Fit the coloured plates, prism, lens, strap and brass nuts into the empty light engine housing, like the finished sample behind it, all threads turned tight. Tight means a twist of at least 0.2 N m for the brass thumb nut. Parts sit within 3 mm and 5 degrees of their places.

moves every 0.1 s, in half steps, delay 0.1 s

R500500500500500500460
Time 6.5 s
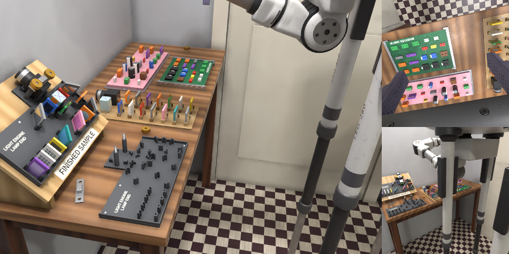C532 R518567542500600500483500401110e492528458

R493500496500490500460
R484502488500474500460
R467504473500464500460
R450508460500462500460
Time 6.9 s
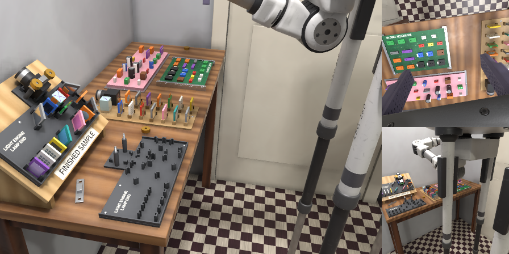C532 R516567541500600500491500400093e493527456

R435516449500462500460
R428524444500462500460
R428532444500462500460
R432540447500462500474
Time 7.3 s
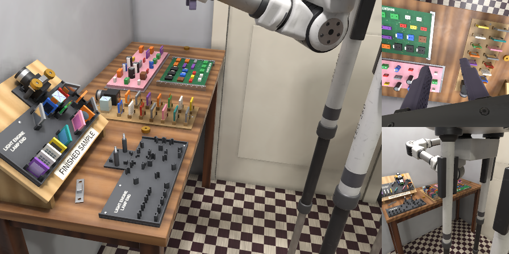C532 R502571529500600500523500403033e493529443

R435548449500462500500
R437554450500462500500
R441562455500462500500
R446570458500462500500
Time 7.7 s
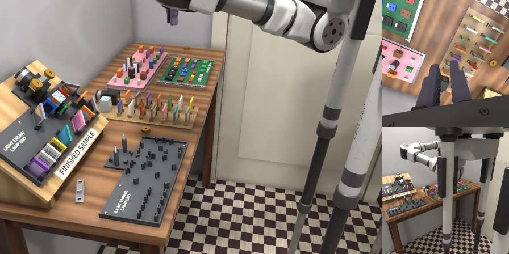C532 R488582518500600500549500413014e494534430

R450574463499462502500
R455578466499462502500
R462584470500462500500
R467588473500462500500
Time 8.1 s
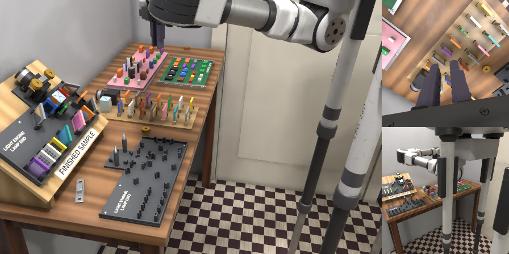C532 R478598510500600500571500430014e495540423

R473590479500462500500
R477590484500462500500
R486586489500460500500
R493576493499460502500
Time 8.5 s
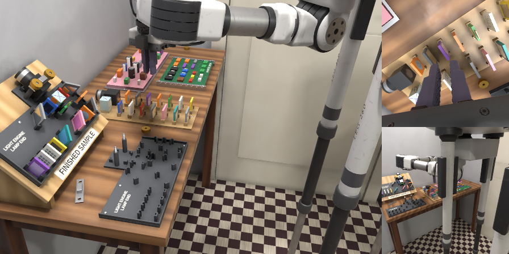C532 R473617506500600500588500452014e495549419

R496558495499462502500
R497538498500462500500
R498522499500472500500
hold
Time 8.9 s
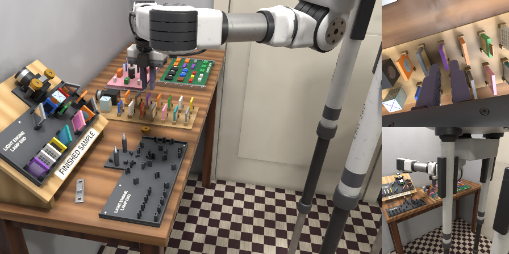C532 R472627505500600500597500476014e494554419

R500500500500498500500
hold
R500500500
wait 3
R499508502
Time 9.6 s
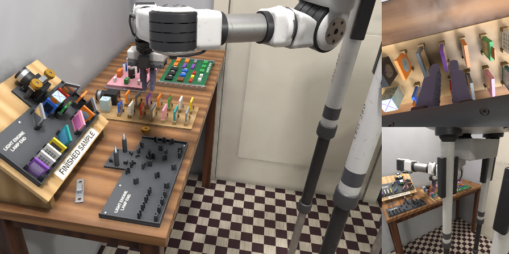C532 R472629505500600500598500481014e494555420

R499520502
R499532502
R501538503502500501500
R501532503
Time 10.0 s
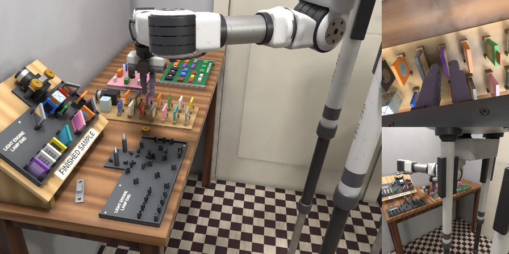C532 R472632506500600500598500481014e494557420

R500522500
R499512502
hold
R500500500
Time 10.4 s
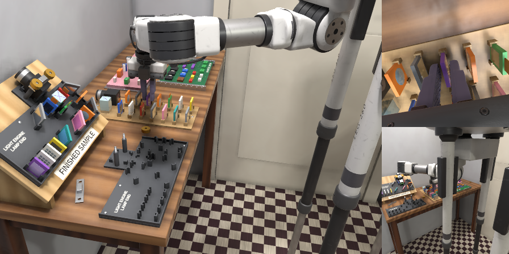C532 R472638506500600500598500481014e494559420

R501500498500500500486
hold
R500500500
hold
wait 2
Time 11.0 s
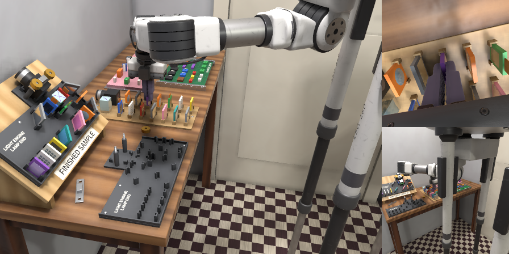C532 R472638506500600500598500481004e494559420

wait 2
R500484500
R500466500500498500500
R500444500500494500500
R501432494500490500500
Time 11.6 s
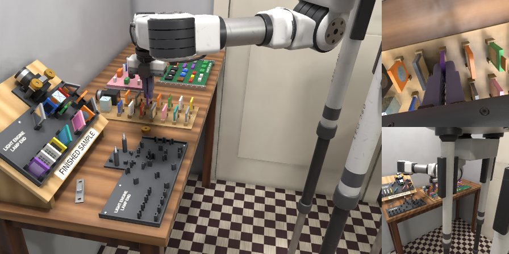C532 R472635506500600500598500481004e494558420

R503436469500482500500
R504450439500476500500
R507470408498468499500e545484422
R509486390498464499500
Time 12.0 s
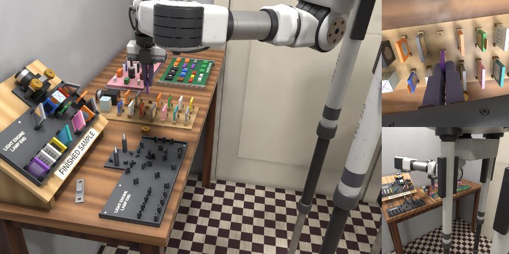C532 R473622500499600501600501494004e497550414

R510498384501462498500
R509498386500462500500
R510500384500462500500
R510500384498462499500
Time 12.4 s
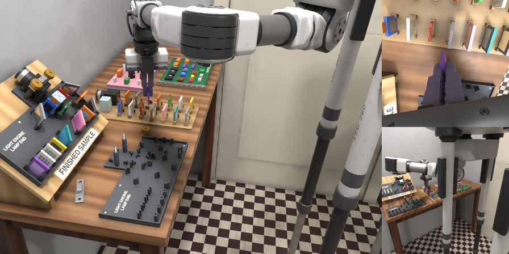C532 R475620476499600501598500521004e512549394

R510502384498460499500
R509500386500460500500
R510500384500462500500
R510500384500462500500
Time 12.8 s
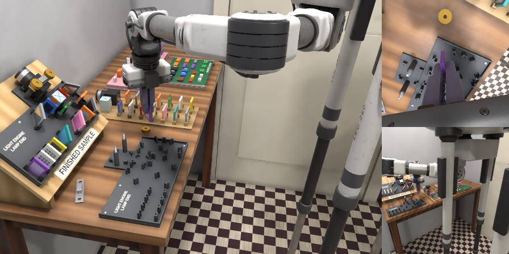C532 R477620455500600500589500545004e530547380

R510502384500462500500e589504458
R510500384500462500500
R510500384498462499500
R509500386498460499500
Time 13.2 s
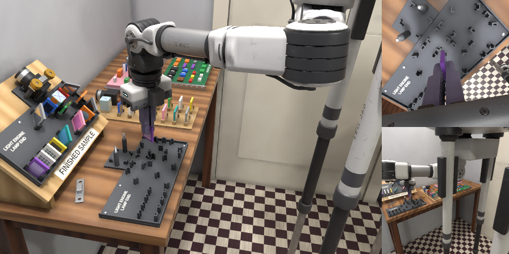C532 R479620427499600501571500570004e549547371

R509500386500460500500
R510502384500462500500
R510506384500462500500
R509512390498462499500
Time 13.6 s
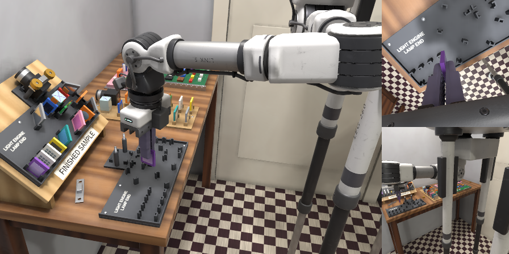C532 R482620403499600501548500588004e564547367

R507526413498466499500
R504540437499472502500
R502540466499480502500
R500532488500486500500
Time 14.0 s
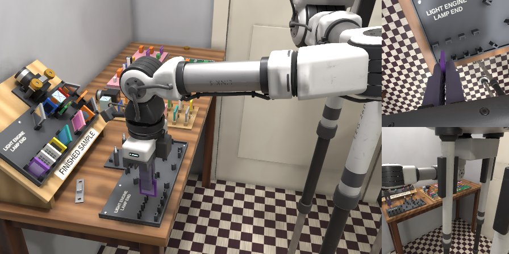C532 R483625384499600501525500597004e570549366

R500518500
hold
hold
hold
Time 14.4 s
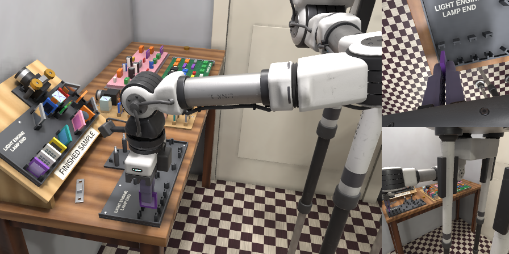C532 R483630382499600501519500598004e570551366

hold
R498510499
R496520500
R496522500
R498518499
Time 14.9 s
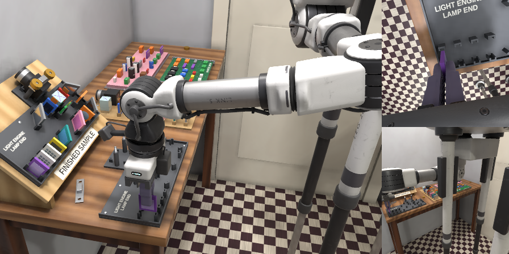C532 R483632382499600501519499598004e570553366

R501520498e498518499
R500522500
R500522500
R500518500
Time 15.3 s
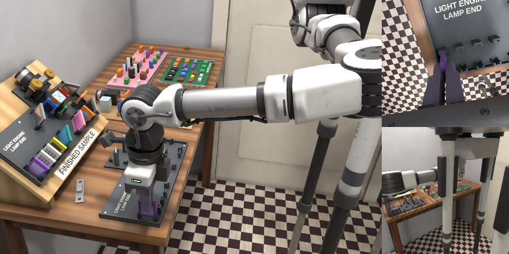C532 R483636382499600501519500598004e569555366

R500512500
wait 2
R500504500500500500510
R500504500500500500509
hold
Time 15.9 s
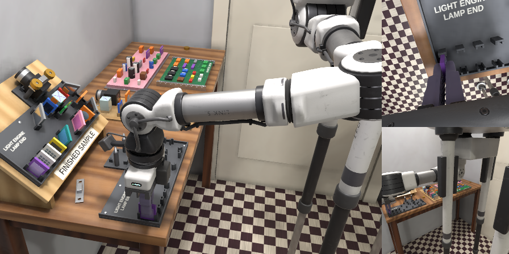C532 R483638382499600500519500598004e569556366

hold
hold
hold
hold
hold
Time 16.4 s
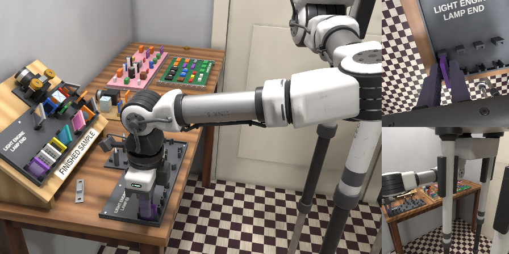C532 R483638382499600501519500598013e569557366

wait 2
R500486500
R499472502
R499458506500508500500
R497450517500516500500
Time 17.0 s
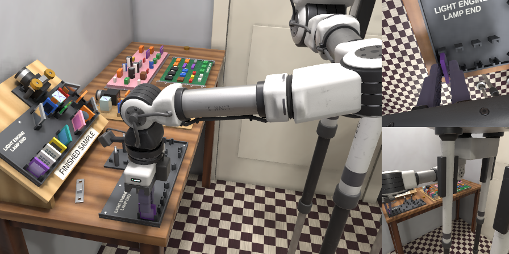C532 R483635382499600501519500598013e569555366

R492454544500526500500
R485466575500534500500
R481482596500538500500
R478494604500540500500
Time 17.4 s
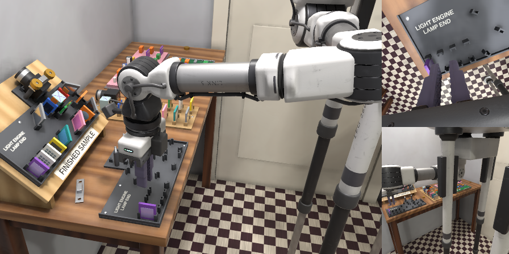C532 R480626393499600500539500592013e566550367

R479500607500540500500
R479500607500540500500
R479500607500538500500
R477500606500538500500e423510526
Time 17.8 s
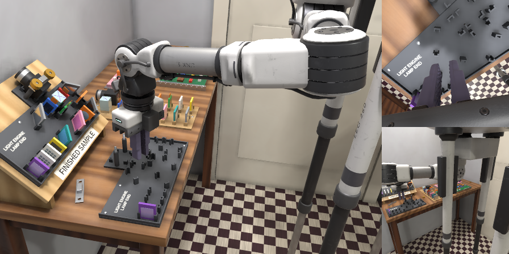C532 R476625413499600500561500579013e553549369

R477500606500538500500
R480500605500538500500
R480498605500538500500
R479500607500538500500
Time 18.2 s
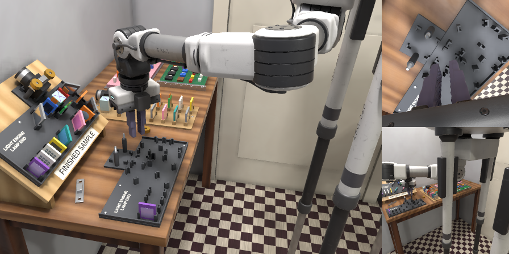C532 R471625438500600500583501556013e537551375

R477500606500540500500
R477500606503540499500
R479500607503538499500
R478500604500538500500
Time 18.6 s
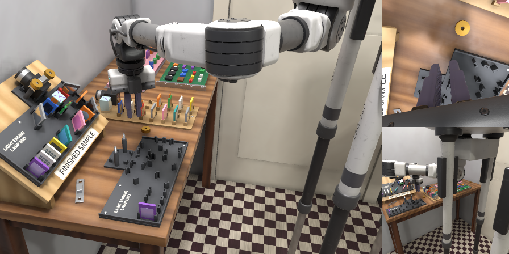C532 R466625461500600500595500530013e520552386

R478502604500538500500
R481506601500538500500
R484514587500538500500
R487520567502538501500
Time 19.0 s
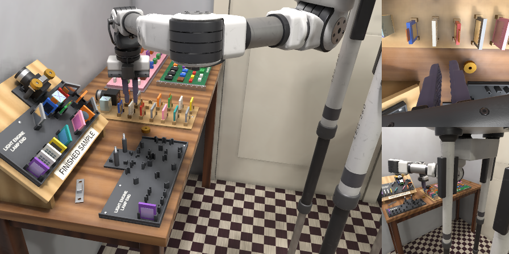C532 R462626482501600500600499502013e505553402

R490522543502532501500
R494518522499522502500
R498512508499512502500
hold
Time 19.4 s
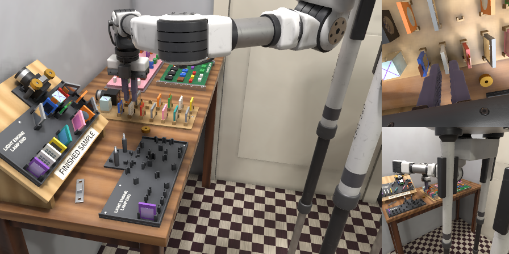C532 R460630490500600500599500483013e499556411

hold
hold
hold
R500514500
R500528500
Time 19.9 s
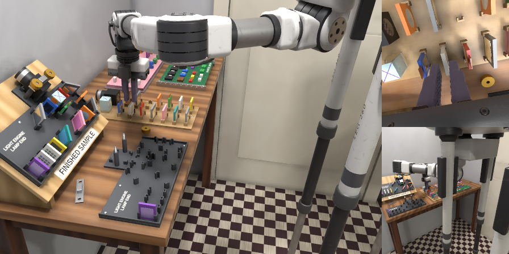C532 R460631490500600500598500481013e499556411

R499534502501498498500
R499530502
R500518500
hold
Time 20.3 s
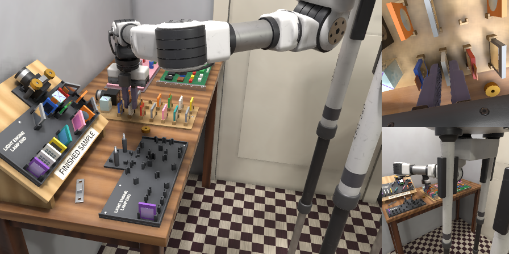C532 R460637490501600500598499482013e498559411

hold
R500500500502500501487
hold
R500500500500500500500
hold
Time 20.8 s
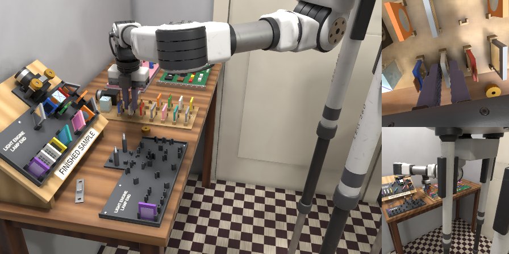C532 R460638490500600501598500482013e498560411

hold
hold
hold
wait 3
R500486500
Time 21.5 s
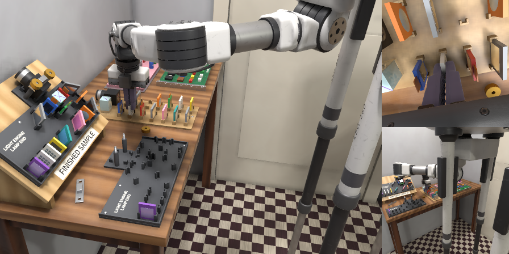C532 R460638490500600500598500482004e498560411

R500468500
R500446500500492500500e504482493
R503432495500484500500e507472493
R507436474500474500500e517466475
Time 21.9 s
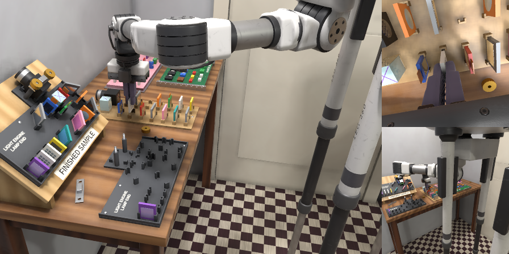C532 R460631490500600500599500484004e499557410

R512450446500466500500
R517468419500462500500
R524486400498460499500
R525494391501460498500
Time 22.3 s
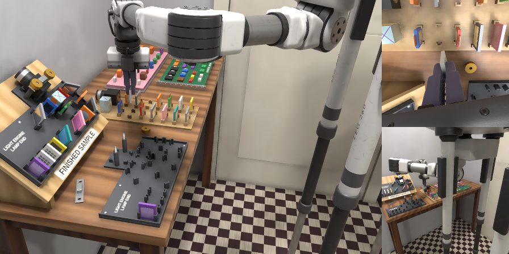C532 R462621480500600501600500507004e505551401

R525498391501462498500
R525500391500462500500
R525500391498462499500
R525500391498462499500
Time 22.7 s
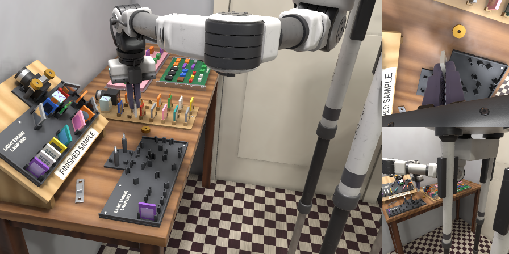C532 R468620457500600501594500535004e521549385

R525500391498462499500
R523502390500462500500e587502454
R523502390500460500500e589504458
R526500389500460500500e585498468
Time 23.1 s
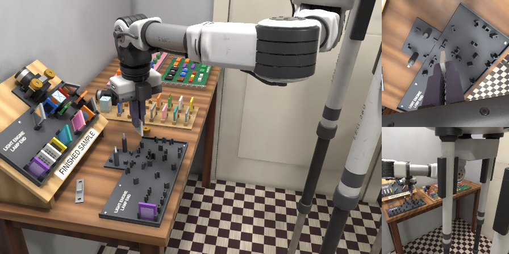C532 R473620434500600501580500559004e540548374

R526500389498462499500e578496475
R525500391498462499500
R524502393498462499500
R523508394500462500500
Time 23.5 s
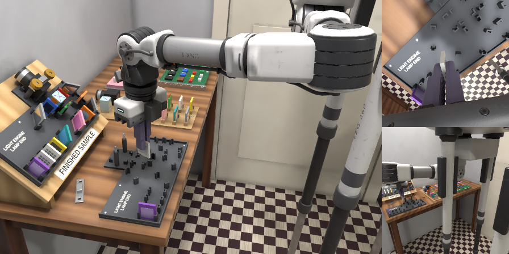C532 R478620414500600501563500578004e557548368

R521516400499462502500
R518532424499460502500
R510542452498462499500
R504542479498470499500
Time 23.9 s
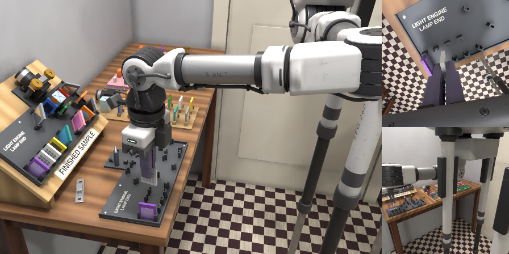C532 R483622392499600500539500592004e569549366

R500532493500478500500
R502518501
hold
hold
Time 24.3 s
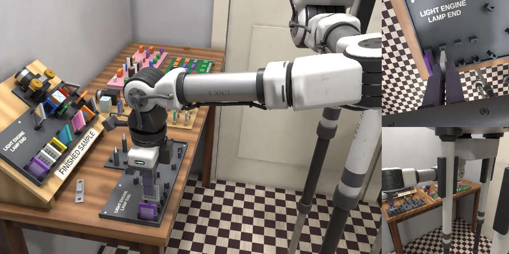C532 R484630388500600500519500598004e569552366

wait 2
R498508499
R498516499
R500518500
R500516500
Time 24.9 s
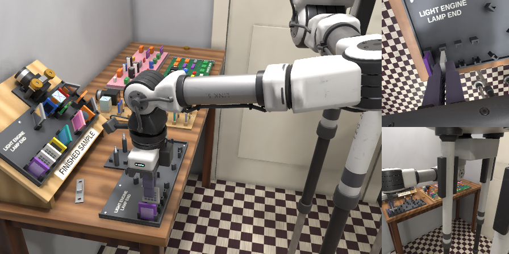C532 R484632388500600500519500598004e569553366

R499518502
R499522502
R500520500
R501516498
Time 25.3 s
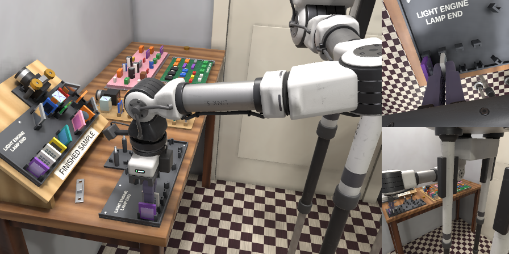C532 R484636388499600500519500598004e568555366

hold
R500504500
hold
hold
R500504500500498500510
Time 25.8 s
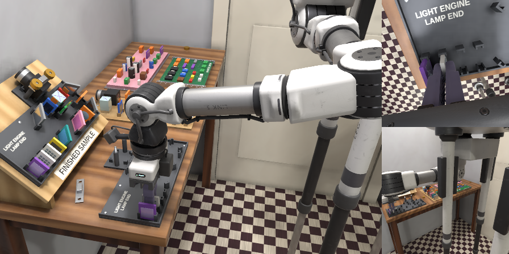C532 R484638388499600500519500598004e568556366

R500504500500498500509
R500504500500500500500
hold
hold
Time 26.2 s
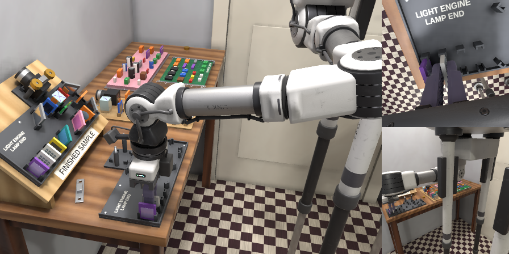C532 R484638388499600500519500598013e568556366

hold
hold
hold
hold
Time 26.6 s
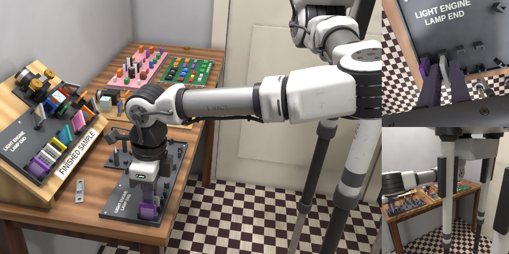C532 R484638388499600500519500598013e568556366

hold
R500498500
R500486500
R499472502500502500500
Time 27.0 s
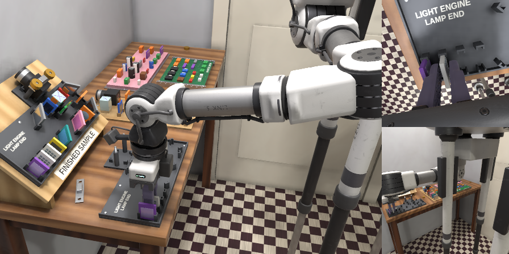C532 R484638388499600500519500598013e568556366

R500458507500508500500
R503450518500516500500
R507454549500526500500e499482502
R510466579500534500500
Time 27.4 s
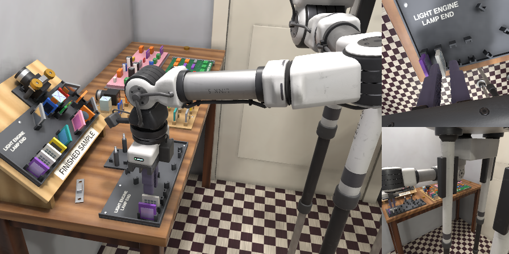C532 R484629391499600500527500596013e569552366

R514484600500538500500
R514494607500540500500
R514498612500540500500
R515500610501538498500
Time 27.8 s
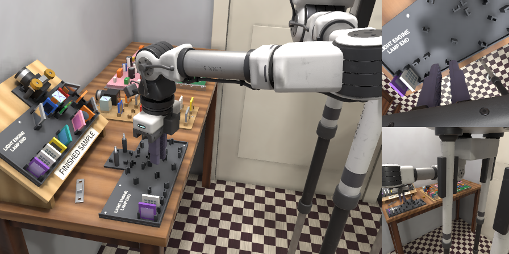C532 R487625412499600500553501585013e565549367

R515502610501538498500
R513500609500538500500
R513500609500538500500
R515500610501538498500
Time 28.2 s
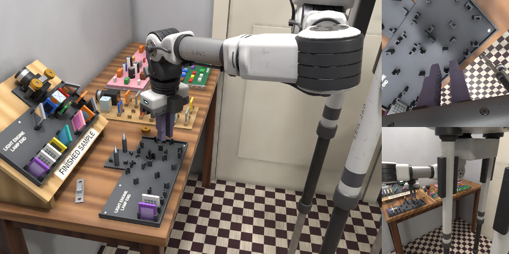C532 R489625435499600500574501567013e552549370

R515500610501540498500e413512536
R515500610500540500500
R514500607502538501500
R516500608502538501500
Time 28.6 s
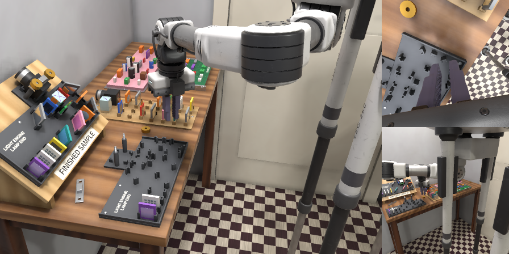C532 R492625458500600499590501543013e533550377

R515500610501538498500
R515500610501538498500
R514502607500538500500
R513506604500538500500
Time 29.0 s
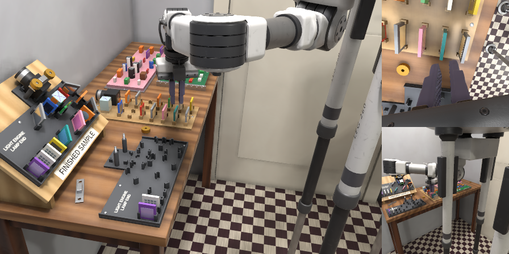C532 R495625482500600500599500517013e513551392

R510512591500540500500
R510518572502538501500
R507522546502530501500
R503520525500522500500
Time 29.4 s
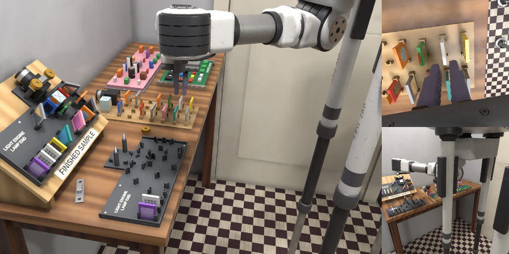C532 R498628499500600500599500489013e499553409

R499512509500512500500
R499504502
hold
hold
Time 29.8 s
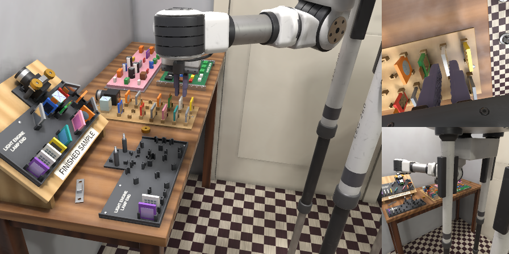C532 R498631501500600500598500481013e497555413

hold
R501514498
R499528497e500526496
R498534499e499528497
R500530500e498516499
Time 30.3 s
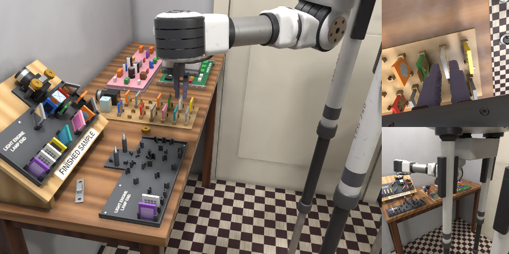C532 R498633501500600500598500481013e497557413

R500518500
hold
hold
R500500500502500501487
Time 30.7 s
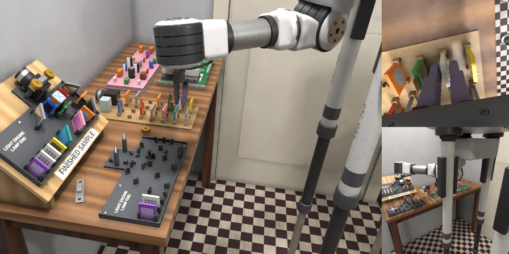C532 R498638501500600500598500481013e497559413

hold
hold
hold
hold
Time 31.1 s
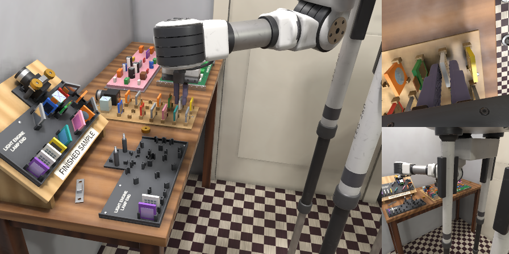C532 R498638501499600500598501481011e497559413

hold
hold
hold
R500484500
R500468500
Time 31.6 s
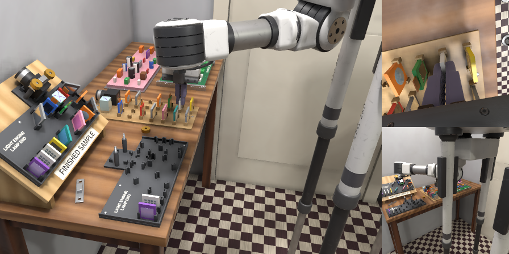C532 R498638501499600500598501481004e497559413

R500446500500492500500
R499432494498484499500
R496436472498472499500
R493450442500464500500
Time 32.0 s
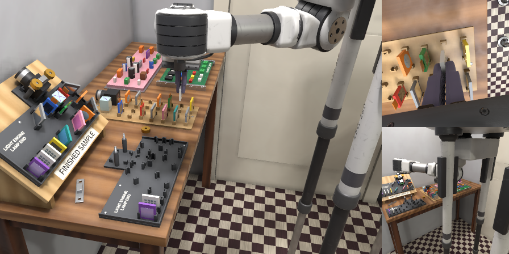C532 R498627500499600500599501487004e498554412

R489470414501462498500
R487486396501462498500
R485496387500462500500e587498408
R486500386500460500500e594498415
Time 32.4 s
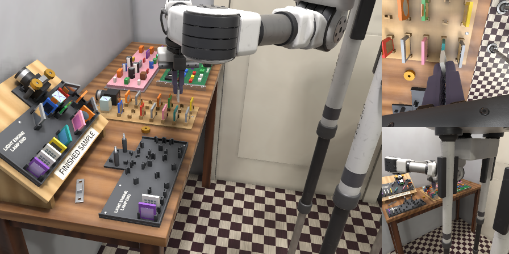C532 R496620484500600501599500514004e510549396

R487500387498460499500e596496423
R487500387498462499500e598496431
R485500387499462502500e596500444
R485500387499462502500
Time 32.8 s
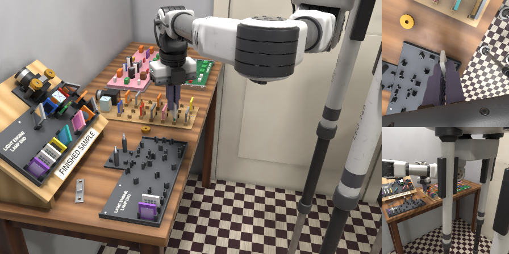C532 R493620460500600501591500541004e531549379

R486500386498462499500
R486502386498462499500
R485500387500460500500
R486500388500460500500
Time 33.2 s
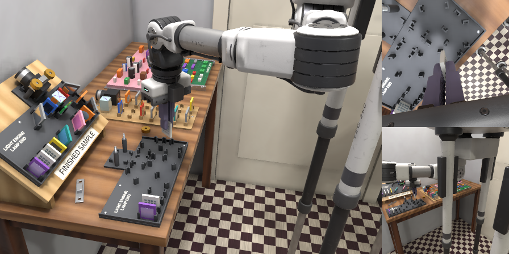C532 R490620433500600500574500568004e550548370

R487500387500462500500
R486502386497462501500
R485506390497462501500
R487516398500462500500e534514495
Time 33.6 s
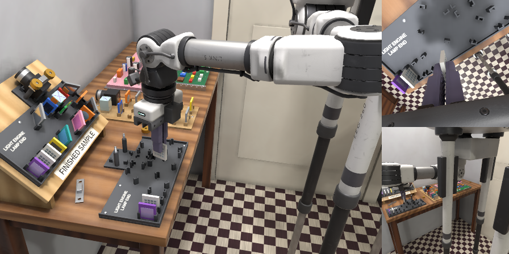C532 R487620409500600500551500586004e565548367

R490532421500462500500e522526495
R494544449499462502500
R496542476497468501500
R499532494500478500500
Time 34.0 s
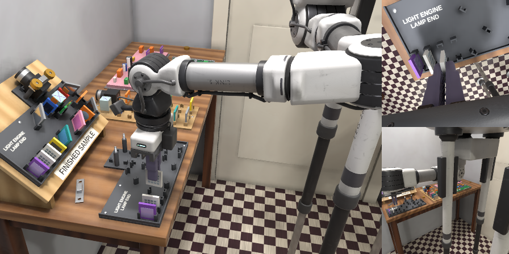C532 R485626395500600500529500596004e570552366

R499518502500488500500
hold
hold
hold
hold
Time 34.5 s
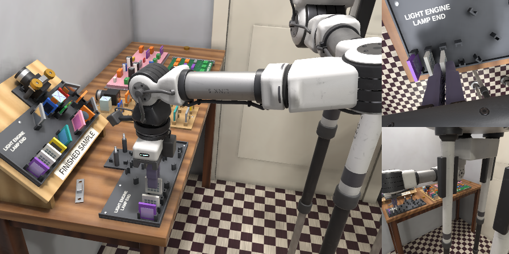C532 R485631394499600500518500598004e569554366

R500506500
R500514500
R500516500
R502516501
R502520501
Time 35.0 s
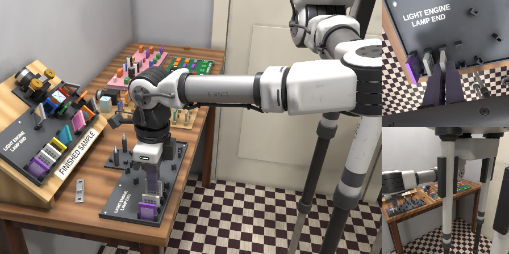C532 R485633394499600500518500598004e569555366

R500522500
R500520500
R500516500
hold
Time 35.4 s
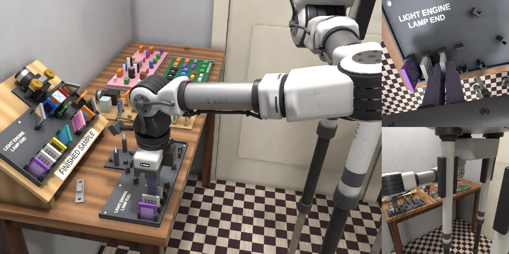C532 R485637394499600500518500598004e568557366

R500504500
hold
hold
R500504500500500500510
R500504500500500500509
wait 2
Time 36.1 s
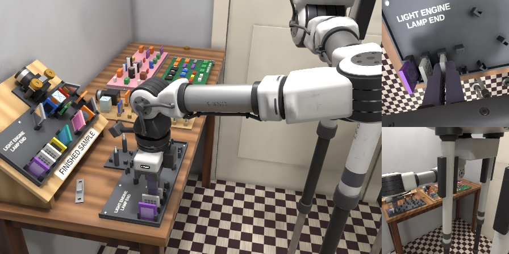C532 R485638394499600500518500598004e568558366

hold
hold
hold
hold
R498486499
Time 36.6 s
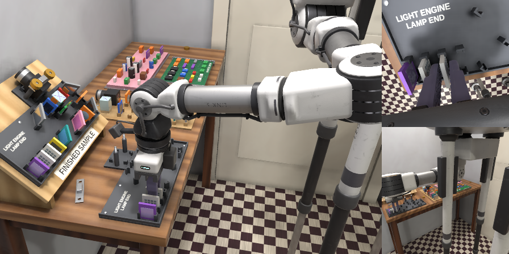C532 R485638394500600500518500598013e568558366

R499470502500504500500
R502454508500516500500
R505448522500530500500
R512454554500538500500
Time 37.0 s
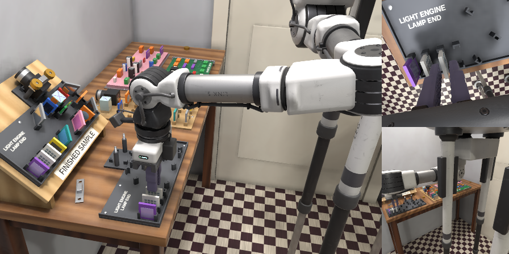C532 R485631395499600500526500597013e569555366

R518468586500540500500
R522484605501540498500
R524494611501538498500
R524500611500538500500e450504509
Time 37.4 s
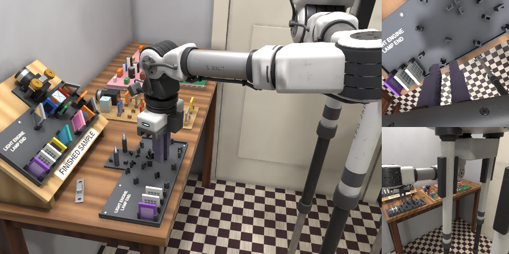C532 R489625414500600500553500585013e565550367

R523500612500538500500e442506511
R523500612501538498500e433508513
R523500612501540498500
R523502612500540500500
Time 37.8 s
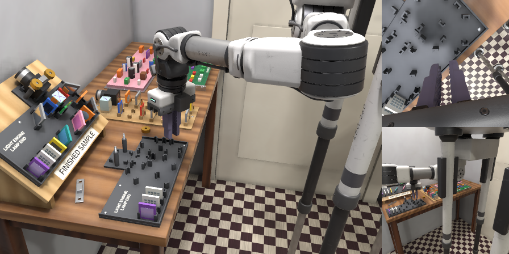C532 R494625437500600500574500567013e553551369

R525502612500538500500
R525500612503538499500
R524500611503538499500
R523500612500538500500
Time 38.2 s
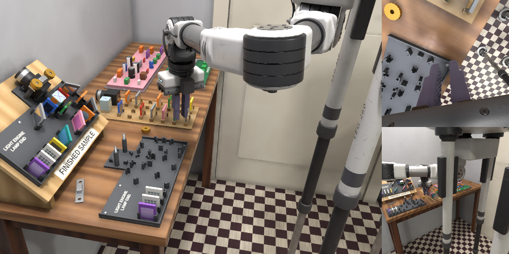C532 R499625461500600500590500543013e534551377

R523500612500538500500
R522502610500540500500
R521504607501540498500
R520512594501538498500e427520584
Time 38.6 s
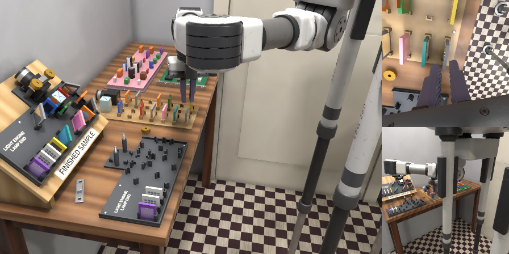C532 R503626484500600499599500516013e512552394

R517518576502538501500e446524573
R510522548502538501500
R505520526500536500500
R503514511500522500500
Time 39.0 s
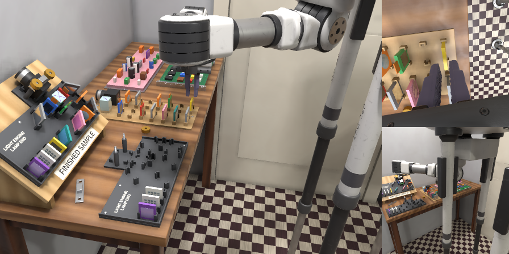C532 R506629498500600500599500488013e499556409

hold
hold
hold
hold
R498514499
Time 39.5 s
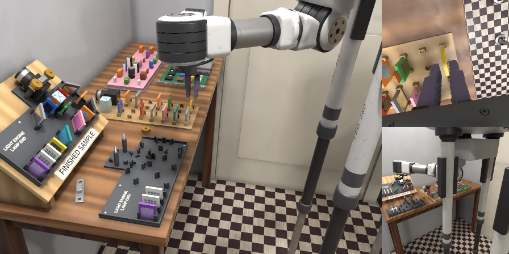C532 R506631499500600500598500482013e498557411

R498528499
R500534500
R500530500
R500518500502502501500
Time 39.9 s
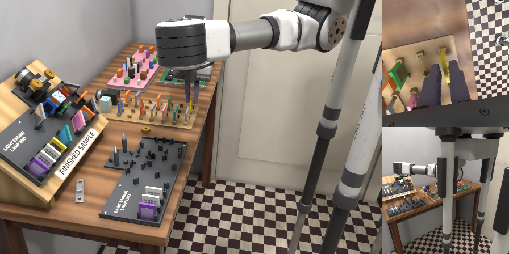C532 R506636499500600500598500482013e498559411

hold
R500500500500500500500
R500500500500498500487
hold
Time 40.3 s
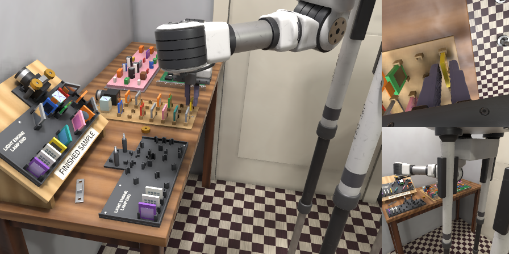C532 R506638499500600500598500481013e498560411

hold
hold
hold
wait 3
R500486500
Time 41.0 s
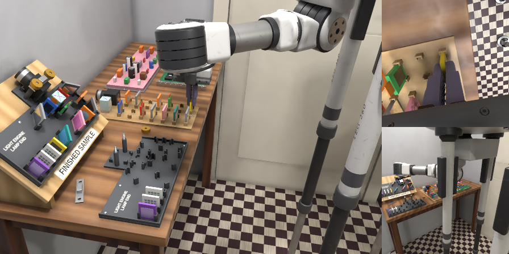C532 R506638499499600500598501482004e498560411

R500470500
R500448500500494500500
R500434496500484500500
R495436478500472500500
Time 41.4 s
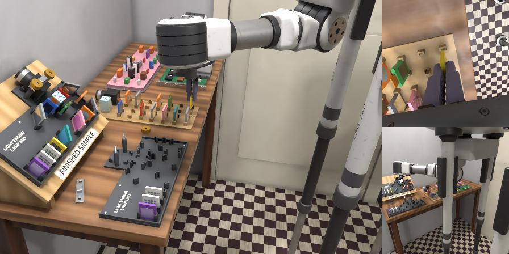C532 R506632499499600500599501483004e499557411

R489450453499464497500
R485468425501462498500
R480482406500462500500e576492406
R478492395500462500500
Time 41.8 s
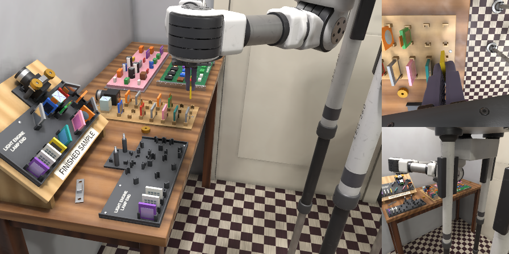C532 R505621493500600501600500503004e506551400

R477498392498462499500
R477500392497460501500
R477502392497460501500
R477500392500462500500
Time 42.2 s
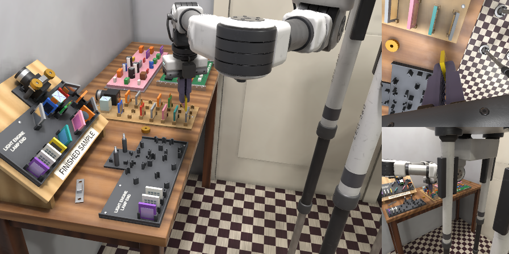C532 R500620467500600500594500535004e526550382

R476500394500462500500
R478500395500462500500e588506463
R478500395500462500500
R477500392500462500500
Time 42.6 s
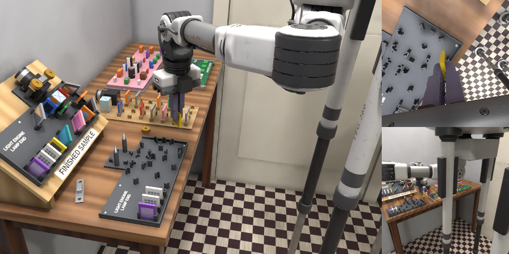C532 R495620445500600501580500559004e546550371

R477500392497462501500
R477500392497460501500
R478502395500460500500
R478510398500462500500
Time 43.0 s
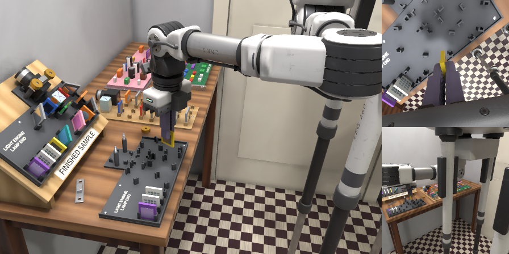C532 R491620425500600500563500577004e561550367

R480518406498462499500
R485532430497462501500
R489544456499462502500
R495542481499470502500
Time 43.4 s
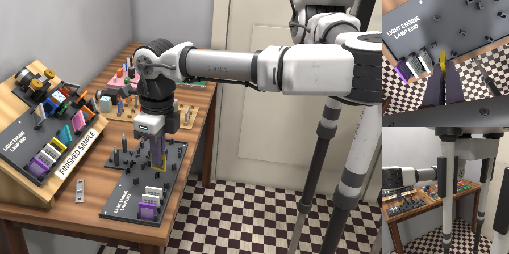C532 R487624403500600500535500593004e568551366

R499530494500478500500
R499516502500488500500
hold
hold
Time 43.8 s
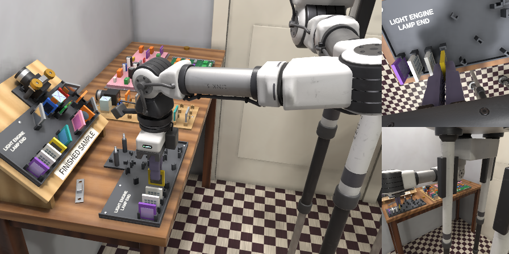C532 R486630400500600500519500598004e568555366

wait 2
R503506499
R503514499
R500518500
R500516500
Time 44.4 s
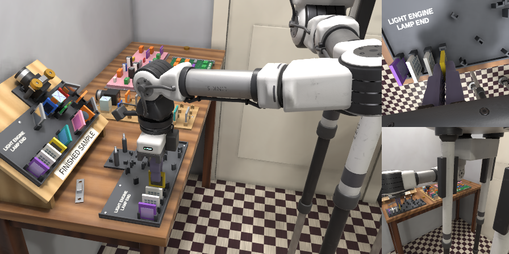C532 R486632400500600500519500598004e568555366

R500520500e497516501
R500522500e498520496
R500520500
R500514500
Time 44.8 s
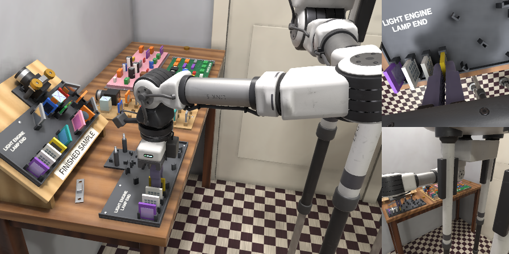C532 R486636400500600500519500598004e568559366

R500510500
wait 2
R500504500500500500510
R500504500500500500509
hold
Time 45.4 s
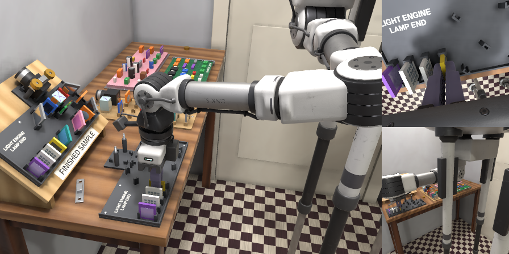C532 R486638400499600500519500598004e567559366

hold
hold
hold
hold
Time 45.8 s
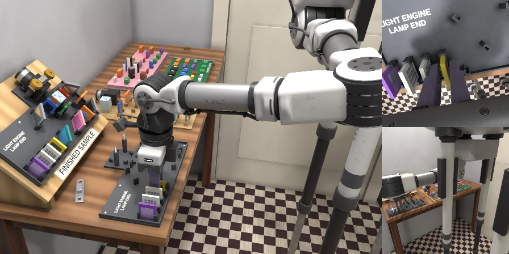C532 R486638400500600500519500598013e567560366

hold
hold
hold
hold
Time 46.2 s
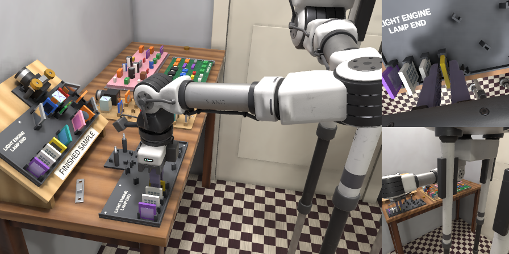C532 R486638400500600500519500598013e567560366

R500486500
R500472500500502500500
R500456507500516500500
R501450517500532500500
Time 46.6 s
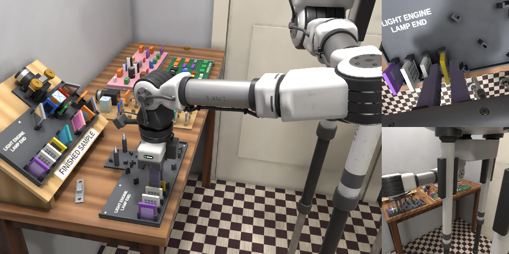C532 R486635400500600500519500598013e568558366

R504456543500538500500
R506468567500538500500
R508482582500538500500
R511492586500540500500
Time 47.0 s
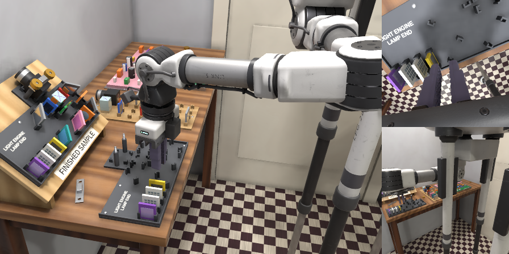C532 R487626409499600500543500590013e566553366

R510498588500540500500
R510500588501538498500
R510500588501538498500
R510500588500538500500e438510516
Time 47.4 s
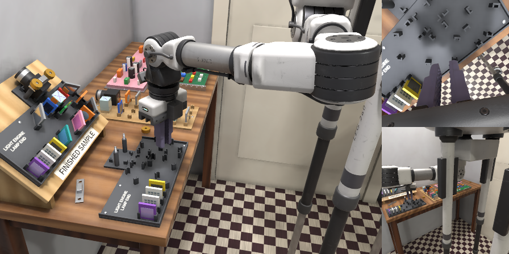C532 R489625427500600500567500574013e556552368

R508500587500538500500
R508500587500538500500
R510502588501538498500
R510500588503540499500
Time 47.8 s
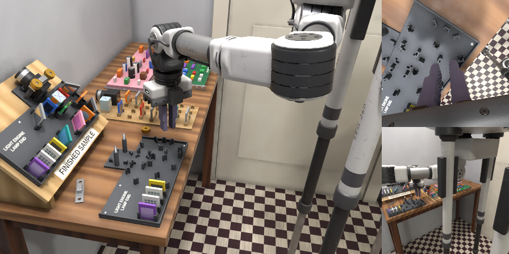C532 R491625445500600499585501553013e542553373

R510500588502540501500
R510500588500538500500
R510502588500538500500
R509506585500538500500
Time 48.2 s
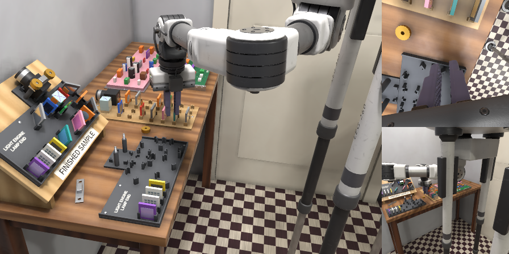C532 R492625464500600500596500527013e526553382

R509512578500538500500
R507518565500538500500
R503522544503538499500
R501520524503536499500
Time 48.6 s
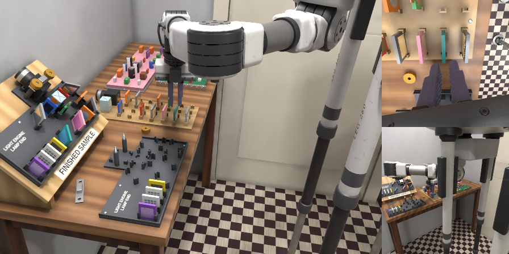C532 R494628481500600499600500499013e511555394

R502512508500524500500
hold
hold
hold
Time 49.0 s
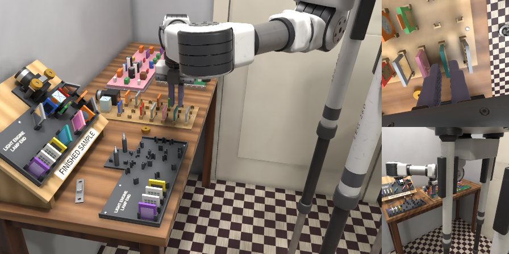C532 R494631484500600500598500481013e509556396

hold
R500516500
R498530499
R497534501502500501500e499528497
R499528502
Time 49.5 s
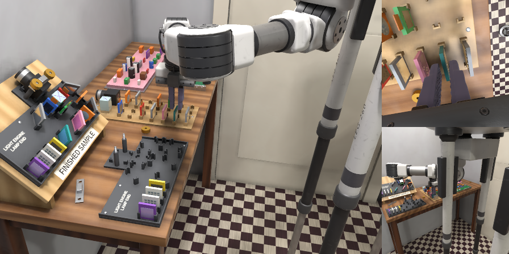C532 R494634484500600500598500481013e509558397

R500518500
hold
hold
R500498500500500500487
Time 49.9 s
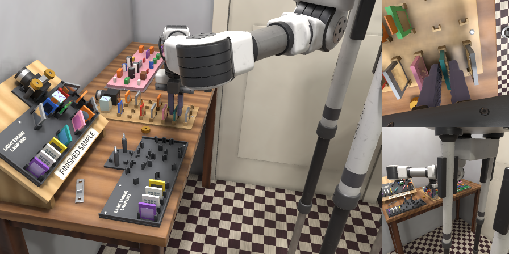C532 R494638484500600500598500481013e509561396

hold
R500500500
hold
hold
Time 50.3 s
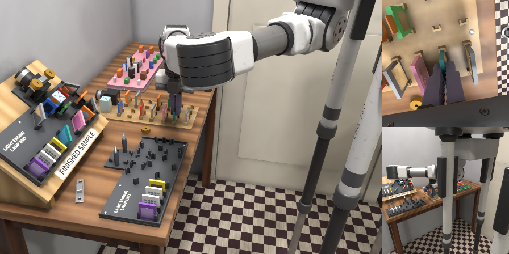C532 R494638484500600500598500481004e509561396

hold
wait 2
R500486500
R500468500500498500500
R500444500500496500500
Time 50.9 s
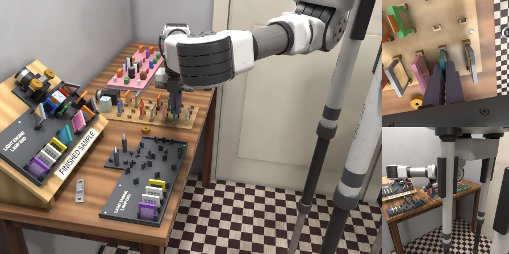C532 R494636484500600500598500481004e509561396

R500430496500492500500
R498434468500486500500
R495450439500480500500
R492470410501476498500
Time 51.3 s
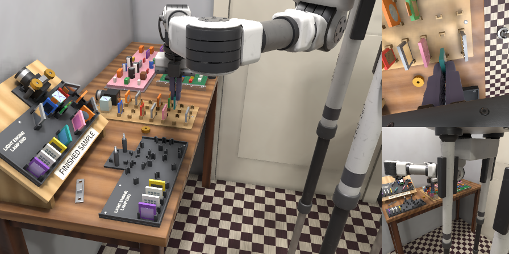C532 R494623479499600500599501489004e512553393

R490486393501472498500
R488496385500470500500
R489500383498470499500e599504441
R489502383498470499500
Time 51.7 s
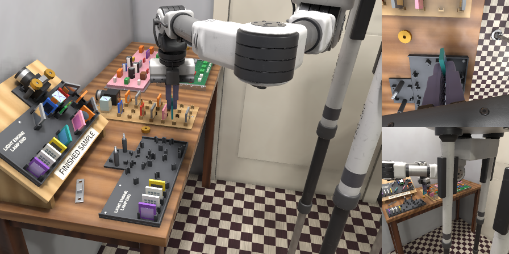C532 R492620457500600501600500510004e531550379

R488500385498470499500
R488500385499470502500
R490502386499470502500
R490506386498468499500
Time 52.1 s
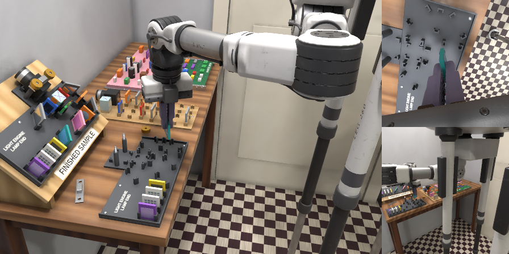C532 R490620436500600501596500528004e551551370

R490514393498470499500
R492532418500474500500
R495544447499478502500
R497542475499484502500
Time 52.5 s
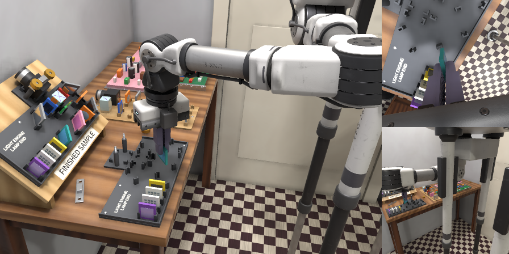C532 R488624413500600501587500550004e564552367

R500534493500488500500
R500518500
R499506502
hold
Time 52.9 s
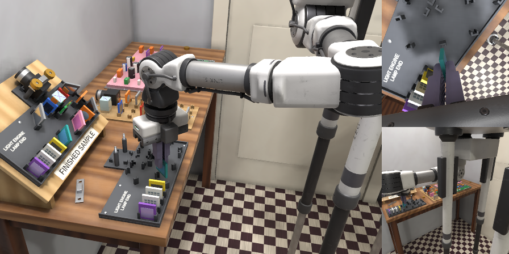C532 R488630411500600501583500556004e565556366

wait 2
R502506501
R502514501
R500518500
R500516500
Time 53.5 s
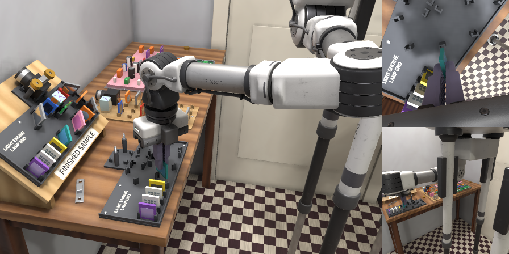C532 R488632411500600501583500556004e565556366

R500518500
R500522500
R500522500
R500516500e501514498
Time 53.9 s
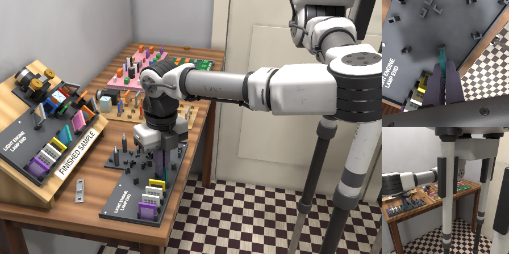C532 R488636411500600501583500556004e565558366

R500508500e500512500
hold
hold
hold
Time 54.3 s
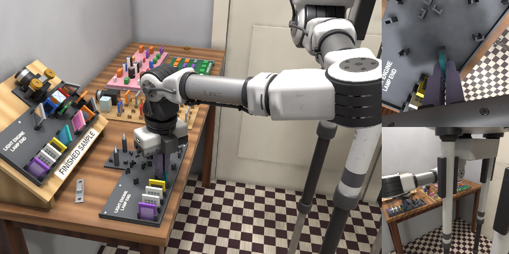C532 R488638411500600500583500556004e564560366

R500504500500500500510
R500504500500500500509
hold
hold
hold
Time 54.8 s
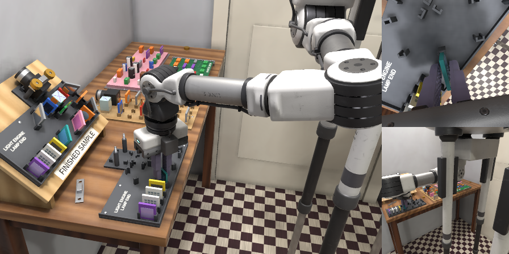C532 R488638411500600500583500556013e564560366

hold
hold
hold
R500486500
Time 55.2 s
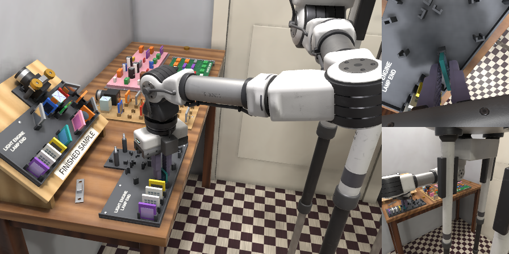C532 R488638411500600500583500556013e564560366

R499472502
R499456506500504500500
R497450520500508500500
R494454548500514500500
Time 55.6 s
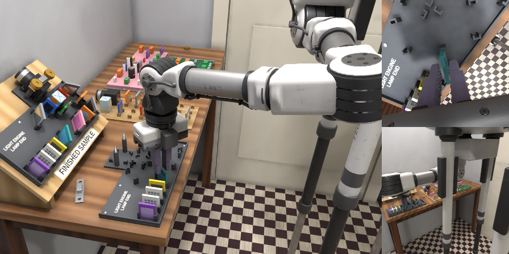C532 R488633412500600501583500555013e565557366

R490468578500520500500
R485482597500524500500
R486494604500528500500
R486500607500530500500
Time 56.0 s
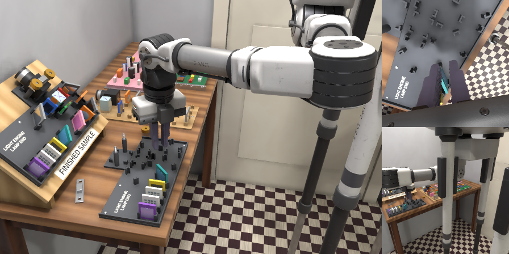C532 R486626423500600500589500546013e555554368

R485500608500530500500e408508535
R485500608500530500500e406510543
R484500607500530500500e407508549
R485500606500530500500e409504557
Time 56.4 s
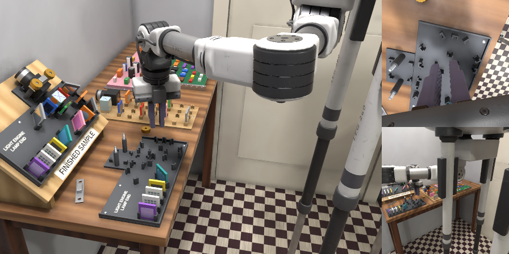C532 R483625449500600500597500523013e535555376

R486502607500532500500e412506563
R485502606500532500500e415508570
R485504601500530500500
R487514586500526500500
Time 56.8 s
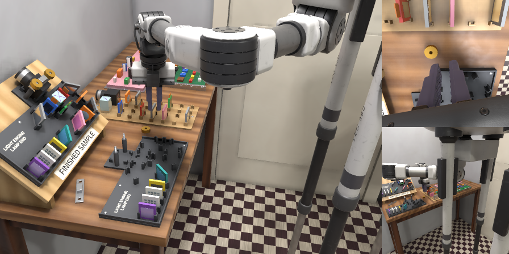C532 R479626471500600499600500500013e516556390

R490520569502522501500
R494522544502516501500
R498520522500510500500
R499512509500506500500
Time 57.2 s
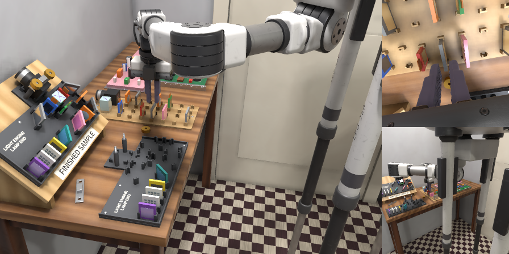C532 R477629486500600500599500484013e505558401

hold
hold
hold
hold
R500516500
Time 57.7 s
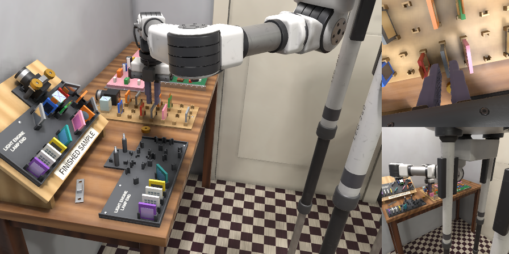C532 R477631487500600500598500481013e504559402

R500530500
R500534500
R500528500
R500516500
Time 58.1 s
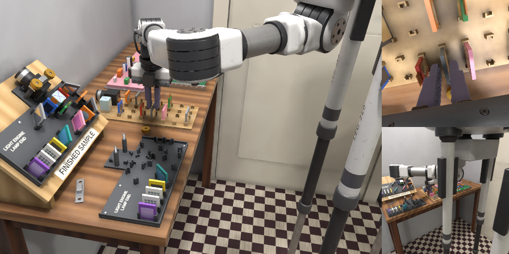C532 R477635487500600500598500481013e504561403

R500506500
hold
R500500500502500501487
hold
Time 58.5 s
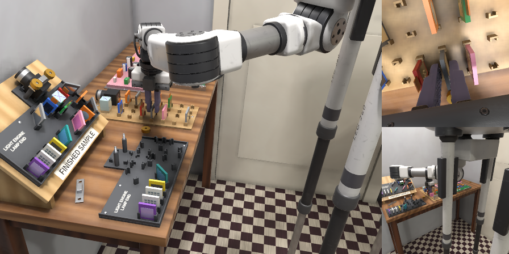C532 R477638487500600500598500481013e504562403

hold
hold
hold
hold
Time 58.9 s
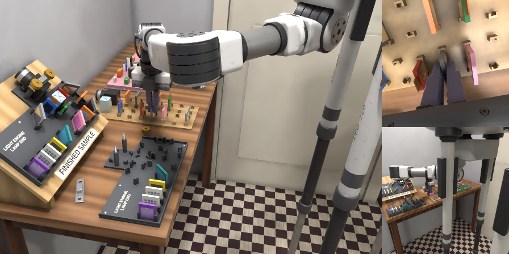C532 R477638487499600500598501481004e504562402

hold
hold
R500486500
R500468500
R501444498500496500500
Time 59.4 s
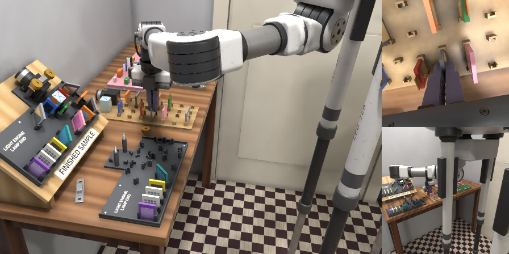C532 R477636487499600500598501481004e504562402

R501430494499492497500
R497434470499486497500
R493450439500480500500e539478456
R490470409500476500500e558488437
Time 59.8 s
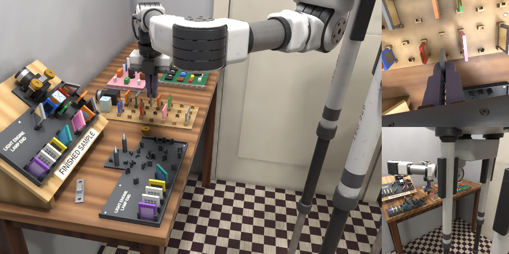C532 R477623483500600500599500489004e506555400

R489486392500472500500e571492431
R487496387500470500500e574500433
R488500385500470500500e579498436
R488500385500470500500e575498447
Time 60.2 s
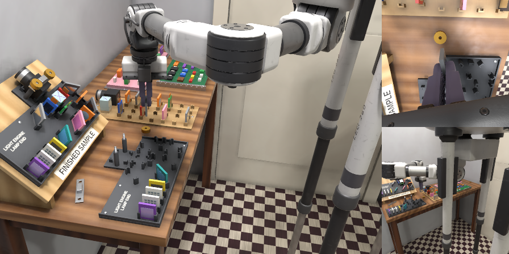C532 R474619461500600501600500509004e520554386

R488502385498468499500
R487498384498468499500
R488502385500470500500
R487506387499470502500
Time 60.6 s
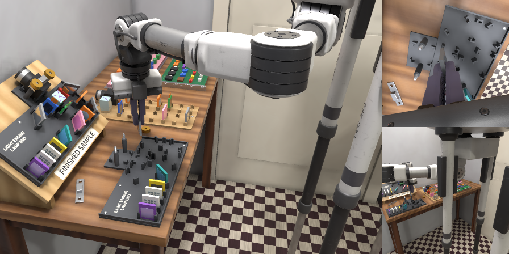C532 R472620439500600501596500529004e536553375

R489516395499470502500
R491532419498474499500
R495544447498478499500
R497542475499484502500
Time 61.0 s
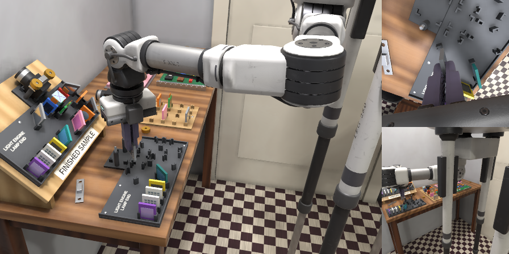C532 R470624416500600500587500550004e547555371

R498534492499488502500
R500518500500494500500
hold
hold
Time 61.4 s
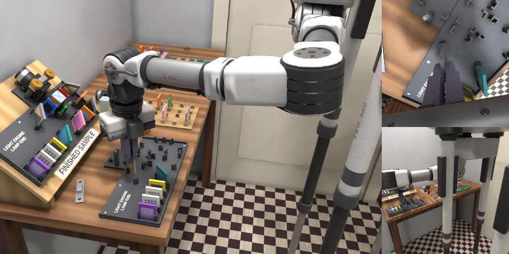C532 R470630414500600500583500556004e548558370

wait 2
R500508500
R500516500
R500518500
R500516500
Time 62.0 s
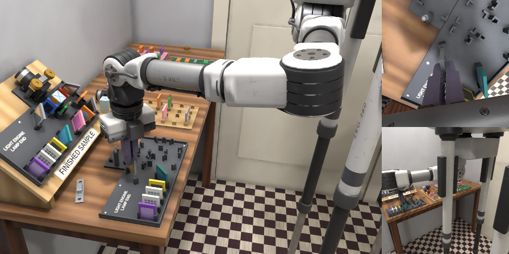C532 R470632414500600500583500556004e548559370

R502520501
R502522501
R500520500
R500516500
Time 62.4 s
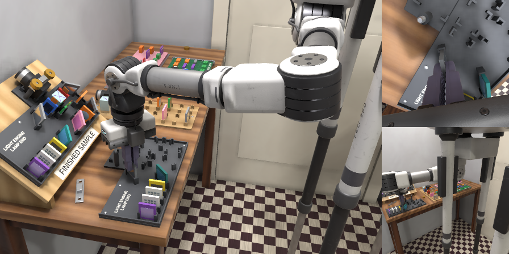C532 R470635414500600500583500556004e547561370

hold
R500504500
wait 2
R500504500500500500510
R500504500500500500509
hold
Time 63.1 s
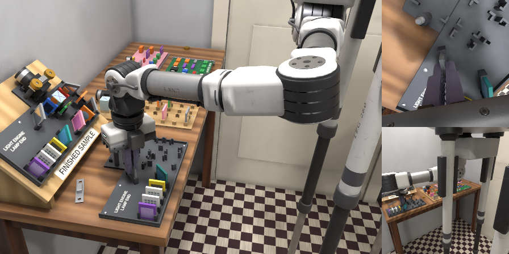C532 R470638414500600500583500556004e547561370

hold
hold
hold
hold
hold
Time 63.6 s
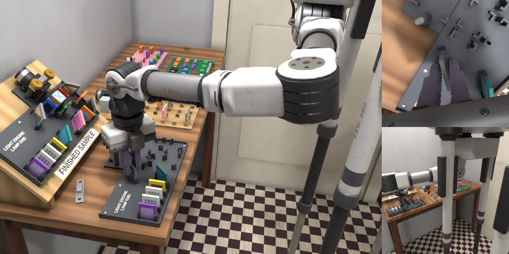C532 R470638414500600500583500556013e547562370

R500486500e500500500
R501470503
R503454511500504500500
R506444525500510500500
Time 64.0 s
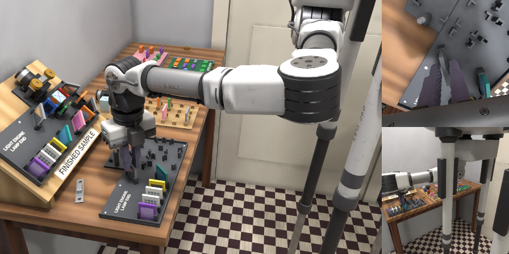C532 R470635415500600500583500556013e547561370

R514456558500518500500
R518472589500522500500
R522486605500528500500
R525494612500534500500
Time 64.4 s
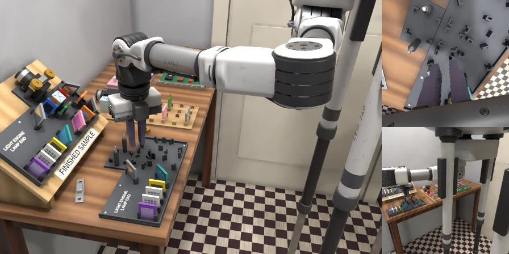C532 R473626426499600500589501547013e544556372

R527500613501536498500e436506531
R527502613501536498500e434508535
R525502612500534500500e430506542
R525502612500534500500e423504554
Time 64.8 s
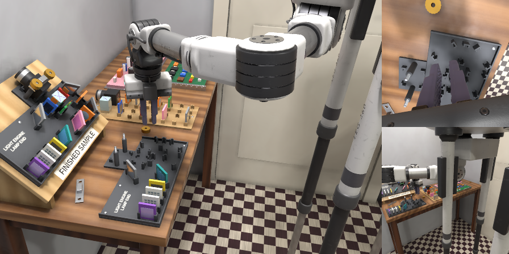C532 R478625450500600500597500523013e531556378

R524500613500536500500e421504560
R526504610500536500500
R521512595500530500500
R516516578501524498500
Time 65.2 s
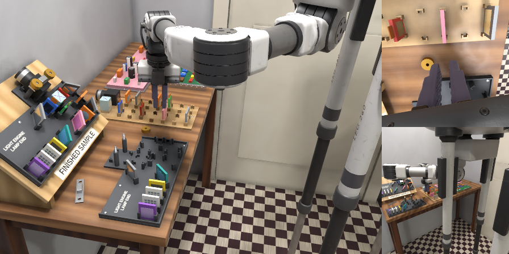C532 R483626473500600499600500497013e515557390

R514522551503520499500
R507520528502514501500
R503514511
R501506503500502500500
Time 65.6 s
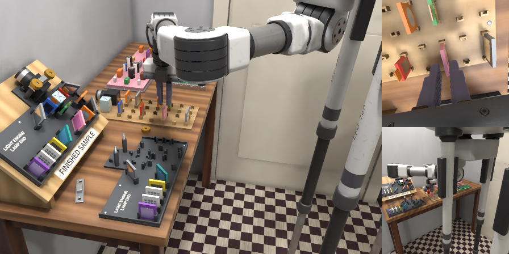C532 R486630485500600500598500482013e507559398

hold
hold
hold
R498514499
R498528499
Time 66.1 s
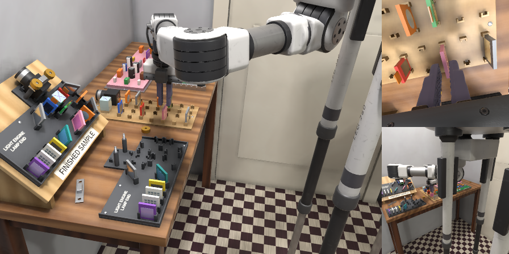C532 R486631485500600500598500481013e507560399

R500534500
R500530500
R500518500
hold
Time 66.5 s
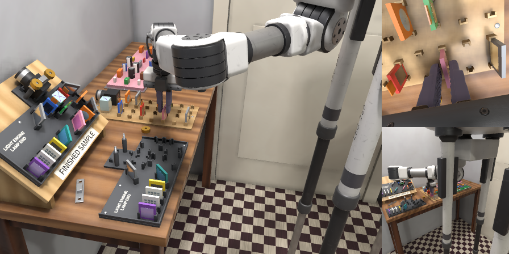C532 R486637485500600500598500481013e506563399

hold
R500500500500500500487
hold
hold
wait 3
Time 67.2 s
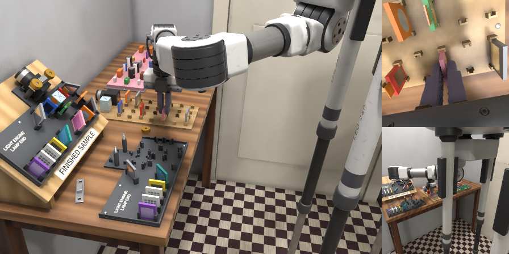C532 R486638485500600500598500481008e506563399

hold
hold
R500486500
R500468500
R500446500500496500500
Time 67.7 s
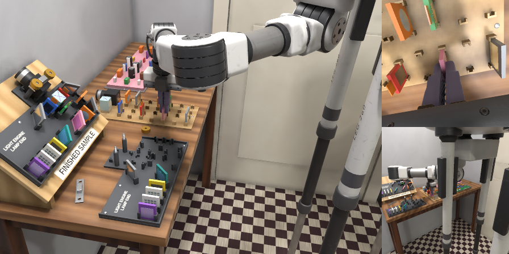C532 R486636485500600500598500481004e506562399

R500434496500490500500
R502438473501482498500e525472471
R506450445501478498500e544482454
R509468416500472500500e568488431
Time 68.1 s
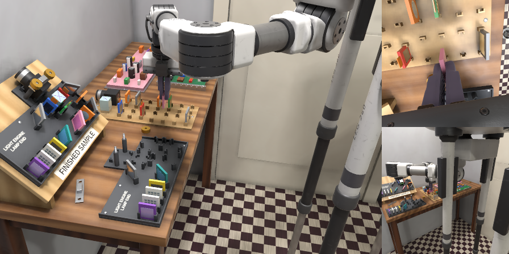C532 R486623482500600500600500490004e509556396

R511484399500468500500
R511494390500464500500
R512502388498464499500
R511500390498464499500
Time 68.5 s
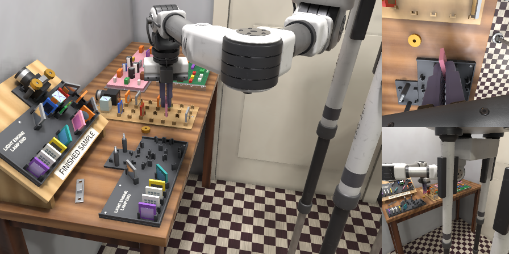C532 R488620463500600501599500511004e526554381

R511502390498464499500
R510508391498464499500
R509518400499466502500
R505532426499470502500
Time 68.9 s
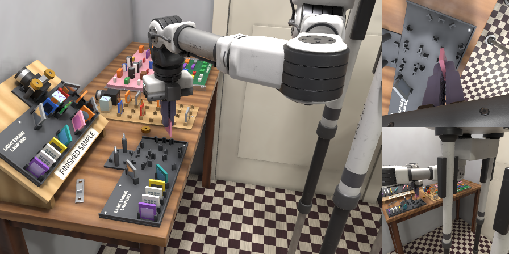C532 R491621437500600500592500540004e547553371

R505542454500474500500e537526490
R502542478498480499500
R500532493498486499500
R500516500
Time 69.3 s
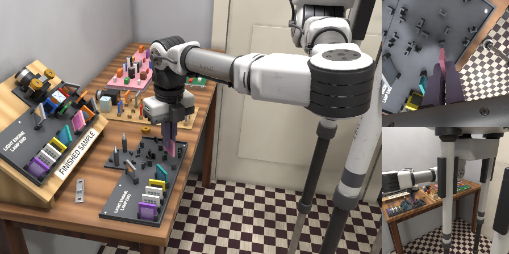C532 R492629429500600500584500555004e557557368

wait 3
R500500500
hold
hold
R500508500
R500516500502500501500
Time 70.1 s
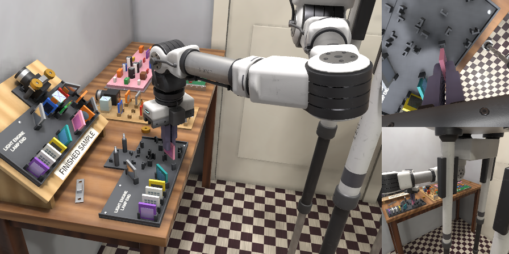C532 R492631429500600500583500556004e557558368

R500518500
R498516499
R498518499
R500522500
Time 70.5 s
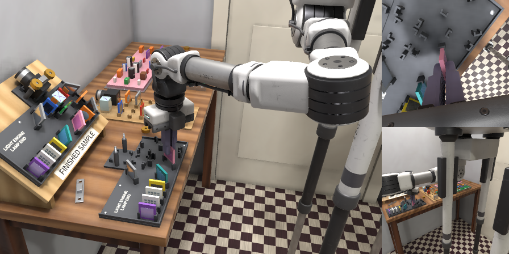C532 R492634428500600500583500556004e557560368

R500520500
R500514500
R500508500
hold
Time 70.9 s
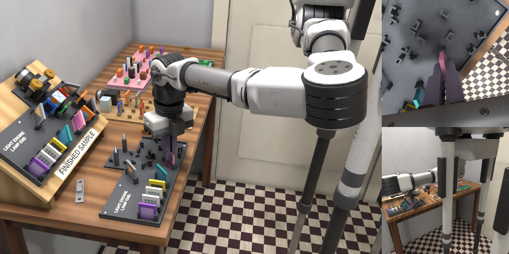C532 R492638428500600500583500556004e556562368

hold
R500504500500500500510
R500504500500500500509
hold
hold
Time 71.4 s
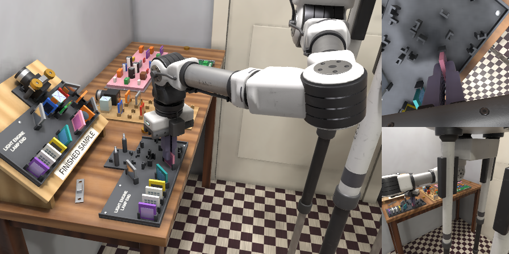C532 R492638428500600500583500556004e556562368

hold
R500500500
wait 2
R500488500
R500472500
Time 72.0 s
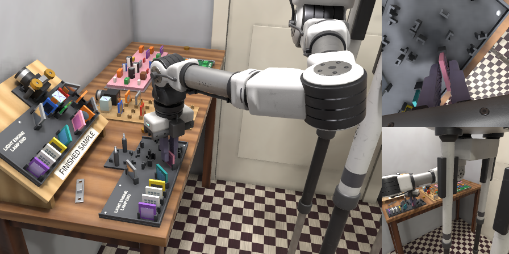C532 R492638428500600500583500556013e556562368

R499456506500504500500
R497448517500508500500
R495454546500514500500
R491466576500518500500
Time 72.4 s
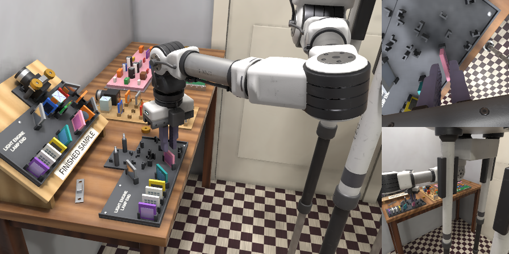C532 R491630430499600500584501554013e555558368

R486482595500524500500e414502529
R484494603500530500500
R485500608500530500500
R485500608500530500500
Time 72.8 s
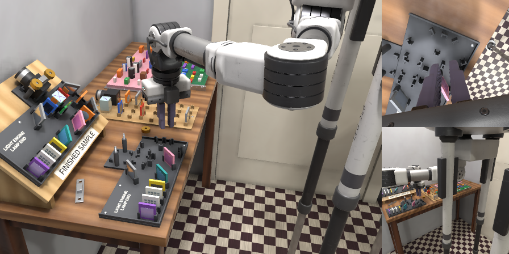C532 R489626448499600500592501539013e539557374

R485500608500530500500
R484500607500530500500
R484500607500530500500
R486500607501532498500
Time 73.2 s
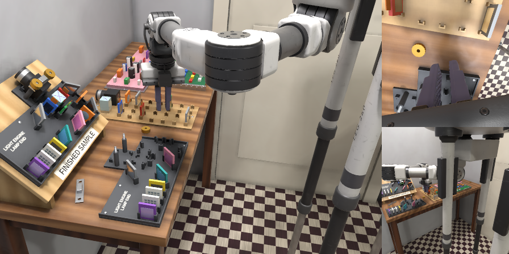C532 R486625468500600499598501520013e517557388

R486502604503532499500e429512585
R485506601502530501500e437516583
R486512588500526500500
R490520569500522500500
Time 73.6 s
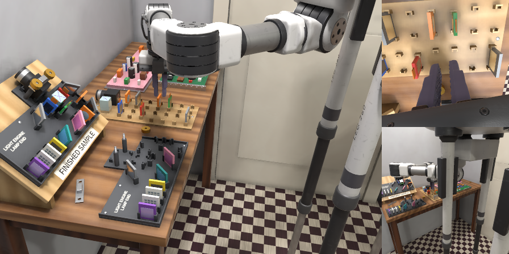C532 R482626493500600500600500495013e501559406

R494522544502516501500
R498520522502512501500
R499512509
hold
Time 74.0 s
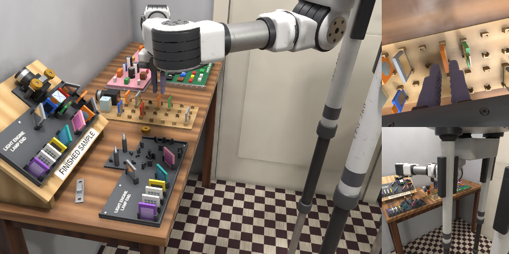C532 R480630504500600500598500482013e496561416

hold
hold
hold
R500514500
R500528500
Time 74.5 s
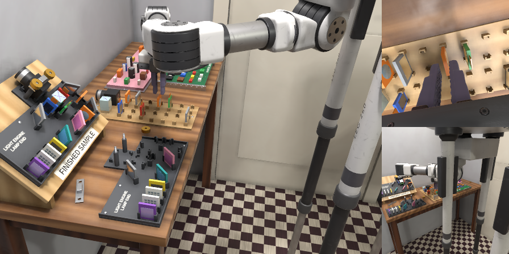C532 R480631504500600500598500481013e496562416

R500534500
R500530500
R501518498
hold
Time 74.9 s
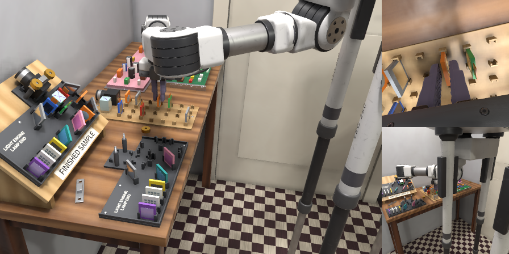C532 R480637504500600500598500481013e495565417

R500500500
R500500500500500500487
hold
hold
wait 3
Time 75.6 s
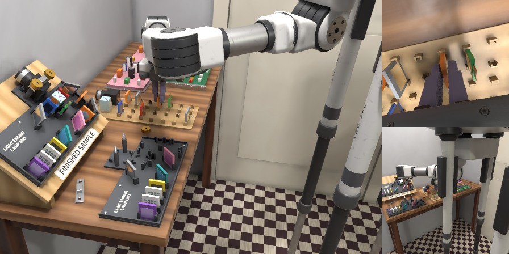C532 R480638504500600500598500481004e496565416

hold
hold
R499486502
R499470502500504500500
R500450500500516500500
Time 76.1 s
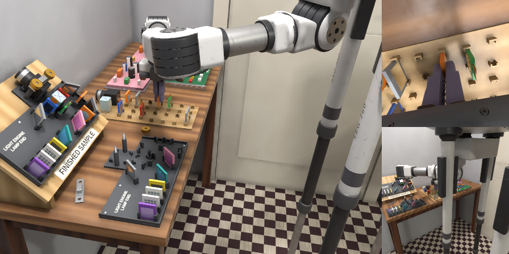C532 R480637504500600500598500481004e496565416

R500436496500530500500
R504436479500538500500
R508450460500540500500
R510468441500538500500e534486441
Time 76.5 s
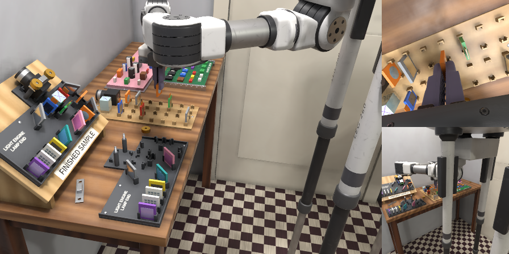C532 R481625503500600500593500463004e497558414

R513480428500538500500e541494436
R515490422500538500500e548500433
R516496421498538499500
R516502421498538499500
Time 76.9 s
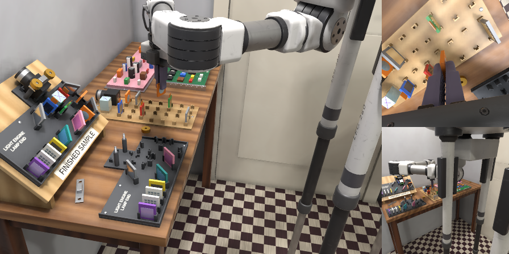C532 R483620488499600500579501439004e505556401

R515502422500540500500
R513500421500540500500
R514500420500538500500
R516500421498538499500
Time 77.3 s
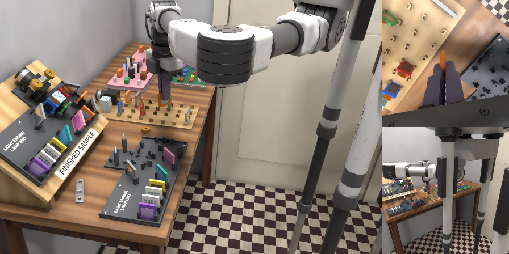C532 R487620472499600500558501419004e518555387

R515500422498538499500
R515500422498540499500
R515504422500540500500
R515510422500540500500
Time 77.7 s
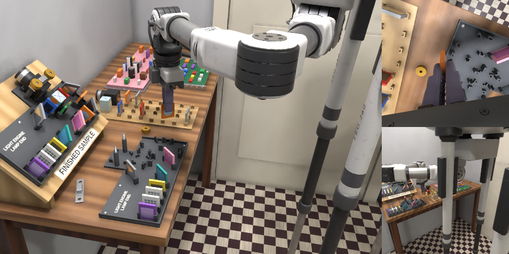C532 R490620455500600500534500406004e534555377

R513518426500538500500
R509532442500538500500
R507542462500538500500
R504540482498540499500
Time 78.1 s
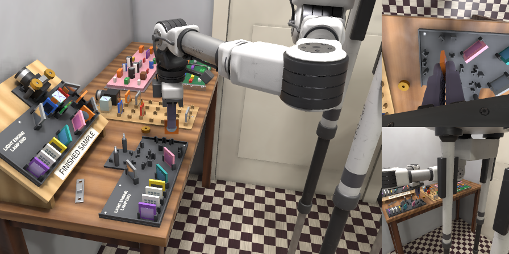C532 R493624440500600500506500400004e549557370

R501530494498536499500e501518498
R500516500500522500500e496512502
Re500506500
R500500500500502500500
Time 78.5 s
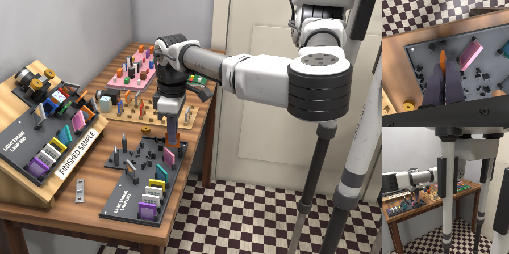C532 R493630438500600500482500402004e550560369

hold
hold
hold
R500506500499500502500
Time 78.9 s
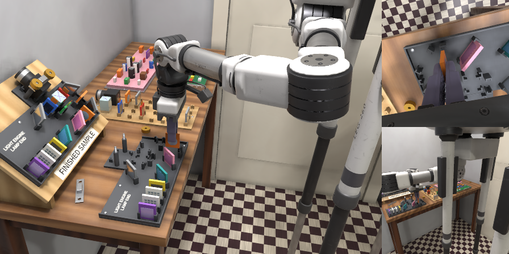C532 R493631438501600500481500402004e550560369

R501514498
R501518498
R500518500
R500520500
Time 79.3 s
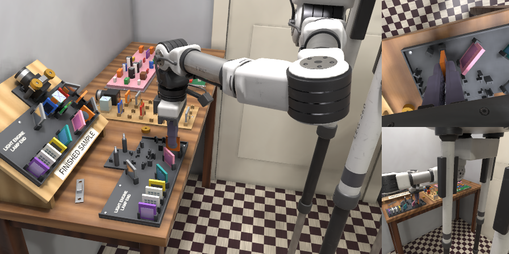C532 R494633438500600499481499402004e551561369

R500522500
R500520500
R500516500
hold
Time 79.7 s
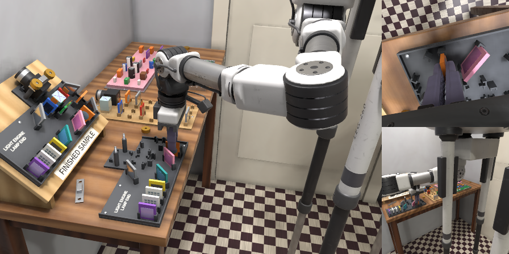C532 R493638438500600500481499402004e550563369

hold
R500504500500500500510
R500504500500500500509
hold
hold
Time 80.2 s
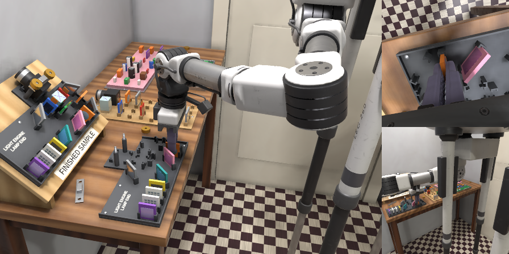C532 R493638438500600499481499402010e550563370

hold
hold
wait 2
R500486500
R500472500500498500500
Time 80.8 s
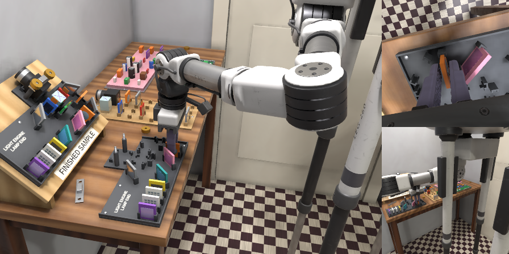C532 R493638438500600500481499402013e550564370

R502462501500484500500
R501460506500470500500
R503464518500462500500
R506470532500460500500
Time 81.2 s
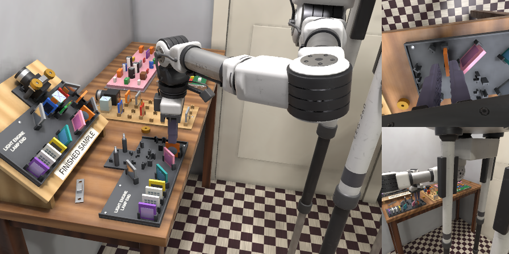C532 R494630438500600499496499400013e550560369

R508478540500460500500e471506508
R511486544501462498500e468510511
R510492546501462498500
R510496546500462500500
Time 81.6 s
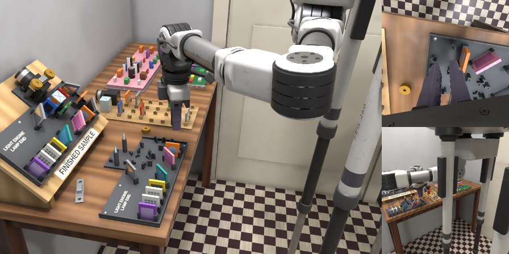C532 R495626447500600500524500403013e545560371

R510498546500460500500
R510500546500460500500
R511500547500462500500
R511500547500462500500
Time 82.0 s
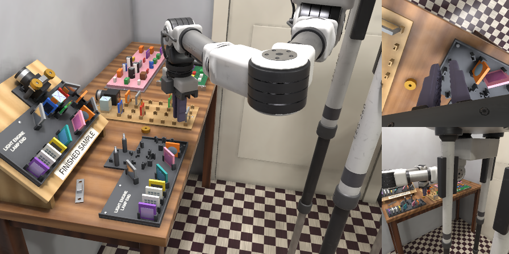C532 R497626456500600500548500412013e536561375

R510500546500462500500
R510500546500460500500
R511500547500460500500
R511502547502462501500
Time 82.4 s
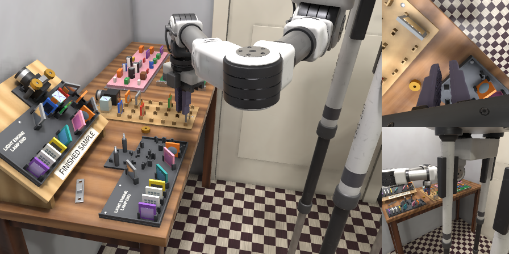C532 R499626465500600499570499429013e527562380

R510504546502462501500
R510508546500460500500e460518532
R509512543500460500500e461522537
R508516540500462500500
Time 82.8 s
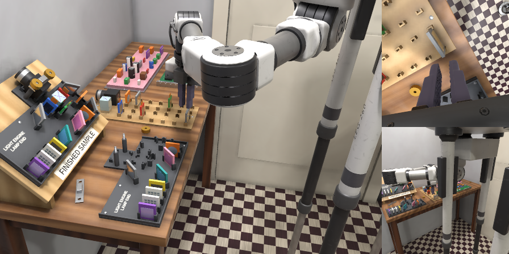C532 R501626475500600500588500452013e518564387

R507520530500462500500
R505520519500464500500
R502512508500476500500
R501504503
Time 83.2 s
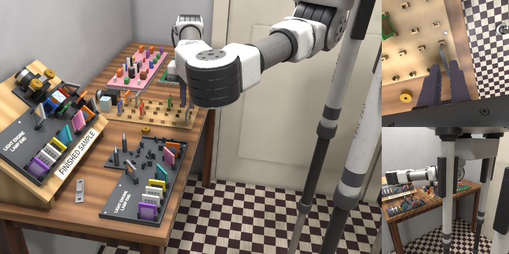C532 R503631482500600500598500480013e513568393

hold
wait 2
R501514498
R499528497
R498534499
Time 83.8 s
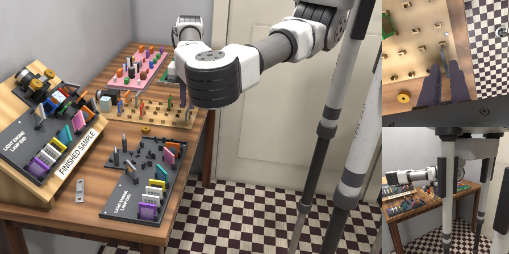C532 R503632482500600500598500481013e512569393

R500530500
R500518500502500501500
R500506500
hold
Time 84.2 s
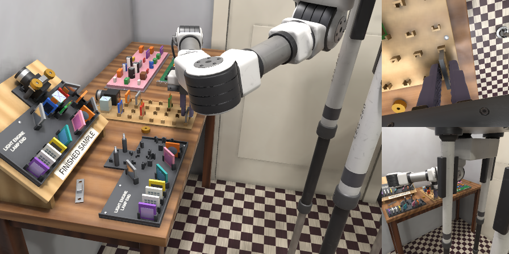C532 R503638482500600500598500481013e513571393

R500500500500500500487
hold
hold
hold
hold
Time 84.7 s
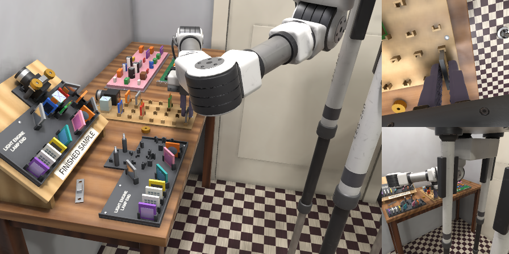C532 R503638482499600500598501481005e513571393

hold
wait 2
R500484500
R500466500500498500500
R500444500500486500500e499482497
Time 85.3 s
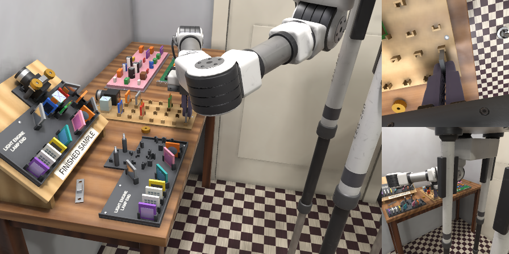C532 R503637482500600500598500481004e513571393

R499432494500472500500
R493436470500466500500
R487450441500464500500
R481470413501464498500
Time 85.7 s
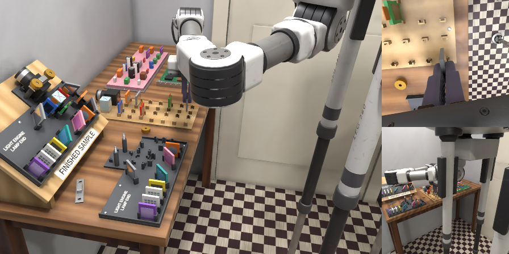C532 R502625481499600500600501494004e515566390

R478488395501464498500
R476504389500464500500e604508437
R477516397498464499500
R483532421498464499500
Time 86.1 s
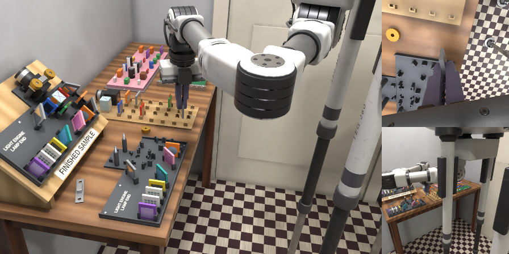C532 R498620459500600501597500524004e535564376

R489544449497466501500
R494542475499466502500
R498532492500468500500
R500518500500478500500
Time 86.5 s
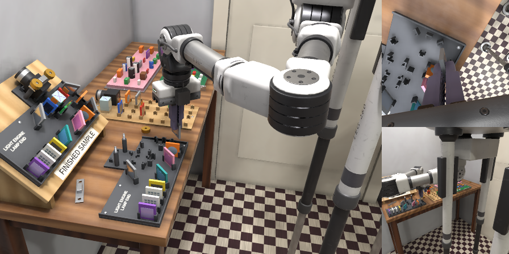C532 R495628447500600500588500548004e545568371

hold
hold
hold
hold
R499508502
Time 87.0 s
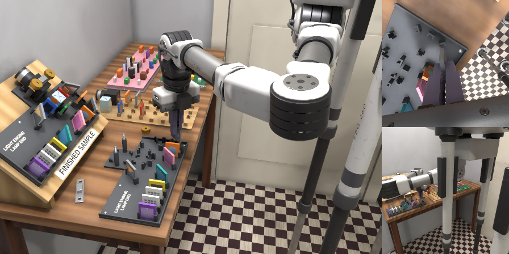C532 R495631447500600500583500556004e546569371

R499516502
R499518502
R500516500
R500518500
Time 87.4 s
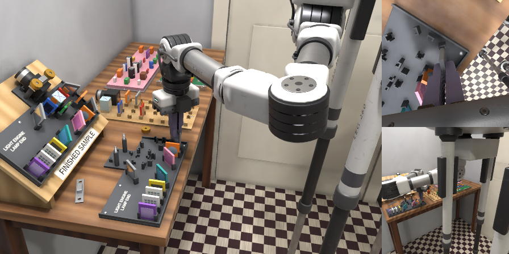C532 R495633447500600500583500556004e545571372

R500522500
R500520500
R500514500
R500508500
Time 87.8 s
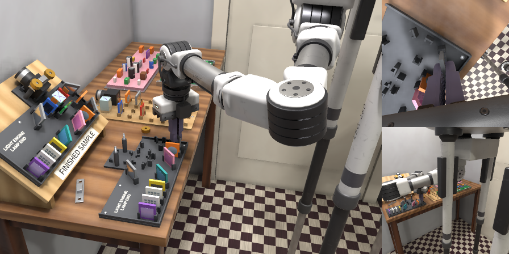C532 R495637447500600500583500556004e545572372

hold
hold
R500504500500500500510
R500504500500500500509
hold
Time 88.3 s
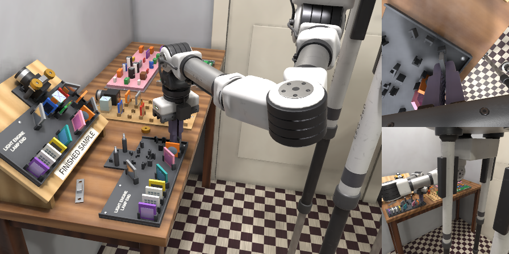C532 R495638447499600500583500556004e545573372

hold
hold
hold
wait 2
R500486500
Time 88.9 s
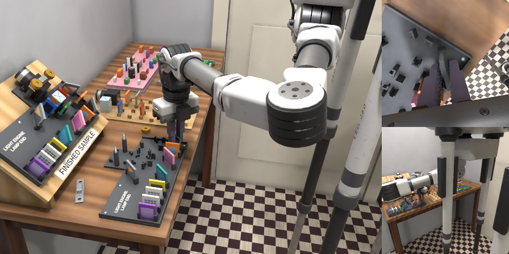C532 R495638447500600500583500556013e545573372

R500472500e500496500
R498458503500504500500e496486500
R492452514500508500500
R475454536500514500500
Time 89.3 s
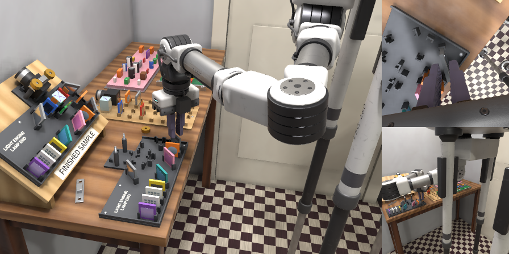C532 R495633447500600500583500555013e545571372

R461466560500520500500
R449482579500524500500
R444492588500528500500
R441498588500530500500
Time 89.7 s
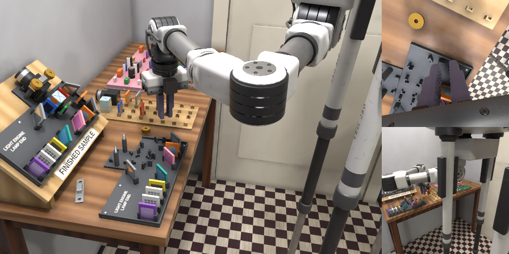C532 R486626461500600500591500541013e530567379

R441500588500530500500
R443500589500530500500
R443500589502532501500
R443500589501532503500e434506584
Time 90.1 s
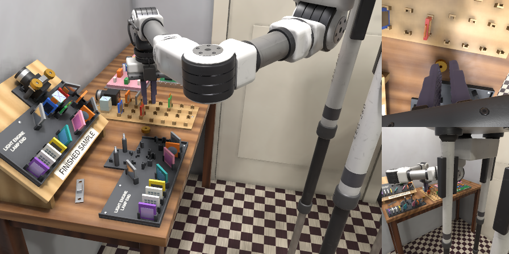C532 R475625477500600500597500523013e511566395

R441500588499530502500
R444504588500530500500
R444506583502528501500
R454512571502526501500
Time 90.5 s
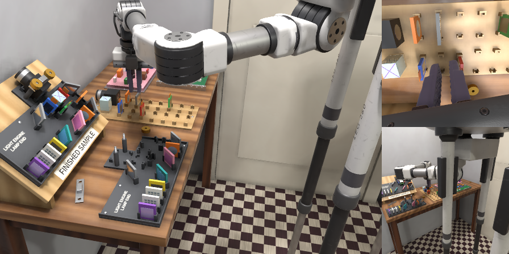C532 R463626496501600499600499500013e497567413

R464518555501522503500
R476524535501516503500
R487522518500512500500
R494512506
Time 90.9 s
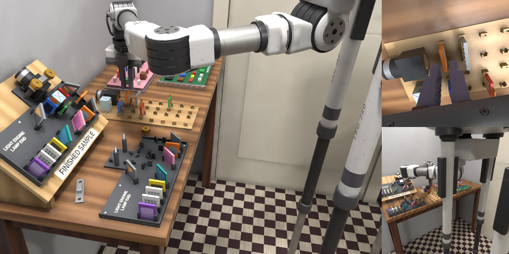C532 R455630508500600500599500483013e492568426

hold
hold
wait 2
R502514501
R502528501
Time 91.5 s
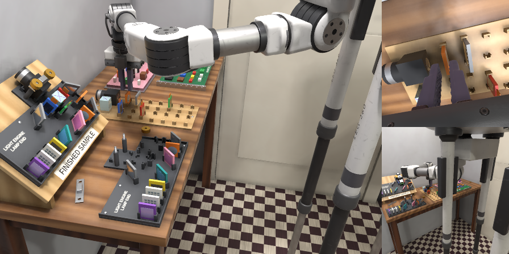C532 R454631509500600500598500481013e491568427

R502534501
R500530500
R500518500
R500506500
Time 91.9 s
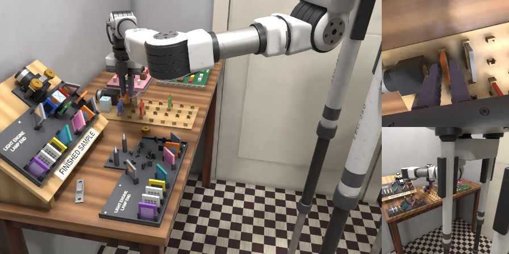C532 R455637509500600500598500481013e492571428

hold
R500500500502500501487
hold
R500500500500500500500
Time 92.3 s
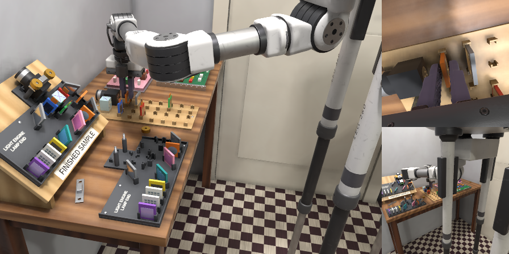C532 R455638509500600500598500482012e492572427

hold
hold
hold
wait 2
R500486500
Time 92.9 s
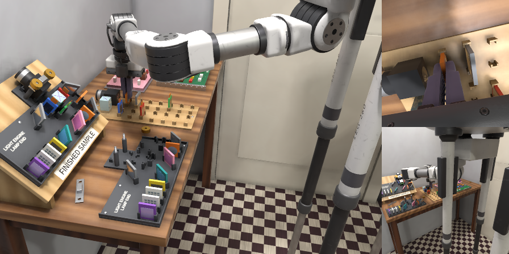C532 R455638509500600500598500481004e492572427

R500470500
R500446500
R502432497
R512436477
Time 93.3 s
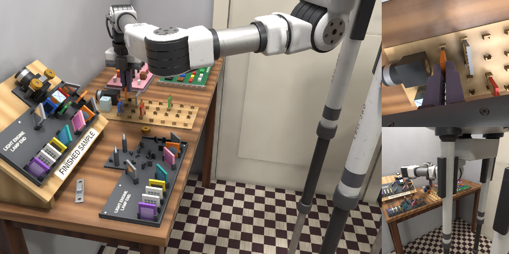C532 R455630509500600500598500481004e491569427

R525450452
R538468427e530490427
R545484411e544500409
R548496403e554506404
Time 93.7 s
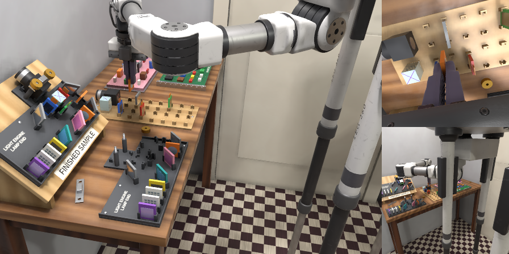C532 R461620498500600500598501481004e495563417

R550500399
R552500400
R552502400
R550500399
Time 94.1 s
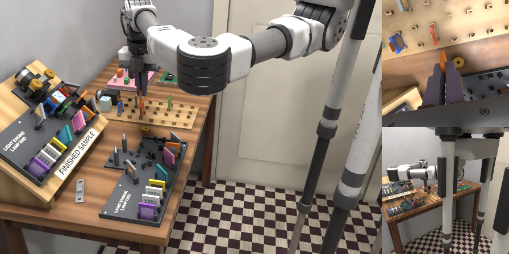C532 R472620477499600500598501481004e508564397

R550502399
R550508404
R544518412
R534532434e573524458
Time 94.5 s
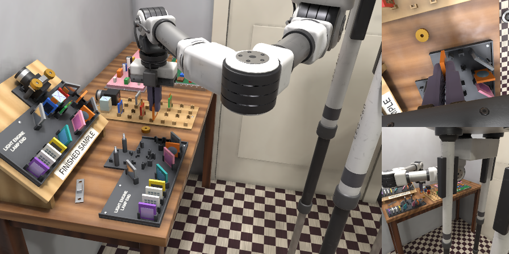C532 R482621456500600500598501481004e527564381

R521544459e549528474
R509542482
R503532495500500500500
R500516500
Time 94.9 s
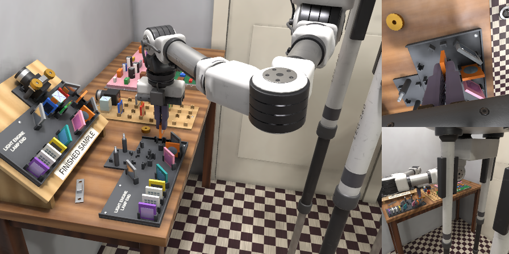C532 R486629449500600500598500481004e538568375

hold
R500500500
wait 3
R500508500
R500514500
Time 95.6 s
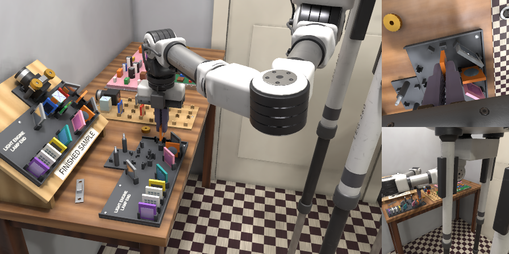C532 R486630448500600500598500481004e538569375

R502518501
R502516501
R500518500
R500522500
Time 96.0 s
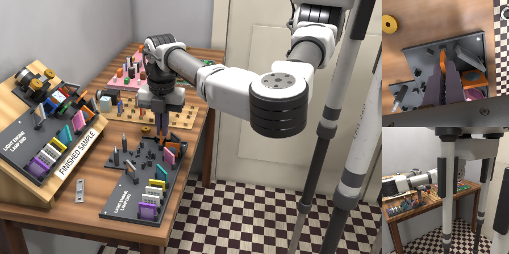C532 R486634449500600500598500481004e538571375

R500522500
R500516500
hold
hold
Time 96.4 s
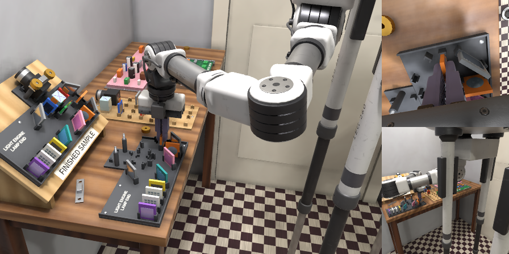C532 R486638449500600500598500481004e538572375

R500504500498500499510
R500504500500500500509
R500504500500500500500
hold
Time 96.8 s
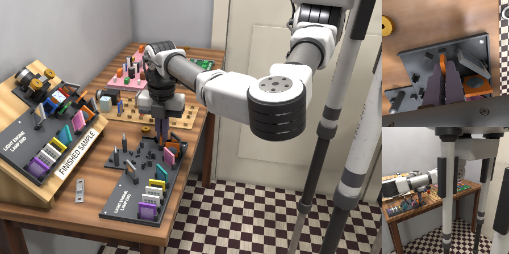C532 R486638449500600500598500481004e538572375

hold
hold
hold
hold
R500488500
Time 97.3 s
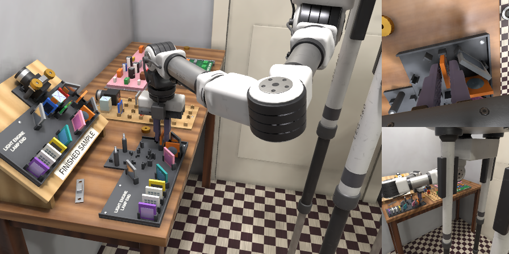C532 R486638449500600500598500481013e538573375

R500474500
R498458503
R493450515
R484454542e457486521
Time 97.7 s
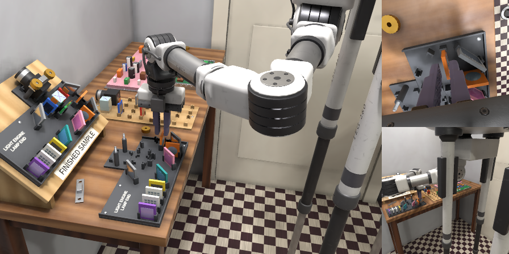C532 R486633449500600500598500481013e538570375

R474466569e427492542
R467482588e413500557
R463492595
R463498599
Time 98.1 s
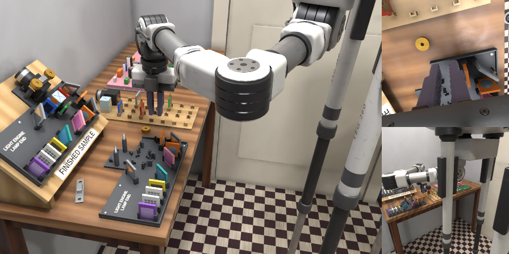C532 R481626461500600500598500481013e524568383

R463502599
R462502601
R463500599
R464502597
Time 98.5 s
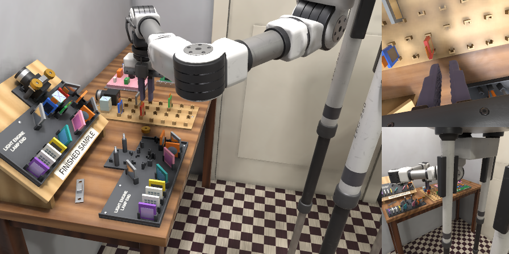C532 R472626485500600500598500481013e507568399

R464504593
R469512582
R475518564
R485522540
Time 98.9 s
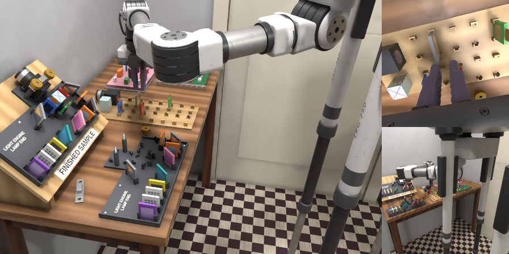C532 R466627502500600500598500481013e495568417

R493520519
R498514508
hold
hold
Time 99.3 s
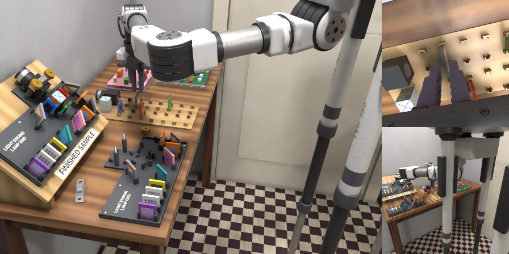C532 R463631508500600500598500481013e493569423

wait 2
R498514499e501512498
R498528499e502522501
R499534497
R500528500
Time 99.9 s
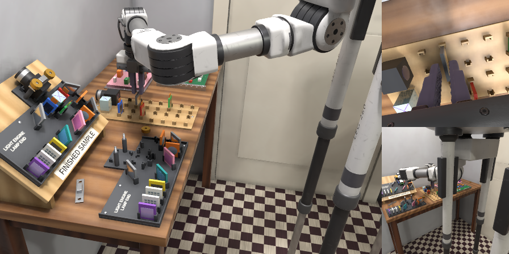C532 R463634508500600500598500481013e493572423

R503518499
R500506500
hold
R500500500500500500487
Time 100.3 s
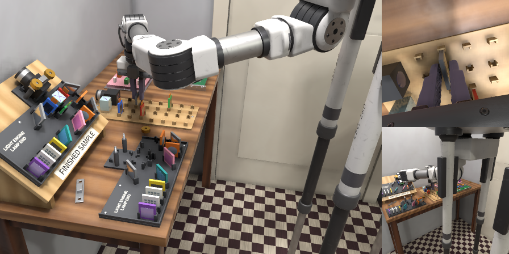C532 R463638507500600500598500481013e494574423

hold
R500500500
hold
hold
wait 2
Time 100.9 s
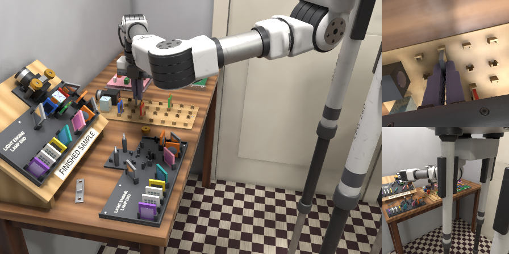C532 R463638507500600500598500481004e494574423

hold
R500486500
R500468500
R500444500500504500500
R501432494500510500500
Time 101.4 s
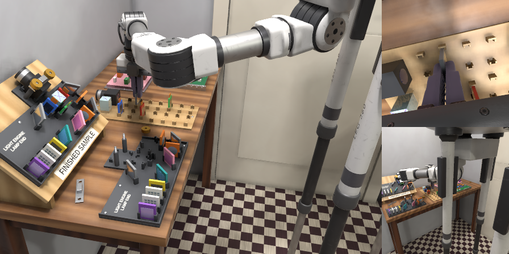C532 R463636507500600500598500481004e494572423

R506436471500516500500
R513450445500522500500
R520470418501528498500
R525486398499534497500
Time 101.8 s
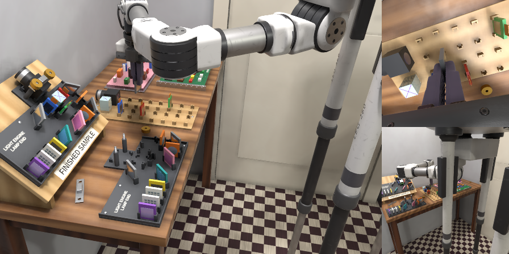C532 R465622502499600500596501471004e495565417

R526496389498536499500e561506408
R526498389500536500500e567506410
R526500389500536500500
R527502390498536499500
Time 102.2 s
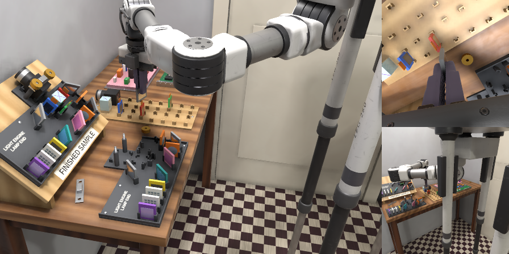C532 R470620479500600501585501448004e508565397

R525504394498536499500
R524518400501534498500
R516534423501530498500
R511544451500526500500
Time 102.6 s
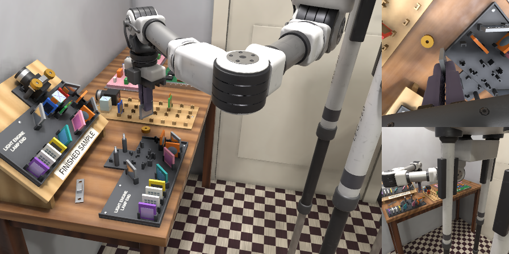C532 R476622457500600501569500427004e525565382

R505542477497520501500
R501532494499514502500
R500516500500506500500
R500506500
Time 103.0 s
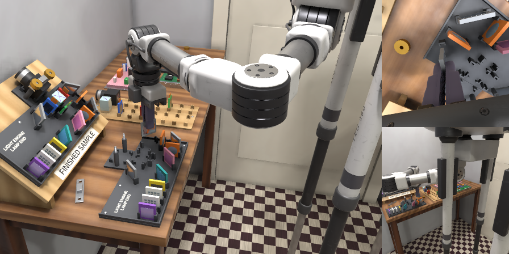C532 R477630450500600500557500418004e531569378

hold
hold
hold
R500506500
R500514500
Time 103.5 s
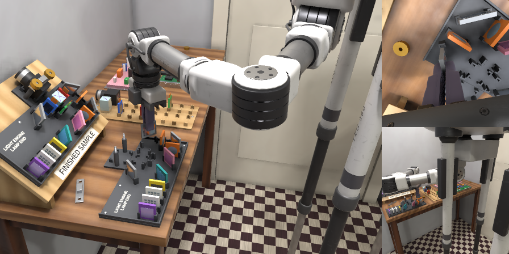C532 R477631450500600500556500417004e531569378

R500518500
R500516500
R500518500499502502500
R500522500
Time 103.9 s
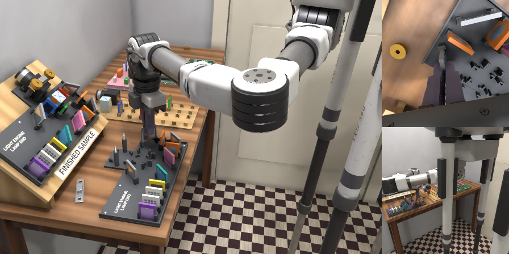C532 R477634450500600500556500417004e531570378

R500522500500500500500
R500516500
R500508500
hold
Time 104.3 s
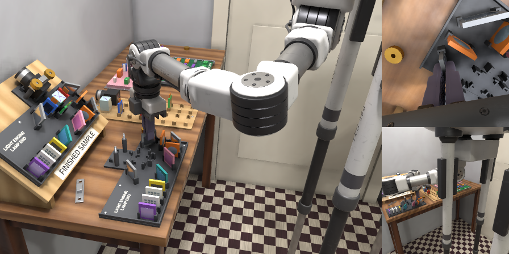C532 R477638450500600500556500417004e531572379

hold
R500504500500500500510
R500504500500500500509
hold
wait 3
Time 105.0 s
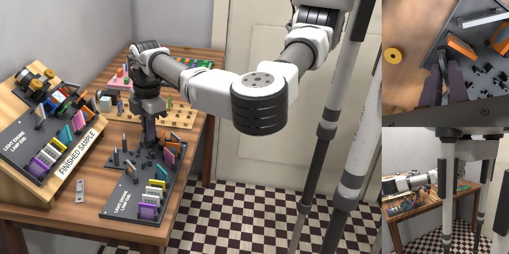C532 R477638450500600500556500417014e531572379

hold
hold
R500486500
R499470502500498500500
R495454509500486500500
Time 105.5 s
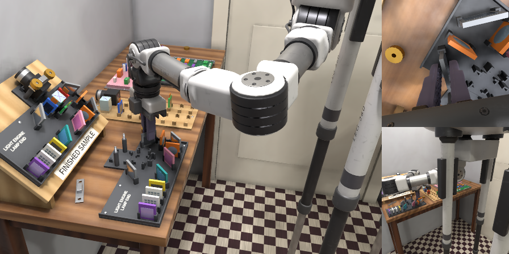C532 R477637450500600500556500417013e531572379

R489448522500472500500
R471454548500466500500
R453468577500464500500
R443486594500464500500e410502574
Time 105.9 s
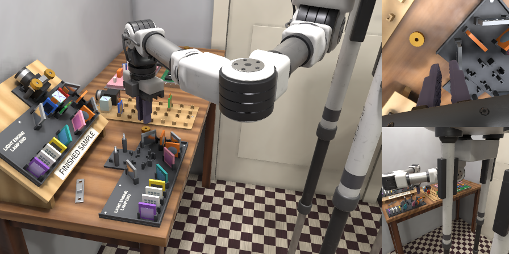C532 R474627455500600500569500428013e526567381

R440496597500464500500e414510583
R439500599500464500500
R442502596500464500500
R449508586500464500500
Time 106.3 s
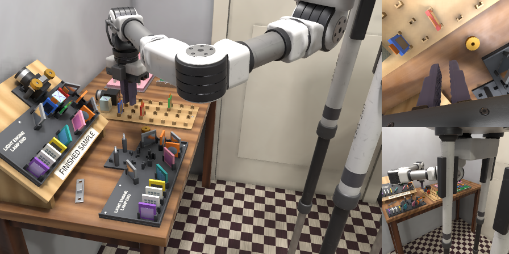C532 R462625475500600500586500448013e508568398

R457510570501464503500
R471512548501464503500
R482514529500468500500
R490510513500480500500
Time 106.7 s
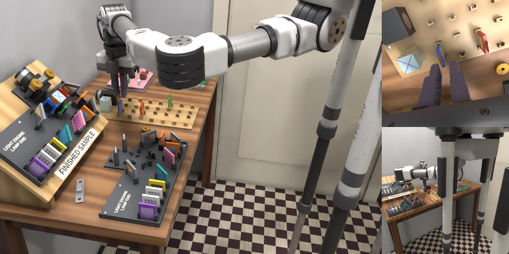C532 R452627491500600500597500476013e498569413

hold
hold
R501500498
hold
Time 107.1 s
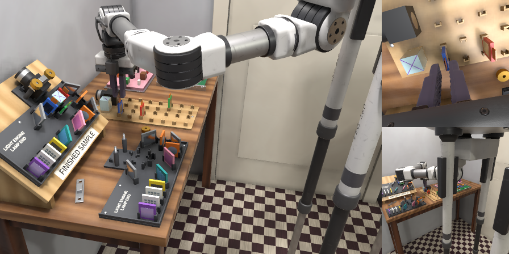C532 R451628492500600500598500481013e497569415

hold
R500510500
R500520500
R500532500
R500538500
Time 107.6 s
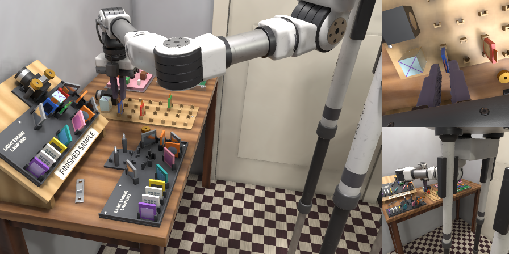C532 R451630492500600500598500481013e497570414

R500534500502498501500
R500524500
R500512500
hold
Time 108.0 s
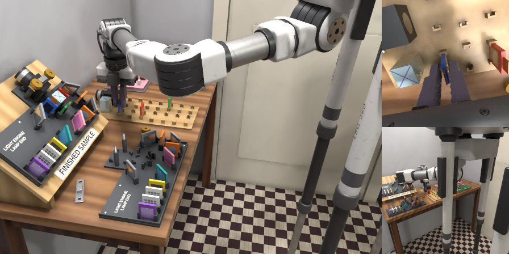C532 R451637492500600501598500482013e498574414

hold
R500498500500500500487
hold
hold
hold
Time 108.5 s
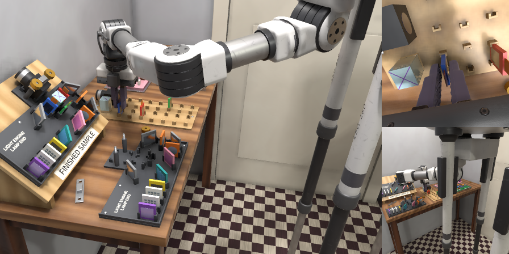C532 R451638492500600501598500482013e497574414

hold
hold
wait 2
R500488500
R500472500500504500500
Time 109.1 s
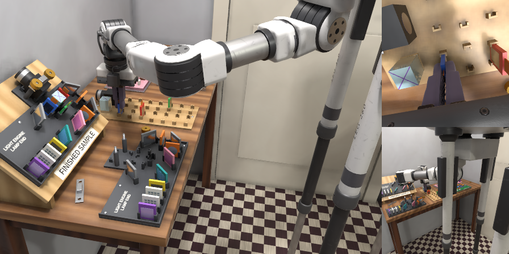C532 R451638492500600501598500482004e498574414

R500450500500516500500
R502436497500530500500
R507436481500538500500
R511448462499540497500
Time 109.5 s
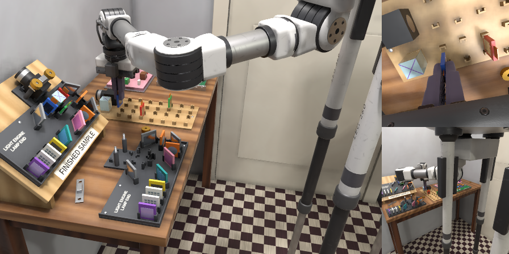C532 R451630492500600501597500475004e497569414

R518466440499538497500
R522480426500538500500
R524492419500538500500e548504433
R526498420500540500500
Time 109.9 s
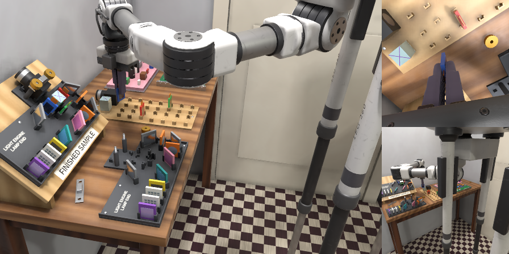C532 R455620480500600501584500445004e503564404

R525500421500540500500
R525502421498538499500
R524500419498538499500
R524500419500540500500
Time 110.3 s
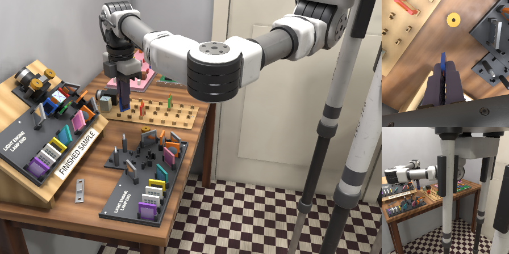C532 R460620466500600501567501426004e514564391

R524500419501540498500
R526500420500538500500
R525500421500538500500e563506459
R523502420498538499500
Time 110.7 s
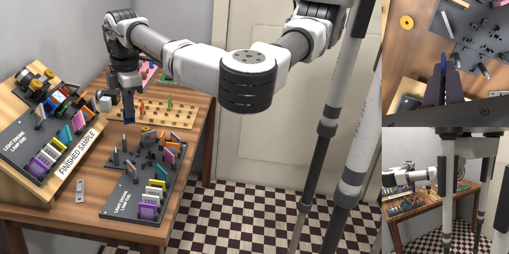C532 R465620449501600501543500410004e527564380

R523510420498540499500
R523518425500540500500
R518532443500538500500
R511542462500538500500
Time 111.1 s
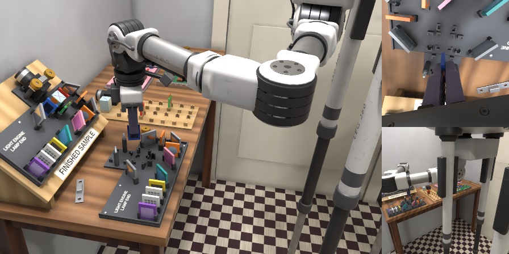C532 R471622430500600500513500401004e541565373

R505542484500540500500
R501530494500538500500
R500516500499524502500
hold
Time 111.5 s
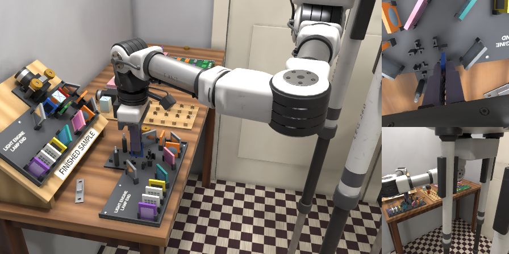C532 R473630425501600500485500401004e545568372

R500500500500500500500
hold
hold
hold
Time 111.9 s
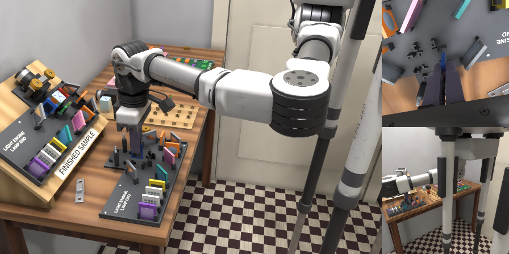C532 R473630425500600500481500402004e545568372

R500508500
R500516500
R500518500
R499516502
R500518500
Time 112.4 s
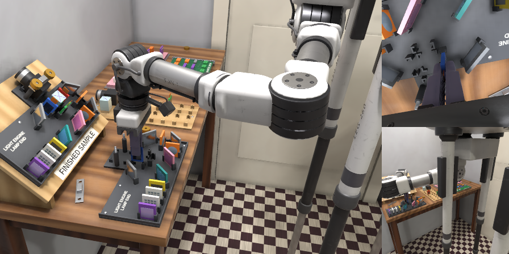C532 R473632425500600500481500402004e545569372

R500522500
R500520500
R500516500
hold
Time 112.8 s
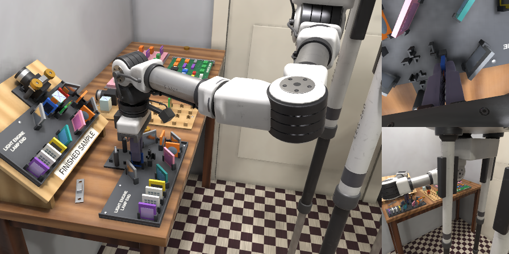C532 R472637425500600500481500402004e545571372

R500504500
hold
hold
R500504500500500500510
R500504500500500500509
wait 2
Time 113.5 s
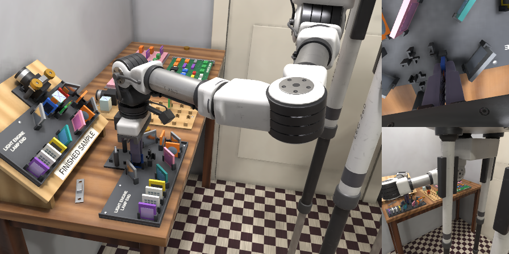C532 R472638425500600500481500402004e544571372

hold
hold
hold
hold
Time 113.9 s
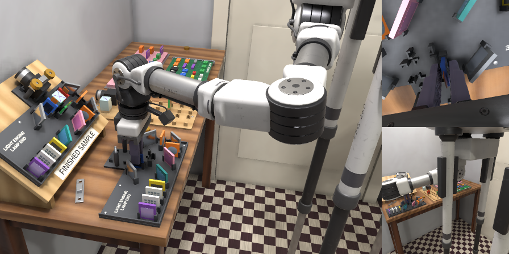C532 R472638425500600500481500402013e544571372

hold
hold
hold
R500488500
R500472500500498500500e501492498
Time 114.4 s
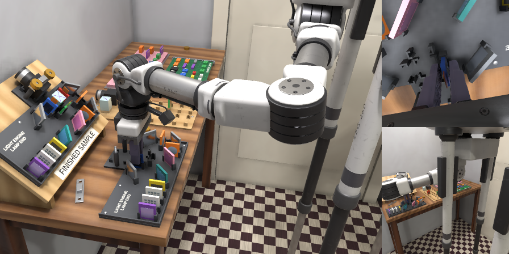C532 R472638425500600500481500402013e545571372

R500458504500484500500e498488499
R498452515500470500500e493484500
R498458534500462500500e480484506
R497470550500460500500e469492512
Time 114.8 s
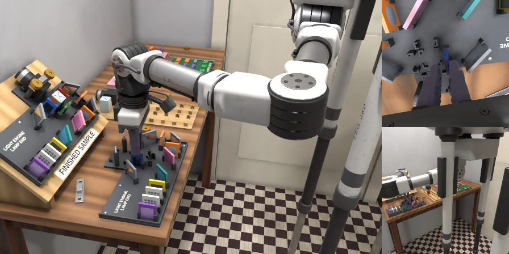C532 R472630426500600500492500400013e544569372

R497482559500460500500e461502518
R496490563500462500500
R495496565500462500500
R498498564500462500500
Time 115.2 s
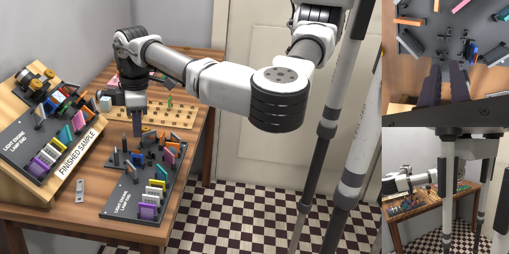C532 R472626438500600500521500402013e536568375

R498500564500460500500
R498500564500460500500
R496500563500462500500
R496500563500462500500
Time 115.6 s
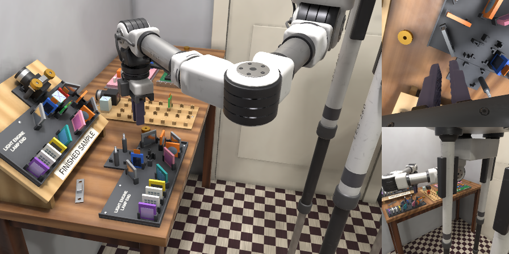C532 R471625450500600500545500410013e526569381

R496500563500460500500
R495500565500460500500e459516536
R495500565502462501500e459516540
R498502564502462501500
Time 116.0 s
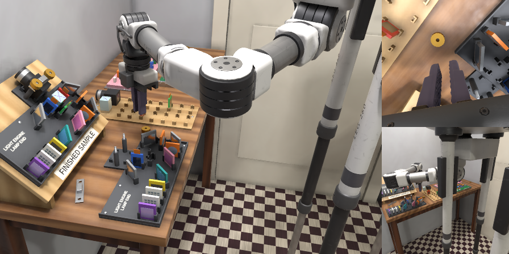C532 R470625465500600499571499429013e517570389

R499502563500460500500
R496502563500460500500
R496506563500462500500
R497510559500462500500
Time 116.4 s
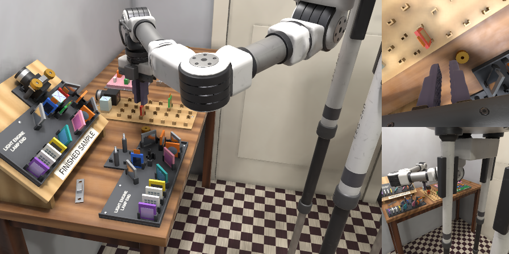C532 R469626477500600500586500449013e508571398

R499512544500462500500
R498512527502464501500
R500508512502476501500
R501504503
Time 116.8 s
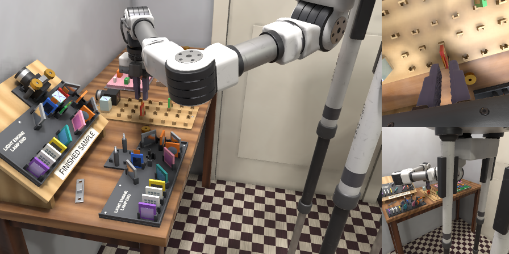C532 R469628488500600500597500475013e503573405

hold
hold
hold
hold
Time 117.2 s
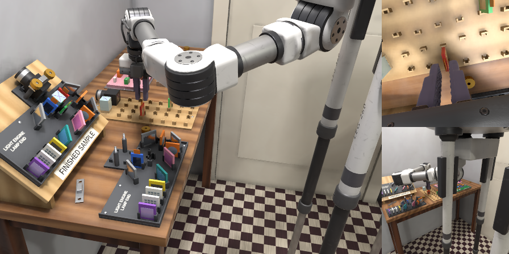C532 R469628489500600500598500482013e503574405

hold
hold
hold
R500502500
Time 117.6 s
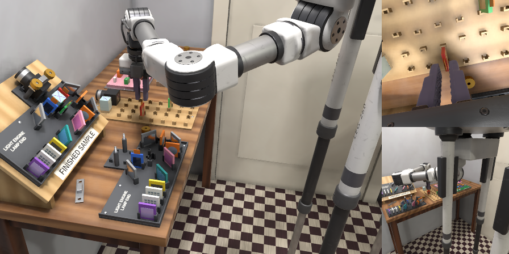C532 R469628489500600500598500482013e503574405

R500510500
R498520499
R498530499
R500538500
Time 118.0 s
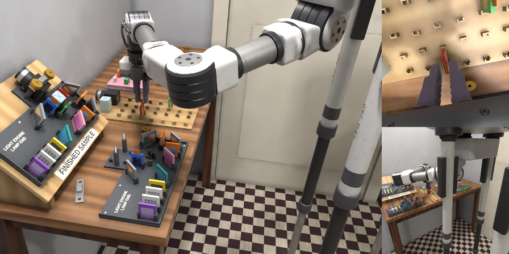C532 R469631489500600500598500482013e503575405

R500534500
R500524500500498500500e502520504
hold
R500504500
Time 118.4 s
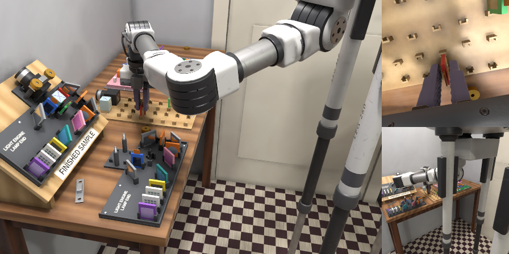C532 R469638489500600500598500482013e504578406

hold
R500500500500500500487
hold
hold
hold
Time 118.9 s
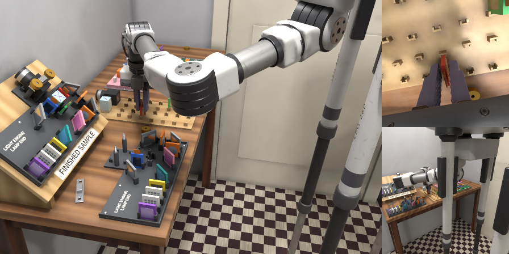C532 R469638489500600500598500483013e504579406

hold
hold
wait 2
R500486500
R500470500500504500500
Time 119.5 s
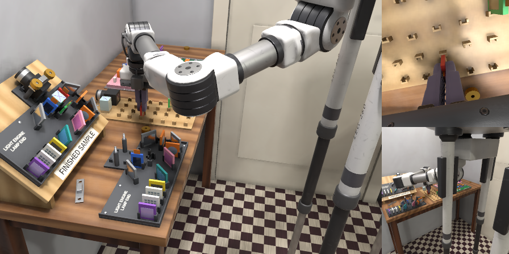C532 R468638489500600500598500483004e504579406

R500454500500516500500
R501446498500530500500
R502444489500538500500
R502450478500540500500
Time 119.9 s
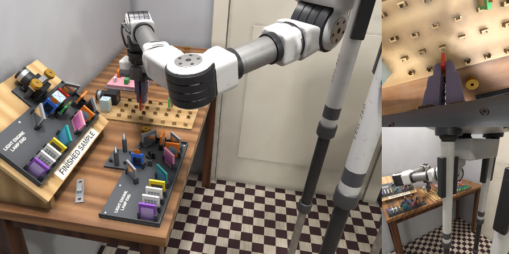C532 R469631489500600500597500475004e503574405

R503462460500540500500
R506476448501538498500
R508486441501538498500
R508494441500538500500
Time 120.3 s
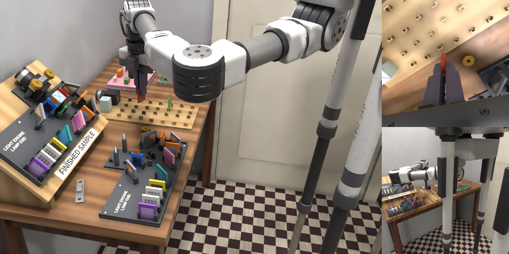C532 R469621481500600501584500445004e507569399

R506498440500540500500e539504459
R507500439498540499500
R507500439498538499500
R509500440500538500500
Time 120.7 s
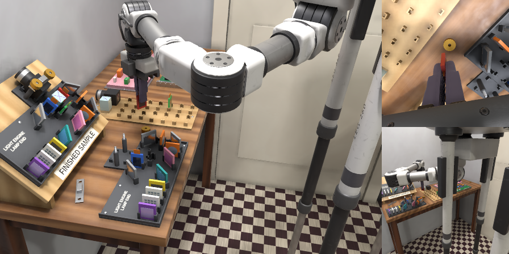C532 R471620468500600501565500424004e515569390

R509500440500540500500
R507500439500540500500
R507502439500538500500
R507506439500538500500
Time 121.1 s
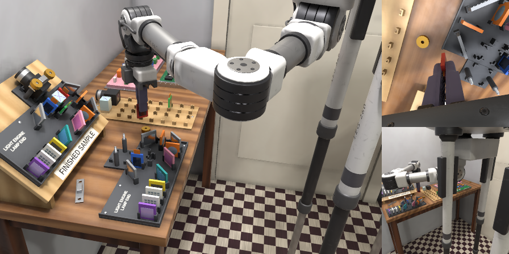C532 R473620455500600500540500409004e525568382

R506510440500540500500
R506518445500540500500
R507530455499538502500
R505540468499538502500
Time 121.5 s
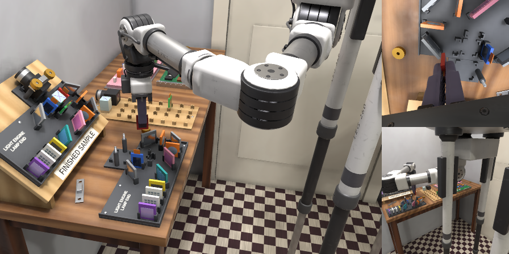C532 R474621444500600501516500401004e535568376

R502540485500540500500e511518497
R499530494498536499500e502518501
R500516500500522500500e498510503
R500504500
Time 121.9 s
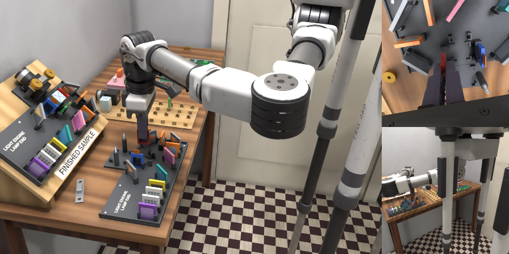C532 R475629439500600500488500401004e538571375

R500500500500502500500
hold
hold
hold
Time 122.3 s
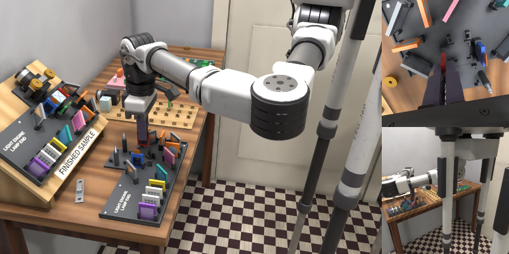C532 R475630439500600500481500402004e538571375

R500508500
R502516501499500502500
R502518501
R502516501
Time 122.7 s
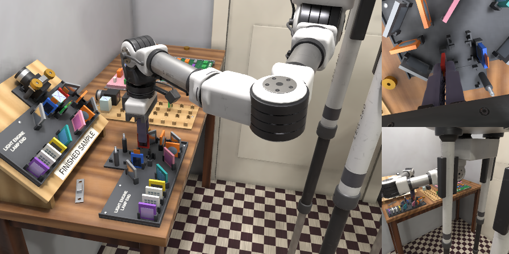C532 R475632439500600499481499402004e538572375

R500518500
R500522500
R500522500
R500516500
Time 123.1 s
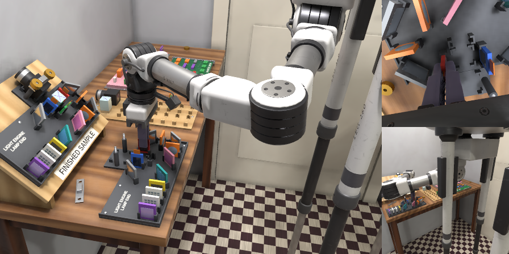C532 R475637439500600499481499402004e538574375

R498508499
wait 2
R500504500500500500510
R500504500500500500509
hold
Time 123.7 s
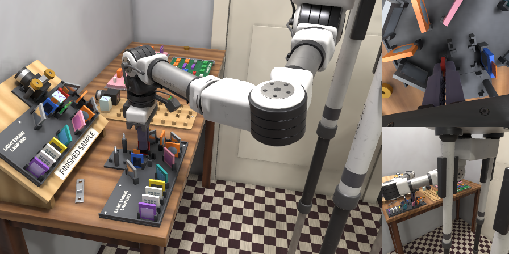C532 R475638439500600500481500402004e538575375

hold
hold
hold
hold
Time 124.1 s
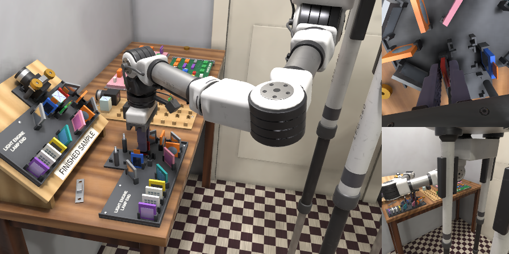C532 R475638439500600500481500402013e538575375

hold
R500486500
R500472500500498500500
R498458503500490500500
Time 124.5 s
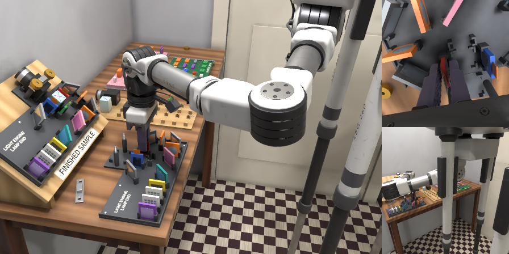C532 R475637439500600500481500402013e538574375

R493452512500478500500
R483458527500470500500
R475470541500464500525e454498526
R470482549500462500500
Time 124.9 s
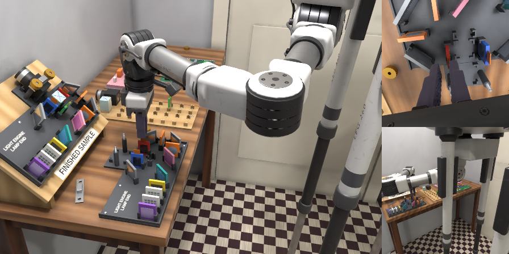C532 R473628441500600500495499400013e535570376

R469490551500460500500
R468494553500460500500
R468498553500460500500
R468500553500462500500
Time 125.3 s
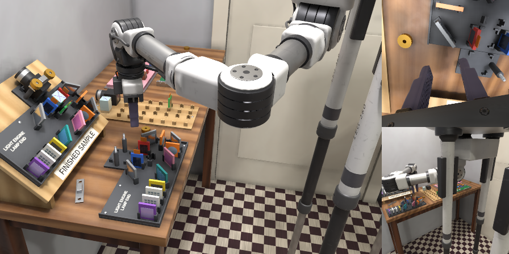C532 R468626451500600499520499402038e524570383

R468500553500462500500
R468500553500462500500
R468500553502460501500
R468500553501460503500
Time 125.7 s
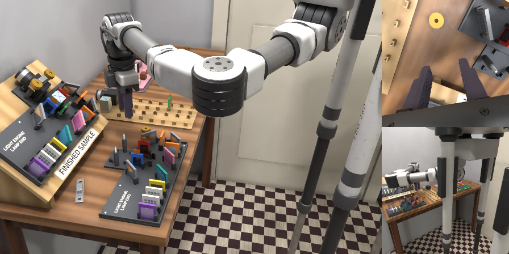C532 R460625463501600499550499413038e514571392

R468500553499462502500e462510547
R468500553500462500500e464510548
R467502555500462500500
R466500552500462500500
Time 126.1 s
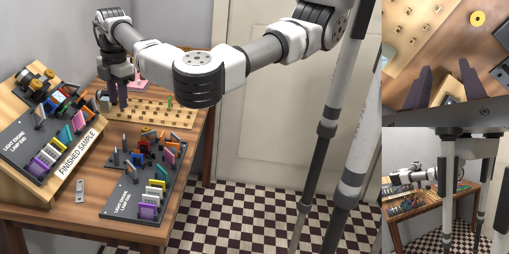C532 R453625474501600500572499431038e505572402

R468500553501460503500
R468502553501460503500
R468506553500462500500
R469512551500462500500
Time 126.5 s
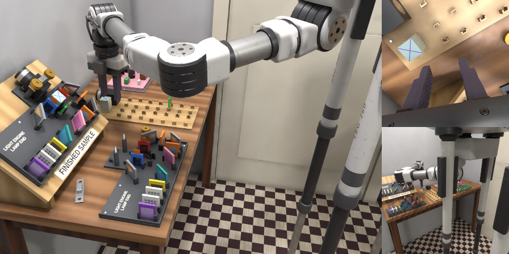C532 R446626486500600500589500455038e498572413

R471516548500462500500
R479518534500466500500
R489518519501474503500
R496512507501484503500
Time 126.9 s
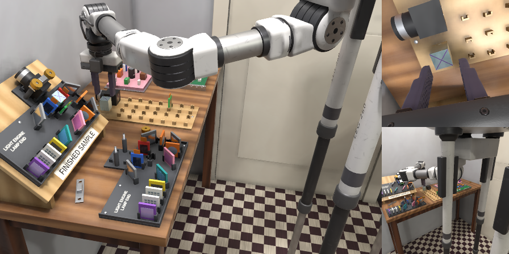C532 R440629495501600500598499480038e493573423

hold
hold
hold
hold
R502516501
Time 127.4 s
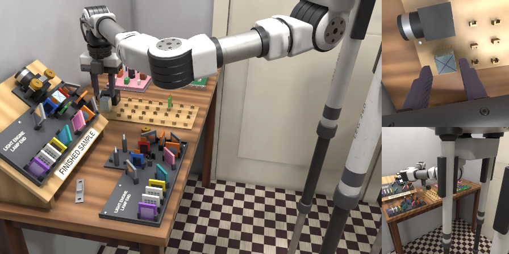C532 R439630496500600500599500487038e493574424

R502532501500502500500
R502538501501502498500
R500530500
R500518500
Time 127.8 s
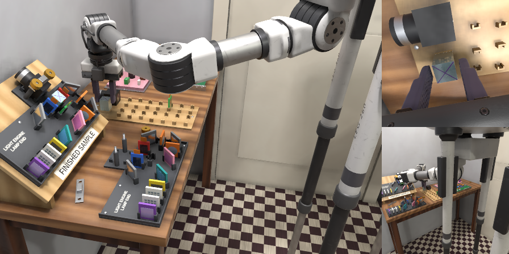C532 R440636496500600500599500486038e494576424

R500508500
hold
R500500500500502500462
hold
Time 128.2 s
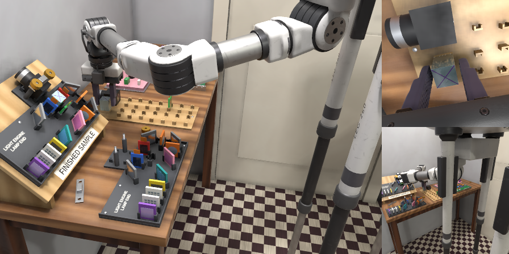C532 R440638496500600501599500486038e494577424

R500498500500500500500
hold
R500500500
hold
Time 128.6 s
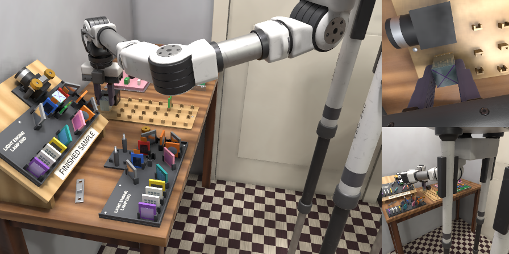C532 R440638496500600501599500486027e494577424

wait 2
R500488500
R500470500
R500446500e497480498
R502432497
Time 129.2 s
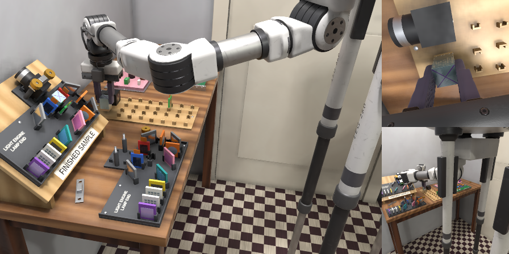C532 R440635496500600500599500486027e494576424

R510434480500502500500
R520448460
R534466434
R543480414500502500500
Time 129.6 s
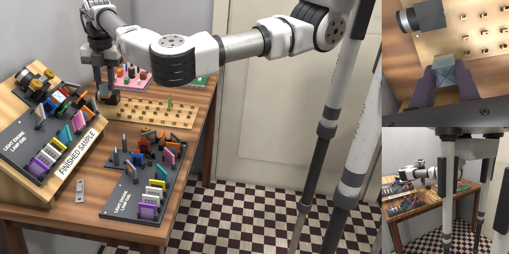C532 R442622492500600501599500485027e495571419

R550492404
R551498402e559510414
R551500402e563510419
R551500402499502497500e571512422
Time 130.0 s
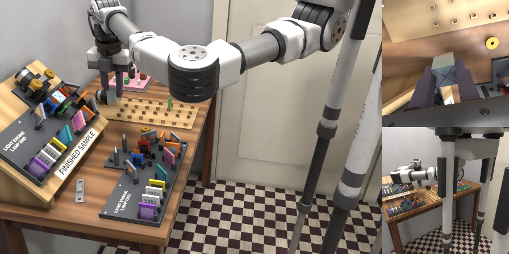C532 R452619473499600501599501484027e505571401

R551500402
R550500404
R551504405500502500500
R551506405
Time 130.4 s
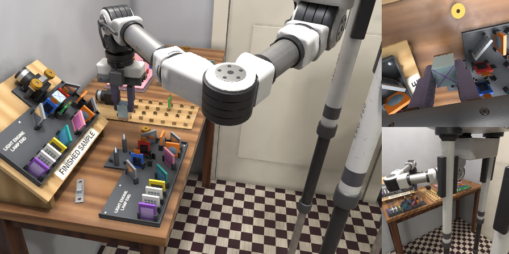C532 R462619453500600500599500483027e521573386

R544516412
R538528427
R524544454498502499500
R511552478
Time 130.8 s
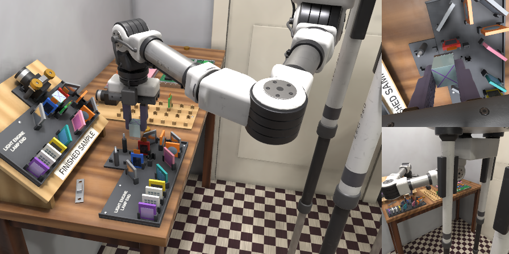C532 R472623435500600501598500482027e539575375

R503546495e509526501
R501532498e506522501
R500516500
hold
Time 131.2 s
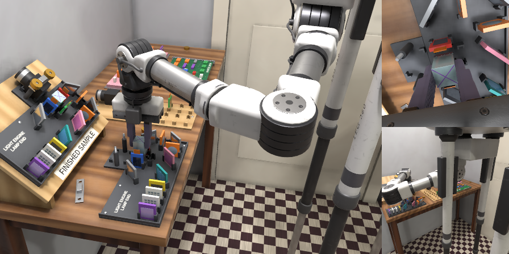C532 R474632432500600500598500481027e543579374

hold
hold
hold
R500508500
R500516500501502498500
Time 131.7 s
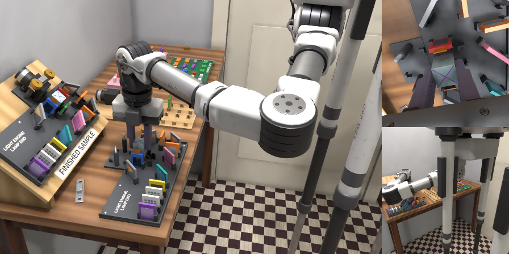C532 R474633432500600500598500481027e543580374

R499518502
R499516502
R500514500
R501512498
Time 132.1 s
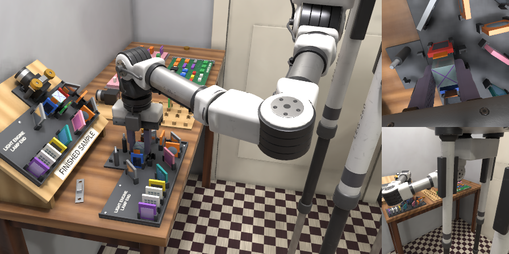C532 R474637432501600500598499481027e542581375

hold
R500502500
R500502500500500500500
hold
R500502500500500500510
R500502500500500500509
hold
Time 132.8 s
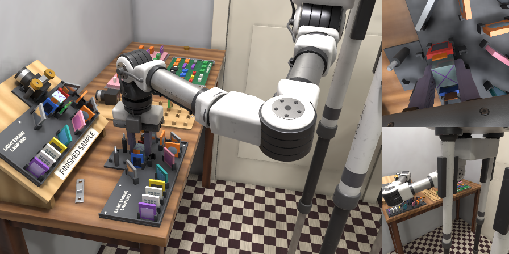C532 R474638432500600501598500481027e543582375

hold
hold
hold
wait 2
R500488500
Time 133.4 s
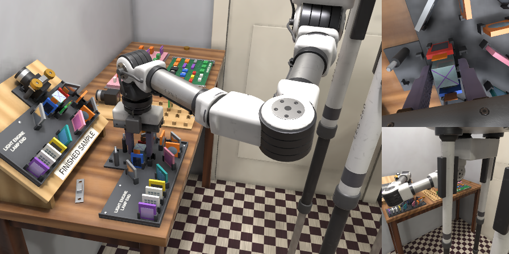C532 R474638432500600501598500481036e543582375

R499472502500502500500
R500458507500516500500
R504450517500530500500
R510456537500538500500
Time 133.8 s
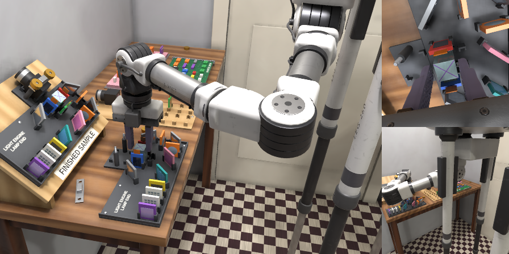C532 R474633433500600501597500476036e542579374

R515470556500538500503e469490512
R515484568500538500500
R515492570500538500500
R515496570500540500500
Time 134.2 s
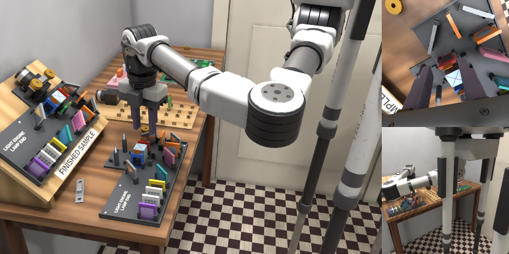C532 R476626441500600500589500454036e536576377

R517500572500540500500
R517500572500538500500
R517500572500538500500e454504533
R517500572500538500500
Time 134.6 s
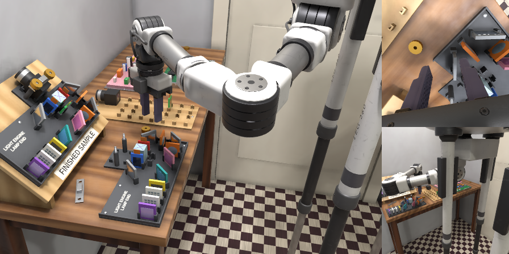C532 R479625458500600500569500428039e526574382

R516500573501538498500
R515500570501538498500
R515500570502538501500
R517502572502538501500
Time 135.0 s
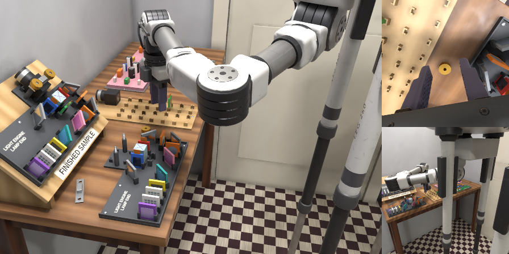C532 R483625473501600500547499412039e516574390

R517502572500538500500
R515502570500538500500e455504554
R515502570500540500500
R515506568500540500500
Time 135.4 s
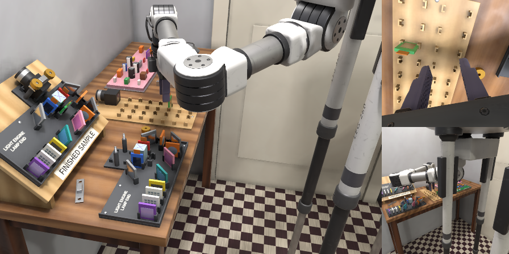C532 R486626488500600500520500402039e506574401

R514508562502538501500
R510512546502538501500
R507514528500536500500
R504510512500522500500
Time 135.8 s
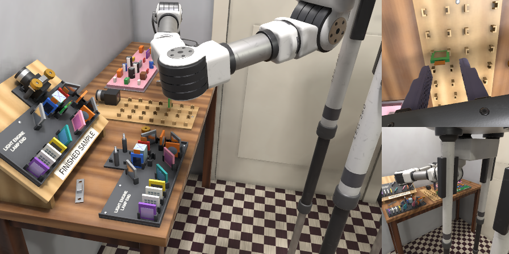C532 R489627501500600500491500400039e499573412

R501502503
hold
hold
R500500500
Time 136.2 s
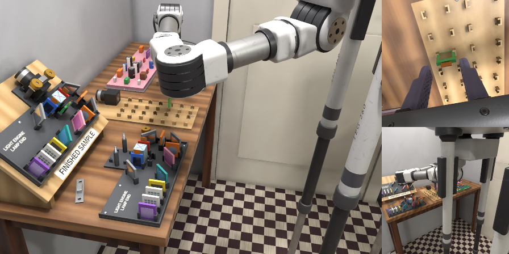C532 R489628503500600500482500402039e498573413

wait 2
R500510500
R499520497
R499532497
R498538499e506524499
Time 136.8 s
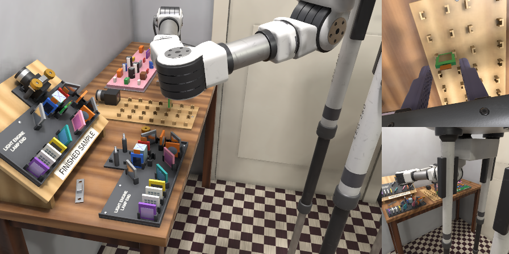C532 R489631502500600500482500402039e498574413

R500534500
R500524500
R500512500
hold
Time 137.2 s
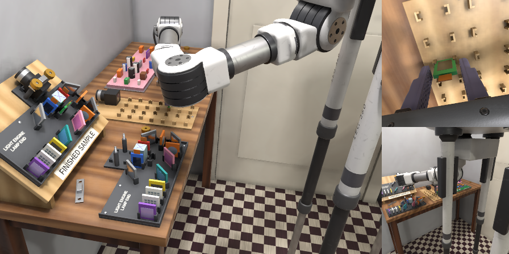C532 R489638502500600500482500402039e499578413

R500500500
R500500500500500500461
hold
hold
hold
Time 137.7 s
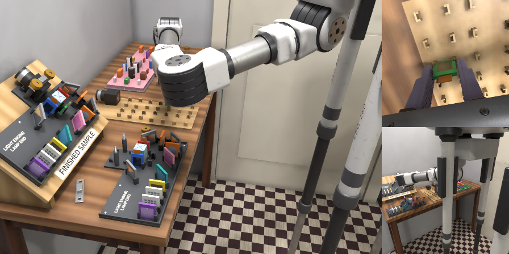C532 R489638502500600500482500402029e499578413

hold
hold
R500484500
R500466500
R500446500
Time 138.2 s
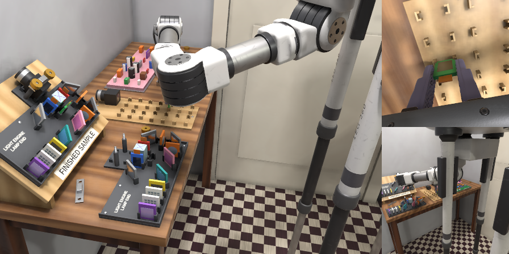C532 R489636502500600500482500402029e499578413

R499432494
R497436470e510474476
R493450439
R489470414
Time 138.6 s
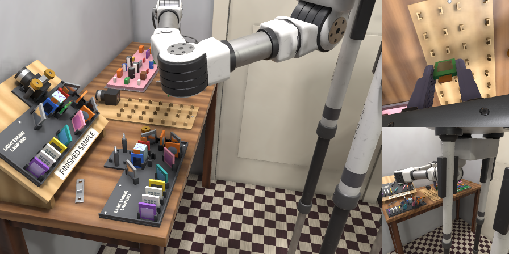C532 R489624500500600500482500402029e499572411

R487486396
R485496387
R486498386e582502416
R486500386e584502425
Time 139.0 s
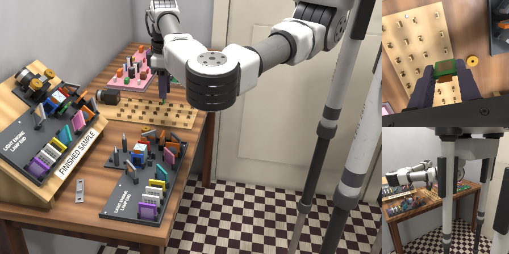C532 R486620476500600500482500402029e512569393

R486500386e585500435
R486500386e589502439
R486500386500500500500
R484508389
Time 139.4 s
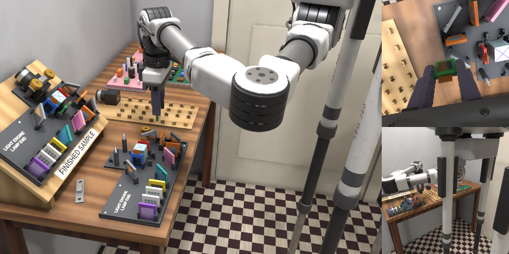C532 R483620452500600500482500402029e531570379

R485518397
R490532421
R495544447
R497542475
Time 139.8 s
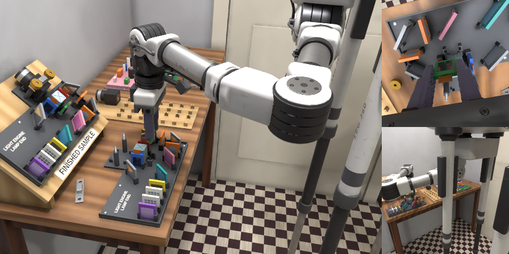C532 R481625433500600500482500402029e546571372

R500532493
R500518500
hold
hold
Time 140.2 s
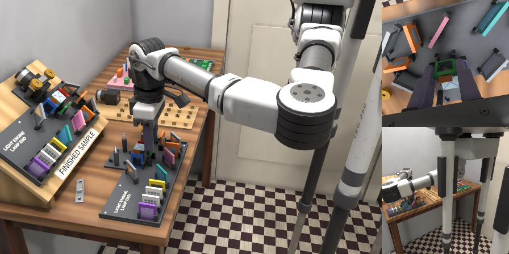C532 R481631431500600500482500402029e548573371

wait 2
R500506500e499510502
R500514500
R500518500
R500516500
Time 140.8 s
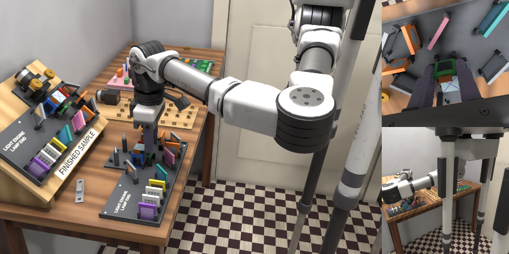C532 R481632431500600500482500402029e548575371

R500520500
R500522500
R500520500
R500516500
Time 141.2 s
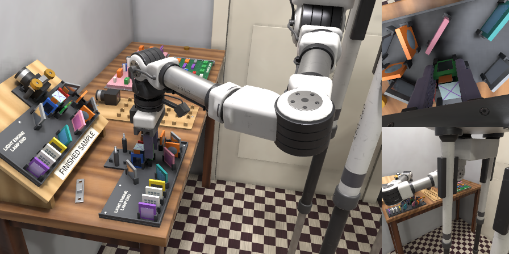C532 R481637431500600500482500402029e548577372

hold
hold
R500504500500500500510
R500504500500500500509
hold
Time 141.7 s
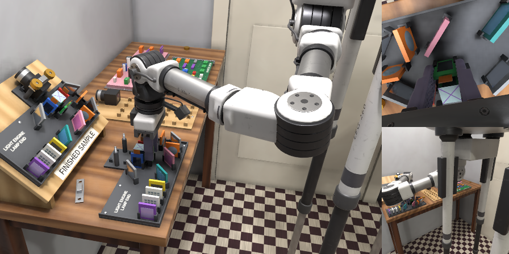C532 R481638431500600500482500402029e548577372

hold
hold
hold
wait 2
R500486500
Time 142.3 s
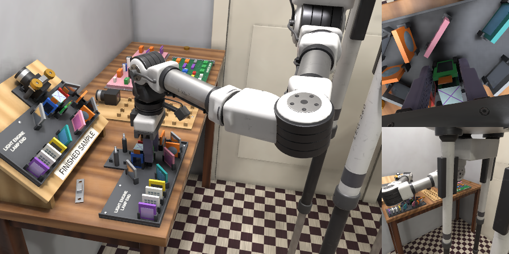C532 R481638431500600500482500402038e548578372

R500470500
R497456505
R491450515e478482505
R476454544
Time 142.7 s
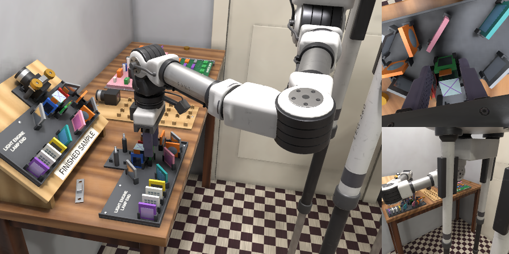C532 R480633431500600500482500402038e548575371

R462468570500500500512
R452482590
R449494598
R448500600
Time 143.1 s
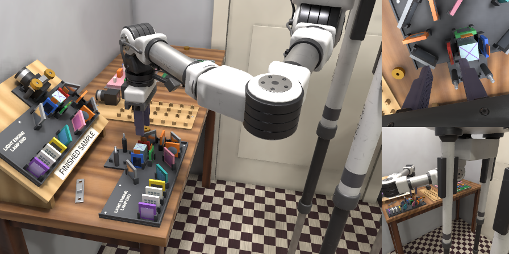C532 R475626441500600500482500402038e533572377

R448500600e409504571
R448500600e416504575
R449500598e423504580
R448500597500498500500
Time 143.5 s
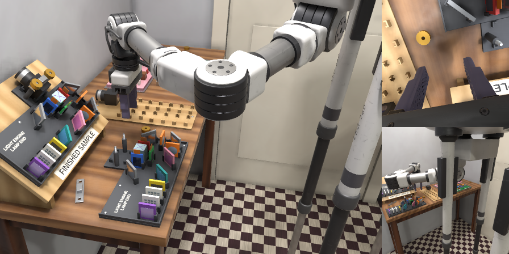C532 R463625462500600499482500402050e514572392

R447502599
R447500599
R449500598501500503500
R448502597
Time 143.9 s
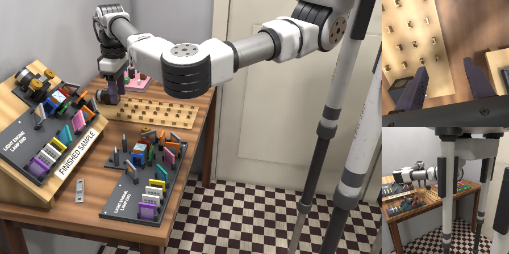C532 R451626486501600499483499402050e499571411

R450504594
R455512581502500501500
R465520565
R478526540
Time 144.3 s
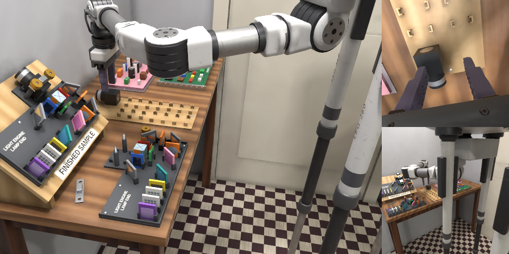C532 R441627505501600499483500401050e490570431

R489524519
R494514506
hold
hold
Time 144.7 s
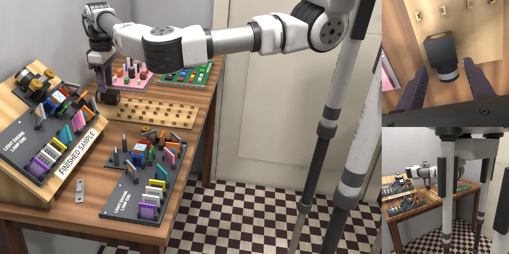C532 R437631511500600500483500401050e489571437

hold
hold
R500508500
R502518501
R502528501
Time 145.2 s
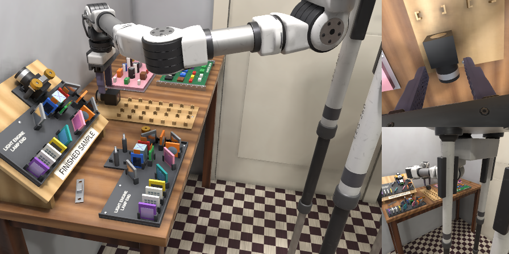C532 R437632511500600500483500401050e489572437

R500532500499498502500
R500528500
R500520500
R500510500
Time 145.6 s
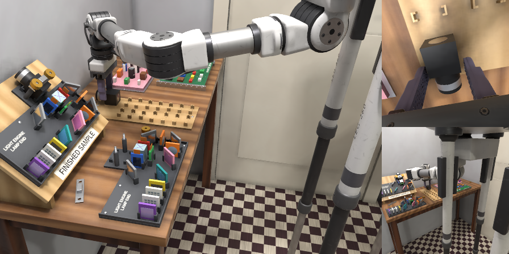C532 R437638511499600500484499401050e489574438

R500504500
hold
R500500500500500500460
R500500500500500500460
R500500500500500500460
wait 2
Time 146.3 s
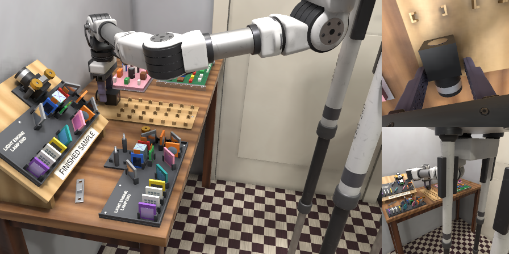C532 R437639511499600500484499401050e489575438

R500500500500500500460
hold
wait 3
R500484500e501502498
R500466500e499492497
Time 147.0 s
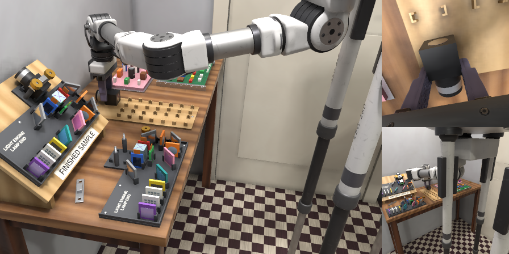C532 R437639511499600500484499401039e489575438

R500444500
R503428495
R514434473
R525448447501502498500
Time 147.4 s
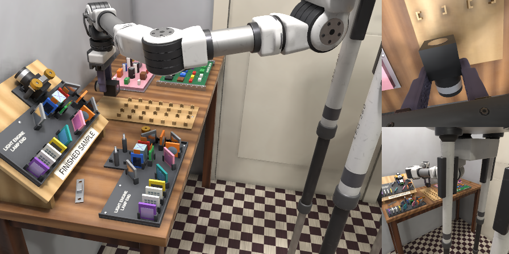C532 R438629511499600499484499401039e489571437

R536468421
R546484406
R551496398
R549500394e553514401
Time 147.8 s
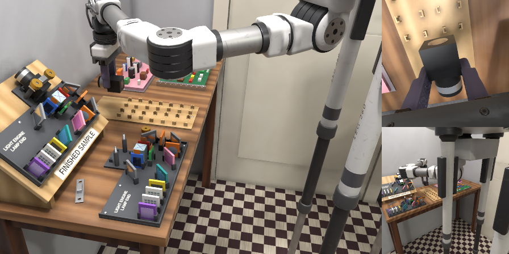C532 R444621499499600500483500401039e494568420

R542500392e556510408
R536500391e560504413
R528500388e563502419
R518498387e565500428
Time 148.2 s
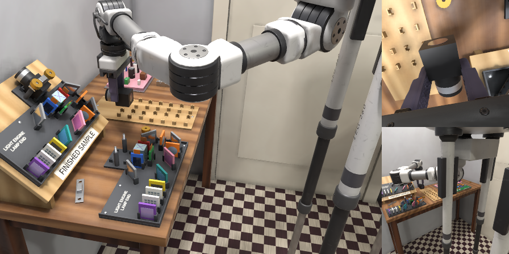C532 R454621474499600500483500401039e506570400

R507500385e565502436
R499504387498502499500
R496514395
R495524405
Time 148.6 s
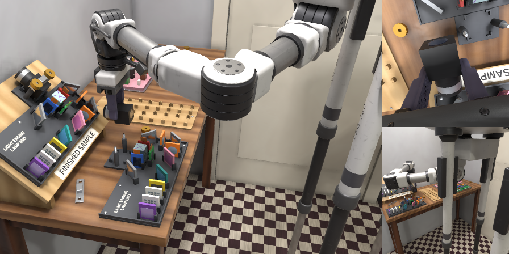C532 R457621450500600500482500402039e520570386

R496540434500500500500
R497552467
R499548490
R501534498500500500500
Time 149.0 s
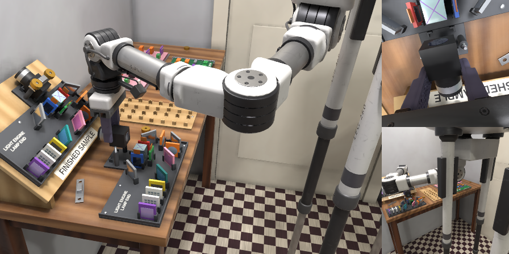C532 R456628436500600500482500402039e527573381

R502516501
hold
hold
hold
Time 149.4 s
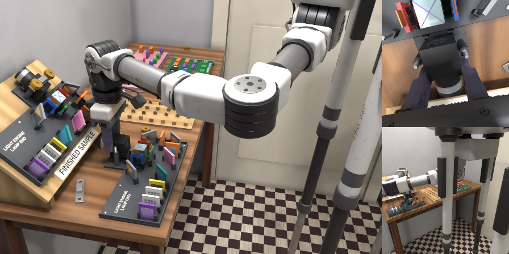C532 R456634435500600500482500402039e528575381

hold
R500508500
R500516500
R500518500
R502514501e501514503
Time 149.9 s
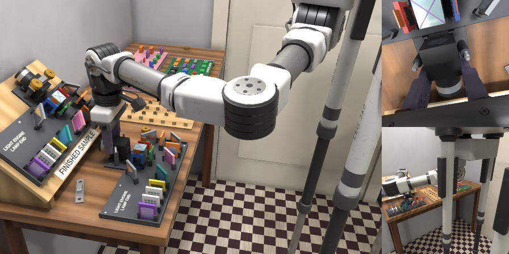C532 R456636435500600500482500402039e528576381

R502514501
R500516500497500501500
hold
R500502500
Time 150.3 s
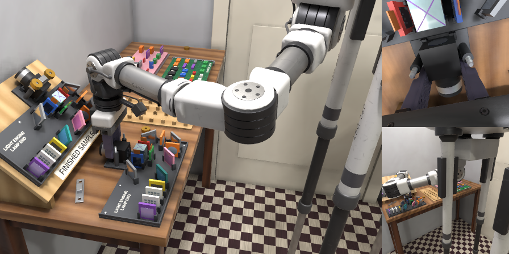C532 R456639435500600499482499402039e528578382

hold
hold
R500502500500500500510
R500502500500500500509
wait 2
R500502500
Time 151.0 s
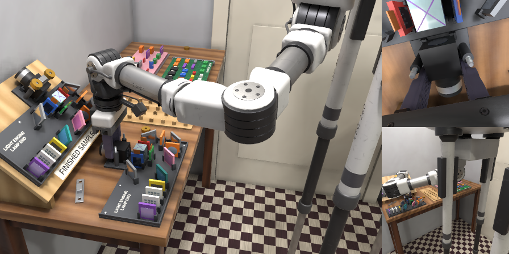C532 R456639435500600499482499402047e528578382

hold
hold
hold
R500486500
R500470500
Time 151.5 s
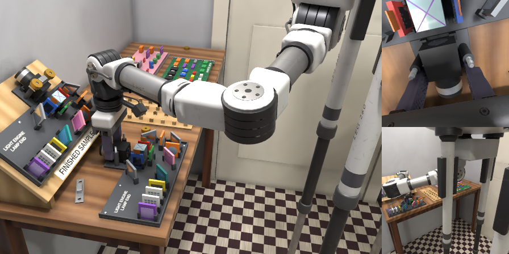C532 R456640435500600499482499402048e528578382

R498448499501496503500
R494434491502492508500
R486428466503488511500
R479434435502482513485e532480478
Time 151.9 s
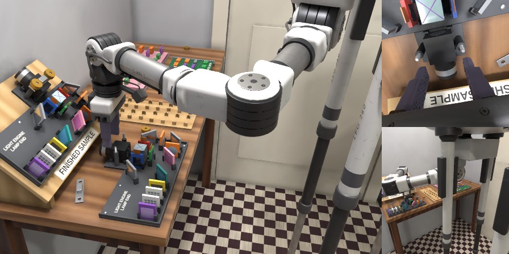C532 R455628434496600500485499401048e529574380

R470456411503476518500
R466484399503474523500
R464514398500472523500
R468538407497472524500
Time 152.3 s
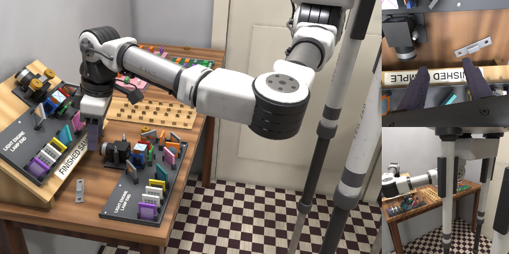C532 R449620415483598500502500400039e538571375

R476556436498476522500
R485562463498480518500e530548497
R492552486497484512500
R497536498496488510500
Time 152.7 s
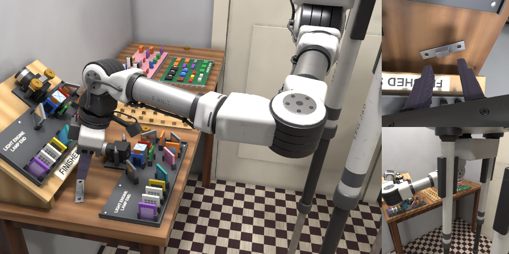C532 R445632403470595494520500402033e546579373

R499516502
R500506500
hold
hold
hold
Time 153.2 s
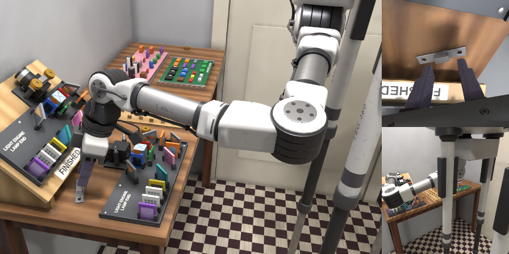C532 R444635403467594492523500403033e547582373

R497508501
R492518502500502500500
R488524504
R488526504500502500500
R493526503
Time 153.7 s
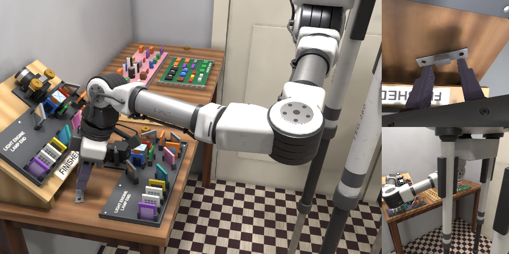C532 R443638403467594492522500403033e546583374

R499522502
R500512500
R500504500
hold
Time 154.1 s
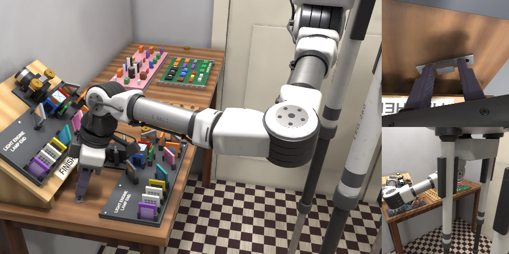C532 R442642404467594492522500402033e545585375

R500500500500500500467
hold
hold
hold
hold
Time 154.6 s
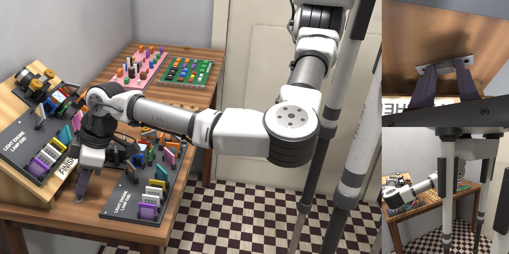C532 R442643404467594492522500402023e545585375

hold
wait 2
R503486499
R506470499
R511454497e510484492
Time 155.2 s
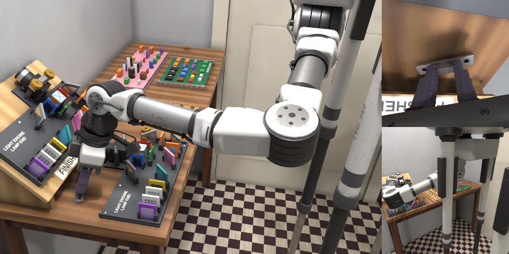C532 R442641404467594492522500402023e545584375

R514442499e513480489
R515426509500506500500e509468489
R516416524500510500500e505458489
R529428553500516500500e502468492
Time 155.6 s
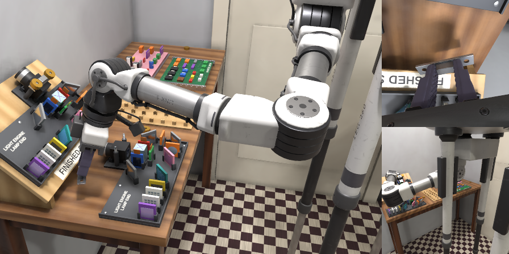C532 R445630404466594493520500402023e547579373

R541452579501524498500
R550478594501530498500
R551496597501534498500
R546514587501532498500e502516501
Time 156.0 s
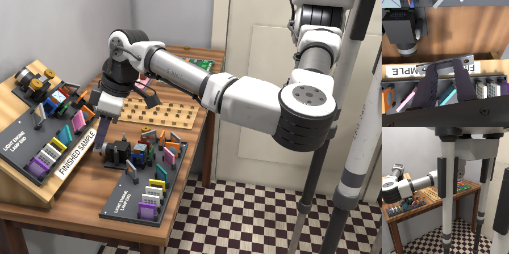C532 R454618421466594499501500400023e548574371

R535526569501526498500
R522528544500520500500
R511524523500514500500
R505514510
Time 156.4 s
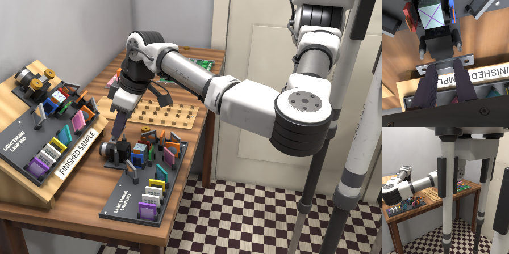C532 R460623433467594505485499401023e547577372

R501506503
R500500500500502500500
hold
hold
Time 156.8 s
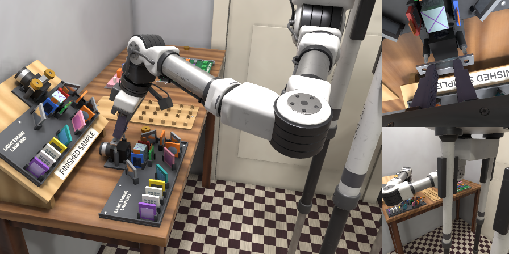C532 R461625435467594506481500402023e547578372

hold
R499508497
R501516498
R501518498
R500514500
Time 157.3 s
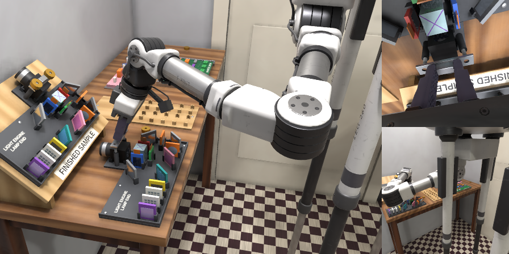C532 R461626434467594506481500402023e548579372

R500516500
R500518500
R500518500
R500514500
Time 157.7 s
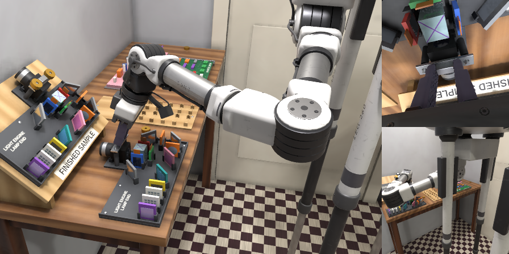C532 R461630434467594506481500402023e548580372

hold
hold
R500502500498500499510
R500502500498500499505
hold
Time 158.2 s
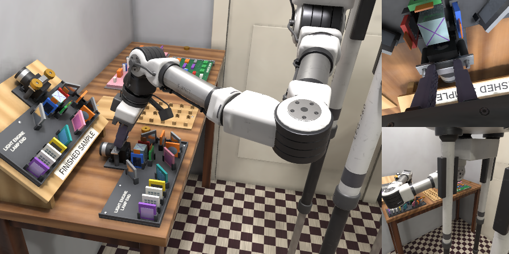C532 R461631434467594506481500402023e548581372

hold
hold
R500500500
hold
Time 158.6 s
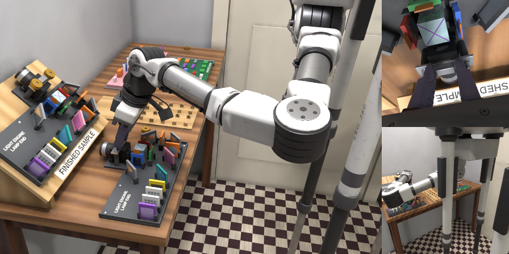C532 R461631434467594506481499402028e548581373

hold
R500490500
R502480501500498500500
R503476507501488498500e488496504
R504480512500478496500
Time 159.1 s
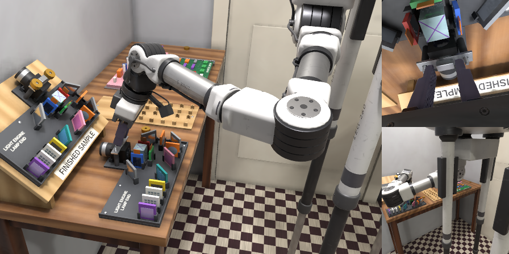C532 R461629434467594505482499402028e548580372

R506484520499470494500
R509488524500464493506
R510492525500462493500
R510496525500460493500
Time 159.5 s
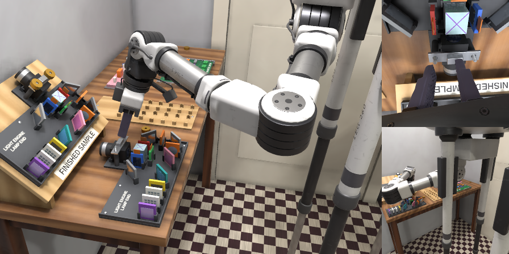C532 R462626439471596498506500400028e542579374

R509496527501460494500e460508523
R509496527501462494500e463510522
R511498528501462494500e465512523
R511500528502460492500e466506521
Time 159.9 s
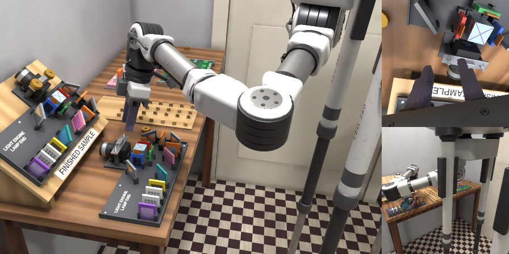C532 R464625444477597491534500406034e534579379

R511502528504460493500e465482519
R511500528504462493500e465466516
R511500528503462495500e468462513
R512500531503460495500e469472516
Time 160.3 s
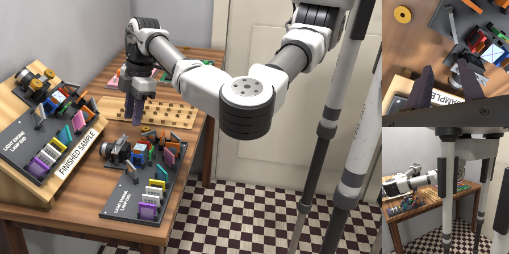C532 R467625450484598489556500417034e527577382

R510500530505460496500e474492519
R510502530506460494500e476488516
R510504530508462495500e476474516
R512504531507462497500
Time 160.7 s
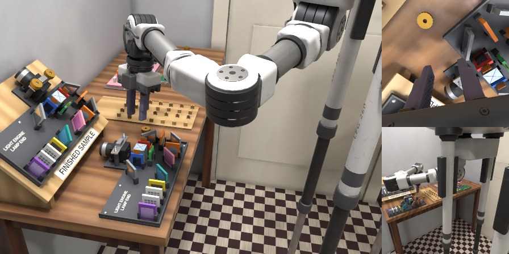C532 R469625457492599488580500440034e521573386

R511506528507460497500
R510508530507460497500
R508512529507460497500
R508514529507462497500
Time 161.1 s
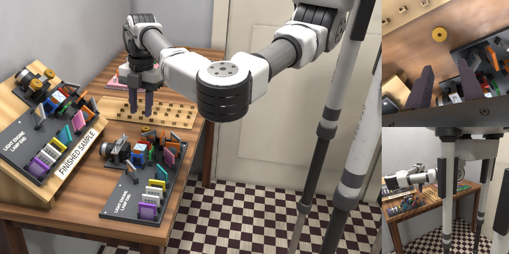C532 R471627463497600491594500465034e517572389

R508518526507462497500
R508522521506460499500
R506526513507460500500e507534504
R503528507507462500500e514540499
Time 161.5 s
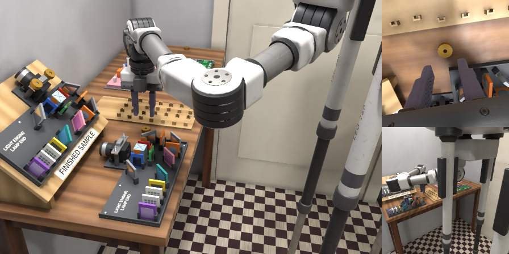C532 R473631468500600495600500493034e515577392

R499528502506468501500e514530497
R499524502504474500500e511522497
R499512502502484501500
R500504500
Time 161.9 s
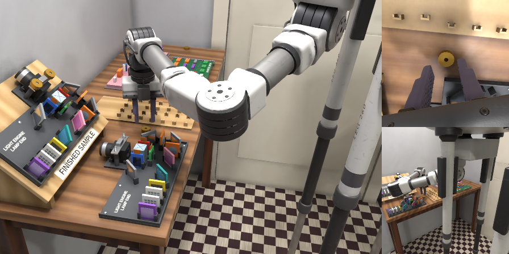C532 R473636469500600500599500516034e518583391

hold
R500500500
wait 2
R502514501
R502528501
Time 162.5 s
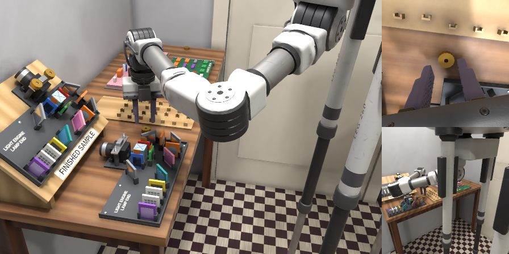C532 R473636469500600499599500516034e518584391

R502532501
R502526501
R502516501
R500506500
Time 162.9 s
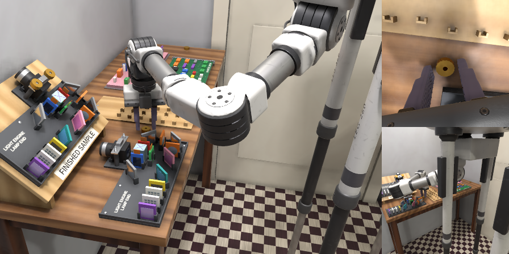C532 R473642469500600499599500516034e519586392

hold
R500500500500500500466
hold
hold
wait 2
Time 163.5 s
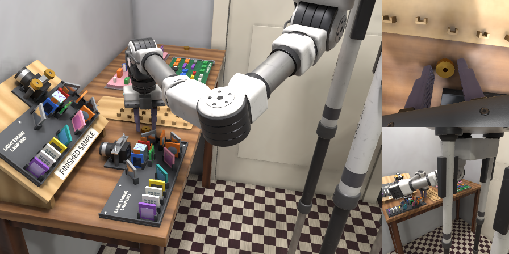C532 R473643469500600499599500516026e519586392

hold
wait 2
R500488500500496500500
R500472500500490500500
R500450500500482500500
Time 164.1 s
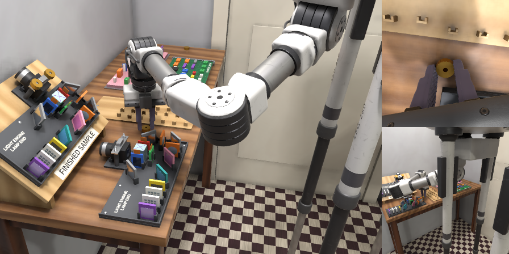C532 R473641469500600499598500518024e519586392

R498434499500478500500
R495432490500472500500
R491442473500468500500e505452480
R481458446500464500500e523454467
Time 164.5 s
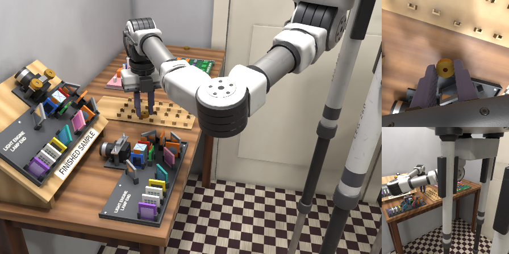C532 R473628468500600500593500536024e517581391

R474472421500464500500e537472462
R469488406501464498500e544488463
R466496402498464499500e545496464
R468500403498464499500
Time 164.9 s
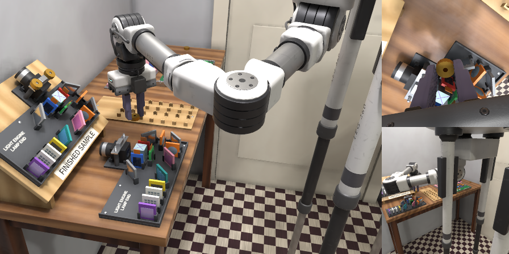C532 R468623453500600500583500556024e524575384

R469502408500466500500
R472502419499470502500
R477504434499474502500
R484504453498482499500
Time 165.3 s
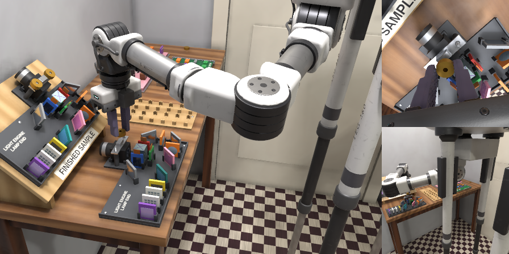C532 R462624434501600500567500575024e532574379

R490506470500488500500
R497504486500494500500
hold
R500500500
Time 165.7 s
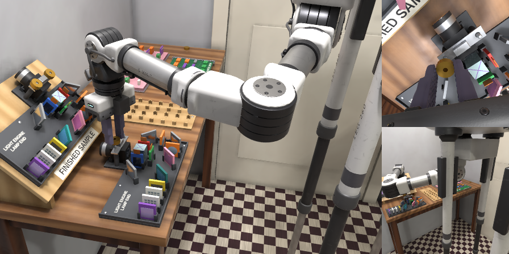C532 R459625427501600500559500581024e534574378

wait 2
R499506502
R498514503
R499518502
R500514500
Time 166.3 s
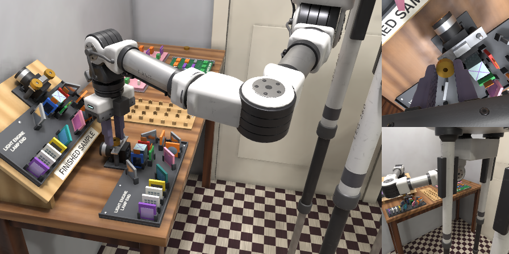C532 R459626427501600500559500581024e533575378

R500510500
R500510500
R500508500
R500506500
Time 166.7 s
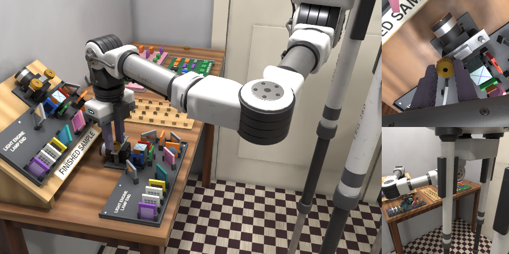C532 R459628427501600500559500581024e534576378

R500504500
hold
hold
R500504500500540500500
R500504500500580500500
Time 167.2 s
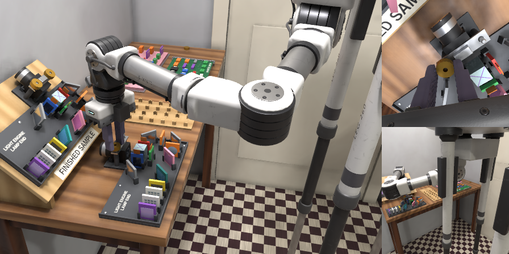C532 R459629427501600500559500581024e534576378

R500504500500600500500e502490497
R498502499500602500500
R498502499500602500500
R498502499500602500500
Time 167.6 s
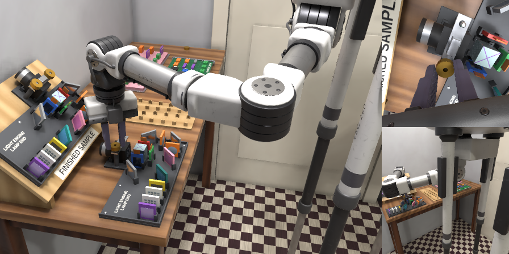C532 R459629427500600499592500539024e534574378

R498502499500602500500
R498502499499602502500e501492498
R498500499502602501500
R497500501502602501500
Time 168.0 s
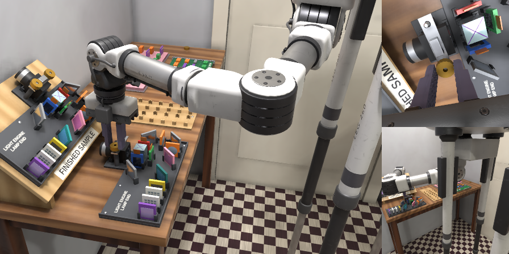C532 R459629427500600499591500459024e534571377

R497500501500602500500
R496500500499602502500
R497500501501602503500e504496498
R497500501501602503500
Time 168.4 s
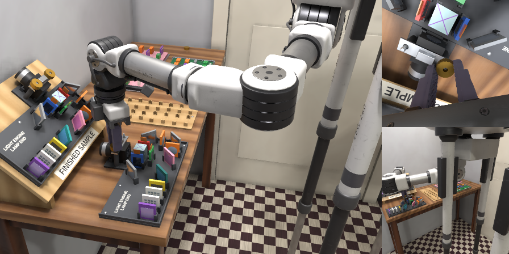C532 R459629427500600500540500408024e534568377

R497498501502602501500
R497498501500594500500
R497498501500560500500
R497498501502524501500
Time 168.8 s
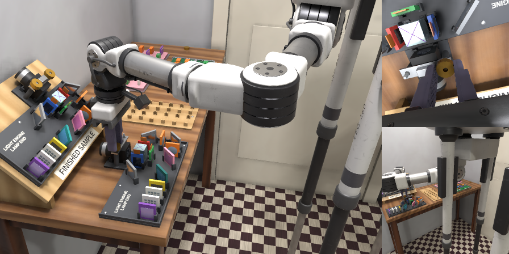C532 R459629427500600500477500403024e534566377

hold
hold
R497498501501500503510
R497498501501500503506
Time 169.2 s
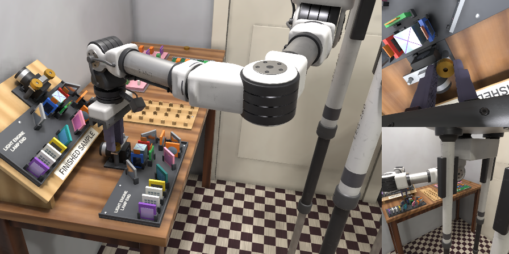C532 R459629427500600500460500408024e534566377

hold
hold
hold
hold
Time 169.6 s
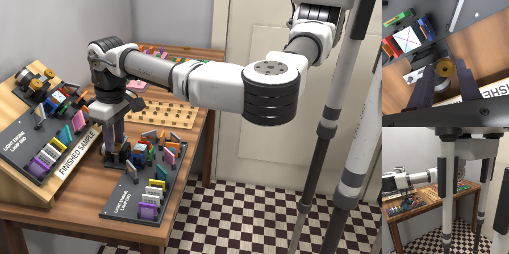C532 R459629427499600500460500408030e534566376

R499500502500492500500
R500500500500456500500e499510502
R500498500500418500500
R500496500500396500500
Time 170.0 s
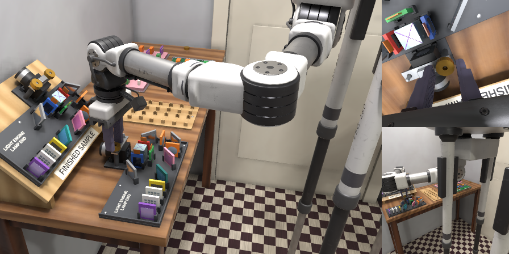C532 R459629427499600500472500404030e534567377

R500496500500392500500
R500498500501392498500e499512502
R501500498501392498500
R500502500500392500500
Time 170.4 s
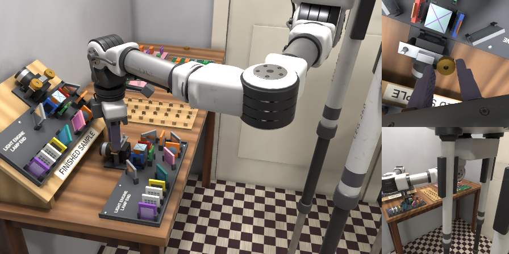C532 R459628427499600500537500407030e534568377

R500500500500392500500
R500500500500392500500e498516503
R500500500500392500500
R500500500500392500500
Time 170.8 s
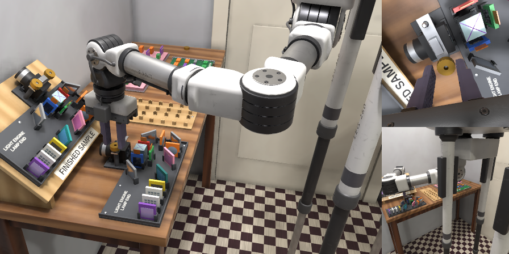C532 R459628427499600499592500461030e534571377

R502500501500392500500
R502500501500392500500
R500500500501392498500e497518505
R500498500501392498500
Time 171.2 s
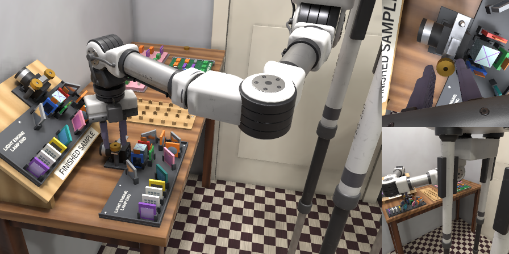C532 R459628427500600499593500537030e534573377

R500500500498392499500
R500500500498392499500
R500500500500392500500e503520502
R500500500500392500500
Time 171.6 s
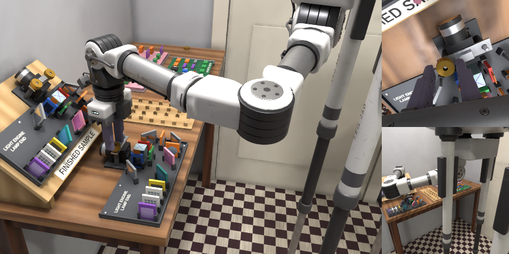C532 R459628427501600500539500592030e533576378

R500500500500392500500
R500500500498392499500e499520506
R500500500498392499500
R499500502500394500500e501494498
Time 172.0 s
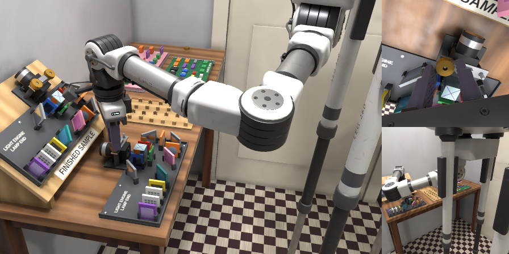C532 R459628427501600501454500589030e534580379

R500500500500394500500
R501500498498392499500
R500502500500392500500
R499504502500392500500
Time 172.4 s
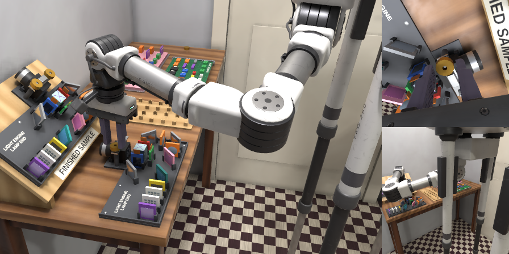C532 R459628427501600501405500530030e534581379

R500504500500398500500
R500502500498436499500
R500500500500476500500
R500500500500496500500
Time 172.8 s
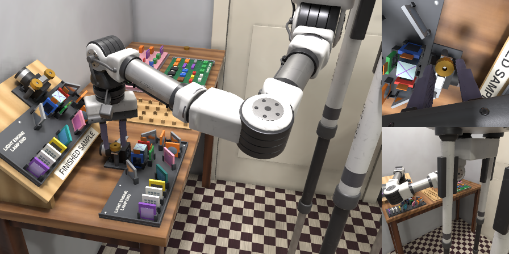C532 R459629427500600501406500465030e535584380

hold
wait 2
R501502498500500500485
hold
hold
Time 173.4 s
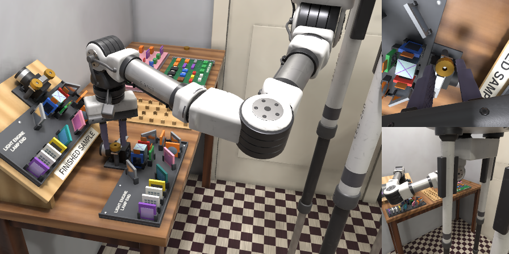C532 R459629427500600501407500463030e535584379

hold
hold
hold
R500500500500508500500
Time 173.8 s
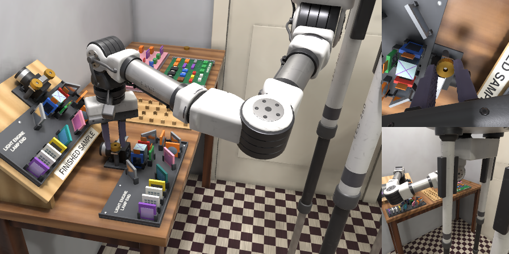C532 R459629427500600501407500463024e535584379

R500500500500544500500
R500500500500582500500
R500500500500604500500
R500500500500608500500
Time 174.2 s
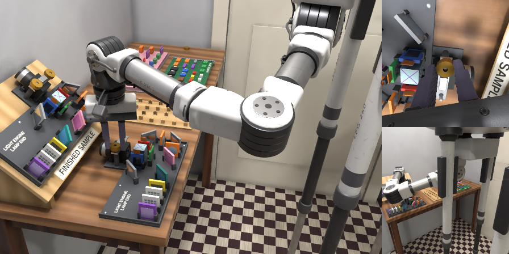C532 R459629427500600501401500484024e535582379

R500500500500608500500
R500500500500608500500
R500500500502608501500e499488497
R500500500502608501500
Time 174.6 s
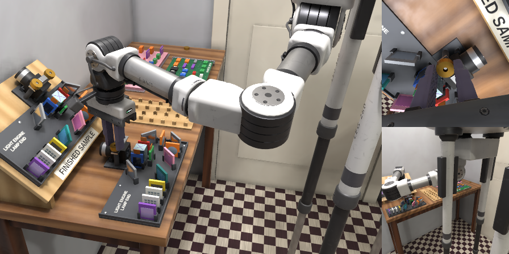C532 R459629427501600500424500565024e534577378

R500500500500608500500
R501500498500608500500
R501500498500608500500
R501500498500608500500e501494498
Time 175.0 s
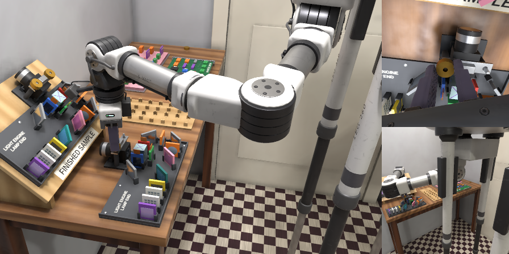C532 R459629427501600500493500600024e534574378

R501500498500608500500
R501500498500608500500
R501500498500608500500
R501500498500608500500
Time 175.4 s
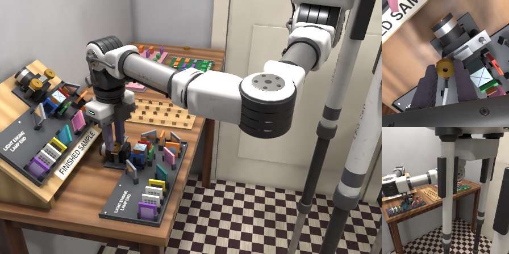C532 R459629427500600500558500582024e534572377

R501500498500608500500
R499500497498608499500
R499500497498608499500e501492498
R499500497500608500500
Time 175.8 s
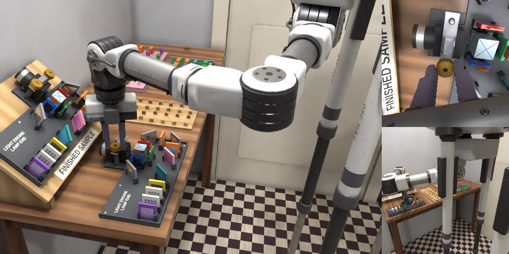C532 R459629427500600499600500507024e534568377

R499500497500608500500
R499500497500608500500
R499500497500608500500
R499500497499608502500e500496500
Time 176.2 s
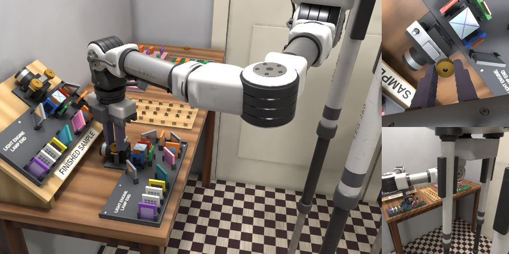C532 R459629427500600500575500434024e534567377

R498500499499608502500
R498500499500608500500
R498500499500608500500
R498500499500600500500
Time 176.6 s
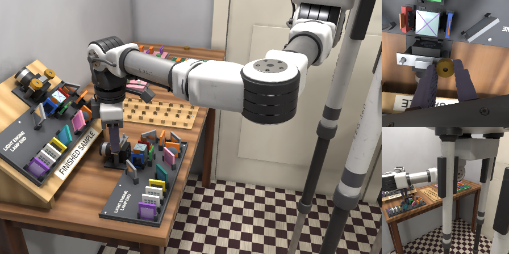C532 R459629427500600500507500400024e534565376

R498500499502564501500
hold
hold
R498500499499500502500
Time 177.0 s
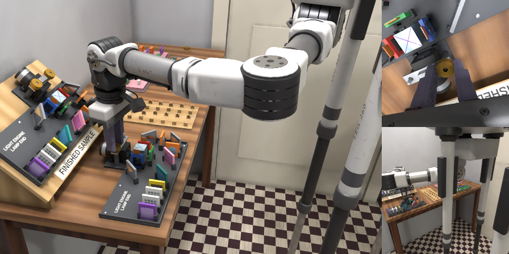C532 R459629427500600500460500408024e534564376

hold
hold
R498500499500498500510
R498500499500498500506
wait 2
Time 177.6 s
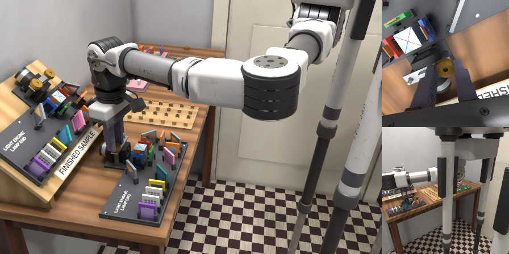C532 R459629427500600500460500408024e534564376

hold
hold
R502498501500494500500e499510502
R500498500500456500500
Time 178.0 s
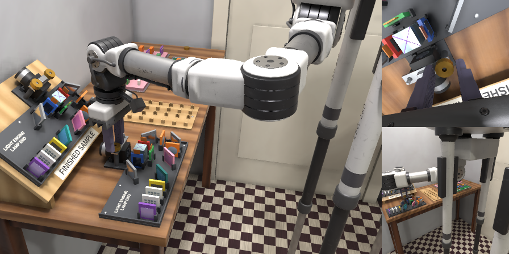C532 R459629427499600500460500408030e534564376

R500498500500416500500
R500498500500396500500
R500498500500394500500
R500498500500392500500
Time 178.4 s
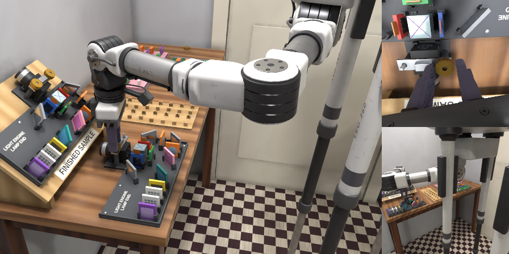C532 R459629427499600500509500400030e534565376

R500500500500392500500e500508500
R500500500500392500500
R500500500500392500500
R500498500500392500500e499510502
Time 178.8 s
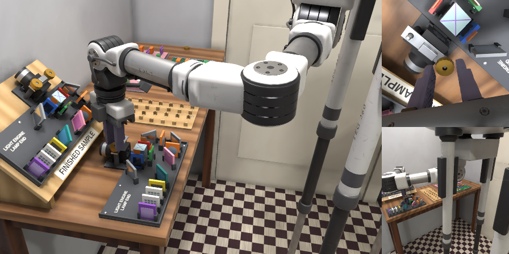C532 R459629427499600499577500436030e534566376

R502500501501392498500
R500502500500392500500
R500502500500392500500e499510502
R500500500500392500500
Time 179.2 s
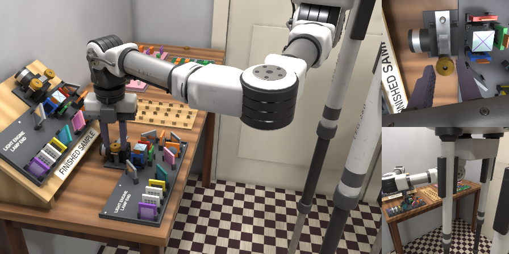C532 R459629427500600499600500509030e534568377

R501500498500392500500e502516501
R500500500500392500500
R500500500500392500500
R500500500498392499500
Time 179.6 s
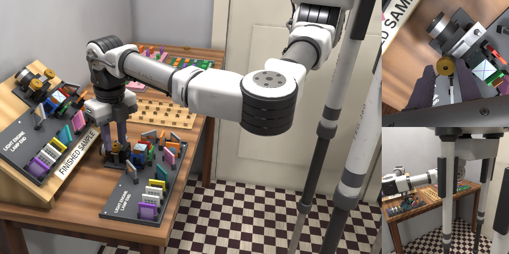C532 R459629427500600500564500577030e534571377

R502500501500392500500e501518503
R499500502500392500500
R500500500500392500500
R500500500500392500500
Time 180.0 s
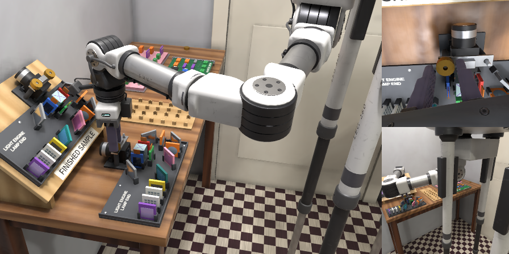C532 R459629427501600500491500600030e534574377

R500500500500392500500
R500500500500392500500e500518504
R500500500500392500500
R500502500500392500500
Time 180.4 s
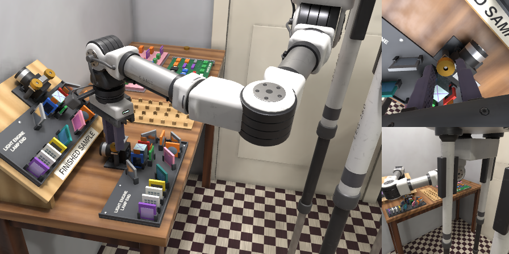C532 R459629427500600501423500564030e534577378

R500502500500394500500
R499504502500394500500e498524508
R500504500498400499500
R500502500501434498500
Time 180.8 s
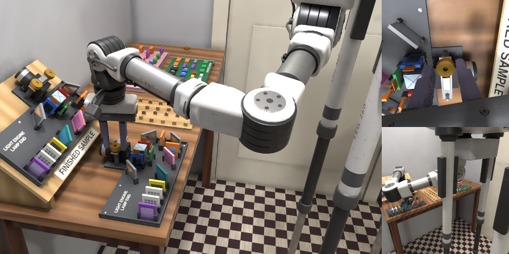C532 R459629427499600501400499492030e535581378

R500500500500474500500
hold
R500500500500502500485
hold
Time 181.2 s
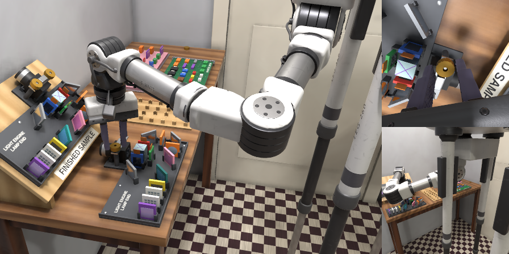C532 R459629427499600501407500463030e535583379

R500500500500500500500
hold
R500500500500506500500
R500500500500544500500
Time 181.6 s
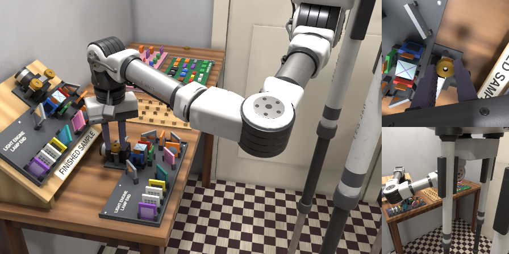C532 R459629427500600501407500463024e535583379

R500500500500584500500
R500500500500604500500
R500500500500608500500
R500500500500608500500
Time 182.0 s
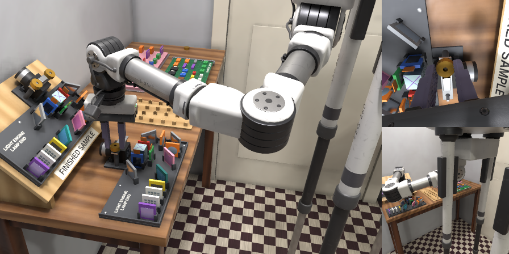C532 R459629427500600501401500512024e535580378

R500500500500608500500e499488497
R500500500500608500500
R500500500500608500500
R500500500500608500500
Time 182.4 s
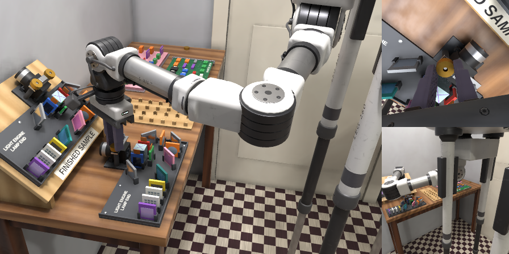C532 R459629427501600500439500579024e534576378

R501500498502608501500
R501500498502608501500
R501500498500608500500e497492501
R501500498500608500500
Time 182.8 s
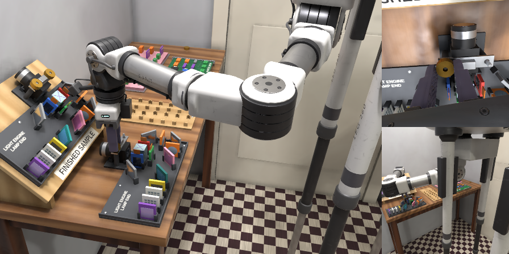C532 R459629427500600500503500600024e534572377

R501500498500608500500
R501500498500608500500
R501500498500608500500
R501500498500608500500
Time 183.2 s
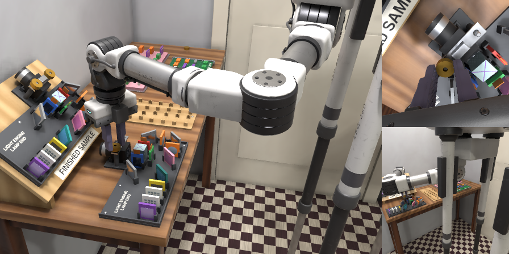C532 R459630427500600500579500561024e534570377

R501500498498608499500e497492501
R499500497498608499500
R499500497500608500500
R499500497500608500500
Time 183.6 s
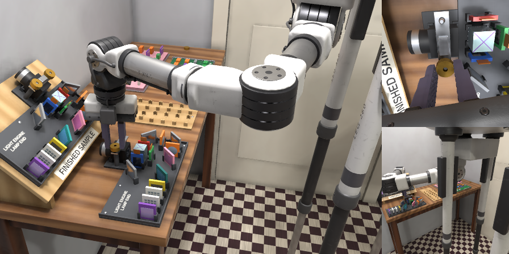C532 R459630427500600499599500487024e534568377

R499500497500608500500
R500500500500608500500e500498500
R500500500499608502500
R500500500499608502500
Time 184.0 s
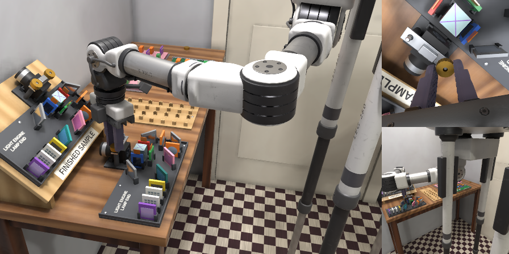C532 R459630427500600500561500421023e534566377

R499500497500608500500
R499500497500608500500
R501500498500600500500
R500500500500564500500
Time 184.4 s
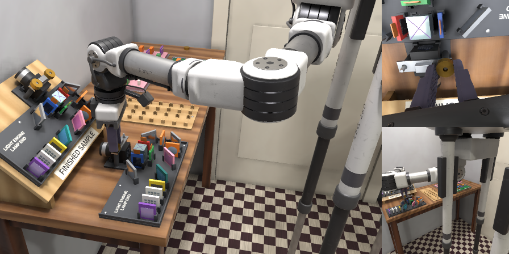C532 R459630427499600500487500401023e534564376

hold
R500500500500504500500
hold
R499500497500500500510
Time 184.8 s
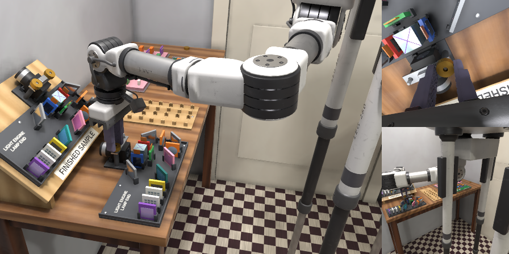C532 R459630427499600500460500408023e534564376

R499500497500500500506
hold
R500500500
R501498503500492500500
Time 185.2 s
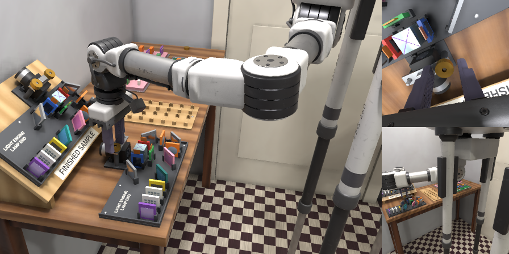C532 R459630427499600500460500408030e534564376

R501498503500456500500e500508500
R500498500500418500500
R498498499500396500500
R500496500500392500500e499508502
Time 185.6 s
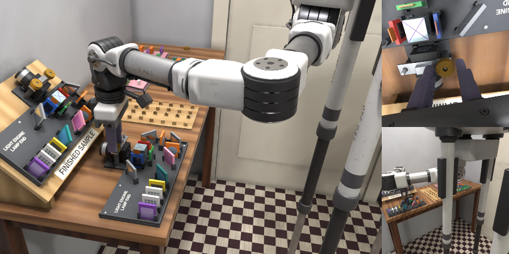C532 R459629427499600500499500400029e534565376

R500498500500392500500
R501500498500392500500
R500502500500392500500
R500500500500392500500
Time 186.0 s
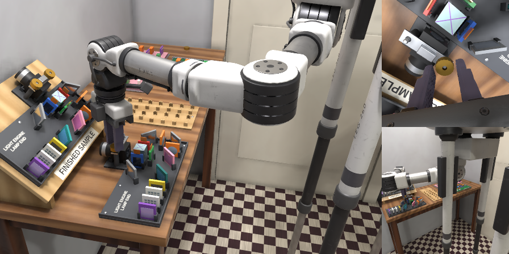C532 R459629427499600499570500428029e534566376

R500500500500392500500e499514502
R500500500500392500500
R500500500500392500500
R500498500500392500500
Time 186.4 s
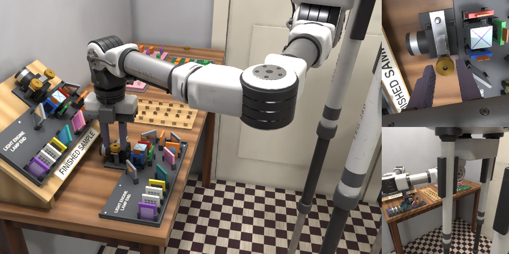C532 R459629427500600499600500499029e534568377

R500500500500392500500
R500500500500392500500
R500500500500392500500e502516501
R502500501500392500500
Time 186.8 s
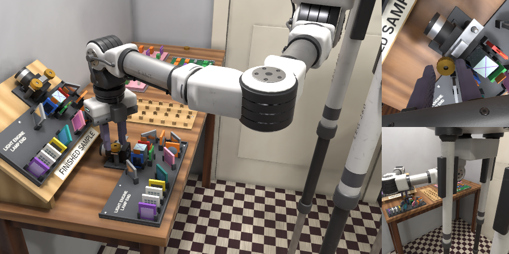C532 R459629427500600499571500570029e534569377

R502500501500392500500
R500500500500392500500
R500500500500392500500
R500500500500392500500e501518503
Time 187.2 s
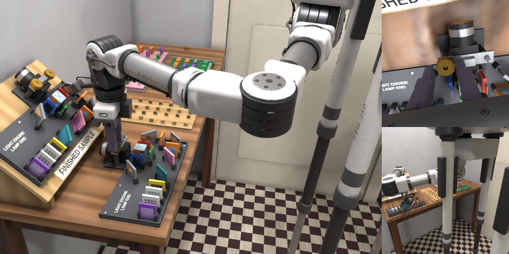C532 R459629427501600500501500600029e534572377

R500500500500392500500
R500500500500392500500
R500500500500392500500
R500500500500392500500
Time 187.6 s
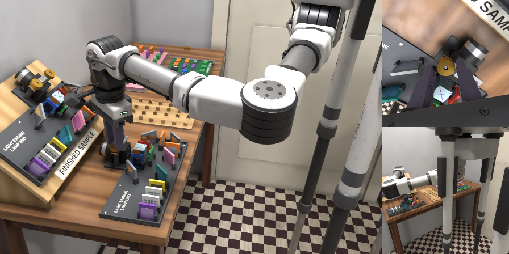C532 R459629427500600501430500571029e534575377

R500502500500392500500e500520504
R499502502500394500500
R499504502501394498500
R500502500499400497500
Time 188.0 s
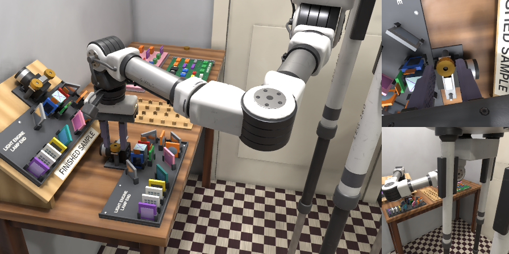C532 R459629427500600501401499511029e535579378

R500502500498434499500
hold
R500500500500496500500
R500500500500500500485
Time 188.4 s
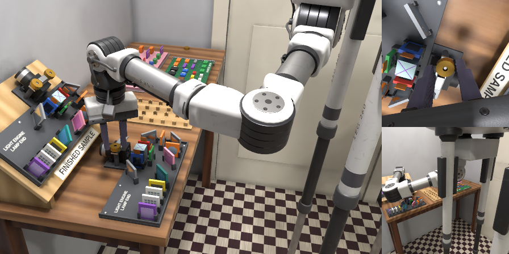C532 R459629427500600500407500463029e535581379

hold
hold
hold
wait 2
R500500500500508500500
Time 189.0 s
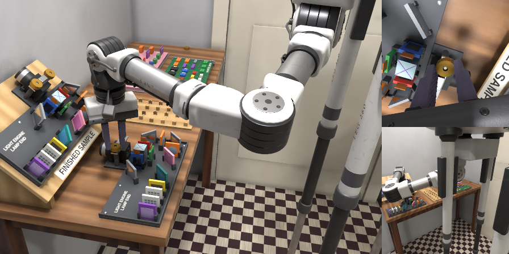C532 R459629427500600500407500463024e535581379

R500500500500544500500e500500500
R500500500502584501500
R500500500502604501500
R501500498500606500500
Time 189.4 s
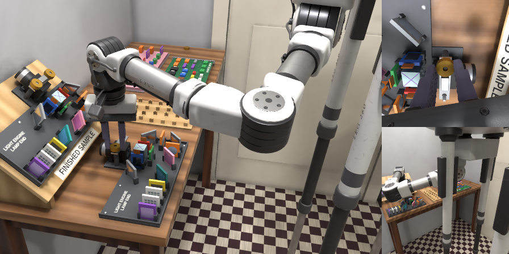C532 R459629427500600501400500503024e535580378

R501500498500608500500
R500500500500608500500
R500500500500608500500
R500500500500608500500e498490499
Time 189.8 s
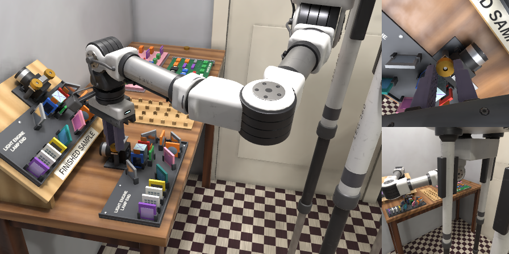C532 R459630427501600501431500572023e534576378

R501500498500608500500
R501500498500608500500
R500500500500608500500
R500500500502608501500
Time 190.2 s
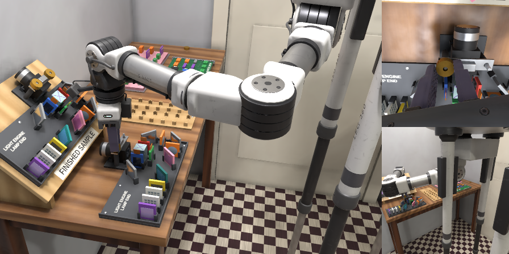C532 R459630427501600500502500600023e534573377

R500500500502608501500
R501500498500608500500e501492498
R501500498500608500500
R500500500500608500500
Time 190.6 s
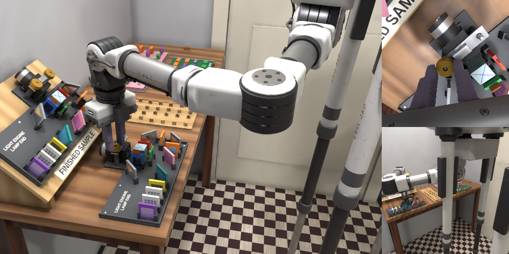C532 R459630427500600499565500576023e534570377

R500500500500608500500
R500500500500608500500
R500500500500608500500e500496500
R501500498500608500500
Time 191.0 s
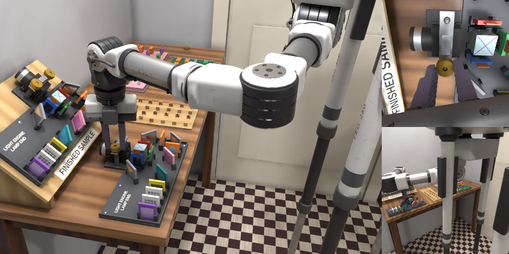C532 R459630427500600499600500498023e534567377

R500500500500608500500
R500500500500608500500
R500500500500608500500
R501500498500608500500e500498500
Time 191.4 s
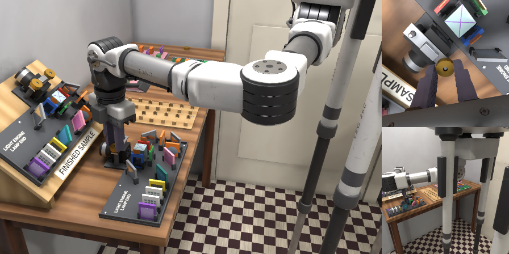C532 R459630427499600500569500428023e534566377

R501500498500608500500
R501500498500608500500
R501500498500608500500
R501500498500602500500
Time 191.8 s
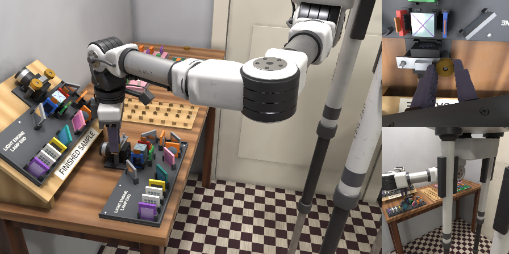C532 R459630427499600500498500400023e534565377

R501500498500564500500
R501500498500524500500
R501500498500504500500
hold
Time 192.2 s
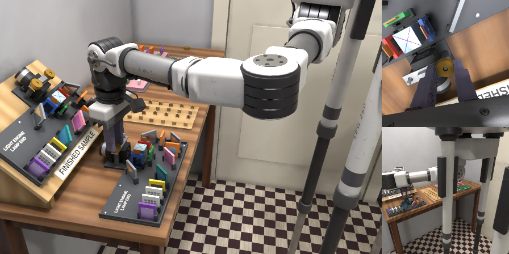C532 R459630427499600500460500408023e534563376

R501500498500500500510
R501500498500498500506
hold
hold
R500500500500492500500
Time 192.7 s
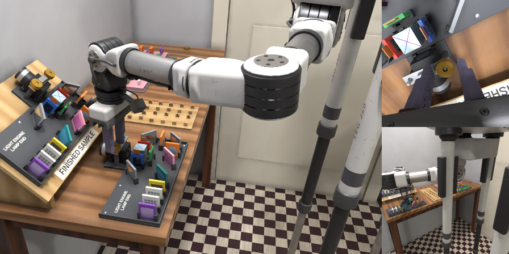C532 R459630427499600500460500408033e534563376

R500498500500456500500
R500496500500418500500e500506500
R498496499500396500500
R497498501501392498500
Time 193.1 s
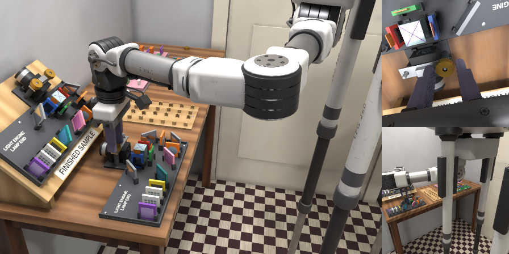C532 R459629427499600500489500401029e534564376

R500498500501392498500e499510502
R502500501500392500500
R500500500500392500500
R500502500500392500500
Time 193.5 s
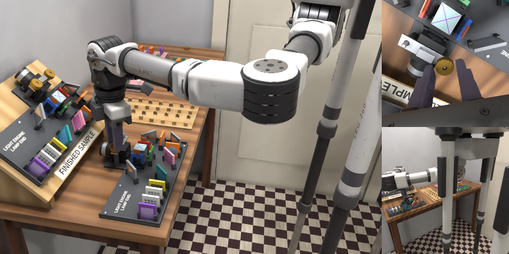C532 R459629427500600500555500416029e534565376

R500502500500392500500
R500502500500392500500e499514502
R500502500500392500500
R500502500498400499500
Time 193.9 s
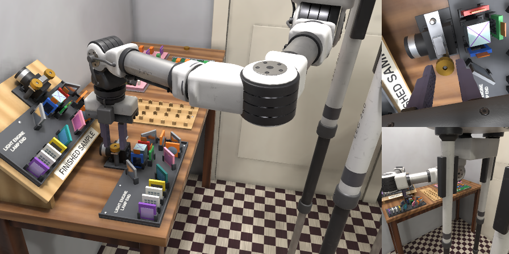C532 R459629427500600499598500479029e534567377

R500500500500436500500
R500500500500476500500
R500500500500496500500
R500500500500500500485
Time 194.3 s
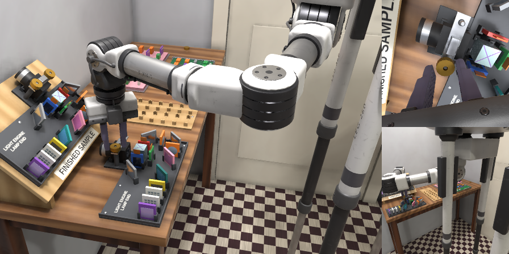C532 R459629427500600499593500537029e534568377

hold
hold
hold
hold
hold
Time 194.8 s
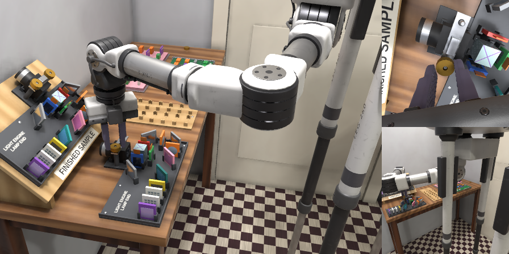C532 R459629427500600499593500537024e534568377

R500500500500506500500
R500500500500540500500
R500500500500576500500
R501500498500594500500
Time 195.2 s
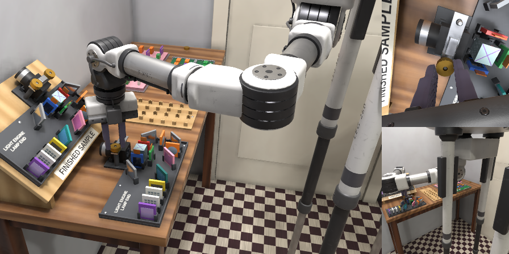C532 R459629427500600500597500526023e534568377

R499500497500596500490e500500500
R499500497500598500500
R499500497500598500500
R499500497500598500500
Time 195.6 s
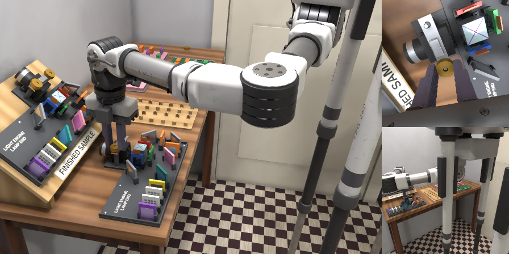C532 R459629427500600500594500467022e534567377

R499500497499598502500
R499500497499598502500
R499500497500598500500
R499500497500598500500
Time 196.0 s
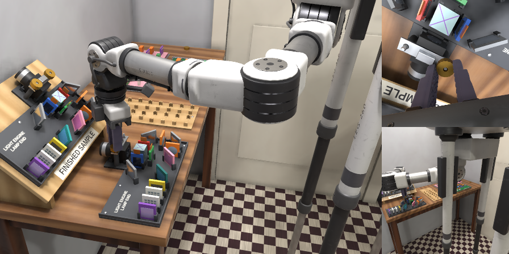C532 R459630427499600500542500409022e534565376

R498500499500592500500e500502500
R498500499499558502500
R498500499499522502500
hold
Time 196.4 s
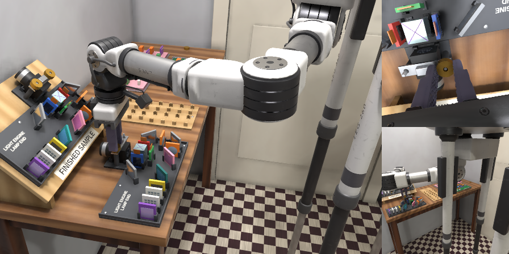C532 R459630427500600500483500401022e534564376

R498500499500500500500
hold
R498500499500500500510
R498500499500500500508
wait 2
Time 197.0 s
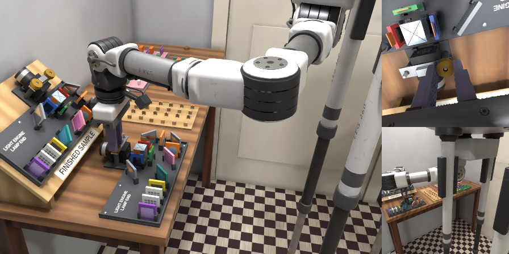C532 R459630427500600500481500402022e534564376

hold
hold
R500500500500496500500
R500500500500478500500
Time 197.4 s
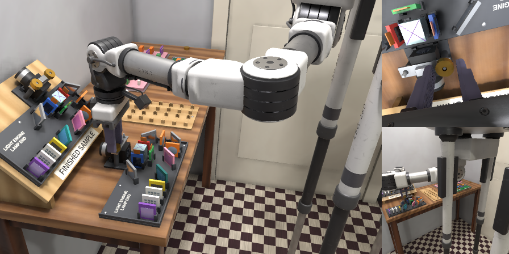C532 R459630427500600500482500402030e534564376

R500498500500458500500
R500498500500448500500
R501498498500442500500
R501498498500424500500
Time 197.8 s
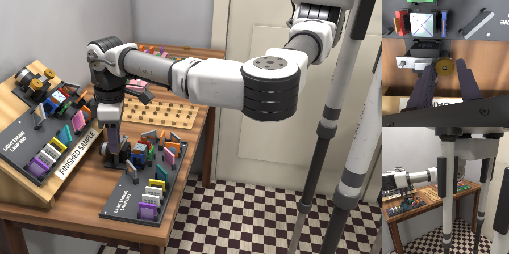C532 R459629427499600500512500401030e534564376

R501498498500406500500
R501500498500396500500e499512502
R501500498500392500500
R501500498500392500500
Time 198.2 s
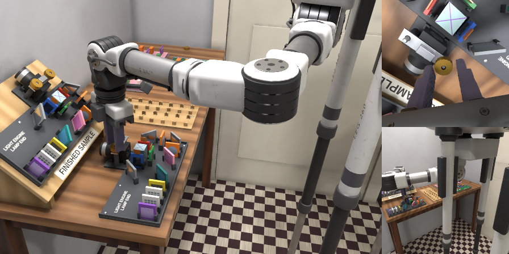C532 R459629426499600500572500430030e534565376

R503498499500392500500
R502500501500392500500
R500500500500392500500e499512502
R501500498500392500500
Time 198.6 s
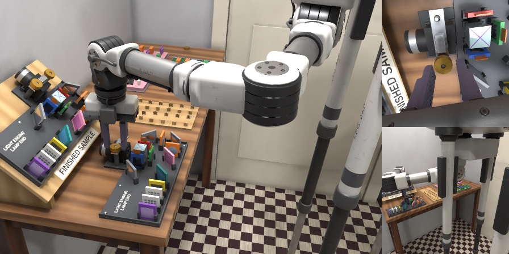C532 R460629426500600499600500502030e534566376

R501502498500398500500
R501504498500436500500
R500508500500476500500
R500510500
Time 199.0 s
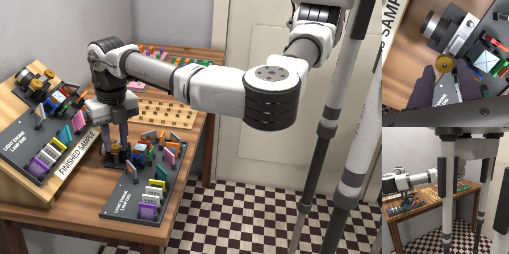C532 R460629426500600499583500556030e535568376

R499508502
R499504502
hold
R500500500502500501484
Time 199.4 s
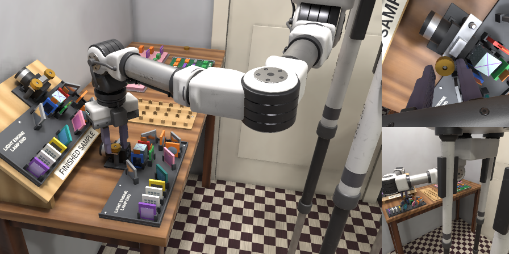C532 R460631426500600499583500556030e534569376

hold
hold
hold
hold
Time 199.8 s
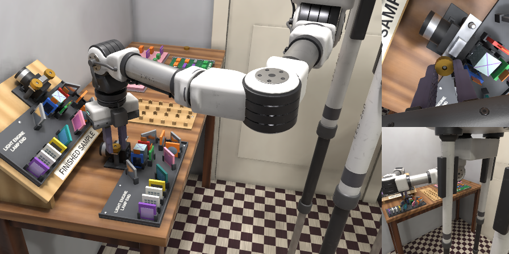C532 R460631426500600500583500556023e535569376

hold
R500500500500506500500
R498500499500544500500
R497500498500584500500
R497500498500604500500e497492501
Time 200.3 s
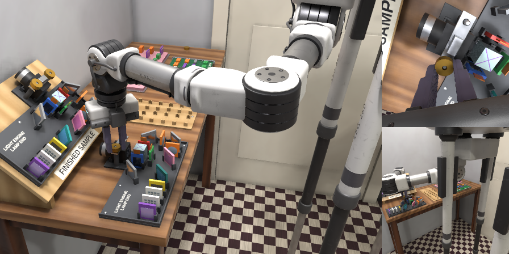C532 R460631426500600500589500546022e535569376

R496500500500606500500
R497500501500608500500
R497500501500608500500
R497500501500608500500e497494501
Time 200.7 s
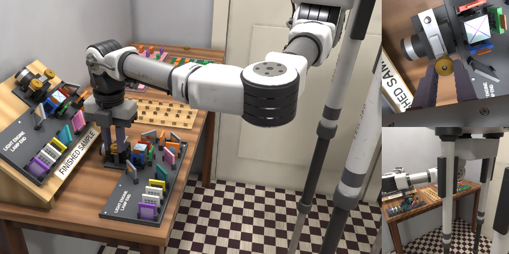C532 R459631426500600500596500472022e534567376

R499500502500602500500
R499500502500564500500
R500500500500524500500
hold
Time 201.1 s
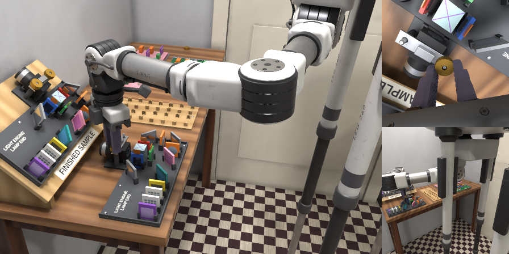C532 R458631426500600500558500419022e533565377

hold
R501500498500500500510
R501500498500500500508
hold
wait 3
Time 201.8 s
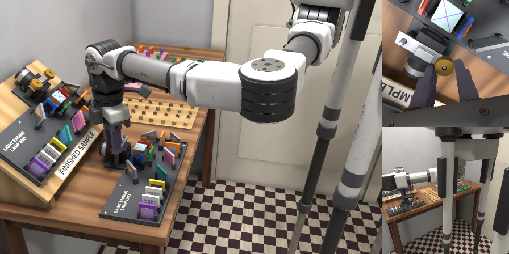C532 R458631426500600500556500417030e533565377

R500500500500492500500
R500500500500456500500
R501500498500418500500e503510499
R504500498500398500500
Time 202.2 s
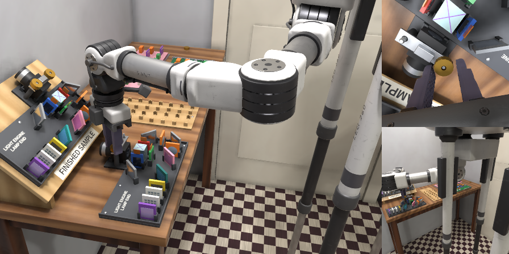C532 R459631426500600500567500425030e533565377

R504500498500392500500
R504500500500392500500
R503500502500392500500e502516501
R503500502500392500500
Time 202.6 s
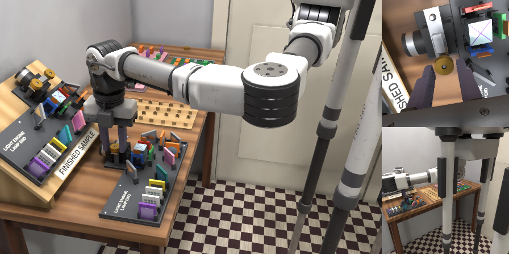C532 R459631426500600500600500492030e534567376

R503500502500400500500
R502500501500436500500
R500500500500474500500
hold
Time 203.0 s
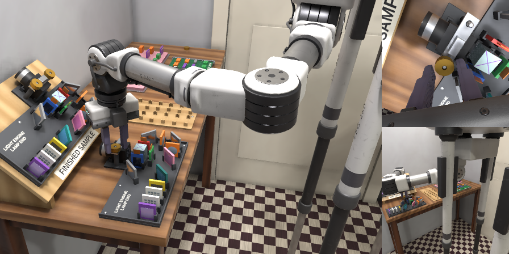C532 R460631426500600500585500552030e535569376

R500500500500500500484
hold
hold
hold
hold
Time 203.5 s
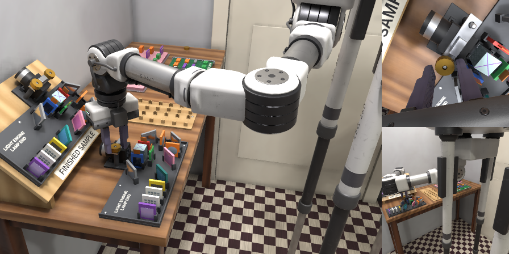C532 R460631426500600500582500557027e535570376

hold
R500500500500508500500
R498500499500544500500
R497500498500584500500
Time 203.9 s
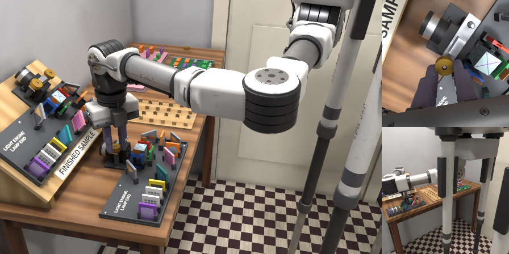C532 R460631426500600500583500555022e535569376

R496500500500604500500
R496500500500608500500
R497500501500608500500e497494501
R497500501500608500500
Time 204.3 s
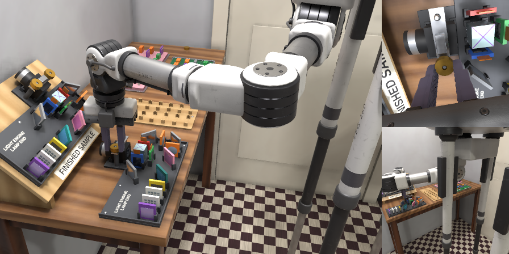C532 R459631426500600500598500481022e534567376

R497500501500608500500
R499500502500600500500
R499500502500564500500
hold
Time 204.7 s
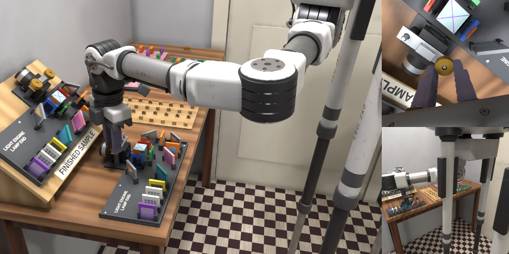C532 R458631426500600500565500424022e533565377

R501500498500504500500
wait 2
R501500498500500500510
R501500498500500500508
hold
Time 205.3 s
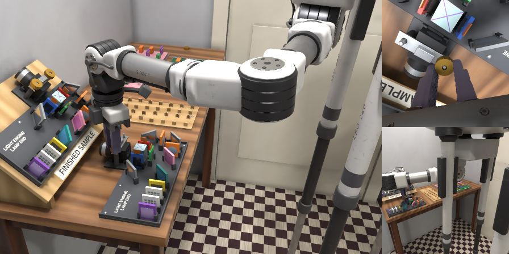C532 R458631426500600500556500417022e533565377

hold
R500500500500492500500
R500500500500456500500e503512499
R503500499500416500500
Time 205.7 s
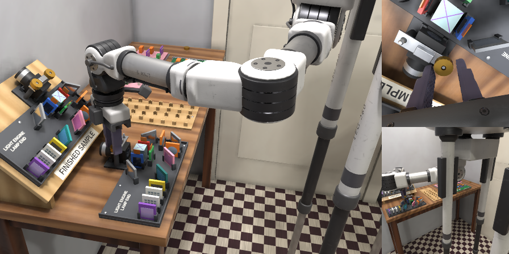C532 R458631426500600500561500421030e533565377

R504500498500396500500
R504500498500392500500
R503500499500392500500
R504500500500392500500e503510499
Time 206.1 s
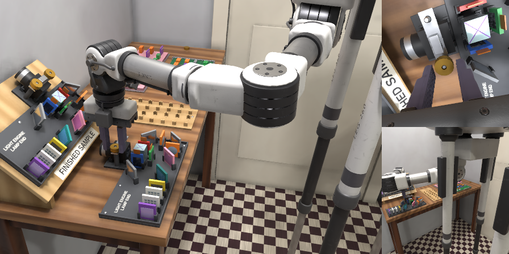C532 R459631426500600500596500473030e534567377

R503500502500392500500
R503500502500400500500
R502500501500436500500
hold
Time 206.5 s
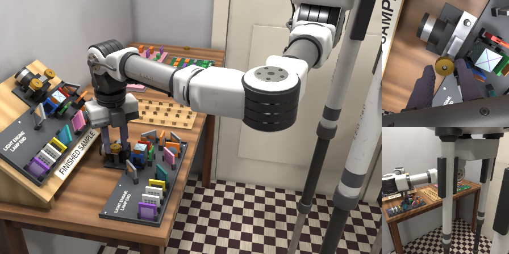C532 R460631426500600500585500553030e535569376

R500500500500496500500
R500500500500500500484
hold
hold
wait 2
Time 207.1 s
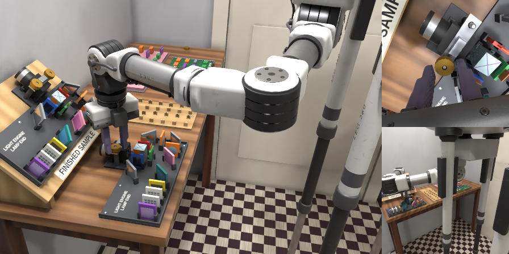C532 R460631426500600500582500557030e535569376

hold
R500500500500506500500
R498500499500532500500e499506502
R498500499500558500500
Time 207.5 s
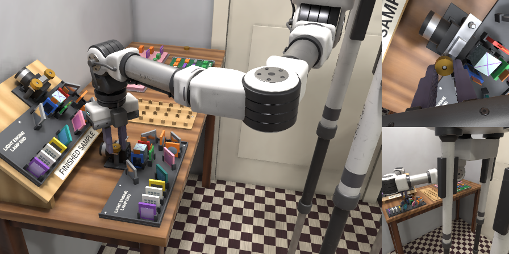C532 R460631426500600500583500556022e535569376

R498500499500546500500
hold
hold
hold
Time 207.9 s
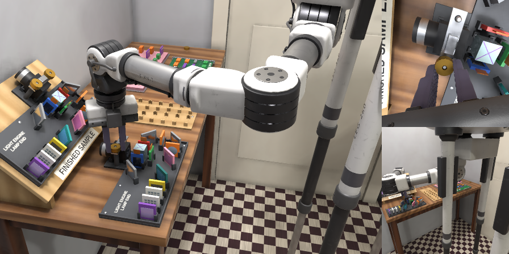C532 R460631426500600500595500530022e534569376

R500500500500512500500
R500500500500524500500
R498500499500528500500
R498500499500528500500
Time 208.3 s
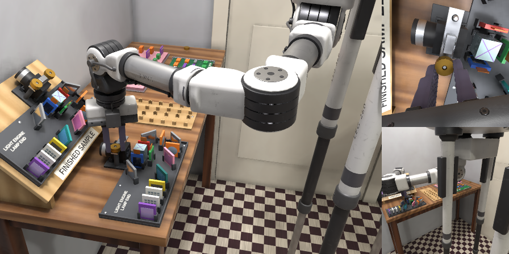C532 R459631426500600500598500522022e534569376

R500500500500528500500
R500500500500528500500
R500500500500528500500
R500500500500528500500
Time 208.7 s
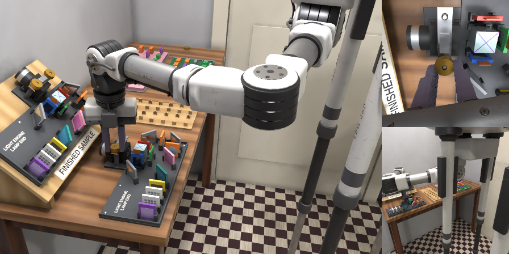C532 R459631426500600500600500502022e534568376

R500500500500530500500
R499500502500530500500
R499500502500530500500
R500500500500530500500
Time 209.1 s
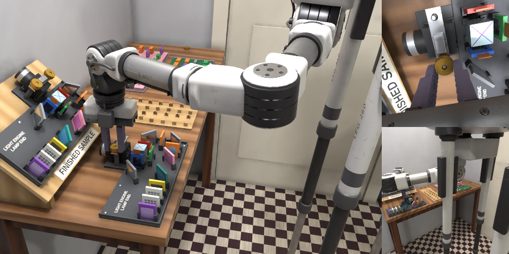C532 R459631426500600500599500485023e534567376

R500500500500530500500
R500500500500528500500
R500500500500518500500
hold
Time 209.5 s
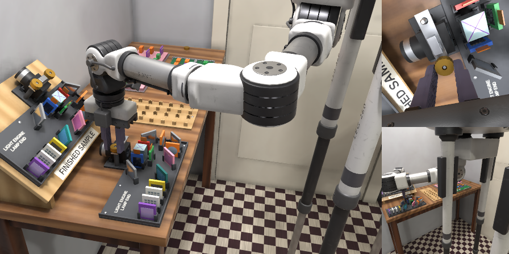C532 R459631426500600500594500465024e534566377

hold
R500498500501502498510
R500498500501502498508
hold
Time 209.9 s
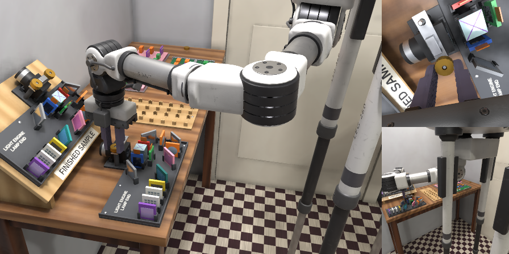C532 R459631426500600500592500460024e534566377

hold
R500500500
hold
hold
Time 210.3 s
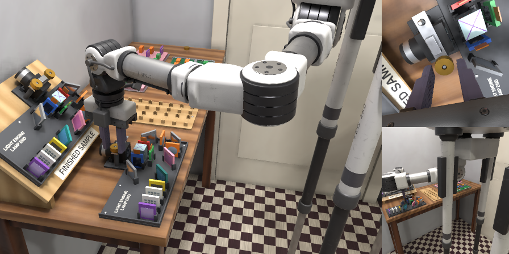C532 R459631426500600500592500460032e534566377

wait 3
R500490500
R500474500
R500454500
R500440500
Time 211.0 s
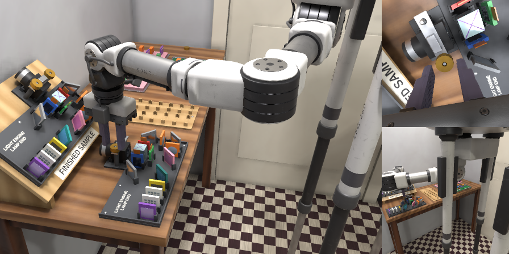C532 R459627426500600500592500460032e534565377

R500436500e501474498
R500440500
R500456500
R500472500
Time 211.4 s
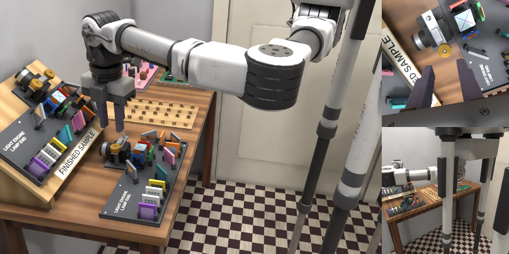C532 R459614426500600500592500460032e534559376

R500486500
hold
hold
hold
B500498497
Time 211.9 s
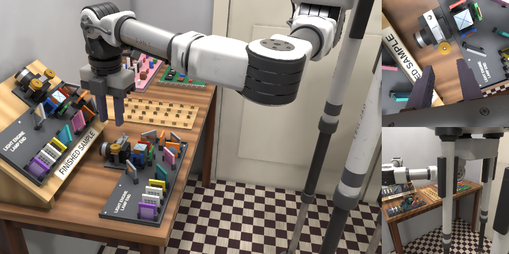C532 R459612426500600500592500460032e534557376

B501492489
B503484477
B504476465
B504469456
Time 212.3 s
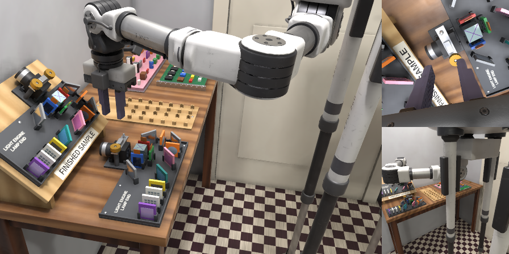C532 R458612438500600500590500456032e532557383

B505464449
B505461445
B505461444
B505463447
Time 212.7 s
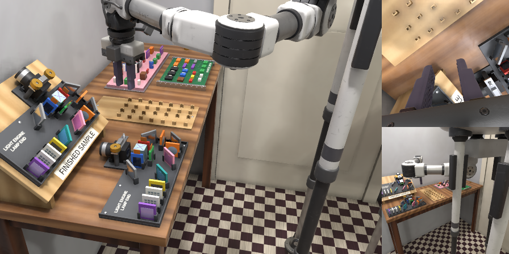C532 R460612475500600500583500445032e525557413

B504467453
B503472461
B503480471
B502488483
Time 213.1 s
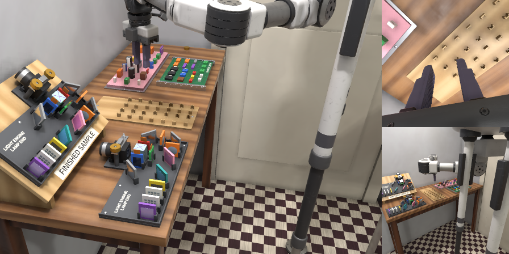C532 R468612517500600500574500433032e522557443

hold
hold
hold
hold
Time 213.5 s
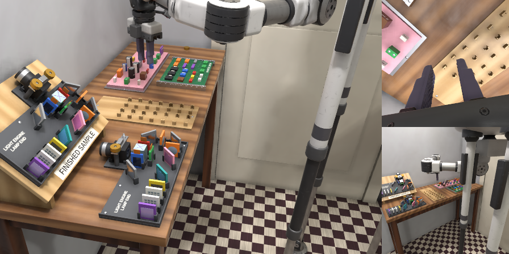C532 R469612521500600500573500431032e523557450

hold
hold
hold
R503500514500500500503
R510500530
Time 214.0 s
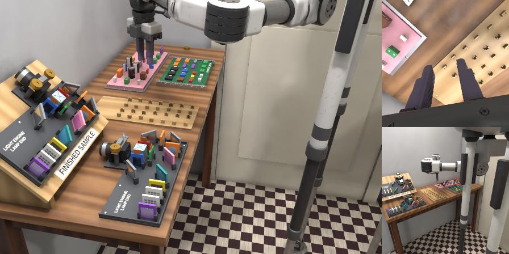C532 R469612522500600500573500431032e523557450

R516500547
R519500561500502500500
R520500566499510502500
R522500567498520503500
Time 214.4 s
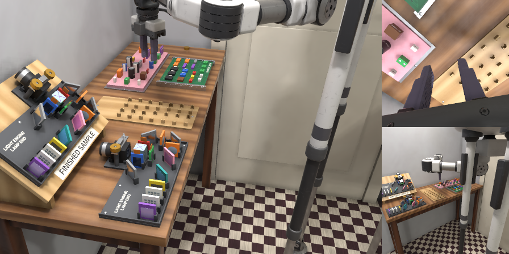C532 R472612531500600500572500431035e519557454

R520500566497530505500
R520500566497536505500
R519500568497540505500
R519500568497540505500
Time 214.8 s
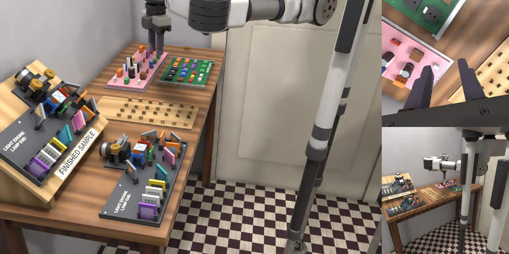C532 R476612545497600498557500418035e513556463

R519500568497538505500
R520500566499538506500
R520500566499538506500
R519500568499538506500
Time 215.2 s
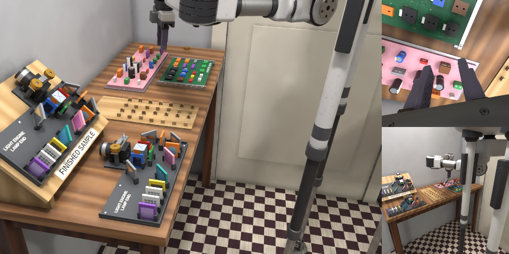C532 R480612559492600497532500405035e507554474

R520500571499538506500
R519500568500540507500e484502553
R519498568500540507500e486506550
R519498568502538508500
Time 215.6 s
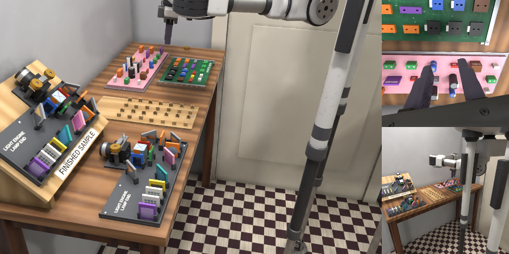C532 R484612572488599498507499400035e503554485

R520500571503538507500
R521500569501538506500
R521500569501538506500
R521500569503538507500
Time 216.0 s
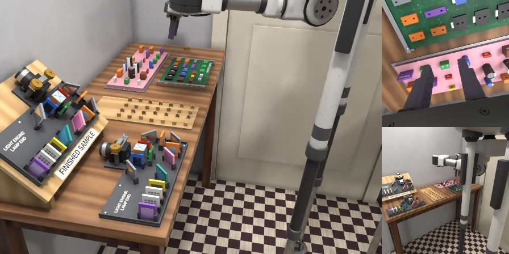C532 R488612587483599504479500402035e501554496

R520500571505538508500
R520500571505538508500
R520498571504538505500
R521500569504540505500
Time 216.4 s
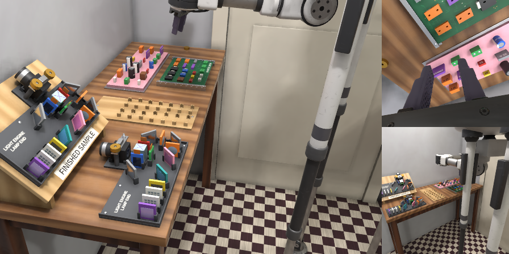C532 R492612604480597511450500414035e500554507

R523502570506540506500
R523506570506538506500
R523512570505538503500
R522520567505538503500
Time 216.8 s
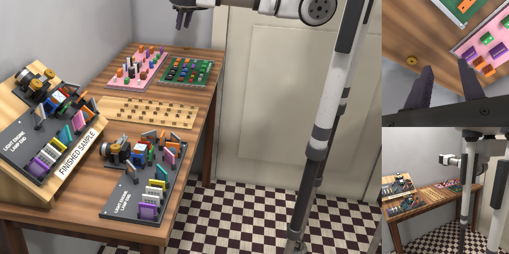C532 R497612618481596520427500432035e500555517

R521526565507538504500
R521532562507538504500e503532537
R518540555505534503500e507538535
R516548547506526501500
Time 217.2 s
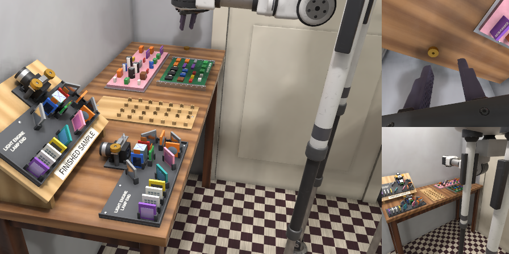C532 R501616631485595527413500452035e501560526

R512556533504514500500
R508560521
R504548512
R502534504500500500500
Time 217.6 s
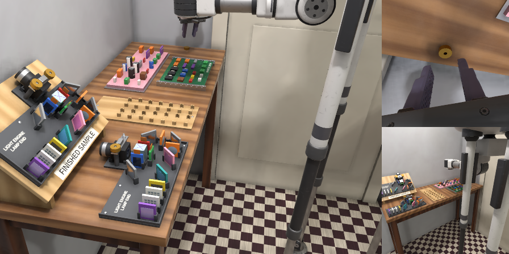C532 R504629640489594532406500466035e503567532

R500516500
hold
hold
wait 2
R497510501
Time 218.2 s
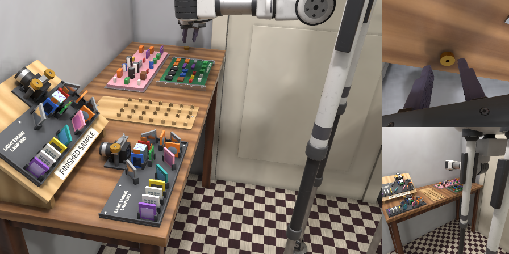C532 R504633641489594532406500466035e503569533

R496520502
R496528502
R497528505
R495526509
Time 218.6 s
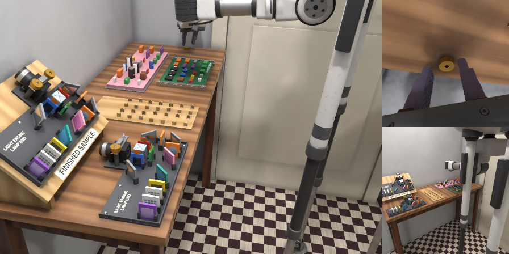C532 R503638641489594532406500466035e503571533

R494524513
R496524514
R495520511
R498510508
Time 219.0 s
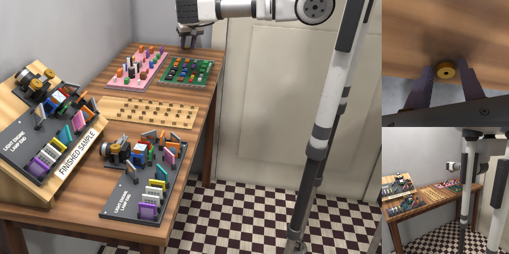C532 R503643644489594532406500466035e505573536

hold
R500500500
R498500499499500502465
hold
hold
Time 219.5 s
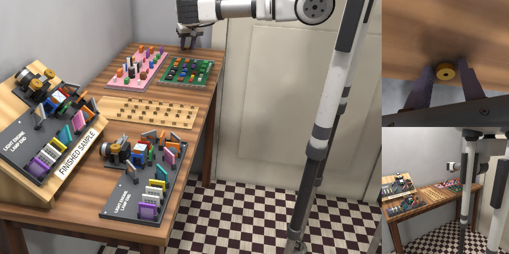C532 R502644644488594532406500466035e505574537

hold
hold
hold
hold
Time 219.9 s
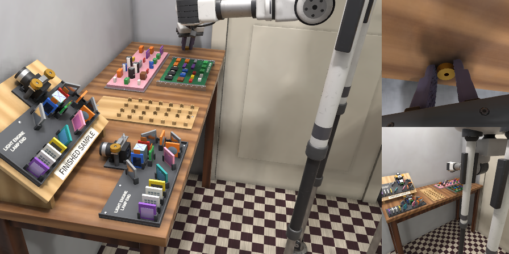C532 R502644644488594532406499466024e505574537

hold
R504488493
R507476485
R508462484
R510450487501500498500
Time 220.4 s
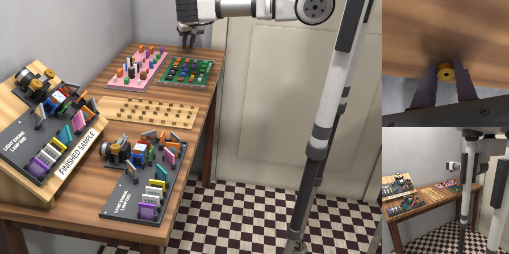C532 R503640642488594532406499466024e504572535

R507432488501496498500
R502418482500494500500e492464483
R492424455500490500500
R483440424500484500500
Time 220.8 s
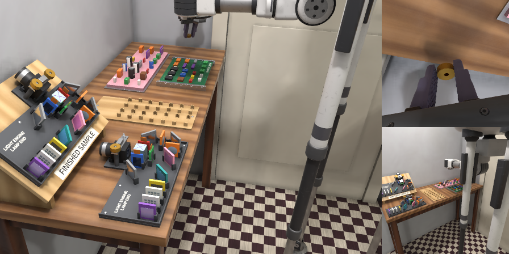C532 R504626639487594532407500463024e503566532

R476464401500480500500
R475486391498476499500
R475498388498474499500
R475502388500474500500e500500397
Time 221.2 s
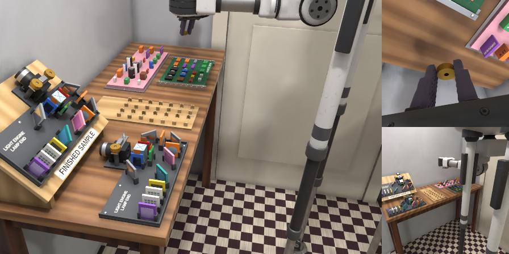C532 R500619621483594530413500451024e500560514

R476502387500476500500e508504395
R476502387498476499500e514500396
R475500388498474499500e520498402
R475500388498474499500
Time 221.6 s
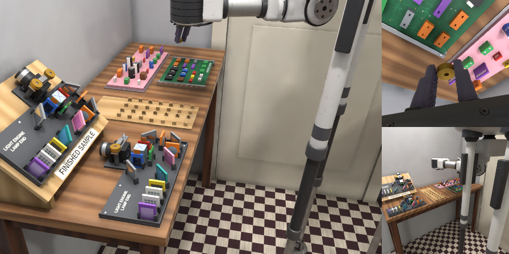C532 R495619597478594527423500436024e501560492

R475500388498476499500
R473500387500476500500
R475500388500474500500
R476500387500474500500
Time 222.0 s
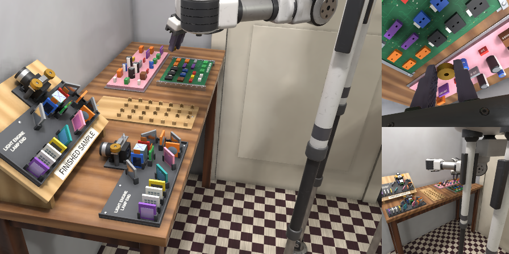C532 R489619570473594522438500422024e509559471

R476500387498476499500e558502409
R475500388498476499500
R475500388500474500500
R475502388500474500500
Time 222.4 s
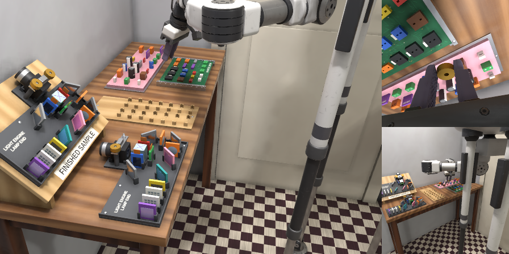C532 R484619547470594516453500412024e521559452

R476500387500476500500
R475500388500476500500e572502441
R475500388500474500500e572504448
R476500387497474501500e567500456
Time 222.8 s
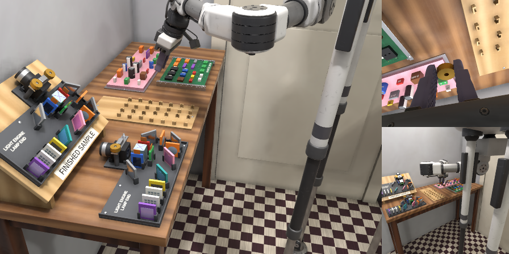C532 R479619523467594511470501405024e536558437

R476500387497476501500
R476498387500476500500
R477500388500474500500
R477500388500474500500
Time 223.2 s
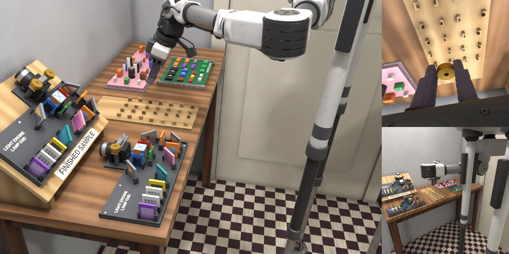C532 R475619502466594505485500401024e551558428

R476500389500474500500e550506479
R475500388500474500500
R475500388498476499500
R477500388497476501500
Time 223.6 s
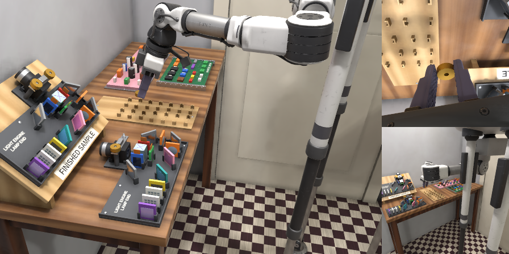C532 R469619475466594498507500400024e561558424

R477500388499474502500
R478504390500474500500e523508493
R481512404500478500500
R483518424500482500500
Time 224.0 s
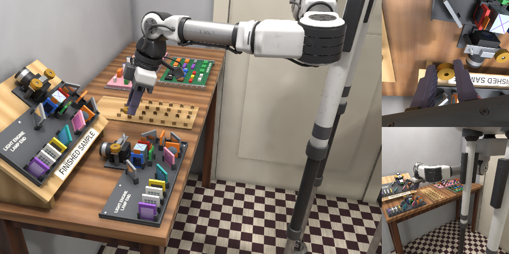C532 R465620451467594492525500403024e567558422

R490520452497488501500
R495522474497492501500
hold
R499504497500498500500
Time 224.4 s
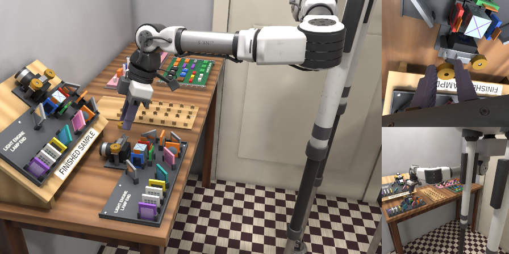C532 R463624442468594488533499405024e567561422

R500500500
hold
hold
R502512501
R503522502
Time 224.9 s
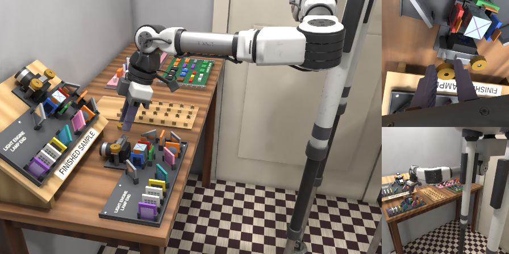C532 R463624442468594488533499406024e567561422

R502524501
R500516500
R500510500
R500510500
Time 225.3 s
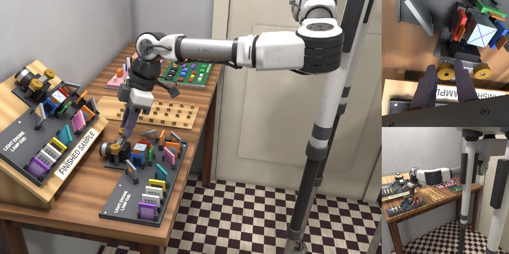C532 R463629442468594488533499406024e567563422

R500510500
R500508500
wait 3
R500504500500500500510
R499504502500500500507
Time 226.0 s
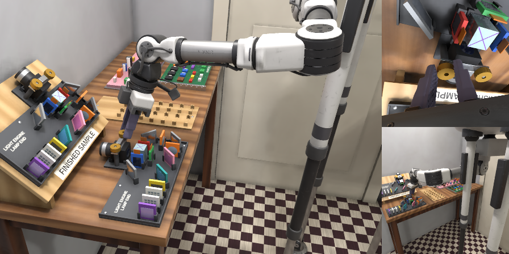C532 R463630442468594488533499406024e567564422

hold
hold
hold
R500500500
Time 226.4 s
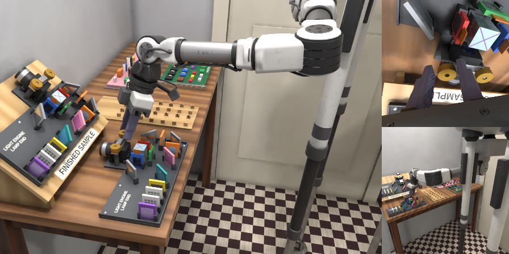C532 R463631442468594488533499406031e567564422

R501500498501500498500
R501498498504500490500
R500494500506500483500
R497494501508500475500
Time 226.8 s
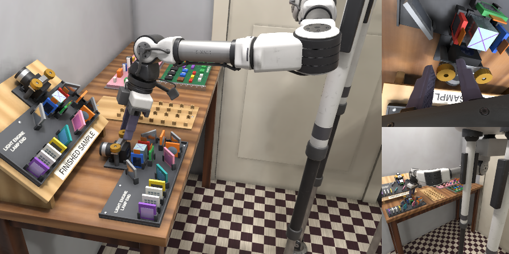C532 R463630442472595490533499406031e566563423

R497494498511500471500
R495492497511500471500
R496492500510500473500
R496494500508500479500
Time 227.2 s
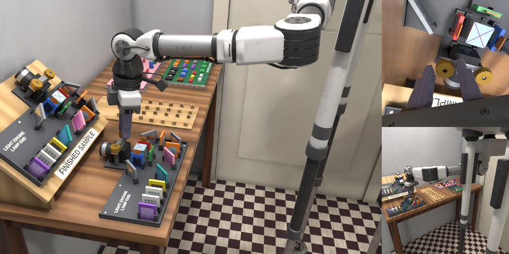C532 R463629442491600497533500406031e557561426

R498496499506500487500
hold
R500500500
hold
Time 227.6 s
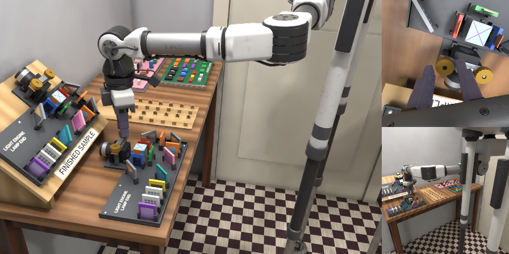C532 R462628442500600500533500406031e551560428

hold
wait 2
R500500500500476500500
R500498500500434500500
R500498500500402500500e500502500
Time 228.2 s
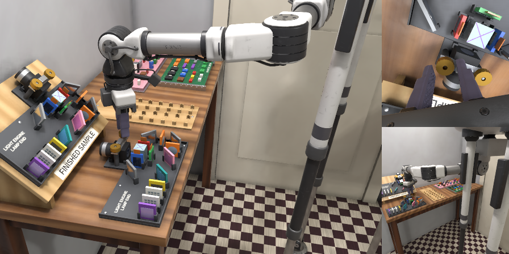C532 R462628442500600500544500410031e551560428

R500496500500392500500
R500498500500390500500
R500498500501390498500
R502500501501390498500
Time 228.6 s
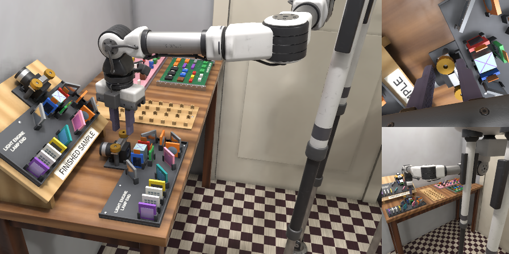C532 R462628442499600500591500458031e551560428

R500500500500390500500
R500502500500392500500e499504497
R500500500500392500500
R500500500500390500500
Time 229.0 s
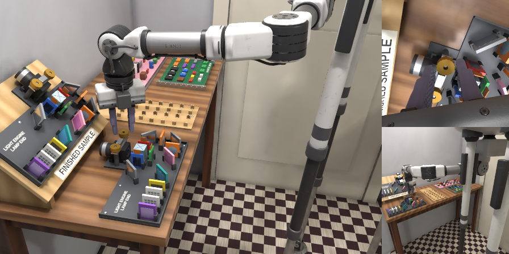C532 R462628442500600500590500545031e551560428

R500500500500390500500
R500502500500390500500
R500500500500390500500
R500500500500390500500e498504499
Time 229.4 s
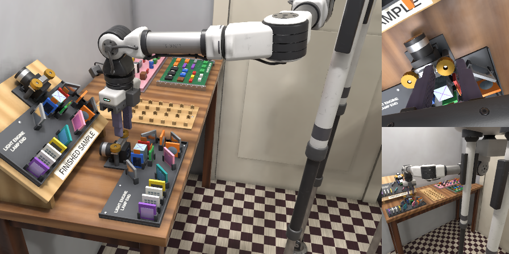C532 R462628442500600500530500595031e551560428

R500500500500392500500
R500502500500392500500
R500500500500390500500
R500500500500390500500
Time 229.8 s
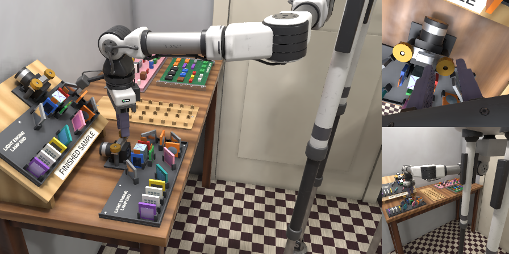C532 R462628442500600500453500588031e551560428

R500500500500390500500
R500500500501390498500
R500500500501390498500
R500502500500392500500e501506498
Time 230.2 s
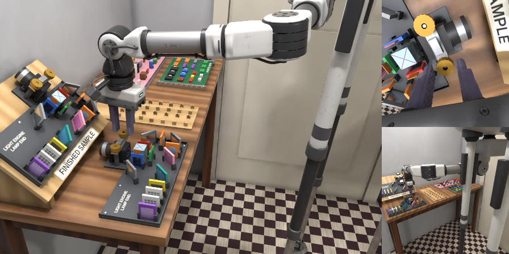C532 R462628442500600500404500528031e551559428

R500502500500392500500
R500504500500390500500
R500504500500390500500
R500502500500414500500
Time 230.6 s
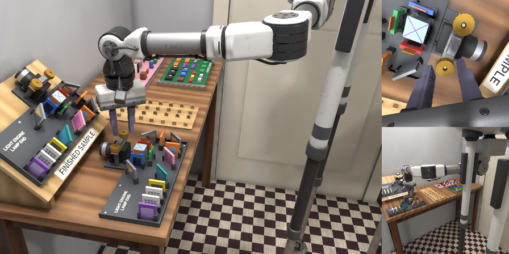C532 R462629442500600500408500460031e551559428

R500500500500456500500
R500500500
hold
hold
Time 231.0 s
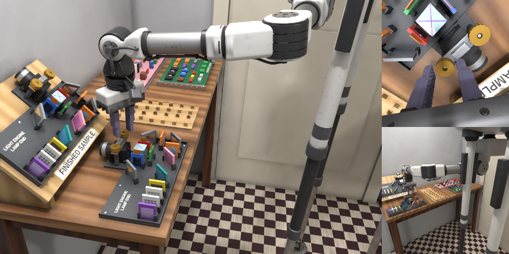C532 R462629442499600500431500428031e551559428

hold
hold
R500502500500500500484
hold
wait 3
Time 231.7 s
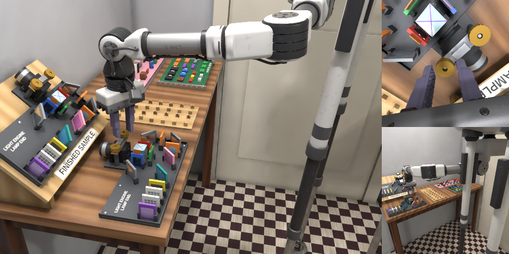C532 R462629442499600500431500428031e551559428

hold
hold
R500502500
R500502500500508500500
R500502500500544500500
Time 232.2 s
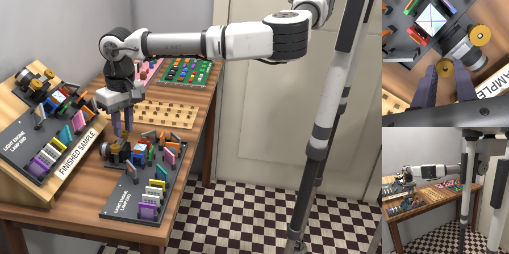C532 R462629442499600500430500428023e551559428

R500502500500582500500
R501502498500604500500
R501502498500608500500
R500502500500608500500
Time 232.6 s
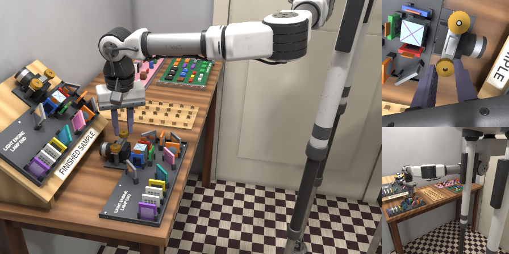C532 R462629442500600501405500470023e551559428

R500502500500608500500
R500502500500608500500
R501502498500608500500
R501502498500608500500e499508497
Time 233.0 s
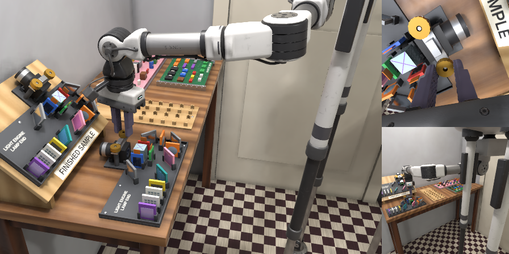C532 R462629442500600501411500546023e551559428

R500502500500608500500
R500502500500608500500
R500502500500608500500
R500502500500608500500
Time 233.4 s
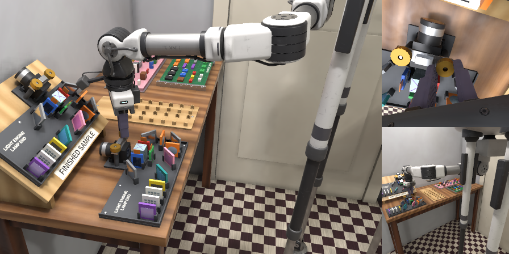C532 R462629442501600500470500595023e550560428

R500502500500608500500
R500502500502608501500
R500502500502608501500
R500502500500608500500
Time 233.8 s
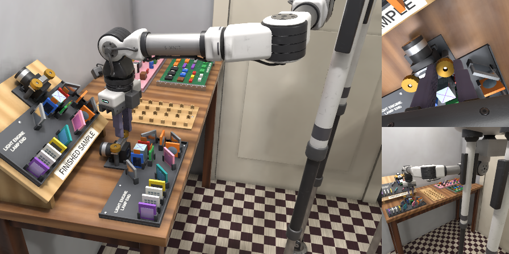C532 R462629442500600500555500584023e551560428

R500502500500608500500
R500502500500608500500
R500502500500608500500
R500502500500608500500
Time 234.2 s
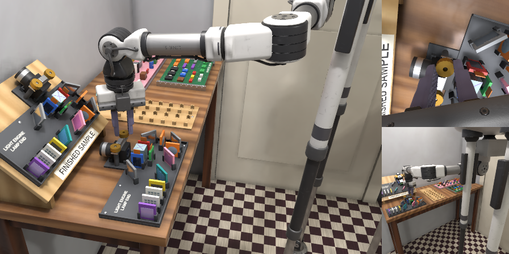C532 R462629442500600500598500521023e551560428

R500502500500608500500
R500502500500608500500
R500502500500608500500
R500502500500608500500
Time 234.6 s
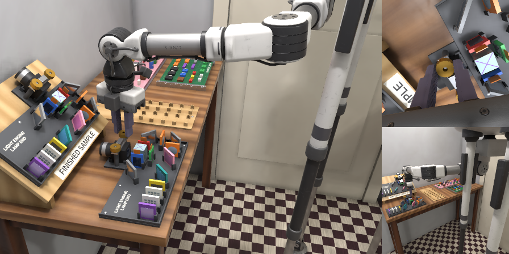C532 R462629442500600500584500445023e551560428

R500502500500608500500
R500502500500608500500
R500502500500602500500
R500502500500566500500
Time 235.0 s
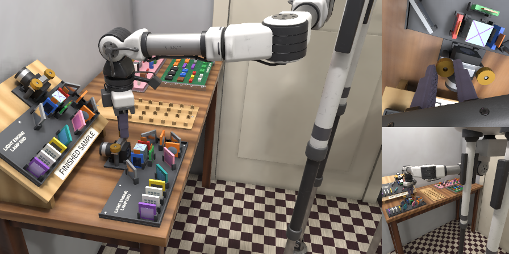C532 R462629442500600500521500402023e551560428

hold
R500500500500504500500
hold
R501500498500500500510
R501500498500500500507
hold
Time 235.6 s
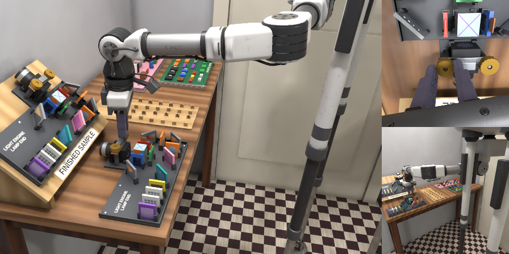C532 R462629442500600500501500400023e551560428

hold
R500500500
Re497510501
R499500502500492500500
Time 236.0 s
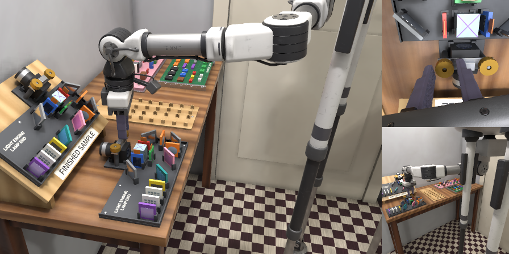C532 R463629442500600500501500400030e551560428

R499500502500456500500
R500498500500416500500
R500496500500396500500e498500499
R500496500500392500500
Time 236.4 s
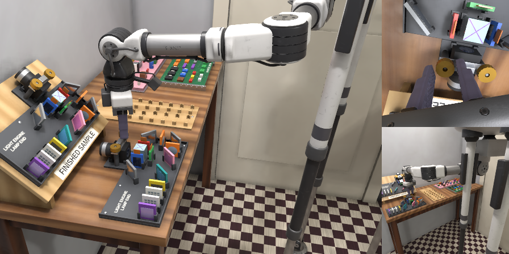C532 R462629442500600500531500405030e551560428

R500498500500392500500
R500500500500392500500
R500500500500392500500
R500500500500392500500e499506497
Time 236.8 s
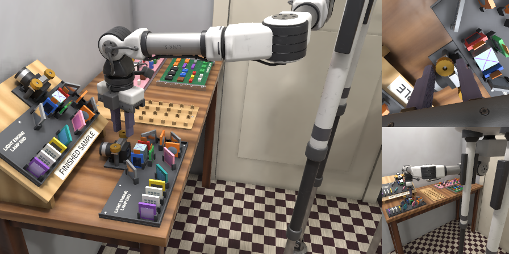C532 R462629442500600500589500455030e551560428

R500500500500392500500
R500500500500392500500
R500500500500392500500
R500500500500392500500
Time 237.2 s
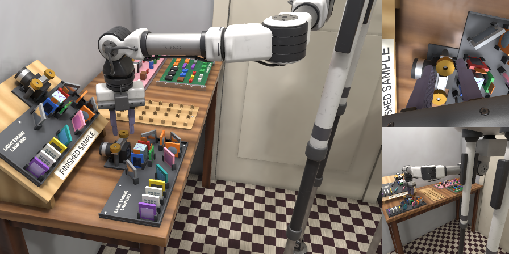C532 R462629442500600500595500531030e551560428

R500500500500392500500
R500500500500392500500
R500500500500392500500
R500500500500392500500
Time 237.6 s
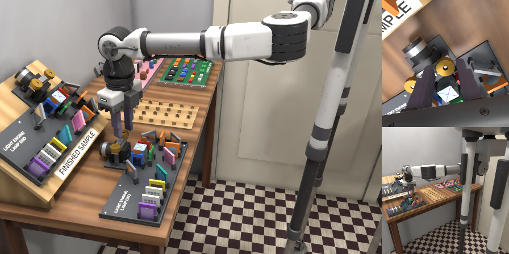C532 R462629442500600500545500589030e551560428

R500500500500392500500
R500500500500392500500e501506498
R500500500500392500500
R500500500500392500500
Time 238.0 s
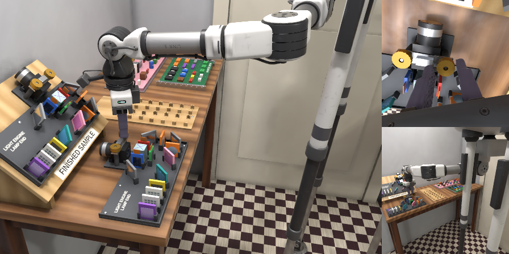C532 R462629442500600500468500595030e551560428

R500500500500392500500
R500500500500394500500
R500500500500394500500
R500500500498392499500
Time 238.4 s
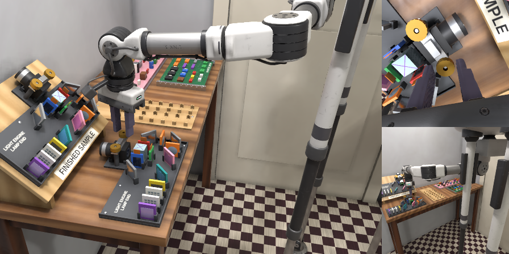C532 R462629442500600500411499545030e551559428

R500502500501392498500
R500502500500392500500
R502504501500392500500e501506498
R500502500500398500500
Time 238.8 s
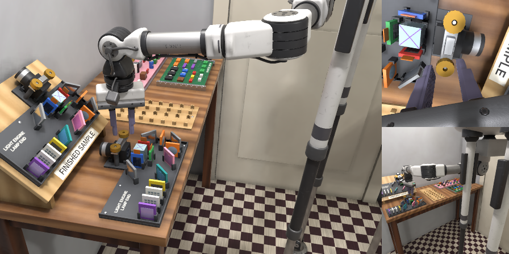C532 R462629442500600500405500469030e551558428

R500502500500436500500
R500502500500476500500
R500500500
R500500500500500500484
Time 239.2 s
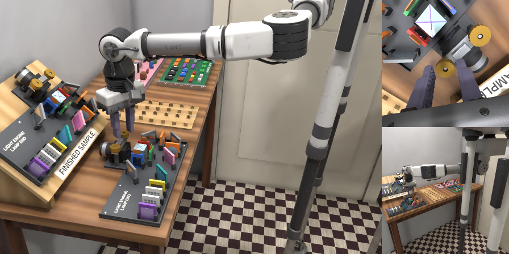C532 R462629442500600500430500429030e551559428

hold
hold
hold
hold
hold
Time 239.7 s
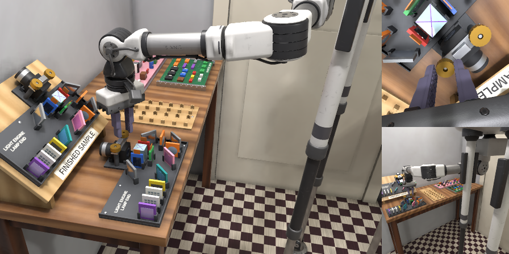C532 R462629442500600500430500428024e551559428

R500500500500508500500
R500500500500544500500
R500500500500582500500
R500500500500602500500
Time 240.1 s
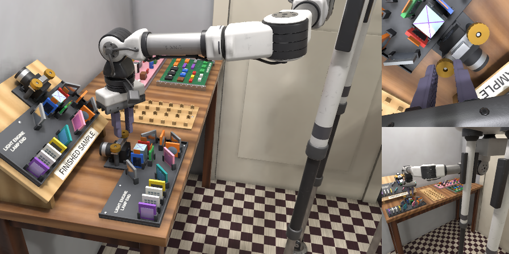C532 R462629442500600500422500438023e551559428

R500500500500608500500
R500500500500608500500
R500500500500608500500
R500500500500608500500
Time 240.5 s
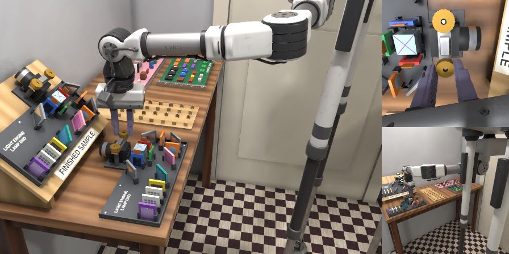C532 R462629442500600500400500499023e551559428

R500500500500608500500
R500500500500608500500e501508498
R500500500500608500500
R500500500500608500500
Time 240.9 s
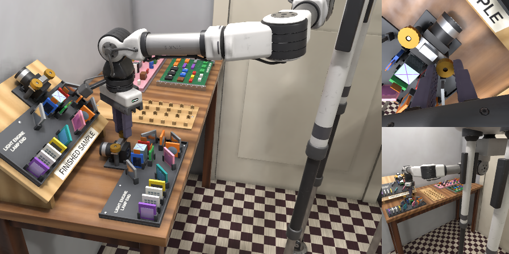C532 R462629442500600500436500577023e551560428

R500500500500608500500
R500500500500608500500
R501500498500608500500
R501500498500608500500
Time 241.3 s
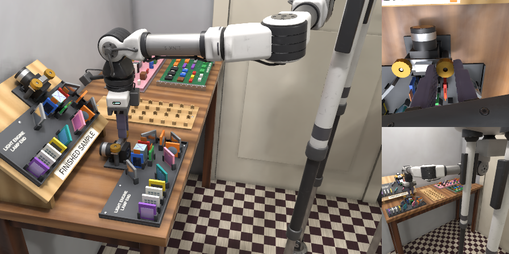C532 R462630442500600500509500600023e551560428

R501500498500608500500
R500500500500608500500
R500500500500608500500
R500500500500608500500
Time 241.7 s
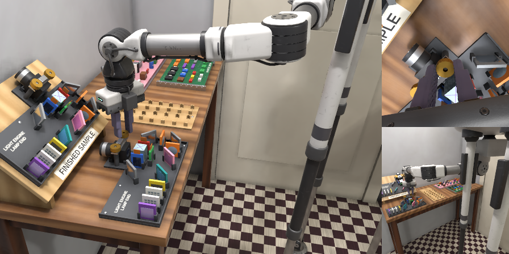C532 R462630442500600500577500564023e551560428

R501500498500608500500
R501500498500608500500
R501500498500608500500
R501500498500608500500e501506498
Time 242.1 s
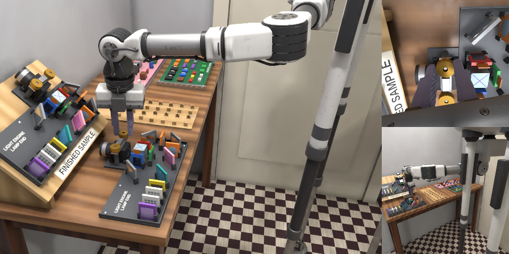C532 R462630442500600500600500491023e551560428

R500500500500608500500
R500500500500608500500
R500500500500608500500
R500500500500608500500
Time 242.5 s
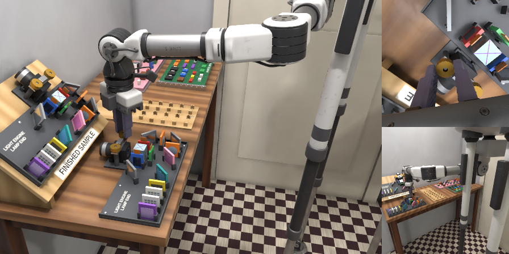C532 R462630442500600500564500424023e551561428

R500500500500602500500
R500500500499566502500
hold
R500500500500504500500
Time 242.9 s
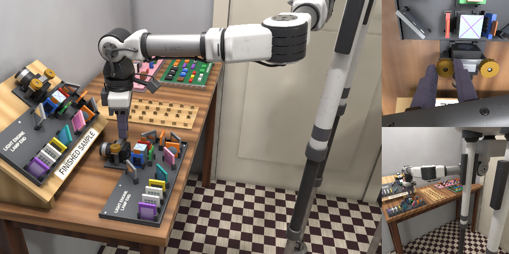C532 R462630442500600500506500400023e551561428

hold
hold
R500500500500500500510
R500500500500500500507
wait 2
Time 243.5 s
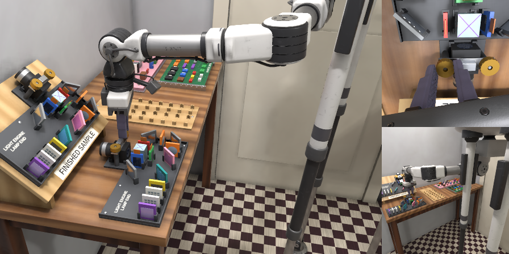C532 R462630442500600500501500400023e551561428

hold
hold
R500498500500492500500
R500498500500456500500
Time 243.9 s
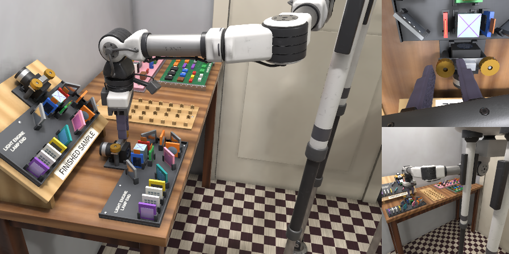C532 R462630442500600500501500400030e551561428

R500498500500418500500
R500498500500398500500
R500496500500392500500e501502498
R500498500500392500500
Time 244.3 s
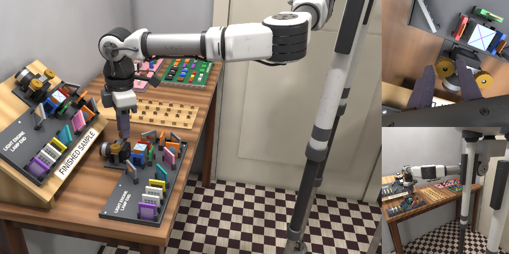C532 R462629442500600500549500413030e551560428

R500500500500392500500
R500500500500392500500
R500500500500392500500
R500500500500392500500
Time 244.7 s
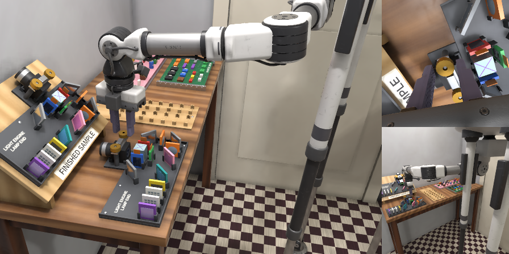C532 R462629442500600500596500473030e551560428

R500500500500392500500e498504499
R500500500500392500500
R500500500500392500500
R500500500500392500500
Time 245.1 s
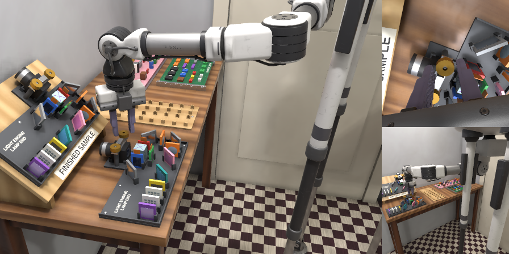C532 R462629442500600500587500549030e551560428

R500500500500392500500
R500500500500392500500
R500500500500392500500
R500500500500392500500
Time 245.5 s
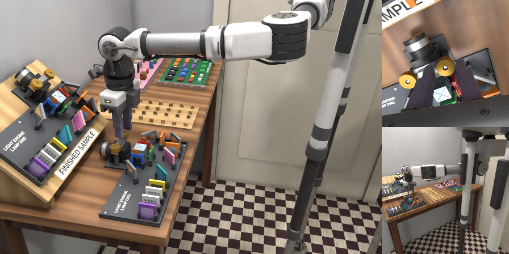C532 R462629442500600500536500593030e551559428

R500500500500392500500e501506498
R500500500500392500500
R500502500500392500500
R500500500500392500500
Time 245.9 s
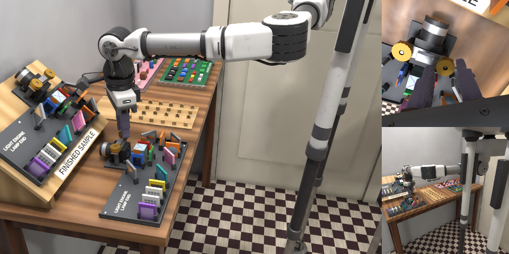C532 R462629442500600500451500587030e551560428

R500500500500392500500
R500500500500392500500
R500500500500392500500
R500500500501392498500
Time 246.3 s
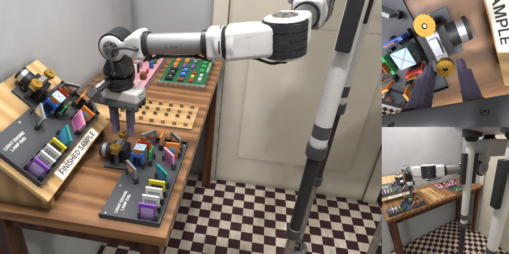C532 R462629442500600500404499527030e551559428

R500502500501392498500
R500504500500392500500
R500504500500400500500e501506498
R500502500500436500500
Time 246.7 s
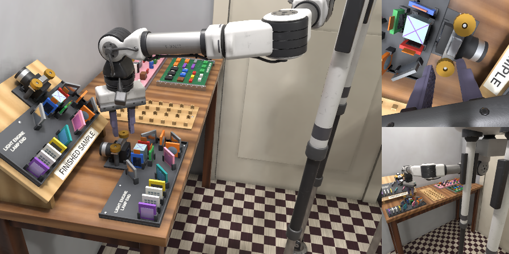C532 R462629442500600501409500460030e551558428

R500500500500474500500
hold
R500500500500500500485
R500500500
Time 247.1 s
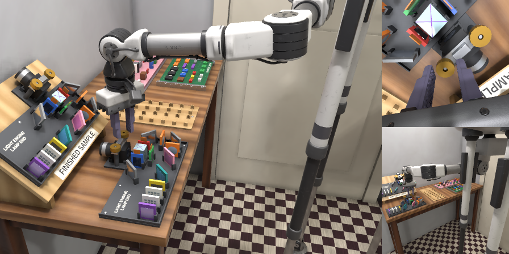C532 R462630442499600500431500428030e551559428

hold
hold
R500500500500508500500
R500500500500544500500
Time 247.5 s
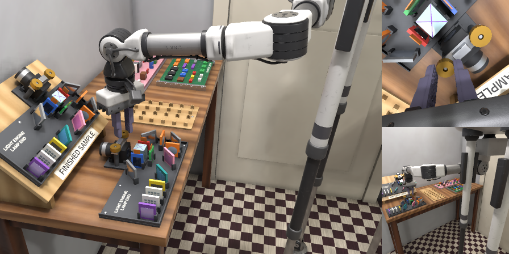C532 R462630442499600500431500428023e551559428

R500500500500584500500
R500500500500604500500
R500500500500608500500
R500500500500608500500
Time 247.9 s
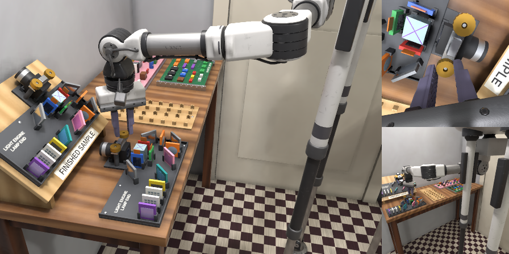C532 R462630442500600501405500470023e551559428

R500500500500608500500
R500500500500608500500
R500500500500608500500
R500500500500608500500e503508499
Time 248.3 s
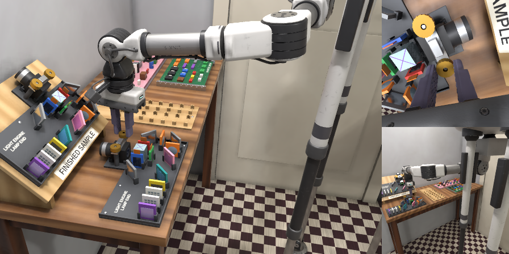C532 R462630442500600500407500537023e550559428

R500500500500608500500
R500500500500608500500
R500500500500608500500
R500500500500608500500
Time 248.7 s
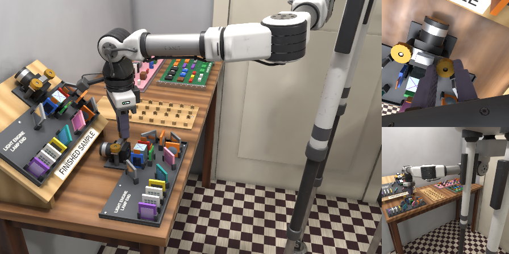C532 R462630442501600500470500595023e550560428

R500500500502608501500
R500500500502608501500
R501500498500608500500
R501500498500608500500
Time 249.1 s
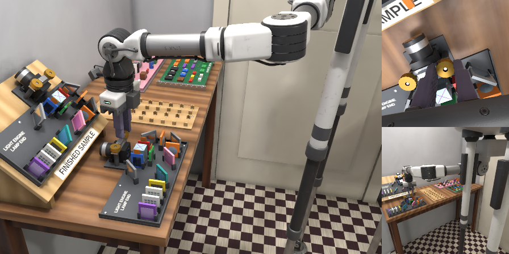C532 R462630442500600500537500593023e551560428

R501500498500608500500
R501500498500608500500
R501500498500608500500
R500500500500608500500
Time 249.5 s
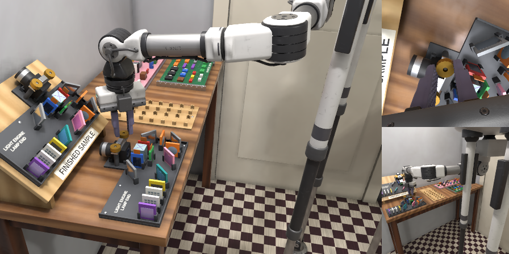C532 R462630442500600500595500530023e551560428

R500500500500608500490
R502500501500608500500
R502500501500608500500
R502500501500608500500
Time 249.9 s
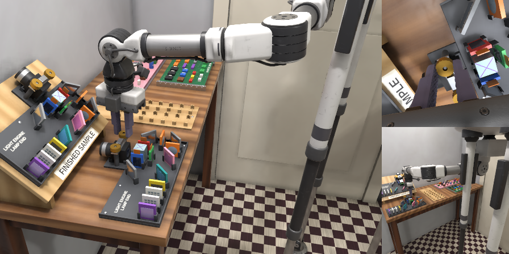C532 R462630442500600500589500454022e551560428

R502500501500608500500
R502500501500610500500
R502500501500602500500
R503500499500564500500
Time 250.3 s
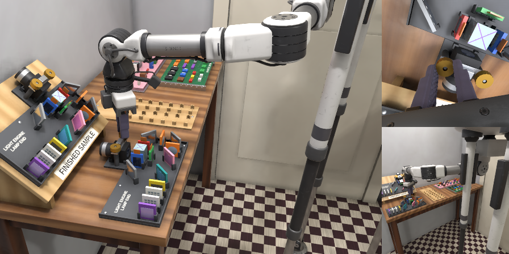C532 R462630442499600500530500405022e551560428

R503500499500524500500
hold
hold
R503500499500500500510
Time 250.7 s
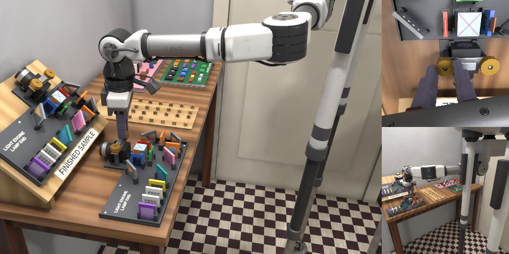C532 R462630442499600500501500400022e551560428

R503500499500500500508e500508500
Re498504499
hold
R502498501500492500500
R500498500500456500500
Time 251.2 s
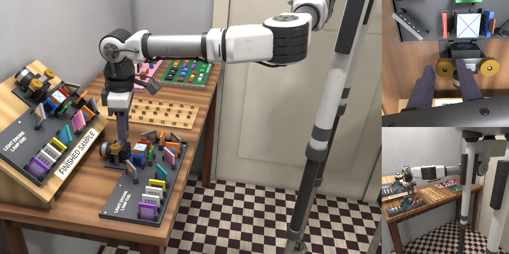C532 R462630442499600500501500400030e551561428

R500498500500416500500
R500498500501396498500
R500496500501392498500e497502501
R500498500500392500500
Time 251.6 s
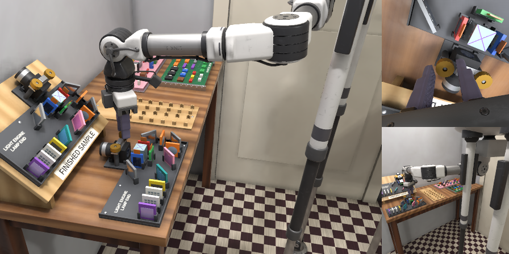C532 R463629442499600500549500413030e551560428

R500500500500392500500
R500500500500392500500
R500500500500392500500
R499500502500392500500
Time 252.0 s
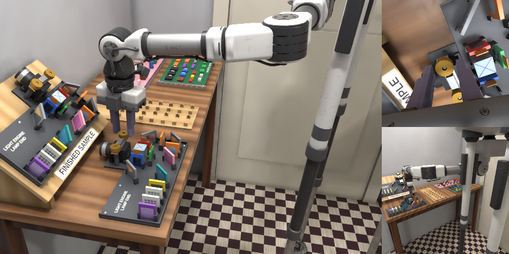C532 R463629442500600500593500464030e551560428

R500500500500392500500
R500500500500392500500e498506499
R500500500500392500500
R500500500500392500500
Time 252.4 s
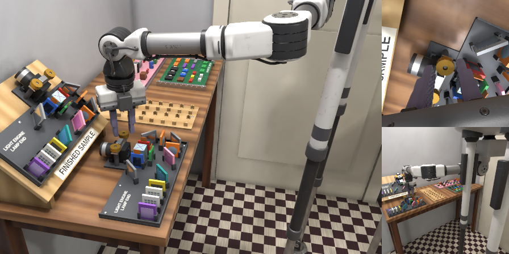C532 R462629442500600500591500540030e551560428

R500500500500392500500
R500500500500392500500
R500500500500392500500
R500500500500392500500
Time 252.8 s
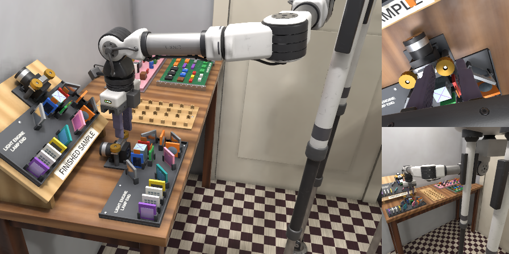C532 R463629442500600500536500593030e551560428

R500500500500392500500
R500500500500392500500
R500500500500392500500e501506498
R500500500500392500500
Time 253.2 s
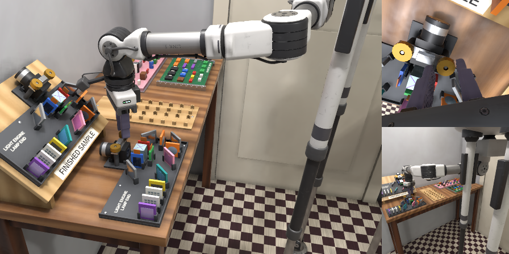C532 R462629442500600500451500587030e551559428

R500500500500392500500
R500500500500392500500
R500500500500392500500
R500500500500392500500
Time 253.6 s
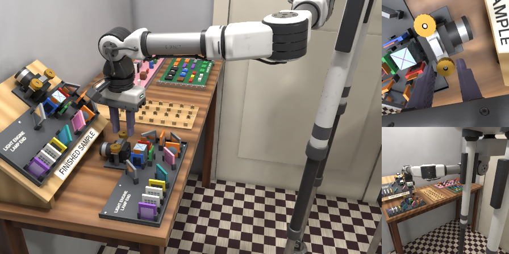C532 R462629442500600500404500527030e551559428

R500502500500392500500
R500502500500392500500
R500502500500400500500
R499502502500436500500
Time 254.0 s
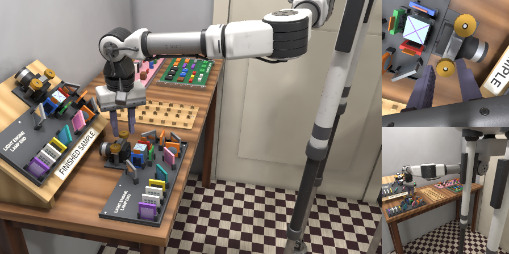C532 R463629442500600500409500459030e551558428

hold
R500500500
R500500500500500500485
hold
R500500500
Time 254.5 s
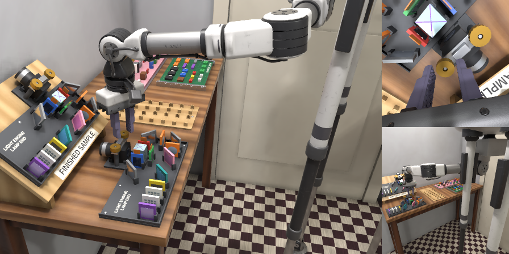C532 R462630442500600500430500428030e551558428

hold
hold
hold
R500500500500508500500
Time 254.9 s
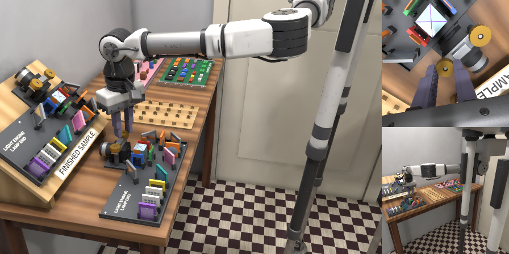C532 R462630442500600500430500428022e551558428

R500500500500544500500
R500500500500582500490
R500500500500602500500
R500500500500606500500
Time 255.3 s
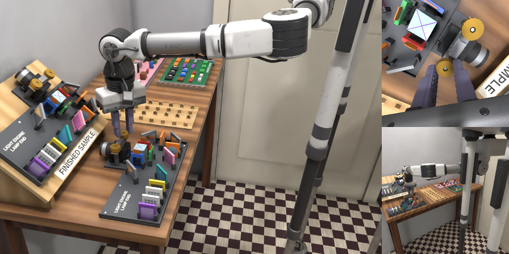C532 R462630442500600500412500452022e551558428

R500500500500606500500e501512498
R500500500500608500500
R500500500500608500500
R500500500500608500500
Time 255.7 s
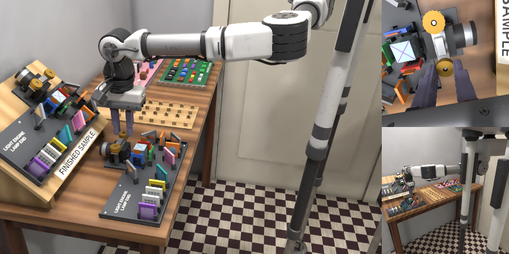C532 R462630442500600500402500517022e551560428

R500500500500606500500
R500500500500606500500
R500500500500608500500
R500500500500608500500
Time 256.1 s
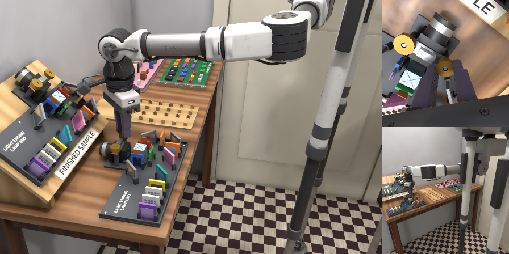C532 R462630442500600500450500587022e551560428

R501500498500608500500
R501500498500608500500
R500500500500606500500
R500500500500606500500
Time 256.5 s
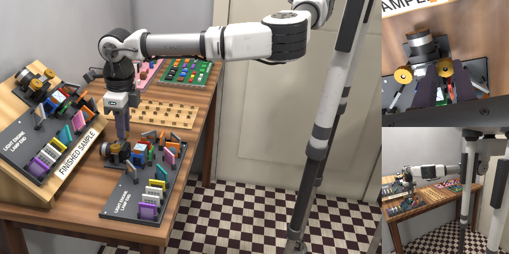C532 R462630442500600500517500599022e551559428

R500500500500608500500
R500500500500608500500e501506498
R501500498500606500500
R500500500500606500500
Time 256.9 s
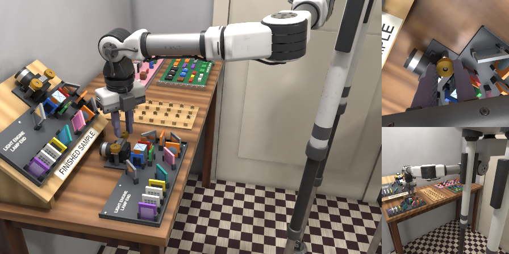C532 R462630442500600500581500558022e551560428

R500500500500608500500
R500500500500608500500
R500500500500606500500
R500500500500606500500
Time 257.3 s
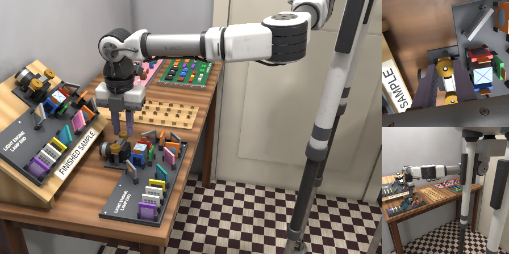C532 R462630442500600500599500485022e551560428

R500500500500608500500
R500500500500600500500
R500500500500564500500
R500500500500526500500
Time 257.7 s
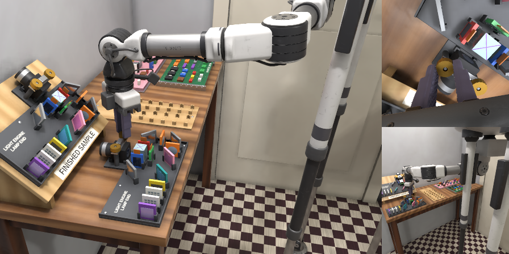C532 R462630442500600500560500420022e551560428

hold
hold
R500500500500498500510
R500500500500498500508
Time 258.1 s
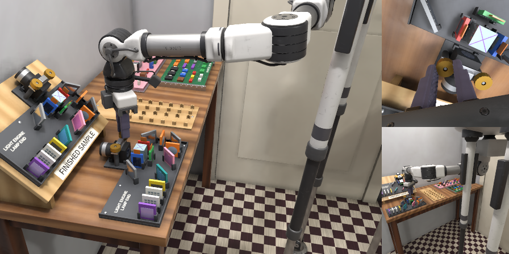C532 R462630442500600500543500410022e551560428

R500500500500500500500
hold
hold
hold
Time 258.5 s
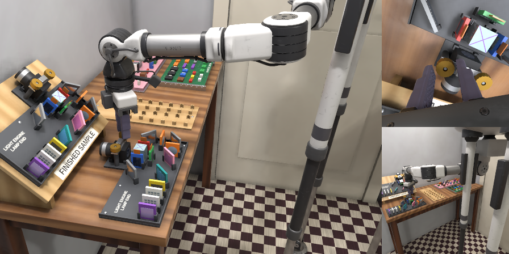C532 R462630442500600500544500410030e551560428

R500500500500494500500
R500498500500462500500
R500496500500426500500e501502498
R499496502500410500500
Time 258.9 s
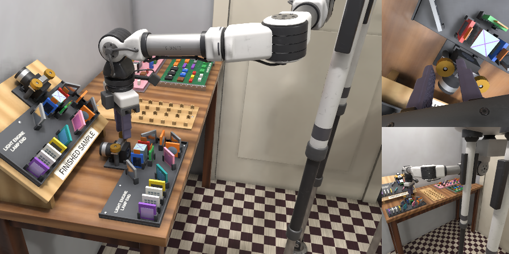C532 R462630442500600500559500419030e551560428

R499498502500406500500
R499498502500406500500
R499500502500406500500
R499500502500406500500
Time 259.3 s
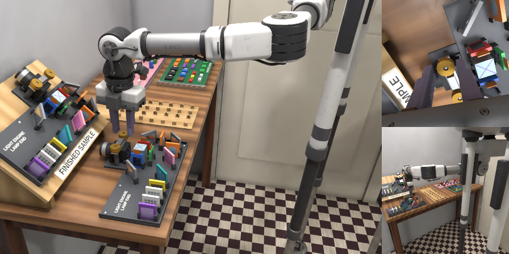C532 R462629442500600500597500475030e551560428

R499500502500406500500
R499500502500404500500e497504501
R499502502500412500500
R499504502500444500500
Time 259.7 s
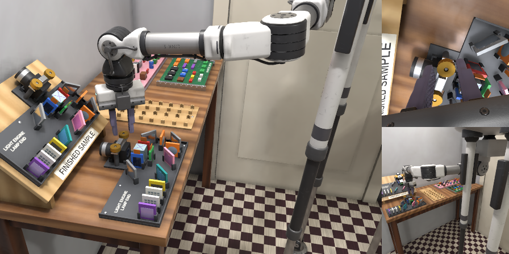C532 R462629443500600500591500542030e550560429

R500506500500478500500
R500508500
R500508500
R500506500
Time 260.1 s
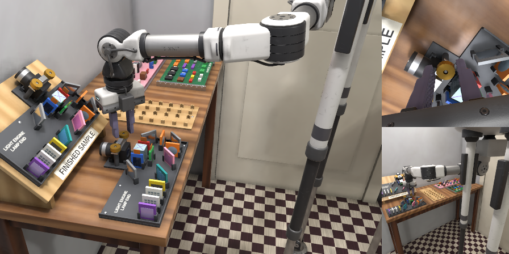C532 R462630443500600500582500557030e550560429

hold
hold
R500500500500500500484
hold
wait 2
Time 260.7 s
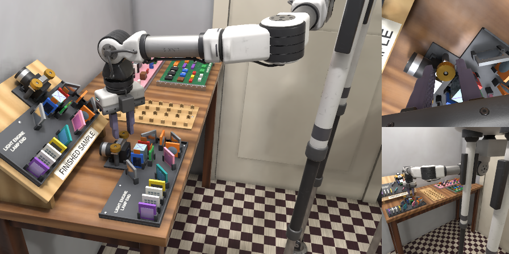C532 R462631443500600500582500557030e550561429

hold
hold
R500500500500508500500
R502500501500544500500
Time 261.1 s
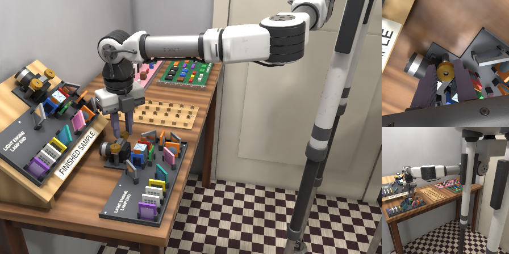C532 R462631443500600500583500556023e550561429

R503500502500582500500
R504500500500604500500
R504500500500608500500
R504500500500608500500
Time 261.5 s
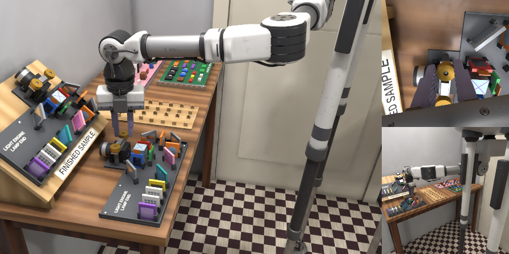C532 R462631443500600500599500510023e550561428

R504500500501608498500
R504500498501608498500
R504500498500600500500
R503500499500564500500
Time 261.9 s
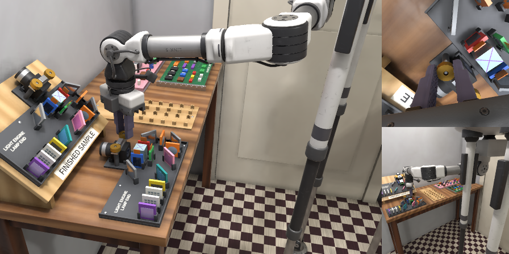C532 R463631442500600500571500430022e551561428

hold
R502500501501504498500
hold
hold
R502500501500500500510
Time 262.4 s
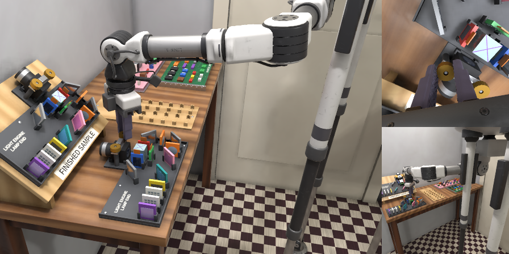C532 R463631442500600500556500417022e551561428

R502500501500500500508
hold
hold
R500498500500492500500
R498500499500456500500
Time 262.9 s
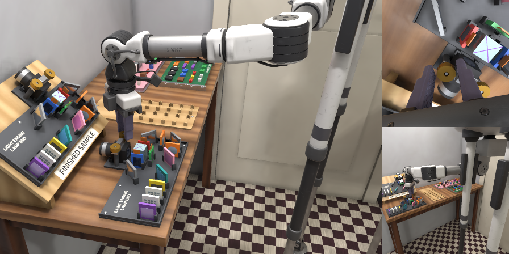C532 R463631443500600500556500417030e551561428

R497500501500416500500
R496500502500396500500
R496498502500392500500
R497500501500392500500
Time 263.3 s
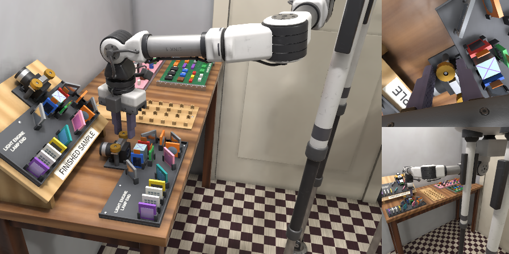C532 R463631443500600500593500463030e551560428

R496500500500392500500
R496500500500392500500e497512501
R496500500500398500500
R498500499500436500500
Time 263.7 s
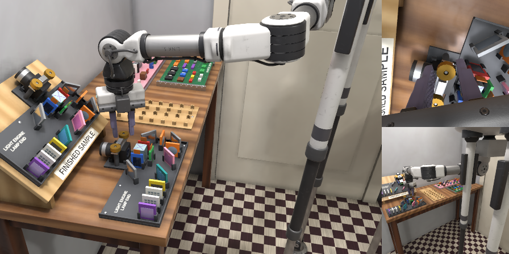C532 R462631443500600500592500539030e550560429

R500498500500476500500
hold
R500502500500500500484
hold
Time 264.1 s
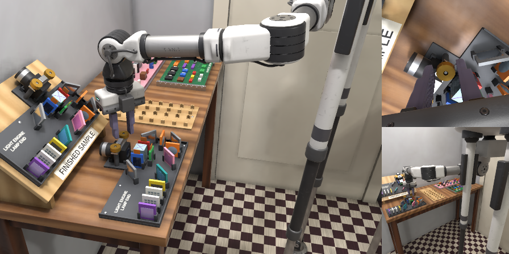C532 R462631443500600500582500557030e550561429

R500500500
hold
hold
hold
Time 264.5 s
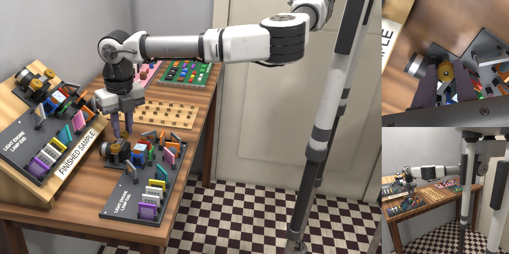C532 R462631443500600500582500557022e550561429

R500500500500508500500
R502500501500544500500
R504500500500582500500
R504500500500602500500
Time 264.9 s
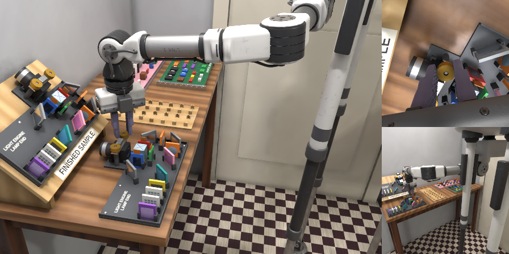C532 R462631443500600500593500538022e550561429

R504500500500608500500
R503500499500608500500
R504500498500608500500
R504500498500608500500
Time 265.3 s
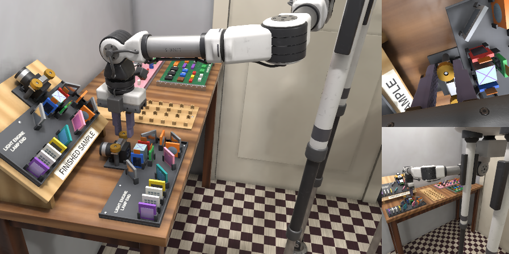C532 R463631443500600500593500462022e551561428

R504498498500602500500
R501498498500564500500
R501498498500524500500
hold
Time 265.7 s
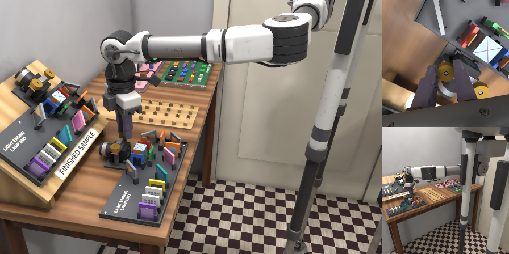C532 R463631442500600500557500418022e551561428

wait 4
R501496498
hold
hold
R501496498500500500510
R501496498500500500508
hold
hold
hold
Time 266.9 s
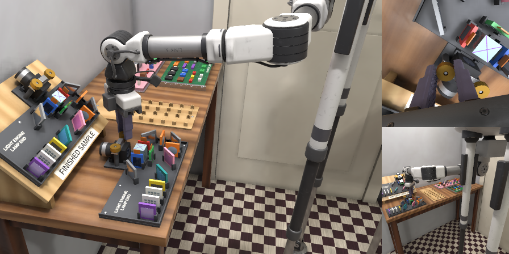C532 R463631442500600500557500418024e552561428

R500502500
R499502502500478500500
R499500502500436500500
R496500502500404500500
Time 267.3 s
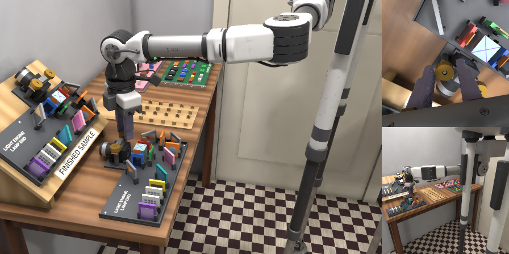C532 R463631442500600500558500418030e552561428

R496500502500392500500
R496500502500392500500e497506501
R497500501500392500500
R497502501500392500500
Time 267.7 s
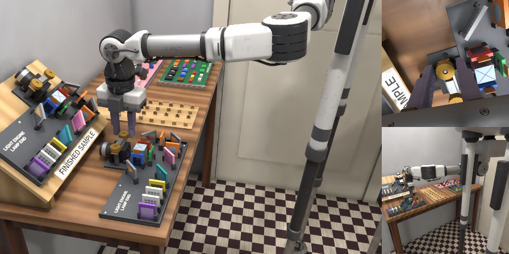C532 R463630442500600500598500482030e551560428

R496500500500392500500
R497500498500416500500
R498500499500458500500
R500500500500488500500
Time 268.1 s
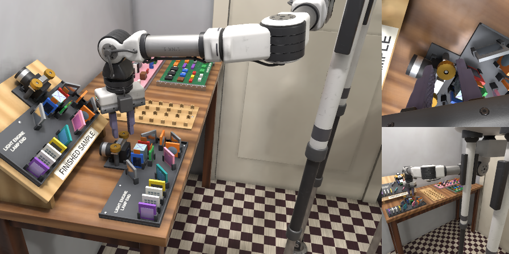C532 R462631442500600500585500552030e550560429

hold
R500500500500500500484
hold
hold
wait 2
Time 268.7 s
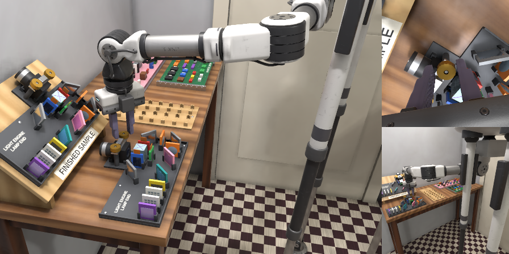C532 R462631442500600500582500557030e550560429

hold
hold
hold
R500500500500518500500
R502500501500550500500
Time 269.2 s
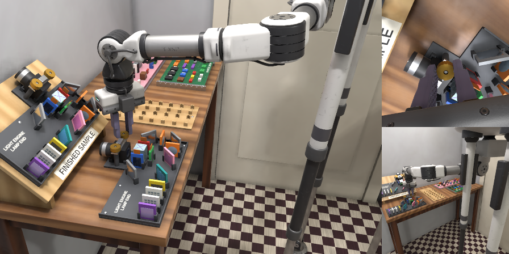C532 R462631442500600500583500556022e550560429

R502500501500556500500
R500500500500532500500
hold
hold
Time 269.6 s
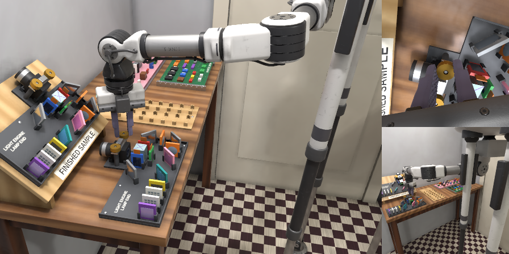C532 R462631443500600500596500530022e550560429

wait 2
R500500500500510500500
R500500500500522500500
R501500498500528500500
R501500498500528500500
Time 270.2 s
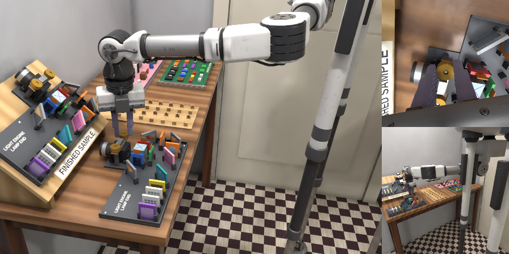C532 R462631443500600500597500522022e550560429

R501500498500528500500
R503500499500528500500
R503500499500528500500
R503500499500528500500
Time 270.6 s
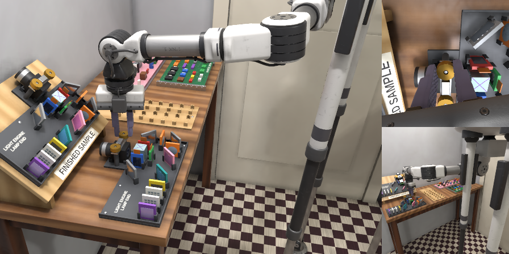C532 R462631443500600500600500502022e550560429

R503500499500528500500
R503500499500528500500
R503500499500528500500
R503500499500528500500
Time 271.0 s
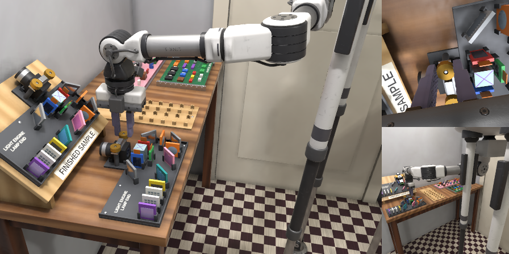C532 R463631443500600500598500482022e551560428

R503500499500530500500
R503500499501528498500
R503500499501518498500
hold
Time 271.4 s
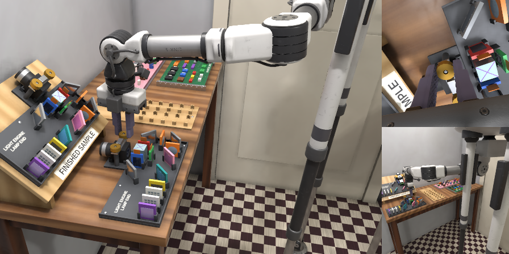C532 R463631442500600500594500465022e551560428

hold
R502500501500502500510
hold
hold
hold
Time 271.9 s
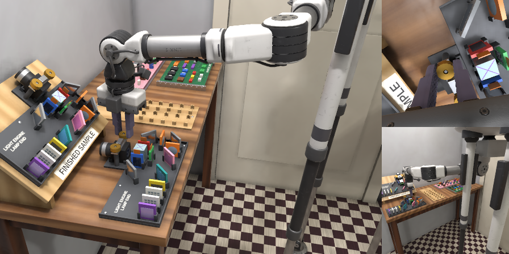C532 R463631442500600500592500461026e551561428

hold
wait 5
R500492500
R499484497500498500500
R497482486500486500500
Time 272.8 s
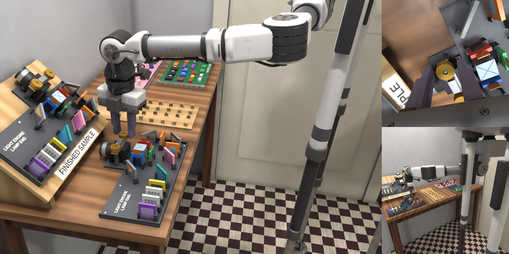C532 R463630443500600500592500460033e551560428

R495490474500472500500
R494496468500464500500
R493498465500464500500
R493498465500464500500
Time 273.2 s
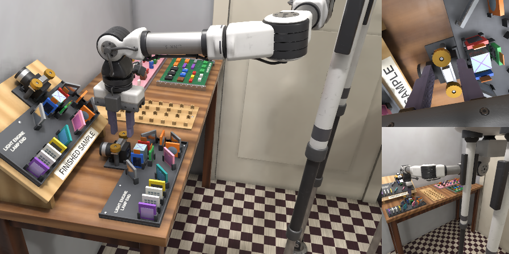C532 R462628438500600500597500476033e551559428

R495500466500464500500
R494500468498464499500
R494502468498464499500
R493504472500464500500
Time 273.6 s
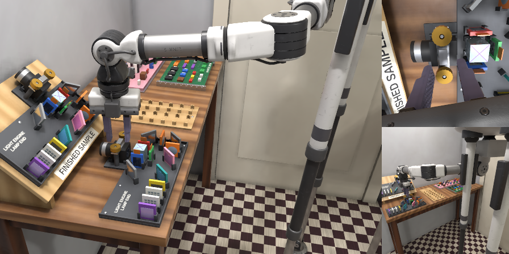C532 R461628431500600500600500503033e550559429

R496504476500466500500e497510501
R498502487500480500500
hold
hold
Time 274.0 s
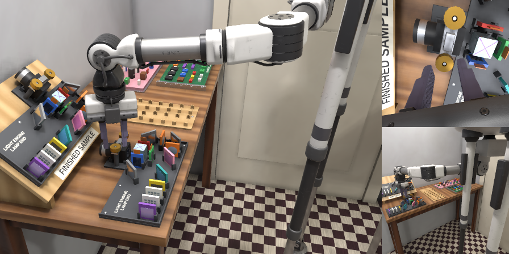C532 R460628426500600500597499524033e549560429

R500500500
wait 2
R500506500
R499510502
R499512502499498502500
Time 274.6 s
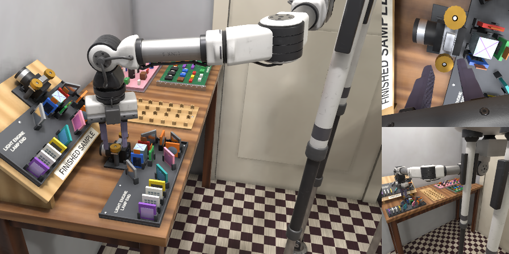C532 R460629426500600500597500524033e549561429

R499512502
R500508500500500500500
hold
hold
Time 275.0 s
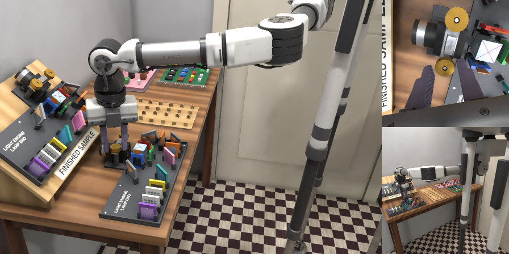C532 R460631426500600500597500525033e549562429

R500500500500500500482
hold
hold
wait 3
R500500500500502500500
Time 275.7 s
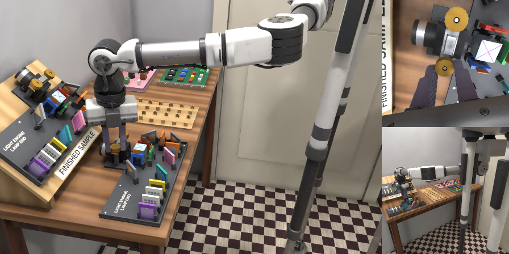C532 R460631426500600500597500525024e549562429

R500500500500514500500
R500500500500526500500
R498500499500532500500
R498500499500532500500
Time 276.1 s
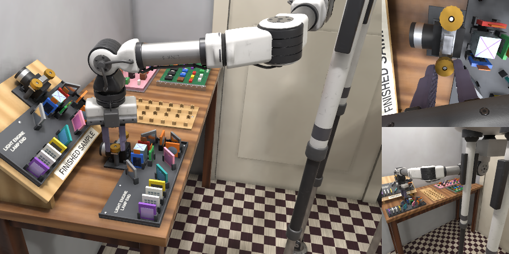C532 R460631426500600500599500513024e549562429

R498500499500532500500
R499500502500532500500
R499500502500532500500
R499500502500534500500
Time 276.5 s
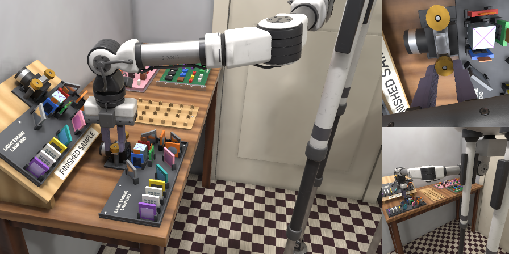C532 R459631426500600500599500490023e549562429

R499500502500534500490
R499500502500534500500
R500500500500534500500
R500500500500534500500
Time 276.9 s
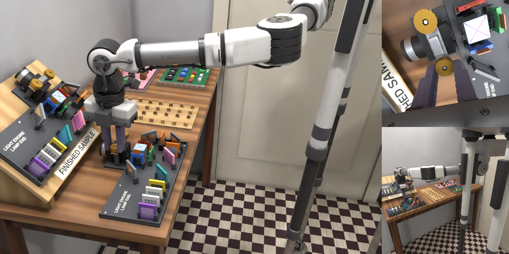C532 R459631426500600500594500467022e549562429

R498500499500534500500
R497500501500536500500
R499500502500536500500
R499500502500534500500
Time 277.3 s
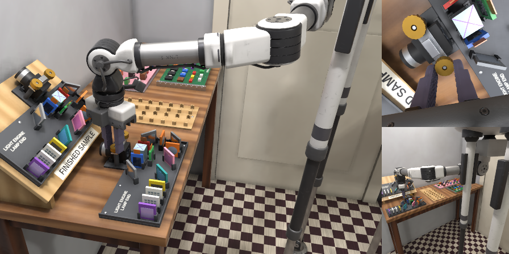C532 R459631426500600500584500445024e548562430

R499500502500534500500
R499500502500534500500
R499500502500534500500
R499500502500530500500
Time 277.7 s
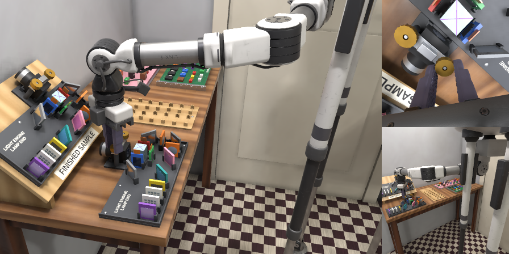C532 R459631427500600500568500427024e548562430

R500500500500518500500
hold
R498500499500502500500
hold
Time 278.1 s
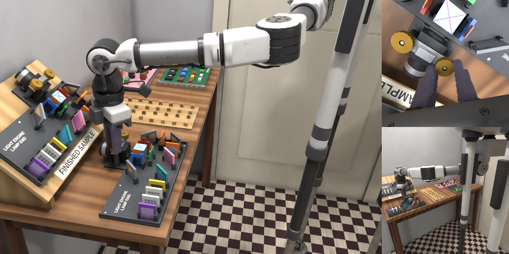C532 R459631427500600500560500420023e548562430

hold
R500500500499500502510
R500500500499500502509
hold
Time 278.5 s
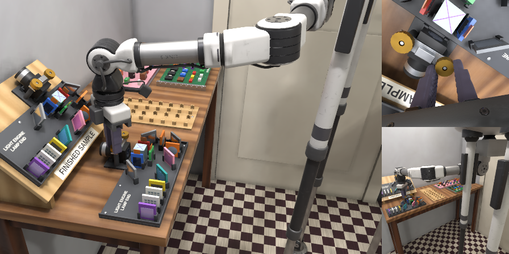C532 R459631427500600499559500419023e548562430

hold
hold
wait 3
R500488500
R500470500
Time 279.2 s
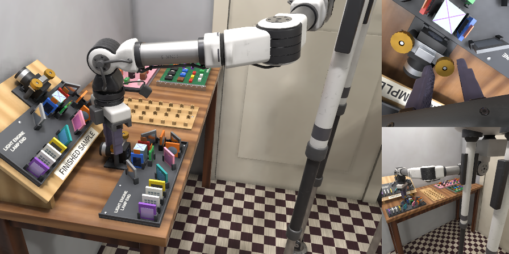C532 R459631427500600499559500419032e548562429

R500442500
R502422501
R509406505
R515398509501500498527
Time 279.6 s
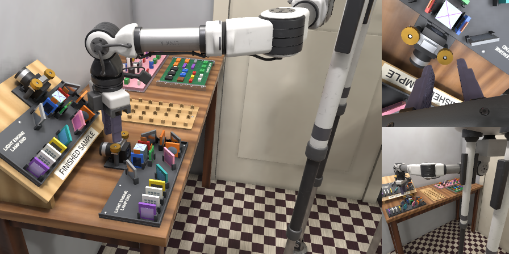C532 R459622427500600499559500419032e549556429

R527398517
R539406524
R556432534
R568460542
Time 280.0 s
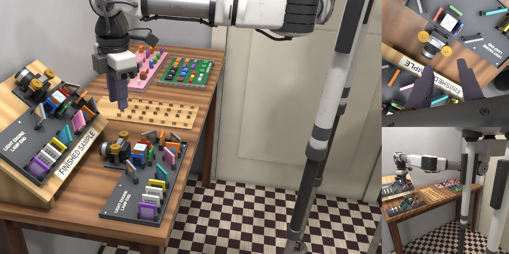C532 R464599430500600500559500419039e554545428

R568484542
R561494538
R545500530
R530502521
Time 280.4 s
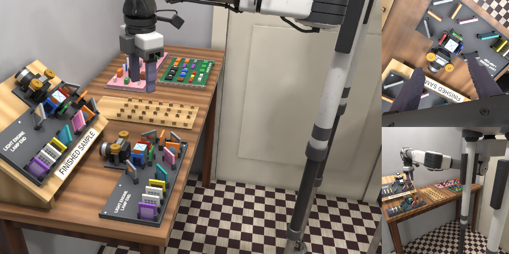C532 R478594439500600499559499419059e567541425

R515502509
hold
hold
hold
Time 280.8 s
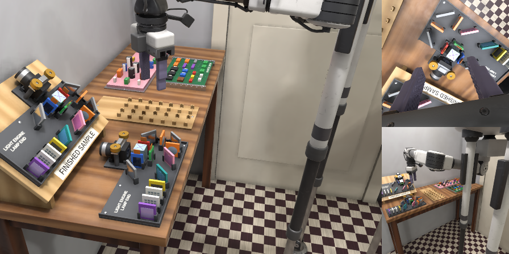C532 R482594441500600499559500419059e570541424

hold
hold
hold
hold
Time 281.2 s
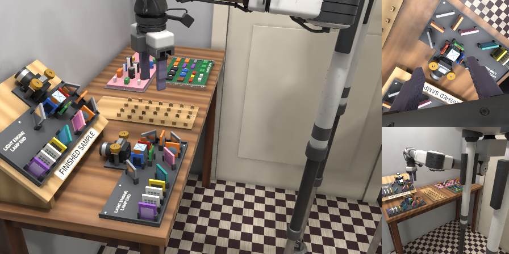C532 R482594441500600500559500419059e570541424

hold
hold
hold
hold
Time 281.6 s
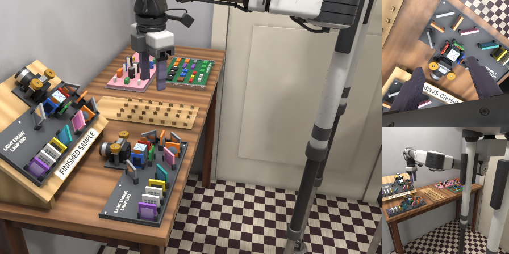C532 R482594441500600500559500419059e570541424

done
